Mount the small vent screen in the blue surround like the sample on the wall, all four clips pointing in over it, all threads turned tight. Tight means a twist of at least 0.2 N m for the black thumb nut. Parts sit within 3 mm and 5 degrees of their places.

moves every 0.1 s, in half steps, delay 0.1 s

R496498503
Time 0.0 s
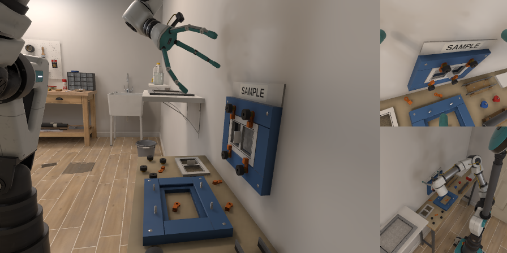C512 R514490412578550461452506412175t500404700i583548700m417548700e452425357

R495498502t500506500i495497500m505497500
R490498501t500512500i490494500m510494500
Rt500511500i490494500m510494500
Rt500511500i491495500m509495500
Rt500511500i490495500m510495500
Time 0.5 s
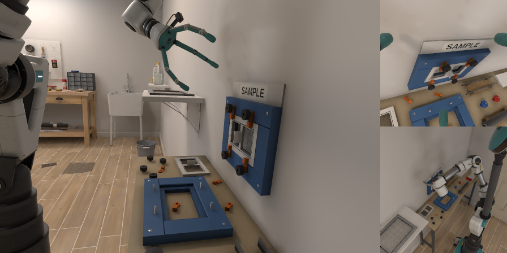C512 R513490412577550461452507412156t500416700i573542700m427542700e451425357

Rt500511500i491495500m509495500
Rt500511500i491495500m509495500
Rt500511500i491494500m509494500
Rt500511500i491494500m509494500
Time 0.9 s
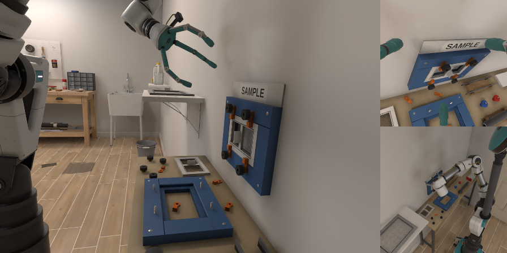C512 R513490412577550461452506412128t500430700i561536700m439536700e451425357

Rt500511500i490494500m510494500
R495496502t500511500i490495500m510495500
R494496503t500511500i490495500m510495500
Rt500512500i490494500m510494500
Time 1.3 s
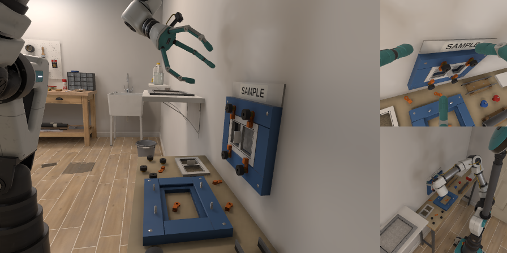C512 R513490412577550461452506412098t500446700i548528700m452528700e451425357

Rt500512500i490494500m510494500
Rt500512500i490494500m510494500
Rt500512500i489494500m511494500
Rt500513500i489494500m511494500
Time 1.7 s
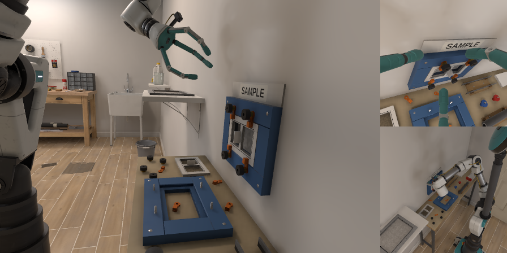C512 R512490413577550461452506412067t500462700i535520700m465520700e451425357

Rt500513500i489494500m511494500
Rt500511500i489493500m511493500 B496503500
Ri495497500m505497500 B488511500
R494496503i495497500m505497500 B476522500
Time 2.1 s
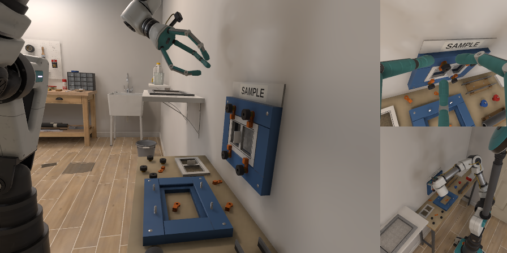C512 R512490413577550461452506412034t500479700i521512700m479512700e451425357

Rt500504498i495497498m505497498 B466532500
Rt500500499i497499500m502499500 B459538500
Rt500499500i499500500m501500500 B456541500
B455541500
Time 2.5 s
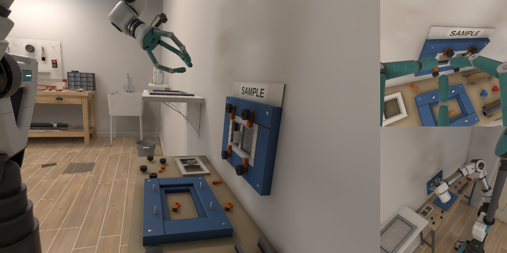C512 R497490421578550461452507412022t500484698i515509699m485509699e435424367

B458537500
B465530500
B475521500
B486512500
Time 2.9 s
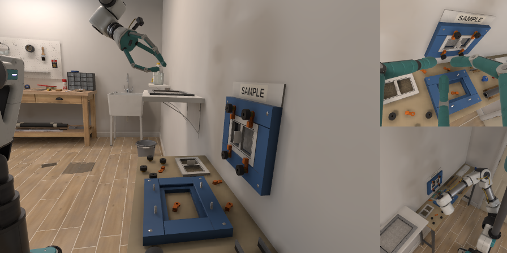C512 R476490434578549461452506412024t500482699i515509699m485509699e415425377

hold
hold
hold
hold
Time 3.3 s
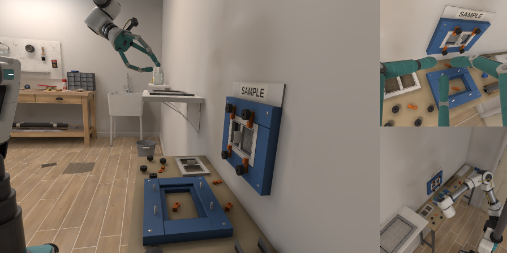C512 R472490435577550461452506412024t500482699i515509699m485509699e411425378

hold
hold
hold
hold
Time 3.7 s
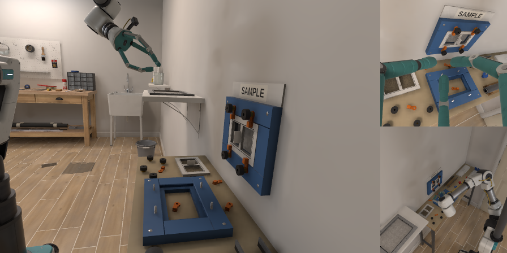C512 R473490435577550461452507412024t500482699i515509699m485509699e411425379

hold
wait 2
R496500503
R496506500503500504500
R492516498506498510500e507504483
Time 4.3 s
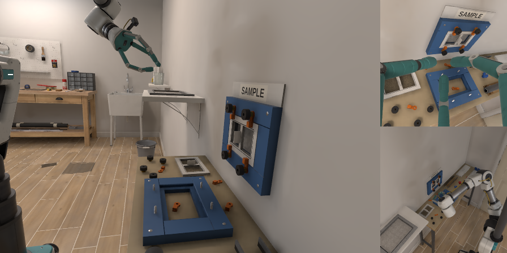C512 R472490435577550461452506412024t500482699i515509699m485509699e411425379

R490528494512498516500e508504473
R485540494515498522500e509506464
R478552495521498528500e512508454
R470560497527498533500e512512445
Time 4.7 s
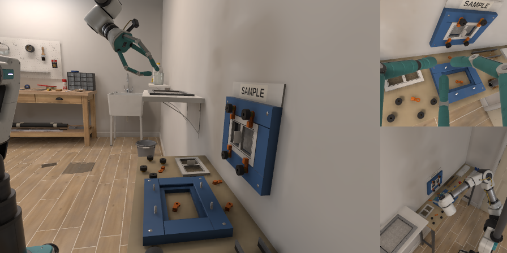C512 R471495434574558465452507412024t500482699i515509699m485509699e412425376

R462566499533498539500e514514434
R448568503540498543500e515518424
R437568511546500549500e516524417
R427562521553502553500e515528408
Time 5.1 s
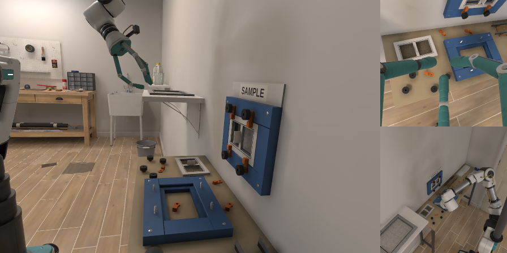C512 R464507435560577478451513414023t500482699i515509699m485509699e414427366

R416552531560506556500e513536402
R409534543568510559500e511542394
R405512555575516563500e510550389
R407484567583520565500e509558386
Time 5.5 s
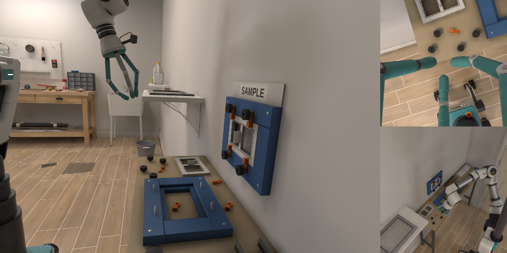C512 R450519441533594505443524421023t500482699i515509699m485509699e415431351

R420456577586522567500e509564390
R442430582589526566500e511570398
R476406580590534564500e509574406
R513386571589542561500e506576412
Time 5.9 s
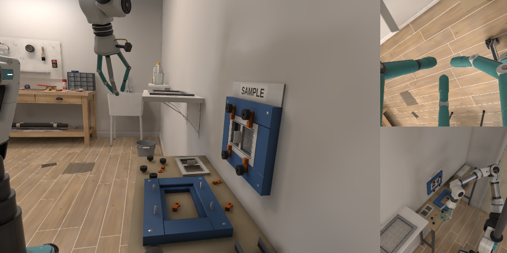C512 R434513456501587549424532444023t500482699i515509699m485509699e416440333

R548370561587550558500e506574423
R574358560582552550500e507558447
R590348560573554541500e510538474
R605352554565558536500e509520491
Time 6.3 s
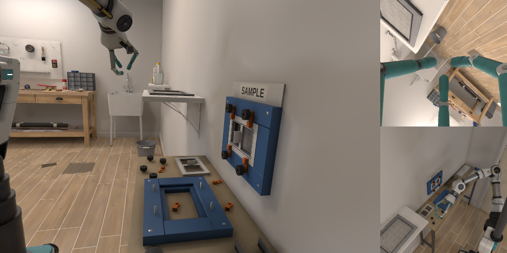C512 R439490469495552586404522481023t500482699i515509699m485509699e417450322

R617366540554562535500e511512501
R632394519544566536500e511508504
R640428496534570537500e512508507
R643466474524572539500e512508507
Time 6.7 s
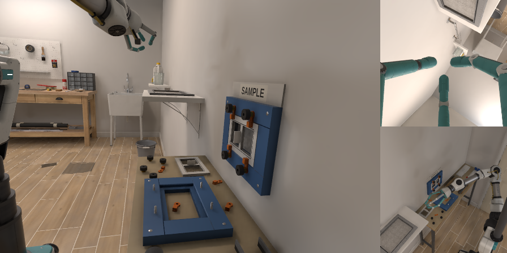C512 R460466477519522596402501520023t500482699i515509699m485509699e418451322

R635504456513572542500e512510507
R623540443502570545500e512508507
R603574431492568548500e511506509
R576602421481564551500e510502510
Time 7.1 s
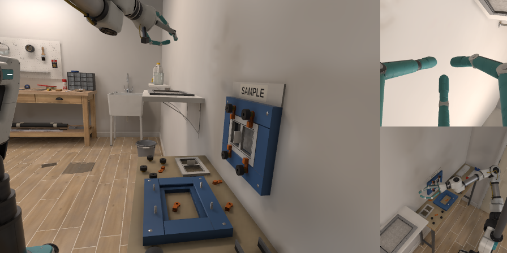C512 R486464470551521583421475555023t500482699i515509699m485509699e419451324

R548622414473558552500e508500511
R520634410465552554500e508498511
R494640405461546554500e508500511
R479644383457544556500e507508499
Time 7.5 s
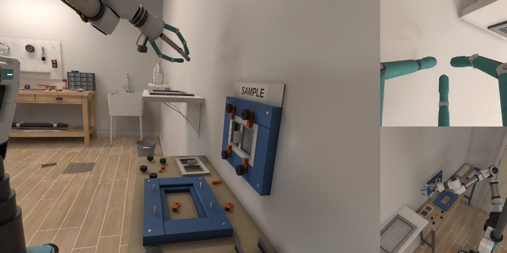C512 R498484454566548558454465581023t500482699i515509699m485509699e421451325

R486646341460546560500e504532472
R497642304469548560500e497558443
R502636288476546560500e493576427
R491624295480542556500e486580423
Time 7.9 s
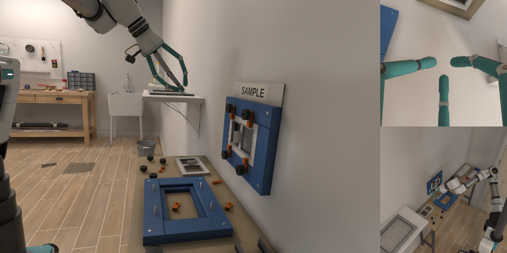C512 R496511427555578528488474596023t500482699i515509699m485509699e421456322

R474612316482538552500e482572433
R460600338484532549500e480568441
R451590358486526545500e477564446
R447578378488522542500e476556452
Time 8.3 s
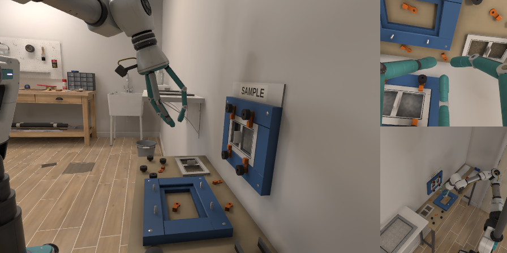C512 R491533393532594510516484597023t500482699i515509699m485509699e418468309

R445564398490518538500e477548460
R448552416491514532500
R455540433494510527500
R462530449495508520500
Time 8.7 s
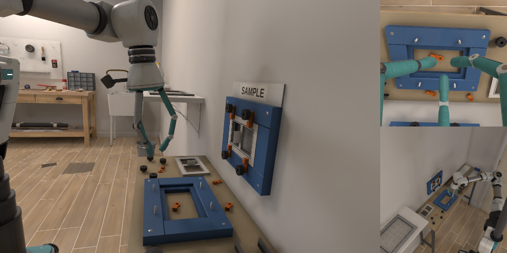C512 R481545374511599503530494595023t500482699i515509699m485509699e414477302

R471520466496506516500
R481510480
R491504492
hold
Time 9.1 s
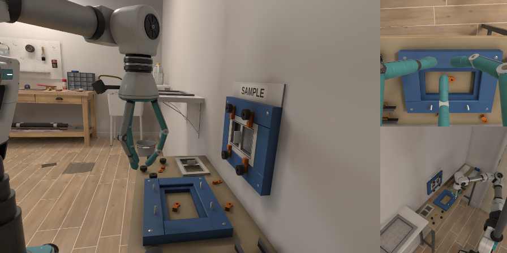C512 R475550366500600500533500594023t500482699i515509699m485509699e412480299

hold
hold
R509514505
R526536507
R557572513
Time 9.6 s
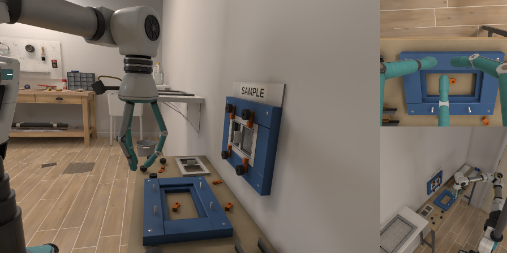C512 R475551366500600500534500594023t500482699i515509699m485509699e412480299

R580594517
R577592518
R557574513
R530542508
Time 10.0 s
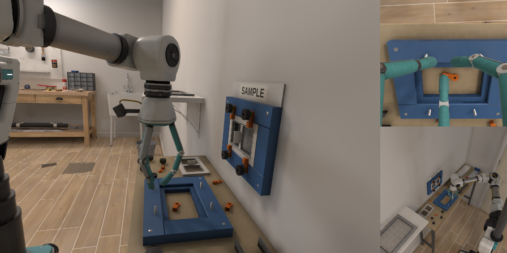C512 R487565368499600500534501594023t500482699i515509699m485509699e420482305

hold
hold
hold
hold
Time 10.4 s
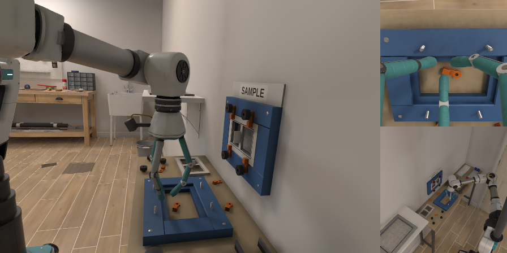C512 R491570369500600500534500594023t500482699i515509699m485509699e423484308

R507502504
R519508506
R528518507e518500521
R530526508
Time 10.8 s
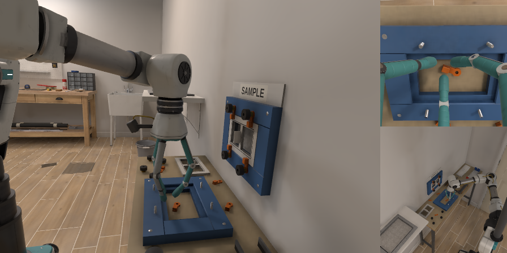C512 R493571369500600500534500594023t500482699i515509699m485509699e424484308

R522536505
R513540505t500502500i499499500m501499500
R504538500t500503499i496497498m504497498
R499530502t500501500i499499500m501499500
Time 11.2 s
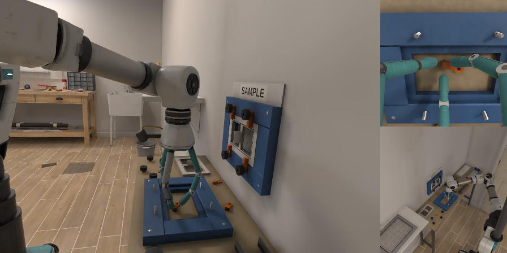C512 R497578370500600500534500594021t500483699i515509699m485509699e427485312

R497516501t500502499i497498499m503498499
R497506501t500506499i493496498m507496498
Rt500500501i499500500m501500500
Rt500502500i496498499m504498499
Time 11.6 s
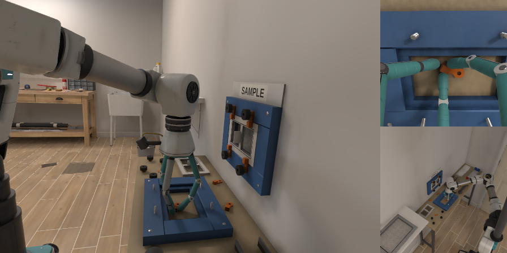C512 R497581370500600500534500594012t500488698i511506698m489505698e428487312

Rt500505498i491495497m509496497
Rt500507497i489494496m511495496
Rt500507498i488494496m512495496
Ri488495496m512495496
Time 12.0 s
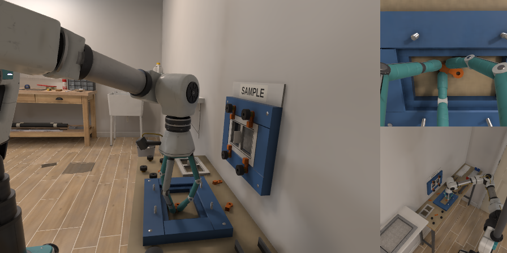C512 R497581370500600500534500594009t500490697i510504698m490504698e428487312

hold
Ri488495496
hold
Rm512496496
Ri487496496
hold
R498490503500502500500
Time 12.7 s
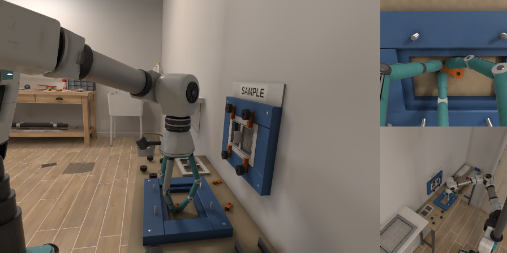C512 R497581370500600500534500594008t500491697i510504698m490504698e428487312

R497474505500504500500
R498452520500520500500
R496428544500548500500t500504499m513496496
R496426578500578500500i487495495e523456545
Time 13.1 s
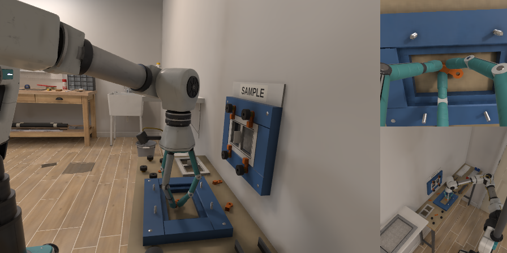C512 R497577371500600500539500592008t500491697i510505698m490504698e428486312

R494446609500602500500e536456563
R494474625500614500500e545460580
R494494630500620500500e550474587
R494508609500606500500e543484579
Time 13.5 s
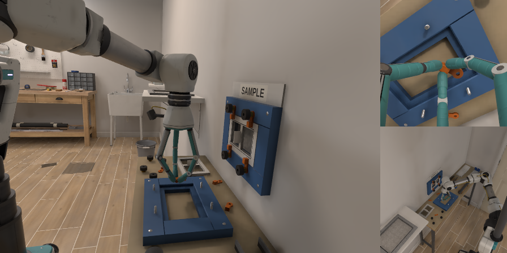C512 R496569389500600500583500556008t500491698i510504698m490504698e433479321

R496522578500582500500m514497495
R496528544500550500500
R496528519501526498500
R496522507
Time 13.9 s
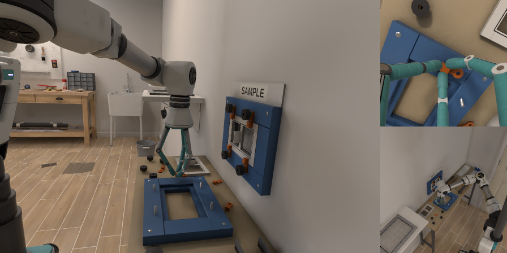C512 R496572401500600499599500514008t500491698i510504698m490504698e439477333

R496516503
R499510502
hold
hold
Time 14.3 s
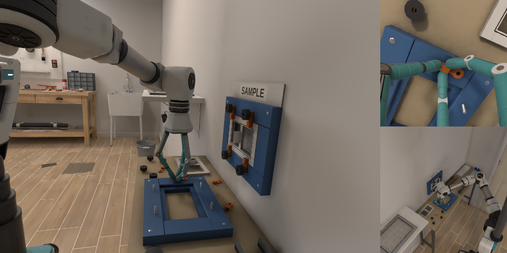C512 R496575402500600500599500511008t500491698i510504698m490504698e439478333

hold
R497498501t500502499i493498498m507498498
Rt500499500i500500501m500500501
Ri501500500m499501500
Rt500499500i501501499m499501499
Rt500498500i501501499m499501499
Rt500497500i502502500m498501500
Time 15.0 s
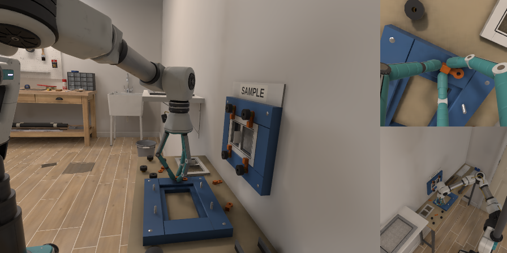C512 R496575402500600500599500512011t500490698i512505699m488505698e439478333

hold
Rt500497501i502502501m498502501
R497492501t500497501
R497482501t500497501m499502501
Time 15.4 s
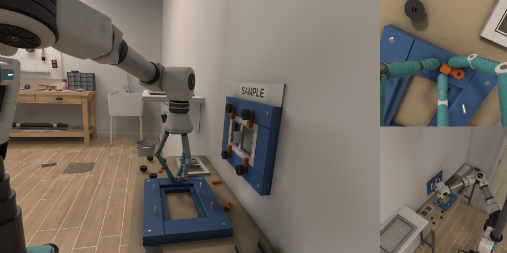C512 R496575402500600500599500512018t500486698i514507699m486507699e439478333

R497474501i501501500
R496468503t500498500m499501500
R496472503t500499500i501501500m499501500
hold
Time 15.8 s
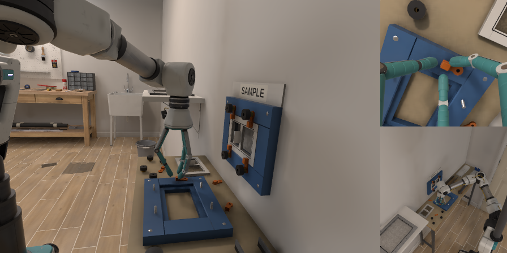C512 R496572402500600500599500512022t500483699i515508699m485508699e439477332

hold
hold
hold
R498490503501490498500i498499499m502499499
R500484509500476496500t500504499i493496498m507496498e497494498
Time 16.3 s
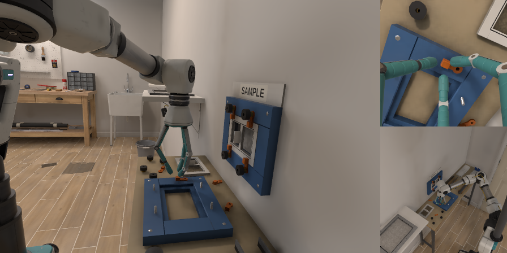C512 R496570402500600500599500512023t500483699i515509699m485509699e439476332

R499484518501446489500t500499500i499500500m501500500e499500497
R501488528500420484500t500503499i496498499m504498499e497500494
R501496535497400480500t500499501i503502501m497502501e499510493
R503496540495392476500e499510493
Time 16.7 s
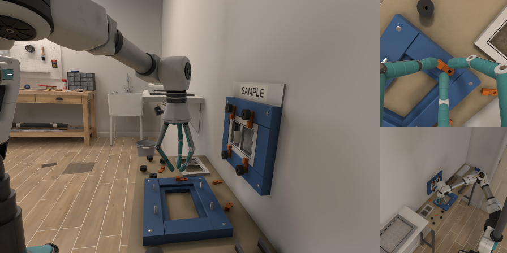C512 R497569405506600501590494543014t500485698i511506698m489506698e438476332

R499500543491388475500e500508496
R501500544490388474500
R502498542485388473500
R500498541481390473500e503508502
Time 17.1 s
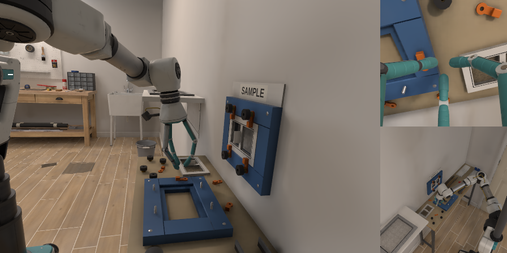C512 R498569412519598505545487589020t500483699i514508699m486508699e438477331

R501498544477390471500e505504507
R501500544474390469500e503498506
R501498544469392469500e506500510
R500500541467394468500e506498515
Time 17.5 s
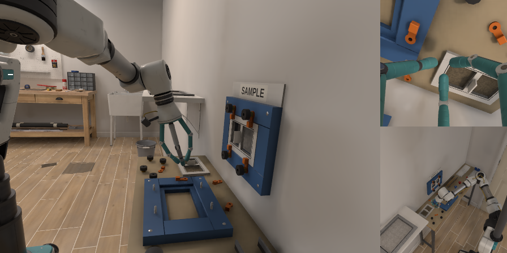C512 R500568419531595508481498598020t500483699i514508699m486508699e439477332

R502500542463396468500e506494517
R503498543461396467500e506492522
R502498542458398465500
R502500542453398465500e513514514
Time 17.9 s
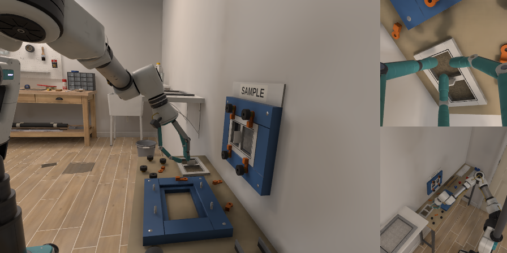C512 R501568426543590511431525567020t500483699i514508699m486508699e440475336

R501500544450402463500e515516518
R501502544447404464500
R502502542445406463500e515520522
R503498543442408461500e515530518
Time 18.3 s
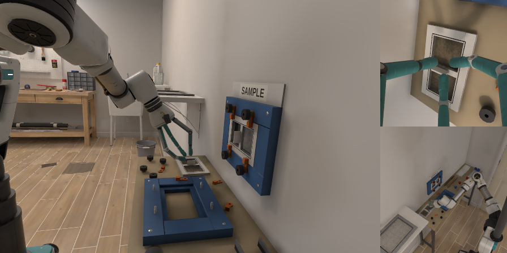C512 R503569433554583513416553509020t500483699i514508699m486508699e442476340

R501500539439412461500e516536516
R502502538441418462500e516540513
R501500531452436471500e510526510
R499498518466456479500
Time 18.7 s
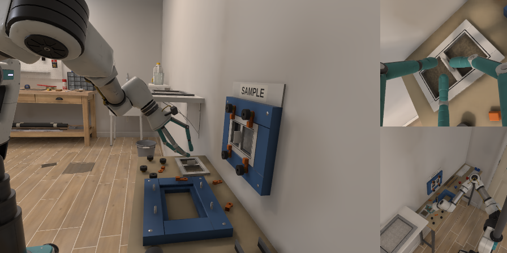C512 R504569440564575516439562450020t500483699i514508699m486508699e445481343

R498496508
hold
hold
hold
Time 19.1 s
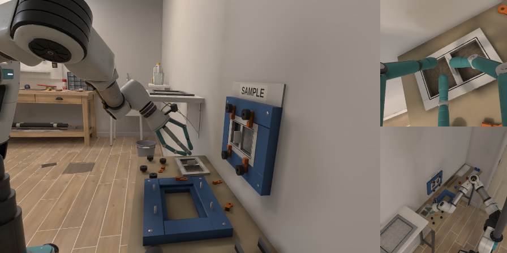C512 R505568441567573517451560436020t500483699i514508699m486508699e445482345

hold
R507514504
R514528503
R516538504
R512536502e508540502
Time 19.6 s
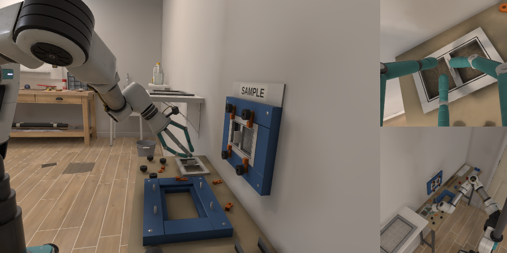C512 R506571442567573517451560436020t500483699i514508699m486508699e446484345

R505532503e507550495
R502526501t500502500i499499500m501499500e505548491
R499522502t500504499i496498499m504498499e504536497
R497514501t500511496i487492495m513492495e501522494
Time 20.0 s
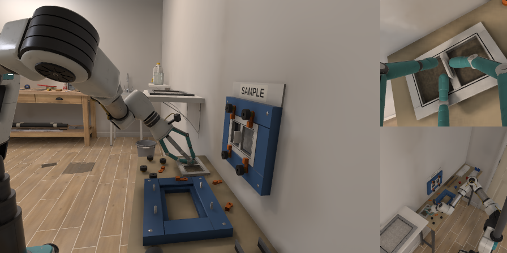C512 R507577442567573517451560436018t500485699i513508699m487507699e447490345

Rt500517493i478487490m521489491
Rt500496502i504502503m495503503
Rt500492504i505505504m491507505
Rt500492503i505505503m496505504
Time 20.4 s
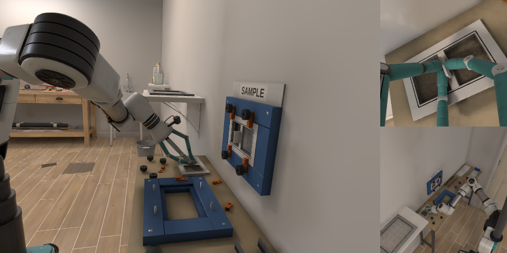C512 R507578442567573517451560436007t500489698i510505699m493502697e447493345

R499500502t500497500i502502500m501502502
Rm502501502
Rm503500501
Rm503500501
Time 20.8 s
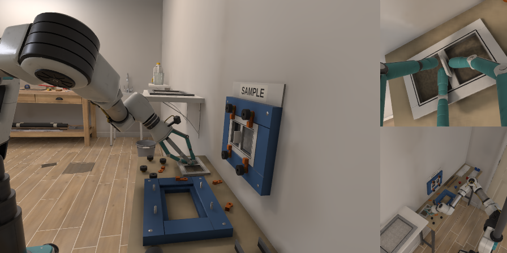C512 R507578442567573517451560436011t500484699i513508700m496501699e447493345

Rt500510497i486492495m511495495
Rt500522492i472483487m524487487
Rt500529487i463478479m533482478
Rt500518492i473485486m525488485
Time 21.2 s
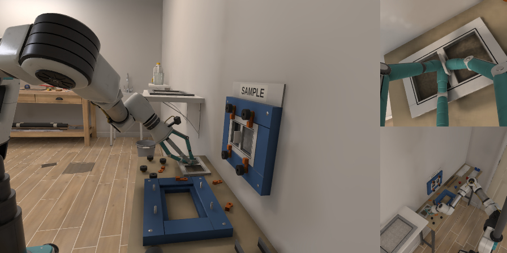C512 R507579442567573517451560436001t500491697i508504698m499498698e447493345

Rt500516494i475486487m525488486
Rt500523490i466480480m533483479
hold
Rt500524489m534482478
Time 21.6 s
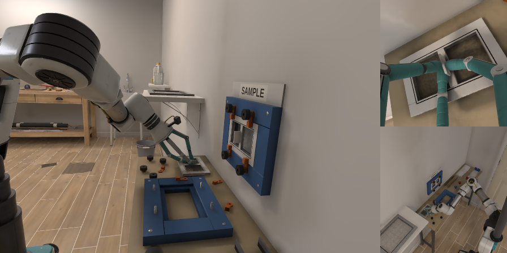C512 R507579442567573517451560436000t500492696i508504698m499499698e447493345

Rt500524490
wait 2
R498482499
R497462494
R493430471498502499500
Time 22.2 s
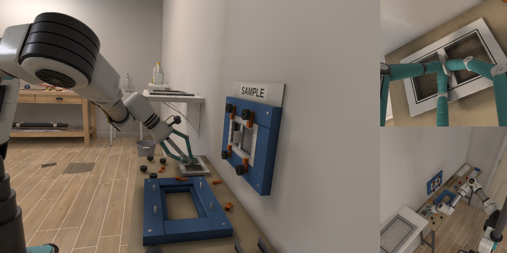C512 R508578442567573517451560436000t500493696i508504698m498499698e447493345

R490408444
R488410411
R483432387500504500500
R482464373
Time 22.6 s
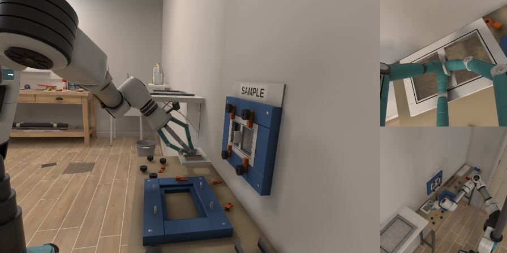C512 R506564431567572516451560436000t500493696i507504698m498499698e443485336

R482482368500504500500e426530374
R482492368e417544374
R481498366500504500500e409542380
R480502367e400544387
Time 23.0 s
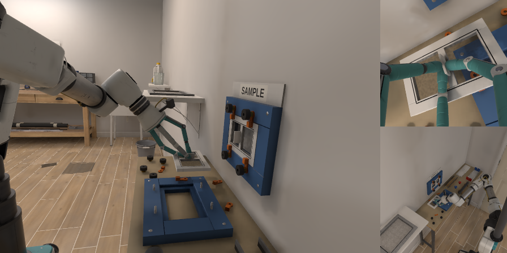C512 R504561409567572515450560438000t500493696i507504698m498499698e431488315

R482508368500504500500e396552396
R482516373
R484524381498504499500
R486522410
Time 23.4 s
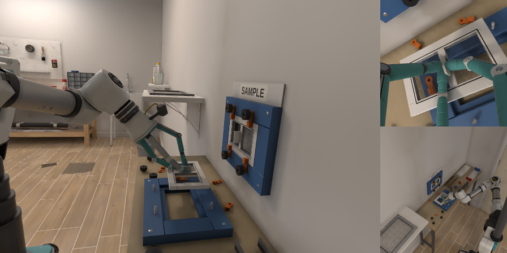C512 R501563387567573514448560439000t500493696i507504698m498499698e414496297

R488516443
R494508474
hold
hold
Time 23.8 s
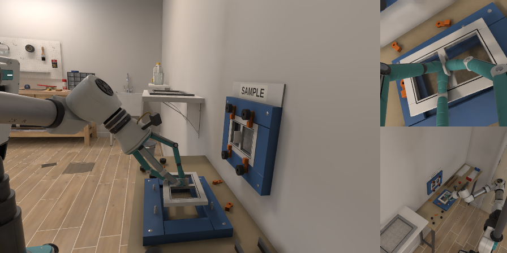C512 R499566376568572513448560439000t500493696i507504698m498499698e403501290

hold
R497504501501498503500
R496512500501494503500
R497522498501492503500
R495526497502492501500
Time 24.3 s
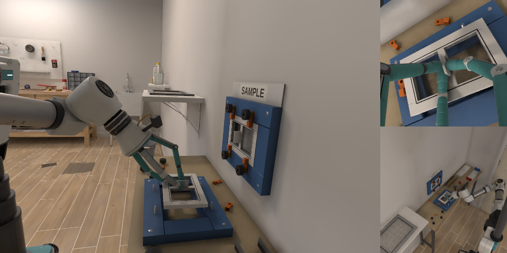C512 R499568376567573515449559438000t500493696i507504698m498499698e403501290

R496526500
R496524500
R496522503500498500500
R498518503
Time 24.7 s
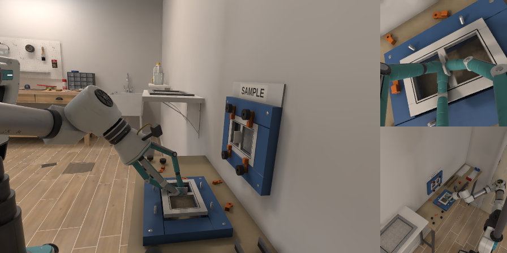C512 R499573376566573517450560437000t500493696i507504698m498499698e401503289

R498514503
R497510501
R497504501
R497500501
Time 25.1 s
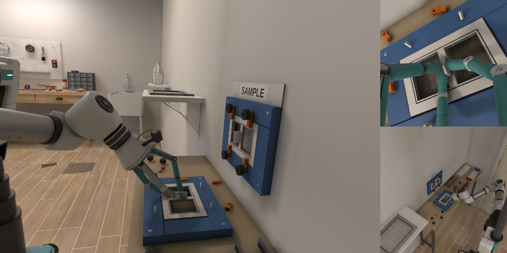C512 R499576376566573517450559437000t500493696i507504698m498499698e402503289

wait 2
Rt500512496i482489492m518491491
R497494501t500501500i500500501m500500501
R497492501t500499500i501500500m499500500
R496490500t500499499i501500499m499501499
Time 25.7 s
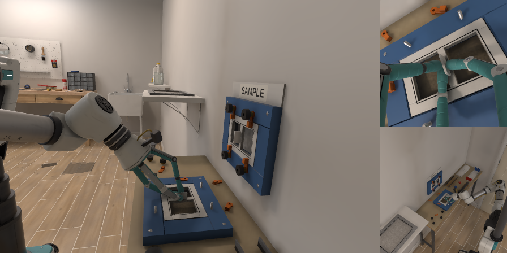C512 R499576376566573517451560437002t500491697i509506699m497499699e402503289

R495484502t500499499i501500499m499501499
R491474500t500498500i501500500m498501500
R488464500t500499500i502501500m498501500
R487462499t500501500
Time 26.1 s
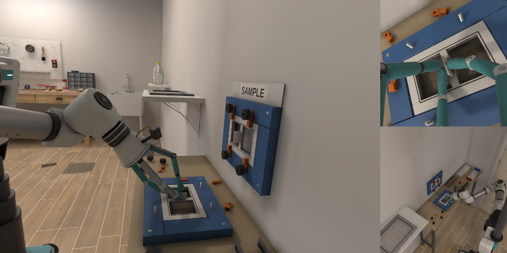C512 R498573376566573517451560437007t500489696i511506698m495501698e401503289

R491470500t500500501m496503500
Rt500497502i502501501m492506501
Rt500495502i502501501
Rt500496502i502501501m495504501
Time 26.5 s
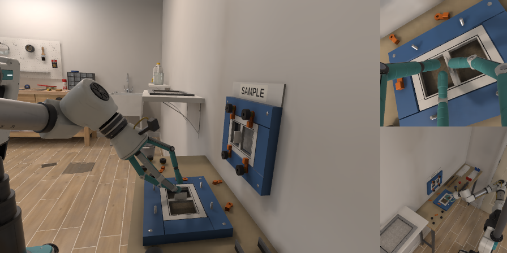C512 R497569376566573517450560437015t500487698i513508699m488506699e399503288

Rt500497501
hold
R501490507
R507476516499500502500
R523466540498502503500
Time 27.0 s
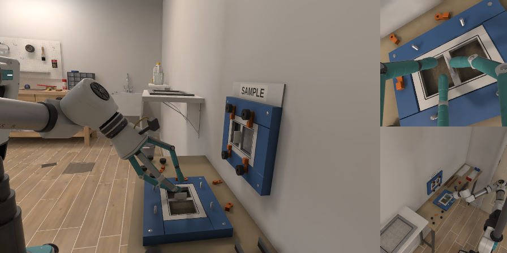C512 R497568376566573517450560437021t500483699i514508699m485508699e399503288

R547466572498504508500
R568472604496504511500
R582484624495506513500
R585490630495506513500
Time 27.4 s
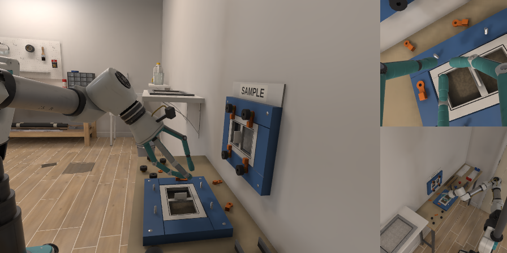C512 R506564388562577515447556437021t500483699i514508699m485508699e412497296

R582494628496506511500
R567494606497504510500
R547494576499504506500
R525494541500502504500
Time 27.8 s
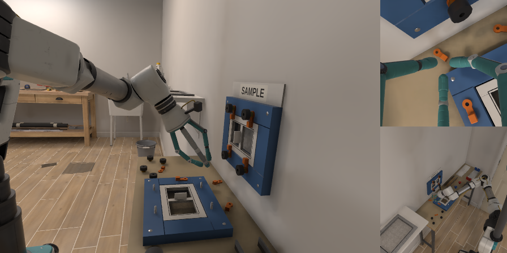C512 R519564407557581511441550437021t500483699i514508699m485508699e433490318

hold
R502496505
hold
hold
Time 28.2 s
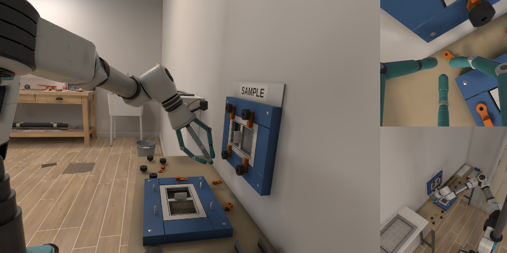C512 R521563411556582511439549438021t500483699i514508699m485508699e437489323

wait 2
Rt500515502i498500503m502499503
Rt500541501i492499507m507496508
Rt500568489i486498511m511493511
Rt500571475i485497508m513492508
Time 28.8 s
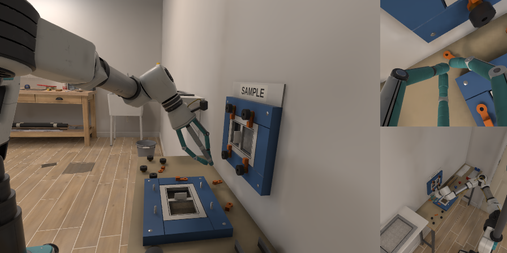C512 R521563411556582511439550438015t500515702i511509706m488506707e437489323

Rm509494503
Rt500518488i495499500m504497500
Rt500506495i497499500m503500500
Rt500493505i497496496m510497495
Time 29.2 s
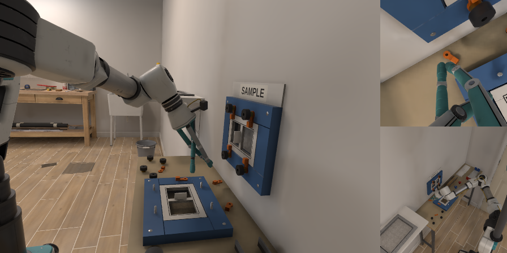C512 R521564411556582511439550438045t500574677i500509712m497498712e437489323

Rt500471517i500495482m500502481
Rt500444522i506496455m492508456
Rt500441515i514502446m482514446
Rt500465505i515502461m482514462
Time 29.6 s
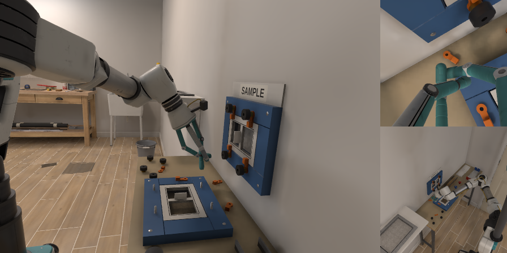C512 R521563411556582511439550438016t500533695i501504679m501495673e437489323

Rt500476507m492510481
Rt500489501i505503494m497504494
Ri502501495m499502498
R501502503
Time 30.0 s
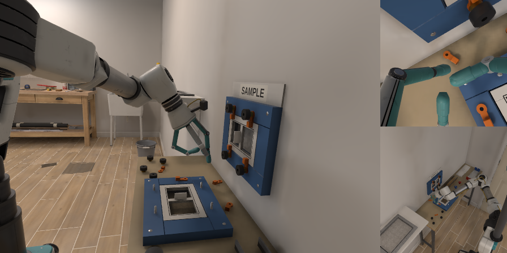C512 R521563411556582511439550438010t500503699i514508650m486508647e437489323

R514526503m500500499
R531552506i500500499
R542568507
R543568508
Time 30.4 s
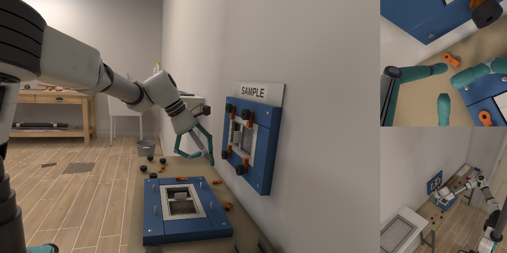C512 R524569411556582511439549438008t500500699i513508646m486508646e438491325

R536556509
R527544508
R516532504
R505524503
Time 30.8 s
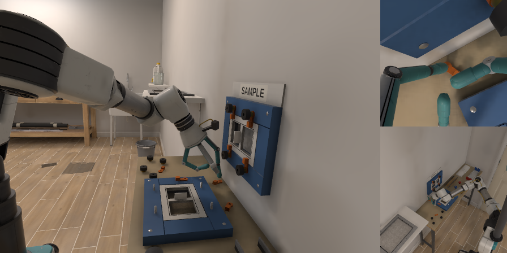C512 R531579412556582511439549438008t500500699i513508646m486508646e441496329

R495512504
R490504506
R481504510
R476502514
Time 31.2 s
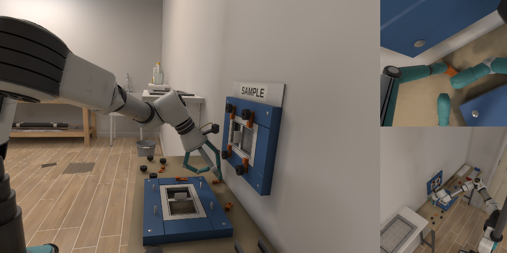C512 R531581413556582511440550438009t500499699i513508646m486508646e442498330

R468502516t500501500
R463502521
R460502523t500502500
R459502525t500503500
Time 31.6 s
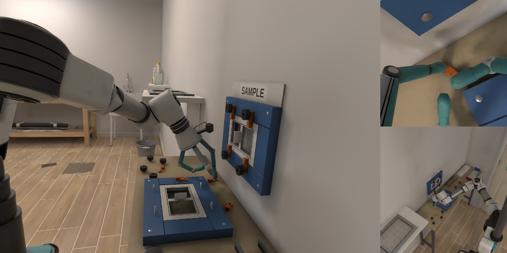C512 R526581416556582511440550438009t500498700i513508646m486508646e442498330

R459502525
R460502523
R461502521t500504499
R464502519
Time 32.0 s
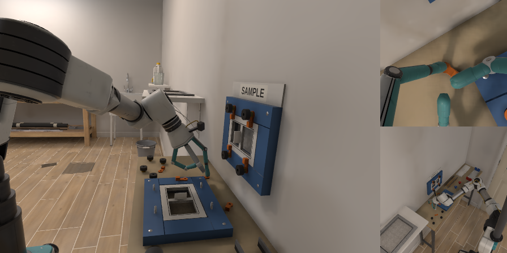C512 R520580419557582511440550438009t500499701i513508646m486508646e442499331

R471504516
R480504512
R487500507t500503498
R494494503
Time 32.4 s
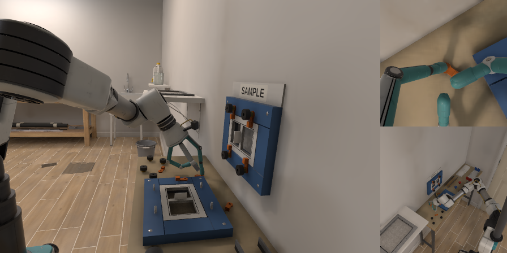C512 R516580422557582511440550438008t500500700i513508646m486508646e442499331

R495478502
R497464501
R496464503t500499501
R497478501t500498501
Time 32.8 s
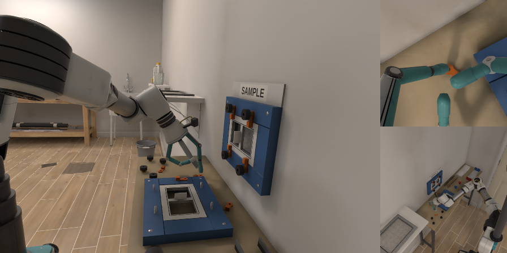C512 R516577422556582511440550438010t500502699i513508646m486508646e442497331

hold
hold
hold
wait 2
R499484493502508501500
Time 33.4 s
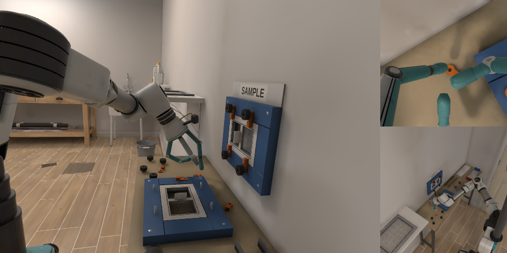C512 R516576422556582511439550438009t500500699i513508646m486508646e442496331

R503466479505520503500e493482492
R511438447514544508500e485474478
R518422411521566512500e477468467
R524432383526584510500e474476460
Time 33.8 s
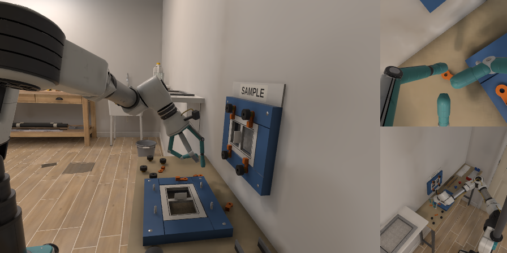C512 R517570416555583506430551450009t500500699i513508646m486508646e441494330

R528456369526594510500
R528478369527596506500
R527490378523592504500
R519496408516572500500
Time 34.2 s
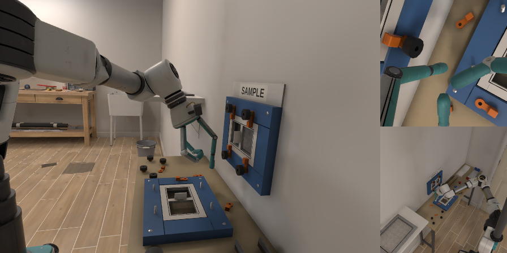C512 R522563394550586492414550501009t500500699i513508646m486508646e437491323

R512496442510550499500
R503496474504526497500
R500496491
hold
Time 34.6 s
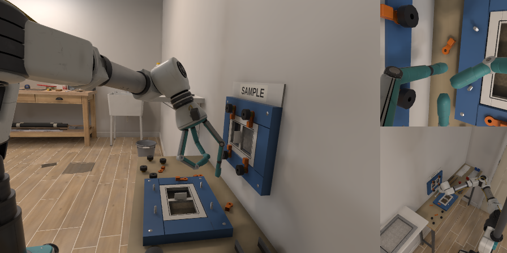C512 R524563383547587484418550529009t500500699i513508646m486508646e435492321

hold
R499498502500500500500
hold
R507512499
R524538493
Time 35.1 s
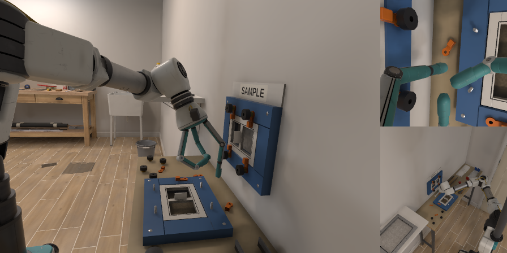C512 R524563383547587483418550529009t500500699i513508646m486508646e436492321

R537562486
R543574485e511528513
R537566486e511528513
R528552491e509524512
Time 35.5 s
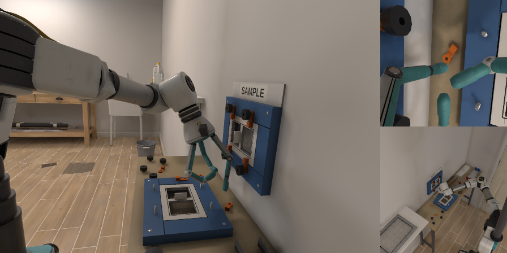C512 R530573380546587483418549529009t500500699i513508646m486508646e437496323

R517538494e507522508
R508530498
R501518503
R497508510
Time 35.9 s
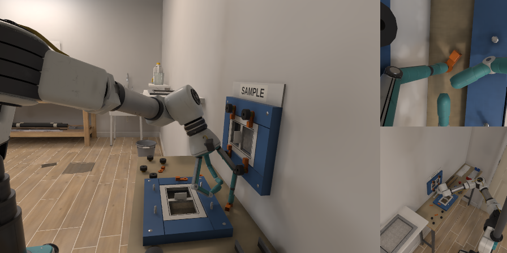C512 R534580379547587483418550529009t500500699i513508646m486508646e438499324

R495502518498500499500
R494502524496502500500
R493502533498506499500
R492502539506514501500
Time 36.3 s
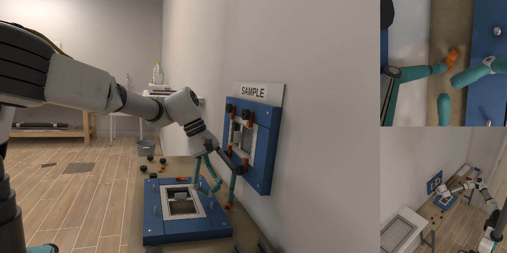C512 R533581382547586482419551529009t500499700i513508646m486508646e440500326

R492500539516518504500
R493500533523522508500
R495498525528522511500t500503499
R495498520530524512500
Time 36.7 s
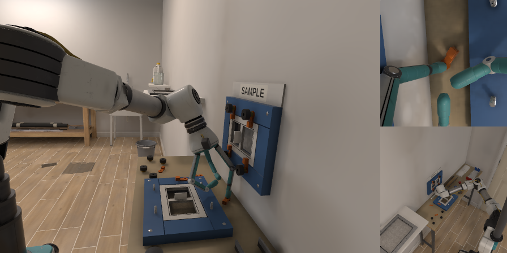C512 R532581388544589485421546541009t500498700i513508646m486508646e441500330

R496500519530516512500t500503500
R495500518526504510500
R495502518523490508500
R495504518521482507500
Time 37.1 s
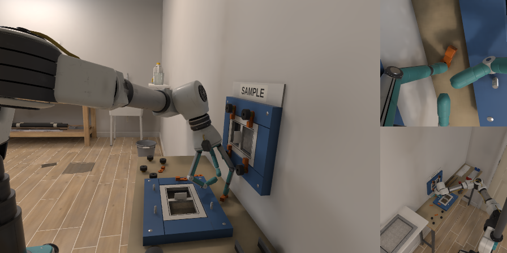C512 R532580391538592497423534554008t500500700i513508646m486508646e441501329

R495504518518490505500t500502499
R495504520516510504500e500502500
R497504521514528503500
R495504522511538504500
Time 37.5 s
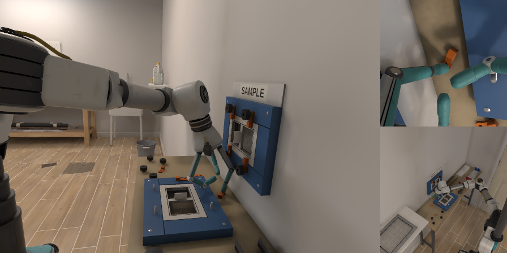C512 R531580394537593507422527556010t500502699i513508646m486508646e439502325

R494504519511542501500t500499501
R491504520511542501500
R491502529511536504500t500498501
R490502543513524510500i496506500
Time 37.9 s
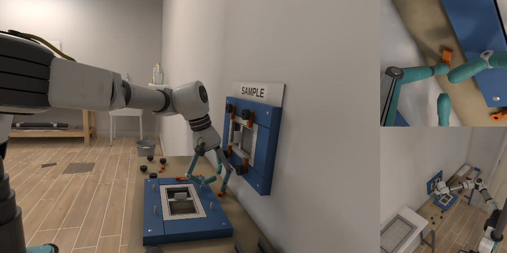C512 R531580395537593505436522574011t500502699i518501646m486508646e440502327

R488502555514518512500t500498501i494510500
R487502568516524513500t500499501i493513500
R487502577512524511500i491516500
R488504583502518508500i489521502m497499501
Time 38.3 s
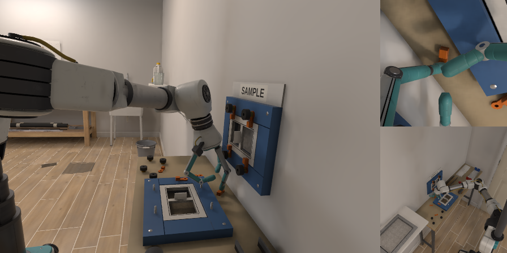C512 R529580400532594511441511580009t500499700i517503644m488508645e441503328

R491504557494504503500i499501501e521494544
R492502551490490506500i502496501
R491504545490486501500
R485504542491484495500
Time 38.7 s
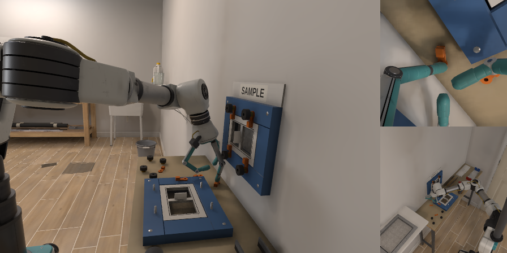C512 R528580412531595508442512581009t500499700i513509646m486508646e445502337

R483504543493488487500t500501499
R480506544497492480500
R480506544501496478500
R478504543504498477500
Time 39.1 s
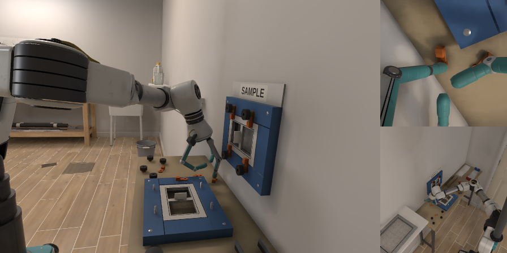C512 R527581418538592507439519577009t500500699i514508646m486508646e446503339

R480504544505500480500
R482502545504500484500
R484502546
R484500546500500496500
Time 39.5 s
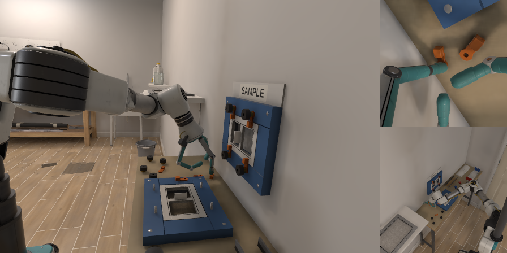C512 R525581426548587509441524577009t500500699i514508646m486508646e446505339

R485500547t500501501
R485500547e510498531
R487500539t500502500
hold
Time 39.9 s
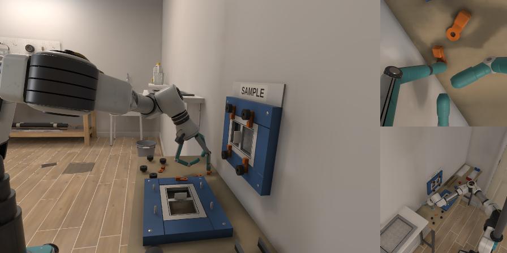C512 R523581433549587509442525577009t500499700i514508646m486508646e448506344

hold
hold
hold
R492500514
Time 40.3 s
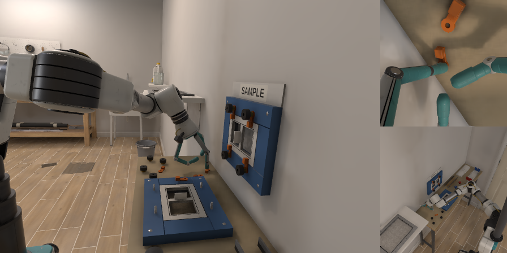C512 R522581435549587509442525577009t500501700i514508646m486508646e448505346

R487500527
R484500541
R483500543
R483500543
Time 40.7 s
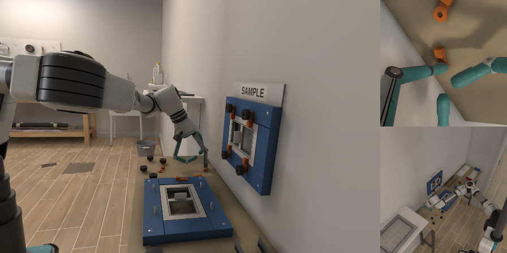C512 R521581440549587509441525577009t500501700i514508646m486508646e449506349

R480500544
R480500544
R478500543
R478500540
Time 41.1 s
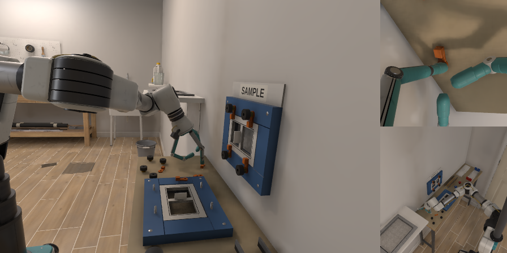C512 R518581447549587509441525577009t500500700i514508646m486508646e450506354

R473500540
R470500538t500500499e503500523
R467500534e503498520
R467500523
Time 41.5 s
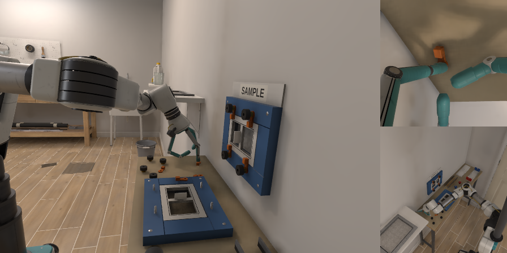C512 R514581453549587509441525577009t500500699i514508646m486508646e451507359

R466498511
R470498504
R478498502t500500501
R488496500
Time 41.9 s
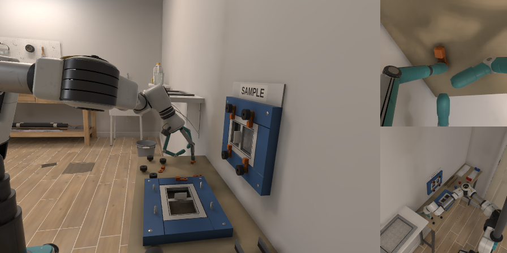C512 R509581455549587509441525577009t500500699i514508646m486508646e452506361

R495490502
R497474501t500501500
R497462501
R497464501
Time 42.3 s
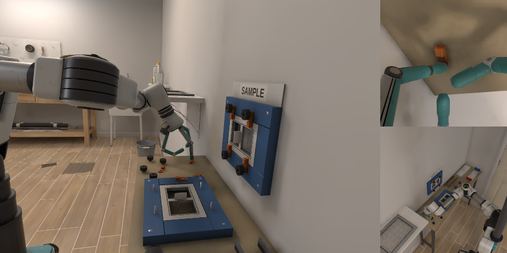C512 R508579455549587509441525577009t500500700i514508646m486508646e451506360

hold
hold
hold
R497480498504508505500
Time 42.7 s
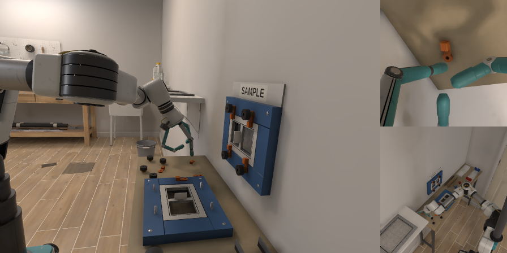C512 R508576455549587509441525577009t500501700i514508646m486508646e451504360

R494462494508518511500
R491440488515540527500
R483432481519560540500e500466509
R479446477520578550500e503472520
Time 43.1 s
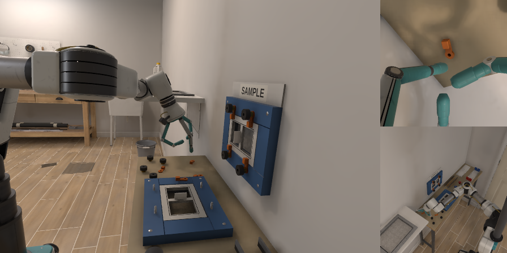C512 R507570454542590508451516586009t500501700i514508646m486508646e451502360

R473468474516586553500e502482522
R473486474510588552500
R477494476505584549500
R480496482501568539500
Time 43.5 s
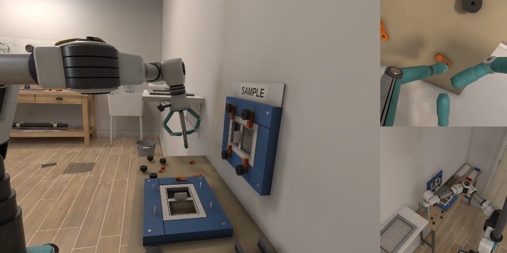C512 R502565449516599503496498600009t500501700i514508646m486508646e452498363

R486496488499548527500
R491496495498526515500
hold
hold
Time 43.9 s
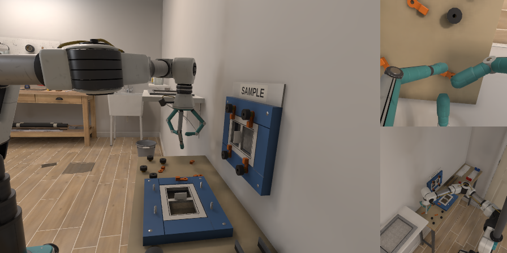C512 R499565447500600500523500597009t500501700i514508646m486508646e452498367

hold
Rt500499500m500500501
Rt500485504i505503515m495503515
Rt500457508i525514541m476514541
Rt500427503i551529548m449530548
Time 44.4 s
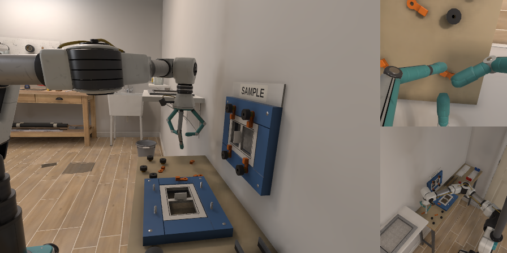C512 R499565446500600500524500597014t500495701i515509651m484509652e452498367

Rt500428495i558533530m442534530
Rt500455492m463522509
Rt500481495i514508501
Ri504502500m496502500
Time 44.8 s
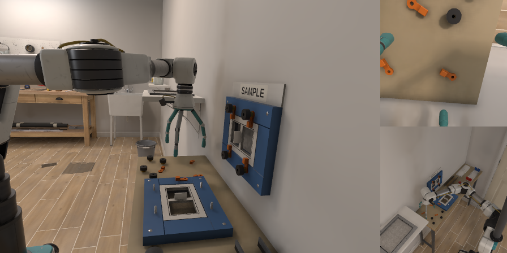C512 R499565447500600500524500597170t500409701i579546699m420546699e452498367

hold
Rt500502500i497498500m503498500
Rt500508500i492495500m509495500
Rt500511500i489494500m510494500
Rt500511500i490494500m510494500
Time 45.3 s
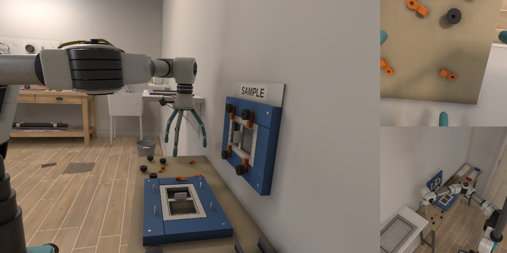C512 R499565447500600500524500597169t500408700i578545700m422545700e452498367

Rt500511500i490494500m510494500
Rt500511500i490494500m510494500
Rt500511500i490494500m510494500
Rt500511500i490494500m510494500
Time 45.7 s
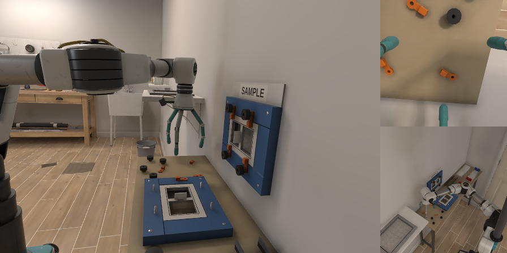C512 R499565447500600500524500597136t500424700i564537700m436537700e452498367

Rt500511500i490494500m510494500
Rt500511500i490494500m510494500
Rt500511500i490494500m511494500
Rt500511500i489494500m511494500
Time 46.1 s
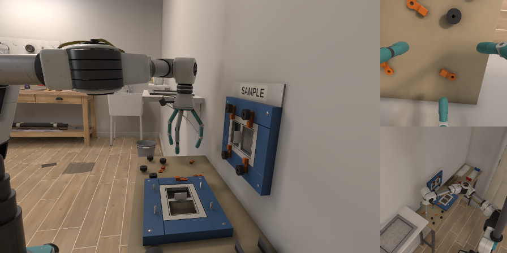C512 R499565447500600500524500597105t500439700i550529700m449529700e452498367

Rt500511500i489494500m511494500
Rt500511500i489494500m510494500
Rt500512500i489494500m510494500
Rt500512500i489494500m510494500
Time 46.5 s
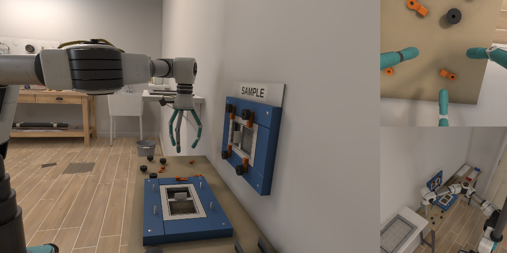C512 R499565446500600500524500597074t500455700i536521700m463521700e452498367

Rt500513500i489494500m511494500
Rt500513500i489494500m511494500
Rt500513500i490494500m511494500
Rt500505499i495497499m505497499
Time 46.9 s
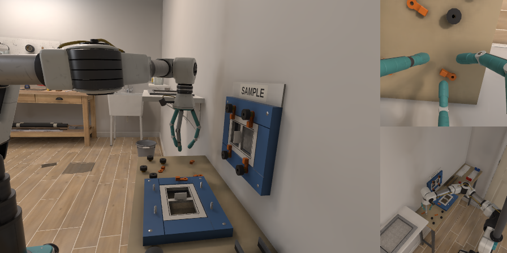C512 R499565446500600500524500597040t500472700i522513700m477513700e452498367

Rt500514495i483490494m517490494
Rt500503499i498499499m502499499
Rt500510498i489494497m511494497
Rt500496502i507504503m493504503
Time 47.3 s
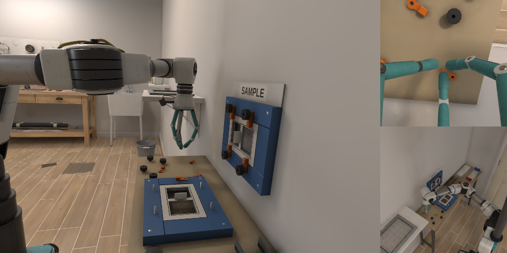C512 R499565447500600500524500597010t500486697i508505696m491505696e452498367

Rt500496502
Rm493504503
hold
hold
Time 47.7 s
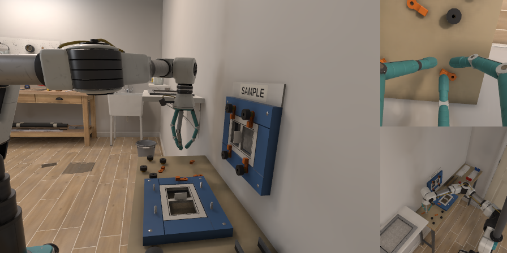C512 R499565447500600500524500597023t500482699i515509699m485509699e452498367

R509514496
R520530493
R530544492
R530546492
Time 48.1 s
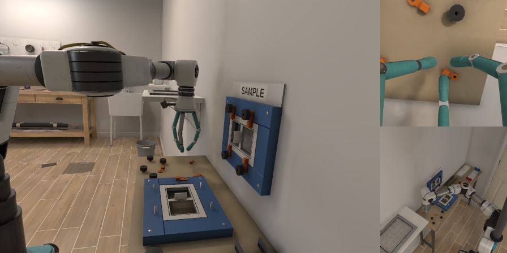C512 R501568446500600500524500597023t500482699i515509699m485509700e452499367

R520532493
hold
hold
hold
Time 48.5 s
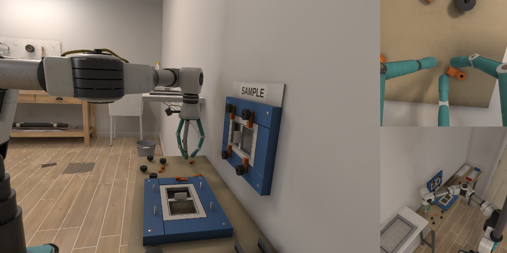C512 R505573444500600500524500597023t500482699i515509699m485509700e452503368

hold
R504502509500502500500
R510506515
R516512520500504500500
R519518520e501506535
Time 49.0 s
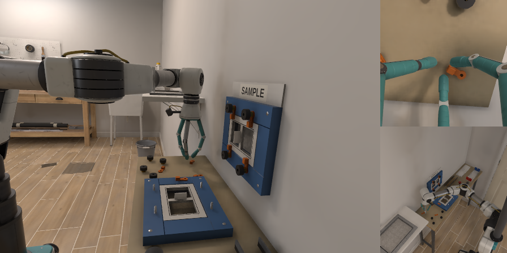C512 R505574445500600500524500597023t500482699i515509699m485509700e452503370

R514524517
R508528511t500502500i499499500m501499500
R502526505t500504499i496497499m506497498
R499522502t500501500i499499500m501499500
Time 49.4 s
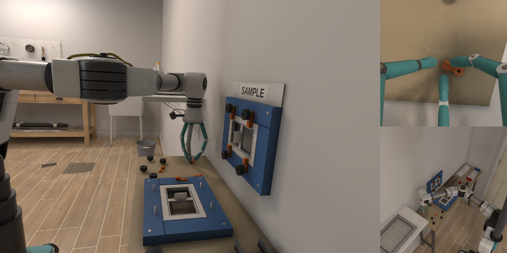C512 R508578448499600500526500597022t500483699i515509699m485509700e452504374

hold
Rm498501501
R497500501
Rt500502500i498499500m503499500
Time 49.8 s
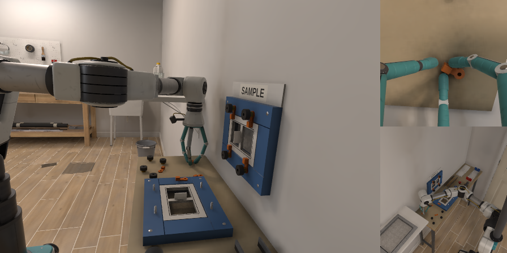C512 R509581448500600500526500597019t500484699i514508699m486508700e452506374

Rt500505500i497498500m505498500
Ri497498500m504498500
Rt500501500i499500500m502499499
Rt500503498i494497498m507496497
Rt500507497i488494496m512493495
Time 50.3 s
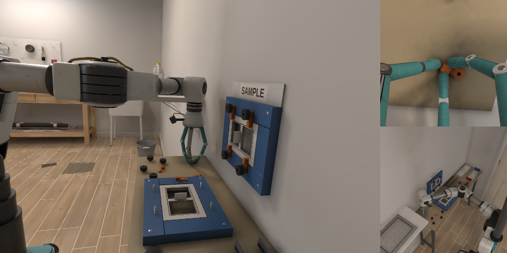C512 R508581448500600500526500597012t500488699i512506699m489506700e452506374

Rt500508497i487493495m513493495
Ri487495495
hold
hold
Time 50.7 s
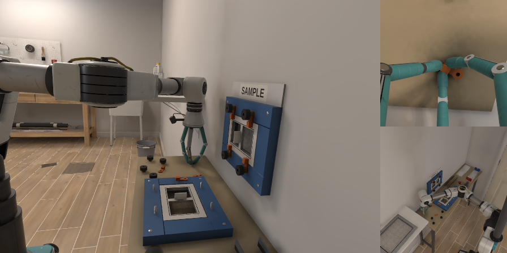C512 R508581448500600500526500597008t500491698i511504699m491504699e452506374

R497484501t500505498m513495495
R497466494498494499500
R492440470498476499500
R486424439500452500500
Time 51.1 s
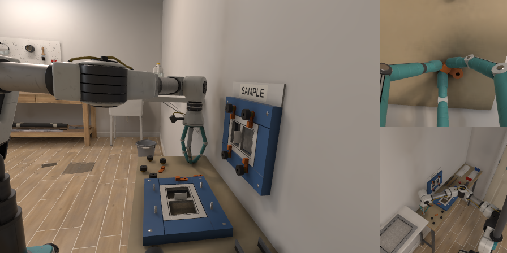C512 R508579448500600500525500597008t500491697i511504699m491504699e452505374

R481434402500430500500e490468398
R475458372500414500500e483480371
R473482352500404500500e473494359
R471494346499400502500e464504359
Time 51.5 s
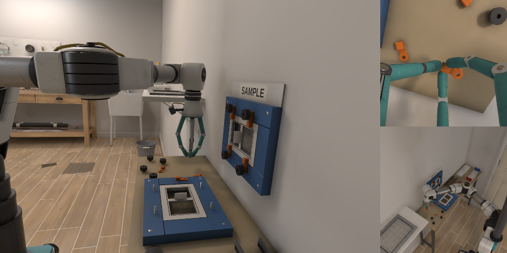C512 R506569434501600500491500600008t500491697i511504699m491504699e451500359

R471496346499400502500e456506365
R471498346499400502500e451506374
R471496346499400502500e441506376
R470498345500400500500i487496495m513496495e436506382
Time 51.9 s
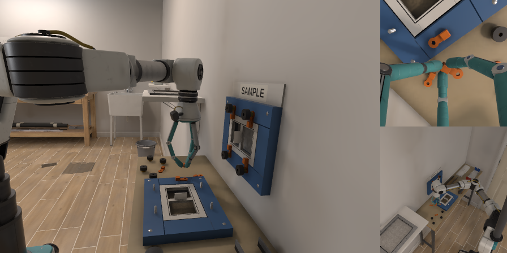C512 R502568408500600500438500578007t500491697i511504699m491504699e444500335

R470498345498400499500
R470498348498400499500
R472498354497400501500
R474498366499406502500
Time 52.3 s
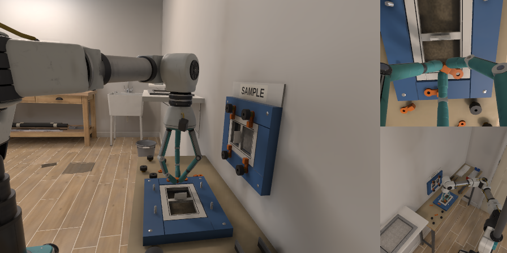C512 R497569382501600501405500531007t500492697i511504699m491504699e432501315

R480498400499426502500
R485498437500450500500
R493498471498472499500
hold
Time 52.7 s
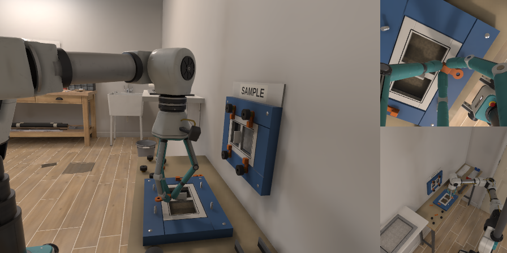C512 R493569363500600501401500486007t500492697i511505699m491504699e422502304

Rt500504499m514496495
hold
hold
R495500502500496500500i487497495
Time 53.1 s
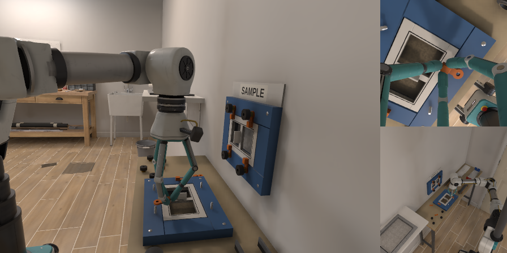C512 R493569361500600500402500480008t500491698i511504699m491504699e421503303

R492504502500492500500
R490508501500492500500
R493508501500494500500
R497506501500494500500
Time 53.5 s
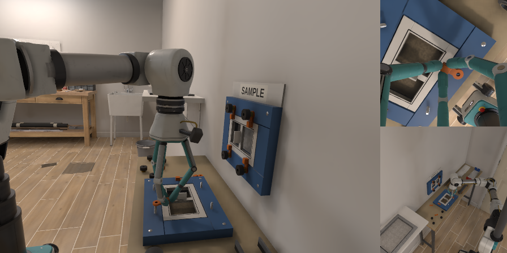C512 R493570361500600500403500477008t500492698i511505699m491504699e421503303

R499502502500494500500m514497494
R499502502500502500500
R499500502500510500500i486496495e500496500
R496502503500508500500m514496495
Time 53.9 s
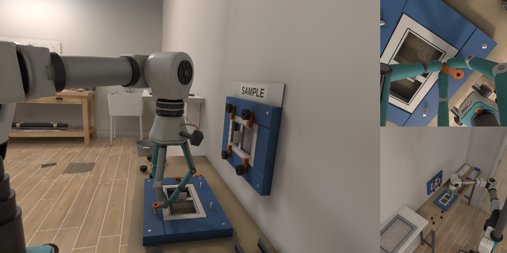C512 R493571361500600500403500475008t500492698i511505699m491504698e421503303

R496502503500500500500
R495510502
R497514501
R497516501
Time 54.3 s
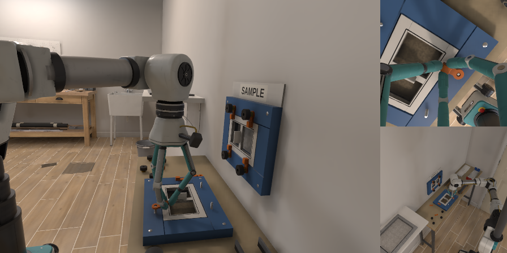C512 R492572361500600500403500477008t500492698i511505699m491505698e421503303

R497514501
R497508501
R497504501
hold
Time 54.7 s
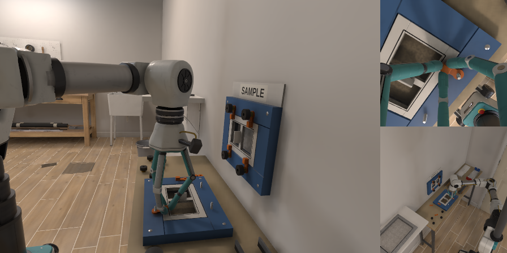C512 R492575361500600500403500477008t500492698i511505699m491504698e421504303

hold
hold
Rt500503499i489497496m511497496
Rt500501500i496499499m504499499
Rt500499500i501500500m499500500
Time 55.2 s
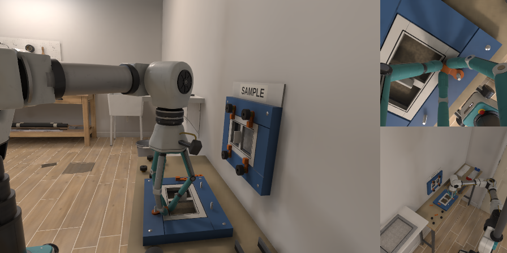C512 R492575361500600500403500477008t500492698i511505699m491505698e421504303

Rt500499500i501501500m499501500
Rt500498500i501501500m499501500
Rt500497500i502501500m499501500
Ri502501500m498501500
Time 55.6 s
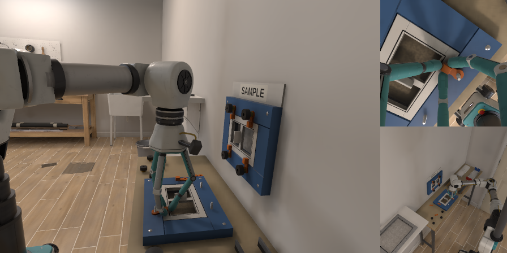C512 R492575361500600500403500477012t500489698i513506699m489505699e421504303

Rt500497500m498502500
R496496503t500496501i501501500m497502500
R496488503t500496501i501501500
R496478503t500497501i500501500
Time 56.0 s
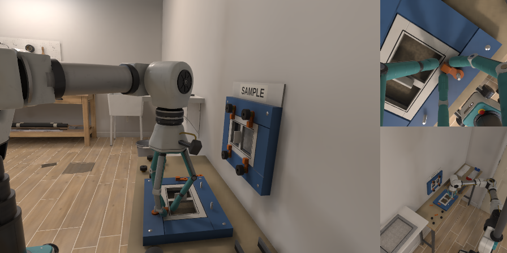C512 R492575361500600500403500477019t500485698i515507699m486508699e421504303

R497472501m499501501
R499470502
R499478502i500501501
hold
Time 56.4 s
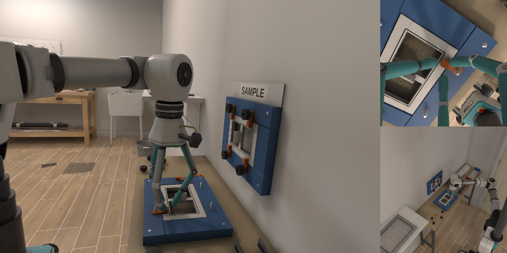C512 R492571361500600500403500477022t500483699i515508699m484509700e421503303

hold
hold
R495492513500506500500
R494488531500514500500
R488488571500530500500
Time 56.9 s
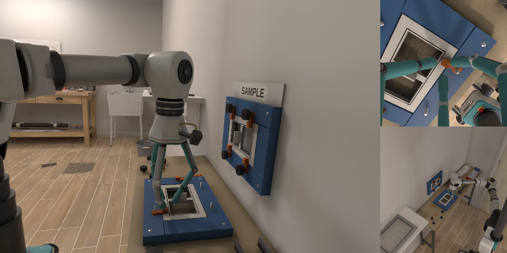C512 R492570361500600500403500477023t500483699i515509700m484509700e421503303

R483492612500546500500e544494545
R477496643498558499500e557494562
R475496660498564499500e566494578
R474498666500564500500e569498589
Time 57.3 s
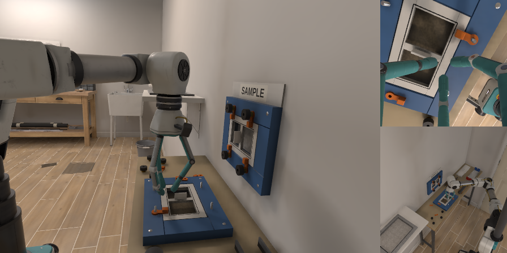C512 R490569376500600500400500500023t500483699i515509700m484509700e428502310

R475500667500566500500e567500597
R475504667500566500500e565502605
R474510666500566500500e559504608
R474514662501564498500e555508615
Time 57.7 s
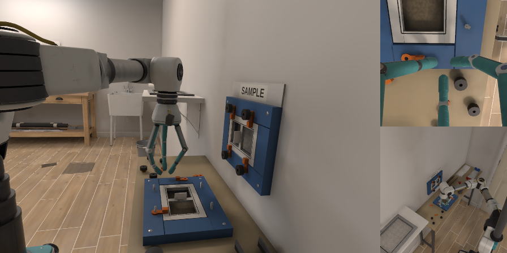C512 R487570404500600499407500537023t500483699i515509700m484509700e439501326

R476516649501562498500e544508609
R482512614501550498500
R489508574503534499500
R491504536503518499500
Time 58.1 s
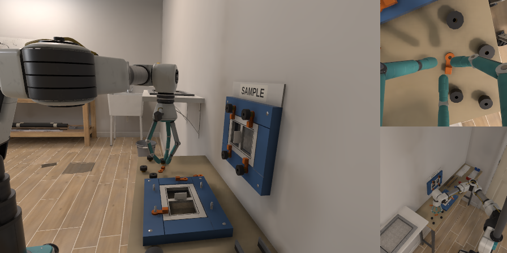C512 R483572429500600499425501567023t500483699i515509700m484509700e448502345

R495500513
hold
hold
hold
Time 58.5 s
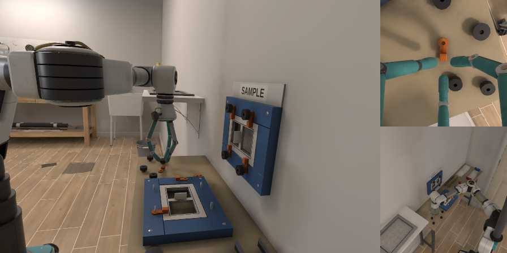C512 R483573434500600500431500572023t500483699i515509700m484509700e449502348

R499510502
R499520502
R499532502
R497532501t500501501i499499500m501499500
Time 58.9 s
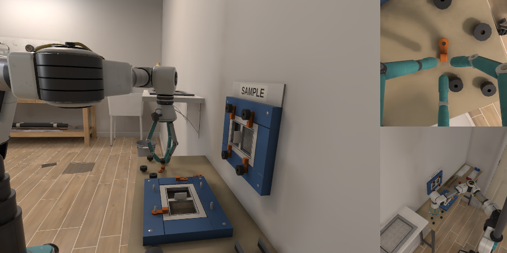C512 R483575434500600500431500572023t500483699i515509700m484509700e449503348

R496528503t500503499i494496498m506497498
R496520503t500501500i499499500m501500500
R497512501
Rm498501501
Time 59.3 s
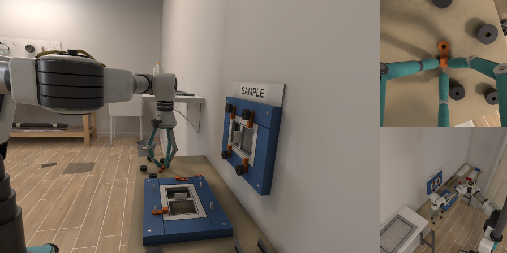C512 R483580434500600500431500572016t500485699i512507699m488507699e449506348

R499500502
Rt500502500i497498500m502499500
Rt500505500i495497500m504497500
Rm504497500
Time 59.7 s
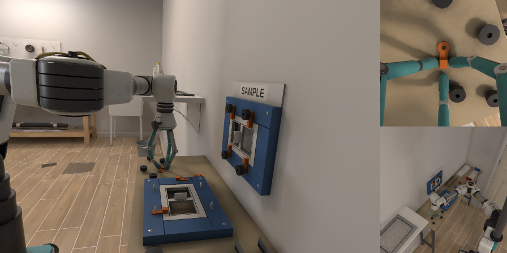C512 R483581434500600500431500572018t500485699i513507700m487508700e449506348

Rt500502499i497498498m502499499
R497498501t500505498i492495496m506497497
Rt500509496i487491494m511494495
Rt500510496m510494496
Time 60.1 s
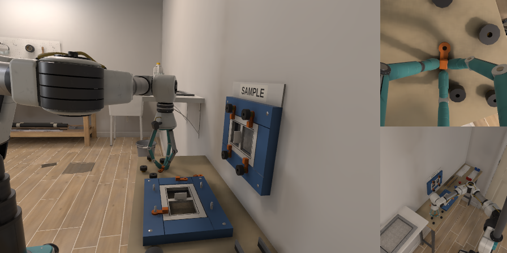C512 R483581434500600500431500572010t500487699i509507699m492505698e449506348

Ri490490495m507496497
Rt500505498i495492497m502499499
hold
Ri495492497
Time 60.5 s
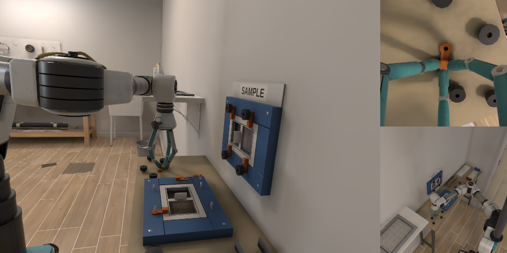C512 R483581434500600500431500572006t500488698i508507699m495503697e449506348

hold
hold
R498484499500502500500
R498468495500506500500i495491497
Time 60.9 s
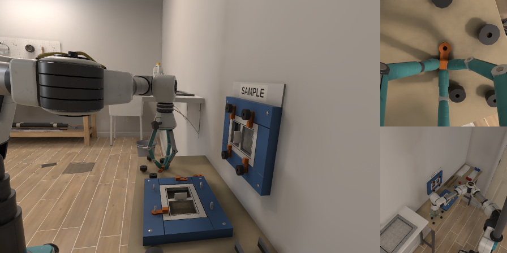C512 R483581434500600500431500572007t500487698i509506699m495503697e449506348

R502440471500524500500
R505426441500544500500e485462453
R511434403500568500500
R512458372499582502500
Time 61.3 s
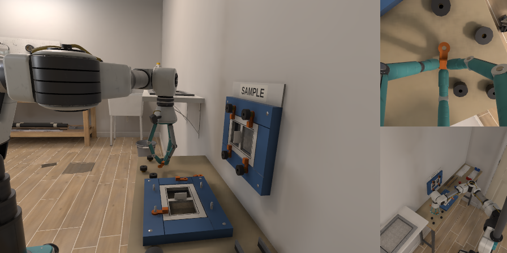C512 R483573430500600500440500580007t500487698i509505699m495503697e448503345

R516482353499590502500
R516492349499594502500e444500391
R516496353499592502500e443500402
R512498367498588499500e445500414
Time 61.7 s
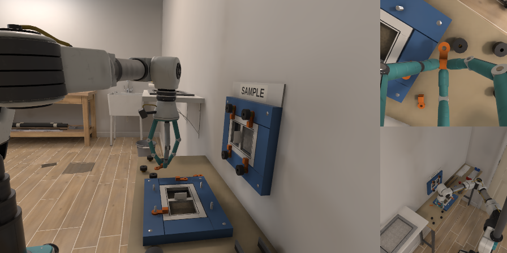C512 R486568407500600500485500599007t500487698i509505699m495503697e440501327

R510500400498568499500e458502440
R506500437498546499500
R502498471500524500500
hold
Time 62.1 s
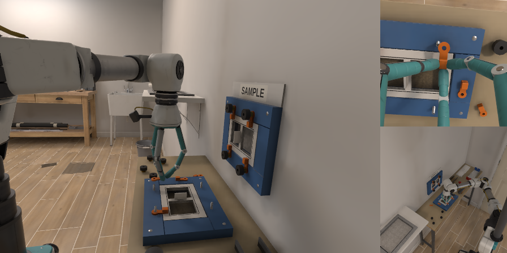C512 R488569388500600500528500596007t500487698i509505699m495503697e432500315

R498498499497504501500
hold
Rt500507498i495491497m501499499
hold
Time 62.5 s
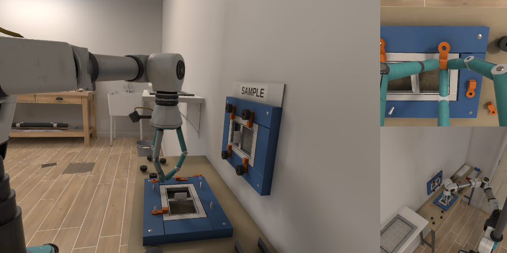C512 R488569386500600500533500595007t500487698i509505699m495503697e432500315

R496498503501496498500
R498504503501490498500
R498506503500488500500
R497508501500490500500
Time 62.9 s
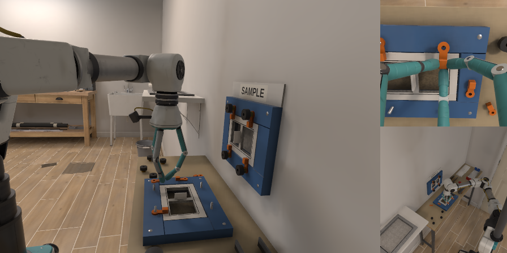C512 R488569387500600500531500595007t500487698i510505699m495503696e432501314

R497506501500494500500t500508498i493491497m501498500
R497504501500492500500
R499502502500496500500i493490496m502498499
R499502502500506500500t500508497i492490496
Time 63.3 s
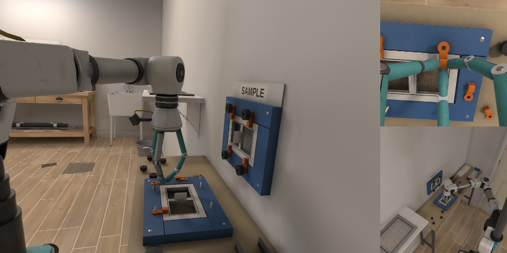C512 R488570387500600500526500597007t500488699i510505699m495502697e432501314

R499502502500512500500
R496504503500506500500
R496506503500498500500
R496512503
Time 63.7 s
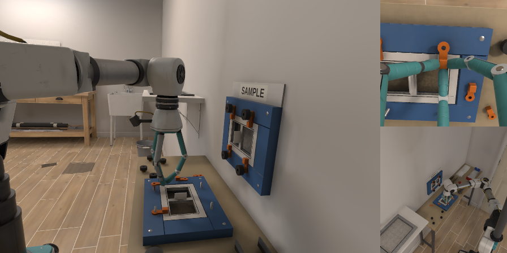C512 R489571387500600500529500596007t500488698i510505699m495502696e432502315

R497514501
R497516501
R497512501
hold
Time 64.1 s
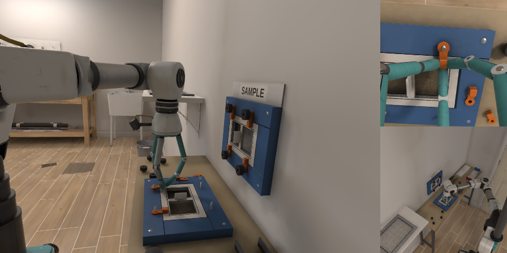C512 R488574387500600500527500596007t500488698i510505699m495502696e432503314

R497502501
hold
hold
hold
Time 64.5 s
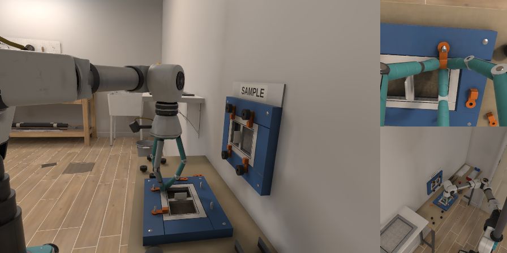C512 R488575387500600500527500596007t500488698i510505699m495502696e432503314

Rt500506499i494492497m501499500
Rt500502499i498497499m501500500
Rt500499500i501500500m499500500
Ri501501500m499501500
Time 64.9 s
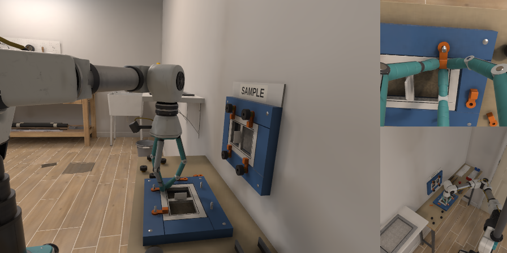C512 R488575387500600500527500596007t500487699i510505699m495502697e432503314

Rt500499500i502501500m498501500
Rt500498500i502501500m497501500
Rt500498500m498501500
Ri503501500m496503501
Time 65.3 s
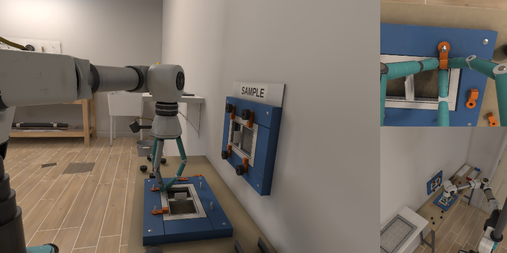C512 R488575387500600500527500596012t500485699i512507699m492503697e432503314

R497496501i503501500m495504502
R497488501t500499501i502501500m495504502
R497480501m496502501
R496472503m498501501
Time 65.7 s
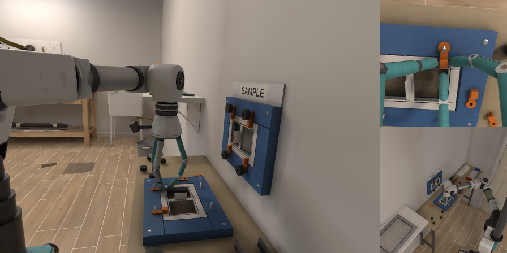C512 R488575387500600500527500596020t500483699i515508699m487507699e432503314

R496472503t500499500
R498478503
R499486502
hold
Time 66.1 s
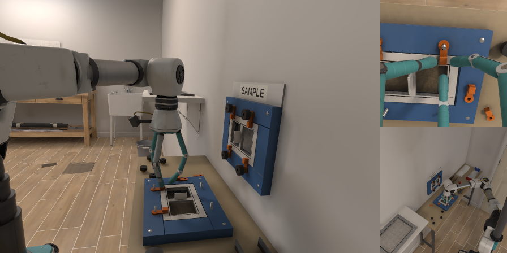C512 R488571387500600500527500596022t500482699i515508699m485508699e432502314

hold
hold
R501498510500504500500
R509498521500512500500
R526498549500530500500e531496543
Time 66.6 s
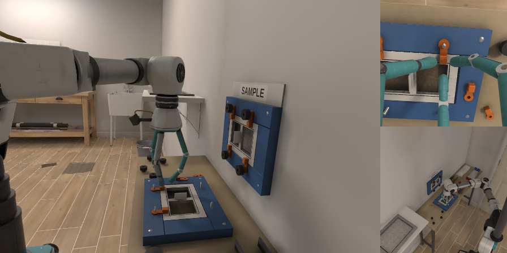C512 R488570387500600500527500596022t500482699i515508699m485508699e432502315

R542496576500546500500e548494570
R557496603500558500500m499501500e559494595
R563498618499562497500e563498613
R561500612499560497500e553500610
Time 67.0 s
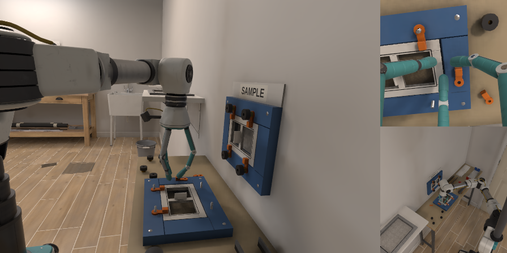C512 R495570397499600500548500588023t500482699i515508699m485509699e439501325

R551500597499554497500
R533508564501540498500
R518516538501524498500
hold
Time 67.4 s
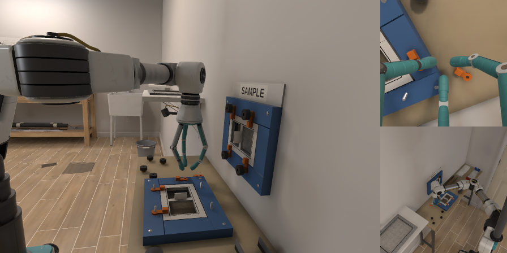C512 R504571414499600500573501568023t500482699i515508699m484509700e447501342

hold
hold
R497498501
hold
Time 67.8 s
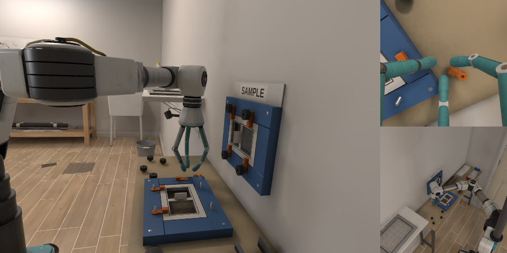C512 R505573416500600500576500565023t500482699i515508699m484509700e448502344

hold
R507500504500502500500
R516504504500504500500
R524512506
R526520507500504500500
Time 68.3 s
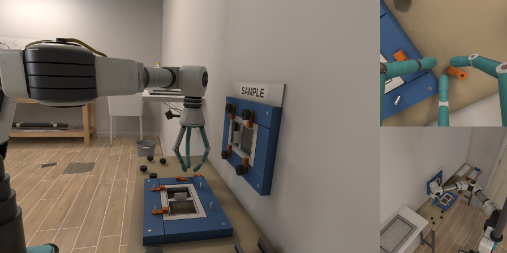C512 R507574416500600500577500564023t500482699i515508699m484509700e448502345

R519526506
R510530506t500502500i499500500m502499500
R503526504t500504499i495497498m505497498
R499520502t500501500i499500500m501499500
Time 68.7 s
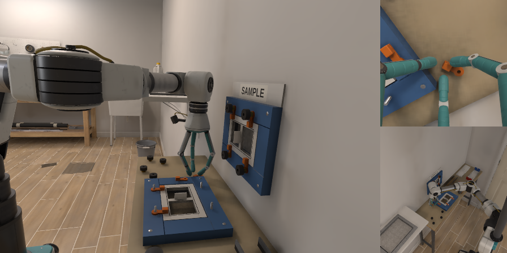C512 R510578417499600500578500563023t500483699i515509699m484509700e449504348

hold
Ri502501501
hold
R497498501t500503500i498499500m502499500
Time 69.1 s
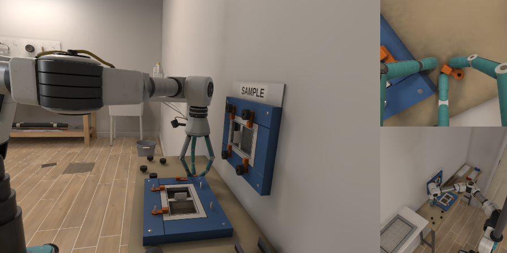C512 R511581417500600500578500563020t500484699i514508699m486508699e449506348

Rt500505500i496498500m504498500
Rt500505500i496498500m504498500
Rt500502499i498499499m502499499
Rt500504498i493496497m507496497
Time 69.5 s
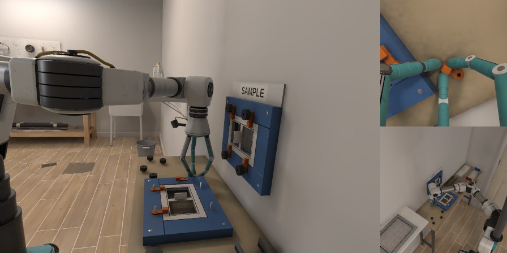C512 R511581417500600500578500563012t500489699i511506700m488506700e449506348

Rt500508497i488493495m512494495
Rt500508497i487493495m513494495
Rt500506498
Ri487495495
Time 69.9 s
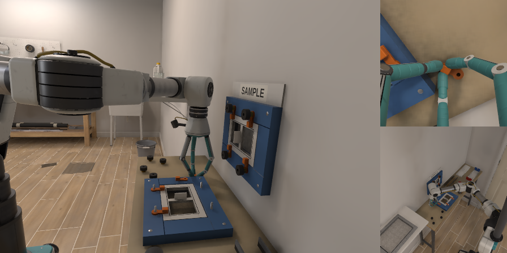C512 R511581417500600500578500563007t500492697i510504698m490504698e449506348

hold
hold
R497480498500502500500
R496460491500508500500
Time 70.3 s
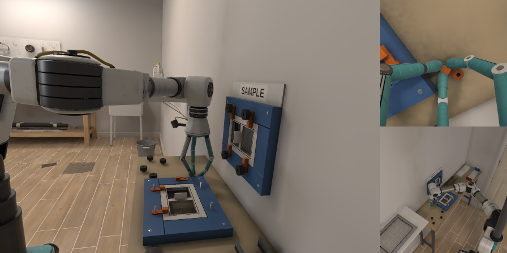C512 R511581417500600500578500563007t500492697i510504698m490504698e449506348

R493434459500524500500e491468467
R489424425500542500500
R486438387500558500500
R482464368500564500500
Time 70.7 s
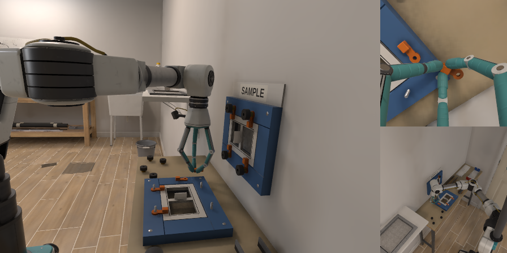C512 R510571409500600500587500550007t500492697i510504698m490504698e447501343

R484488386500556500500
R488498422499540502500
R492500461499522502500
hold
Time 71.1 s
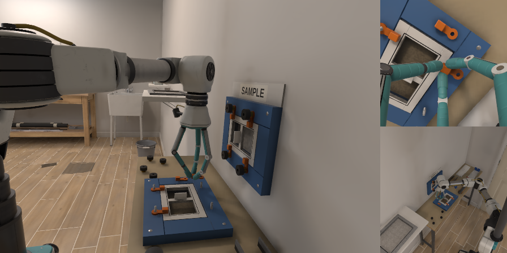C512 R508569391500600501598500522007t500492697i510504698m490504698e441501328

hold
R496496503498500499500
Ri487496495m513496495
hold
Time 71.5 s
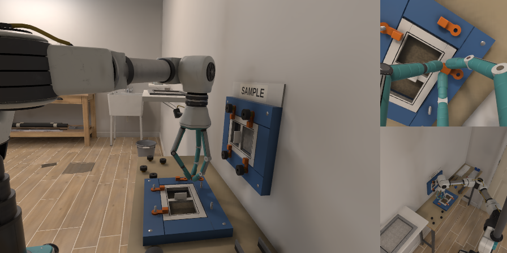C512 R508569390500600500598500519007t500492697i510504698m490504698e440501327

R499500502
R502504501500498500500
R502508501500496500500
R502508501e501500503
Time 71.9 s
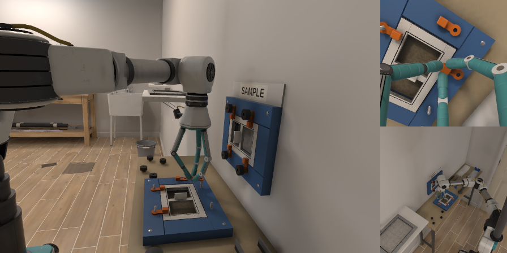C512 R508569390500600500598500520007t500492697i510505698m490505698e440501327

R499506502500496500500
R497502501500492500500
R496502503500496500500
R496502503500508500500
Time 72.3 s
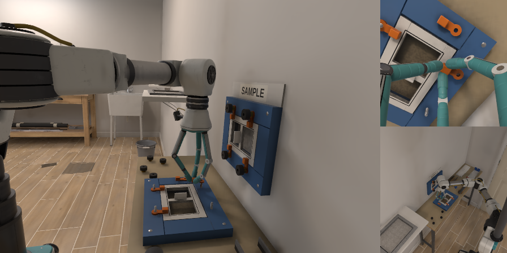C512 R508571390500600500597500523007t500492697i510505698m490505698e440501328

R497502501
R497502501501506498500
R499506502501498498500i486496495m514496495
R499512502
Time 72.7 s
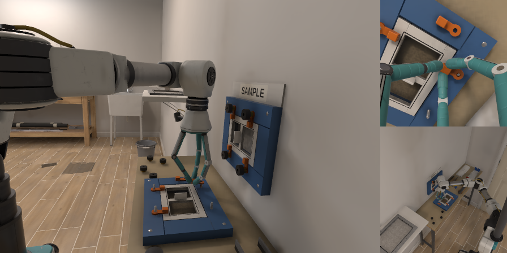C512 R508572390500600500598500520007t500493697i510505698m490505698e440501327

R499514502
R497514501t500504498
R497510501
R497506501t500504499
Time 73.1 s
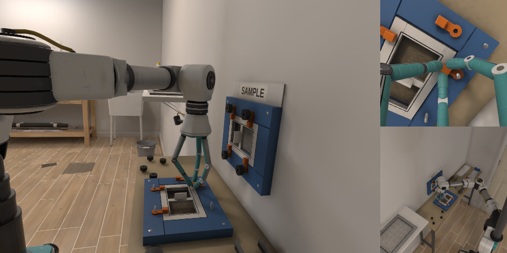C512 R508574390500600500598500521007t500493697i510505698m490505698e440502327

hold
hold
R496498503
Rm514497495
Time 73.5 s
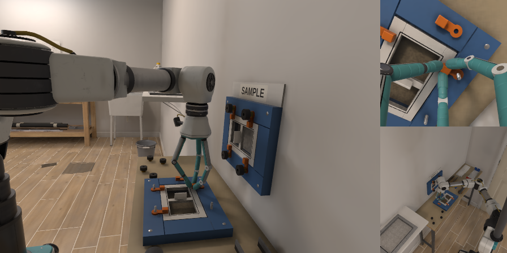C512 R508575390500600500598500521007t500492698i510505698m490505698e440503327

hold
hold
Rt500502499i493498498m507498498
Rt500499500i499500500m500499500
Ri501500500m499500500
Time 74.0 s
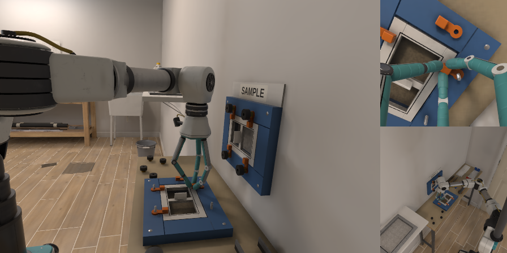C512 R508575390500600500598500521008t500492698i510505699m490505698e440503327

Rt500499500i501501500m499501500
Rt500498500i502501500m499502500
Rt500497500i502501500m498502500
Rt500497500i502501500
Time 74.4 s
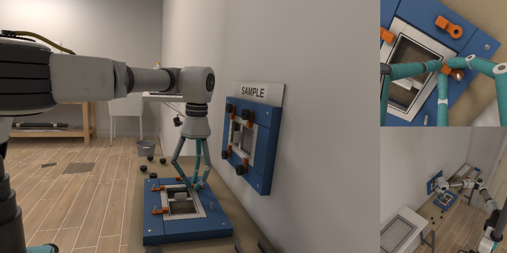C512 R508575390500600500598500521012t500490698i512506699m488506699e440503327

Rt500496501i502502500
Rt500495501m499501500
Rt500496501
R499492502m499501501
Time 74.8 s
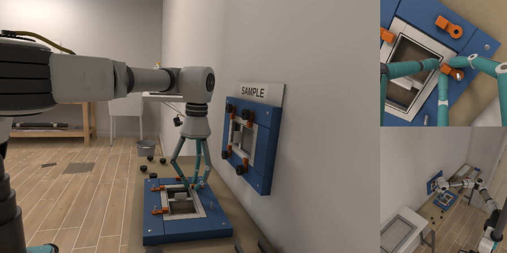C512 R508575390500600500598500521019t500485699i514508699m486507699e440503327

R499484502t500499501
R497476501i501501500
R497470501
R497474501m500501500
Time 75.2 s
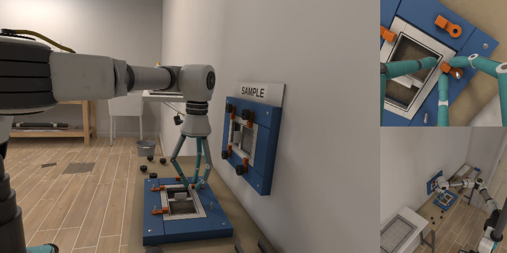C512 R508574390500600501598500521022t500483700i515508699m485508700e440502327

hold
hold
hold
R497496501
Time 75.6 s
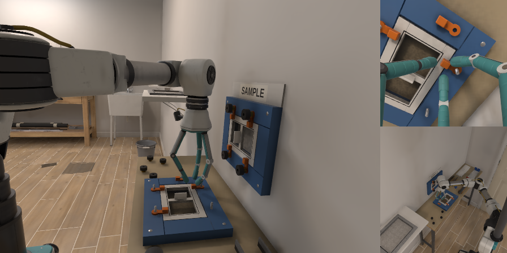C512 R508571390500600500598500521023t500483700i516509699m485509700e440501327

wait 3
R492488507
R482480515
R465478531498502499500
R450484541497504501500e500490500
R451490539499506502500
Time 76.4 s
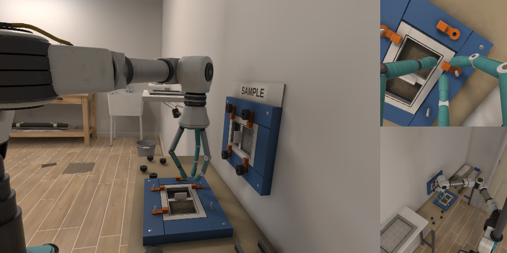C512 R506568392500600500598499521023t500483700i516509699m485509700e440500327

R463494530
R479496518
hold
hold
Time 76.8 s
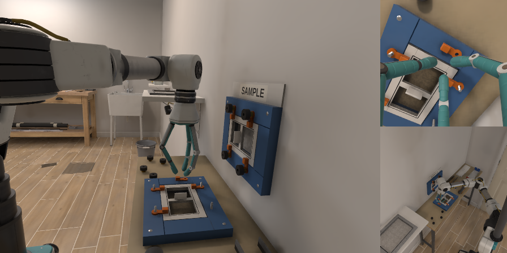C512 R500568397500600500598500518023t500483700i516509699m485509700e440499327

hold
hold
R492500507
R485504515500502500500
R479512521
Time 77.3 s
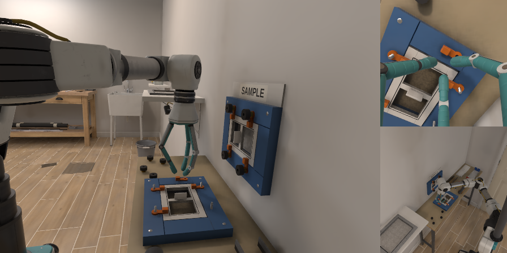C512 R499568398500600500598500518023t500483700i516509699m485509700e440499327

R478518522
R481524517498502499500
R487528511t500501500i498499501m501499500
R492526507t500504499i496498499m505497498
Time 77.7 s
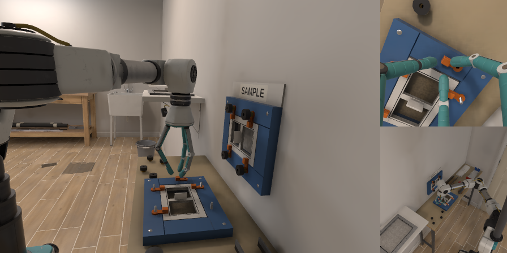C512 R496571401500600500599500517023t500483700i516509699m485509700e441501328

R496522503t500501500i499499500m501499500
R499512502
hold
hold
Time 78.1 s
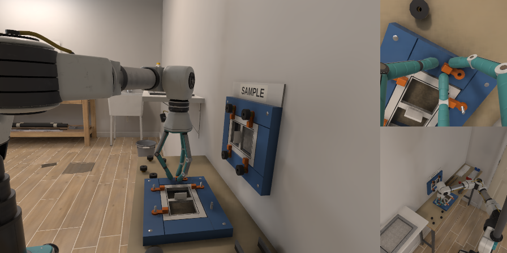C512 R496575401500600499599500516019t500484700i514508699m487508700e441503328

Rt500503500i498499500m503498500
Rt500505500i496498500m505497500
Rt500505500i496498500
Rt500502499i497499499m503498499
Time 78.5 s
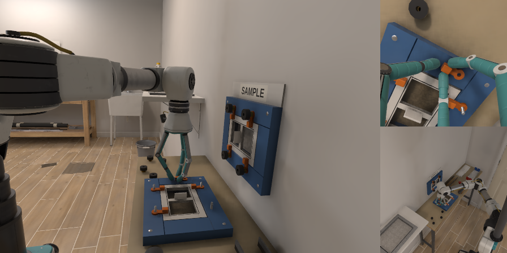C512 R496575401500600499599500516013t500488700i512507700m489506700e441503328

Rt500505498i492496497m508496497
Rt500501500i497499500m502500499
Rt500499500i498500500m503500499
Rt500503499i493497497m508497497
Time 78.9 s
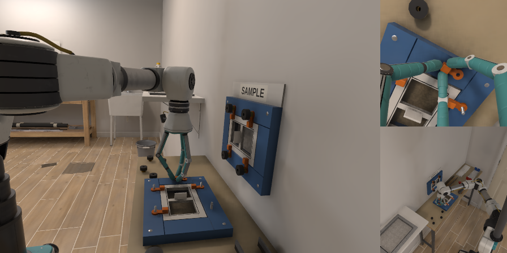C512 R496575401500600499599500516010t500490699i511506700m489505700e441503328

Rt500508497i488494495m513494495
Rt500509497i487493495m515493495
Ri486494495m515493494
R498488499
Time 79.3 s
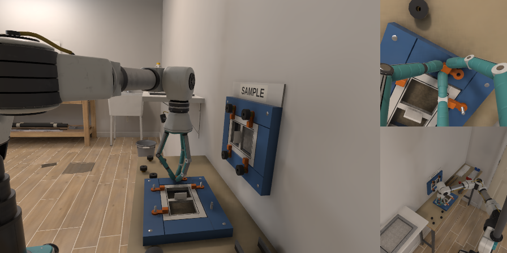C512 R496575401500600499599500516007t500493698i511505699m491504699e441503328

R499472497t500506498i487495495m513494495
R507460479t500505498i488495496m513495495
R522458448501498498500i488496496
R539468410e478488462
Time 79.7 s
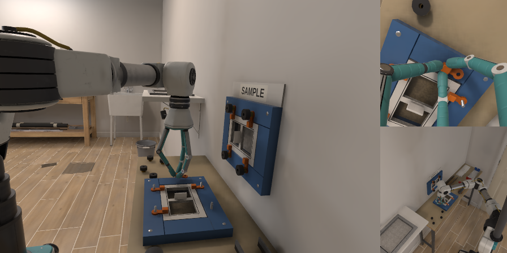C512 R497571400500600499599500516007t500492698i511505699m491504699e440502328

R553480376500498500500e471492454
R562490360500496500500t500506498i486495495m514495495e472496457
R564496357e475502463
R554498379
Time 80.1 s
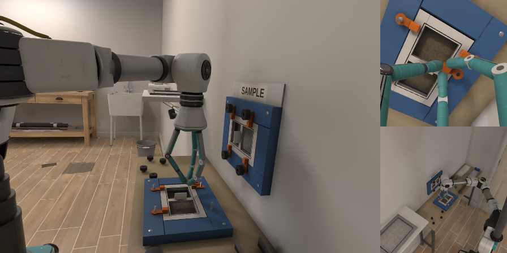C512 R506568380500600500598500518007t500493698i511505699m491504699e436500320

R537500413498498499500
R520498452
R507498479
hold
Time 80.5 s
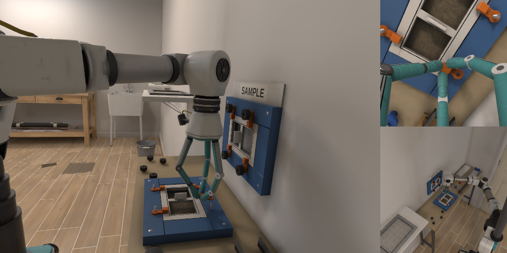C512 R512569365500600500598500519007t500493698i511505699m491504699e433500317

hold
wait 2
R499502502500496500500
R502506501500494500500
R502508501500494500500
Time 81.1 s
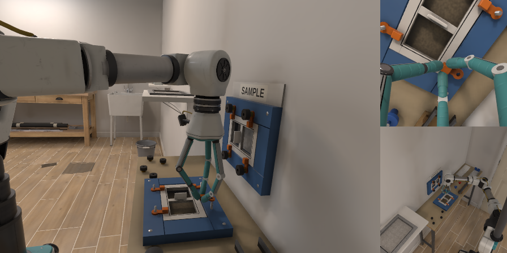C512 R512569364500600500598500520007t500493698i511505699m491504699e433500317

R500508500500496500500
R497504501500494500500
R496502503500492500500
R496502503500502500500t500505498i487496495m515496494
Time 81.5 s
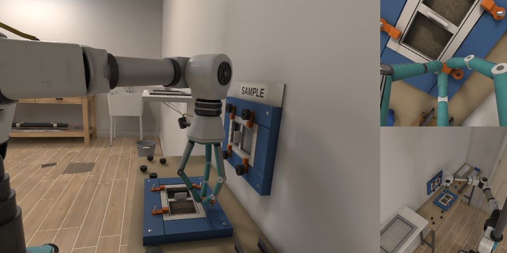C512 R513571364500600500597500523007t500493698i511505699m491504699e433501317

R496502503500510500500
R497502501
R499502502500500500500i485495494m516495494
R499508502
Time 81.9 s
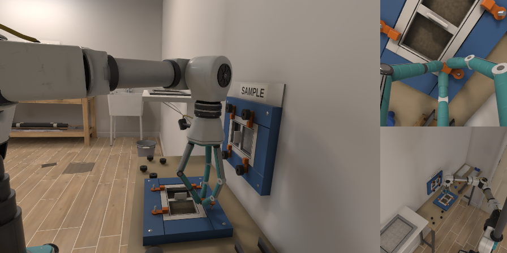C512 R513571364500600500598500521007t500493698i511505699m491504699e433502317

R498514503
R497516501
R497514501
R497508501
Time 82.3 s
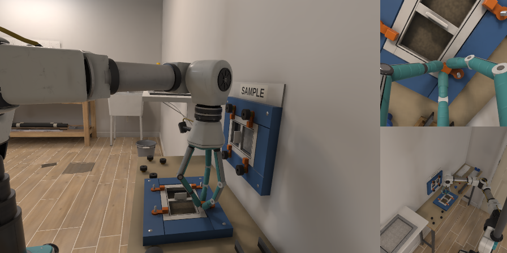C512 R513574364500600500597500522007t500493698i511505699m491504699e434503317

hold
hold
hold
Rt500504499i488497497m512496496
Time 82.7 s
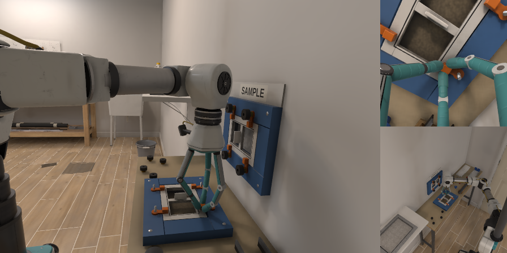C512 R513575364500600500597500522007t500493698i511505699m491504699e434503317

Rt500501500i496499499m504499499
R497498501t500499500i501500500m499500500
Rt500499500i501500500m499501500
Rt500498500i501501500m499501500
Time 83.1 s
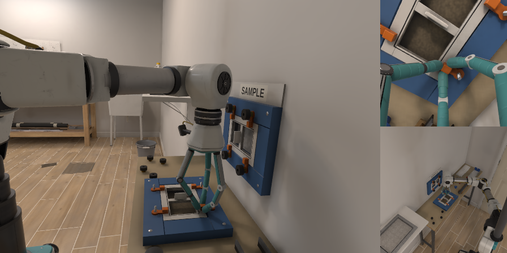C512 R513575364500600500597500522010t500491698i512506699m489505700e434503317

Rt500498500i502501500m499501500
Rt500495500i503503500m496503500
Rt500494501
Rt500495501
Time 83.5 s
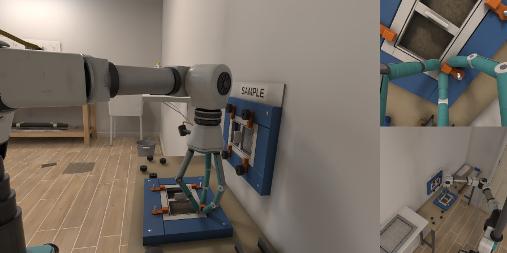C512 R513575364500600500597500522018t500487698i515508699m486507700e434503317

Rt500497501m499501500
R498496503
R498488503t500499500
R498478503t500499500
R497470501
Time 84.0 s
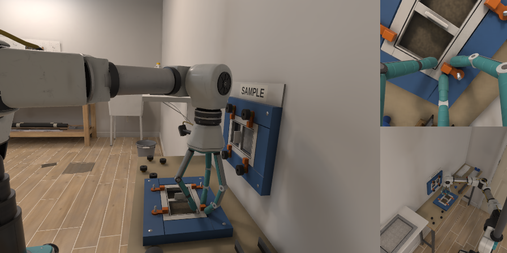C512 R513575364500600500597500522022t500483699i516509699m485509700e434503317

R497470501
R497478501
hold
hold
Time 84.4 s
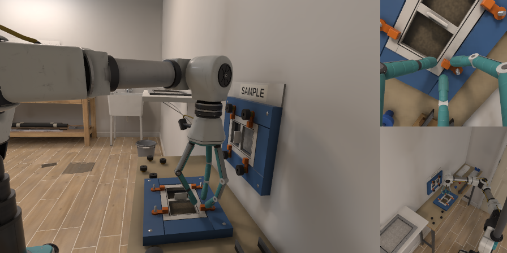C512 R513571364500600500597500522023t500482699i516509699m485509700e434502317

hold
hold
R493484508500488500500t500494500i505503500m495503500
R487472516500472500500t500492500i507504500m493504500e498486499
R472470535501442498500
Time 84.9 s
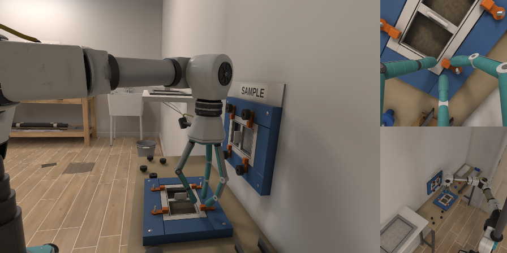C512 R513570364500600500597500524026t500480699i517509699m483509700e434502317

R457478552501414498500
R446490568500392500500
R440494574500382500500e503500504
R437498579500380500500e505500507
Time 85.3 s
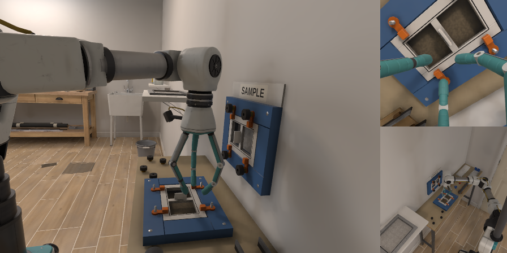C512 R508567372500600500579499562039t500474699i523513700m478513700e433500316

R437496579500378500500e505498507
R435498580500378500500e509502512
R436500581499378502500e512504516
R436504581499378502500e513506518
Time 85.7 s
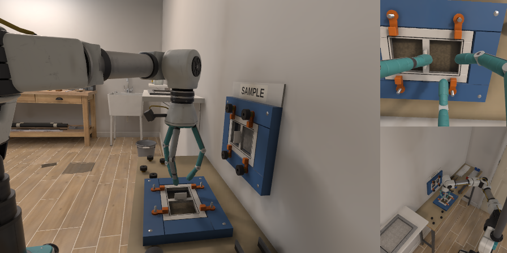C512 R497567385501600500520500598039t500474699i523513700m478513700e434500318

R435508579500378500500e515508522
R435514579500378500500e515510522
R437516579500378500500e518512526
R439518576500380500500e518512529
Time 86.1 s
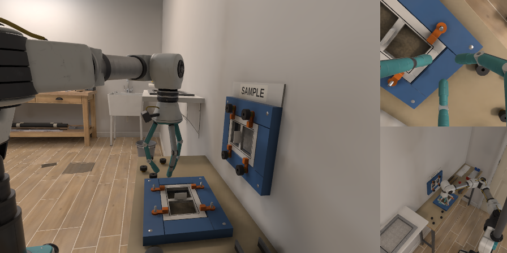C512 R487568398500600500451500587039t500474699i523513700m478513700e437500321

R444518572502386501500e517512528
R456514554502410501500
R471510536500438500500
R486504517500466500500
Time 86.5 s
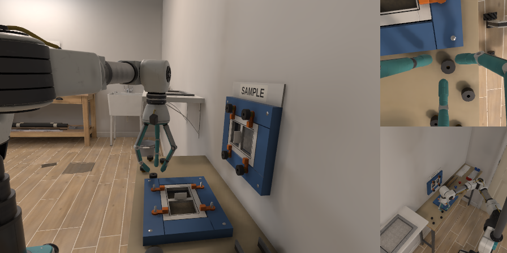C512 R478571410500600500408500539039t500474699i523513700m478513700e440502326

hold
hold
hold
R497498501
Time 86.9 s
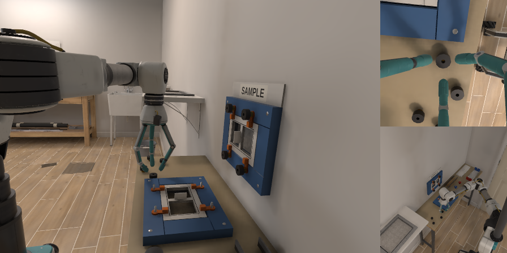C512 R476572412500600500403500524039t500474699i523513700m478513700e440502327

hold
R497504501
R499514502
R499524502
R500530500
R500530500i499500500m502499500
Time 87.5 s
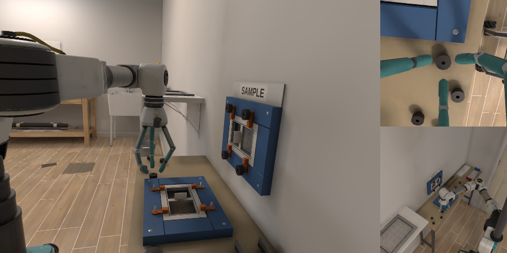C512 R476574412500600500403500524039t500474699i523513700m478513700e440503327

R497524501t500505499i493497498m507496498
R499516502t500502500i498499500m502499500
Rt500502499i497498499m503498499
Rt500507499i492495498m509495498
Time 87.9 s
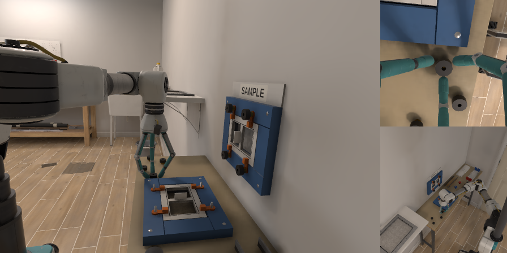C512 R477579412500600500403500525030t500478699i518511699m482510699e440506327

R497498501t500501500i498499500m502499500
Rt500503500i496498499m505498499
Rt500508497i490494496m510494496
Rt500511497i486492495m514492495
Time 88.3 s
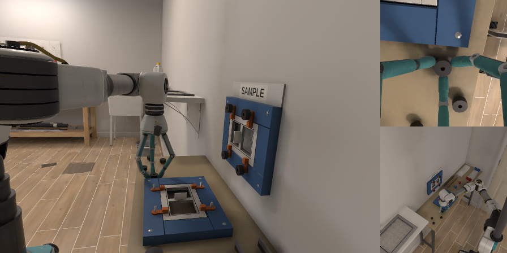C512 R477580412500600500403500525024t500480699i516509698m485508698e440506327

hold
hold
Ri488493496
hold
hold
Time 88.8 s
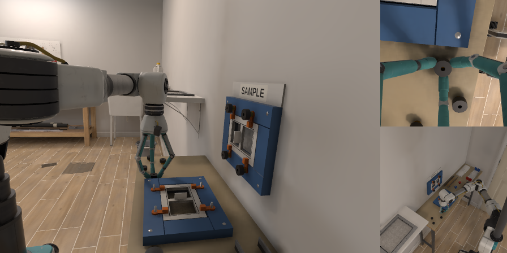C512 R477580412500600500403500525021t500482698i514508698m487508698e440506327

R498480499500498500500
R500460491500490500500
R505432462500466500500
R511420423500438500500
R518434386500410500500e449472423
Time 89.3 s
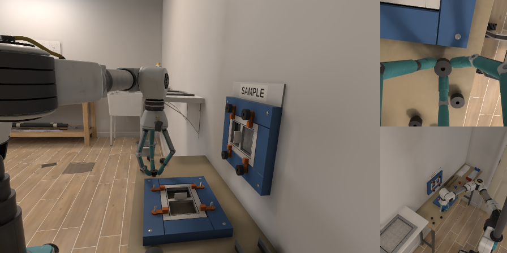C512 R477575410500600500402500518021t500482698i514508698m487508698e439504326

R521460368500400500500
R517490388500412500500
R512506422497436501500
R505508462497464501500
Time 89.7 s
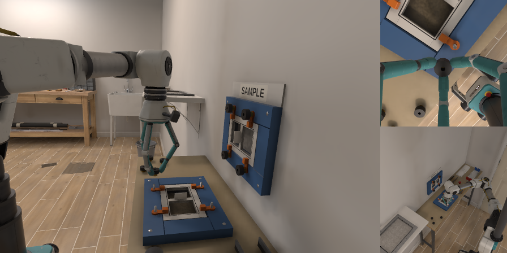C512 R481566390500600501405500467021t500482698i514508698m487508698e430501313

hold
hold
hold
R496498503
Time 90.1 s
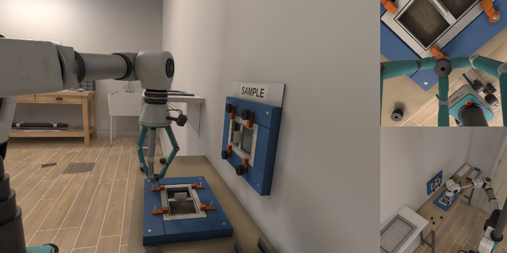C512 R481568385499600500412499453021t500482698i514508698m487508698e429502311

hold
hold
R495502502501500498500
R495506502
R495510502
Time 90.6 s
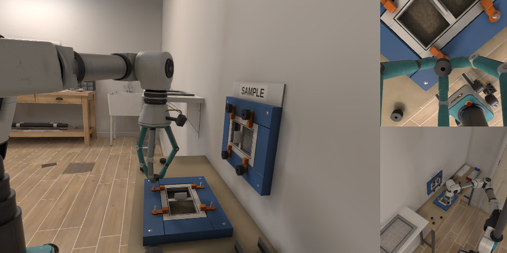C512 R481568385500600500412500453021t500482698i514508698m487508698e428502311

R497510501
R497512501
R497512501
R496512503
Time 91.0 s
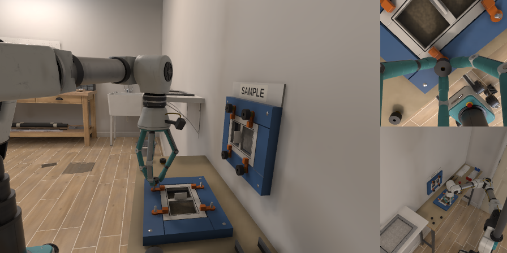C512 R481571385500600500412500453021t500482698i514508698m487508698e428503310

R496510503
hold
hold
hold
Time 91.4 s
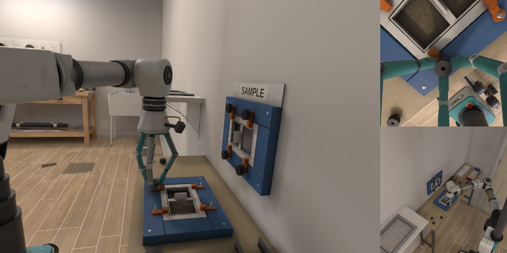C512 R481572385500600500412500453021t500482698i515508698m487507698e428503310

R497500501500546500500t500510497i485492495m514493495
R497500501500592500500t500511496i484492494m515492494e500498500
R497500501500628500500i483492494
R497498501500640500500
R497498501500642500500
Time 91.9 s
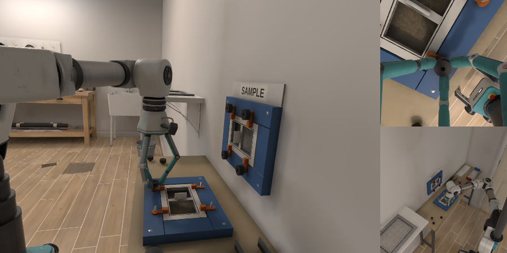C512 R481572385500600500400500491020t500482698i515508698m488508698e428503310

R497498501500636500500t500509498i488494496m511493496e500498500
R499496502499598502500t500503499i496498499m504498499
R499494502t500499500i501500500m500501500
R498494503t500499500i502501500m500501500
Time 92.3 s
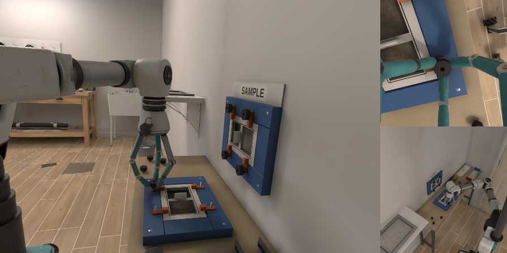C512 R481572385500600500422500562021t500481698i514508698m486508698e428503310

R495496504t500498500i502501500m499501500
R492496507t500498500i502501500m499501500
R488496509t500497500i503502500m498501500
R483496509i502501500
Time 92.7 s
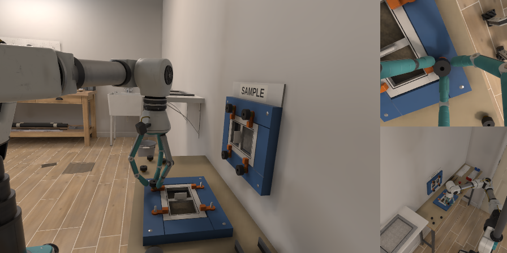C512 R481572386499600500427500568027t500478698i517509698m485509698e428503310

R477496508
R472498505t500501499
R469498503t500504499
R468498507t500507498
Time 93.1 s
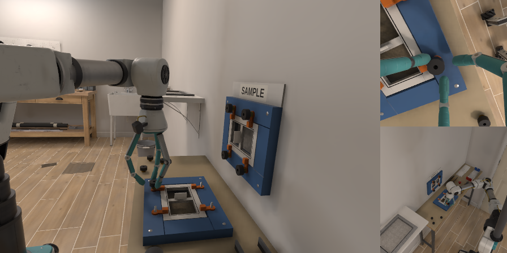C512 R478572386500600500427500568034t500471699i519510698m484510698e428503310

R469498515500500500500t500510498
R473498524t500511498
R479498529t500513497
R488496534t500512497
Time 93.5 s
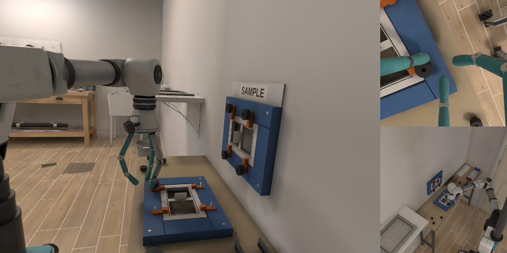C512 R474572387500600500428500569034t500471699i519510698m484510698e427503309

R498496536t500508498
R506496531t500502500i501501500m499501500
R511498522t500495502i502502500m495502500
R516498512t500492503i503502501m495502501
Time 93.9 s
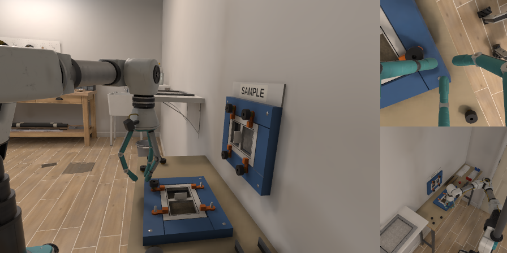C512 R473572393500600500427500568026t500483696i519510698m483510699e430503312

R521498507t500493502
R522498498t500496501i502501501m498501500
R524498490m499501500
R522498480t500494502
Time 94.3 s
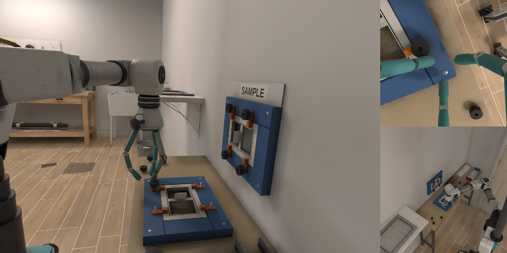C512 R476572394500600500427500568035t500479698i522512699m478513699e431503314

R517498473t500492502
R509498468t500491502
R500500468t500491502
R489500466t500491502
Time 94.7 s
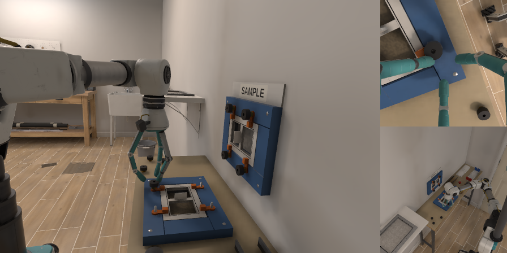C512 R480572392500600501426499568037t500478699i522513699m478513699e431503313

R479500472
R474498485t500501500e483494481
R472498496t500503499
R471496507t500504499
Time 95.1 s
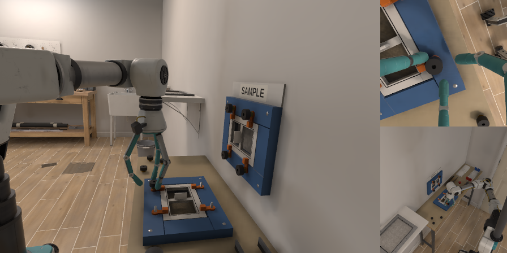C512 R478572387500600500427500568043t500468701i522513699m478513699e428503309

R472498514t500506499
R477496521t500507499
R480496528t500509498
R488496534t500511498
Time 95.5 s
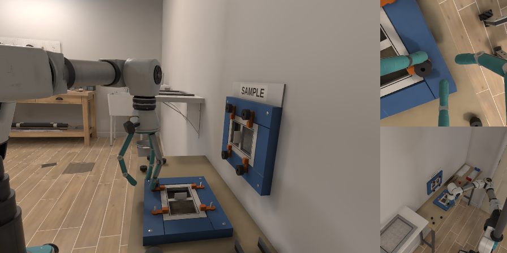C512 R474572387500600500427500569044t500466701i522513699m478513699e427503309

R497496537t500512498
R509496537t500509498
R517496530
R519498515t500497500
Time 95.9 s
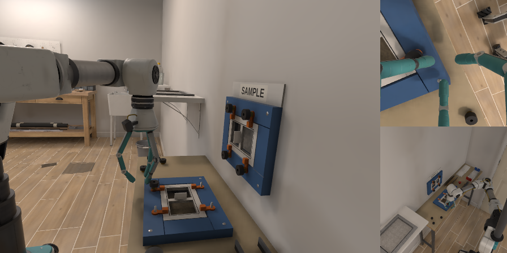C512 R472572392500600500427500569036t500479698i523513699m478513699e429503312

R519496506t500495501
R523498497t500495501
R524498490
Rt500494502
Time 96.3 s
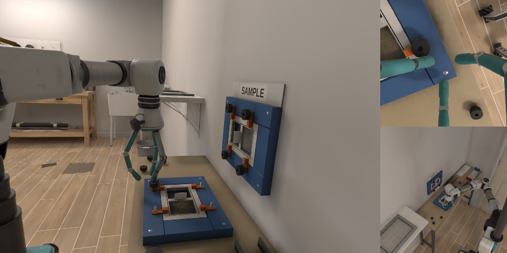C512 R476572394500600500427500568036t500478698i523513699m478513699e431503314

Rt500492502
R501498494t500492502
R498498495t500492502
hold
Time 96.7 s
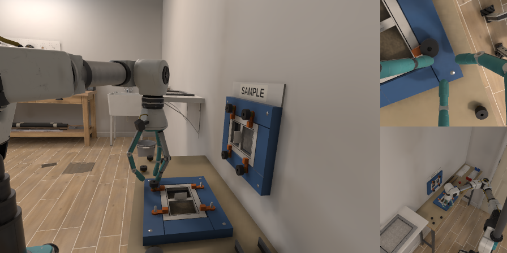C512 R478572393500600500427500568038t500476699i523513699m478513699e431503314

Rt500494501
R498498495t500494501
R501498487
R505498478
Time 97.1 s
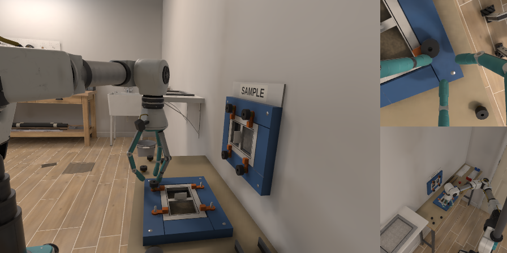C512 R479572393500600500427500568039t500474700i523513699m478513699e431503314

R502498471
R496500470
R487500474t500501499
R481498480t500503499
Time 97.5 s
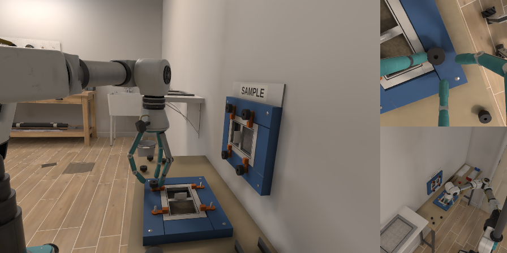C512 R480572390500600500427500568043t500468701i523513699m478513699e430503312

R476496489t500504499
R471496498t500505499
R471498507t500506499
R472498514t500508499
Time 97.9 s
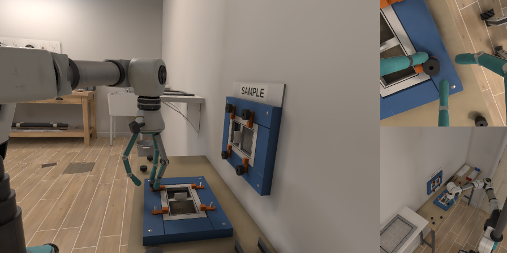C512 R477572387500600500427500568044t500467700i523513699m478513699e427503309

R476498523t500510498
R481496530t500511498
R489496535t500512498e510494510
R500494537t500509499
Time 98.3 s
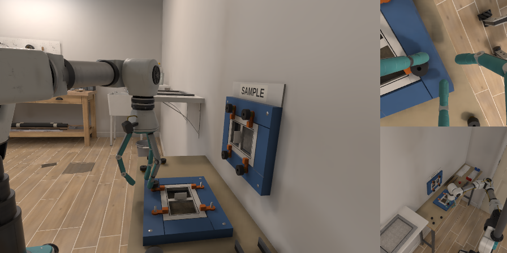C512 R472572388500600500428500569041t500471699i523513699m478513699e427504309

R511494534
R514498524t500498500
R518498512t500495501
R520498505t500495501
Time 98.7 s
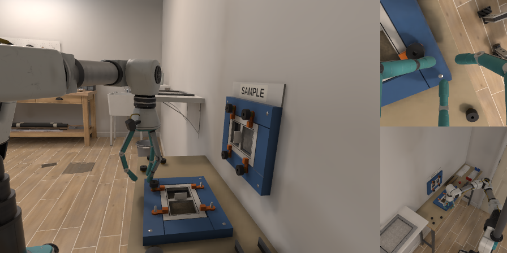C512 R473572393500600500427500568036t500479698i523513699m478513699e430502313

R524498495t500496501
R523496488
R521498479t500493501
R516498472t500491501
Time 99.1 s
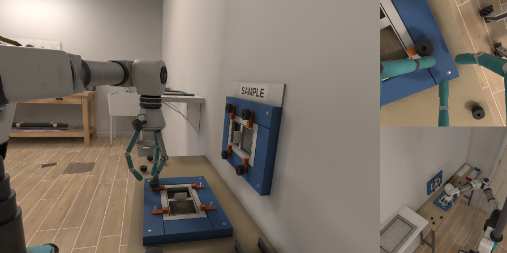C512 R477572394499600500427499568035t500480698i523513699m478513699e431503314

R507498467t500490502
R497498464t500489502
R485498469t500492501
R479498479t500498500
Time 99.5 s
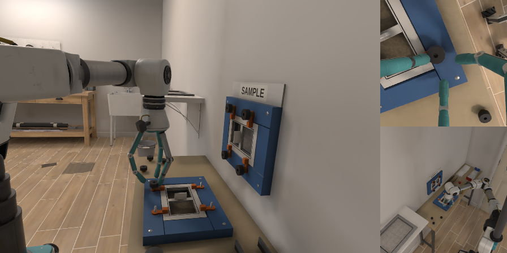C512 R480572390500600500427500568042t500470700i523513699m478513699e430503312

R475498491t500502500
R473498499t500503500
R473498508t500505499
R472498514t500507499
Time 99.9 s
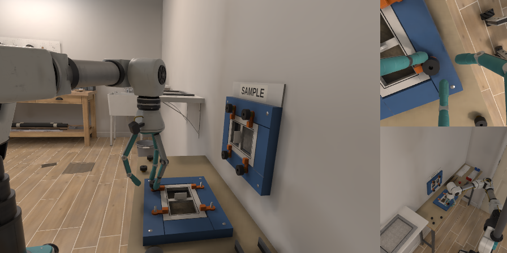C512 R476572387500600500427500568044t500467701i523513699m478513699e427503309

R474496522t500509499
R479496529t500511498
R489496535t500512498
R500496537t500511498
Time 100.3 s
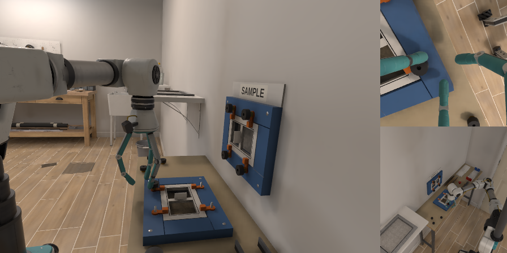C512 R472572388500600500428500569043t500469700i523513699m478513699e427503309

R513496535
R517498523t500499500
R519498511t500495501
R521496503t500495501
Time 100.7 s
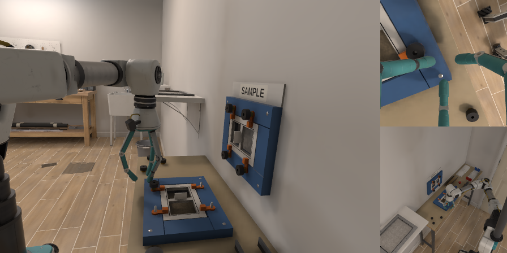C512 R474572394500600500427500569036t500479698i523513699m478513699e430503313

R524496495e503496504
R524496486t500495501e497494496
R521496479t500493501
R516496472t500491501
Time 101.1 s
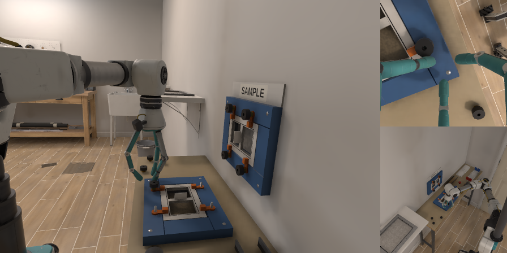C512 R477572394499600500427499568035t500480698i523513699m478513699e431503314

R504496468t500490502
R498498467t500491502
R494498465t500492501
R497498473t500499500
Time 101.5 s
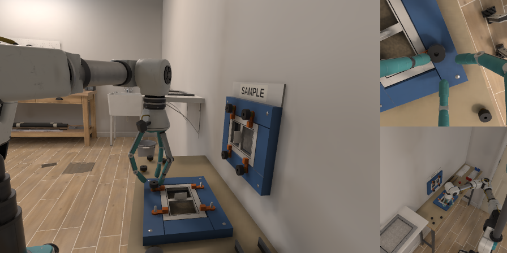C512 R480572390500600500426500568042t500469700i523513699m478513699e430503312

R507498483t500502500
R511498488t500504499
Rt500505499
R504496497
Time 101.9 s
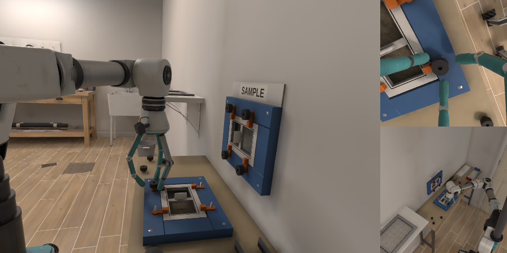C512 R480572385500600500427500568042t500470700i523513699m478513699e428503310

hold
hold
hold
R498496503500456500500
R498496503500412500500t500502500i498499500m502499500
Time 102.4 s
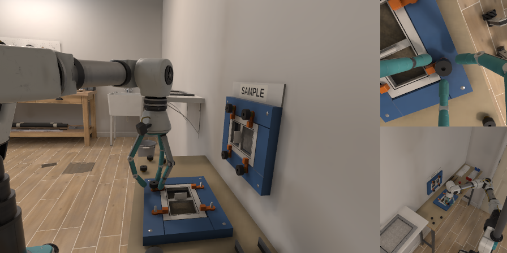C512 R481572385500600500427500568040t500473699i523513699m478513699e428503310

R498498503500374500500i497499500m502498500e498500499
R497498501500360500500t500508498i490494497m510494497
R497498501501356498500t500503500i498499500m502499500
R497500501501362498500t500504499i495497499m505497499
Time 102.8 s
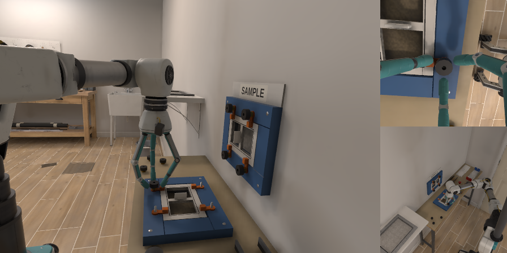C512 R481572385500600500401500516030t500477699i518510698m482510698e428503311

R497500501500404500500t500509497i488493496m511494496
R497498501500458500500t500518494i477487491m522487491e497498496
R499498502500534500500t500514496i480487492m520489493
R499496502500594500500t500510497i485490494m515493495
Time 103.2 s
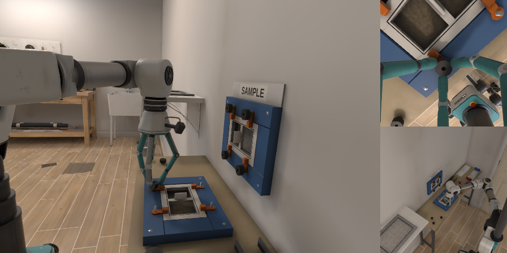C512 R481572385499600500410500456020t500483697i514510698m486507697e428504310

R499496502498634499500e497498496
R499498502498648499500
R497498501498652499500
R497498501500652500500e500500500
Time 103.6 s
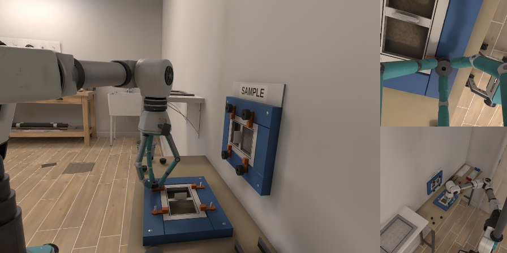C512 R481572385500600500402500518020t500483697i514509698m486508698e428503310

R497498501500652500500
R497498501500652500500
R497498501500652500500e498500499
R497498501500652500500
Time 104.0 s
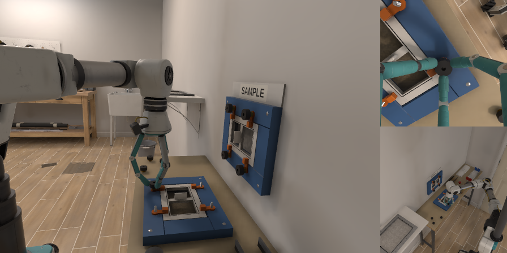C512 R481573385500600500451500587020t500483697i514509698m486508698e428503310

R496496503500652500500m515492494
R496498503500652500500e500498500
R496498503500652500500
R496496503500652500500t500512497i482489493m518491493
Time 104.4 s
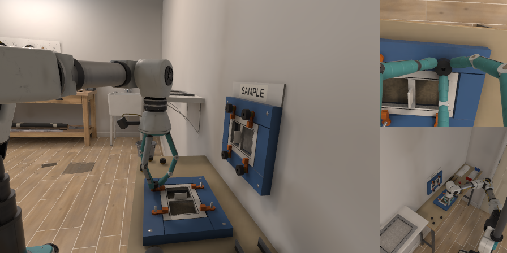C512 R481573385500600500536500593020t500483697i514509698m486508698e428503310

R496498503500652500500t500510497i484491494m515492494
R496498503500652500500t500512496i482490493m518491493e500500500
R496498503500652500500t500514495i479488491m521489491
R496496503500654500500t500516495i477486490m524488490
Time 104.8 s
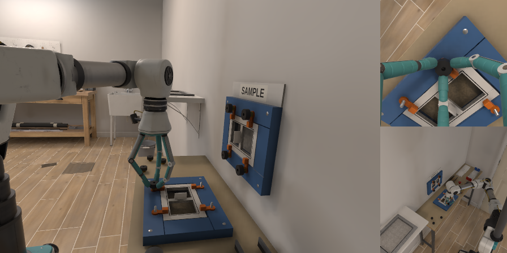C512 R481573385500600500595500532020t500483697i514509698m486508698e428503310

R498496503500654500500e500498500
R498496503500652500500
R498496503500652500500t500512496i481488492m520490492
R498498503500644500500t500510497i484490494m516492494
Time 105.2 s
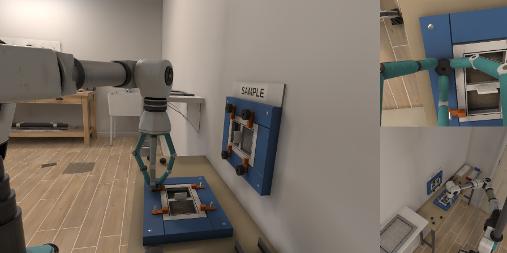C512 R481573385500600500585500447020t500484697i514509698m486508698e428502310

R498496503500606500500t500503499i495497498m506497498e500498500
R498496503500552500500t500499500i501500500m499500500
R498494503501476498500t500499500i501500500m499500500
R499494502501410498500m500499500
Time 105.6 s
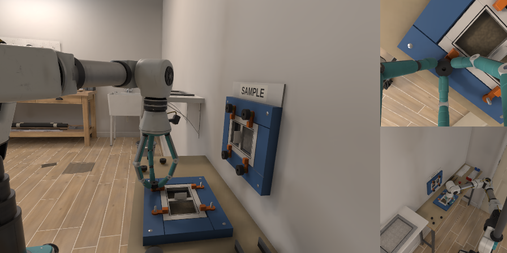C512 R481573385499600500534500406023t500483697i515510698m485509698e428502310

R497494501501368498500
R497496501500352500500t500495502i503500501m499502501e498500499
R497498501498348499500t500496502m498503501
R499500502498354499500t500500501i498498500m504499500
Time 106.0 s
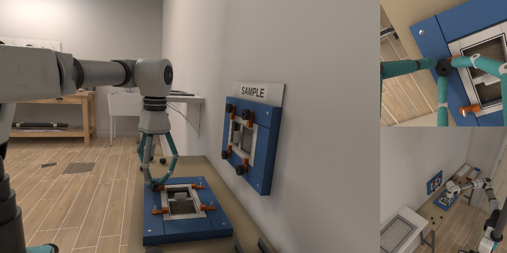C512 R481572385500600500582500443026t500481698i516510698m483509699e428503310

R497500501500398500500t500510497i487493496m513492496
R499500502500456500500t500501500i500500501m501500500
R497498501500532500500t500499501i500500501m501501500
R496498503500592500500t500507498i490494496m512495496e500496500
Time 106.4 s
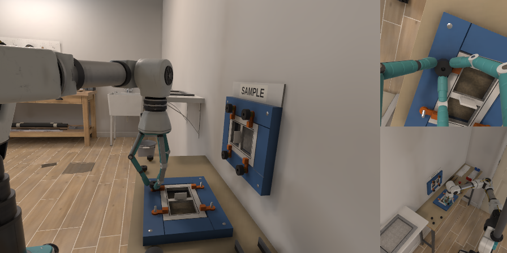C512 R481572385500600500600500504022t500482698i515509698m484508699e428503310

R496498503500630500500t500516495i479488492m521488492
R497498501500644500500
R497498501500648500500t500512496i482492493m517488493
R497498501500640500500e500498500
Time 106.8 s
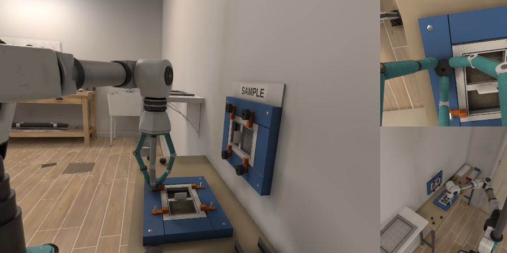C512 R481573385500600500584500445020t500484698i514507699m486509699e428503310

R498498503500600500500
R498496503500554500500
R498498503500520500500t500513496i479492492m517486492
Rt500515495i476492491m519482491
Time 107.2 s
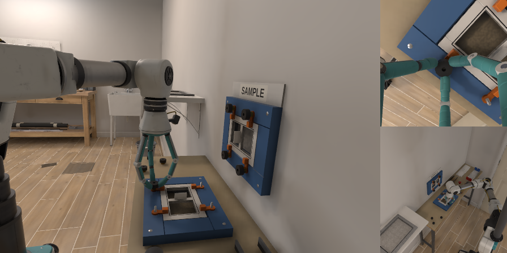C512 R481573385500600500535500406020t500484698i515506699m487511699e428502310

Rt500517494i474491489m522480489
Rt500518494i472491489m523479488
R497496501500498500500t500509497i486495495m512489495
R497496501500496500500t500499500i500500501m500500501
R497494501500476500500t500499500i501501500m499500500
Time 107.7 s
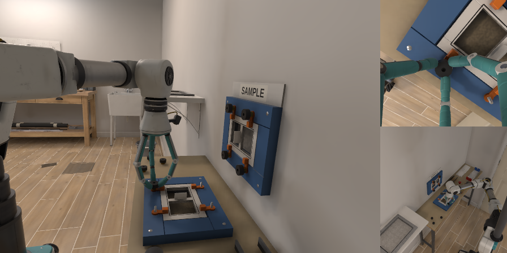C512 R481573385500600500533500406020t500484698i515506698m487511699e428502310

R496494503500442500500t500499500i501501500m499501500
R497496501500410500500t500498500i501501499m498501499
R497496501500392500500t500498500i502501500
R497496501500386500500t500494500i506504500m494502500e496500495
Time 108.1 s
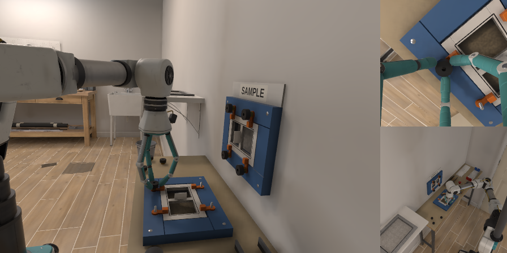C512 R481572385500600500557500418025t500481698i517507699m485512699e428502310

R497498501501386498500t500494501i505505501m494501501
R497498501501406498500t500495501m495500501
R497500501500442500500
R499498502500474500500i501501500m498500500
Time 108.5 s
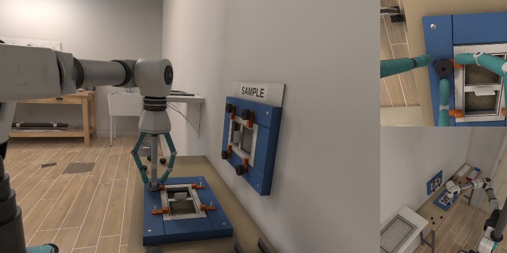C512 R481572385500600500595500468038t500475699i522512699m479514699e428503310

hold
hold
Rt500499500
Rt500502500i497499500m502499500
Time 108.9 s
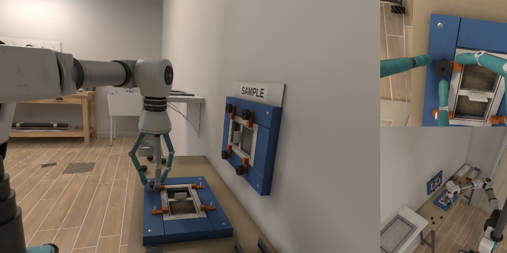C512 R481572385500600500598500479041t500474699i523513699m477514699e428503310

Rt500508500i493496500m507496500
R496500503498502499500t500501500i498499500m501499500
R496500503498514499500t500509497i488493496m512493496
R496500503500526500500t500502500i498499500m502499500
R499498502500536500500t500502501i498499501m502499501
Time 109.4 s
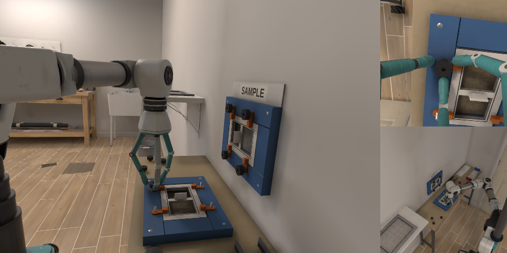C512 R481573385500600500597500477027t500479698i516509698m483510698e428503310

R497498501500540500500t500503500i492496498m508495498
R497498501500542500500t500517493i476486489m524486489
R497498501500542500500t500529487i462479479m538478479e500496500
R497498501500542500500t500529488i461479479m538477479
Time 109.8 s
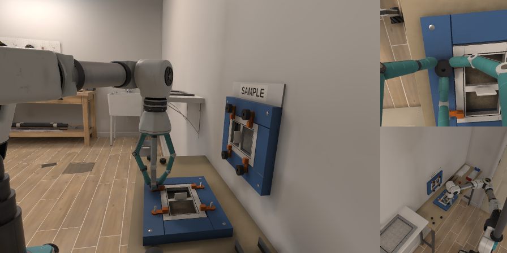C512 R481573385500600500590500456020t500484698i514507698m486509698e428503310

R499496502500542500500t500528488i459480478m537475479
R499496502500542500500m535474480
R498496503500542500500i457483478m533472480
R498496503500542500500i456484478
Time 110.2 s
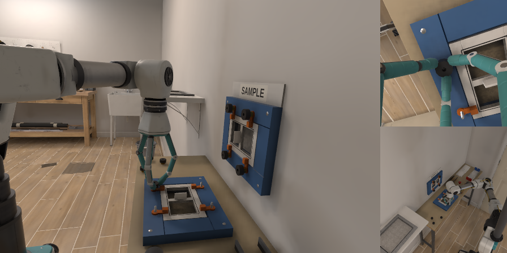C512 R481573385500600500577500436019t500485697i516504698m489511697e428503310

R498496503500540500500
R498496503500534500500i456485478m532471480
R499496502500524500500
R499496502500518500500i455486477m532470479
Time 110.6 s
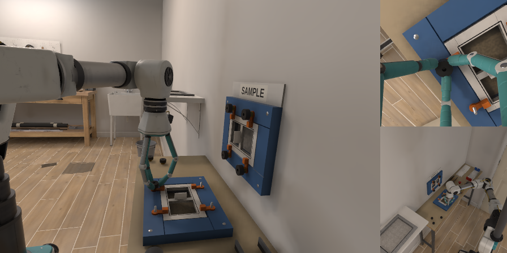C512 R481573385499600500560500420019t500485697i516504698m489511698e428503310

R499496502500516500500
R499496502498516499500i454487477m531469479
R498496503498514499500
R498496503500514500500
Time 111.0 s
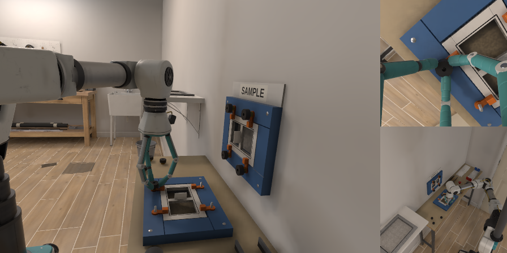C512 R481573385500600500552500414019t500485697i515505698m489511698e428503310

R499496502500514500500i454487477m531468479
R497498501500496500500
hold
hold
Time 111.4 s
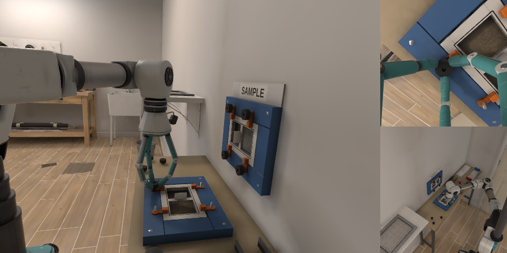C512 R481573385500600500547500412019t500484697i515506698m488510698e428503310

hold
hold
R497496501t500514495i476492491m518484492
R497494501t500499500i500500501m500500501
Ri500501500m499500500
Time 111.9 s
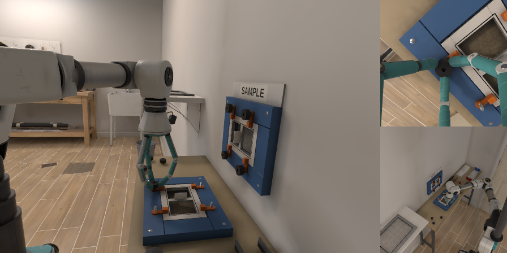C512 R481573385500600500551500414020t500484697i515506698m487510698e428503310

R496492503t500499500i501501500m499500500
R497488501t500499500i500501499m499500499
R497482501t500498500i501502500m498500500
R497478501t500494501i505505500m494502500
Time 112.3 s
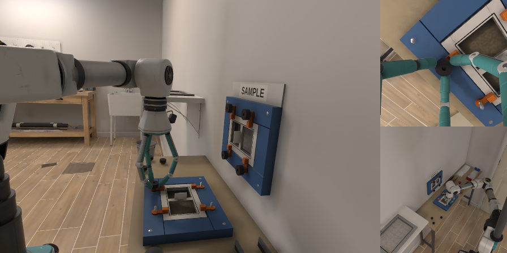C512 R481572385500600500550500414025t500481697i517508699m485511698e428503310

R496478503t500494502m494502501
R498482503m495502501
Rt500498501i501502501
Rm498500500
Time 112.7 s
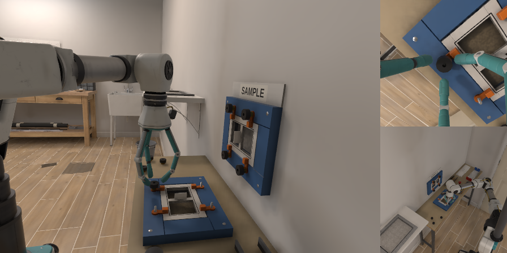C512 R481569385500600500550500414038t500475699i522512699m479513699e428502310

Rt500499500
Rm499500500
hold
R496492503500494500500
R495484509500484500500
R489480524500460500500
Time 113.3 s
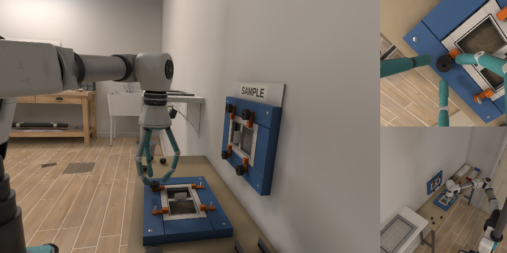C512 R481569385500600500551500414040t500474699i523513700m477513699e428502311

R481484542500428500500
R473492561500402500500e523496529
R469498572500388500500e528498536
R467498580501382498500e528498536
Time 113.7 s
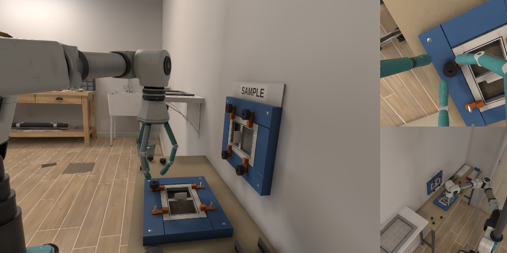C512 R479566391500600500577500436040t500474699i522513700m477513699e431501313

R466498582501378498500e529502539
R467500580502378501500
R467502580500378500500
R466510582500378500500
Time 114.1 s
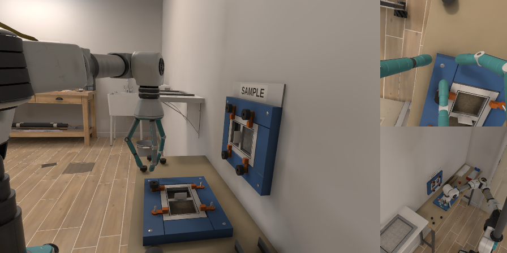C512 R474567404500600500600500500040t500474699i522513700m477513699e436501321

R466514582500378500500e531510552
R468518578500380500500e528510552
R470520575500382500500e526510551
R474518563502398501500
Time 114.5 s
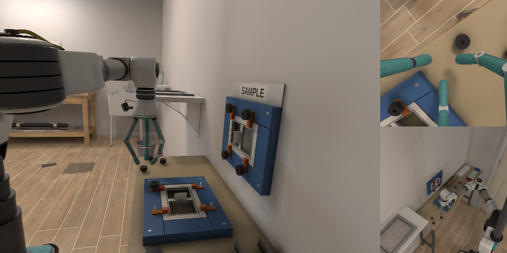C512 R469569417500600500576500565040t500474699i522513700m477513699e442502330

R479516546502424501500
R488510525500454500500
R493502512500476500500
hold
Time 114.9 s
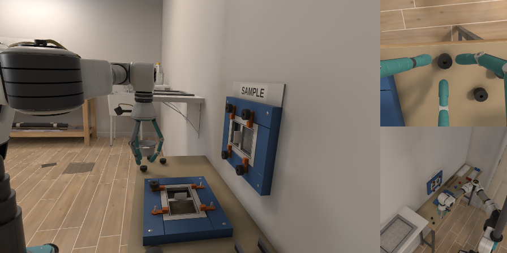C512 R465572426500600500536500593040t500474699i522513700m477513699e445504337

hold
hold
R500508500
R500520500
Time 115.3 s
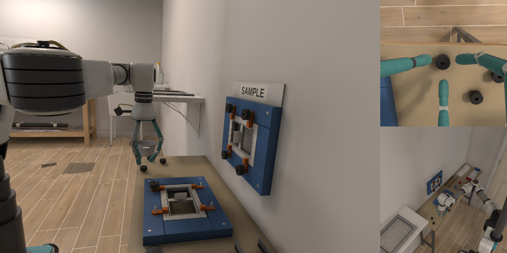C512 R465572426499600500531500595040t500474699i522513700m477513699e445504337

R501530498
R500534500t500503500i497498500m502499500
R498528499i496498499m503498500
R497522501t500507498i491494497m509495498
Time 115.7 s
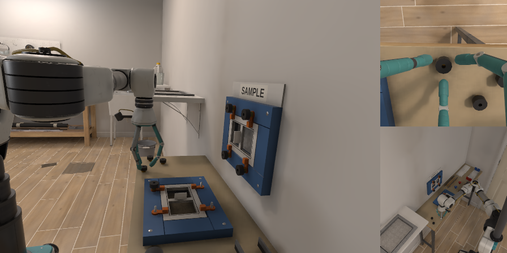C512 R466577426499600500531500595036t500476699i521512700m478513699e445507337

R499510502501502498500t500501500i500499500m500500501
Rt500504499i495497499m504497499
Rt500498501i503502501m498501501
R497498501t500500501i500500501m501499500
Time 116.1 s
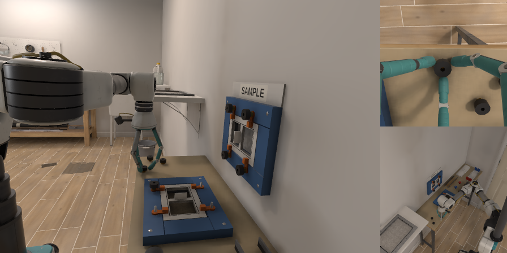C512 R466580426500600501532499595025t500480698i516509698m483509699e445508337

Rt500503501i498499501m503499501
hold
Rt500501500i499500500m501500500
Rt500505498i493496497m507496497
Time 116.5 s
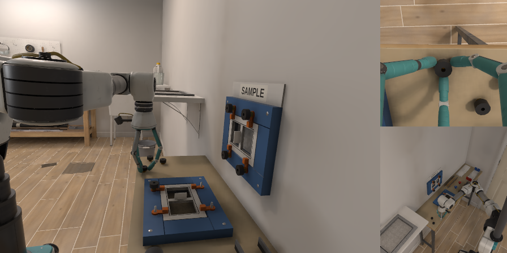C512 R466580426500600501532499595024t500481700i516509700m484509700e445508336

Rt500510496i487492495m513492494
Rt500513495i483490493m517490493
Rt500512496
hold
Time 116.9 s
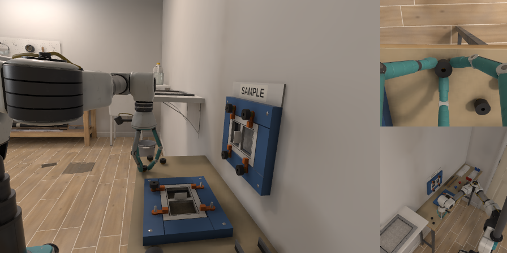C512 R466580426500600501532499595021t500483698i514508699m486508699e445508336

hold
R499484502498498499500
R504468497500492500500
R522440485500472500500
R545424468500446500500
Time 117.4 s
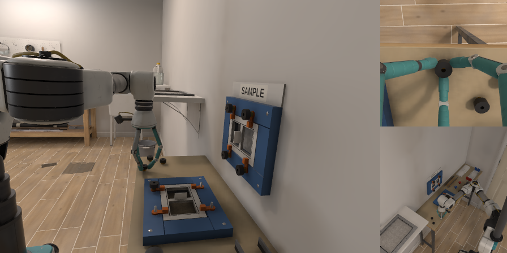C512 R466578426500600500531500595020t500483698i514508699m486508699e445507337

R577430444500418500500e488466473
R602452429500398500500e486478472
R618476417500388500500e486490472
R622490413498384499500e490500481
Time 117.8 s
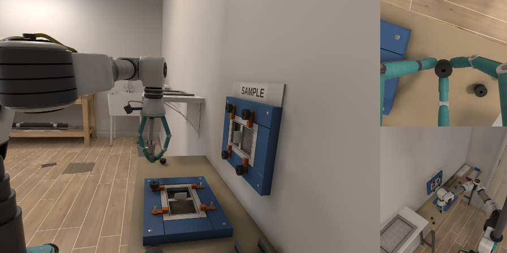C512 R477567418500600501492499600020t500483698i514508699m486508699e443502333

R625496412499382497500e496502491
R623498411499382497500e500504500
R619502415499384497500e506504510
R606506424499390497500e507504516
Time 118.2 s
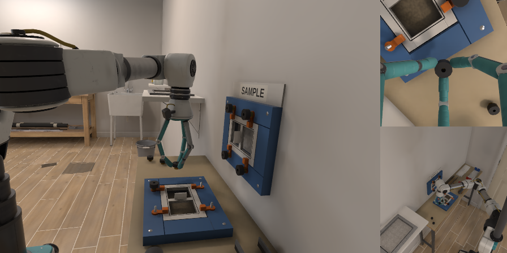C512 R498566403499600501431499573020t500483698i514508699m486508699e442502331

R580508444499412497500
R550506464499440497500
R522502485499468497500
R506498497
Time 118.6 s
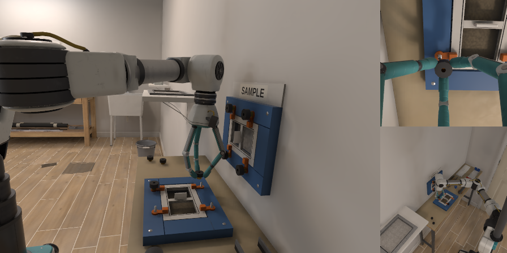C512 R514568392499600500404499527020t500483698i514508699m486508699e443502333

hold
R497496501
hold
hold
hold
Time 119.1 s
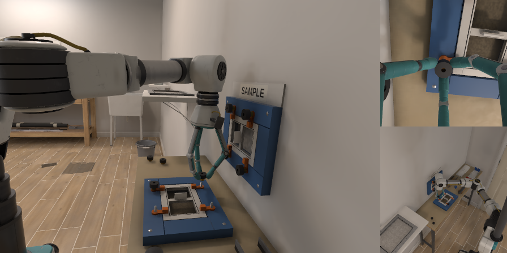C512 R515568391500600500402500522020t500483698i514509699m486508699e443502333

hold
R496500503
R496504503500498500500
R497508501
R497510501
R497510501
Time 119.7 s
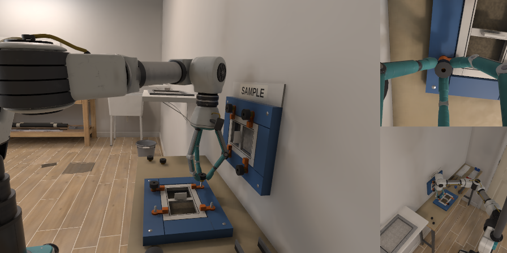C512 R515569391500600500402500521020t500483698i514509699m486508699e443503333

R497512501
R497512501
R497512501
hold
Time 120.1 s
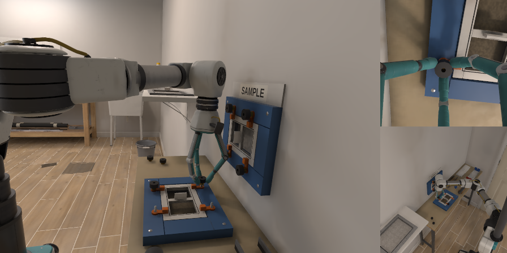C512 R515572391500600500402500521020t500483698i514509699m486508699e443504333

hold
Rt500510497i485489494m517492494
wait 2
R497498501500546500500t500512497i483488493m518490493
R497498501500592500500t500513496i481488492m519490492e500502500
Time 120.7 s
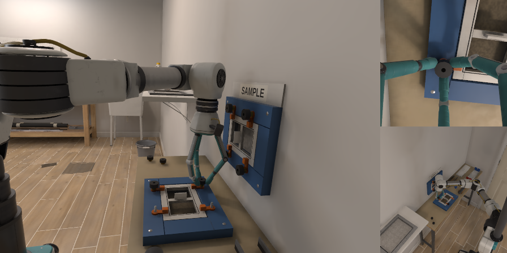C512 R515572391500600500402500521020t500483698i514508699m486509699e443505333

R497498501500630500500m519489492
R497498501500640500500i480489492
R497498501500644500500e500502500
R497498501500636500500t500510497i485492494m514491495
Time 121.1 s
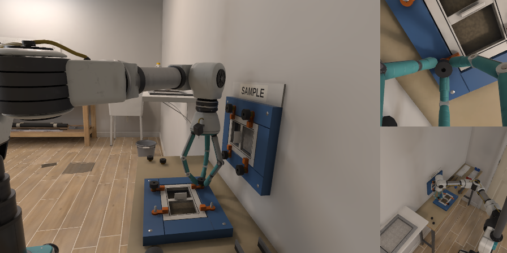C512 R515572391500600501440499580020t500483698i514508699m487509698e443505333

R498496503500598500500t500503499i495497498m505497498
R498494503500550500500t500499500i501500500m499500500
R498494503500506500500t500499500i501500500m499501500
R496494503500480500500t500499500i501501500m498501500
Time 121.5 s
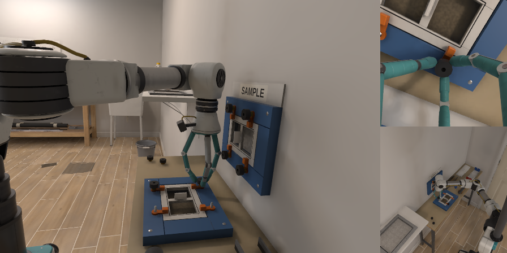C512 R515572391500600501488499599024t500481699i517508699m485510699e443505333

R497494505500478500500t500498500i501501500m498501500
R496496507t500494500i505503500m495503500
R496496511t500494500i505504500m494502500
R493498512
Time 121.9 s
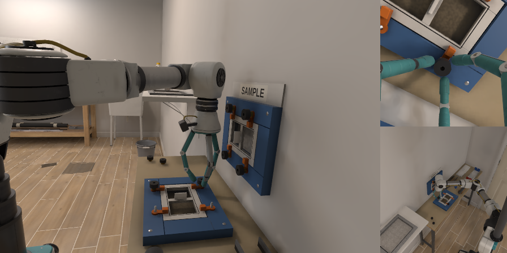C512 R515572392500600501478499597033t500477699i520510699m481512699e443505333

R488498516m497501501
R484498516t500499501
R479496518i501501501
R474496518t500502500
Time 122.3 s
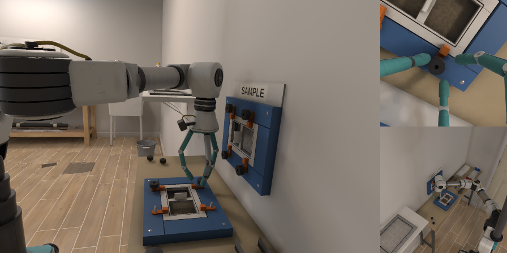C512 R513572394500600500477500597042t500471700i522513699m477514700e443505333

R476498523t500505499
R480498528
R488498534t500508499
R496496537500498500500t500510499
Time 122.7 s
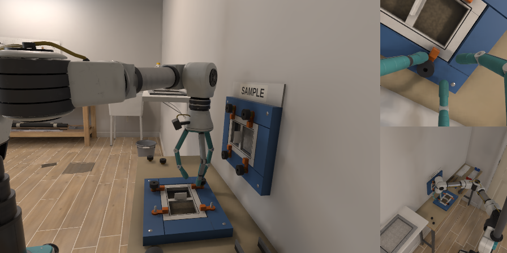C512 R510572397500600500478500598045t500467701i523513700m477514700e443505333

R507496536t500511498e512494527
R516496532t500511498
R526494524t500507498
R525498509t500499500
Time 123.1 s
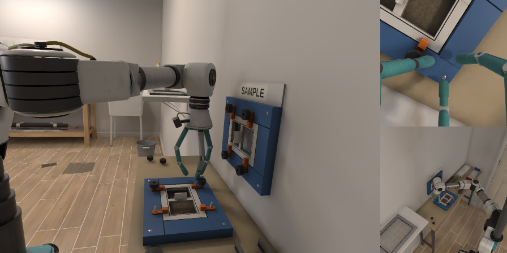C512 R511572402500600500478500597037t500479699i523513700m477514700e445505337

R522496498t500495501
R519496490t500495501
R517498482t500496501
R513498473t500495501
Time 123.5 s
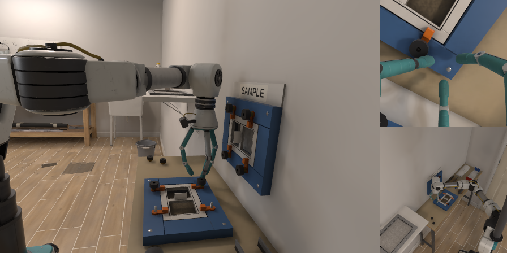C512 R515572402499600500477500597037t500478699i523513700m477514700e446504340

R507498467t500493501
R497498464t500490502
R485498466t500489502
R476498473t500490502
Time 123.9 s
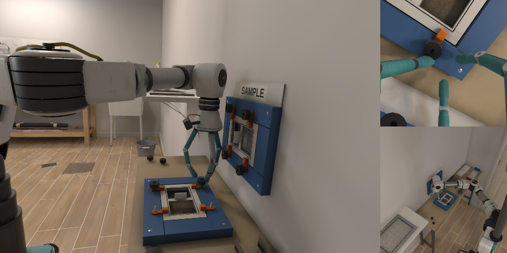C512 R517572398500600501476499597038t500477699i523513700m477514700e446505338

R467498481
R468498496
R473498508t500503499
R475498516t500504499
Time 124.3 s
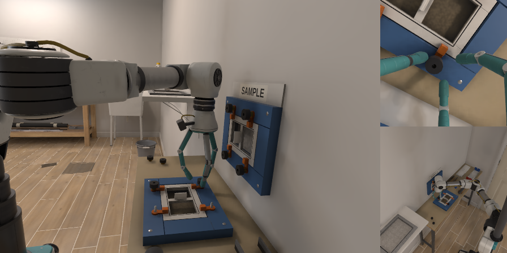C512 R513572395500600500477500597045t500467701i523513700m477514700e444505334

R480496523t500505499
R483496530t500507499
R492496535t500509499
R500496537t500511498
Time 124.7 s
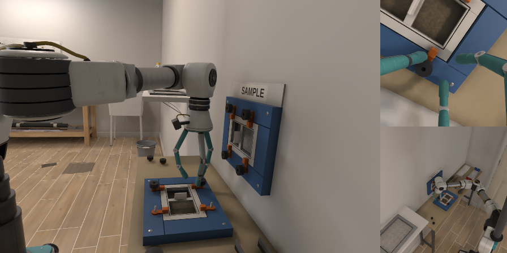C512 R510572397500600500478500597046t500466701i523513700m477514700e443505333

R513496535t500512498
R523496529t500511498
R530494517
R523498504t500498500
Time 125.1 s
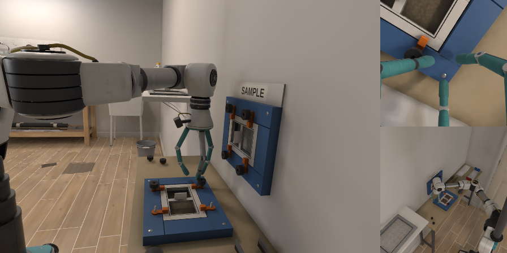C512 R511572403500600500478500597037t500479699i523513700m477514700e445505338

R520494493t500495501e503494511
R518496487
R512498486t500496501
Rt500494501
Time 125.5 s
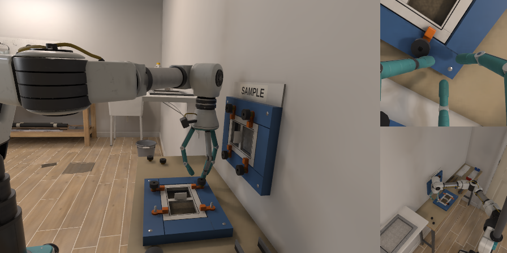C512 R515572402500600500477499597037t500479699i523513700m477514700e446505340

Rt500492502
R498498495t500491502
Rt500491502
Rt500490502
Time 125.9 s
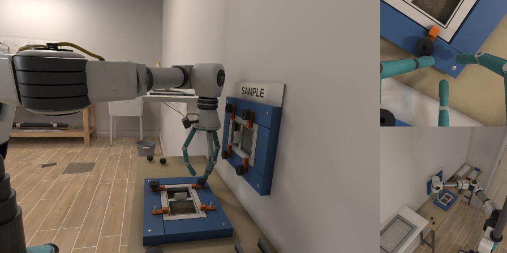C512 R516572401500600501477499597038t500478699i523513700m477514700e446504340

R495498493t500490501
R497498485
R496500475
R492498470
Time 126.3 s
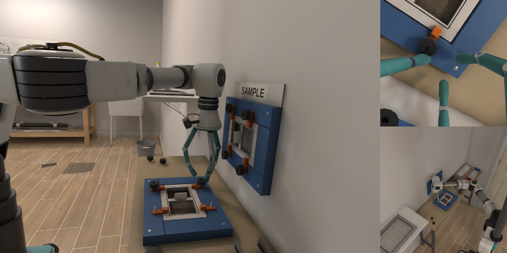C512 R517572400500600501476499597042t500472700i523513700m477514700e446504340

R487498470
R477498476
R475498484t500501500
R473498494t500503500
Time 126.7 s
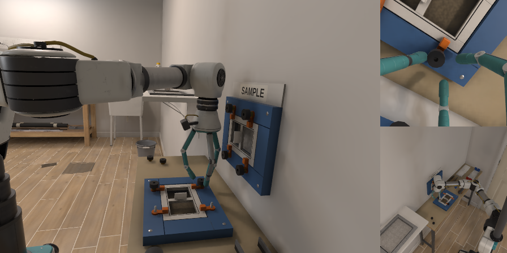C512 R515572395500600500477500597045t500467700i523513700m477514700e445505336

R473498503t500504500
R474498513t500505500
R477498521t500506499
R483498530t500507499
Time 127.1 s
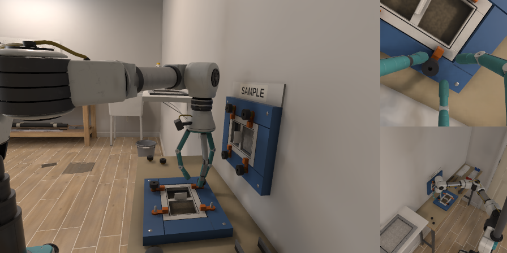C512 R511572395500600500477500597045t500468701i523513700m477514700e443505333

R490496534t500509498
R498496536t500510498
R510496535t500511498
R520494530t500511498
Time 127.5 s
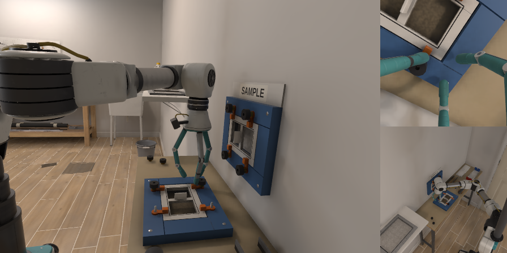C512 R509572399499600500478500598042t500472700i523513700m477514700e444505335

R529494521
R524496506t500499500
R521496496t500495501
R518496487t500495501
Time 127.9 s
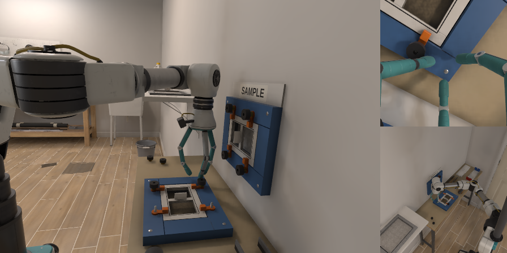C512 R513572403500600500477500597038t500478699i523513700m477514700e446505339

R516498479t500496501e500496500
R511498472t500494501e498494492
R504498468t500492502
R493498467t500490502
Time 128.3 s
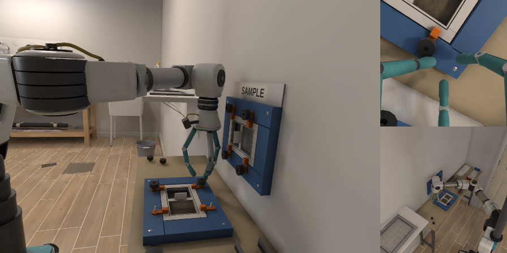C512 R517572400500600501477499597036t500481698i523513700m477514700e446505340

R482498467t500489502
R473498474t500489502
R463498479t500489502
R465498497t500498500
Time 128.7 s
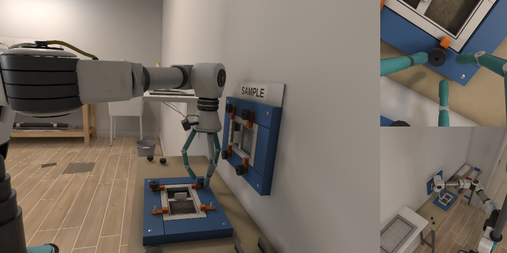C512 R515572395500600500476500597045t500468701i523513700m477514700e445504336

R474498510t500503499
R479500518t500506499
R481496526t500507499
R487496532t500508499
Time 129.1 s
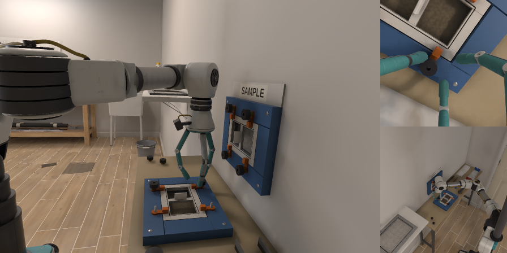C512 R511572396500600500477500597045t500467701i523513700m477514700e443505333

R494496536t500510499
R503496536t500512498
R514496533t500513498
R525496525t500509498
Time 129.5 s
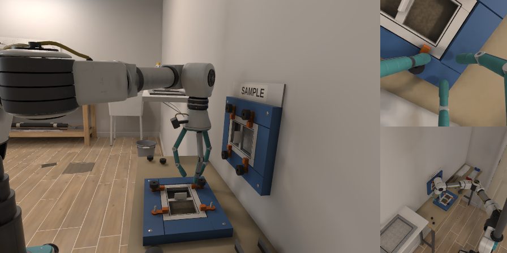C512 R509572400499600500478500598041t500474700i523513700m477514700e444505335

R527496513t500502499
R523498499t500496501
R519496490t500494501
R517498482
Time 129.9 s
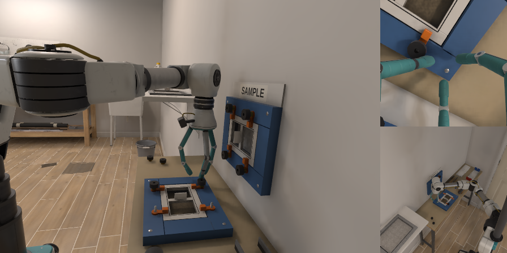C512 R514572403500600500477500597038t500478699i523513700m477514700e446505340

R514498476t500495501
R506498469t500493502
R499496465t500491502
R487498465t500489502
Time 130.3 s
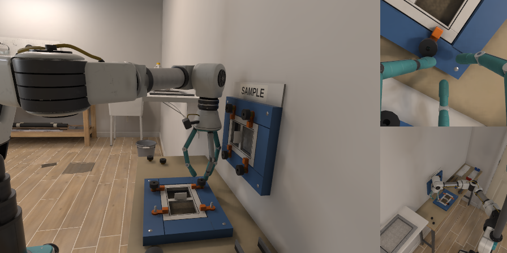C512 R517572400500600501476499597037t500480699i523513700m477514700e446505339

R478498469t500489502
R474498472t500488502
R477498476
R493496480t500502500e495496488
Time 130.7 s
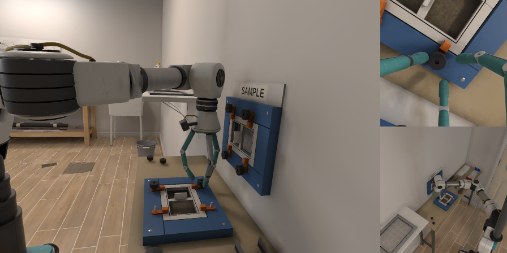C512 R514572394500600500477500597045t500468701i523513700m477514700e444505335

R503498483t500505499e497496494
R501496489t500505499
Rt500503499
hold
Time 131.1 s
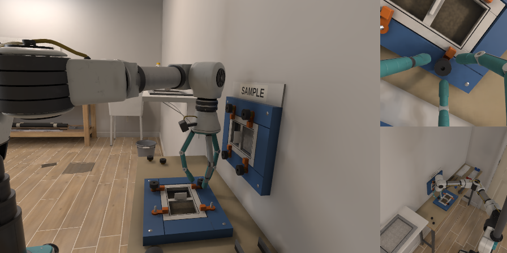C512 R515572392500600500477500597041t500472700i523513700m477514700e443505333

Rt500501500
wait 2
R499498502500476500500
R499498502500436500500t500501500i499499500m501499500
R499498502500400500500i498499499m502499499
R497496501500378500500t500508498i490494497m509494497e501498503
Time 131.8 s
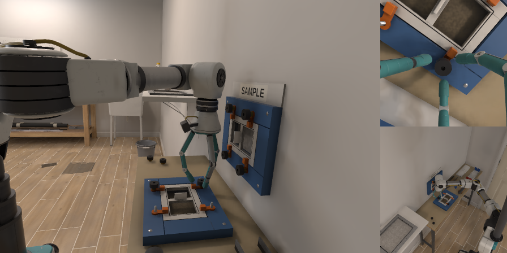C512 R515572392500600500465500594040t500474700i523513700m477513700e443505333

R497498501500372500500t500503500i497498500m502498500
R497498501500368500500t500503499i496498499m503498499
R497500501500396500500t500509498i490494497m510495497
Rt500517495i480489493m520489493
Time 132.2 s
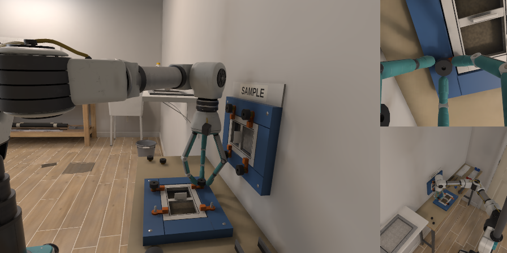C512 R515572392499600500412499547029t500479699i517510699m482510698e443505333

R497498501501508498500t500519494i476485490m523487491
R497498501501570498500t500511496i485489494m515493495e499498497
R497498501500616500500i486488494
R497498501500638500500t500510497
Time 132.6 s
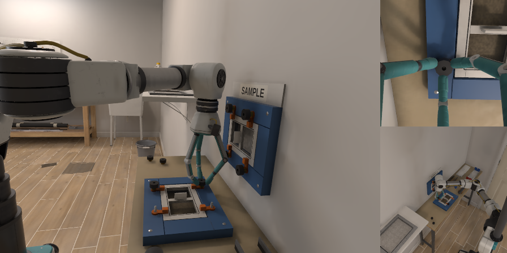C512 R515573392500600500407500537020t500483698i514510698m486507697e443505333

R497498501500644500500i485490494
R497498501500644500500i484493495m512491496e500502500
R497496501500618500500t500505499i492497498m506496498
R497496501500574500500t500500499i501500500m501500500
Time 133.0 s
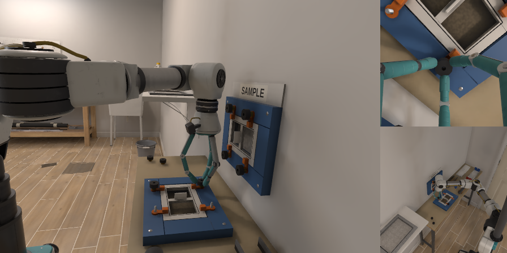C512 R515573392500600501463499593021t500483698i515508698m487509697e443505333

R496496503500504500500t500499500i501500500m499501500
R496496503500434500500t500501500i499500500m500499500
R496496503500384500500t500501500i499500500m500499500e501498503
R497496501500360500500m502499500
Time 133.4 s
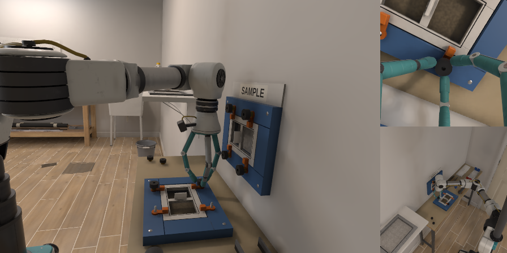C512 R515572391500600501479499598024t500481698i517508698m485510698e443505333

R497496501498352499500i499499499m503500499
R497498501498350499500t500497501i501502501m498501501
R496498503498380499500t500501500i495498499m504497499e501500503
R497498501500430500500t500510497i485492495m514491495
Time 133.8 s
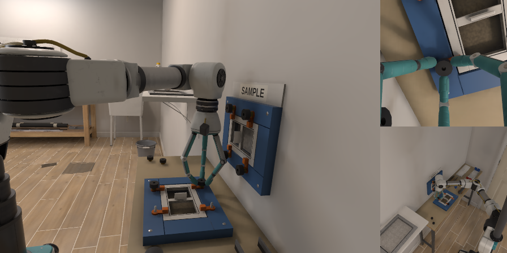C512 R515572391500600500414500551025t500481698i517509698m485510698e443505333

R497498501500502500500t500519494i476486490m524486490
R499498502500570500500t500515495i480488492m521489492
R499496502500616500500t500511497i484490494m517492494
R497496501500638500500t500510497m516491494e501502503
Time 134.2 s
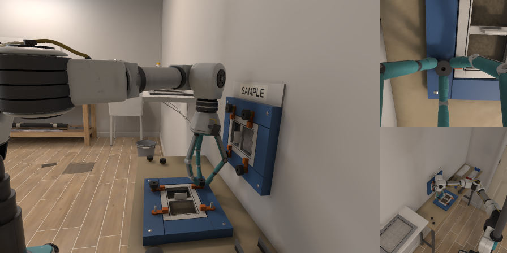C512 R515573392500600500407500537020t500483698i514508698m487508698e443505333

R497498501500644500500i482492494m515490494
R497498501500644500500i483493494m514490495
R497498501500618500500t500505499i492496498m507495498
R497496501500574500500t500499500i501500500m501501500e502498501
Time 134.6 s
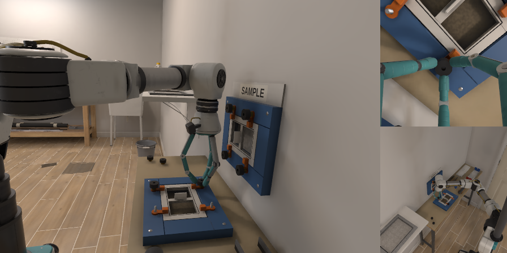C512 R515573392500600500462499593020t500483698i515508698m487508698e443505333

R497494501500504500500i501500500m500501500
R496494503500434500500t500501500m501500500
R496494503500384500500t500501500m500500499
R496496503500360500500e499500502
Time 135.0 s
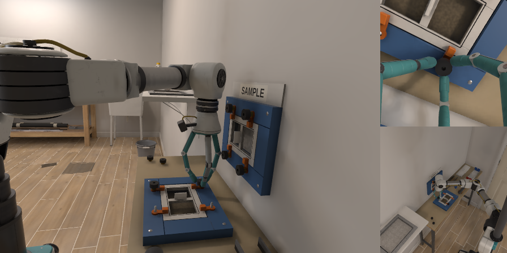C512 R515572391500600501479499598024t500481698i517509699m485509699e443505333

R497498501498352499500m502500499
R497498501501350498500t500497501i501501501m498501501
R497498501501380498500t500498501i500501500
R497500501t500507498i489495496m509494497
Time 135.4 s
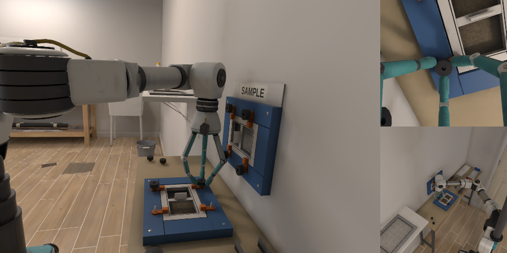C512 R515572391500600500414500551025t500481699i517509699m485510698e443505333

R497500501500502500500t500517495i479488492m520488493e501498503
R498498503498570499500t500520493i474485489m525485489e503496506
R498496503498616499500t500512496i483490494m517491494
R499498502500638500500m515490494
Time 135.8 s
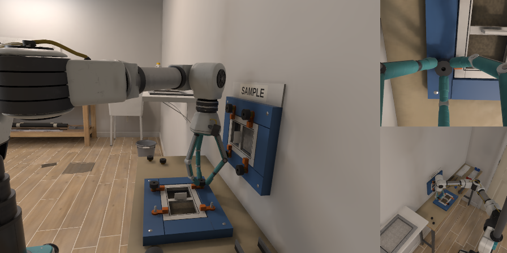C512 R515573391500600500407499537020t500484698i514508698m487509698e443505333

R497498501500644500500e500504500
R497498501500644500500i481492493m514489494
R497496501500616500500
R497496501500570500500
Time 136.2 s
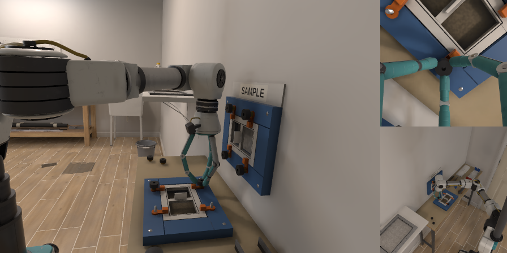C512 R515573391500600500463500593020t500483698i515507698m487509698e443505333

R497496501500530500500
hold
hold
hold
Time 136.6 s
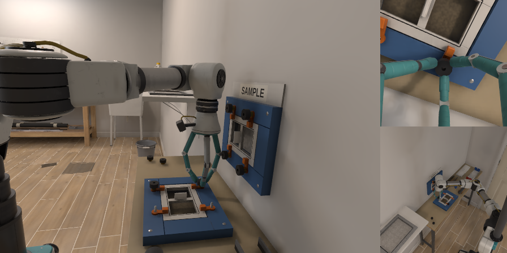C512 R515573391500600500493500600020t500483698i515508698m487509698e443505333

hold
Rt500510497i482493494
R496496503500502500500t500505499i491496498m507495498
R496496503500498500500t500499500i501500500m500500501
R496496503500456500500m499500500
R497496501500408500500t500501499i499500499m501500499e501496503
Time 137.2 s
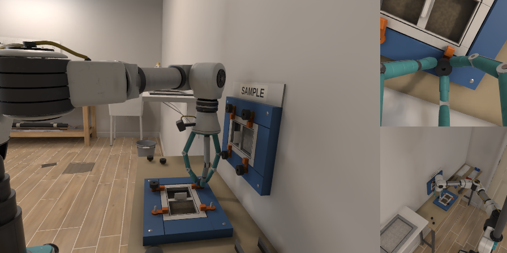C512 R515572391500600500493500600022t500482698i516508699m486509699e443505333

R497496501500370500500t500501500i500500499m501500499
R497494501500356500500
R496496503500350500500i500499500e501500503
R497498501500358500500t500497501i500500502m498501501
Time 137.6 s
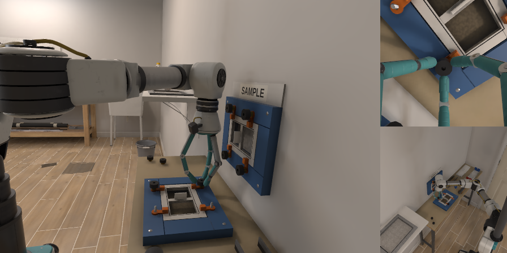C512 R515572391499600500436499577024t500481698i516509698m485509699e443505333

R497500501501400498500t500503500i496498500m504497499
R499500502501458498500t500512497i485492495m515491495
R499498502501532498500t500521493i476486489m525485489
R499498502500590500500t500520492i475484488m526485488e501500503
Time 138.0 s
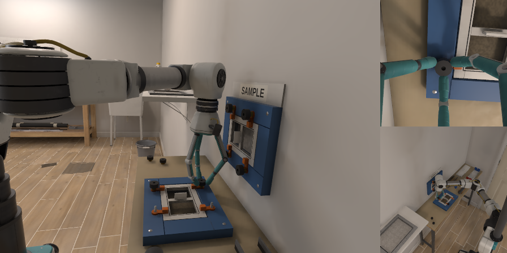C512 R515572391500600500403499525022t500482699i515509699m486508699e443505333

R497498501500626500500t500519493m525486489
R497496501500640500500i474486488m523484489
R497496501500644500500i473488489e503502504
R496496503499638502500t500514495i479491492m517487492
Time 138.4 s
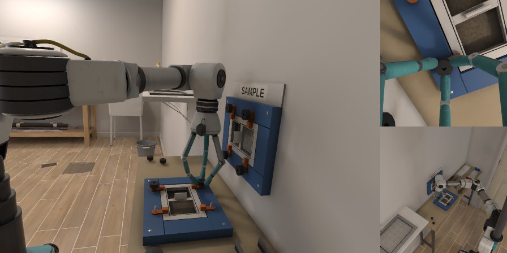C512 R515573392500600501434499575020t500484698i516507698m488510698e443505333

R496496503499602502500t500505499i493496498m506496498
R496496503500550500500t500499500i501500500m500501500
R496494503500474500500t500499500i501500500m499501500
R495494502500412500500t500501500m501500500e500498500
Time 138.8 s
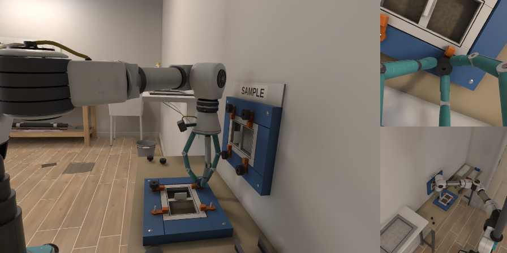C512 R515572391500600500491500600022t500482699i517507699m487510698e443505333

R497494501500370500500t500501500m501500500
R497496501500356500500i501500500m501500500
R497498501500352500500t500501499e501500503
R497500501501358498500t500498501i498501501m498499501
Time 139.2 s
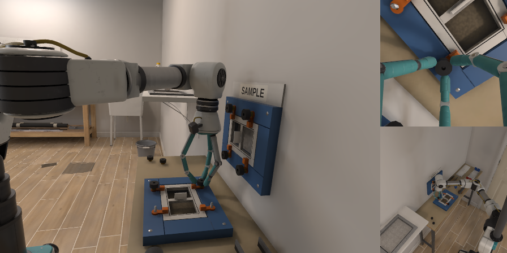C512 R515572391499600500436499577024t500481699i517508699m486511699e443505333

R497498501501400498500i496500501
R497498501499456497500i499501500m499498500
R499498502498532499500t500509497i490494496m511493496
R498498503500590500500t500517494i480488491m521487491e503500504
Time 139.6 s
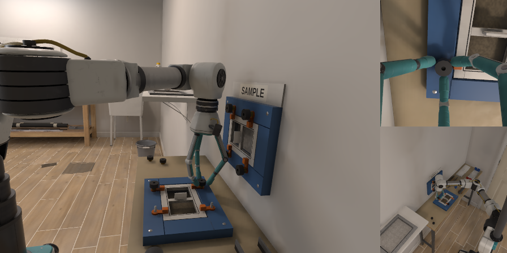C512 R515572391500600500403500525026t500479700i516510700m484510700e443505333

R499498502500626500500t500517494i477487490m523486490
R497496501500640500500i476489490
R497496501500644500500m520486491e501502503
R497496501500638500500m520485491
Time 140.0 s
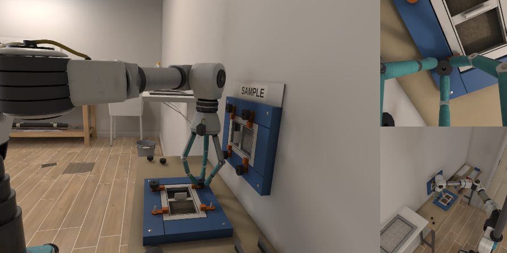C512 R515573392500600500434500575020t500484698i515507699m487509698e443505333

R497496501500600500500i476490491
hold
hold
R496496503t500517494i473490489m522483490
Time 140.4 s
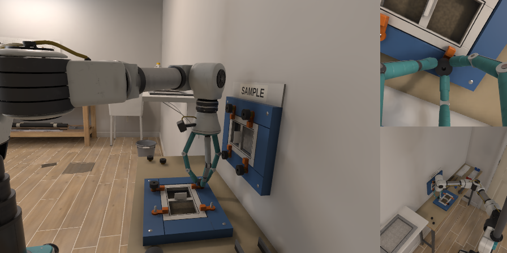C512 R515573391500600500491500600020t500484698i515507699m488509698e443505333

Rt500518494i471489488m523482489
hold
Rt500509497i485494495m512491495
R496496503500498500500t500500499i501500500m501500500
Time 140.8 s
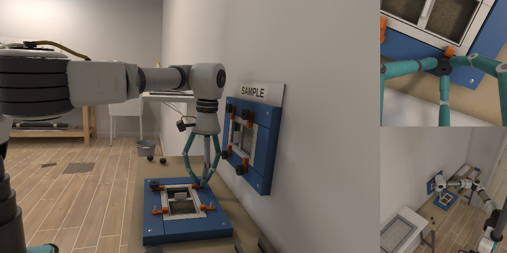C512 R515573391500600500492500600020t500484698i515507699m487509698e443505333

R496494503500476500500t500499500m499501500
R497494501500442500500t500499500i501501500m499501500
R497494501500410500500t500499500i501501500m499501500e501498503
R497496501500392500500t500498500i502501500m498501500
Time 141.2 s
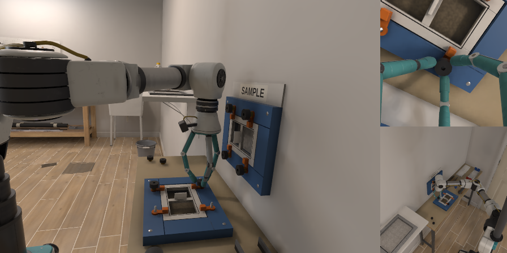C512 R515572392500600500474499596025t500481698i517508699m485510699e443505333

R497496501500386500500t500493501i506504500m493503500
R497500501500386500500m493503500
R497500501500406500500e503500504
R497498501501440498500i501502500m498500500
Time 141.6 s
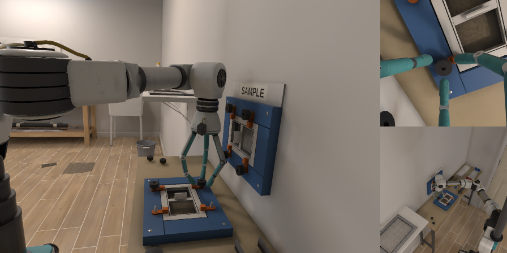C512 R515572391499600500421499561039t500474699i523512699m479513699e443505333

hold
hold
Rt500499500
hold
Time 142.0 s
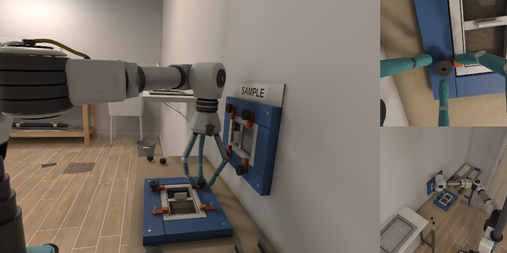C512 R515572391500600501411499545040t500473699i523513699m478513699e443505333

Rt500502500i498499500m501499500
R496498503t500508500i494496500m506496500
R496500503498502499500i495497500m505497500
R496500503498514499500t500508498i489494497m511494497
R499498502500526500500t500501500i499500500m500500501
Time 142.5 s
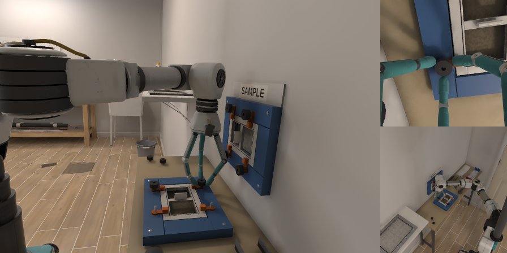C512 R515573391500600500411500546027t500481699i518510699m483510699e443505333

R499498502500538500500t500498501i502501501
R497498501500542500500t500511497i486492495m514492495
R496500503500542500500t500524491i470483487m530483486
R496498503500542500500t500527489i466481483m533481483
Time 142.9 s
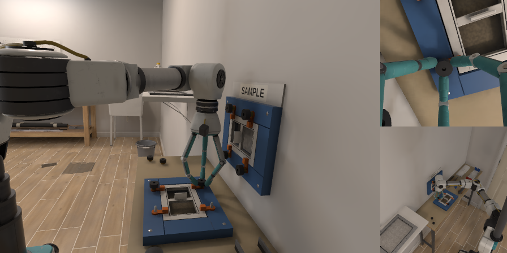C512 R515573391500600500423500563021t500483698i516508698m486508698e443505333

R497498501500542500500t500527489i464482483m533480483
R495496502500542500500t500529487i459481479m536478480
R496496503500542500500t500531487i457482478m538475478e501496503
R496496503500542500500t500530487i456484478
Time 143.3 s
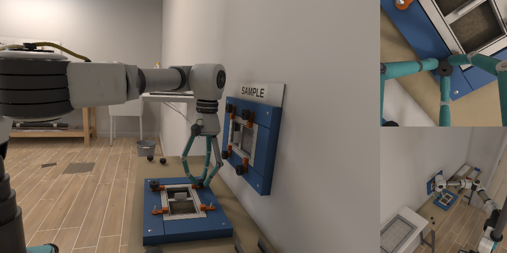C512 R515573391500600500440500580019t500485697i516504698m488510698e443506333

R495496504500542500500i455486478m536472478
R495496504500542500500i454487478
R495496504500540500500i454488478m535470479
R495496504500540500500i453489478
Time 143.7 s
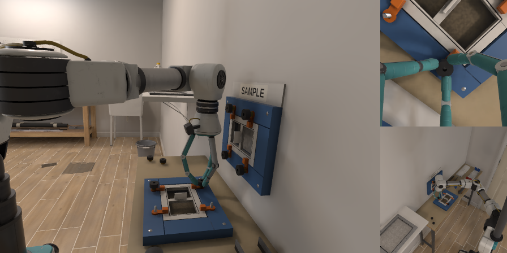C512 R515573391500600500461500592019t500486697i517503698m489511698e443505333

R495496504500542500500i453490478m534469478
R495496504500542500500
R495496504500538500500i452491477m534468478
R495496504500530500500i451492477m534467478
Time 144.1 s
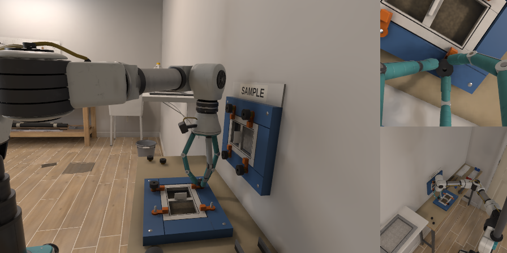C512 R515573391500600500484500599019t500486697i516503698m488511698e443505333

R495496504500518500500
Ri451493477m534467477
hold
Rt501529488i451494477m534466478
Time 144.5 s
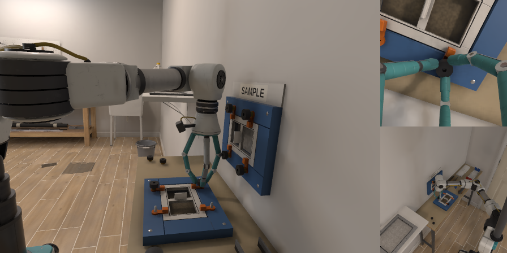C512 R515573391500600500494500600019t500486697i516504698m487510698e443506333

hold
hold
R496494503500498500500t500516495i485486493m519485491
R495490504502492501500t500499500i529501512m499509502
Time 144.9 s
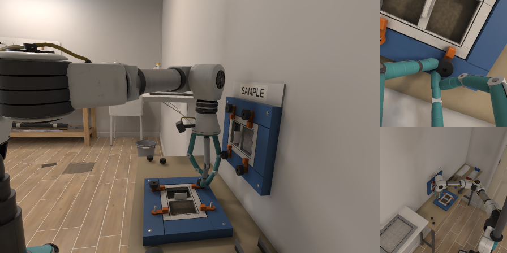C512 R515573390501600499494501600021t500489696i477506683m494486692e443506333

R497488514503460502500i535506514m489519506e503494506
R496490511502424501500t500494501i528508510m490516505e503494504
R497498510499396502500t500497500i521507507m491515503e503496506
R495504504499384502500t500497500i515503504m496508501e503502504
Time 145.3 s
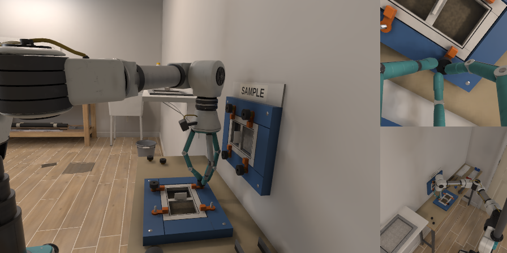C512 R515571391501600501469500595015t500483697i505507694m484502698e443504333

R496506500499382502500t500492501i520506505m496510501
R497506498499388502500t500490502i523508506m496508501
R497508496499420502500t500493502i524509507
R497508496500456500500t500499501i524508507m498501501
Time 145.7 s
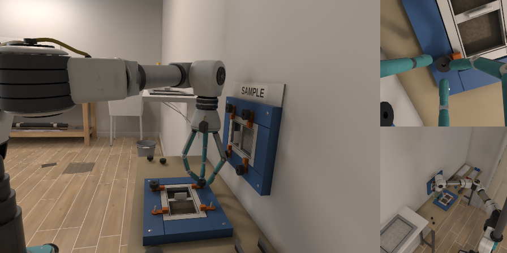C512 R515571392500600500417500556033t500473699i513510695m479513699e443504334

Ri525508507m499500501
Rt500501500i527508506
Ri528508506
R497500498500498500500i496499499
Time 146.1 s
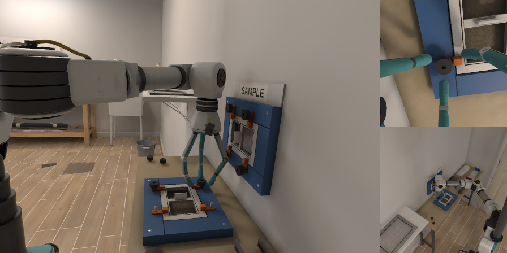C512 R515573392500600500411499546050t500474699i537518702m477514700e443505333

Ri485496498
Ri486496498
Rt500505500i497500499m505497500
R499498502t500511500i497498499m510494500
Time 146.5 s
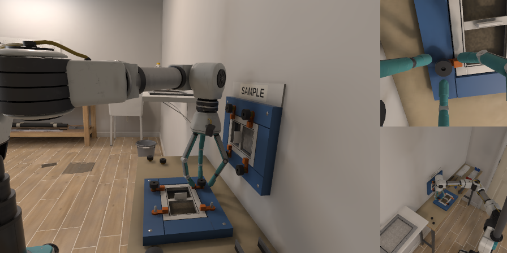C512 R515572391499600500411499545042t500474699i525515700m477513700e443505333

R497498501500508500500t500505500i492496500m505497500
R497498501500520500500t500505500i489494500m504497500
R497498501500532500500t500501500i499499500
R497500501498540499500t500515495i487492494m518489493
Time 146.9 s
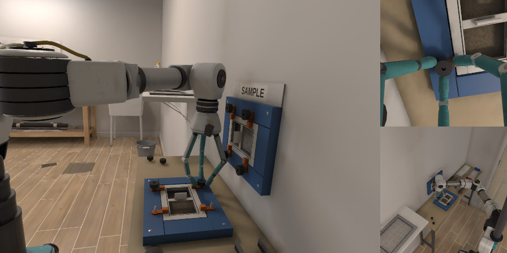C512 R515573391499600500414499551024t500482700i517510700m485509700e443505333

R497500501498542499500t500524491i476486488m529483486e503498504
R497500501500542500500t500517494i484491494m521486491
R496498500500542500500t500519494i481491493m522483490
R496498500500542500500t500521492i477491491m523480488
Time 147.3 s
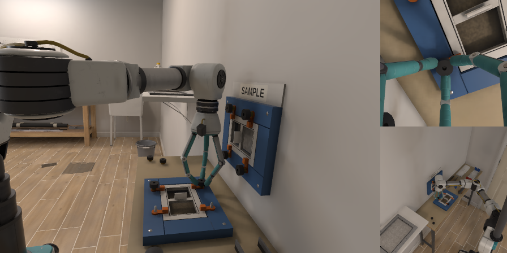C512 R515573392500600500428500570020t500484699i517507698m489510699e443505333

R496498500500542500500t500524491i473491489m525477486
R494498499500542500500t500526490i469491488m526475485
R493498501500538500500t500525490i468492487m524473485
R493498501500530500500i467494487m522471485
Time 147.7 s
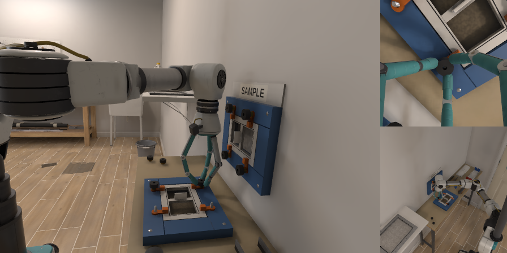C512 R515573391500600500447500585020t500485698i518504698m492512699e443505333

R495496502500522500500t500524491i470496489m522469485
R497496501499518502500
R497496501499516502500i470495489m520467485
R496498503500514500500
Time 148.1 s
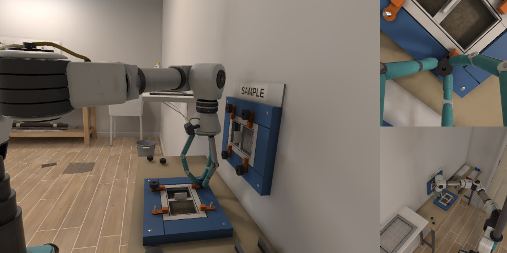C512 R515573391500600500458500591019t500484698i516505697m492513699e443506333

R497496501500500500500i470497489m519465484
Ri469497489m523471485
hold
Rm526474484
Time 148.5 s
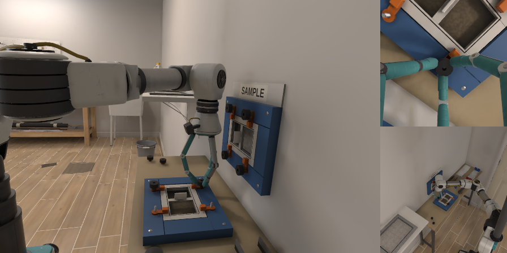C512 R515573391500600500459500591019t500485698i516508697m487506699e443506333

hold
Rt500521492i477492491m523477487
Rt500509497i489498497m509490496
Rt500499500i500501500m499500500
R496494503t500499500i500501500m499500500
R496492503t500499500i501501500m498500500
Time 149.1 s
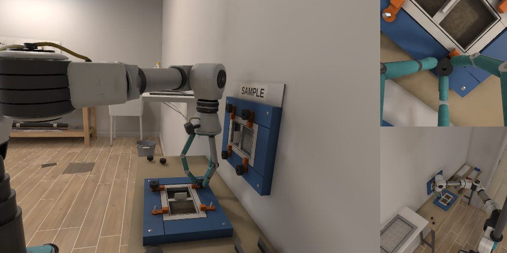C512 R515573391500600500459499591023t500483699i517508698m486508699e443506333

R496488503t500499500i501501500
R497484501t500496500i503502500m496502500
R497478501t500492500i506504501m493504500
R497476501i504503501m494504500
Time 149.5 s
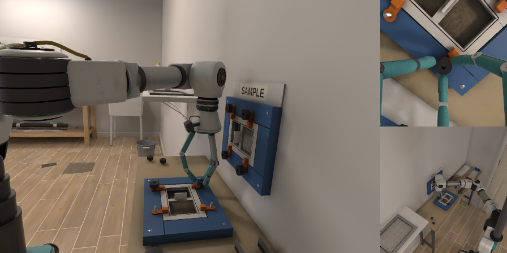C512 R515571392500600500459499591030t500479699i519510698m482509699e443505333

R497480501t500497501
hold
Rm500501500
Rm500501500
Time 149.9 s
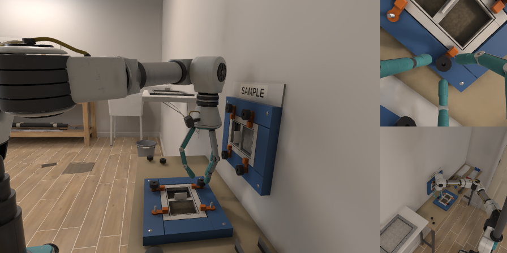C512 R515569391500600500459499591039t500474700i523513699m478513699e443504333

Ri500501501
hold
R495496502500494500500
R488496500500484500500
R474498497500464500500
R452498492501432498500
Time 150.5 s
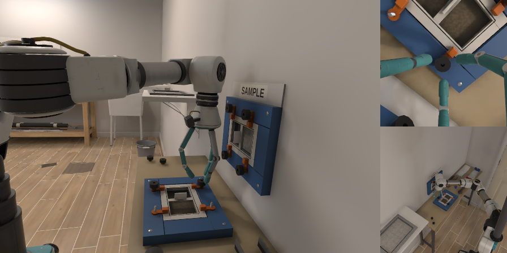C512 R514568391500600500455499589040t500474700i523514700m478513699e443504333

R431498489501404498500e471502445
R415496484501384498500e464500437
R406496484498378499500e462498437
R401498484498376499500e459502438
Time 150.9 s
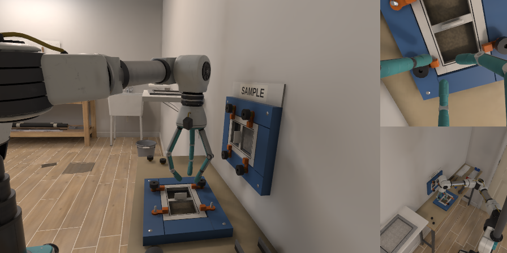C512 R503568389501600501415500553040t500474700i523514700m478513699e439504325

R401500484500376500500e456504439
R406498484499376502500e458504444
R418498486499388502500e464502454
R441498490499414502500
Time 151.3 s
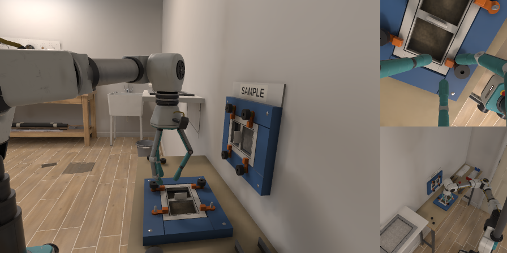C512 R487569386501600500401501483040t500474700i523514700m478513699e432504314

R463502496499444502500
R482510499
R493516501t500502499i497498499m502499499
R497518501500498500500t500507498i492495498m507495498
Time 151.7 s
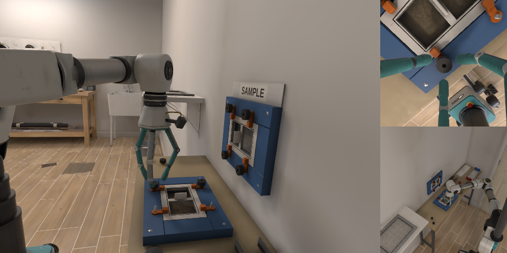C512 R481570385500600500412500453040t500474700i523513700m478513699e428505311

R499514502t500501500i499499500m501499500
hold
hold
hold
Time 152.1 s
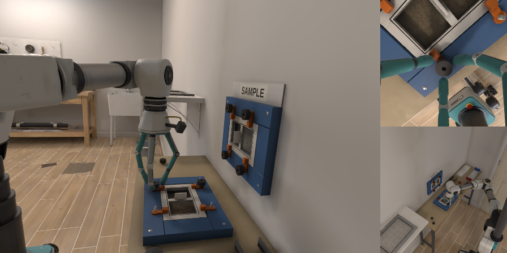C512 R481572385500600500412500453035t500476699i520512699m480512699e428506310

R497496501500498500500t500498500i502501500m498501500
R497496501500494500500t500497500i503501500m497502500
R497496501500492500500t500498500i502501500
R497496501500492500500
R496498503500494500500
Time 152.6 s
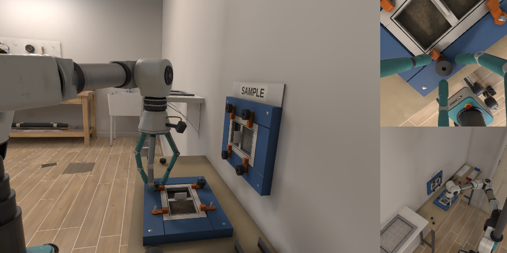C512 R481572385500600500413500450041t500473699i523513700m477513699e428506310

hold
hold
hold
Rt500503500i497499500m502499500
R497498501500502500500t500508500i493496500m507496500
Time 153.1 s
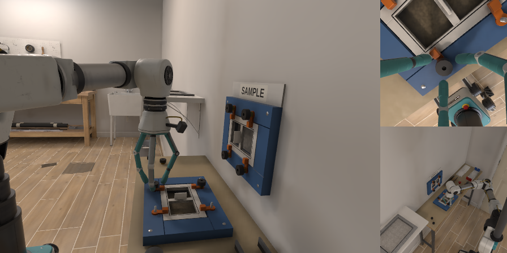C512 R481572385500600500414500448041t500473699i523513700m476514699e428506310

R499498502500512500500t500511500i491495500m510494500
R499498502500526500500t500508498i490494497m510494497
R499498502500536500500t500501500i500499500m501500500
R497500501500542500500t500506498i491495497m507496498
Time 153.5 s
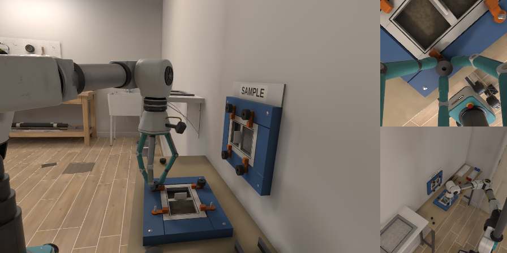C512 R481573385500600500410500456023t500483699i516509699m485509699e428506310

R497498501500542500500t500517495i477488492m520488493
R497498501500542500500t500528489i464481483m533480484
R497498501498542499500t500530488i461480481m535478482
R497498501498542499500t500527489i464483483m531480484
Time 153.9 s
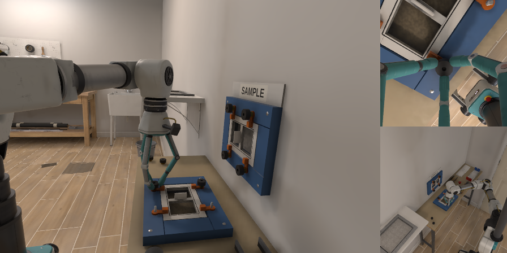C512 R481573385500600501402500479019t500485698i515507699m487509698e428507310

R497498501498542499500t500524491i466485485m528479486e497496496
R497498501500542500500t500523491i466488485m524479487
R497498501500542500500t500522492i466490486m522478488
R497498501500540500500t500521492i466492486m520477488
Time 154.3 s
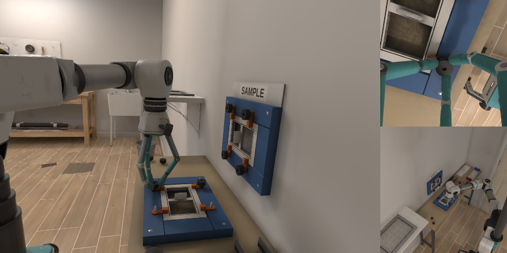C512 R481573385500600500400500503019t500485698i517504699m490511698e428506310

R496498500500534500500i466494487
R496498500500524500500t500520493i466495488m518475489
R496498500500518500500i465496488m517474489
R496498500500516500500i465497487m517473489
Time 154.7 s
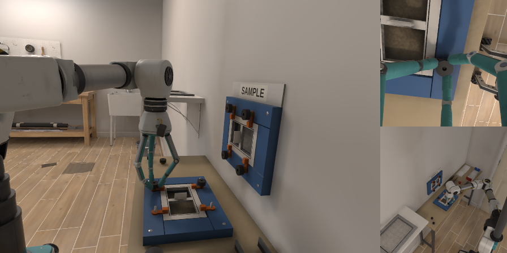C512 R482573385500600500402500521019t500485698i517504699m490512698e428506310

R497498501500496500500i465498487m516472489
hold
Rt501521493i464499487m516471488
hold
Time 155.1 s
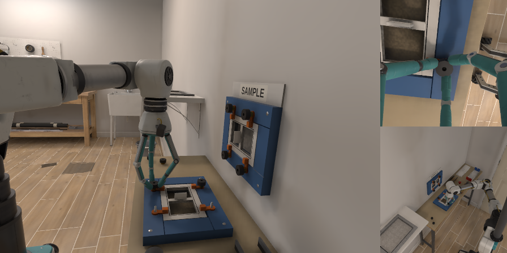C512 R481573385500600500402500520019t500485698i516505699m489511698e428506310

Rt501521493i465498487m517471488
Rt500512496i482495494m512487494
R498496503t500501500i499499500m502499500
R498494503t500499500i501500500m500501500
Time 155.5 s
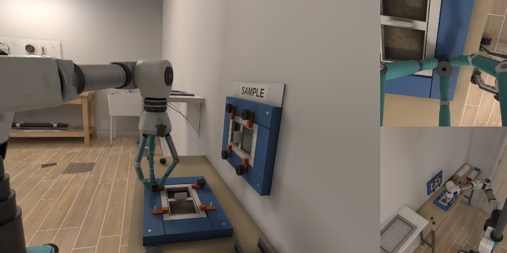C512 R481573385500600500402500519020t500484698i516506699m487510699e428506310

R497494501t500499500i501501500m499501500
R497490501t500498500m498501500
R497486501t500498500i501501500m498501500
R497480501t500493500i505504500m493502500
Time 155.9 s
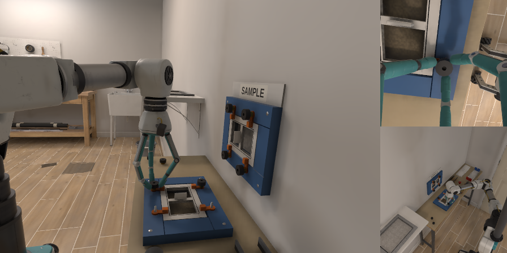C512 R481572385500600500402500520025t500481699i518507699m486512699e428506310

R497476501i504505500m493501500
R499478502m494501500
Rt500498501i501503500
R498492503
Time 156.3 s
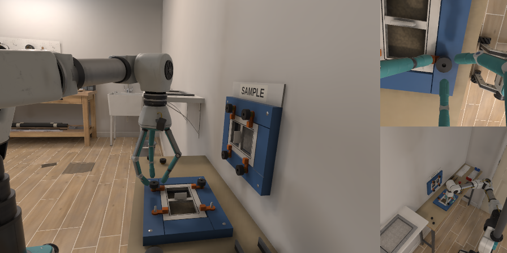C512 R481569385500600500402500520038t500475699i522512700m478514699e428505310

Rm499499500
hold
hold
R497490514500498500500i499500500
R496484532500494500500
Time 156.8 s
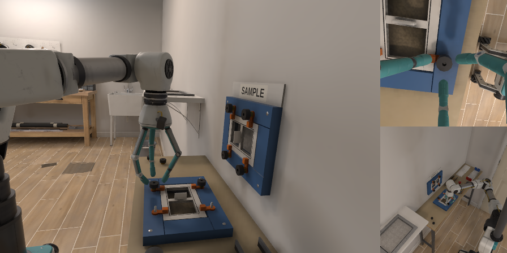C512 R481569385500600500402500520040t500474700i523513700m477513699e428505311

R496482573500486500500
R497488613498480499500e554496571
R496494647498474499500e568496600
R495498665500472500500e572498621
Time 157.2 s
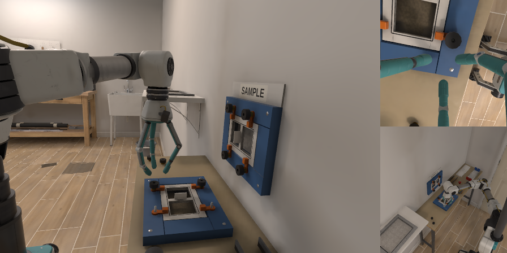C512 R481566398500600500401500512040t500474700i522513700m477513699e434504317

R492502670500472500500e565502626
R494508671500472500500e558506633
R495518665501472498500e548510635
R495524653501474498500e537514626
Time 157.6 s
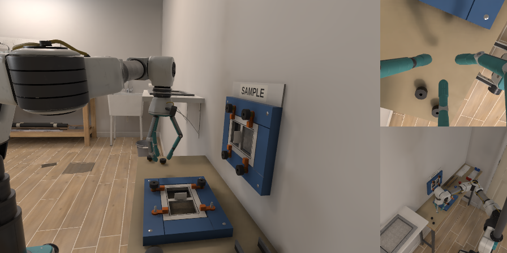C512 R481567426500600499400500495040t500474700i522513700m477513699e446504339

R495524616501480498500
R494518577501486498500
R496510537
R497502514
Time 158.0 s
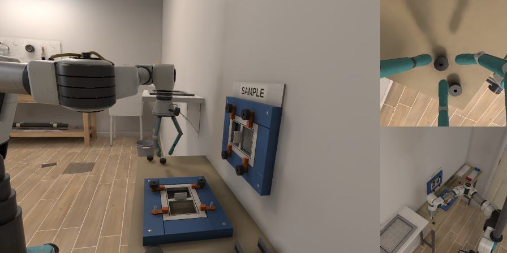C512 R480572445500600499401500484040t500474700i522513700m477513699e451506358

hold
hold
R499510502
R499522502502498501500
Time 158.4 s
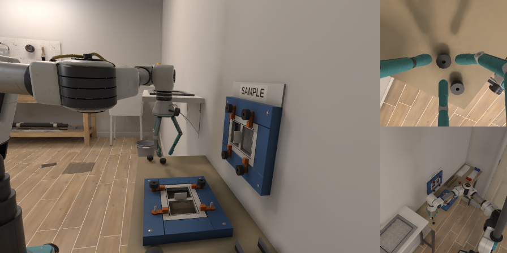C512 R481572446500600500401500483040t500474700i522513700m477513699e451506359

R497532501
R497534501t500504500i498498500m502499501
R497530501500500500500t500503499i497498499m502499500
R496522503t500508498i491495498m508496498
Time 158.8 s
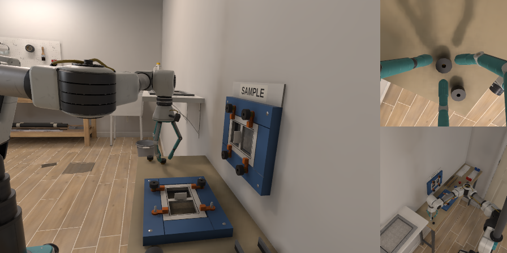C512 R480577446500600501402500482036t500476700i521512699m478512700e451509358

R498512503t500501500i499500500m502499500
Rt500505499i495497499m506497499
R497500501t500497501i503502501m498501501
Rt500501501i500500501m500500501
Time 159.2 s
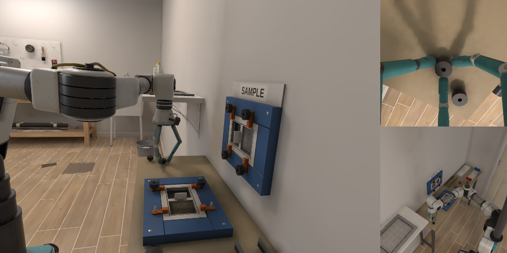C512 R481580446500600500402500483025t500481698i516509698m484509699e451510359

Rt500503501i498499501m503499501
Rt500505500m504498500
Rt500503499i497498499m503498499
Rt500507497i491494496m509494496
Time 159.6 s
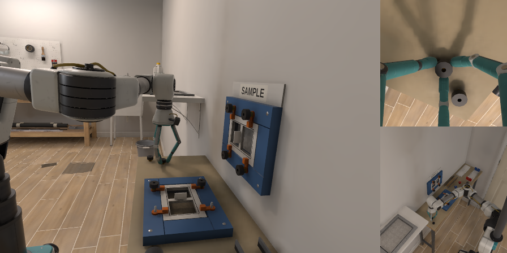C512 R480580446500600500402500483023t500483700i516509700m484509700e451511359

Rt500512496i484491494m516491494
Rt500513496i484490494m517490494
Ri484491494
hold
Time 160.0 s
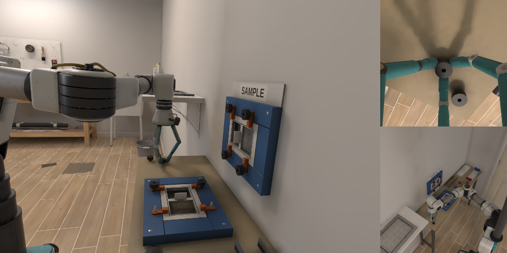C512 R480580446500600500402500483020t500484699i514508699m486509699e451511359

hold
R496482500
R495464493
R486436467
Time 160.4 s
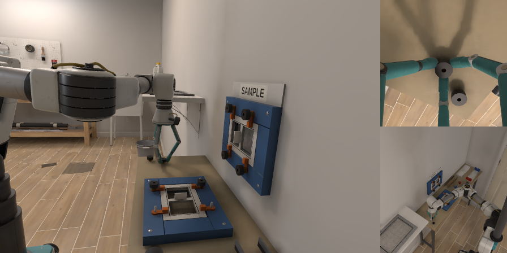C512 R480579446500600500402500483020t500484699i514508699m486509699e451510359

R477422434500498500500
R467432395500496500500e474466394
R460456363500494500500e460478367
R461478345499494502500e446490355
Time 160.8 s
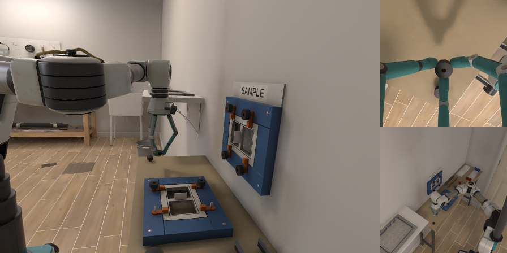C512 R477568434500600501402501481020t500484699i514508699m486509699e449505349

R463490340499494502500e434500356
R476496342499494502500e427502365
R487498346497494501500e420502373
R506500350497494501500e420502389
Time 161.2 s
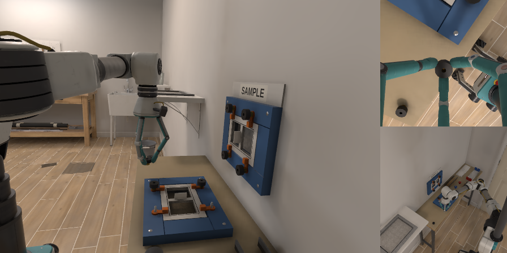C512 R472566407500600501403500478020t500484699i514508699m486509699e439504325

R523500352497494501500e425502408
R540502355499494502500e429502422
R552502357500494500500e436502434
R556502364498494499500e443502445
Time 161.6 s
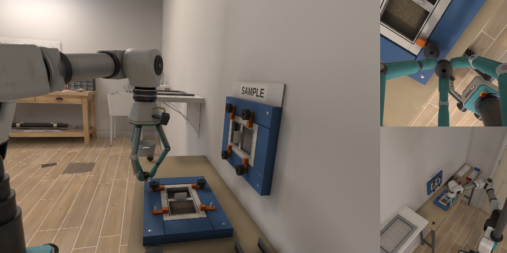C512 R476567382499600501403500474020t500484699i514508699m486509699e426504308

R553504376498494499500e454502458
R543502407
R529500440498496499500
R515498474
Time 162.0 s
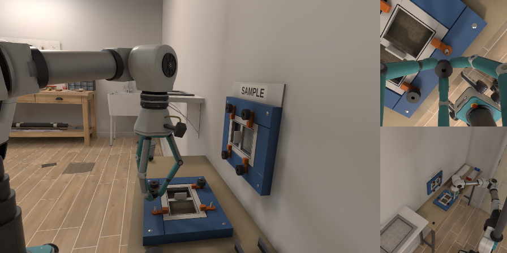C512 R485568362499600501404500471020t500484699i514508699m486509699e418504300

R505498491
hold
hold
hold
hold
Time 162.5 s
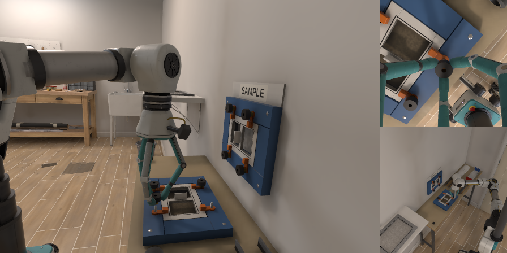C512 R486568359500600500404500471020t500484699i514508699m486509699e417504299

R499502502
R499506502
R499510502
R497510501m517491493
R497510501
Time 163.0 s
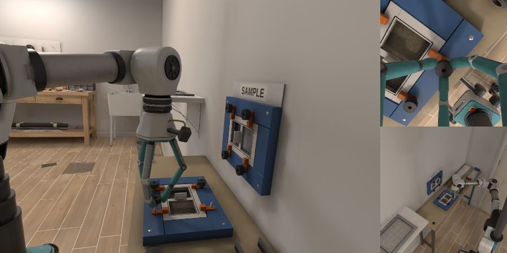C512 R486569359500600500404500471020t500484699i514508699m486509699e417505299

R497512501
R499512502
R497510501
hold
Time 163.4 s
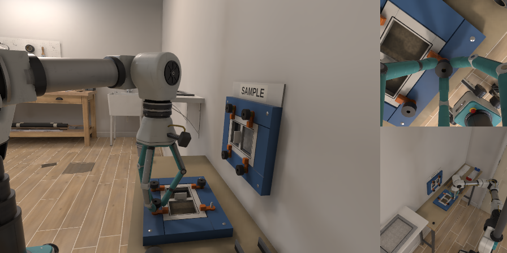C512 R486572359500600500404500471020t500484699i514508699m486509699e417506299

R496500503
hold
hold
R497498501500546500500t500513496i482490493m518489493
R497498501500594500500t500514495i481489492m519489492
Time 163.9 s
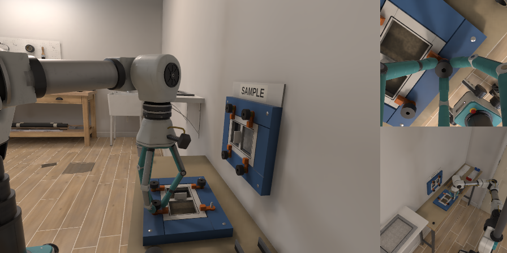C512 R486572360500600500404500471020t500484699i514508699m486509699e417506299

R497498501500630500500i480489492m519488492
R497498501500640500500t500515495e500498500
R497498501500642500500
R499496502500636500500t500511496i485492494m515491494
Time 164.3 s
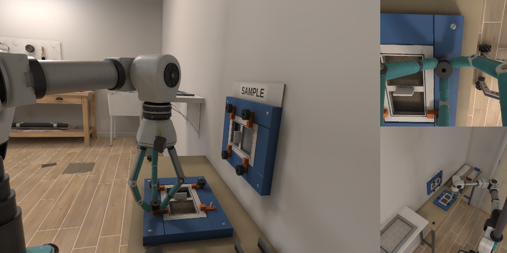C512 R486573359500600500409500540020t500484699i514508699m486509699e417506299

R496494503500598500500t500504499i495497498m505497498
R495492504t500499500i501500500m499500500
R494492506t500499500i501501500m499500500
R493494508t500499500i501501500m498500500
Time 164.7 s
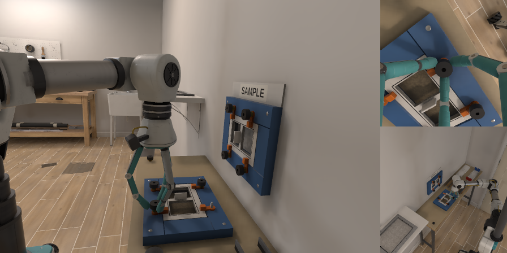C512 R486572360500600500441500581023t500482699i516508699m485510699e416506299

R492496509t500499500i501502500m498501500
R489496512t500496500i504503500m495503500
R484496512t500494499i505503500m494503500
R479496513t500495499i504503500
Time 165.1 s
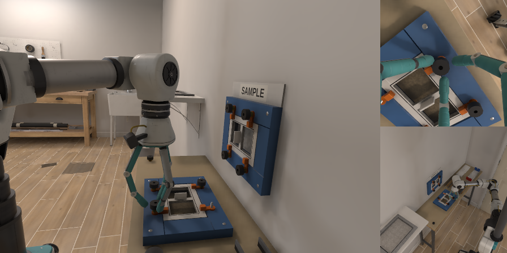C512 R485572361500600500442500581033t500476700i519511699m481512699e417506299

R475498509t500497499
R471498507t500501500i501501500m499500500
R471498511500502500500
R474498518t500506500
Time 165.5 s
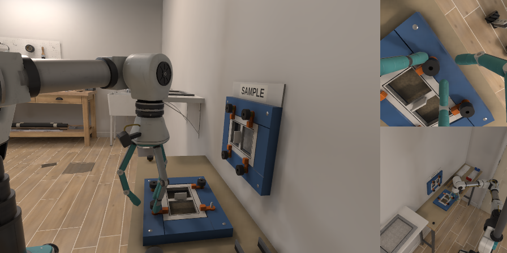C512 R482572362500600500442500581044t500467700i522513699m478513699e415506298

R479498525t500508499
R483498530t500510499
R492496535500498500500t500511499
R503496536t500511498
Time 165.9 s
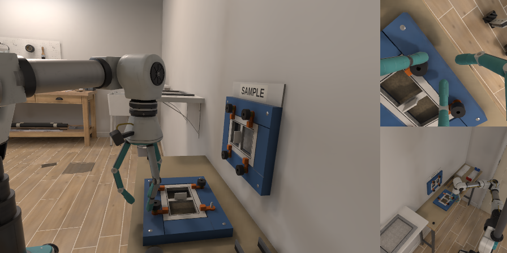C512 R478572364500600500443500582042t500470700i522513699m478513699e415506298

R514496533t500507499
R520496525t500502500
R521496512t500497501e514496512
R522496501t500495500
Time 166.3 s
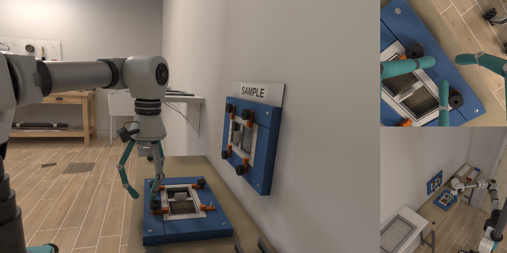C512 R480572369500600500442500582036t500479699i522513699m478513699e419507301

R523498492t500496500
R522498485t500495501
R517498478t500492502
R512498470t500490502
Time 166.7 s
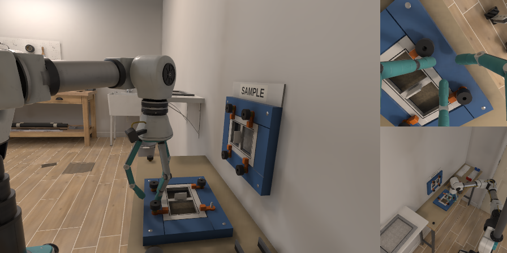C512 R484572369500600500442500581035t500480698i522513699m478513699e420506302

R502498467t500490502
R493500467t500491502
R483500470
R475500479
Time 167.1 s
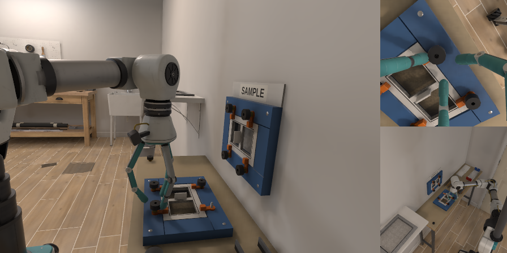C512 R486572364500600500442500581043t500468701i522513699m478513699e419506301

R473498492t500501499
R471498502t500503499
R472496509t500505499
R474496518t500507499
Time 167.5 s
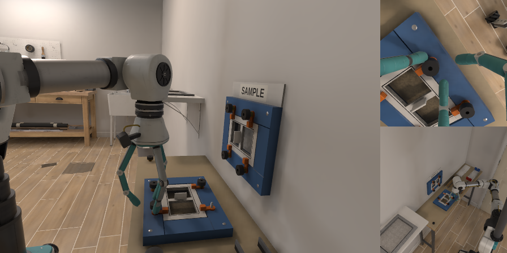C512 R481572362500600500442500582044t500467700i522513699m478513699e415506298

R479496525t500508499
R485496531t500510498
R494496536t500511498
R505494537t500510498
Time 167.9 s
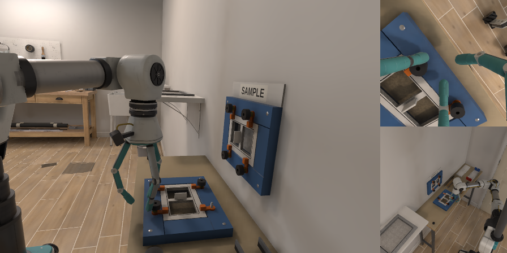C512 R478572364500600499443500582041t500471700i522513699m478513699e415506298

R515494534t500507499
R521494523t500501500
R520496509t500497501
R521496500t500495501
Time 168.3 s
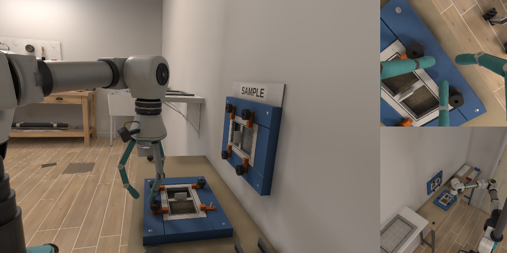C512 R480572369500600500442500582036t500479698i522513699m478513699e419506301

R523498492
R521498487t500494501
R515498485t500492501
R507498488t500491502
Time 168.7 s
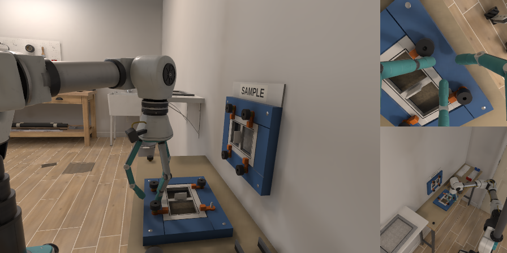C512 R484572369500600500442500581035t500480698i522513699m478513699e420507302

Rt500491502
Rt500492502
Rt500493501
Rt500493501
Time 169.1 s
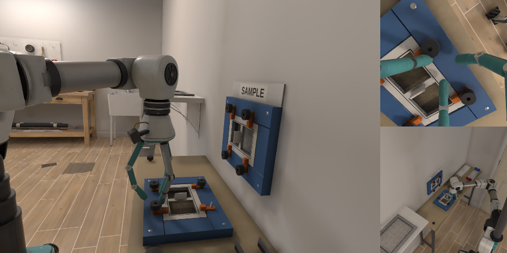C512 R485572368500600500441500581039t500474699i522513699m478513699e420507302

R497498494
R499498486
R499498477
R498498471
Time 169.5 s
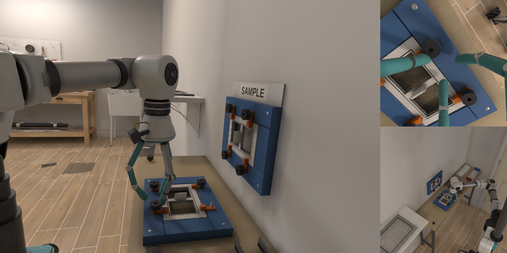C512 R485572367500600500441500581041t500471700i522513699m478513699e420507302

R489500471t500498500
R483498477t500502500
R478498486t500504499
R476496494t500505499e483492486
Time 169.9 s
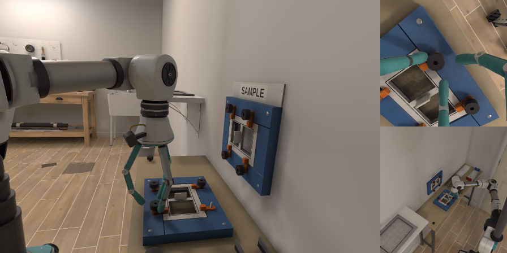C512 R484572363500600500442500581043t500468700i522513699m478513699e417507300

R471496502t500505499
R472496509t500506499
R473498519t500507499
R478498527t500509499
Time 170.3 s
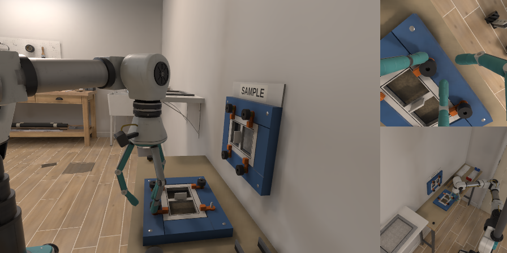C512 R480572362500600500442500582043t500468700i522513699m478513699e415505298

R484498532t500510499
R494496536t500511498
R505496537t500509498
R516496532t500505499
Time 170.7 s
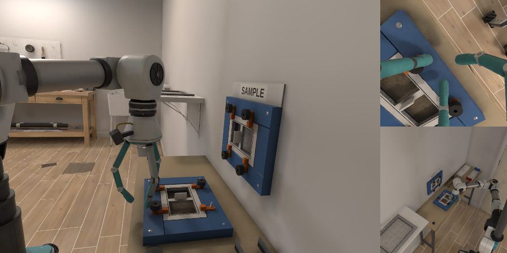C512 R478572366500600500443500582037t500477699i522513699m478513699e416506299

R520496522t500501500
R520496509t500495501
R521498500t500494501
R523498492
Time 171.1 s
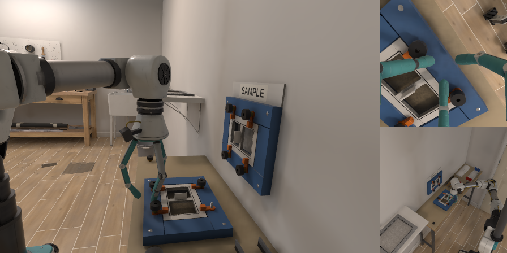C512 R481572370500600500442500581037t500478699i522513699m478513699e419506302

R520498484t500495501
R518498476t500493501
R510498469t500491501
R500498468t500490501
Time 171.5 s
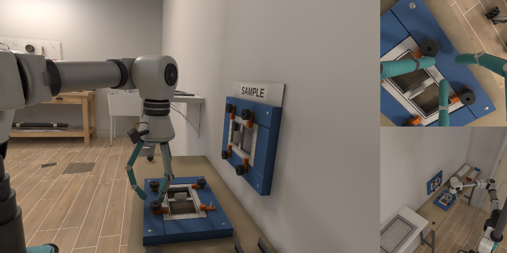C512 R485572368500600500441500581036t500479698i522513699m478513699e420506302

R492498466t500489502
R481498469t500491502
R475498479
R474496493t500501500
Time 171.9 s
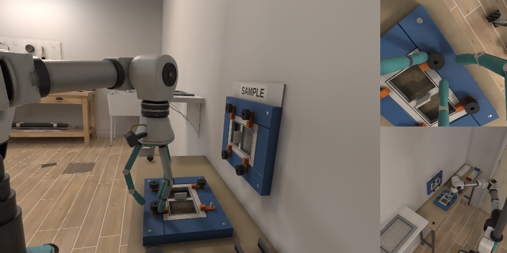C512 R484572362500600500442500581044t500467700i522513699m478513699e417506300

R473496503t500504499
R473496512t500506499
R473496519t500507499
R480496528t500509499
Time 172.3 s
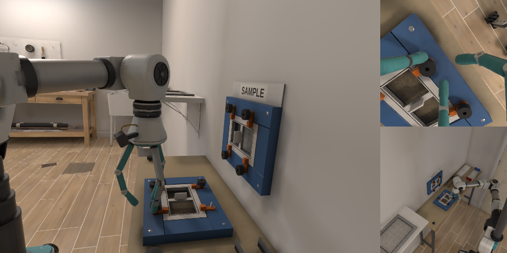C512 R480572362500600500442500582044t500467700i522513699m478513699e415506298

R486496533t500510498
R496496537t500511498
R506496535t500509498
R517496530
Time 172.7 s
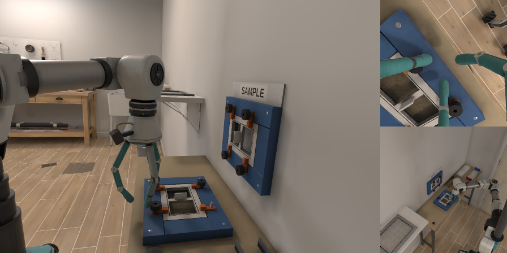C512 R477572366500600499443500582037t500477699i522513699m478513699e416506299

R521496521t500500501
R520496509t500496501e511496509
R521496500t500495501
R521498491
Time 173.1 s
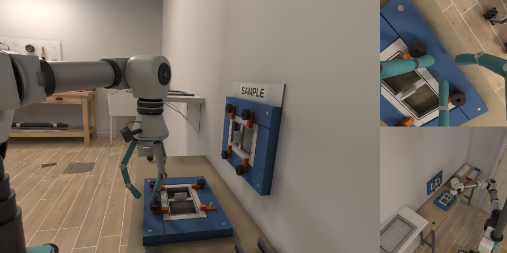C512 R481572370500600500442500581037t500478699i522513699m478513699e419507302

R520498484t500494501
R515500477t500493501
R510500469t500491502
R500500468t500491502
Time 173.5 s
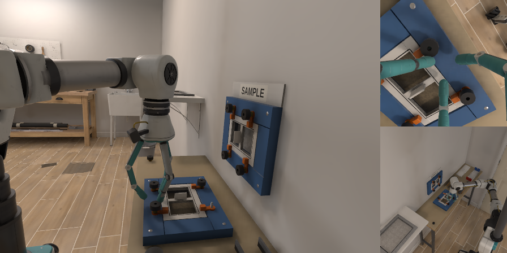C512 R485572368500600500441500581036t500480698i522513699m478513699e420506302

R493500464t500488502
R487500465t500490502
R492500473t500496501
R502498480t500502500
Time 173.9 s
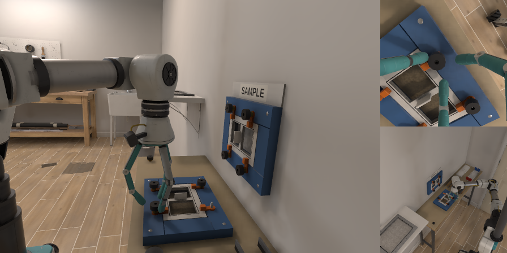C512 R485572362500600500442500581043t500468700i522513699m478513699e417506300

R508496486t500505499
R508496490t500505499
hold
Rt500502500
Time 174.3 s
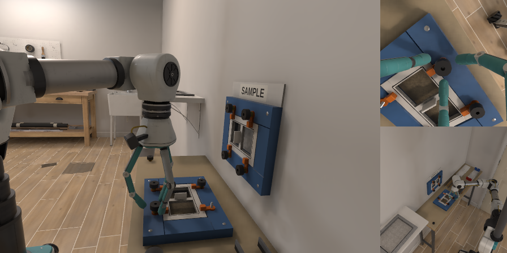C512 R486572360500600500442500581040t500472700i522513699m478513699e417506299

Rt500501500
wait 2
R496498503500456500500
R496496503500410500500t500503500i499499500m502499500
R497496501500374500500t500503499i497498499m503498499e498498499
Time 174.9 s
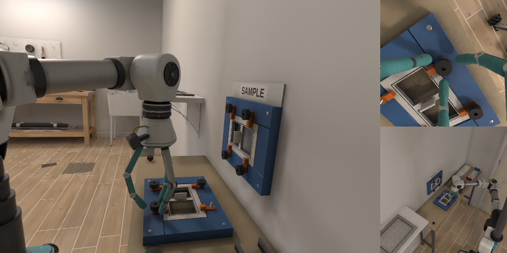C512 R486572360500600500433500574039t500474700i522513699m478513699e417506299

R499496502500360500500t500509497i490494497m510494497
R499498502500356500500t500503501i497498501m502499501
R496500503500362500500t500503500i497498500m504498500
R497500501500404500500t500510497i488493496m512493496
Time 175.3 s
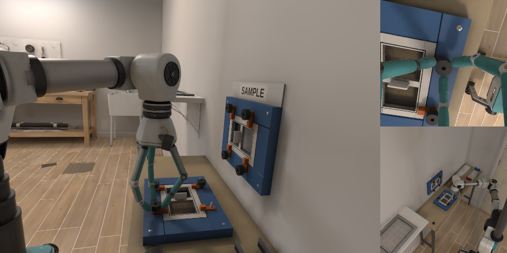C512 R486572360500600500400500504027t500480699i517510699m483510699e417506299

R497498501501458498500t500520493i476486490m524486490
R499496502501532498500t500520494i476485490m525486490e500496500
R499496502500590500500t500519494m524487490
R497496501500628500500
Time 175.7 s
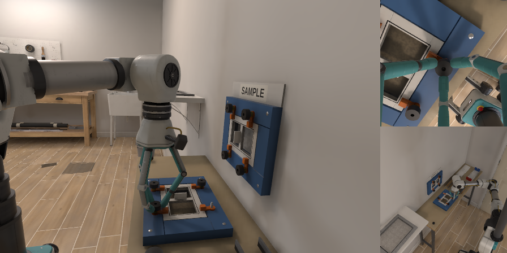C512 R486573360500600500401500486020t500484698i514509698m486508698e416506299

R497496501500642500500i476485490
R497496501500646500500e500498500
R497496501500646500500
R496496503500646500500
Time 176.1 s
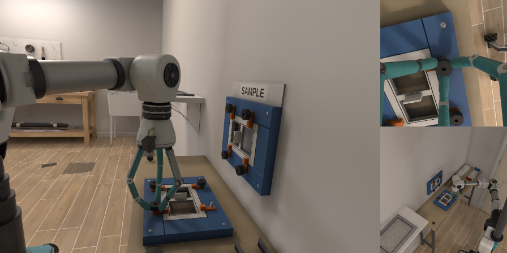C512 R486573360500600500421500562020t500484698i514509698m486508698e416506299

R496496503500646500500
R496496503500648500500e502500501
R496496503499648502500
R496496503500646500500
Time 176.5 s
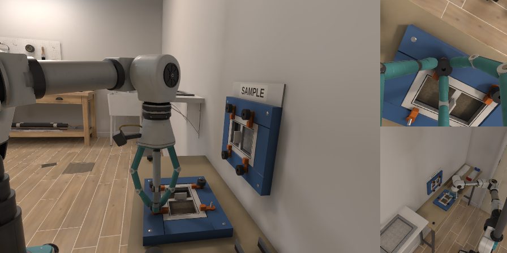C512 R486573360500600500494500600020t500484698i514508698m486508698e416506299

R496496503500646500500
R496496503500646500500e500498500
R496496503500646500500
R498496503500646500500
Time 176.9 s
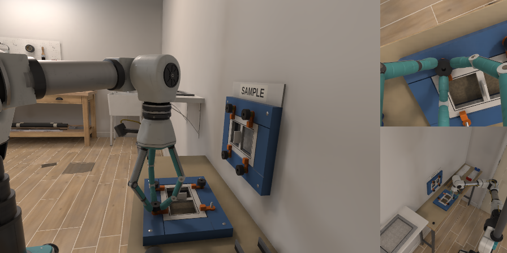C512 R486573359500600500571500570020t500484698i514509698m486508698e417506299

R496496503500646500500
R496496503500648500500
R496496503500648500500e500498500
R498496503500646500500
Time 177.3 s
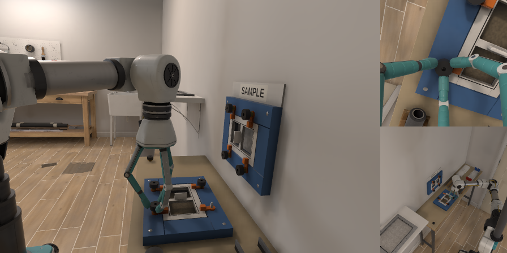C512 R486573359500600500600500493020t500484698i514509698m486508698e417506299

R498496503500646500500
R498496503500646500500
R499496502500640500500t500513496i482489493m519490493e498500499
R499496502500602500500t500504499i494496498m506496498
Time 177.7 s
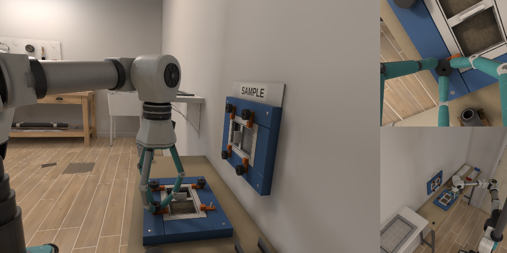C512 R486573360500600500561500421020t500484698i514509698m486508698e417506299

R499494502500550500500t500499500i501500500m499500500
R496494503500474500500t500499500i501500500m499500500
R496494503500410500500t500501500i499500500m501500500
R496496503500368500500t500500499i500500499m501500500
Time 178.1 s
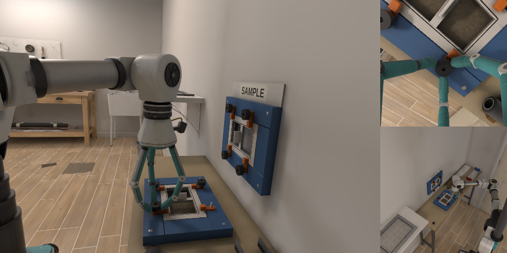C512 R486572360499600500543500410024t500482698i516510699m484509699e417506300

R497496501500352500500m501500499e500498500
R499498502501348498500
R499498502501354498500t500498502i503501502m499501501
R497498501500398500500t500500502m498502501
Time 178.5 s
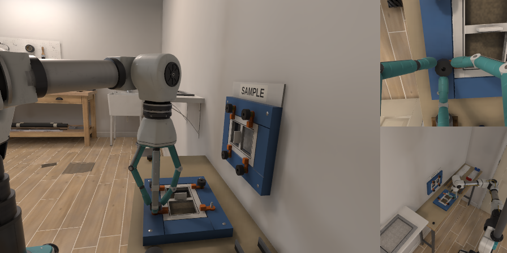C512 R486572360500600500596500471025t500481698i516510698m483509698e417506300

R497498501500456500500t500501500i497498499m504498499
R497498501500532500500t500511496i484490494m516491494
R497498501500592500500t500501501i499499501m500500501e500498500
R497498501500630500500t500501500i499499500m502498500
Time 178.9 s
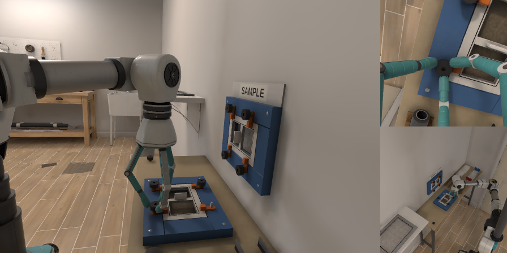C512 R486573360500600500600500491021t500483698i515508698m486509698e417506299

R498498503500644500500t500509497i487494496m512491496
R499498502500648500500t500518493i476488490m523485490
R497498501500640500500t500519493i474487489m525483488e500498500
R497498501500602500500t500512496i483492493m516488493
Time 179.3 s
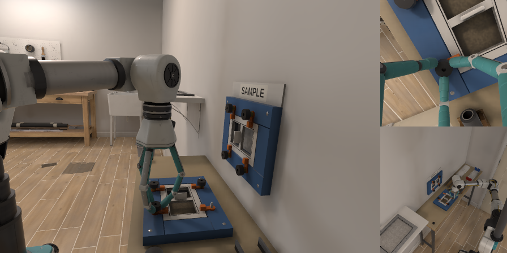C512 R486573360500600500561501421020t500484698i514508698m486509699e417506299

hold
hold
hold
hold
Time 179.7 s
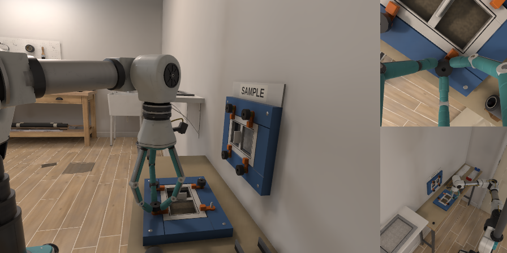C512 R486573360500600501532501405020t500484698i514508698m486509699e416506299

R497496501500502500500t500509497i487495495m512491495
R497494501500496500500t500503499i495498499m504497499
R497494501498456499500t500499500i501500500m499500500
R496494503498406499500t500499500i501501500m499501500
R496494503500368500500t500499500i501501500m499501500
R498496503500352500500t500501500i500499500m500501500
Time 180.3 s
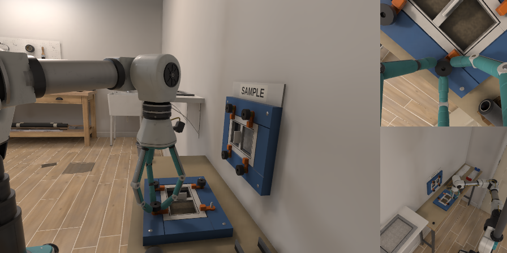C512 R486572359500600500550500414024t500482698i516509699m484509699e416506299

R499496502500348500500t500499500i500499500m500501500e500498500
R499496502500346500500t500501500m501500500
R497498501500346500500
R497498501500354500500t500500502i499500501m501499501
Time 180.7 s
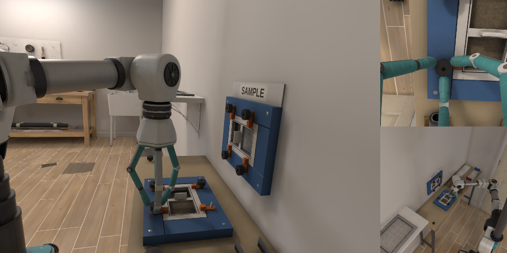C512 R486572360500600500598500482025t500481698i516509699m484510699e417506299

R497500501500398500500t500501500i497499499m503497499
R499498502500456500500t500509497i486493495m514491495
R498498503500532500500t500517493i477487490m523487490e502496501
R496498503500588500500t500519493i475485489m526486488
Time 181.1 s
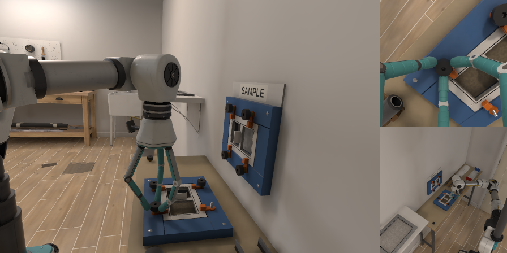C512 R486572360500600500589500545022t500483699i514509698m485508699e417507299

R496496503498598499500m525486489
R496496503500582500500t500517494m524485489
R498496503500562500500i475487489
R498496503500554500500
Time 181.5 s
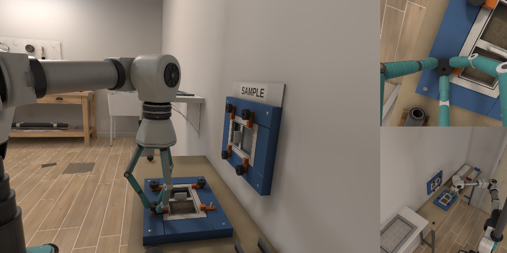C512 R486573359500600500600500500020t500484698i514507698m487509698e417506299

R498496503500550500500
R498496503500550500500
R498496503500550500500
R498496503500550500500i474489489m523483489
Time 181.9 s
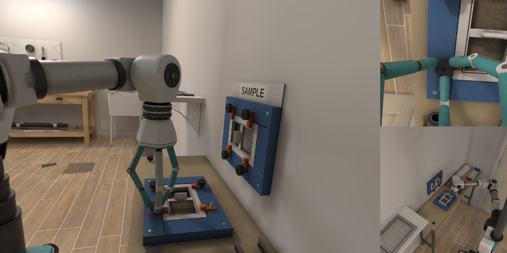C512 R486573359499600500595501470020t500484698i515507698m487509698e417506299

R498496503500550500500e500496500
R498496503500550500500i473490489m521481489
R498496503498550499500
R498496503498554499500
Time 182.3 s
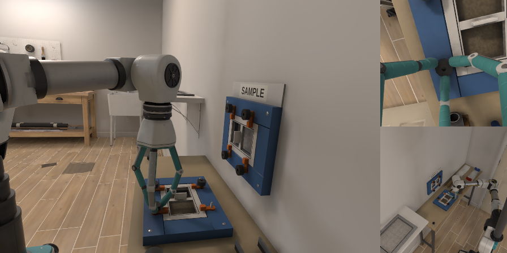C512 R486573359499600500583501444020t500484698i515507698m487510698e417506299

R498496503500582500500i472491489
R499498502501606498500
R497498501500590500500i472495489m520477489
Ri471499490m518473489
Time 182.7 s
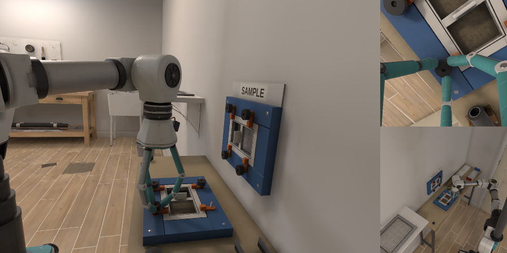C512 R486573360500600500552500415019t500484698i515503698m489513698e417506300

Ri470501490m516470488
R496496500500506500500i469502489m515469488
Ri469503489m514468488
Ri469504490m514468488
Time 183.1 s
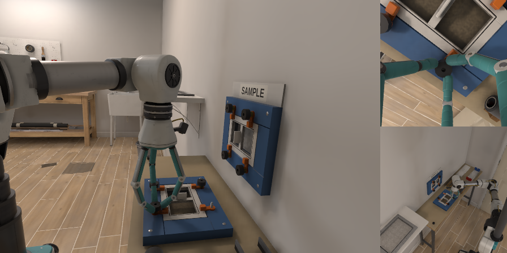C512 R486573360500600500532500405019t500484698i515502698m490514698e417507300

Ri471498490m515469488
R496498503i473493489m521478488
Rt500517494i482481490m520499494
R497498498500500500500t500518494i482477490m519507496
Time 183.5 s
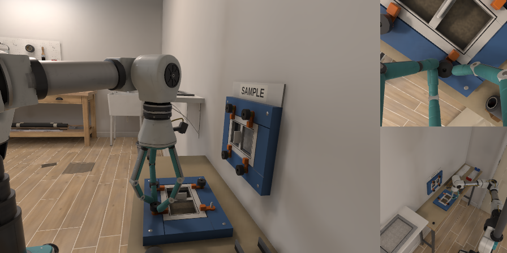C512 R486573360500600500532501405020t500486697i505517697m492486692e417507300

Ri482476490
R497498498i481475489
Ri481473489m519506496
R497498501
Ri482472489
Ri482471489
Rt500516495i483470488m518507496
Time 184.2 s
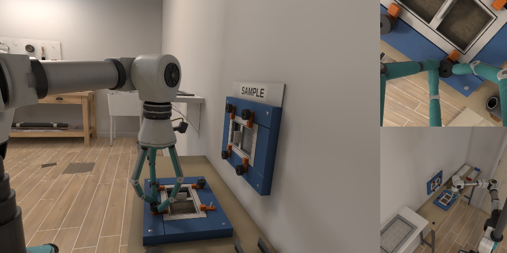C512 R486572360500600501532501405018t500486697i508516698m493487692e417507300

R497498501t500515495m517508496
Rt500516494i483469488m518507496
Rt500515494m517508496
Rt500516494i483468488
Rt500512495i484476490m511503496
R497496501500498500500t500503498i494491497m504504499
R497496498500492500500t500498500i500501500m497502500
R497496498498462499500t500497500i501501500m497503501
R498496499498428499500t500497500i502500500m497503501
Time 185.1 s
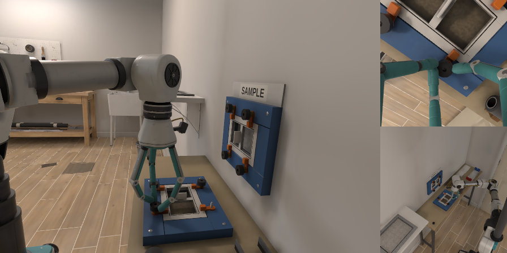C512 R486572360499600500533501406020t500484697i508516698m492487691e417507300

R497496501500400500500t500498500i503500500m497502501
R499496502500390500500t500496500i505501500m494506502
R499496502500386500500t500492502i510500501m485516506
R499498502501390498500i510498501m481519507e500496500
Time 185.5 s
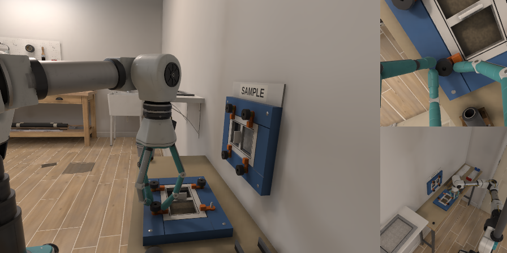C512 R486572360499600500573500432025t500480698i512517698m488490692e417507300

R499498502500418500500i507497501m488523506
Ri504498500m500511502
R496498503500484500500i502499500m505502500
R496498503m505497499
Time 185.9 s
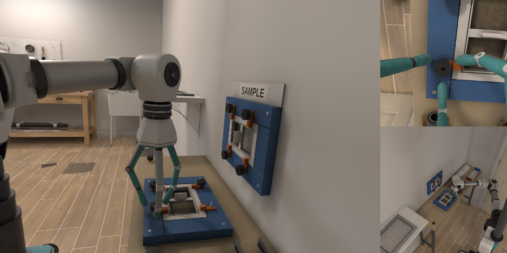C512 R486572360500600500597500476044t500473699i522514699m472516700e417507300

hold
Rm501500500
Rt500505500i496497500m504498500
R497498501t500510500i492494500m508496500
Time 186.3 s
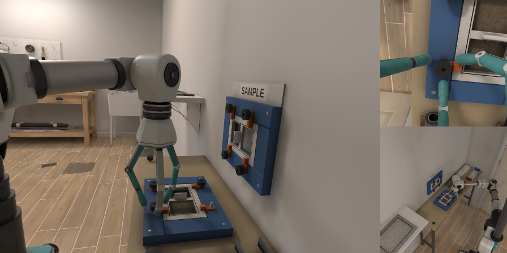C512 R486572360500600500597500477040t500474699i523514699m477513699e417507300

R497500501500506500500t500503499i497497499m504498499
R497500501500518500500t500513495i483490494m517490494
R499498502500532500500t500504500i497499500m502499500
R499498502500538500500t500497501i501501501m498501501
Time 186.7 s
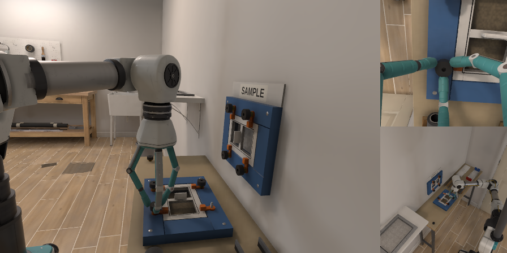C512 R486573360500600500596500472021t500483697i515508698m485509698e417507299

R499498502500542500500t500510497i484493495m515491495
R497500501500542500500t500524490i468483485m531481485
R497498501500542500500t500529488i462480480m537478480
R497498501498542499500t500525490i466484483m533479483
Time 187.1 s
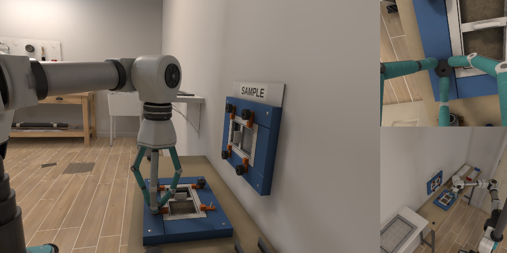C512 R486573360499600500587501450019t500485697i515505698m486510698e417507300

R497496501498542499500t500523491i464486483m532478483
R499496502500542500500i463488483
R499496502500542500500t500525490i460489481m531474482
R499496502500542500500t500528488i455488478m534471479
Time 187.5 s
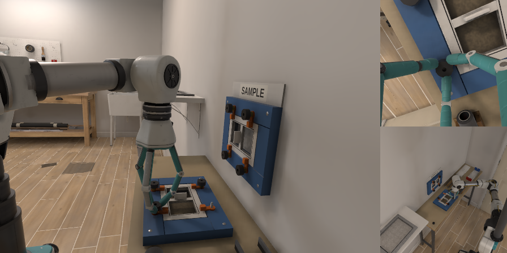C512 R486573360499600500572500430019t500485697i516502698m489512697e417507300

R499496502500542500500i455490478m532470479
R499496502501542498500i454492478m531468479
R501496503501538498500i453494479m529466480
R500496500498530499500i454496479m529463479
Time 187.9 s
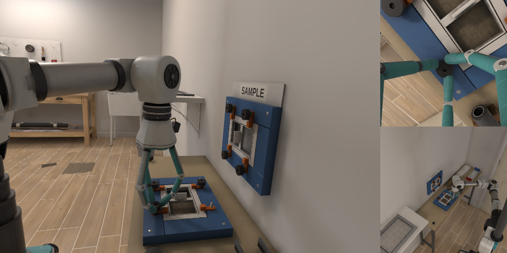C512 R486573360500600501553501415018t500486696i515498697m491514697e417508299

R496496500498522499500i456500481m529462479e500494500
R496496500500516500500i457502481m528460478
R496496500500514500500
R495496497500514500500t501527489i456504481m527457478
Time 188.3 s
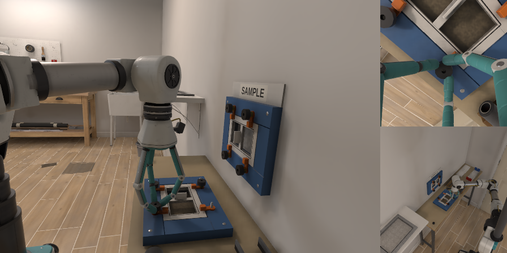C512 R486573360500600500542500409018t500486696i513498696m490515697e417507300

R494496499500516500500
R494496499500518500500i456504481m526455477
R494496499500518500500t501528489i456506482m525454477
Rt501528489i456507482m524453477
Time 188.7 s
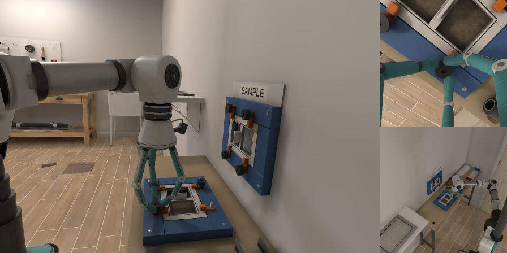C512 R487573360500600500533500406018t500486696i513499697m491515697e417507299

Rt501528489i455509482m523451477
hold
Rt501527489
Rt501528489
Rt501522491i463506486m520459482
R494494499t500509497i486502496m510488495
R494492499500492500500t500499500i501500500m500501500
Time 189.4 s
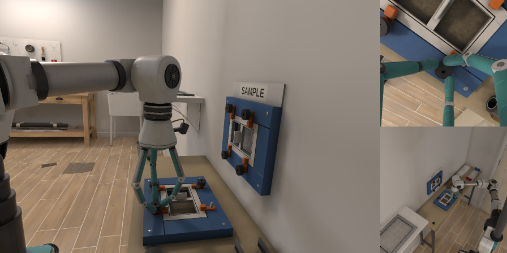C512 R487573360500600500530500405018t500485696i513499697m491516697e417507299

R494492499500462500500t500499500i501501500m499500500
R497492498500426500500t500498500i500502500m497500500
R496494500500398500500t500499500i500502500m497500500
R497494501500386500500t500495500i502504499m494502500
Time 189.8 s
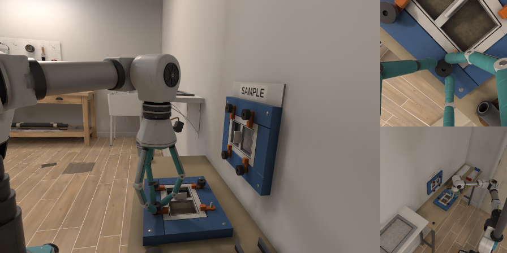C512 R486572360500600500553500415024t500482697i517500698m490517697e416507299

R497496501500384500500t500491501i506510500m491499501e502496501
R497498501500388500500t500492502i507512501m491497501
R498500503500418500500t500497502i504508502m494497501
R498498503500454500500m497498501
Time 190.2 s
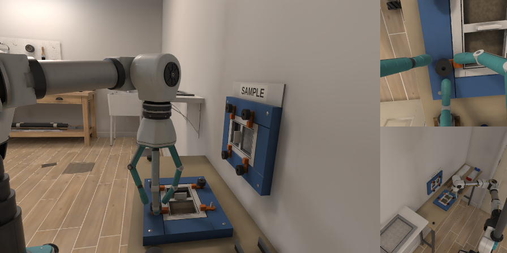C512 R486572360500600500594500465040t500473699i524512698m480515698e417507299

Ri499501501m498499501
hold
R497498501t500499500
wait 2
Rt500502500i498499500m502498500
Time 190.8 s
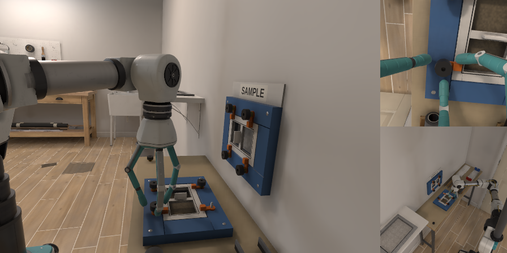C512 R486572360500600500597500477041t500473699i523513699m477514699e417507299

R497498501498502499500t500507500i493496500m506496500
R497498501498512499500t500511500i491495500m509494500
R496498503500526500500t500508498i489494497m511494497
R498498503500536500500t500500501i499499500m501499500
R498498503500542500500t500506498i491495497m509495497
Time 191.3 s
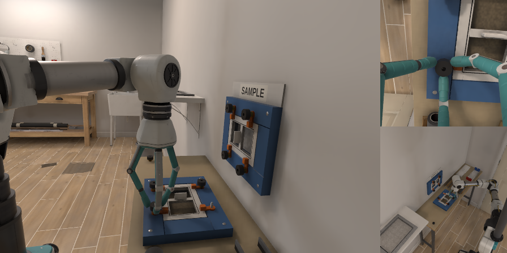C512 R486573359500600500596500472023t500482699i515509699m485509699e417507299

R496498503500542500500t500519493i476487490m523485490
R497498501500542500500t500530487i462479480m538477480
R497498501500542500500t500529488i461481480m538475479
R497496501500542500500t500524491i465486484m531475483
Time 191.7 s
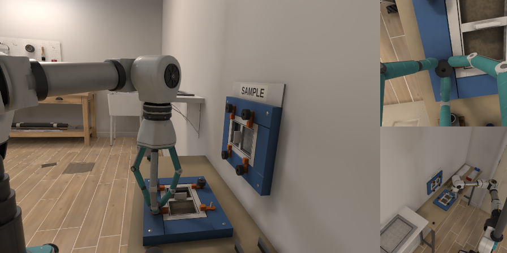C512 R486573360500600500586500449019t500485698i515505698m488512699e417507300

R499496502500542500500t500518494i471492489m521477488
R499496502500542500500i470495489m519475489
R499496502500542500500t500520493i466494487m521472487
R499496502498540499500t500523492i463494485m525471485e500494500
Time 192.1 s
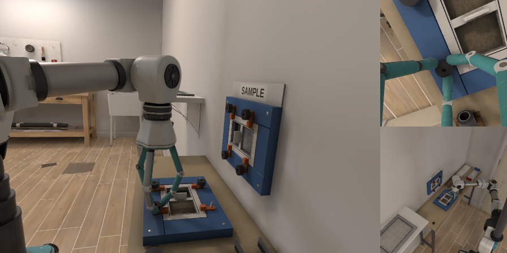C512 R486573360499600500572501430020t500485698i516502698m489513698e417508300

R499496502498532499500t500526490i460491482m528469482
R497496501500524500500i460493483m526468483
R496498500500518500500t500525491i462495484m526467483
R494496499500516500500t500524491i464498486m524467483
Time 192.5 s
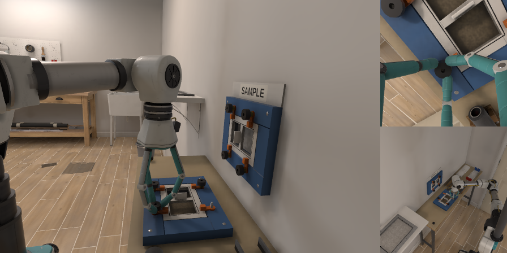C512 R487573360500600500556500417018t500485698i513502698m489513699e417507300

R494498499500514500500t500523492i465500487m523466484
R494496499500514500500t500522492i466501487m521465484
R494498499500514500500t500521493i466502488m520465485
R493498501500514500500i467504488m519465485
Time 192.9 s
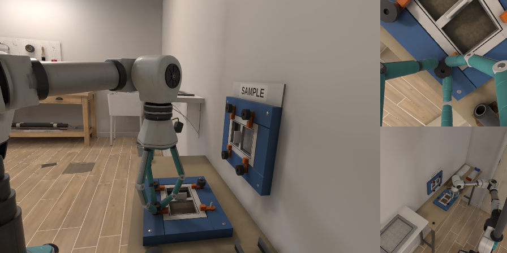C512 R487573360500600500549500413018t500485698i513502698m489513699e417507300

R493498501500514500500m518464485
R493498501500516500500t501520493i468505489
R497496501500498500500
hold
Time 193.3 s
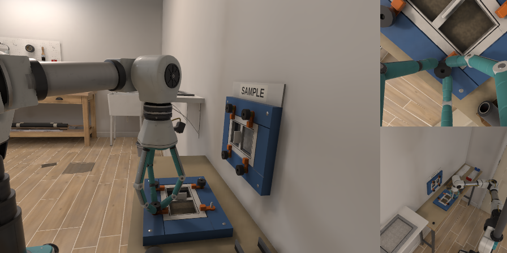C512 R487573360500600500542500409018t500484698i513503698m489513699e417507299

hold
hold
hold
R491498500500514500500
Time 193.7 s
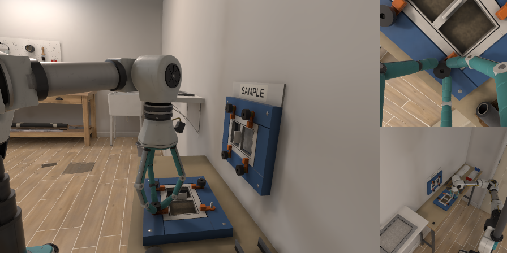C512 R487573360500600501545500411018t500484698i512504698m488513699e417507300

R489498499500524500500
R488498498500524500500
hold
hold
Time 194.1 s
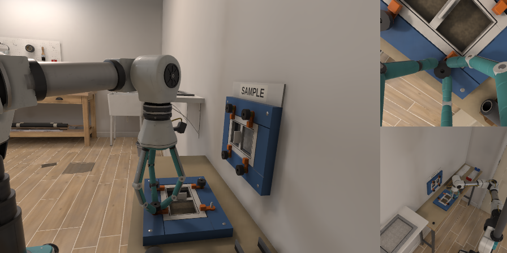C512 R487573360501600501537500407018t500484698i512504698m489513699e416507299

R497496501500500500500
hold
hold
R495496502
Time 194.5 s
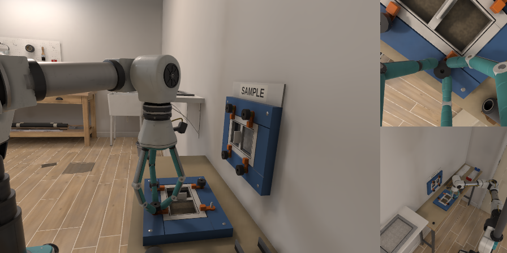C512 R487573360501600501535500406018t500484698i512504698m488513699e416507299

hold
Ri496491498m519470486
R500496504t500510497i505497502m513491495
R497494496498496499500t500495501i510507505m493519506
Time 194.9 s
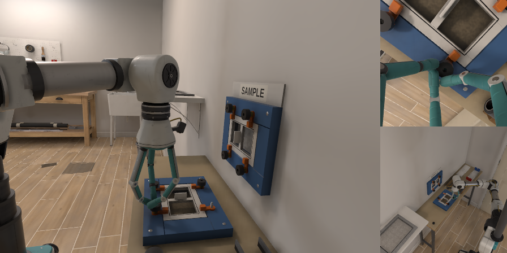C512 R486573361501600501535501406018t500488697i484508688m493486692e416507299

R495492497500474500500t500493501i511508505m492519506
R497494496500440500500t500493501i510508504m492517505
R498500495500410500500t500496501i506504502m493515505
R500500496500394500500t500496500i505503501m495513503
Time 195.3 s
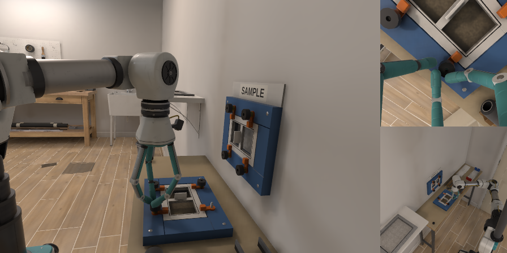C512 R486572361501600501547501411020t500481698i493514692m487495695e416507299

R500502496498388499500t500492500i520506504m490519504
R500504500500388500500t500494501i526508506m492519503e500498500
R496502503500410500500i530508507m495510501
R496500503500444500500i519496504m499500500
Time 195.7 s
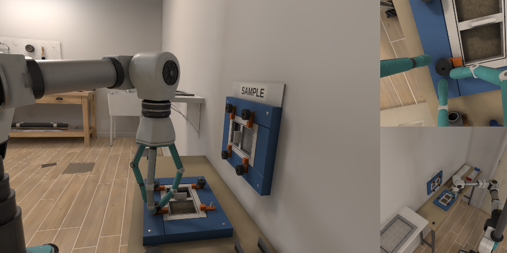C512 R486572360500600501589500454038t500473699i510519696m477515700e416508299

Ri504492501m501496500
Ri497493500
Rm501498500
hold
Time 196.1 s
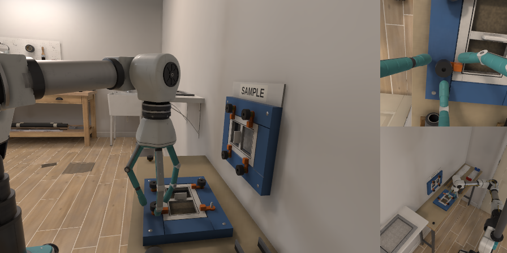C512 R486572360500600501597500477043t500473700i525515700m476515700e416507299

Rt500504500i498498500m503498500
R499498502t500509500i493496500m508495500
R499500502500504500500t500502500i498499500m502499500
R499500502500516500500t500510497i487492496m513492496
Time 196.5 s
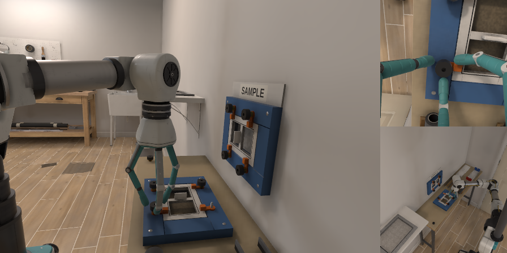C512 R486572360500600501597500477030t500480700i519511700m482511700e416507299

R496500503500528500500t500503500i498499500m503498500
R496498503500538500500t500503501i498499501m499501501
R496498503500540500500t500507498i490495497m512492496
R496498503500542500500t500520491i474485488m528483487
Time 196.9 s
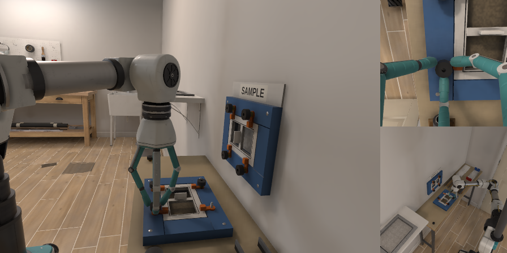C512 R486573360500600501593501462024t500483700i515509699m483511700e416507299

R497498501500542500500t500519492
R496498503500542500500t500516494i478490491m524483489
R497496501500542500500t500516494i475491490m524480488
R496496503500542500500t500517494i473491489m523478488
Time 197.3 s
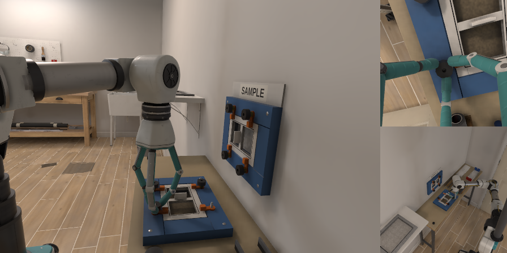C512 R486573360500600501581501441020t500486697i515504698m487513699e416508299

R496496503500542500500t500520492i468491486m526474485
R496496503498542499500t500523491i464490484m528470483
R499496502499540497500t500525489i459490481m532468480
R499496502501532498500t500525489i458491481m531467480
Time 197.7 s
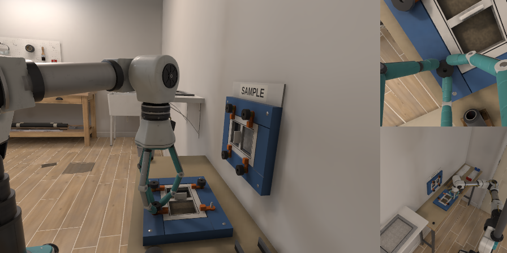C512 R486573360501600501564500423019t500486697i516502697m489513698e416508299

R499496502501524498500i458494481m530466480
R499496502500518500500i457496481m529464480
R499496502500516500500
R496496500500514500500i459499483m529462479e500494500
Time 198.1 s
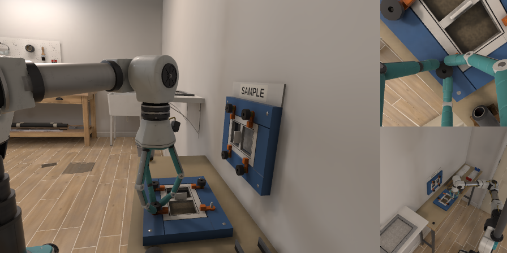C512 R486573360501600501553500415018t500487697i513500697m488515699e416508299

R496496500500516500500t501524490i460501483m529460479
R494496499500524500500i460502484m528460479
R494496499500530500500t501524491i460504484m527459479
R494496499500528500500t501523491i460506484m526458479
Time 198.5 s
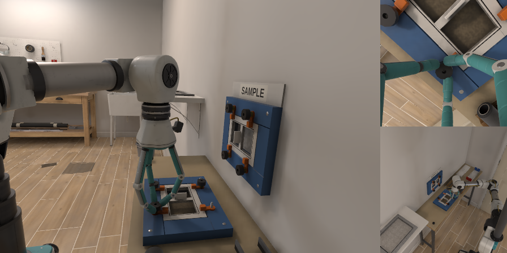C512 R486573360502600501543500410017t500487696i513499697m488515699e416507299

R497496501500496500500t501523491i460508485m525456479
Rt501523491i460509485m524455479
hold
Rt501523491i461510485m524454478
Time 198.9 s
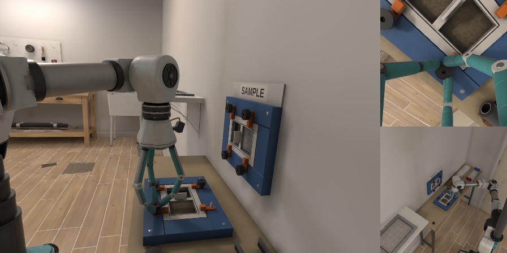C512 R487573360502600501542500409017t500487697i512499697m488515699e416508299

hold
Rt501517494i471503489m524467484
R492494498500498500500t500506498i491501497m508489496
R490492494500488500500t500499500i501500500m500501500
R490492494500448500500t500499500i501501500m498500500
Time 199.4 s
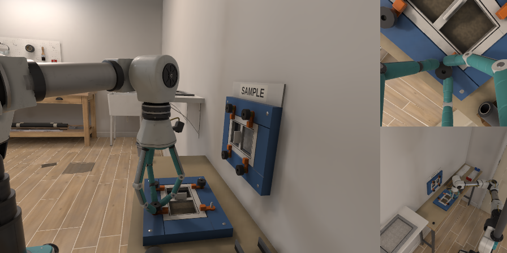C512 R486573360502600501544500410019t500486697i514499697m488516699e416508299

R494492494500402500500t500499500m497500500
R496494495500366500500t500499499i499502499m497501500
R497498498500360500500t500494500i502505499m495502500e500498500
R496498500500398500500t500490502i506510501m494499501
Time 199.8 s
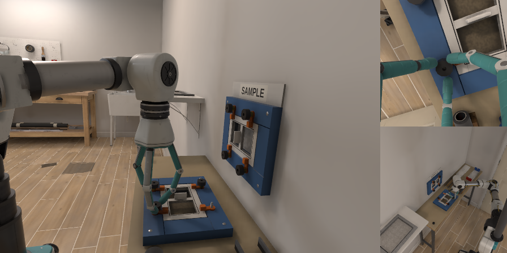C512 R486572360501600502584500446026t500482697i518502698m484517699e415508299

R497498501t500491502i506511501m494498500
R499498502500480500500t500497502i504508502m496497501
Rt500500501i501502501
Rm499499500
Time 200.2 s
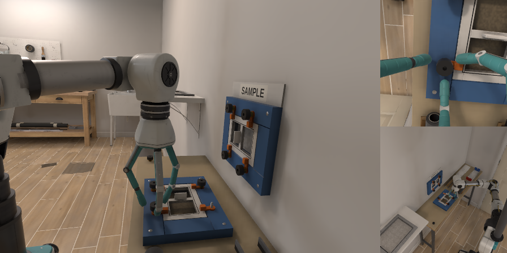C512 R486572359500600502597500477042t500473699i524514699m477514700e415507298

hold
Rt500506500i496498500m505496500
Rt500511500i491495500m509494500
R496498503500508500500t500504499i495497499m505497499
R496498503500522500500t500515495i480489493m519489493
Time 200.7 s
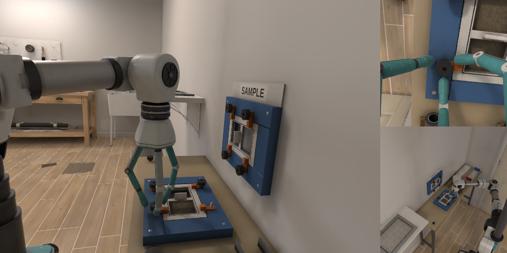C512 R486572359500600502598500478029t500480700i519511699m482510700e415507299

R497498501500532500500t500503500i497499500m500500501
R497498501498540499500t500505499i491495497m509495497
R497498501498542499500t500517494i476487490m524485489
R497500501500542500500t500528488i462481481m536477480
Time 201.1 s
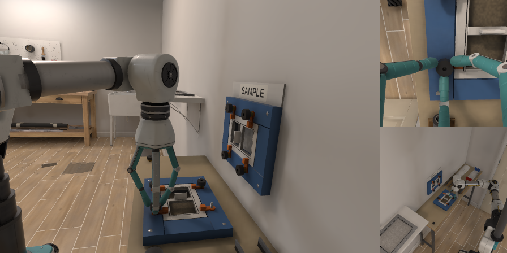C512 R486572359501600502593500463022t500484699i517508699m486510699e415507299

R498498503500542500500t500525489i463484482m532477483
R498498503500542500500t500524490i462486483m528476484
R500498504500538500500i462489484m526474485
R499498502500528500500t500524490i460489482m526471484
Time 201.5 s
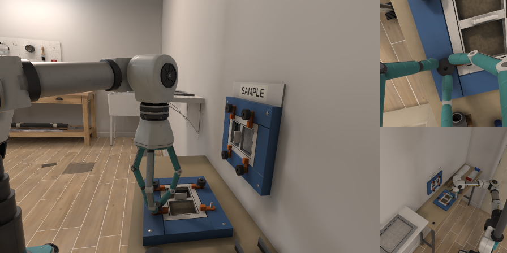C512 R485573359501600501581500442020t500486697i518504698m490513698e415508299

R497498501500520500500i461491483m527470483
R497498501500516500500i461493483m525468483
R497498501500516500500i460495483m525468483
R498498499500514500500i458495483m527469483
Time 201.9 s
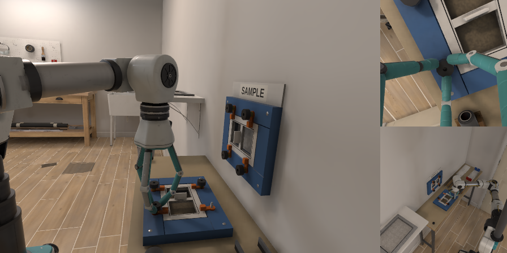C512 R486573360501600501572500431019t500486697i517502698m489511698e415508299

R498496499500514500500t500524490i457496482m529469482
R498496499500514500500
R498498499498516499500i456498482m528468482
R497498501500496500500
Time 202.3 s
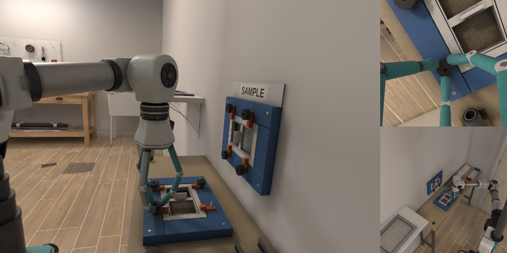C512 R486573360501600501567500426018t500486697i517502698m488511698e415508299

Rt501524490i456500482m527467481
hold
Rt501523491i455501482m527466481
hold
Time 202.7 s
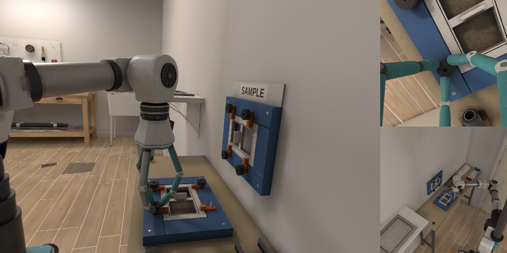C512 R486573360501600501569500427018t500487697i516503698m487510698e415508299

R498496499t500512496i477497492m516485492
Rt500500499i500499500m501500500
R498494499t500499500i501500500m500501500
Rt500499500i501502500m499501500
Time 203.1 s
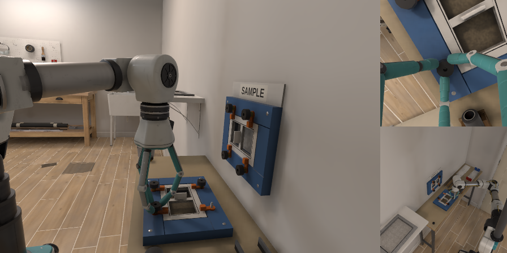C512 R486573360501600501569500427022t500485697i518502698m486510699e415508299

R497490501t500499500m498501500
R497486501t500498500i501503500m498501500
R497480501t500493501i504507500m494502500
R496476503t500492502i504509501
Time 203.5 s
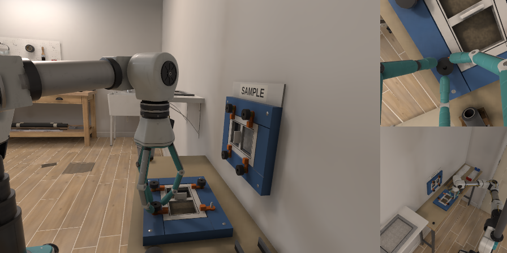C512 R486572359501600501568500427027t500482697i520506698m483512699e415508299

R498476503i502506501m495501501
hold
Rt500499500
Rt500499500
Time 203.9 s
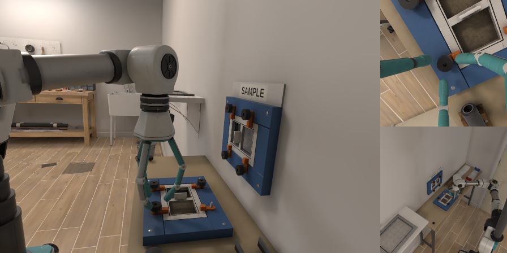C512 R486569360501600501568500427039t500475699i523513699m477513700e416507299

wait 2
R496490511500490500500i499500500
R492484527500476500500
R485482563498450499500
R478488600498424499500
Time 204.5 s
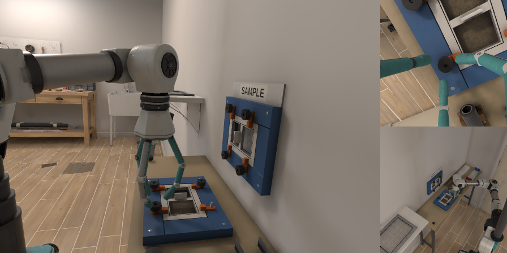C512 R485568361501600502572501430039t500474699i523513699m477513700e416507299

R472494631498404499500e556504552
R468498647498396499500e566504567
R464498654498392499500e568504575
R465498657500392500500
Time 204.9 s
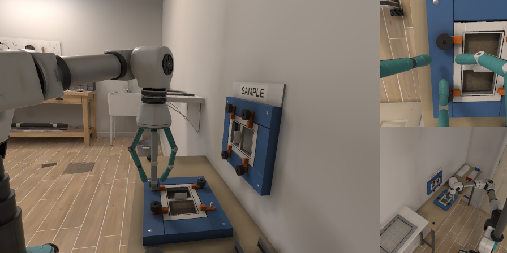C512 R482567380501600501596500472039t500474699i522513699m477513700e425508308

R465498657500390500500
R466500655500390500500
R466504655500390500500
R466510655500392500500e557508615
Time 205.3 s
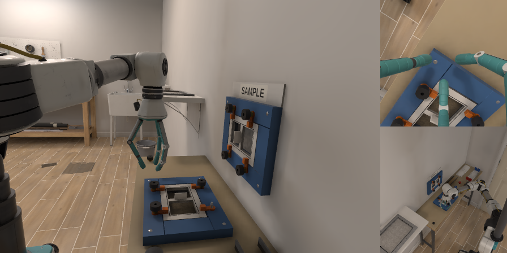C512 R476567406500600501594499535039t500474699i522513699m477513700e438509324

R466514655500392500500e551506618
R466516655501392498500e544506623
R467516649501394498500
R470514636501398498500
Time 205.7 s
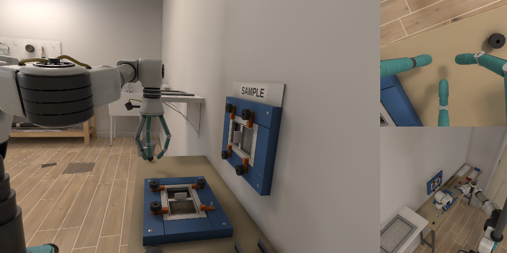C512 R471569432500600500554500584039t500474699i522513699m477513700e447510344

R476512601500420500500
R484508566500444500500
hold
R496500511
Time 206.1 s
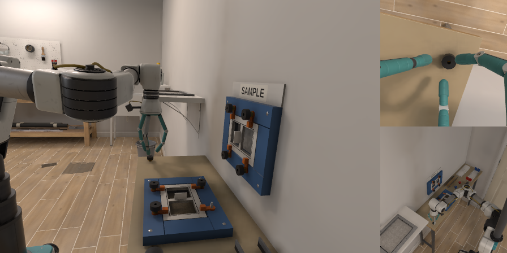C512 R467572451500600500507500600039t500474699i522513699m477513700e451511361

hold
R497498501
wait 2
R497508501500498500500
R497520501
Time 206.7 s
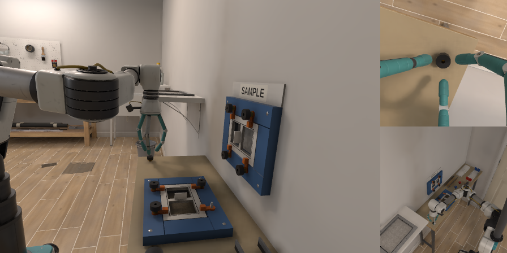C512 R467572452500600500503500600039t500474699i522513699m477513700e451511362

R497532501
R497534501t500502500i498499500m503498500
R499530502i497498500m504498499
R499522502t500507498i491495497m509495497
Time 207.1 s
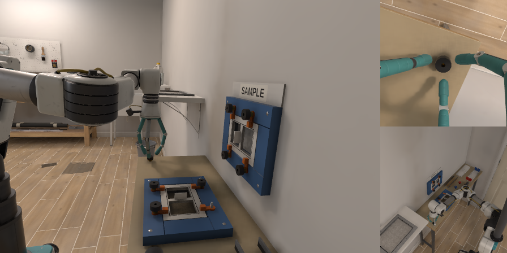C512 R467576452500600500502500600038t500475699i522513699m478513700e451514362

Rt500501500i499500500m501499500
Rt500504499i495497499m506497499
R497500501t500498501i503502501m497502501
Rt500500501i500500501m500500501
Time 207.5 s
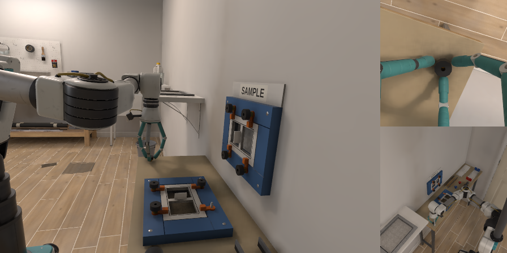C512 R467579452500600500502500600027t500479698i517510698m484509699e451515362

Rt500502501i498499501m502499501
Ri497498501
Rt500505500i497498500
Rt500503499i496498499m504498499
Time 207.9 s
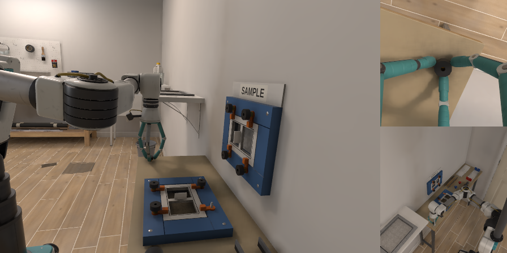C512 R467580452500600500502500600024t500481700i516509700m485509700e451516362

Rt500507497i490494496m511494496
Rt500512496i483490493m517490493
Rt500512496i483490493m517490493
hold
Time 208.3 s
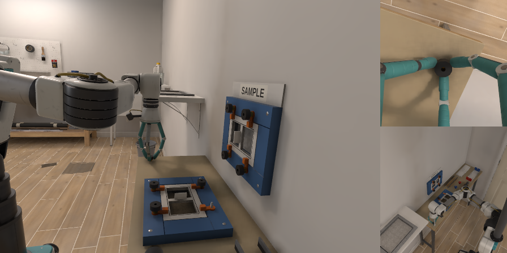C512 R467580452500600500502500600020t500483699i514508699m487508699e451516362

hold
R496484503
R496466503
R499438502
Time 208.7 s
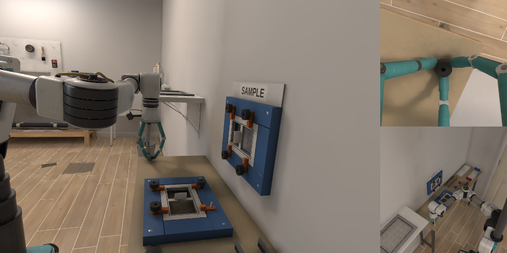C512 R467579452500600500502500600020t500483698i514508699m487508699e451515362

R500422496500498500500e504456497
R513432477500488500500
R526454453500474500500
R547478421500460500500
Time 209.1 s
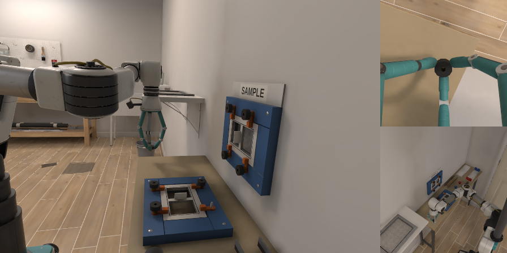C512 R468568450500600500498500600020t500483698i514508699m487508699e451509362

R564492394500450500500
R576496375500444500500
R580498366500440500500
R580498366498440499500e470494410
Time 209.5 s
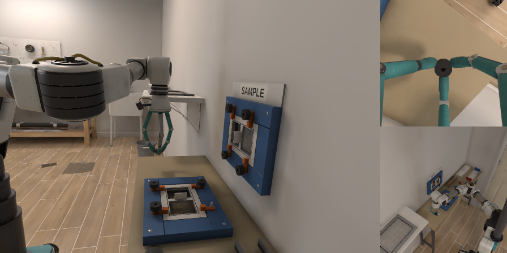C512 R479566433500600501470499595020t500483698i514508699m487508699e449508349

R580498366498440499500
R581496367498440499500
R581496367498438499500
R581498367498438499500
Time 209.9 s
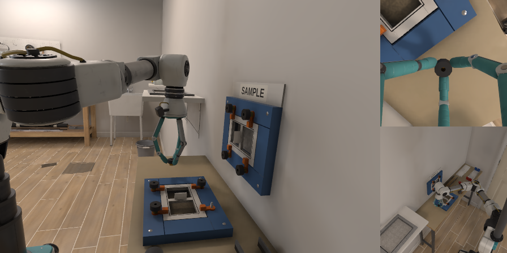C512 R493566410499600501439499579020t500483698i514508699m487508699e444507335

R580498366499440497500
R580498366499440497500e479492461
R579496368499440497500e484492471
R576496373498440499500e489490482
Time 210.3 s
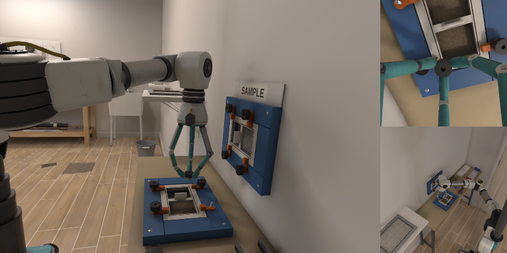C512 R507566387499600500416499553020t500483698i514508699m487508699e439507326

R569498385498444499500e497494494
R552502412498456499500
R531506444499468497500
R515506474
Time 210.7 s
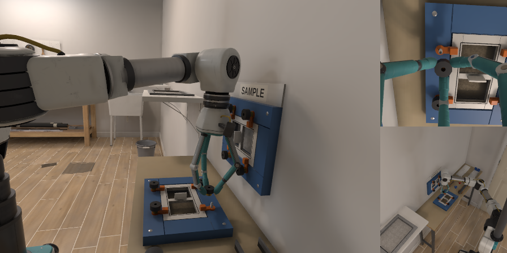C512 R518567368499600500403499526020t500483698i514508699m487508699e438506324

hold
hold
hold
Rt500511497i483492493m516490493
R496498503500500500500
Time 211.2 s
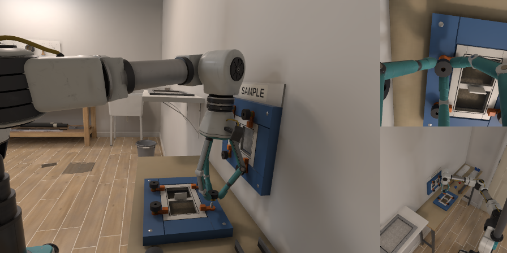C512 R520568366500600500402500521020t500483698i514508699m487508699e438506324

hold
R495502502
R495504502
R495508502i485491494m517491493
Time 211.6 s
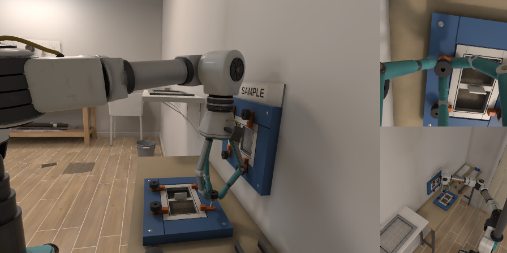C512 R519568366500600500402500521020t500483699i513509698m486507699e438506323

R496510503
R497512501
R499512502
R497512501
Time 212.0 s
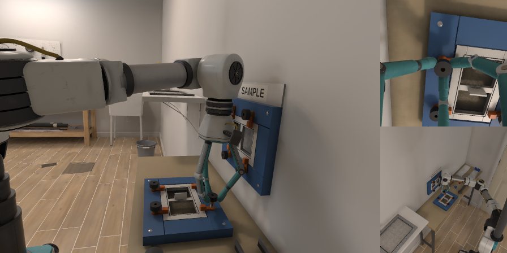C512 R519570366500600500402500521020t500482699i513508699m486508699e438507323

R496510503
hold
hold
hold
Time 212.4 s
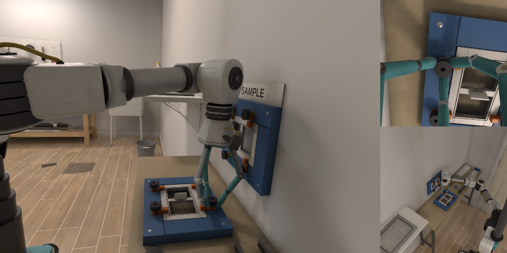C512 R519572366500600500402500521020t500482699i514508699m487508699e437508323

R499498502500546500500t500513496i483490493m519491493
R499498502500592500500t500514496i481489493m520490492
R497498501500628500500e504504505
R497498501500640500500i479490492m519488492
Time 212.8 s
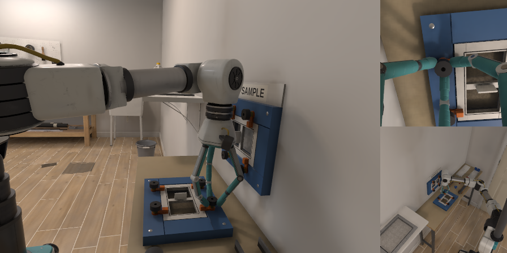C512 R519572366500600500413500549020t500483699i515508699m488509699e438508323

R497498501500642500500
R497498501500636500500t500510497i484492494m514491494e501504503
R496496503500598500500t500503499i495497498m505497498
R497494501500548500500t500499500i501500500m500501500
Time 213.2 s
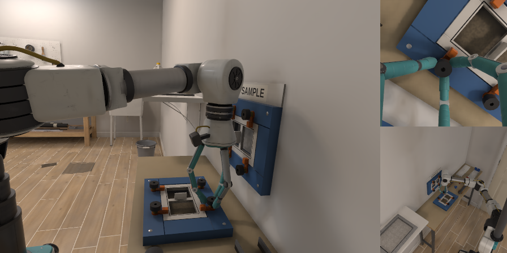C512 R520572366500600500474500597020t500483699i514508699m487509699e437509323

R497494501500486500500t500499500i501501500m499501500
R497494501500440500500t500499500i502501500m499501500
R496494503500412500500t500498500i502501500m499501500
R496496503500406500500t500494500i505503500m494503500
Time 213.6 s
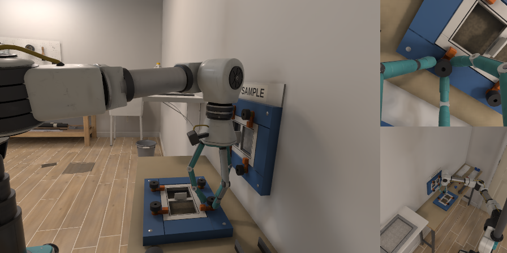C512 R520572366500600500468500595025t500481699i517509699m485510699e437509323

R492496507500430500500t500494500i505503500m493503500
R487496511i504503500
R482496513e497496494
R477496512
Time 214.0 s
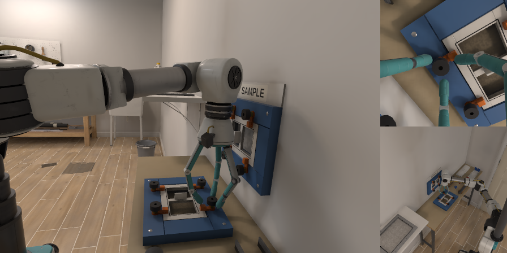C512 R518572367500600500435500576039t500474699i522513699m478513699e437509323

R473498508
R471498507t500502500
R469498510
R470498517t500507499
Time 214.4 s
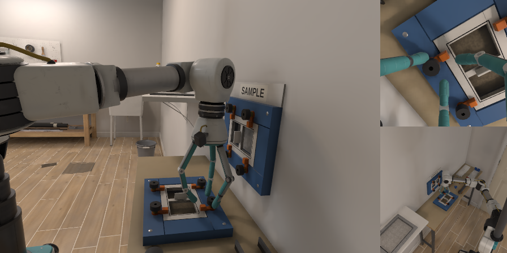C512 R515572368500600500435500576043t500468700i522513699m478513699e436508321

R475498525t500508499
R481498533t500509499
R491498536t500510499
R502496538t500508499
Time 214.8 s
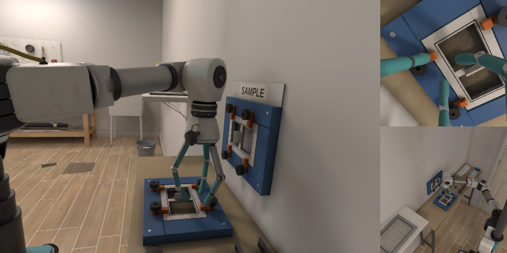C512 R511572370500600500436500577041t500472700i522513699m478513699e435509319

R513496535t500506499
R519496524t500501500
R519498511t500496500
R522498501t500495500
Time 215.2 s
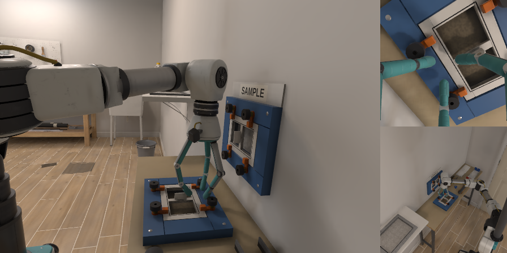C512 R513572375499600500435499576036t500479699i522513699m478513699e437509323

R523498492t500496500
R522496485t500494501
R518496476t500492502
R512496470t500491502
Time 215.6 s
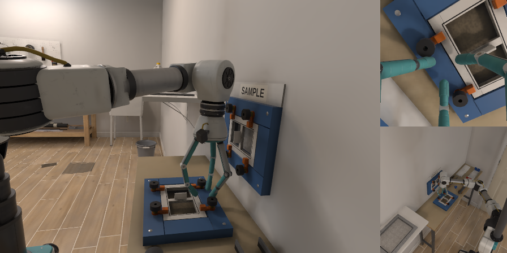C512 R517572375499600501435499576036t500480698i522513699m478513699e439509325

R501496466t500491502
R492498466t500491502
R482498467
R473498478
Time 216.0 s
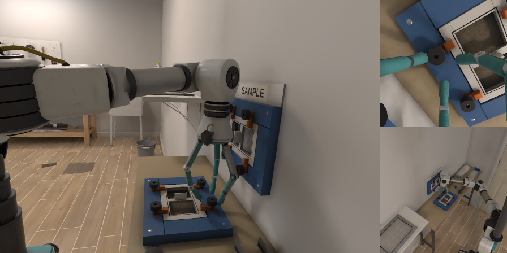C512 R518572370500600501435500576044t500468701i522513699m478514699e438509324

R472498493t500502499
R470498504t500503499
R472498514t500505499
R473496519t500507499
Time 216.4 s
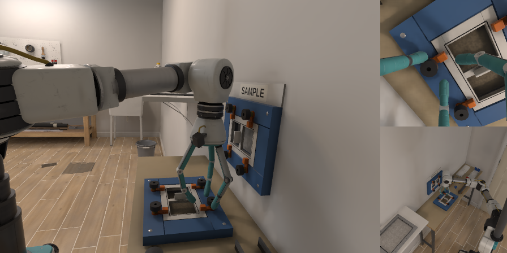C512 R514572368500600500435500576044t500467700i522513699m478514699e435509320

R480496528t500509499e502496501
R488496534t500510498
R497494537t500510498
R507494536
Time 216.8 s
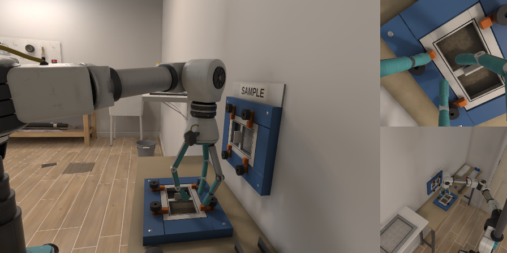C512 R510572370499600500436500577040t500472700i522513699m478514699e435509319

R518494533t500504499
R520496518t500499500
R522496506t500496501
R523496497
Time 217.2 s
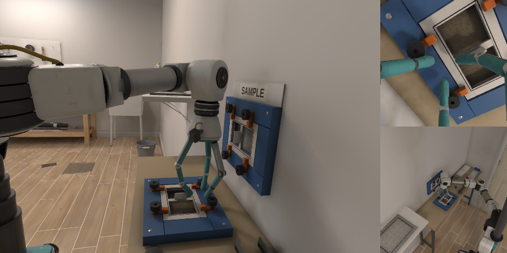C512 R513572376499600500435499576037t500477698i522513699m478514699e437509323

R516496495t500496501
Rt500494501
Rt500493501
Rt500492501
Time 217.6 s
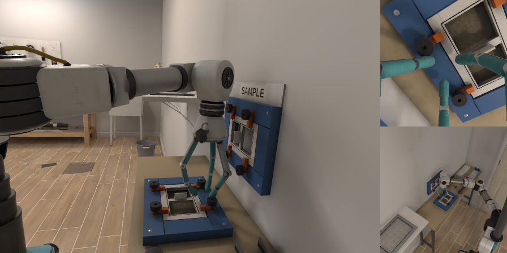C512 R516572375499600501435499576037t500478698i522513699m478514699e439509325

Rt500492502
Rt500492502
R499498493t500492502
R503498486
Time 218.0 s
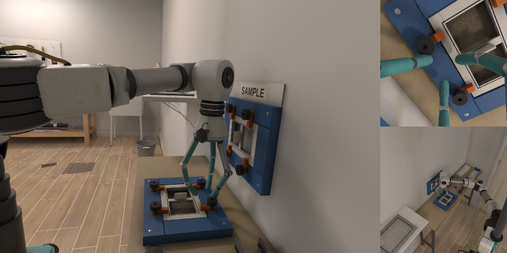C512 R516572376500600501435499576039t500474700i522513699m478514699e439509325

R508498477
R507498472t500494501
R502498467
R493498467
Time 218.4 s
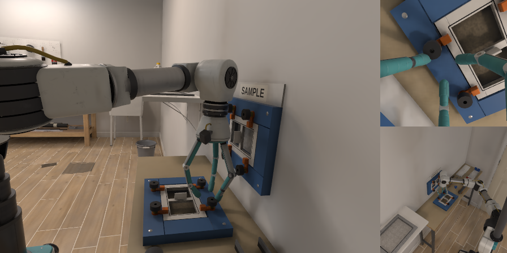C512 R518572373500600501435499576042t500470700i522513699m478514699e439509325

R484498471t500500499
R478498483t500503499
R474498493t500504499
R471496502t500505499
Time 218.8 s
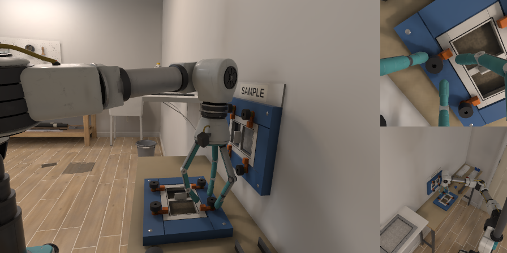C512 R516572368500600501435499576044t500468700i522513699m478514699e437509322

R472496509t500506499
R473496519t500508499
R476496526t500509499
R483496534t500510499
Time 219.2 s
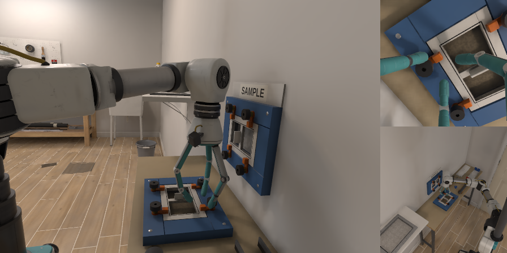C512 R512572368500600500436500576044t500468700i522513699m478514699e435509319

R493496537t500510498
R505496537t500507498
R515496534t500505499
R521496521t500499500
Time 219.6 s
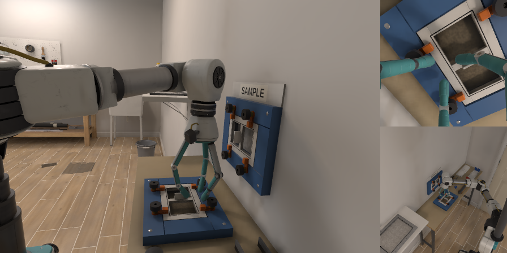C512 R511572374500600500436500577036t500478698i522513699m478514699e436509320

R520498509t500496501
R522498498t500495501
R524498490
R521496482t500494501e506494510
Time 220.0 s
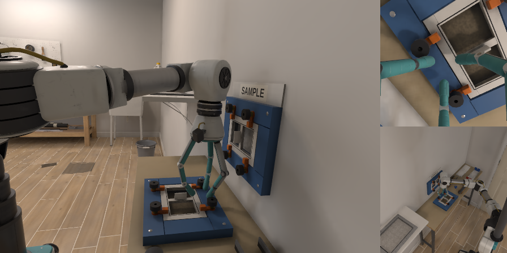C512 R515572375499600500435499576036t500479698i522513699m478514699e438509324

R517496473t500492502e503492504
R509496468t500491502
R498498467t500492501
R489498466t500491501
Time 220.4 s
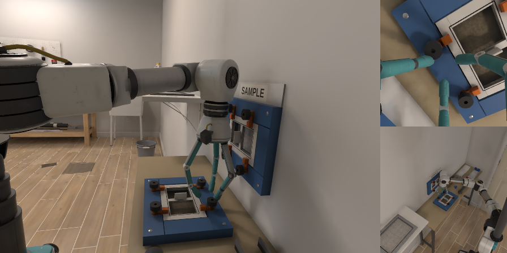C512 R519572373500600501434499576038t500477699i522513699m478514699e439508325

R477498467t500492501
R471498482t500499500
R471496495t500502500
R471498507t500505500
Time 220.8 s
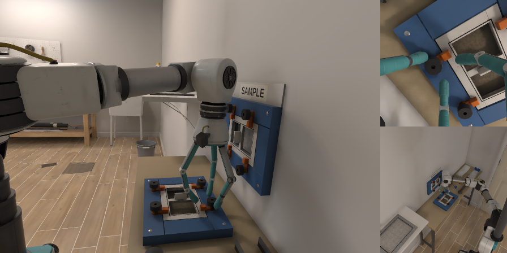C512 R516572368500600501435499576044t500467700i522513699m478514699e436508321

R472496514t500506499
R476496523t500508499
R481496530t500509498
R489496535t500510498
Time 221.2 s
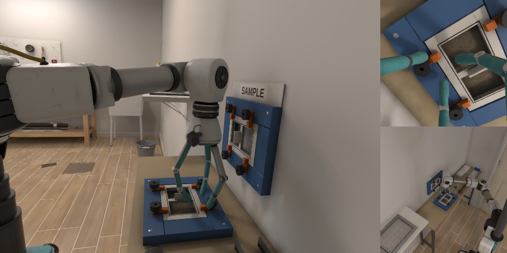C512 R512572369500600500436500577044t500467700i522513699m478514699e435509319

R499496538t500510498
R510496535t500507499
R520496530
R520498513t500497501
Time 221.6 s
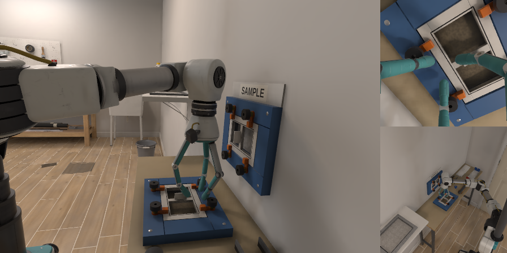C512 R512572374500600500436500576036t500479698i522513699m478514699e436509321

R521496503t500495501
R523496492
R524496486t500496500
R520496477t500493501
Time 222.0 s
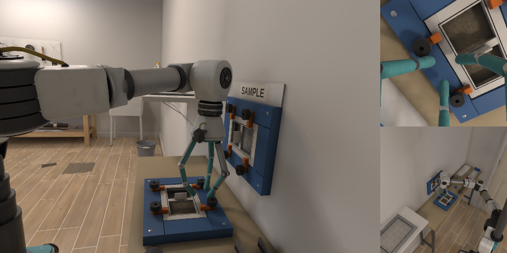C512 R516572375499600501435499576036t500480698i522513699m478514699e438509325

R512496470t500491502
R502496467t500490502
R494496465t500491502
R491498463t500491502
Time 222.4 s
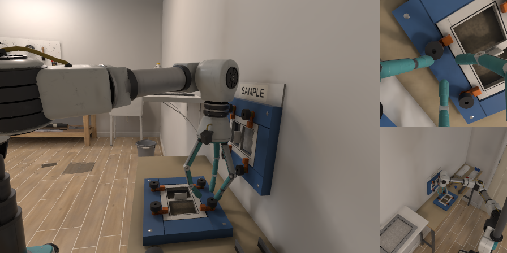C512 R519572373500600501434499575039t500475699i522513699m478514699e439509325

R493498468
R502498480t500501500
R510498487t500504499
R508496493t500505499
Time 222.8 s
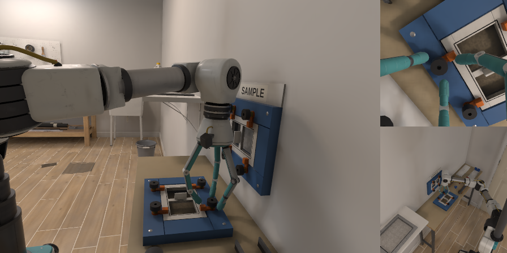C512 R518572366500600501435499576043t500469701i522513699m478514699e437509323

hold
hold
hold
R497498501500494500500
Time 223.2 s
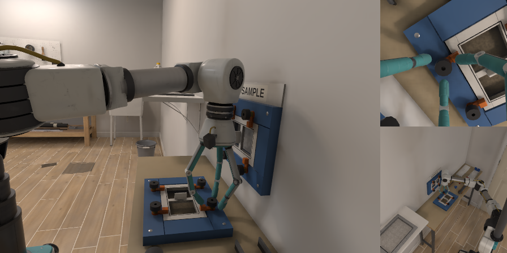C512 R519572366500600500435499576040t500473700i522513699m478514699e438509323

R497498501500464500500e500492500
R496498503500430500500t500503500i498499500m502498500
R497496501500404500500t500503499
R497496501500398500500t500509497i490494497m510494497
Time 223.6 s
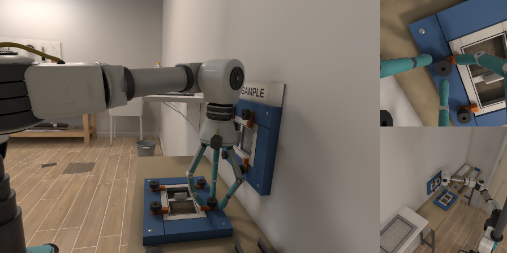C512 R519572366499600500419499559037t500475700i521513699m479512699e438508323

R497498501500426500500t500504500i497498500m503498500
R497500501500470500500t500502501i498499501m502499501
R497498501499536497500t500501502i504502502m501499502
R497498501498590499500t500504501m503498501
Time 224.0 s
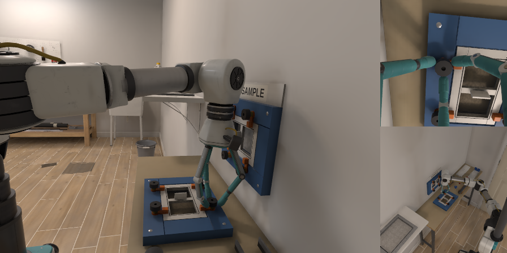C512 R519572366499600500403499525027t500480699i517510699m483510699e438508324

R496496503500626500500t500502499i497498499m502499499e501502503
R496498503500640500500t500509496i485491495m513493495
R496498503500644500500t500517493i476486491m522487490
R497496501500638500500t500516495i481489493m519488492
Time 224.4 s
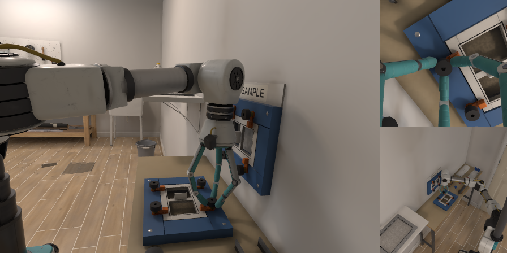C512 R520573366500600500442500581021t500483699i515508698m487509699e438508323

R497496501500602500500t500504499i495497498m505496498
R497494501500550500500t500498501i502501501m498501501
R496494503500476500500t500497500i503502500m497501500e503494504
R496494503500412500500t500499500i501501500m499500500
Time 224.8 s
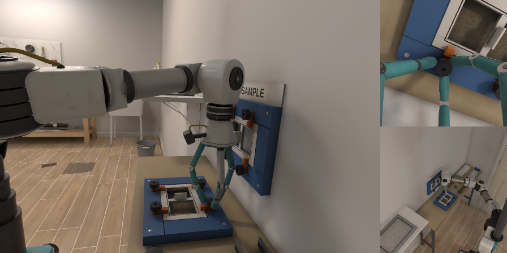C512 R520572366500600501491499600024t500481699i516509699m485510699e438510323

R497494501500370500500t500499500i501501500m499500500
R497496501500354500500
R497498501500352500500e504496505
R496498503501358498500t500501501i499500501m502499501
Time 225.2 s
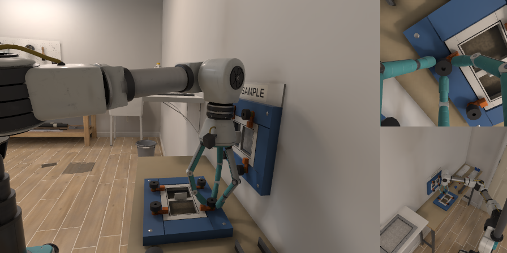C512 R520572366499600500428499570026t500480699i517510699m484510699e438509324

R496498503501400498500t500504500i497499500m503498500
R497498501501456498500t500504500i496498500
R497498501498532499500t500505498i495497498m506496497
R497498501498590499500t500511496i487492495m516492494e503502504
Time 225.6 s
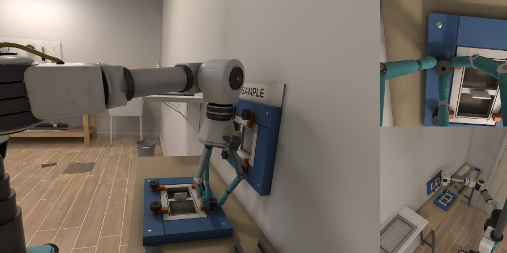C512 R519572366500600501403499525023t500482700i515510699m485508700e438508323

R497498501500628500500t500517494i479487491m524487490
R497496501500640500500t500518493i477487490m524485489
R497496501500644500500t500518493i476488490m524484489
R496496503500638500500t500514496i481491493m518488493e503502504
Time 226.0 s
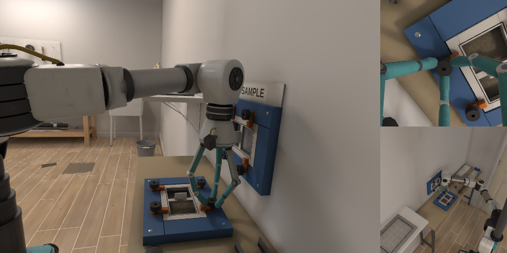C512 R520573366500600500442500581020t500484698i515508699m487509699e437509323

R496496503500602500500t500504499i494497498m506496498
R496494503500550500500t500499500i501500500m500501500
R496494503500474500500t500499500i501500500m499501500
R496494503500412500500m500500499
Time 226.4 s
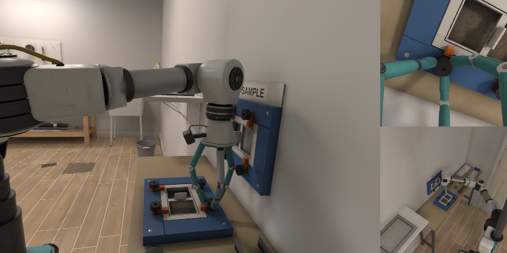C512 R520573366500600500491500600023t500482699i516508699m486510699e437509323

R496494503500370500500t500500499
R497496501500356500500t500499500i501501500m499500500e503496504
R497498501500352500500t500499500i502501500
R497498501500358500500t500500501i498500501m500499501
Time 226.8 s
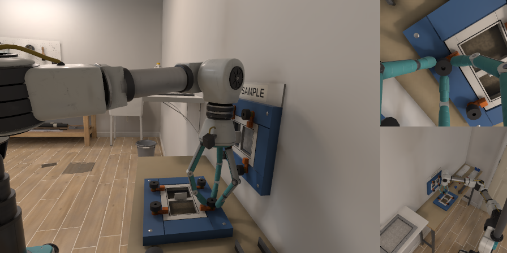C512 R520572366500600500428499570025t500480699i517509699m485510699e438509323

R497498501500400500500t500503501i496499501m502498501
R497498501500456500500i496498500m502498500
R497498501498532499500t500503499i495497498m505497498
R497498501498590499500t500510496i486491494m515492494e498498499
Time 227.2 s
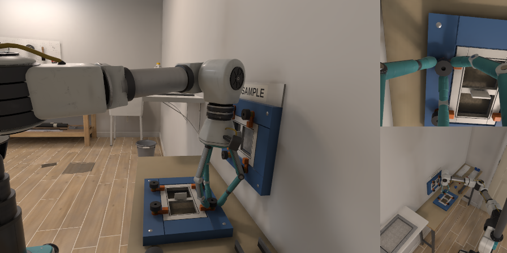C512 R519572366499600500403499525023t500482700i515509700m485508700e438508324

R497498501498626499500t500517493i478487490m523487490
R497496501500640500500t500517494i477487490m523486490
R497496501500644500500t500518493i474486488m525484488
R497496501500638500500t500519493i473486488m526483488
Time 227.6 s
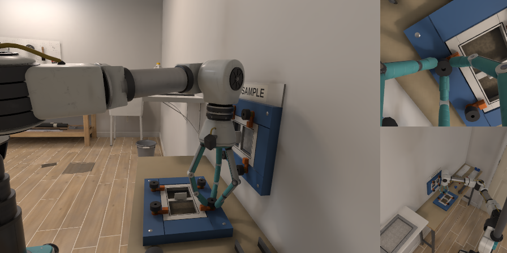C512 R520573366499600500442500581020t500484698i514508699m487509699e438508323

R496496503500600500500
hold
hold
hold
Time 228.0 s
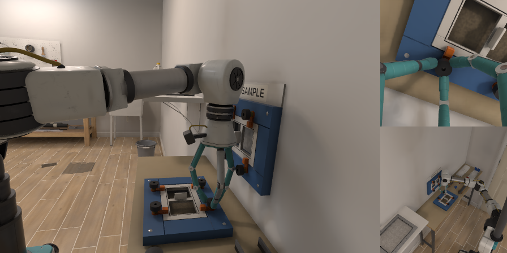C512 R520573366500600501492499600019t500484698i514508699m487508699e438509323

hold
R496496503498504499500t500514495i479489491m520487491
R496494503498498499500t500505499i493496498m507496498
R496494503500456500500t500499500i501500500m499500500e501494503
R497492501500406500500
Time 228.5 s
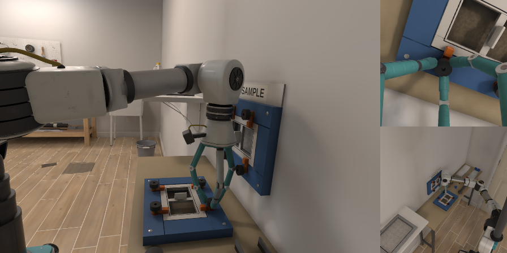C512 R520573366500600500493500600020t500483698i514508699m486509699e438510323

R497494501500370500500i501500500m500501500
R497496501500356500500
R497498501500352500500t500499500i501500500m500501500e503496504
R497498501500358500500t500497501i498499500m502498500
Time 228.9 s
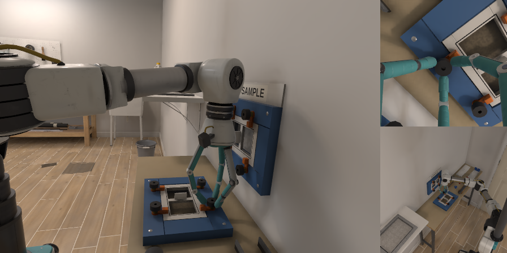C512 R519572366500600500436500577024t500482698i516509699m484509700e438509324

R497498501501400498500t500503500i493497498m507496498
R497498501501456498500t500512497i483491494m517490494
R497498501500532500500t500520493i475485489m526486488
R499498502500590500500t500519493i474483488m528486487e503502504
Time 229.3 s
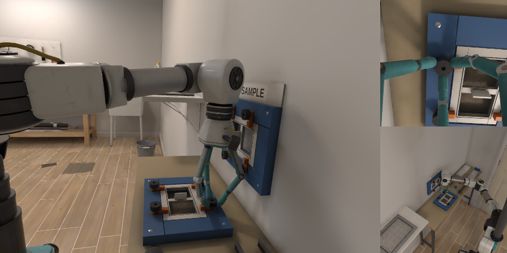C512 R519572366500600500403500525021t500482699i514509699m485507699e438508323

R499498502500626500500
R497496501500640500500i473485488m526485488
R497496501500644500500
R497496501500638500500t500513496i479489492m519488492e501504503
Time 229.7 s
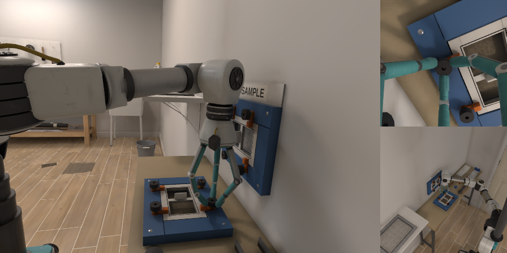C512 R520573366500600501434499575019t500484698i514508699m487508699e438508323

R496496503500602500500t500504499i493496498m507496498
R496496503500550500500t500499500i501500500m500501500
R496496503500476500500t500499500i501500500m499501500
R497494501500412500500t500501500m501500500
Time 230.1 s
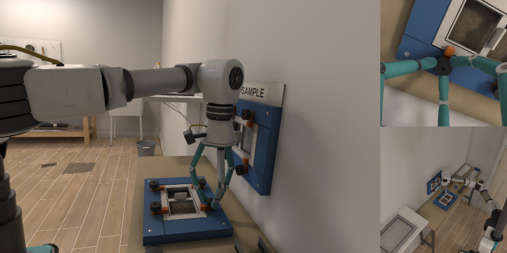C512 R520572366500600501491499600022t500482698i515508699m486508699e437509323

R497494501500370500500t500501500m501500500
R497496501500354500500t500500499i501500499m500501499e503494504
R496498503498350499500t500499499
R496498503498358499500t500497501i498499500m499500500
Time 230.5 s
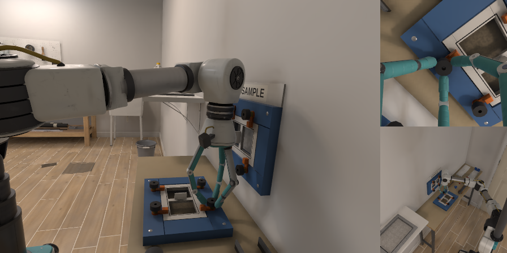C512 R520572366499600501436499577024t500481698i516509699m485509699e438509324

R497498501500400500500t500501500i495497499m505497499
R497498501500458500500t500511497i485492495m515491495
R497498501500532500500t500519494i476486490m525486490
R497498501500590500500t500518493i475484488m526486488e501500503
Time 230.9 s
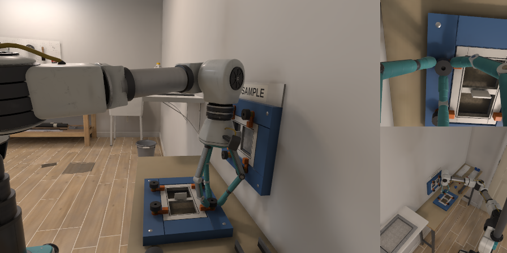C512 R519572366499600500403499525022t500482698i514509699m486507699e438508324

R497496501500626500500t500517494
R497496501500640500500i474486489
R497496501498644499500i474487489m524485489
R497496501498638499500e500502500
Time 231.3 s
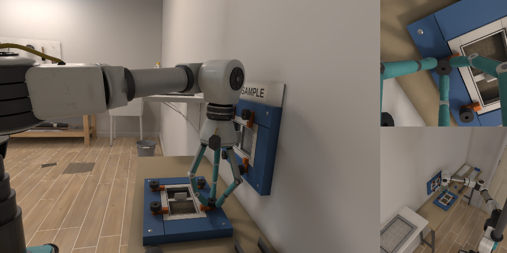C512 R520573366499600501434499575020t500483697i515507698m487508698e438508324

R497496501498600499500
R496496500500554500500
hold
Ri474488489
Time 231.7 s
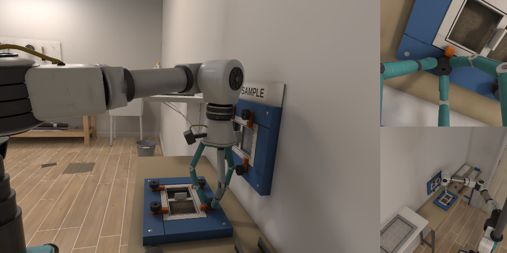C512 R520573366500600500491500600020t500483697i514508698m487508698e438508323

hold
hold
R496496503500502500500t500508497i487493495m513492495
R496494503500496500500t500499500i500499500m501500500
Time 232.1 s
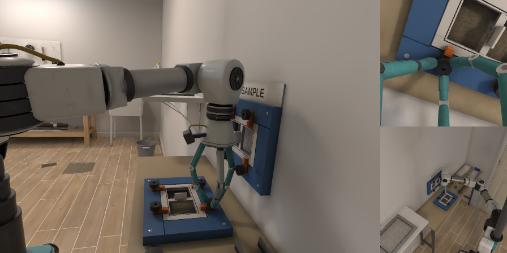C512 R520573366500600500493499600020t500483697i514508698m487508698e438508323

R496494503500456500500i501500500m499500500
R497494501500406500500
R497494501500370500500t500500499m500500499
R497496501500354500500t500501500m502500500e503496506
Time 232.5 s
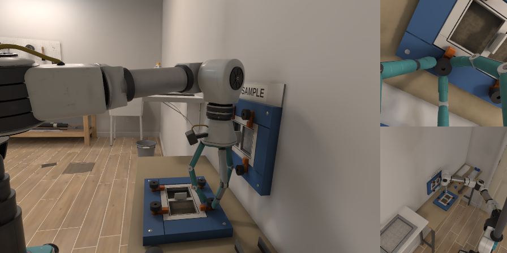C512 R520572366500600501473499596024t500481698i516510699m484508699e438508323

R496498503501352498500m502500500
R496498503501358498500t500495502i501500500m500501500
R497498501501400498500t500503499i491494497m509495497
R497498501498456499500t500512496i481489493m519489493
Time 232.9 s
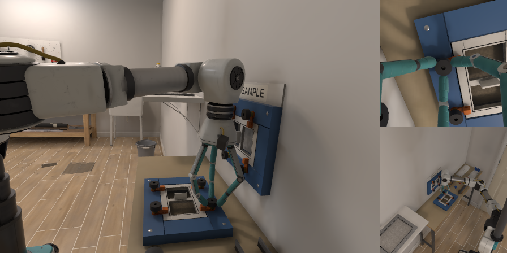C512 R519572366499600501410499544025t500480698i516509699m485509699e438508323

R499498502498532499500t500519494i474485489m526486489
R499498502498590499500i475484489e503500504
R498498499500628500500
R498498499500640500500
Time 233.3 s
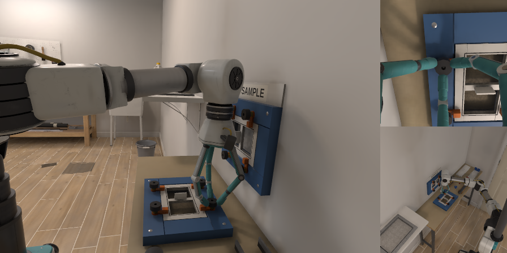C512 R519572366500600500410500543020t500483697i514509698m487506698e438508324

R497498498500644500500
R496498500500638500500t500515495e500504500
R496498500500600500500i472488488m522484489
R496498500500554500500i471491489m521482489
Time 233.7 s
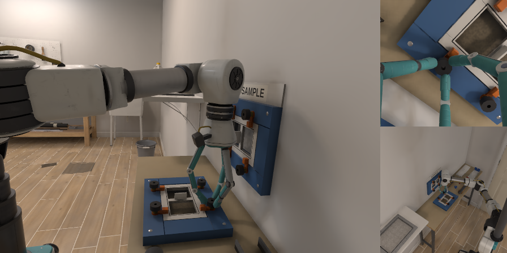C512 R520572366500600500469500595020t500483697i516505698m489510698e438509323

Ri471492489m520481489
Ri470493489m519480489
hold
hold
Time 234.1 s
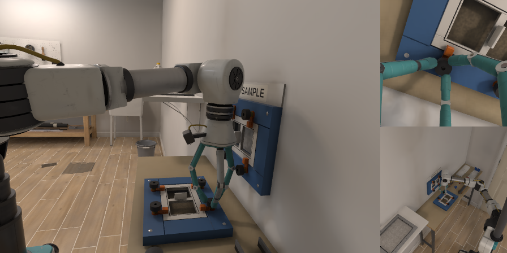C512 R520573366500600501493499600020t500483697i515505698m489510698e437509323

R497496501500498500500t500508497i485496495m510490495
R497496501500490500500t500501500i500499500m501500500
R497494501500460500500t500499500i501500500m500501500
R496494503500424500500t500498500i501500500m499500500
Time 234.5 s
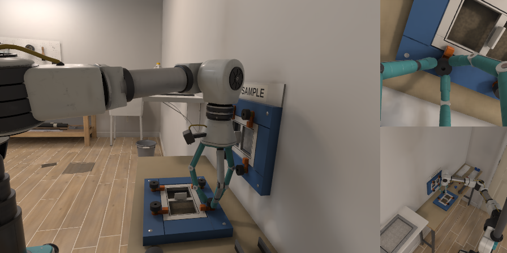C512 R520572366500600501491499600021t500482697i516506698m488511698e437509323

R496496503500398500500t500498500i501501500m499500500
R496496503498388499500t500497500i502501500m499501500
R497498501498386499500t500494501i505504500m493503500e503496504
R497498501500392500500t500494501i505505500m492502500
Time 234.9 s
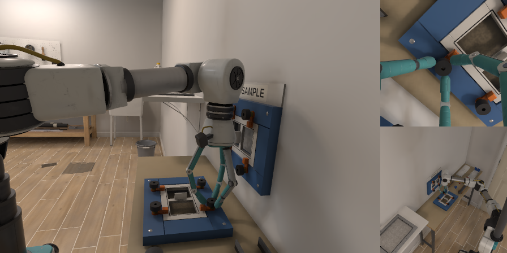C512 R519572366499600500444499583026t500479697i518507699m485511699e438509323

R497498501500422500500t500497502i503504501
Rt500499501m497500501
Ri501501501
Rt500499500i500501500
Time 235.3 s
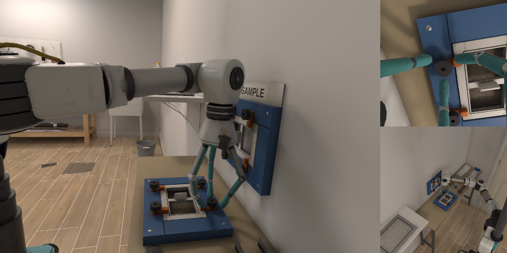C512 R519572366499600500412499547040t500474699i523512700m477513699e438508323

hold
hold
Rt500505500i495497500m505497500
R498498503500502500500t500511500i490494500m510494500
R498498503500514500500t500504499i494496498m507496498
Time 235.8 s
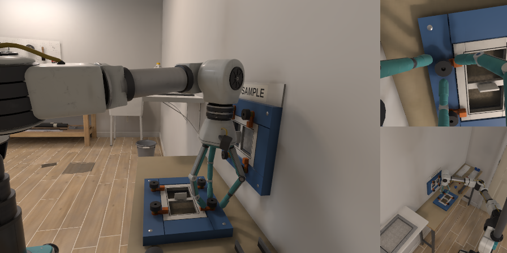C512 R519572366500600500411500546034t500477699i520511700m480512700e438508323

R498498503500526500500t500515495i480489492m520488492
R497498501500536500500t500503499i495497498m505497498
R497498501501540498500t500513497i482491494m516490494
R497498501501542498500t500524492i468484486m529481487
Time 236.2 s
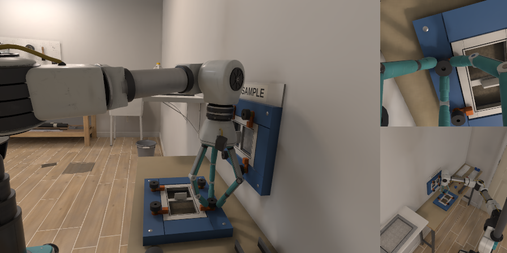C512 R519573366499600500419499558022t500482698i516508699m486509698e438508324

R497498501500542500500t500530488i460480480m537476480
R497498501500542500500t500530488i460480480m536475480
R497498501500542500500t500529488m534473480
R497496501500542500500t500530487i458482479m532470480e501496503
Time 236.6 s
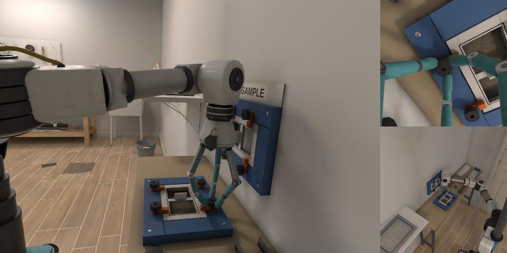C512 R520573366500600501435499576019t500484698i516505698m491512698e438509323

R496496500500542500500t500529488i458485480m529469481
R496496500500542500500i458487481m527468482
R496496500500540500500
R497496501500534500500t500528489i458488481m526466482
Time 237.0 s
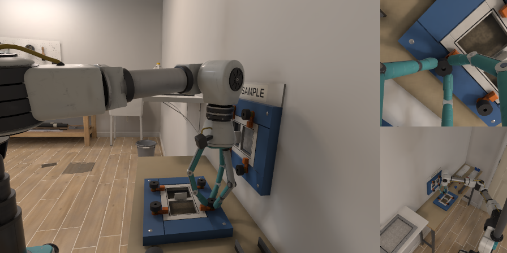C512 R520573366500600501455499589019t500484698i516504698m492513698e437508323

R496496503500526500500
R496496503500518500500i458490482m525465482
R495498502500516500500
R495498502500514500500t501527490i457491482
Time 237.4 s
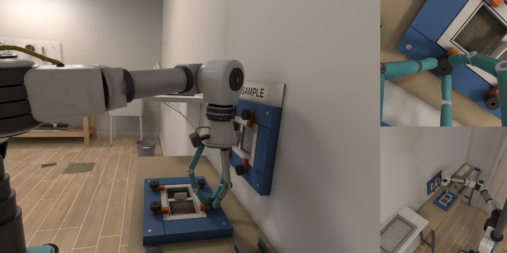C512 R520573366500600501469499595019t500484698i516504698m490511698e437509323

R497496501500500500500
Rt501527489i457492481m525466481
hold
hold
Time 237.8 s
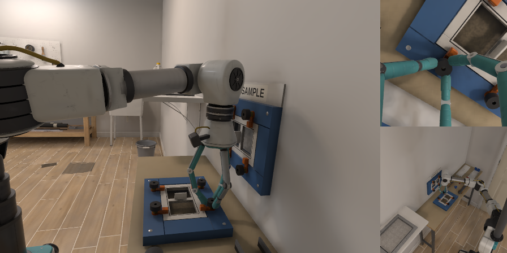C512 R520573366500600501469499595019t500484698i515505698m488509698e437509323

Rt501527489i457492481m527467481
Rt501524491i463487483m529475483
Rt500511496i482496494m512487494
Rt500499500i501499500m500501500
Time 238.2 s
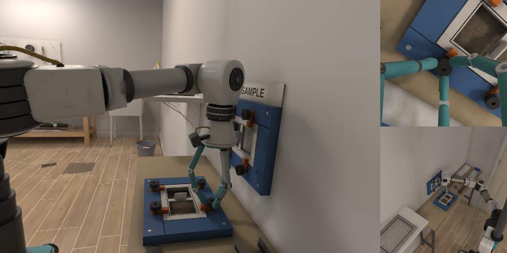C512 R520573366500600501469499595019t500484698i515506698m487508698e437509323

R496494503i501500500m499501500
R496492503t500499500i501500500m499500500
R496488503t500498500i501501500m498500500
R497484501t500497500i502502500m497501500
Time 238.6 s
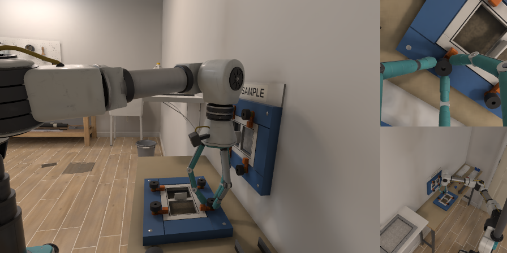C512 R520572366500600501469499595024t500481698i518507699m485510699e437509323

R497478501t500493500i505505500m493503500
R499476502t500495501
R498478503t500497501i503504500
Rt500499501m498501501
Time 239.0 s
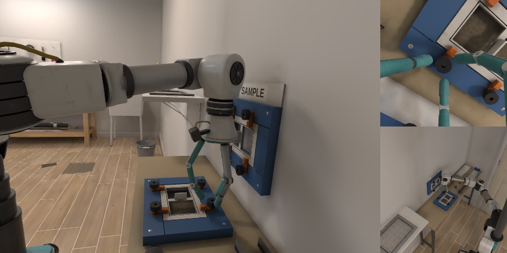C512 R520570366500600501469499595037t500475699i522511699m479513699e438508323

hold
Rm499500500
Ri500500501
hold
R496492500499500497500t500496500i503502500m496502500
R491478500499500490500t500490500i508505500m492505500
R480454498498500478500t500491500i508505500m492504500
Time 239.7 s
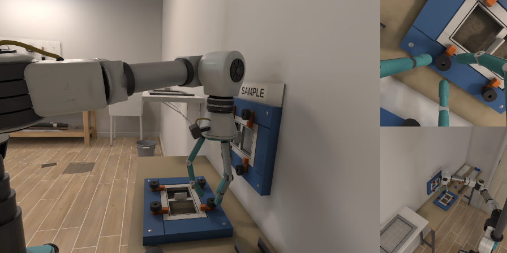C512 R520568366500600501469499595042t500473699i524513700m476514699e438507323

R463422496497500460500
R448400494495500442500
R435390493495500431500
R432400494495500426500
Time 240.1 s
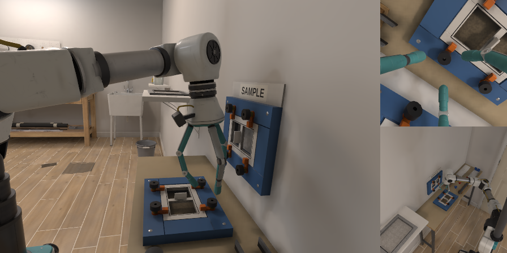C512 R517558365520598499470507595060t500464699i531518700m468518699e429506312

R431432496495500426500
R437464497494500433500
R452488500497498448500
R469496503499498465500
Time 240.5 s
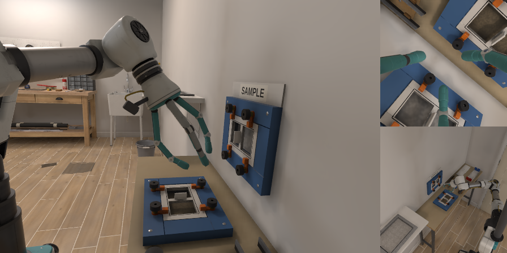C512 R509544363559581495477522595060t500464699i531518700m468518699e412506296

R485498503499498481500
hold
hold
hold
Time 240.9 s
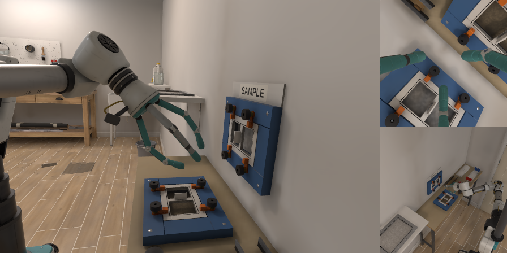C512 R506543363571570495480526594060t500464699i531518700m468518699e405508292

hold
hold
hold
hold
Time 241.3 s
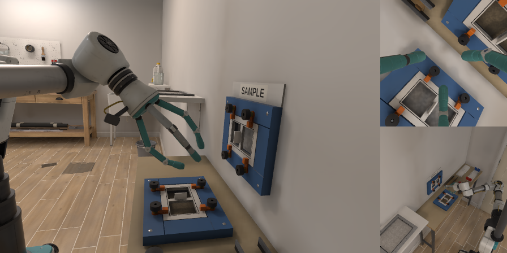C512 R506543363571571495480527594060t500464699i531518700m468518699e405508292

hold
hold
hold
hold
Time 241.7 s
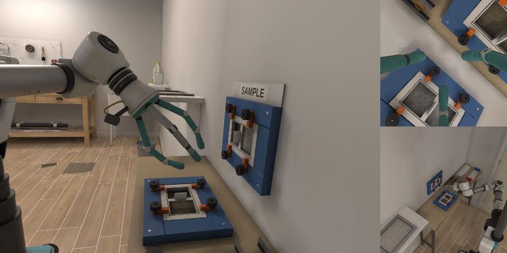C512 R506543363571571495480527594060t500464699i531518700m468518699e405508292

done
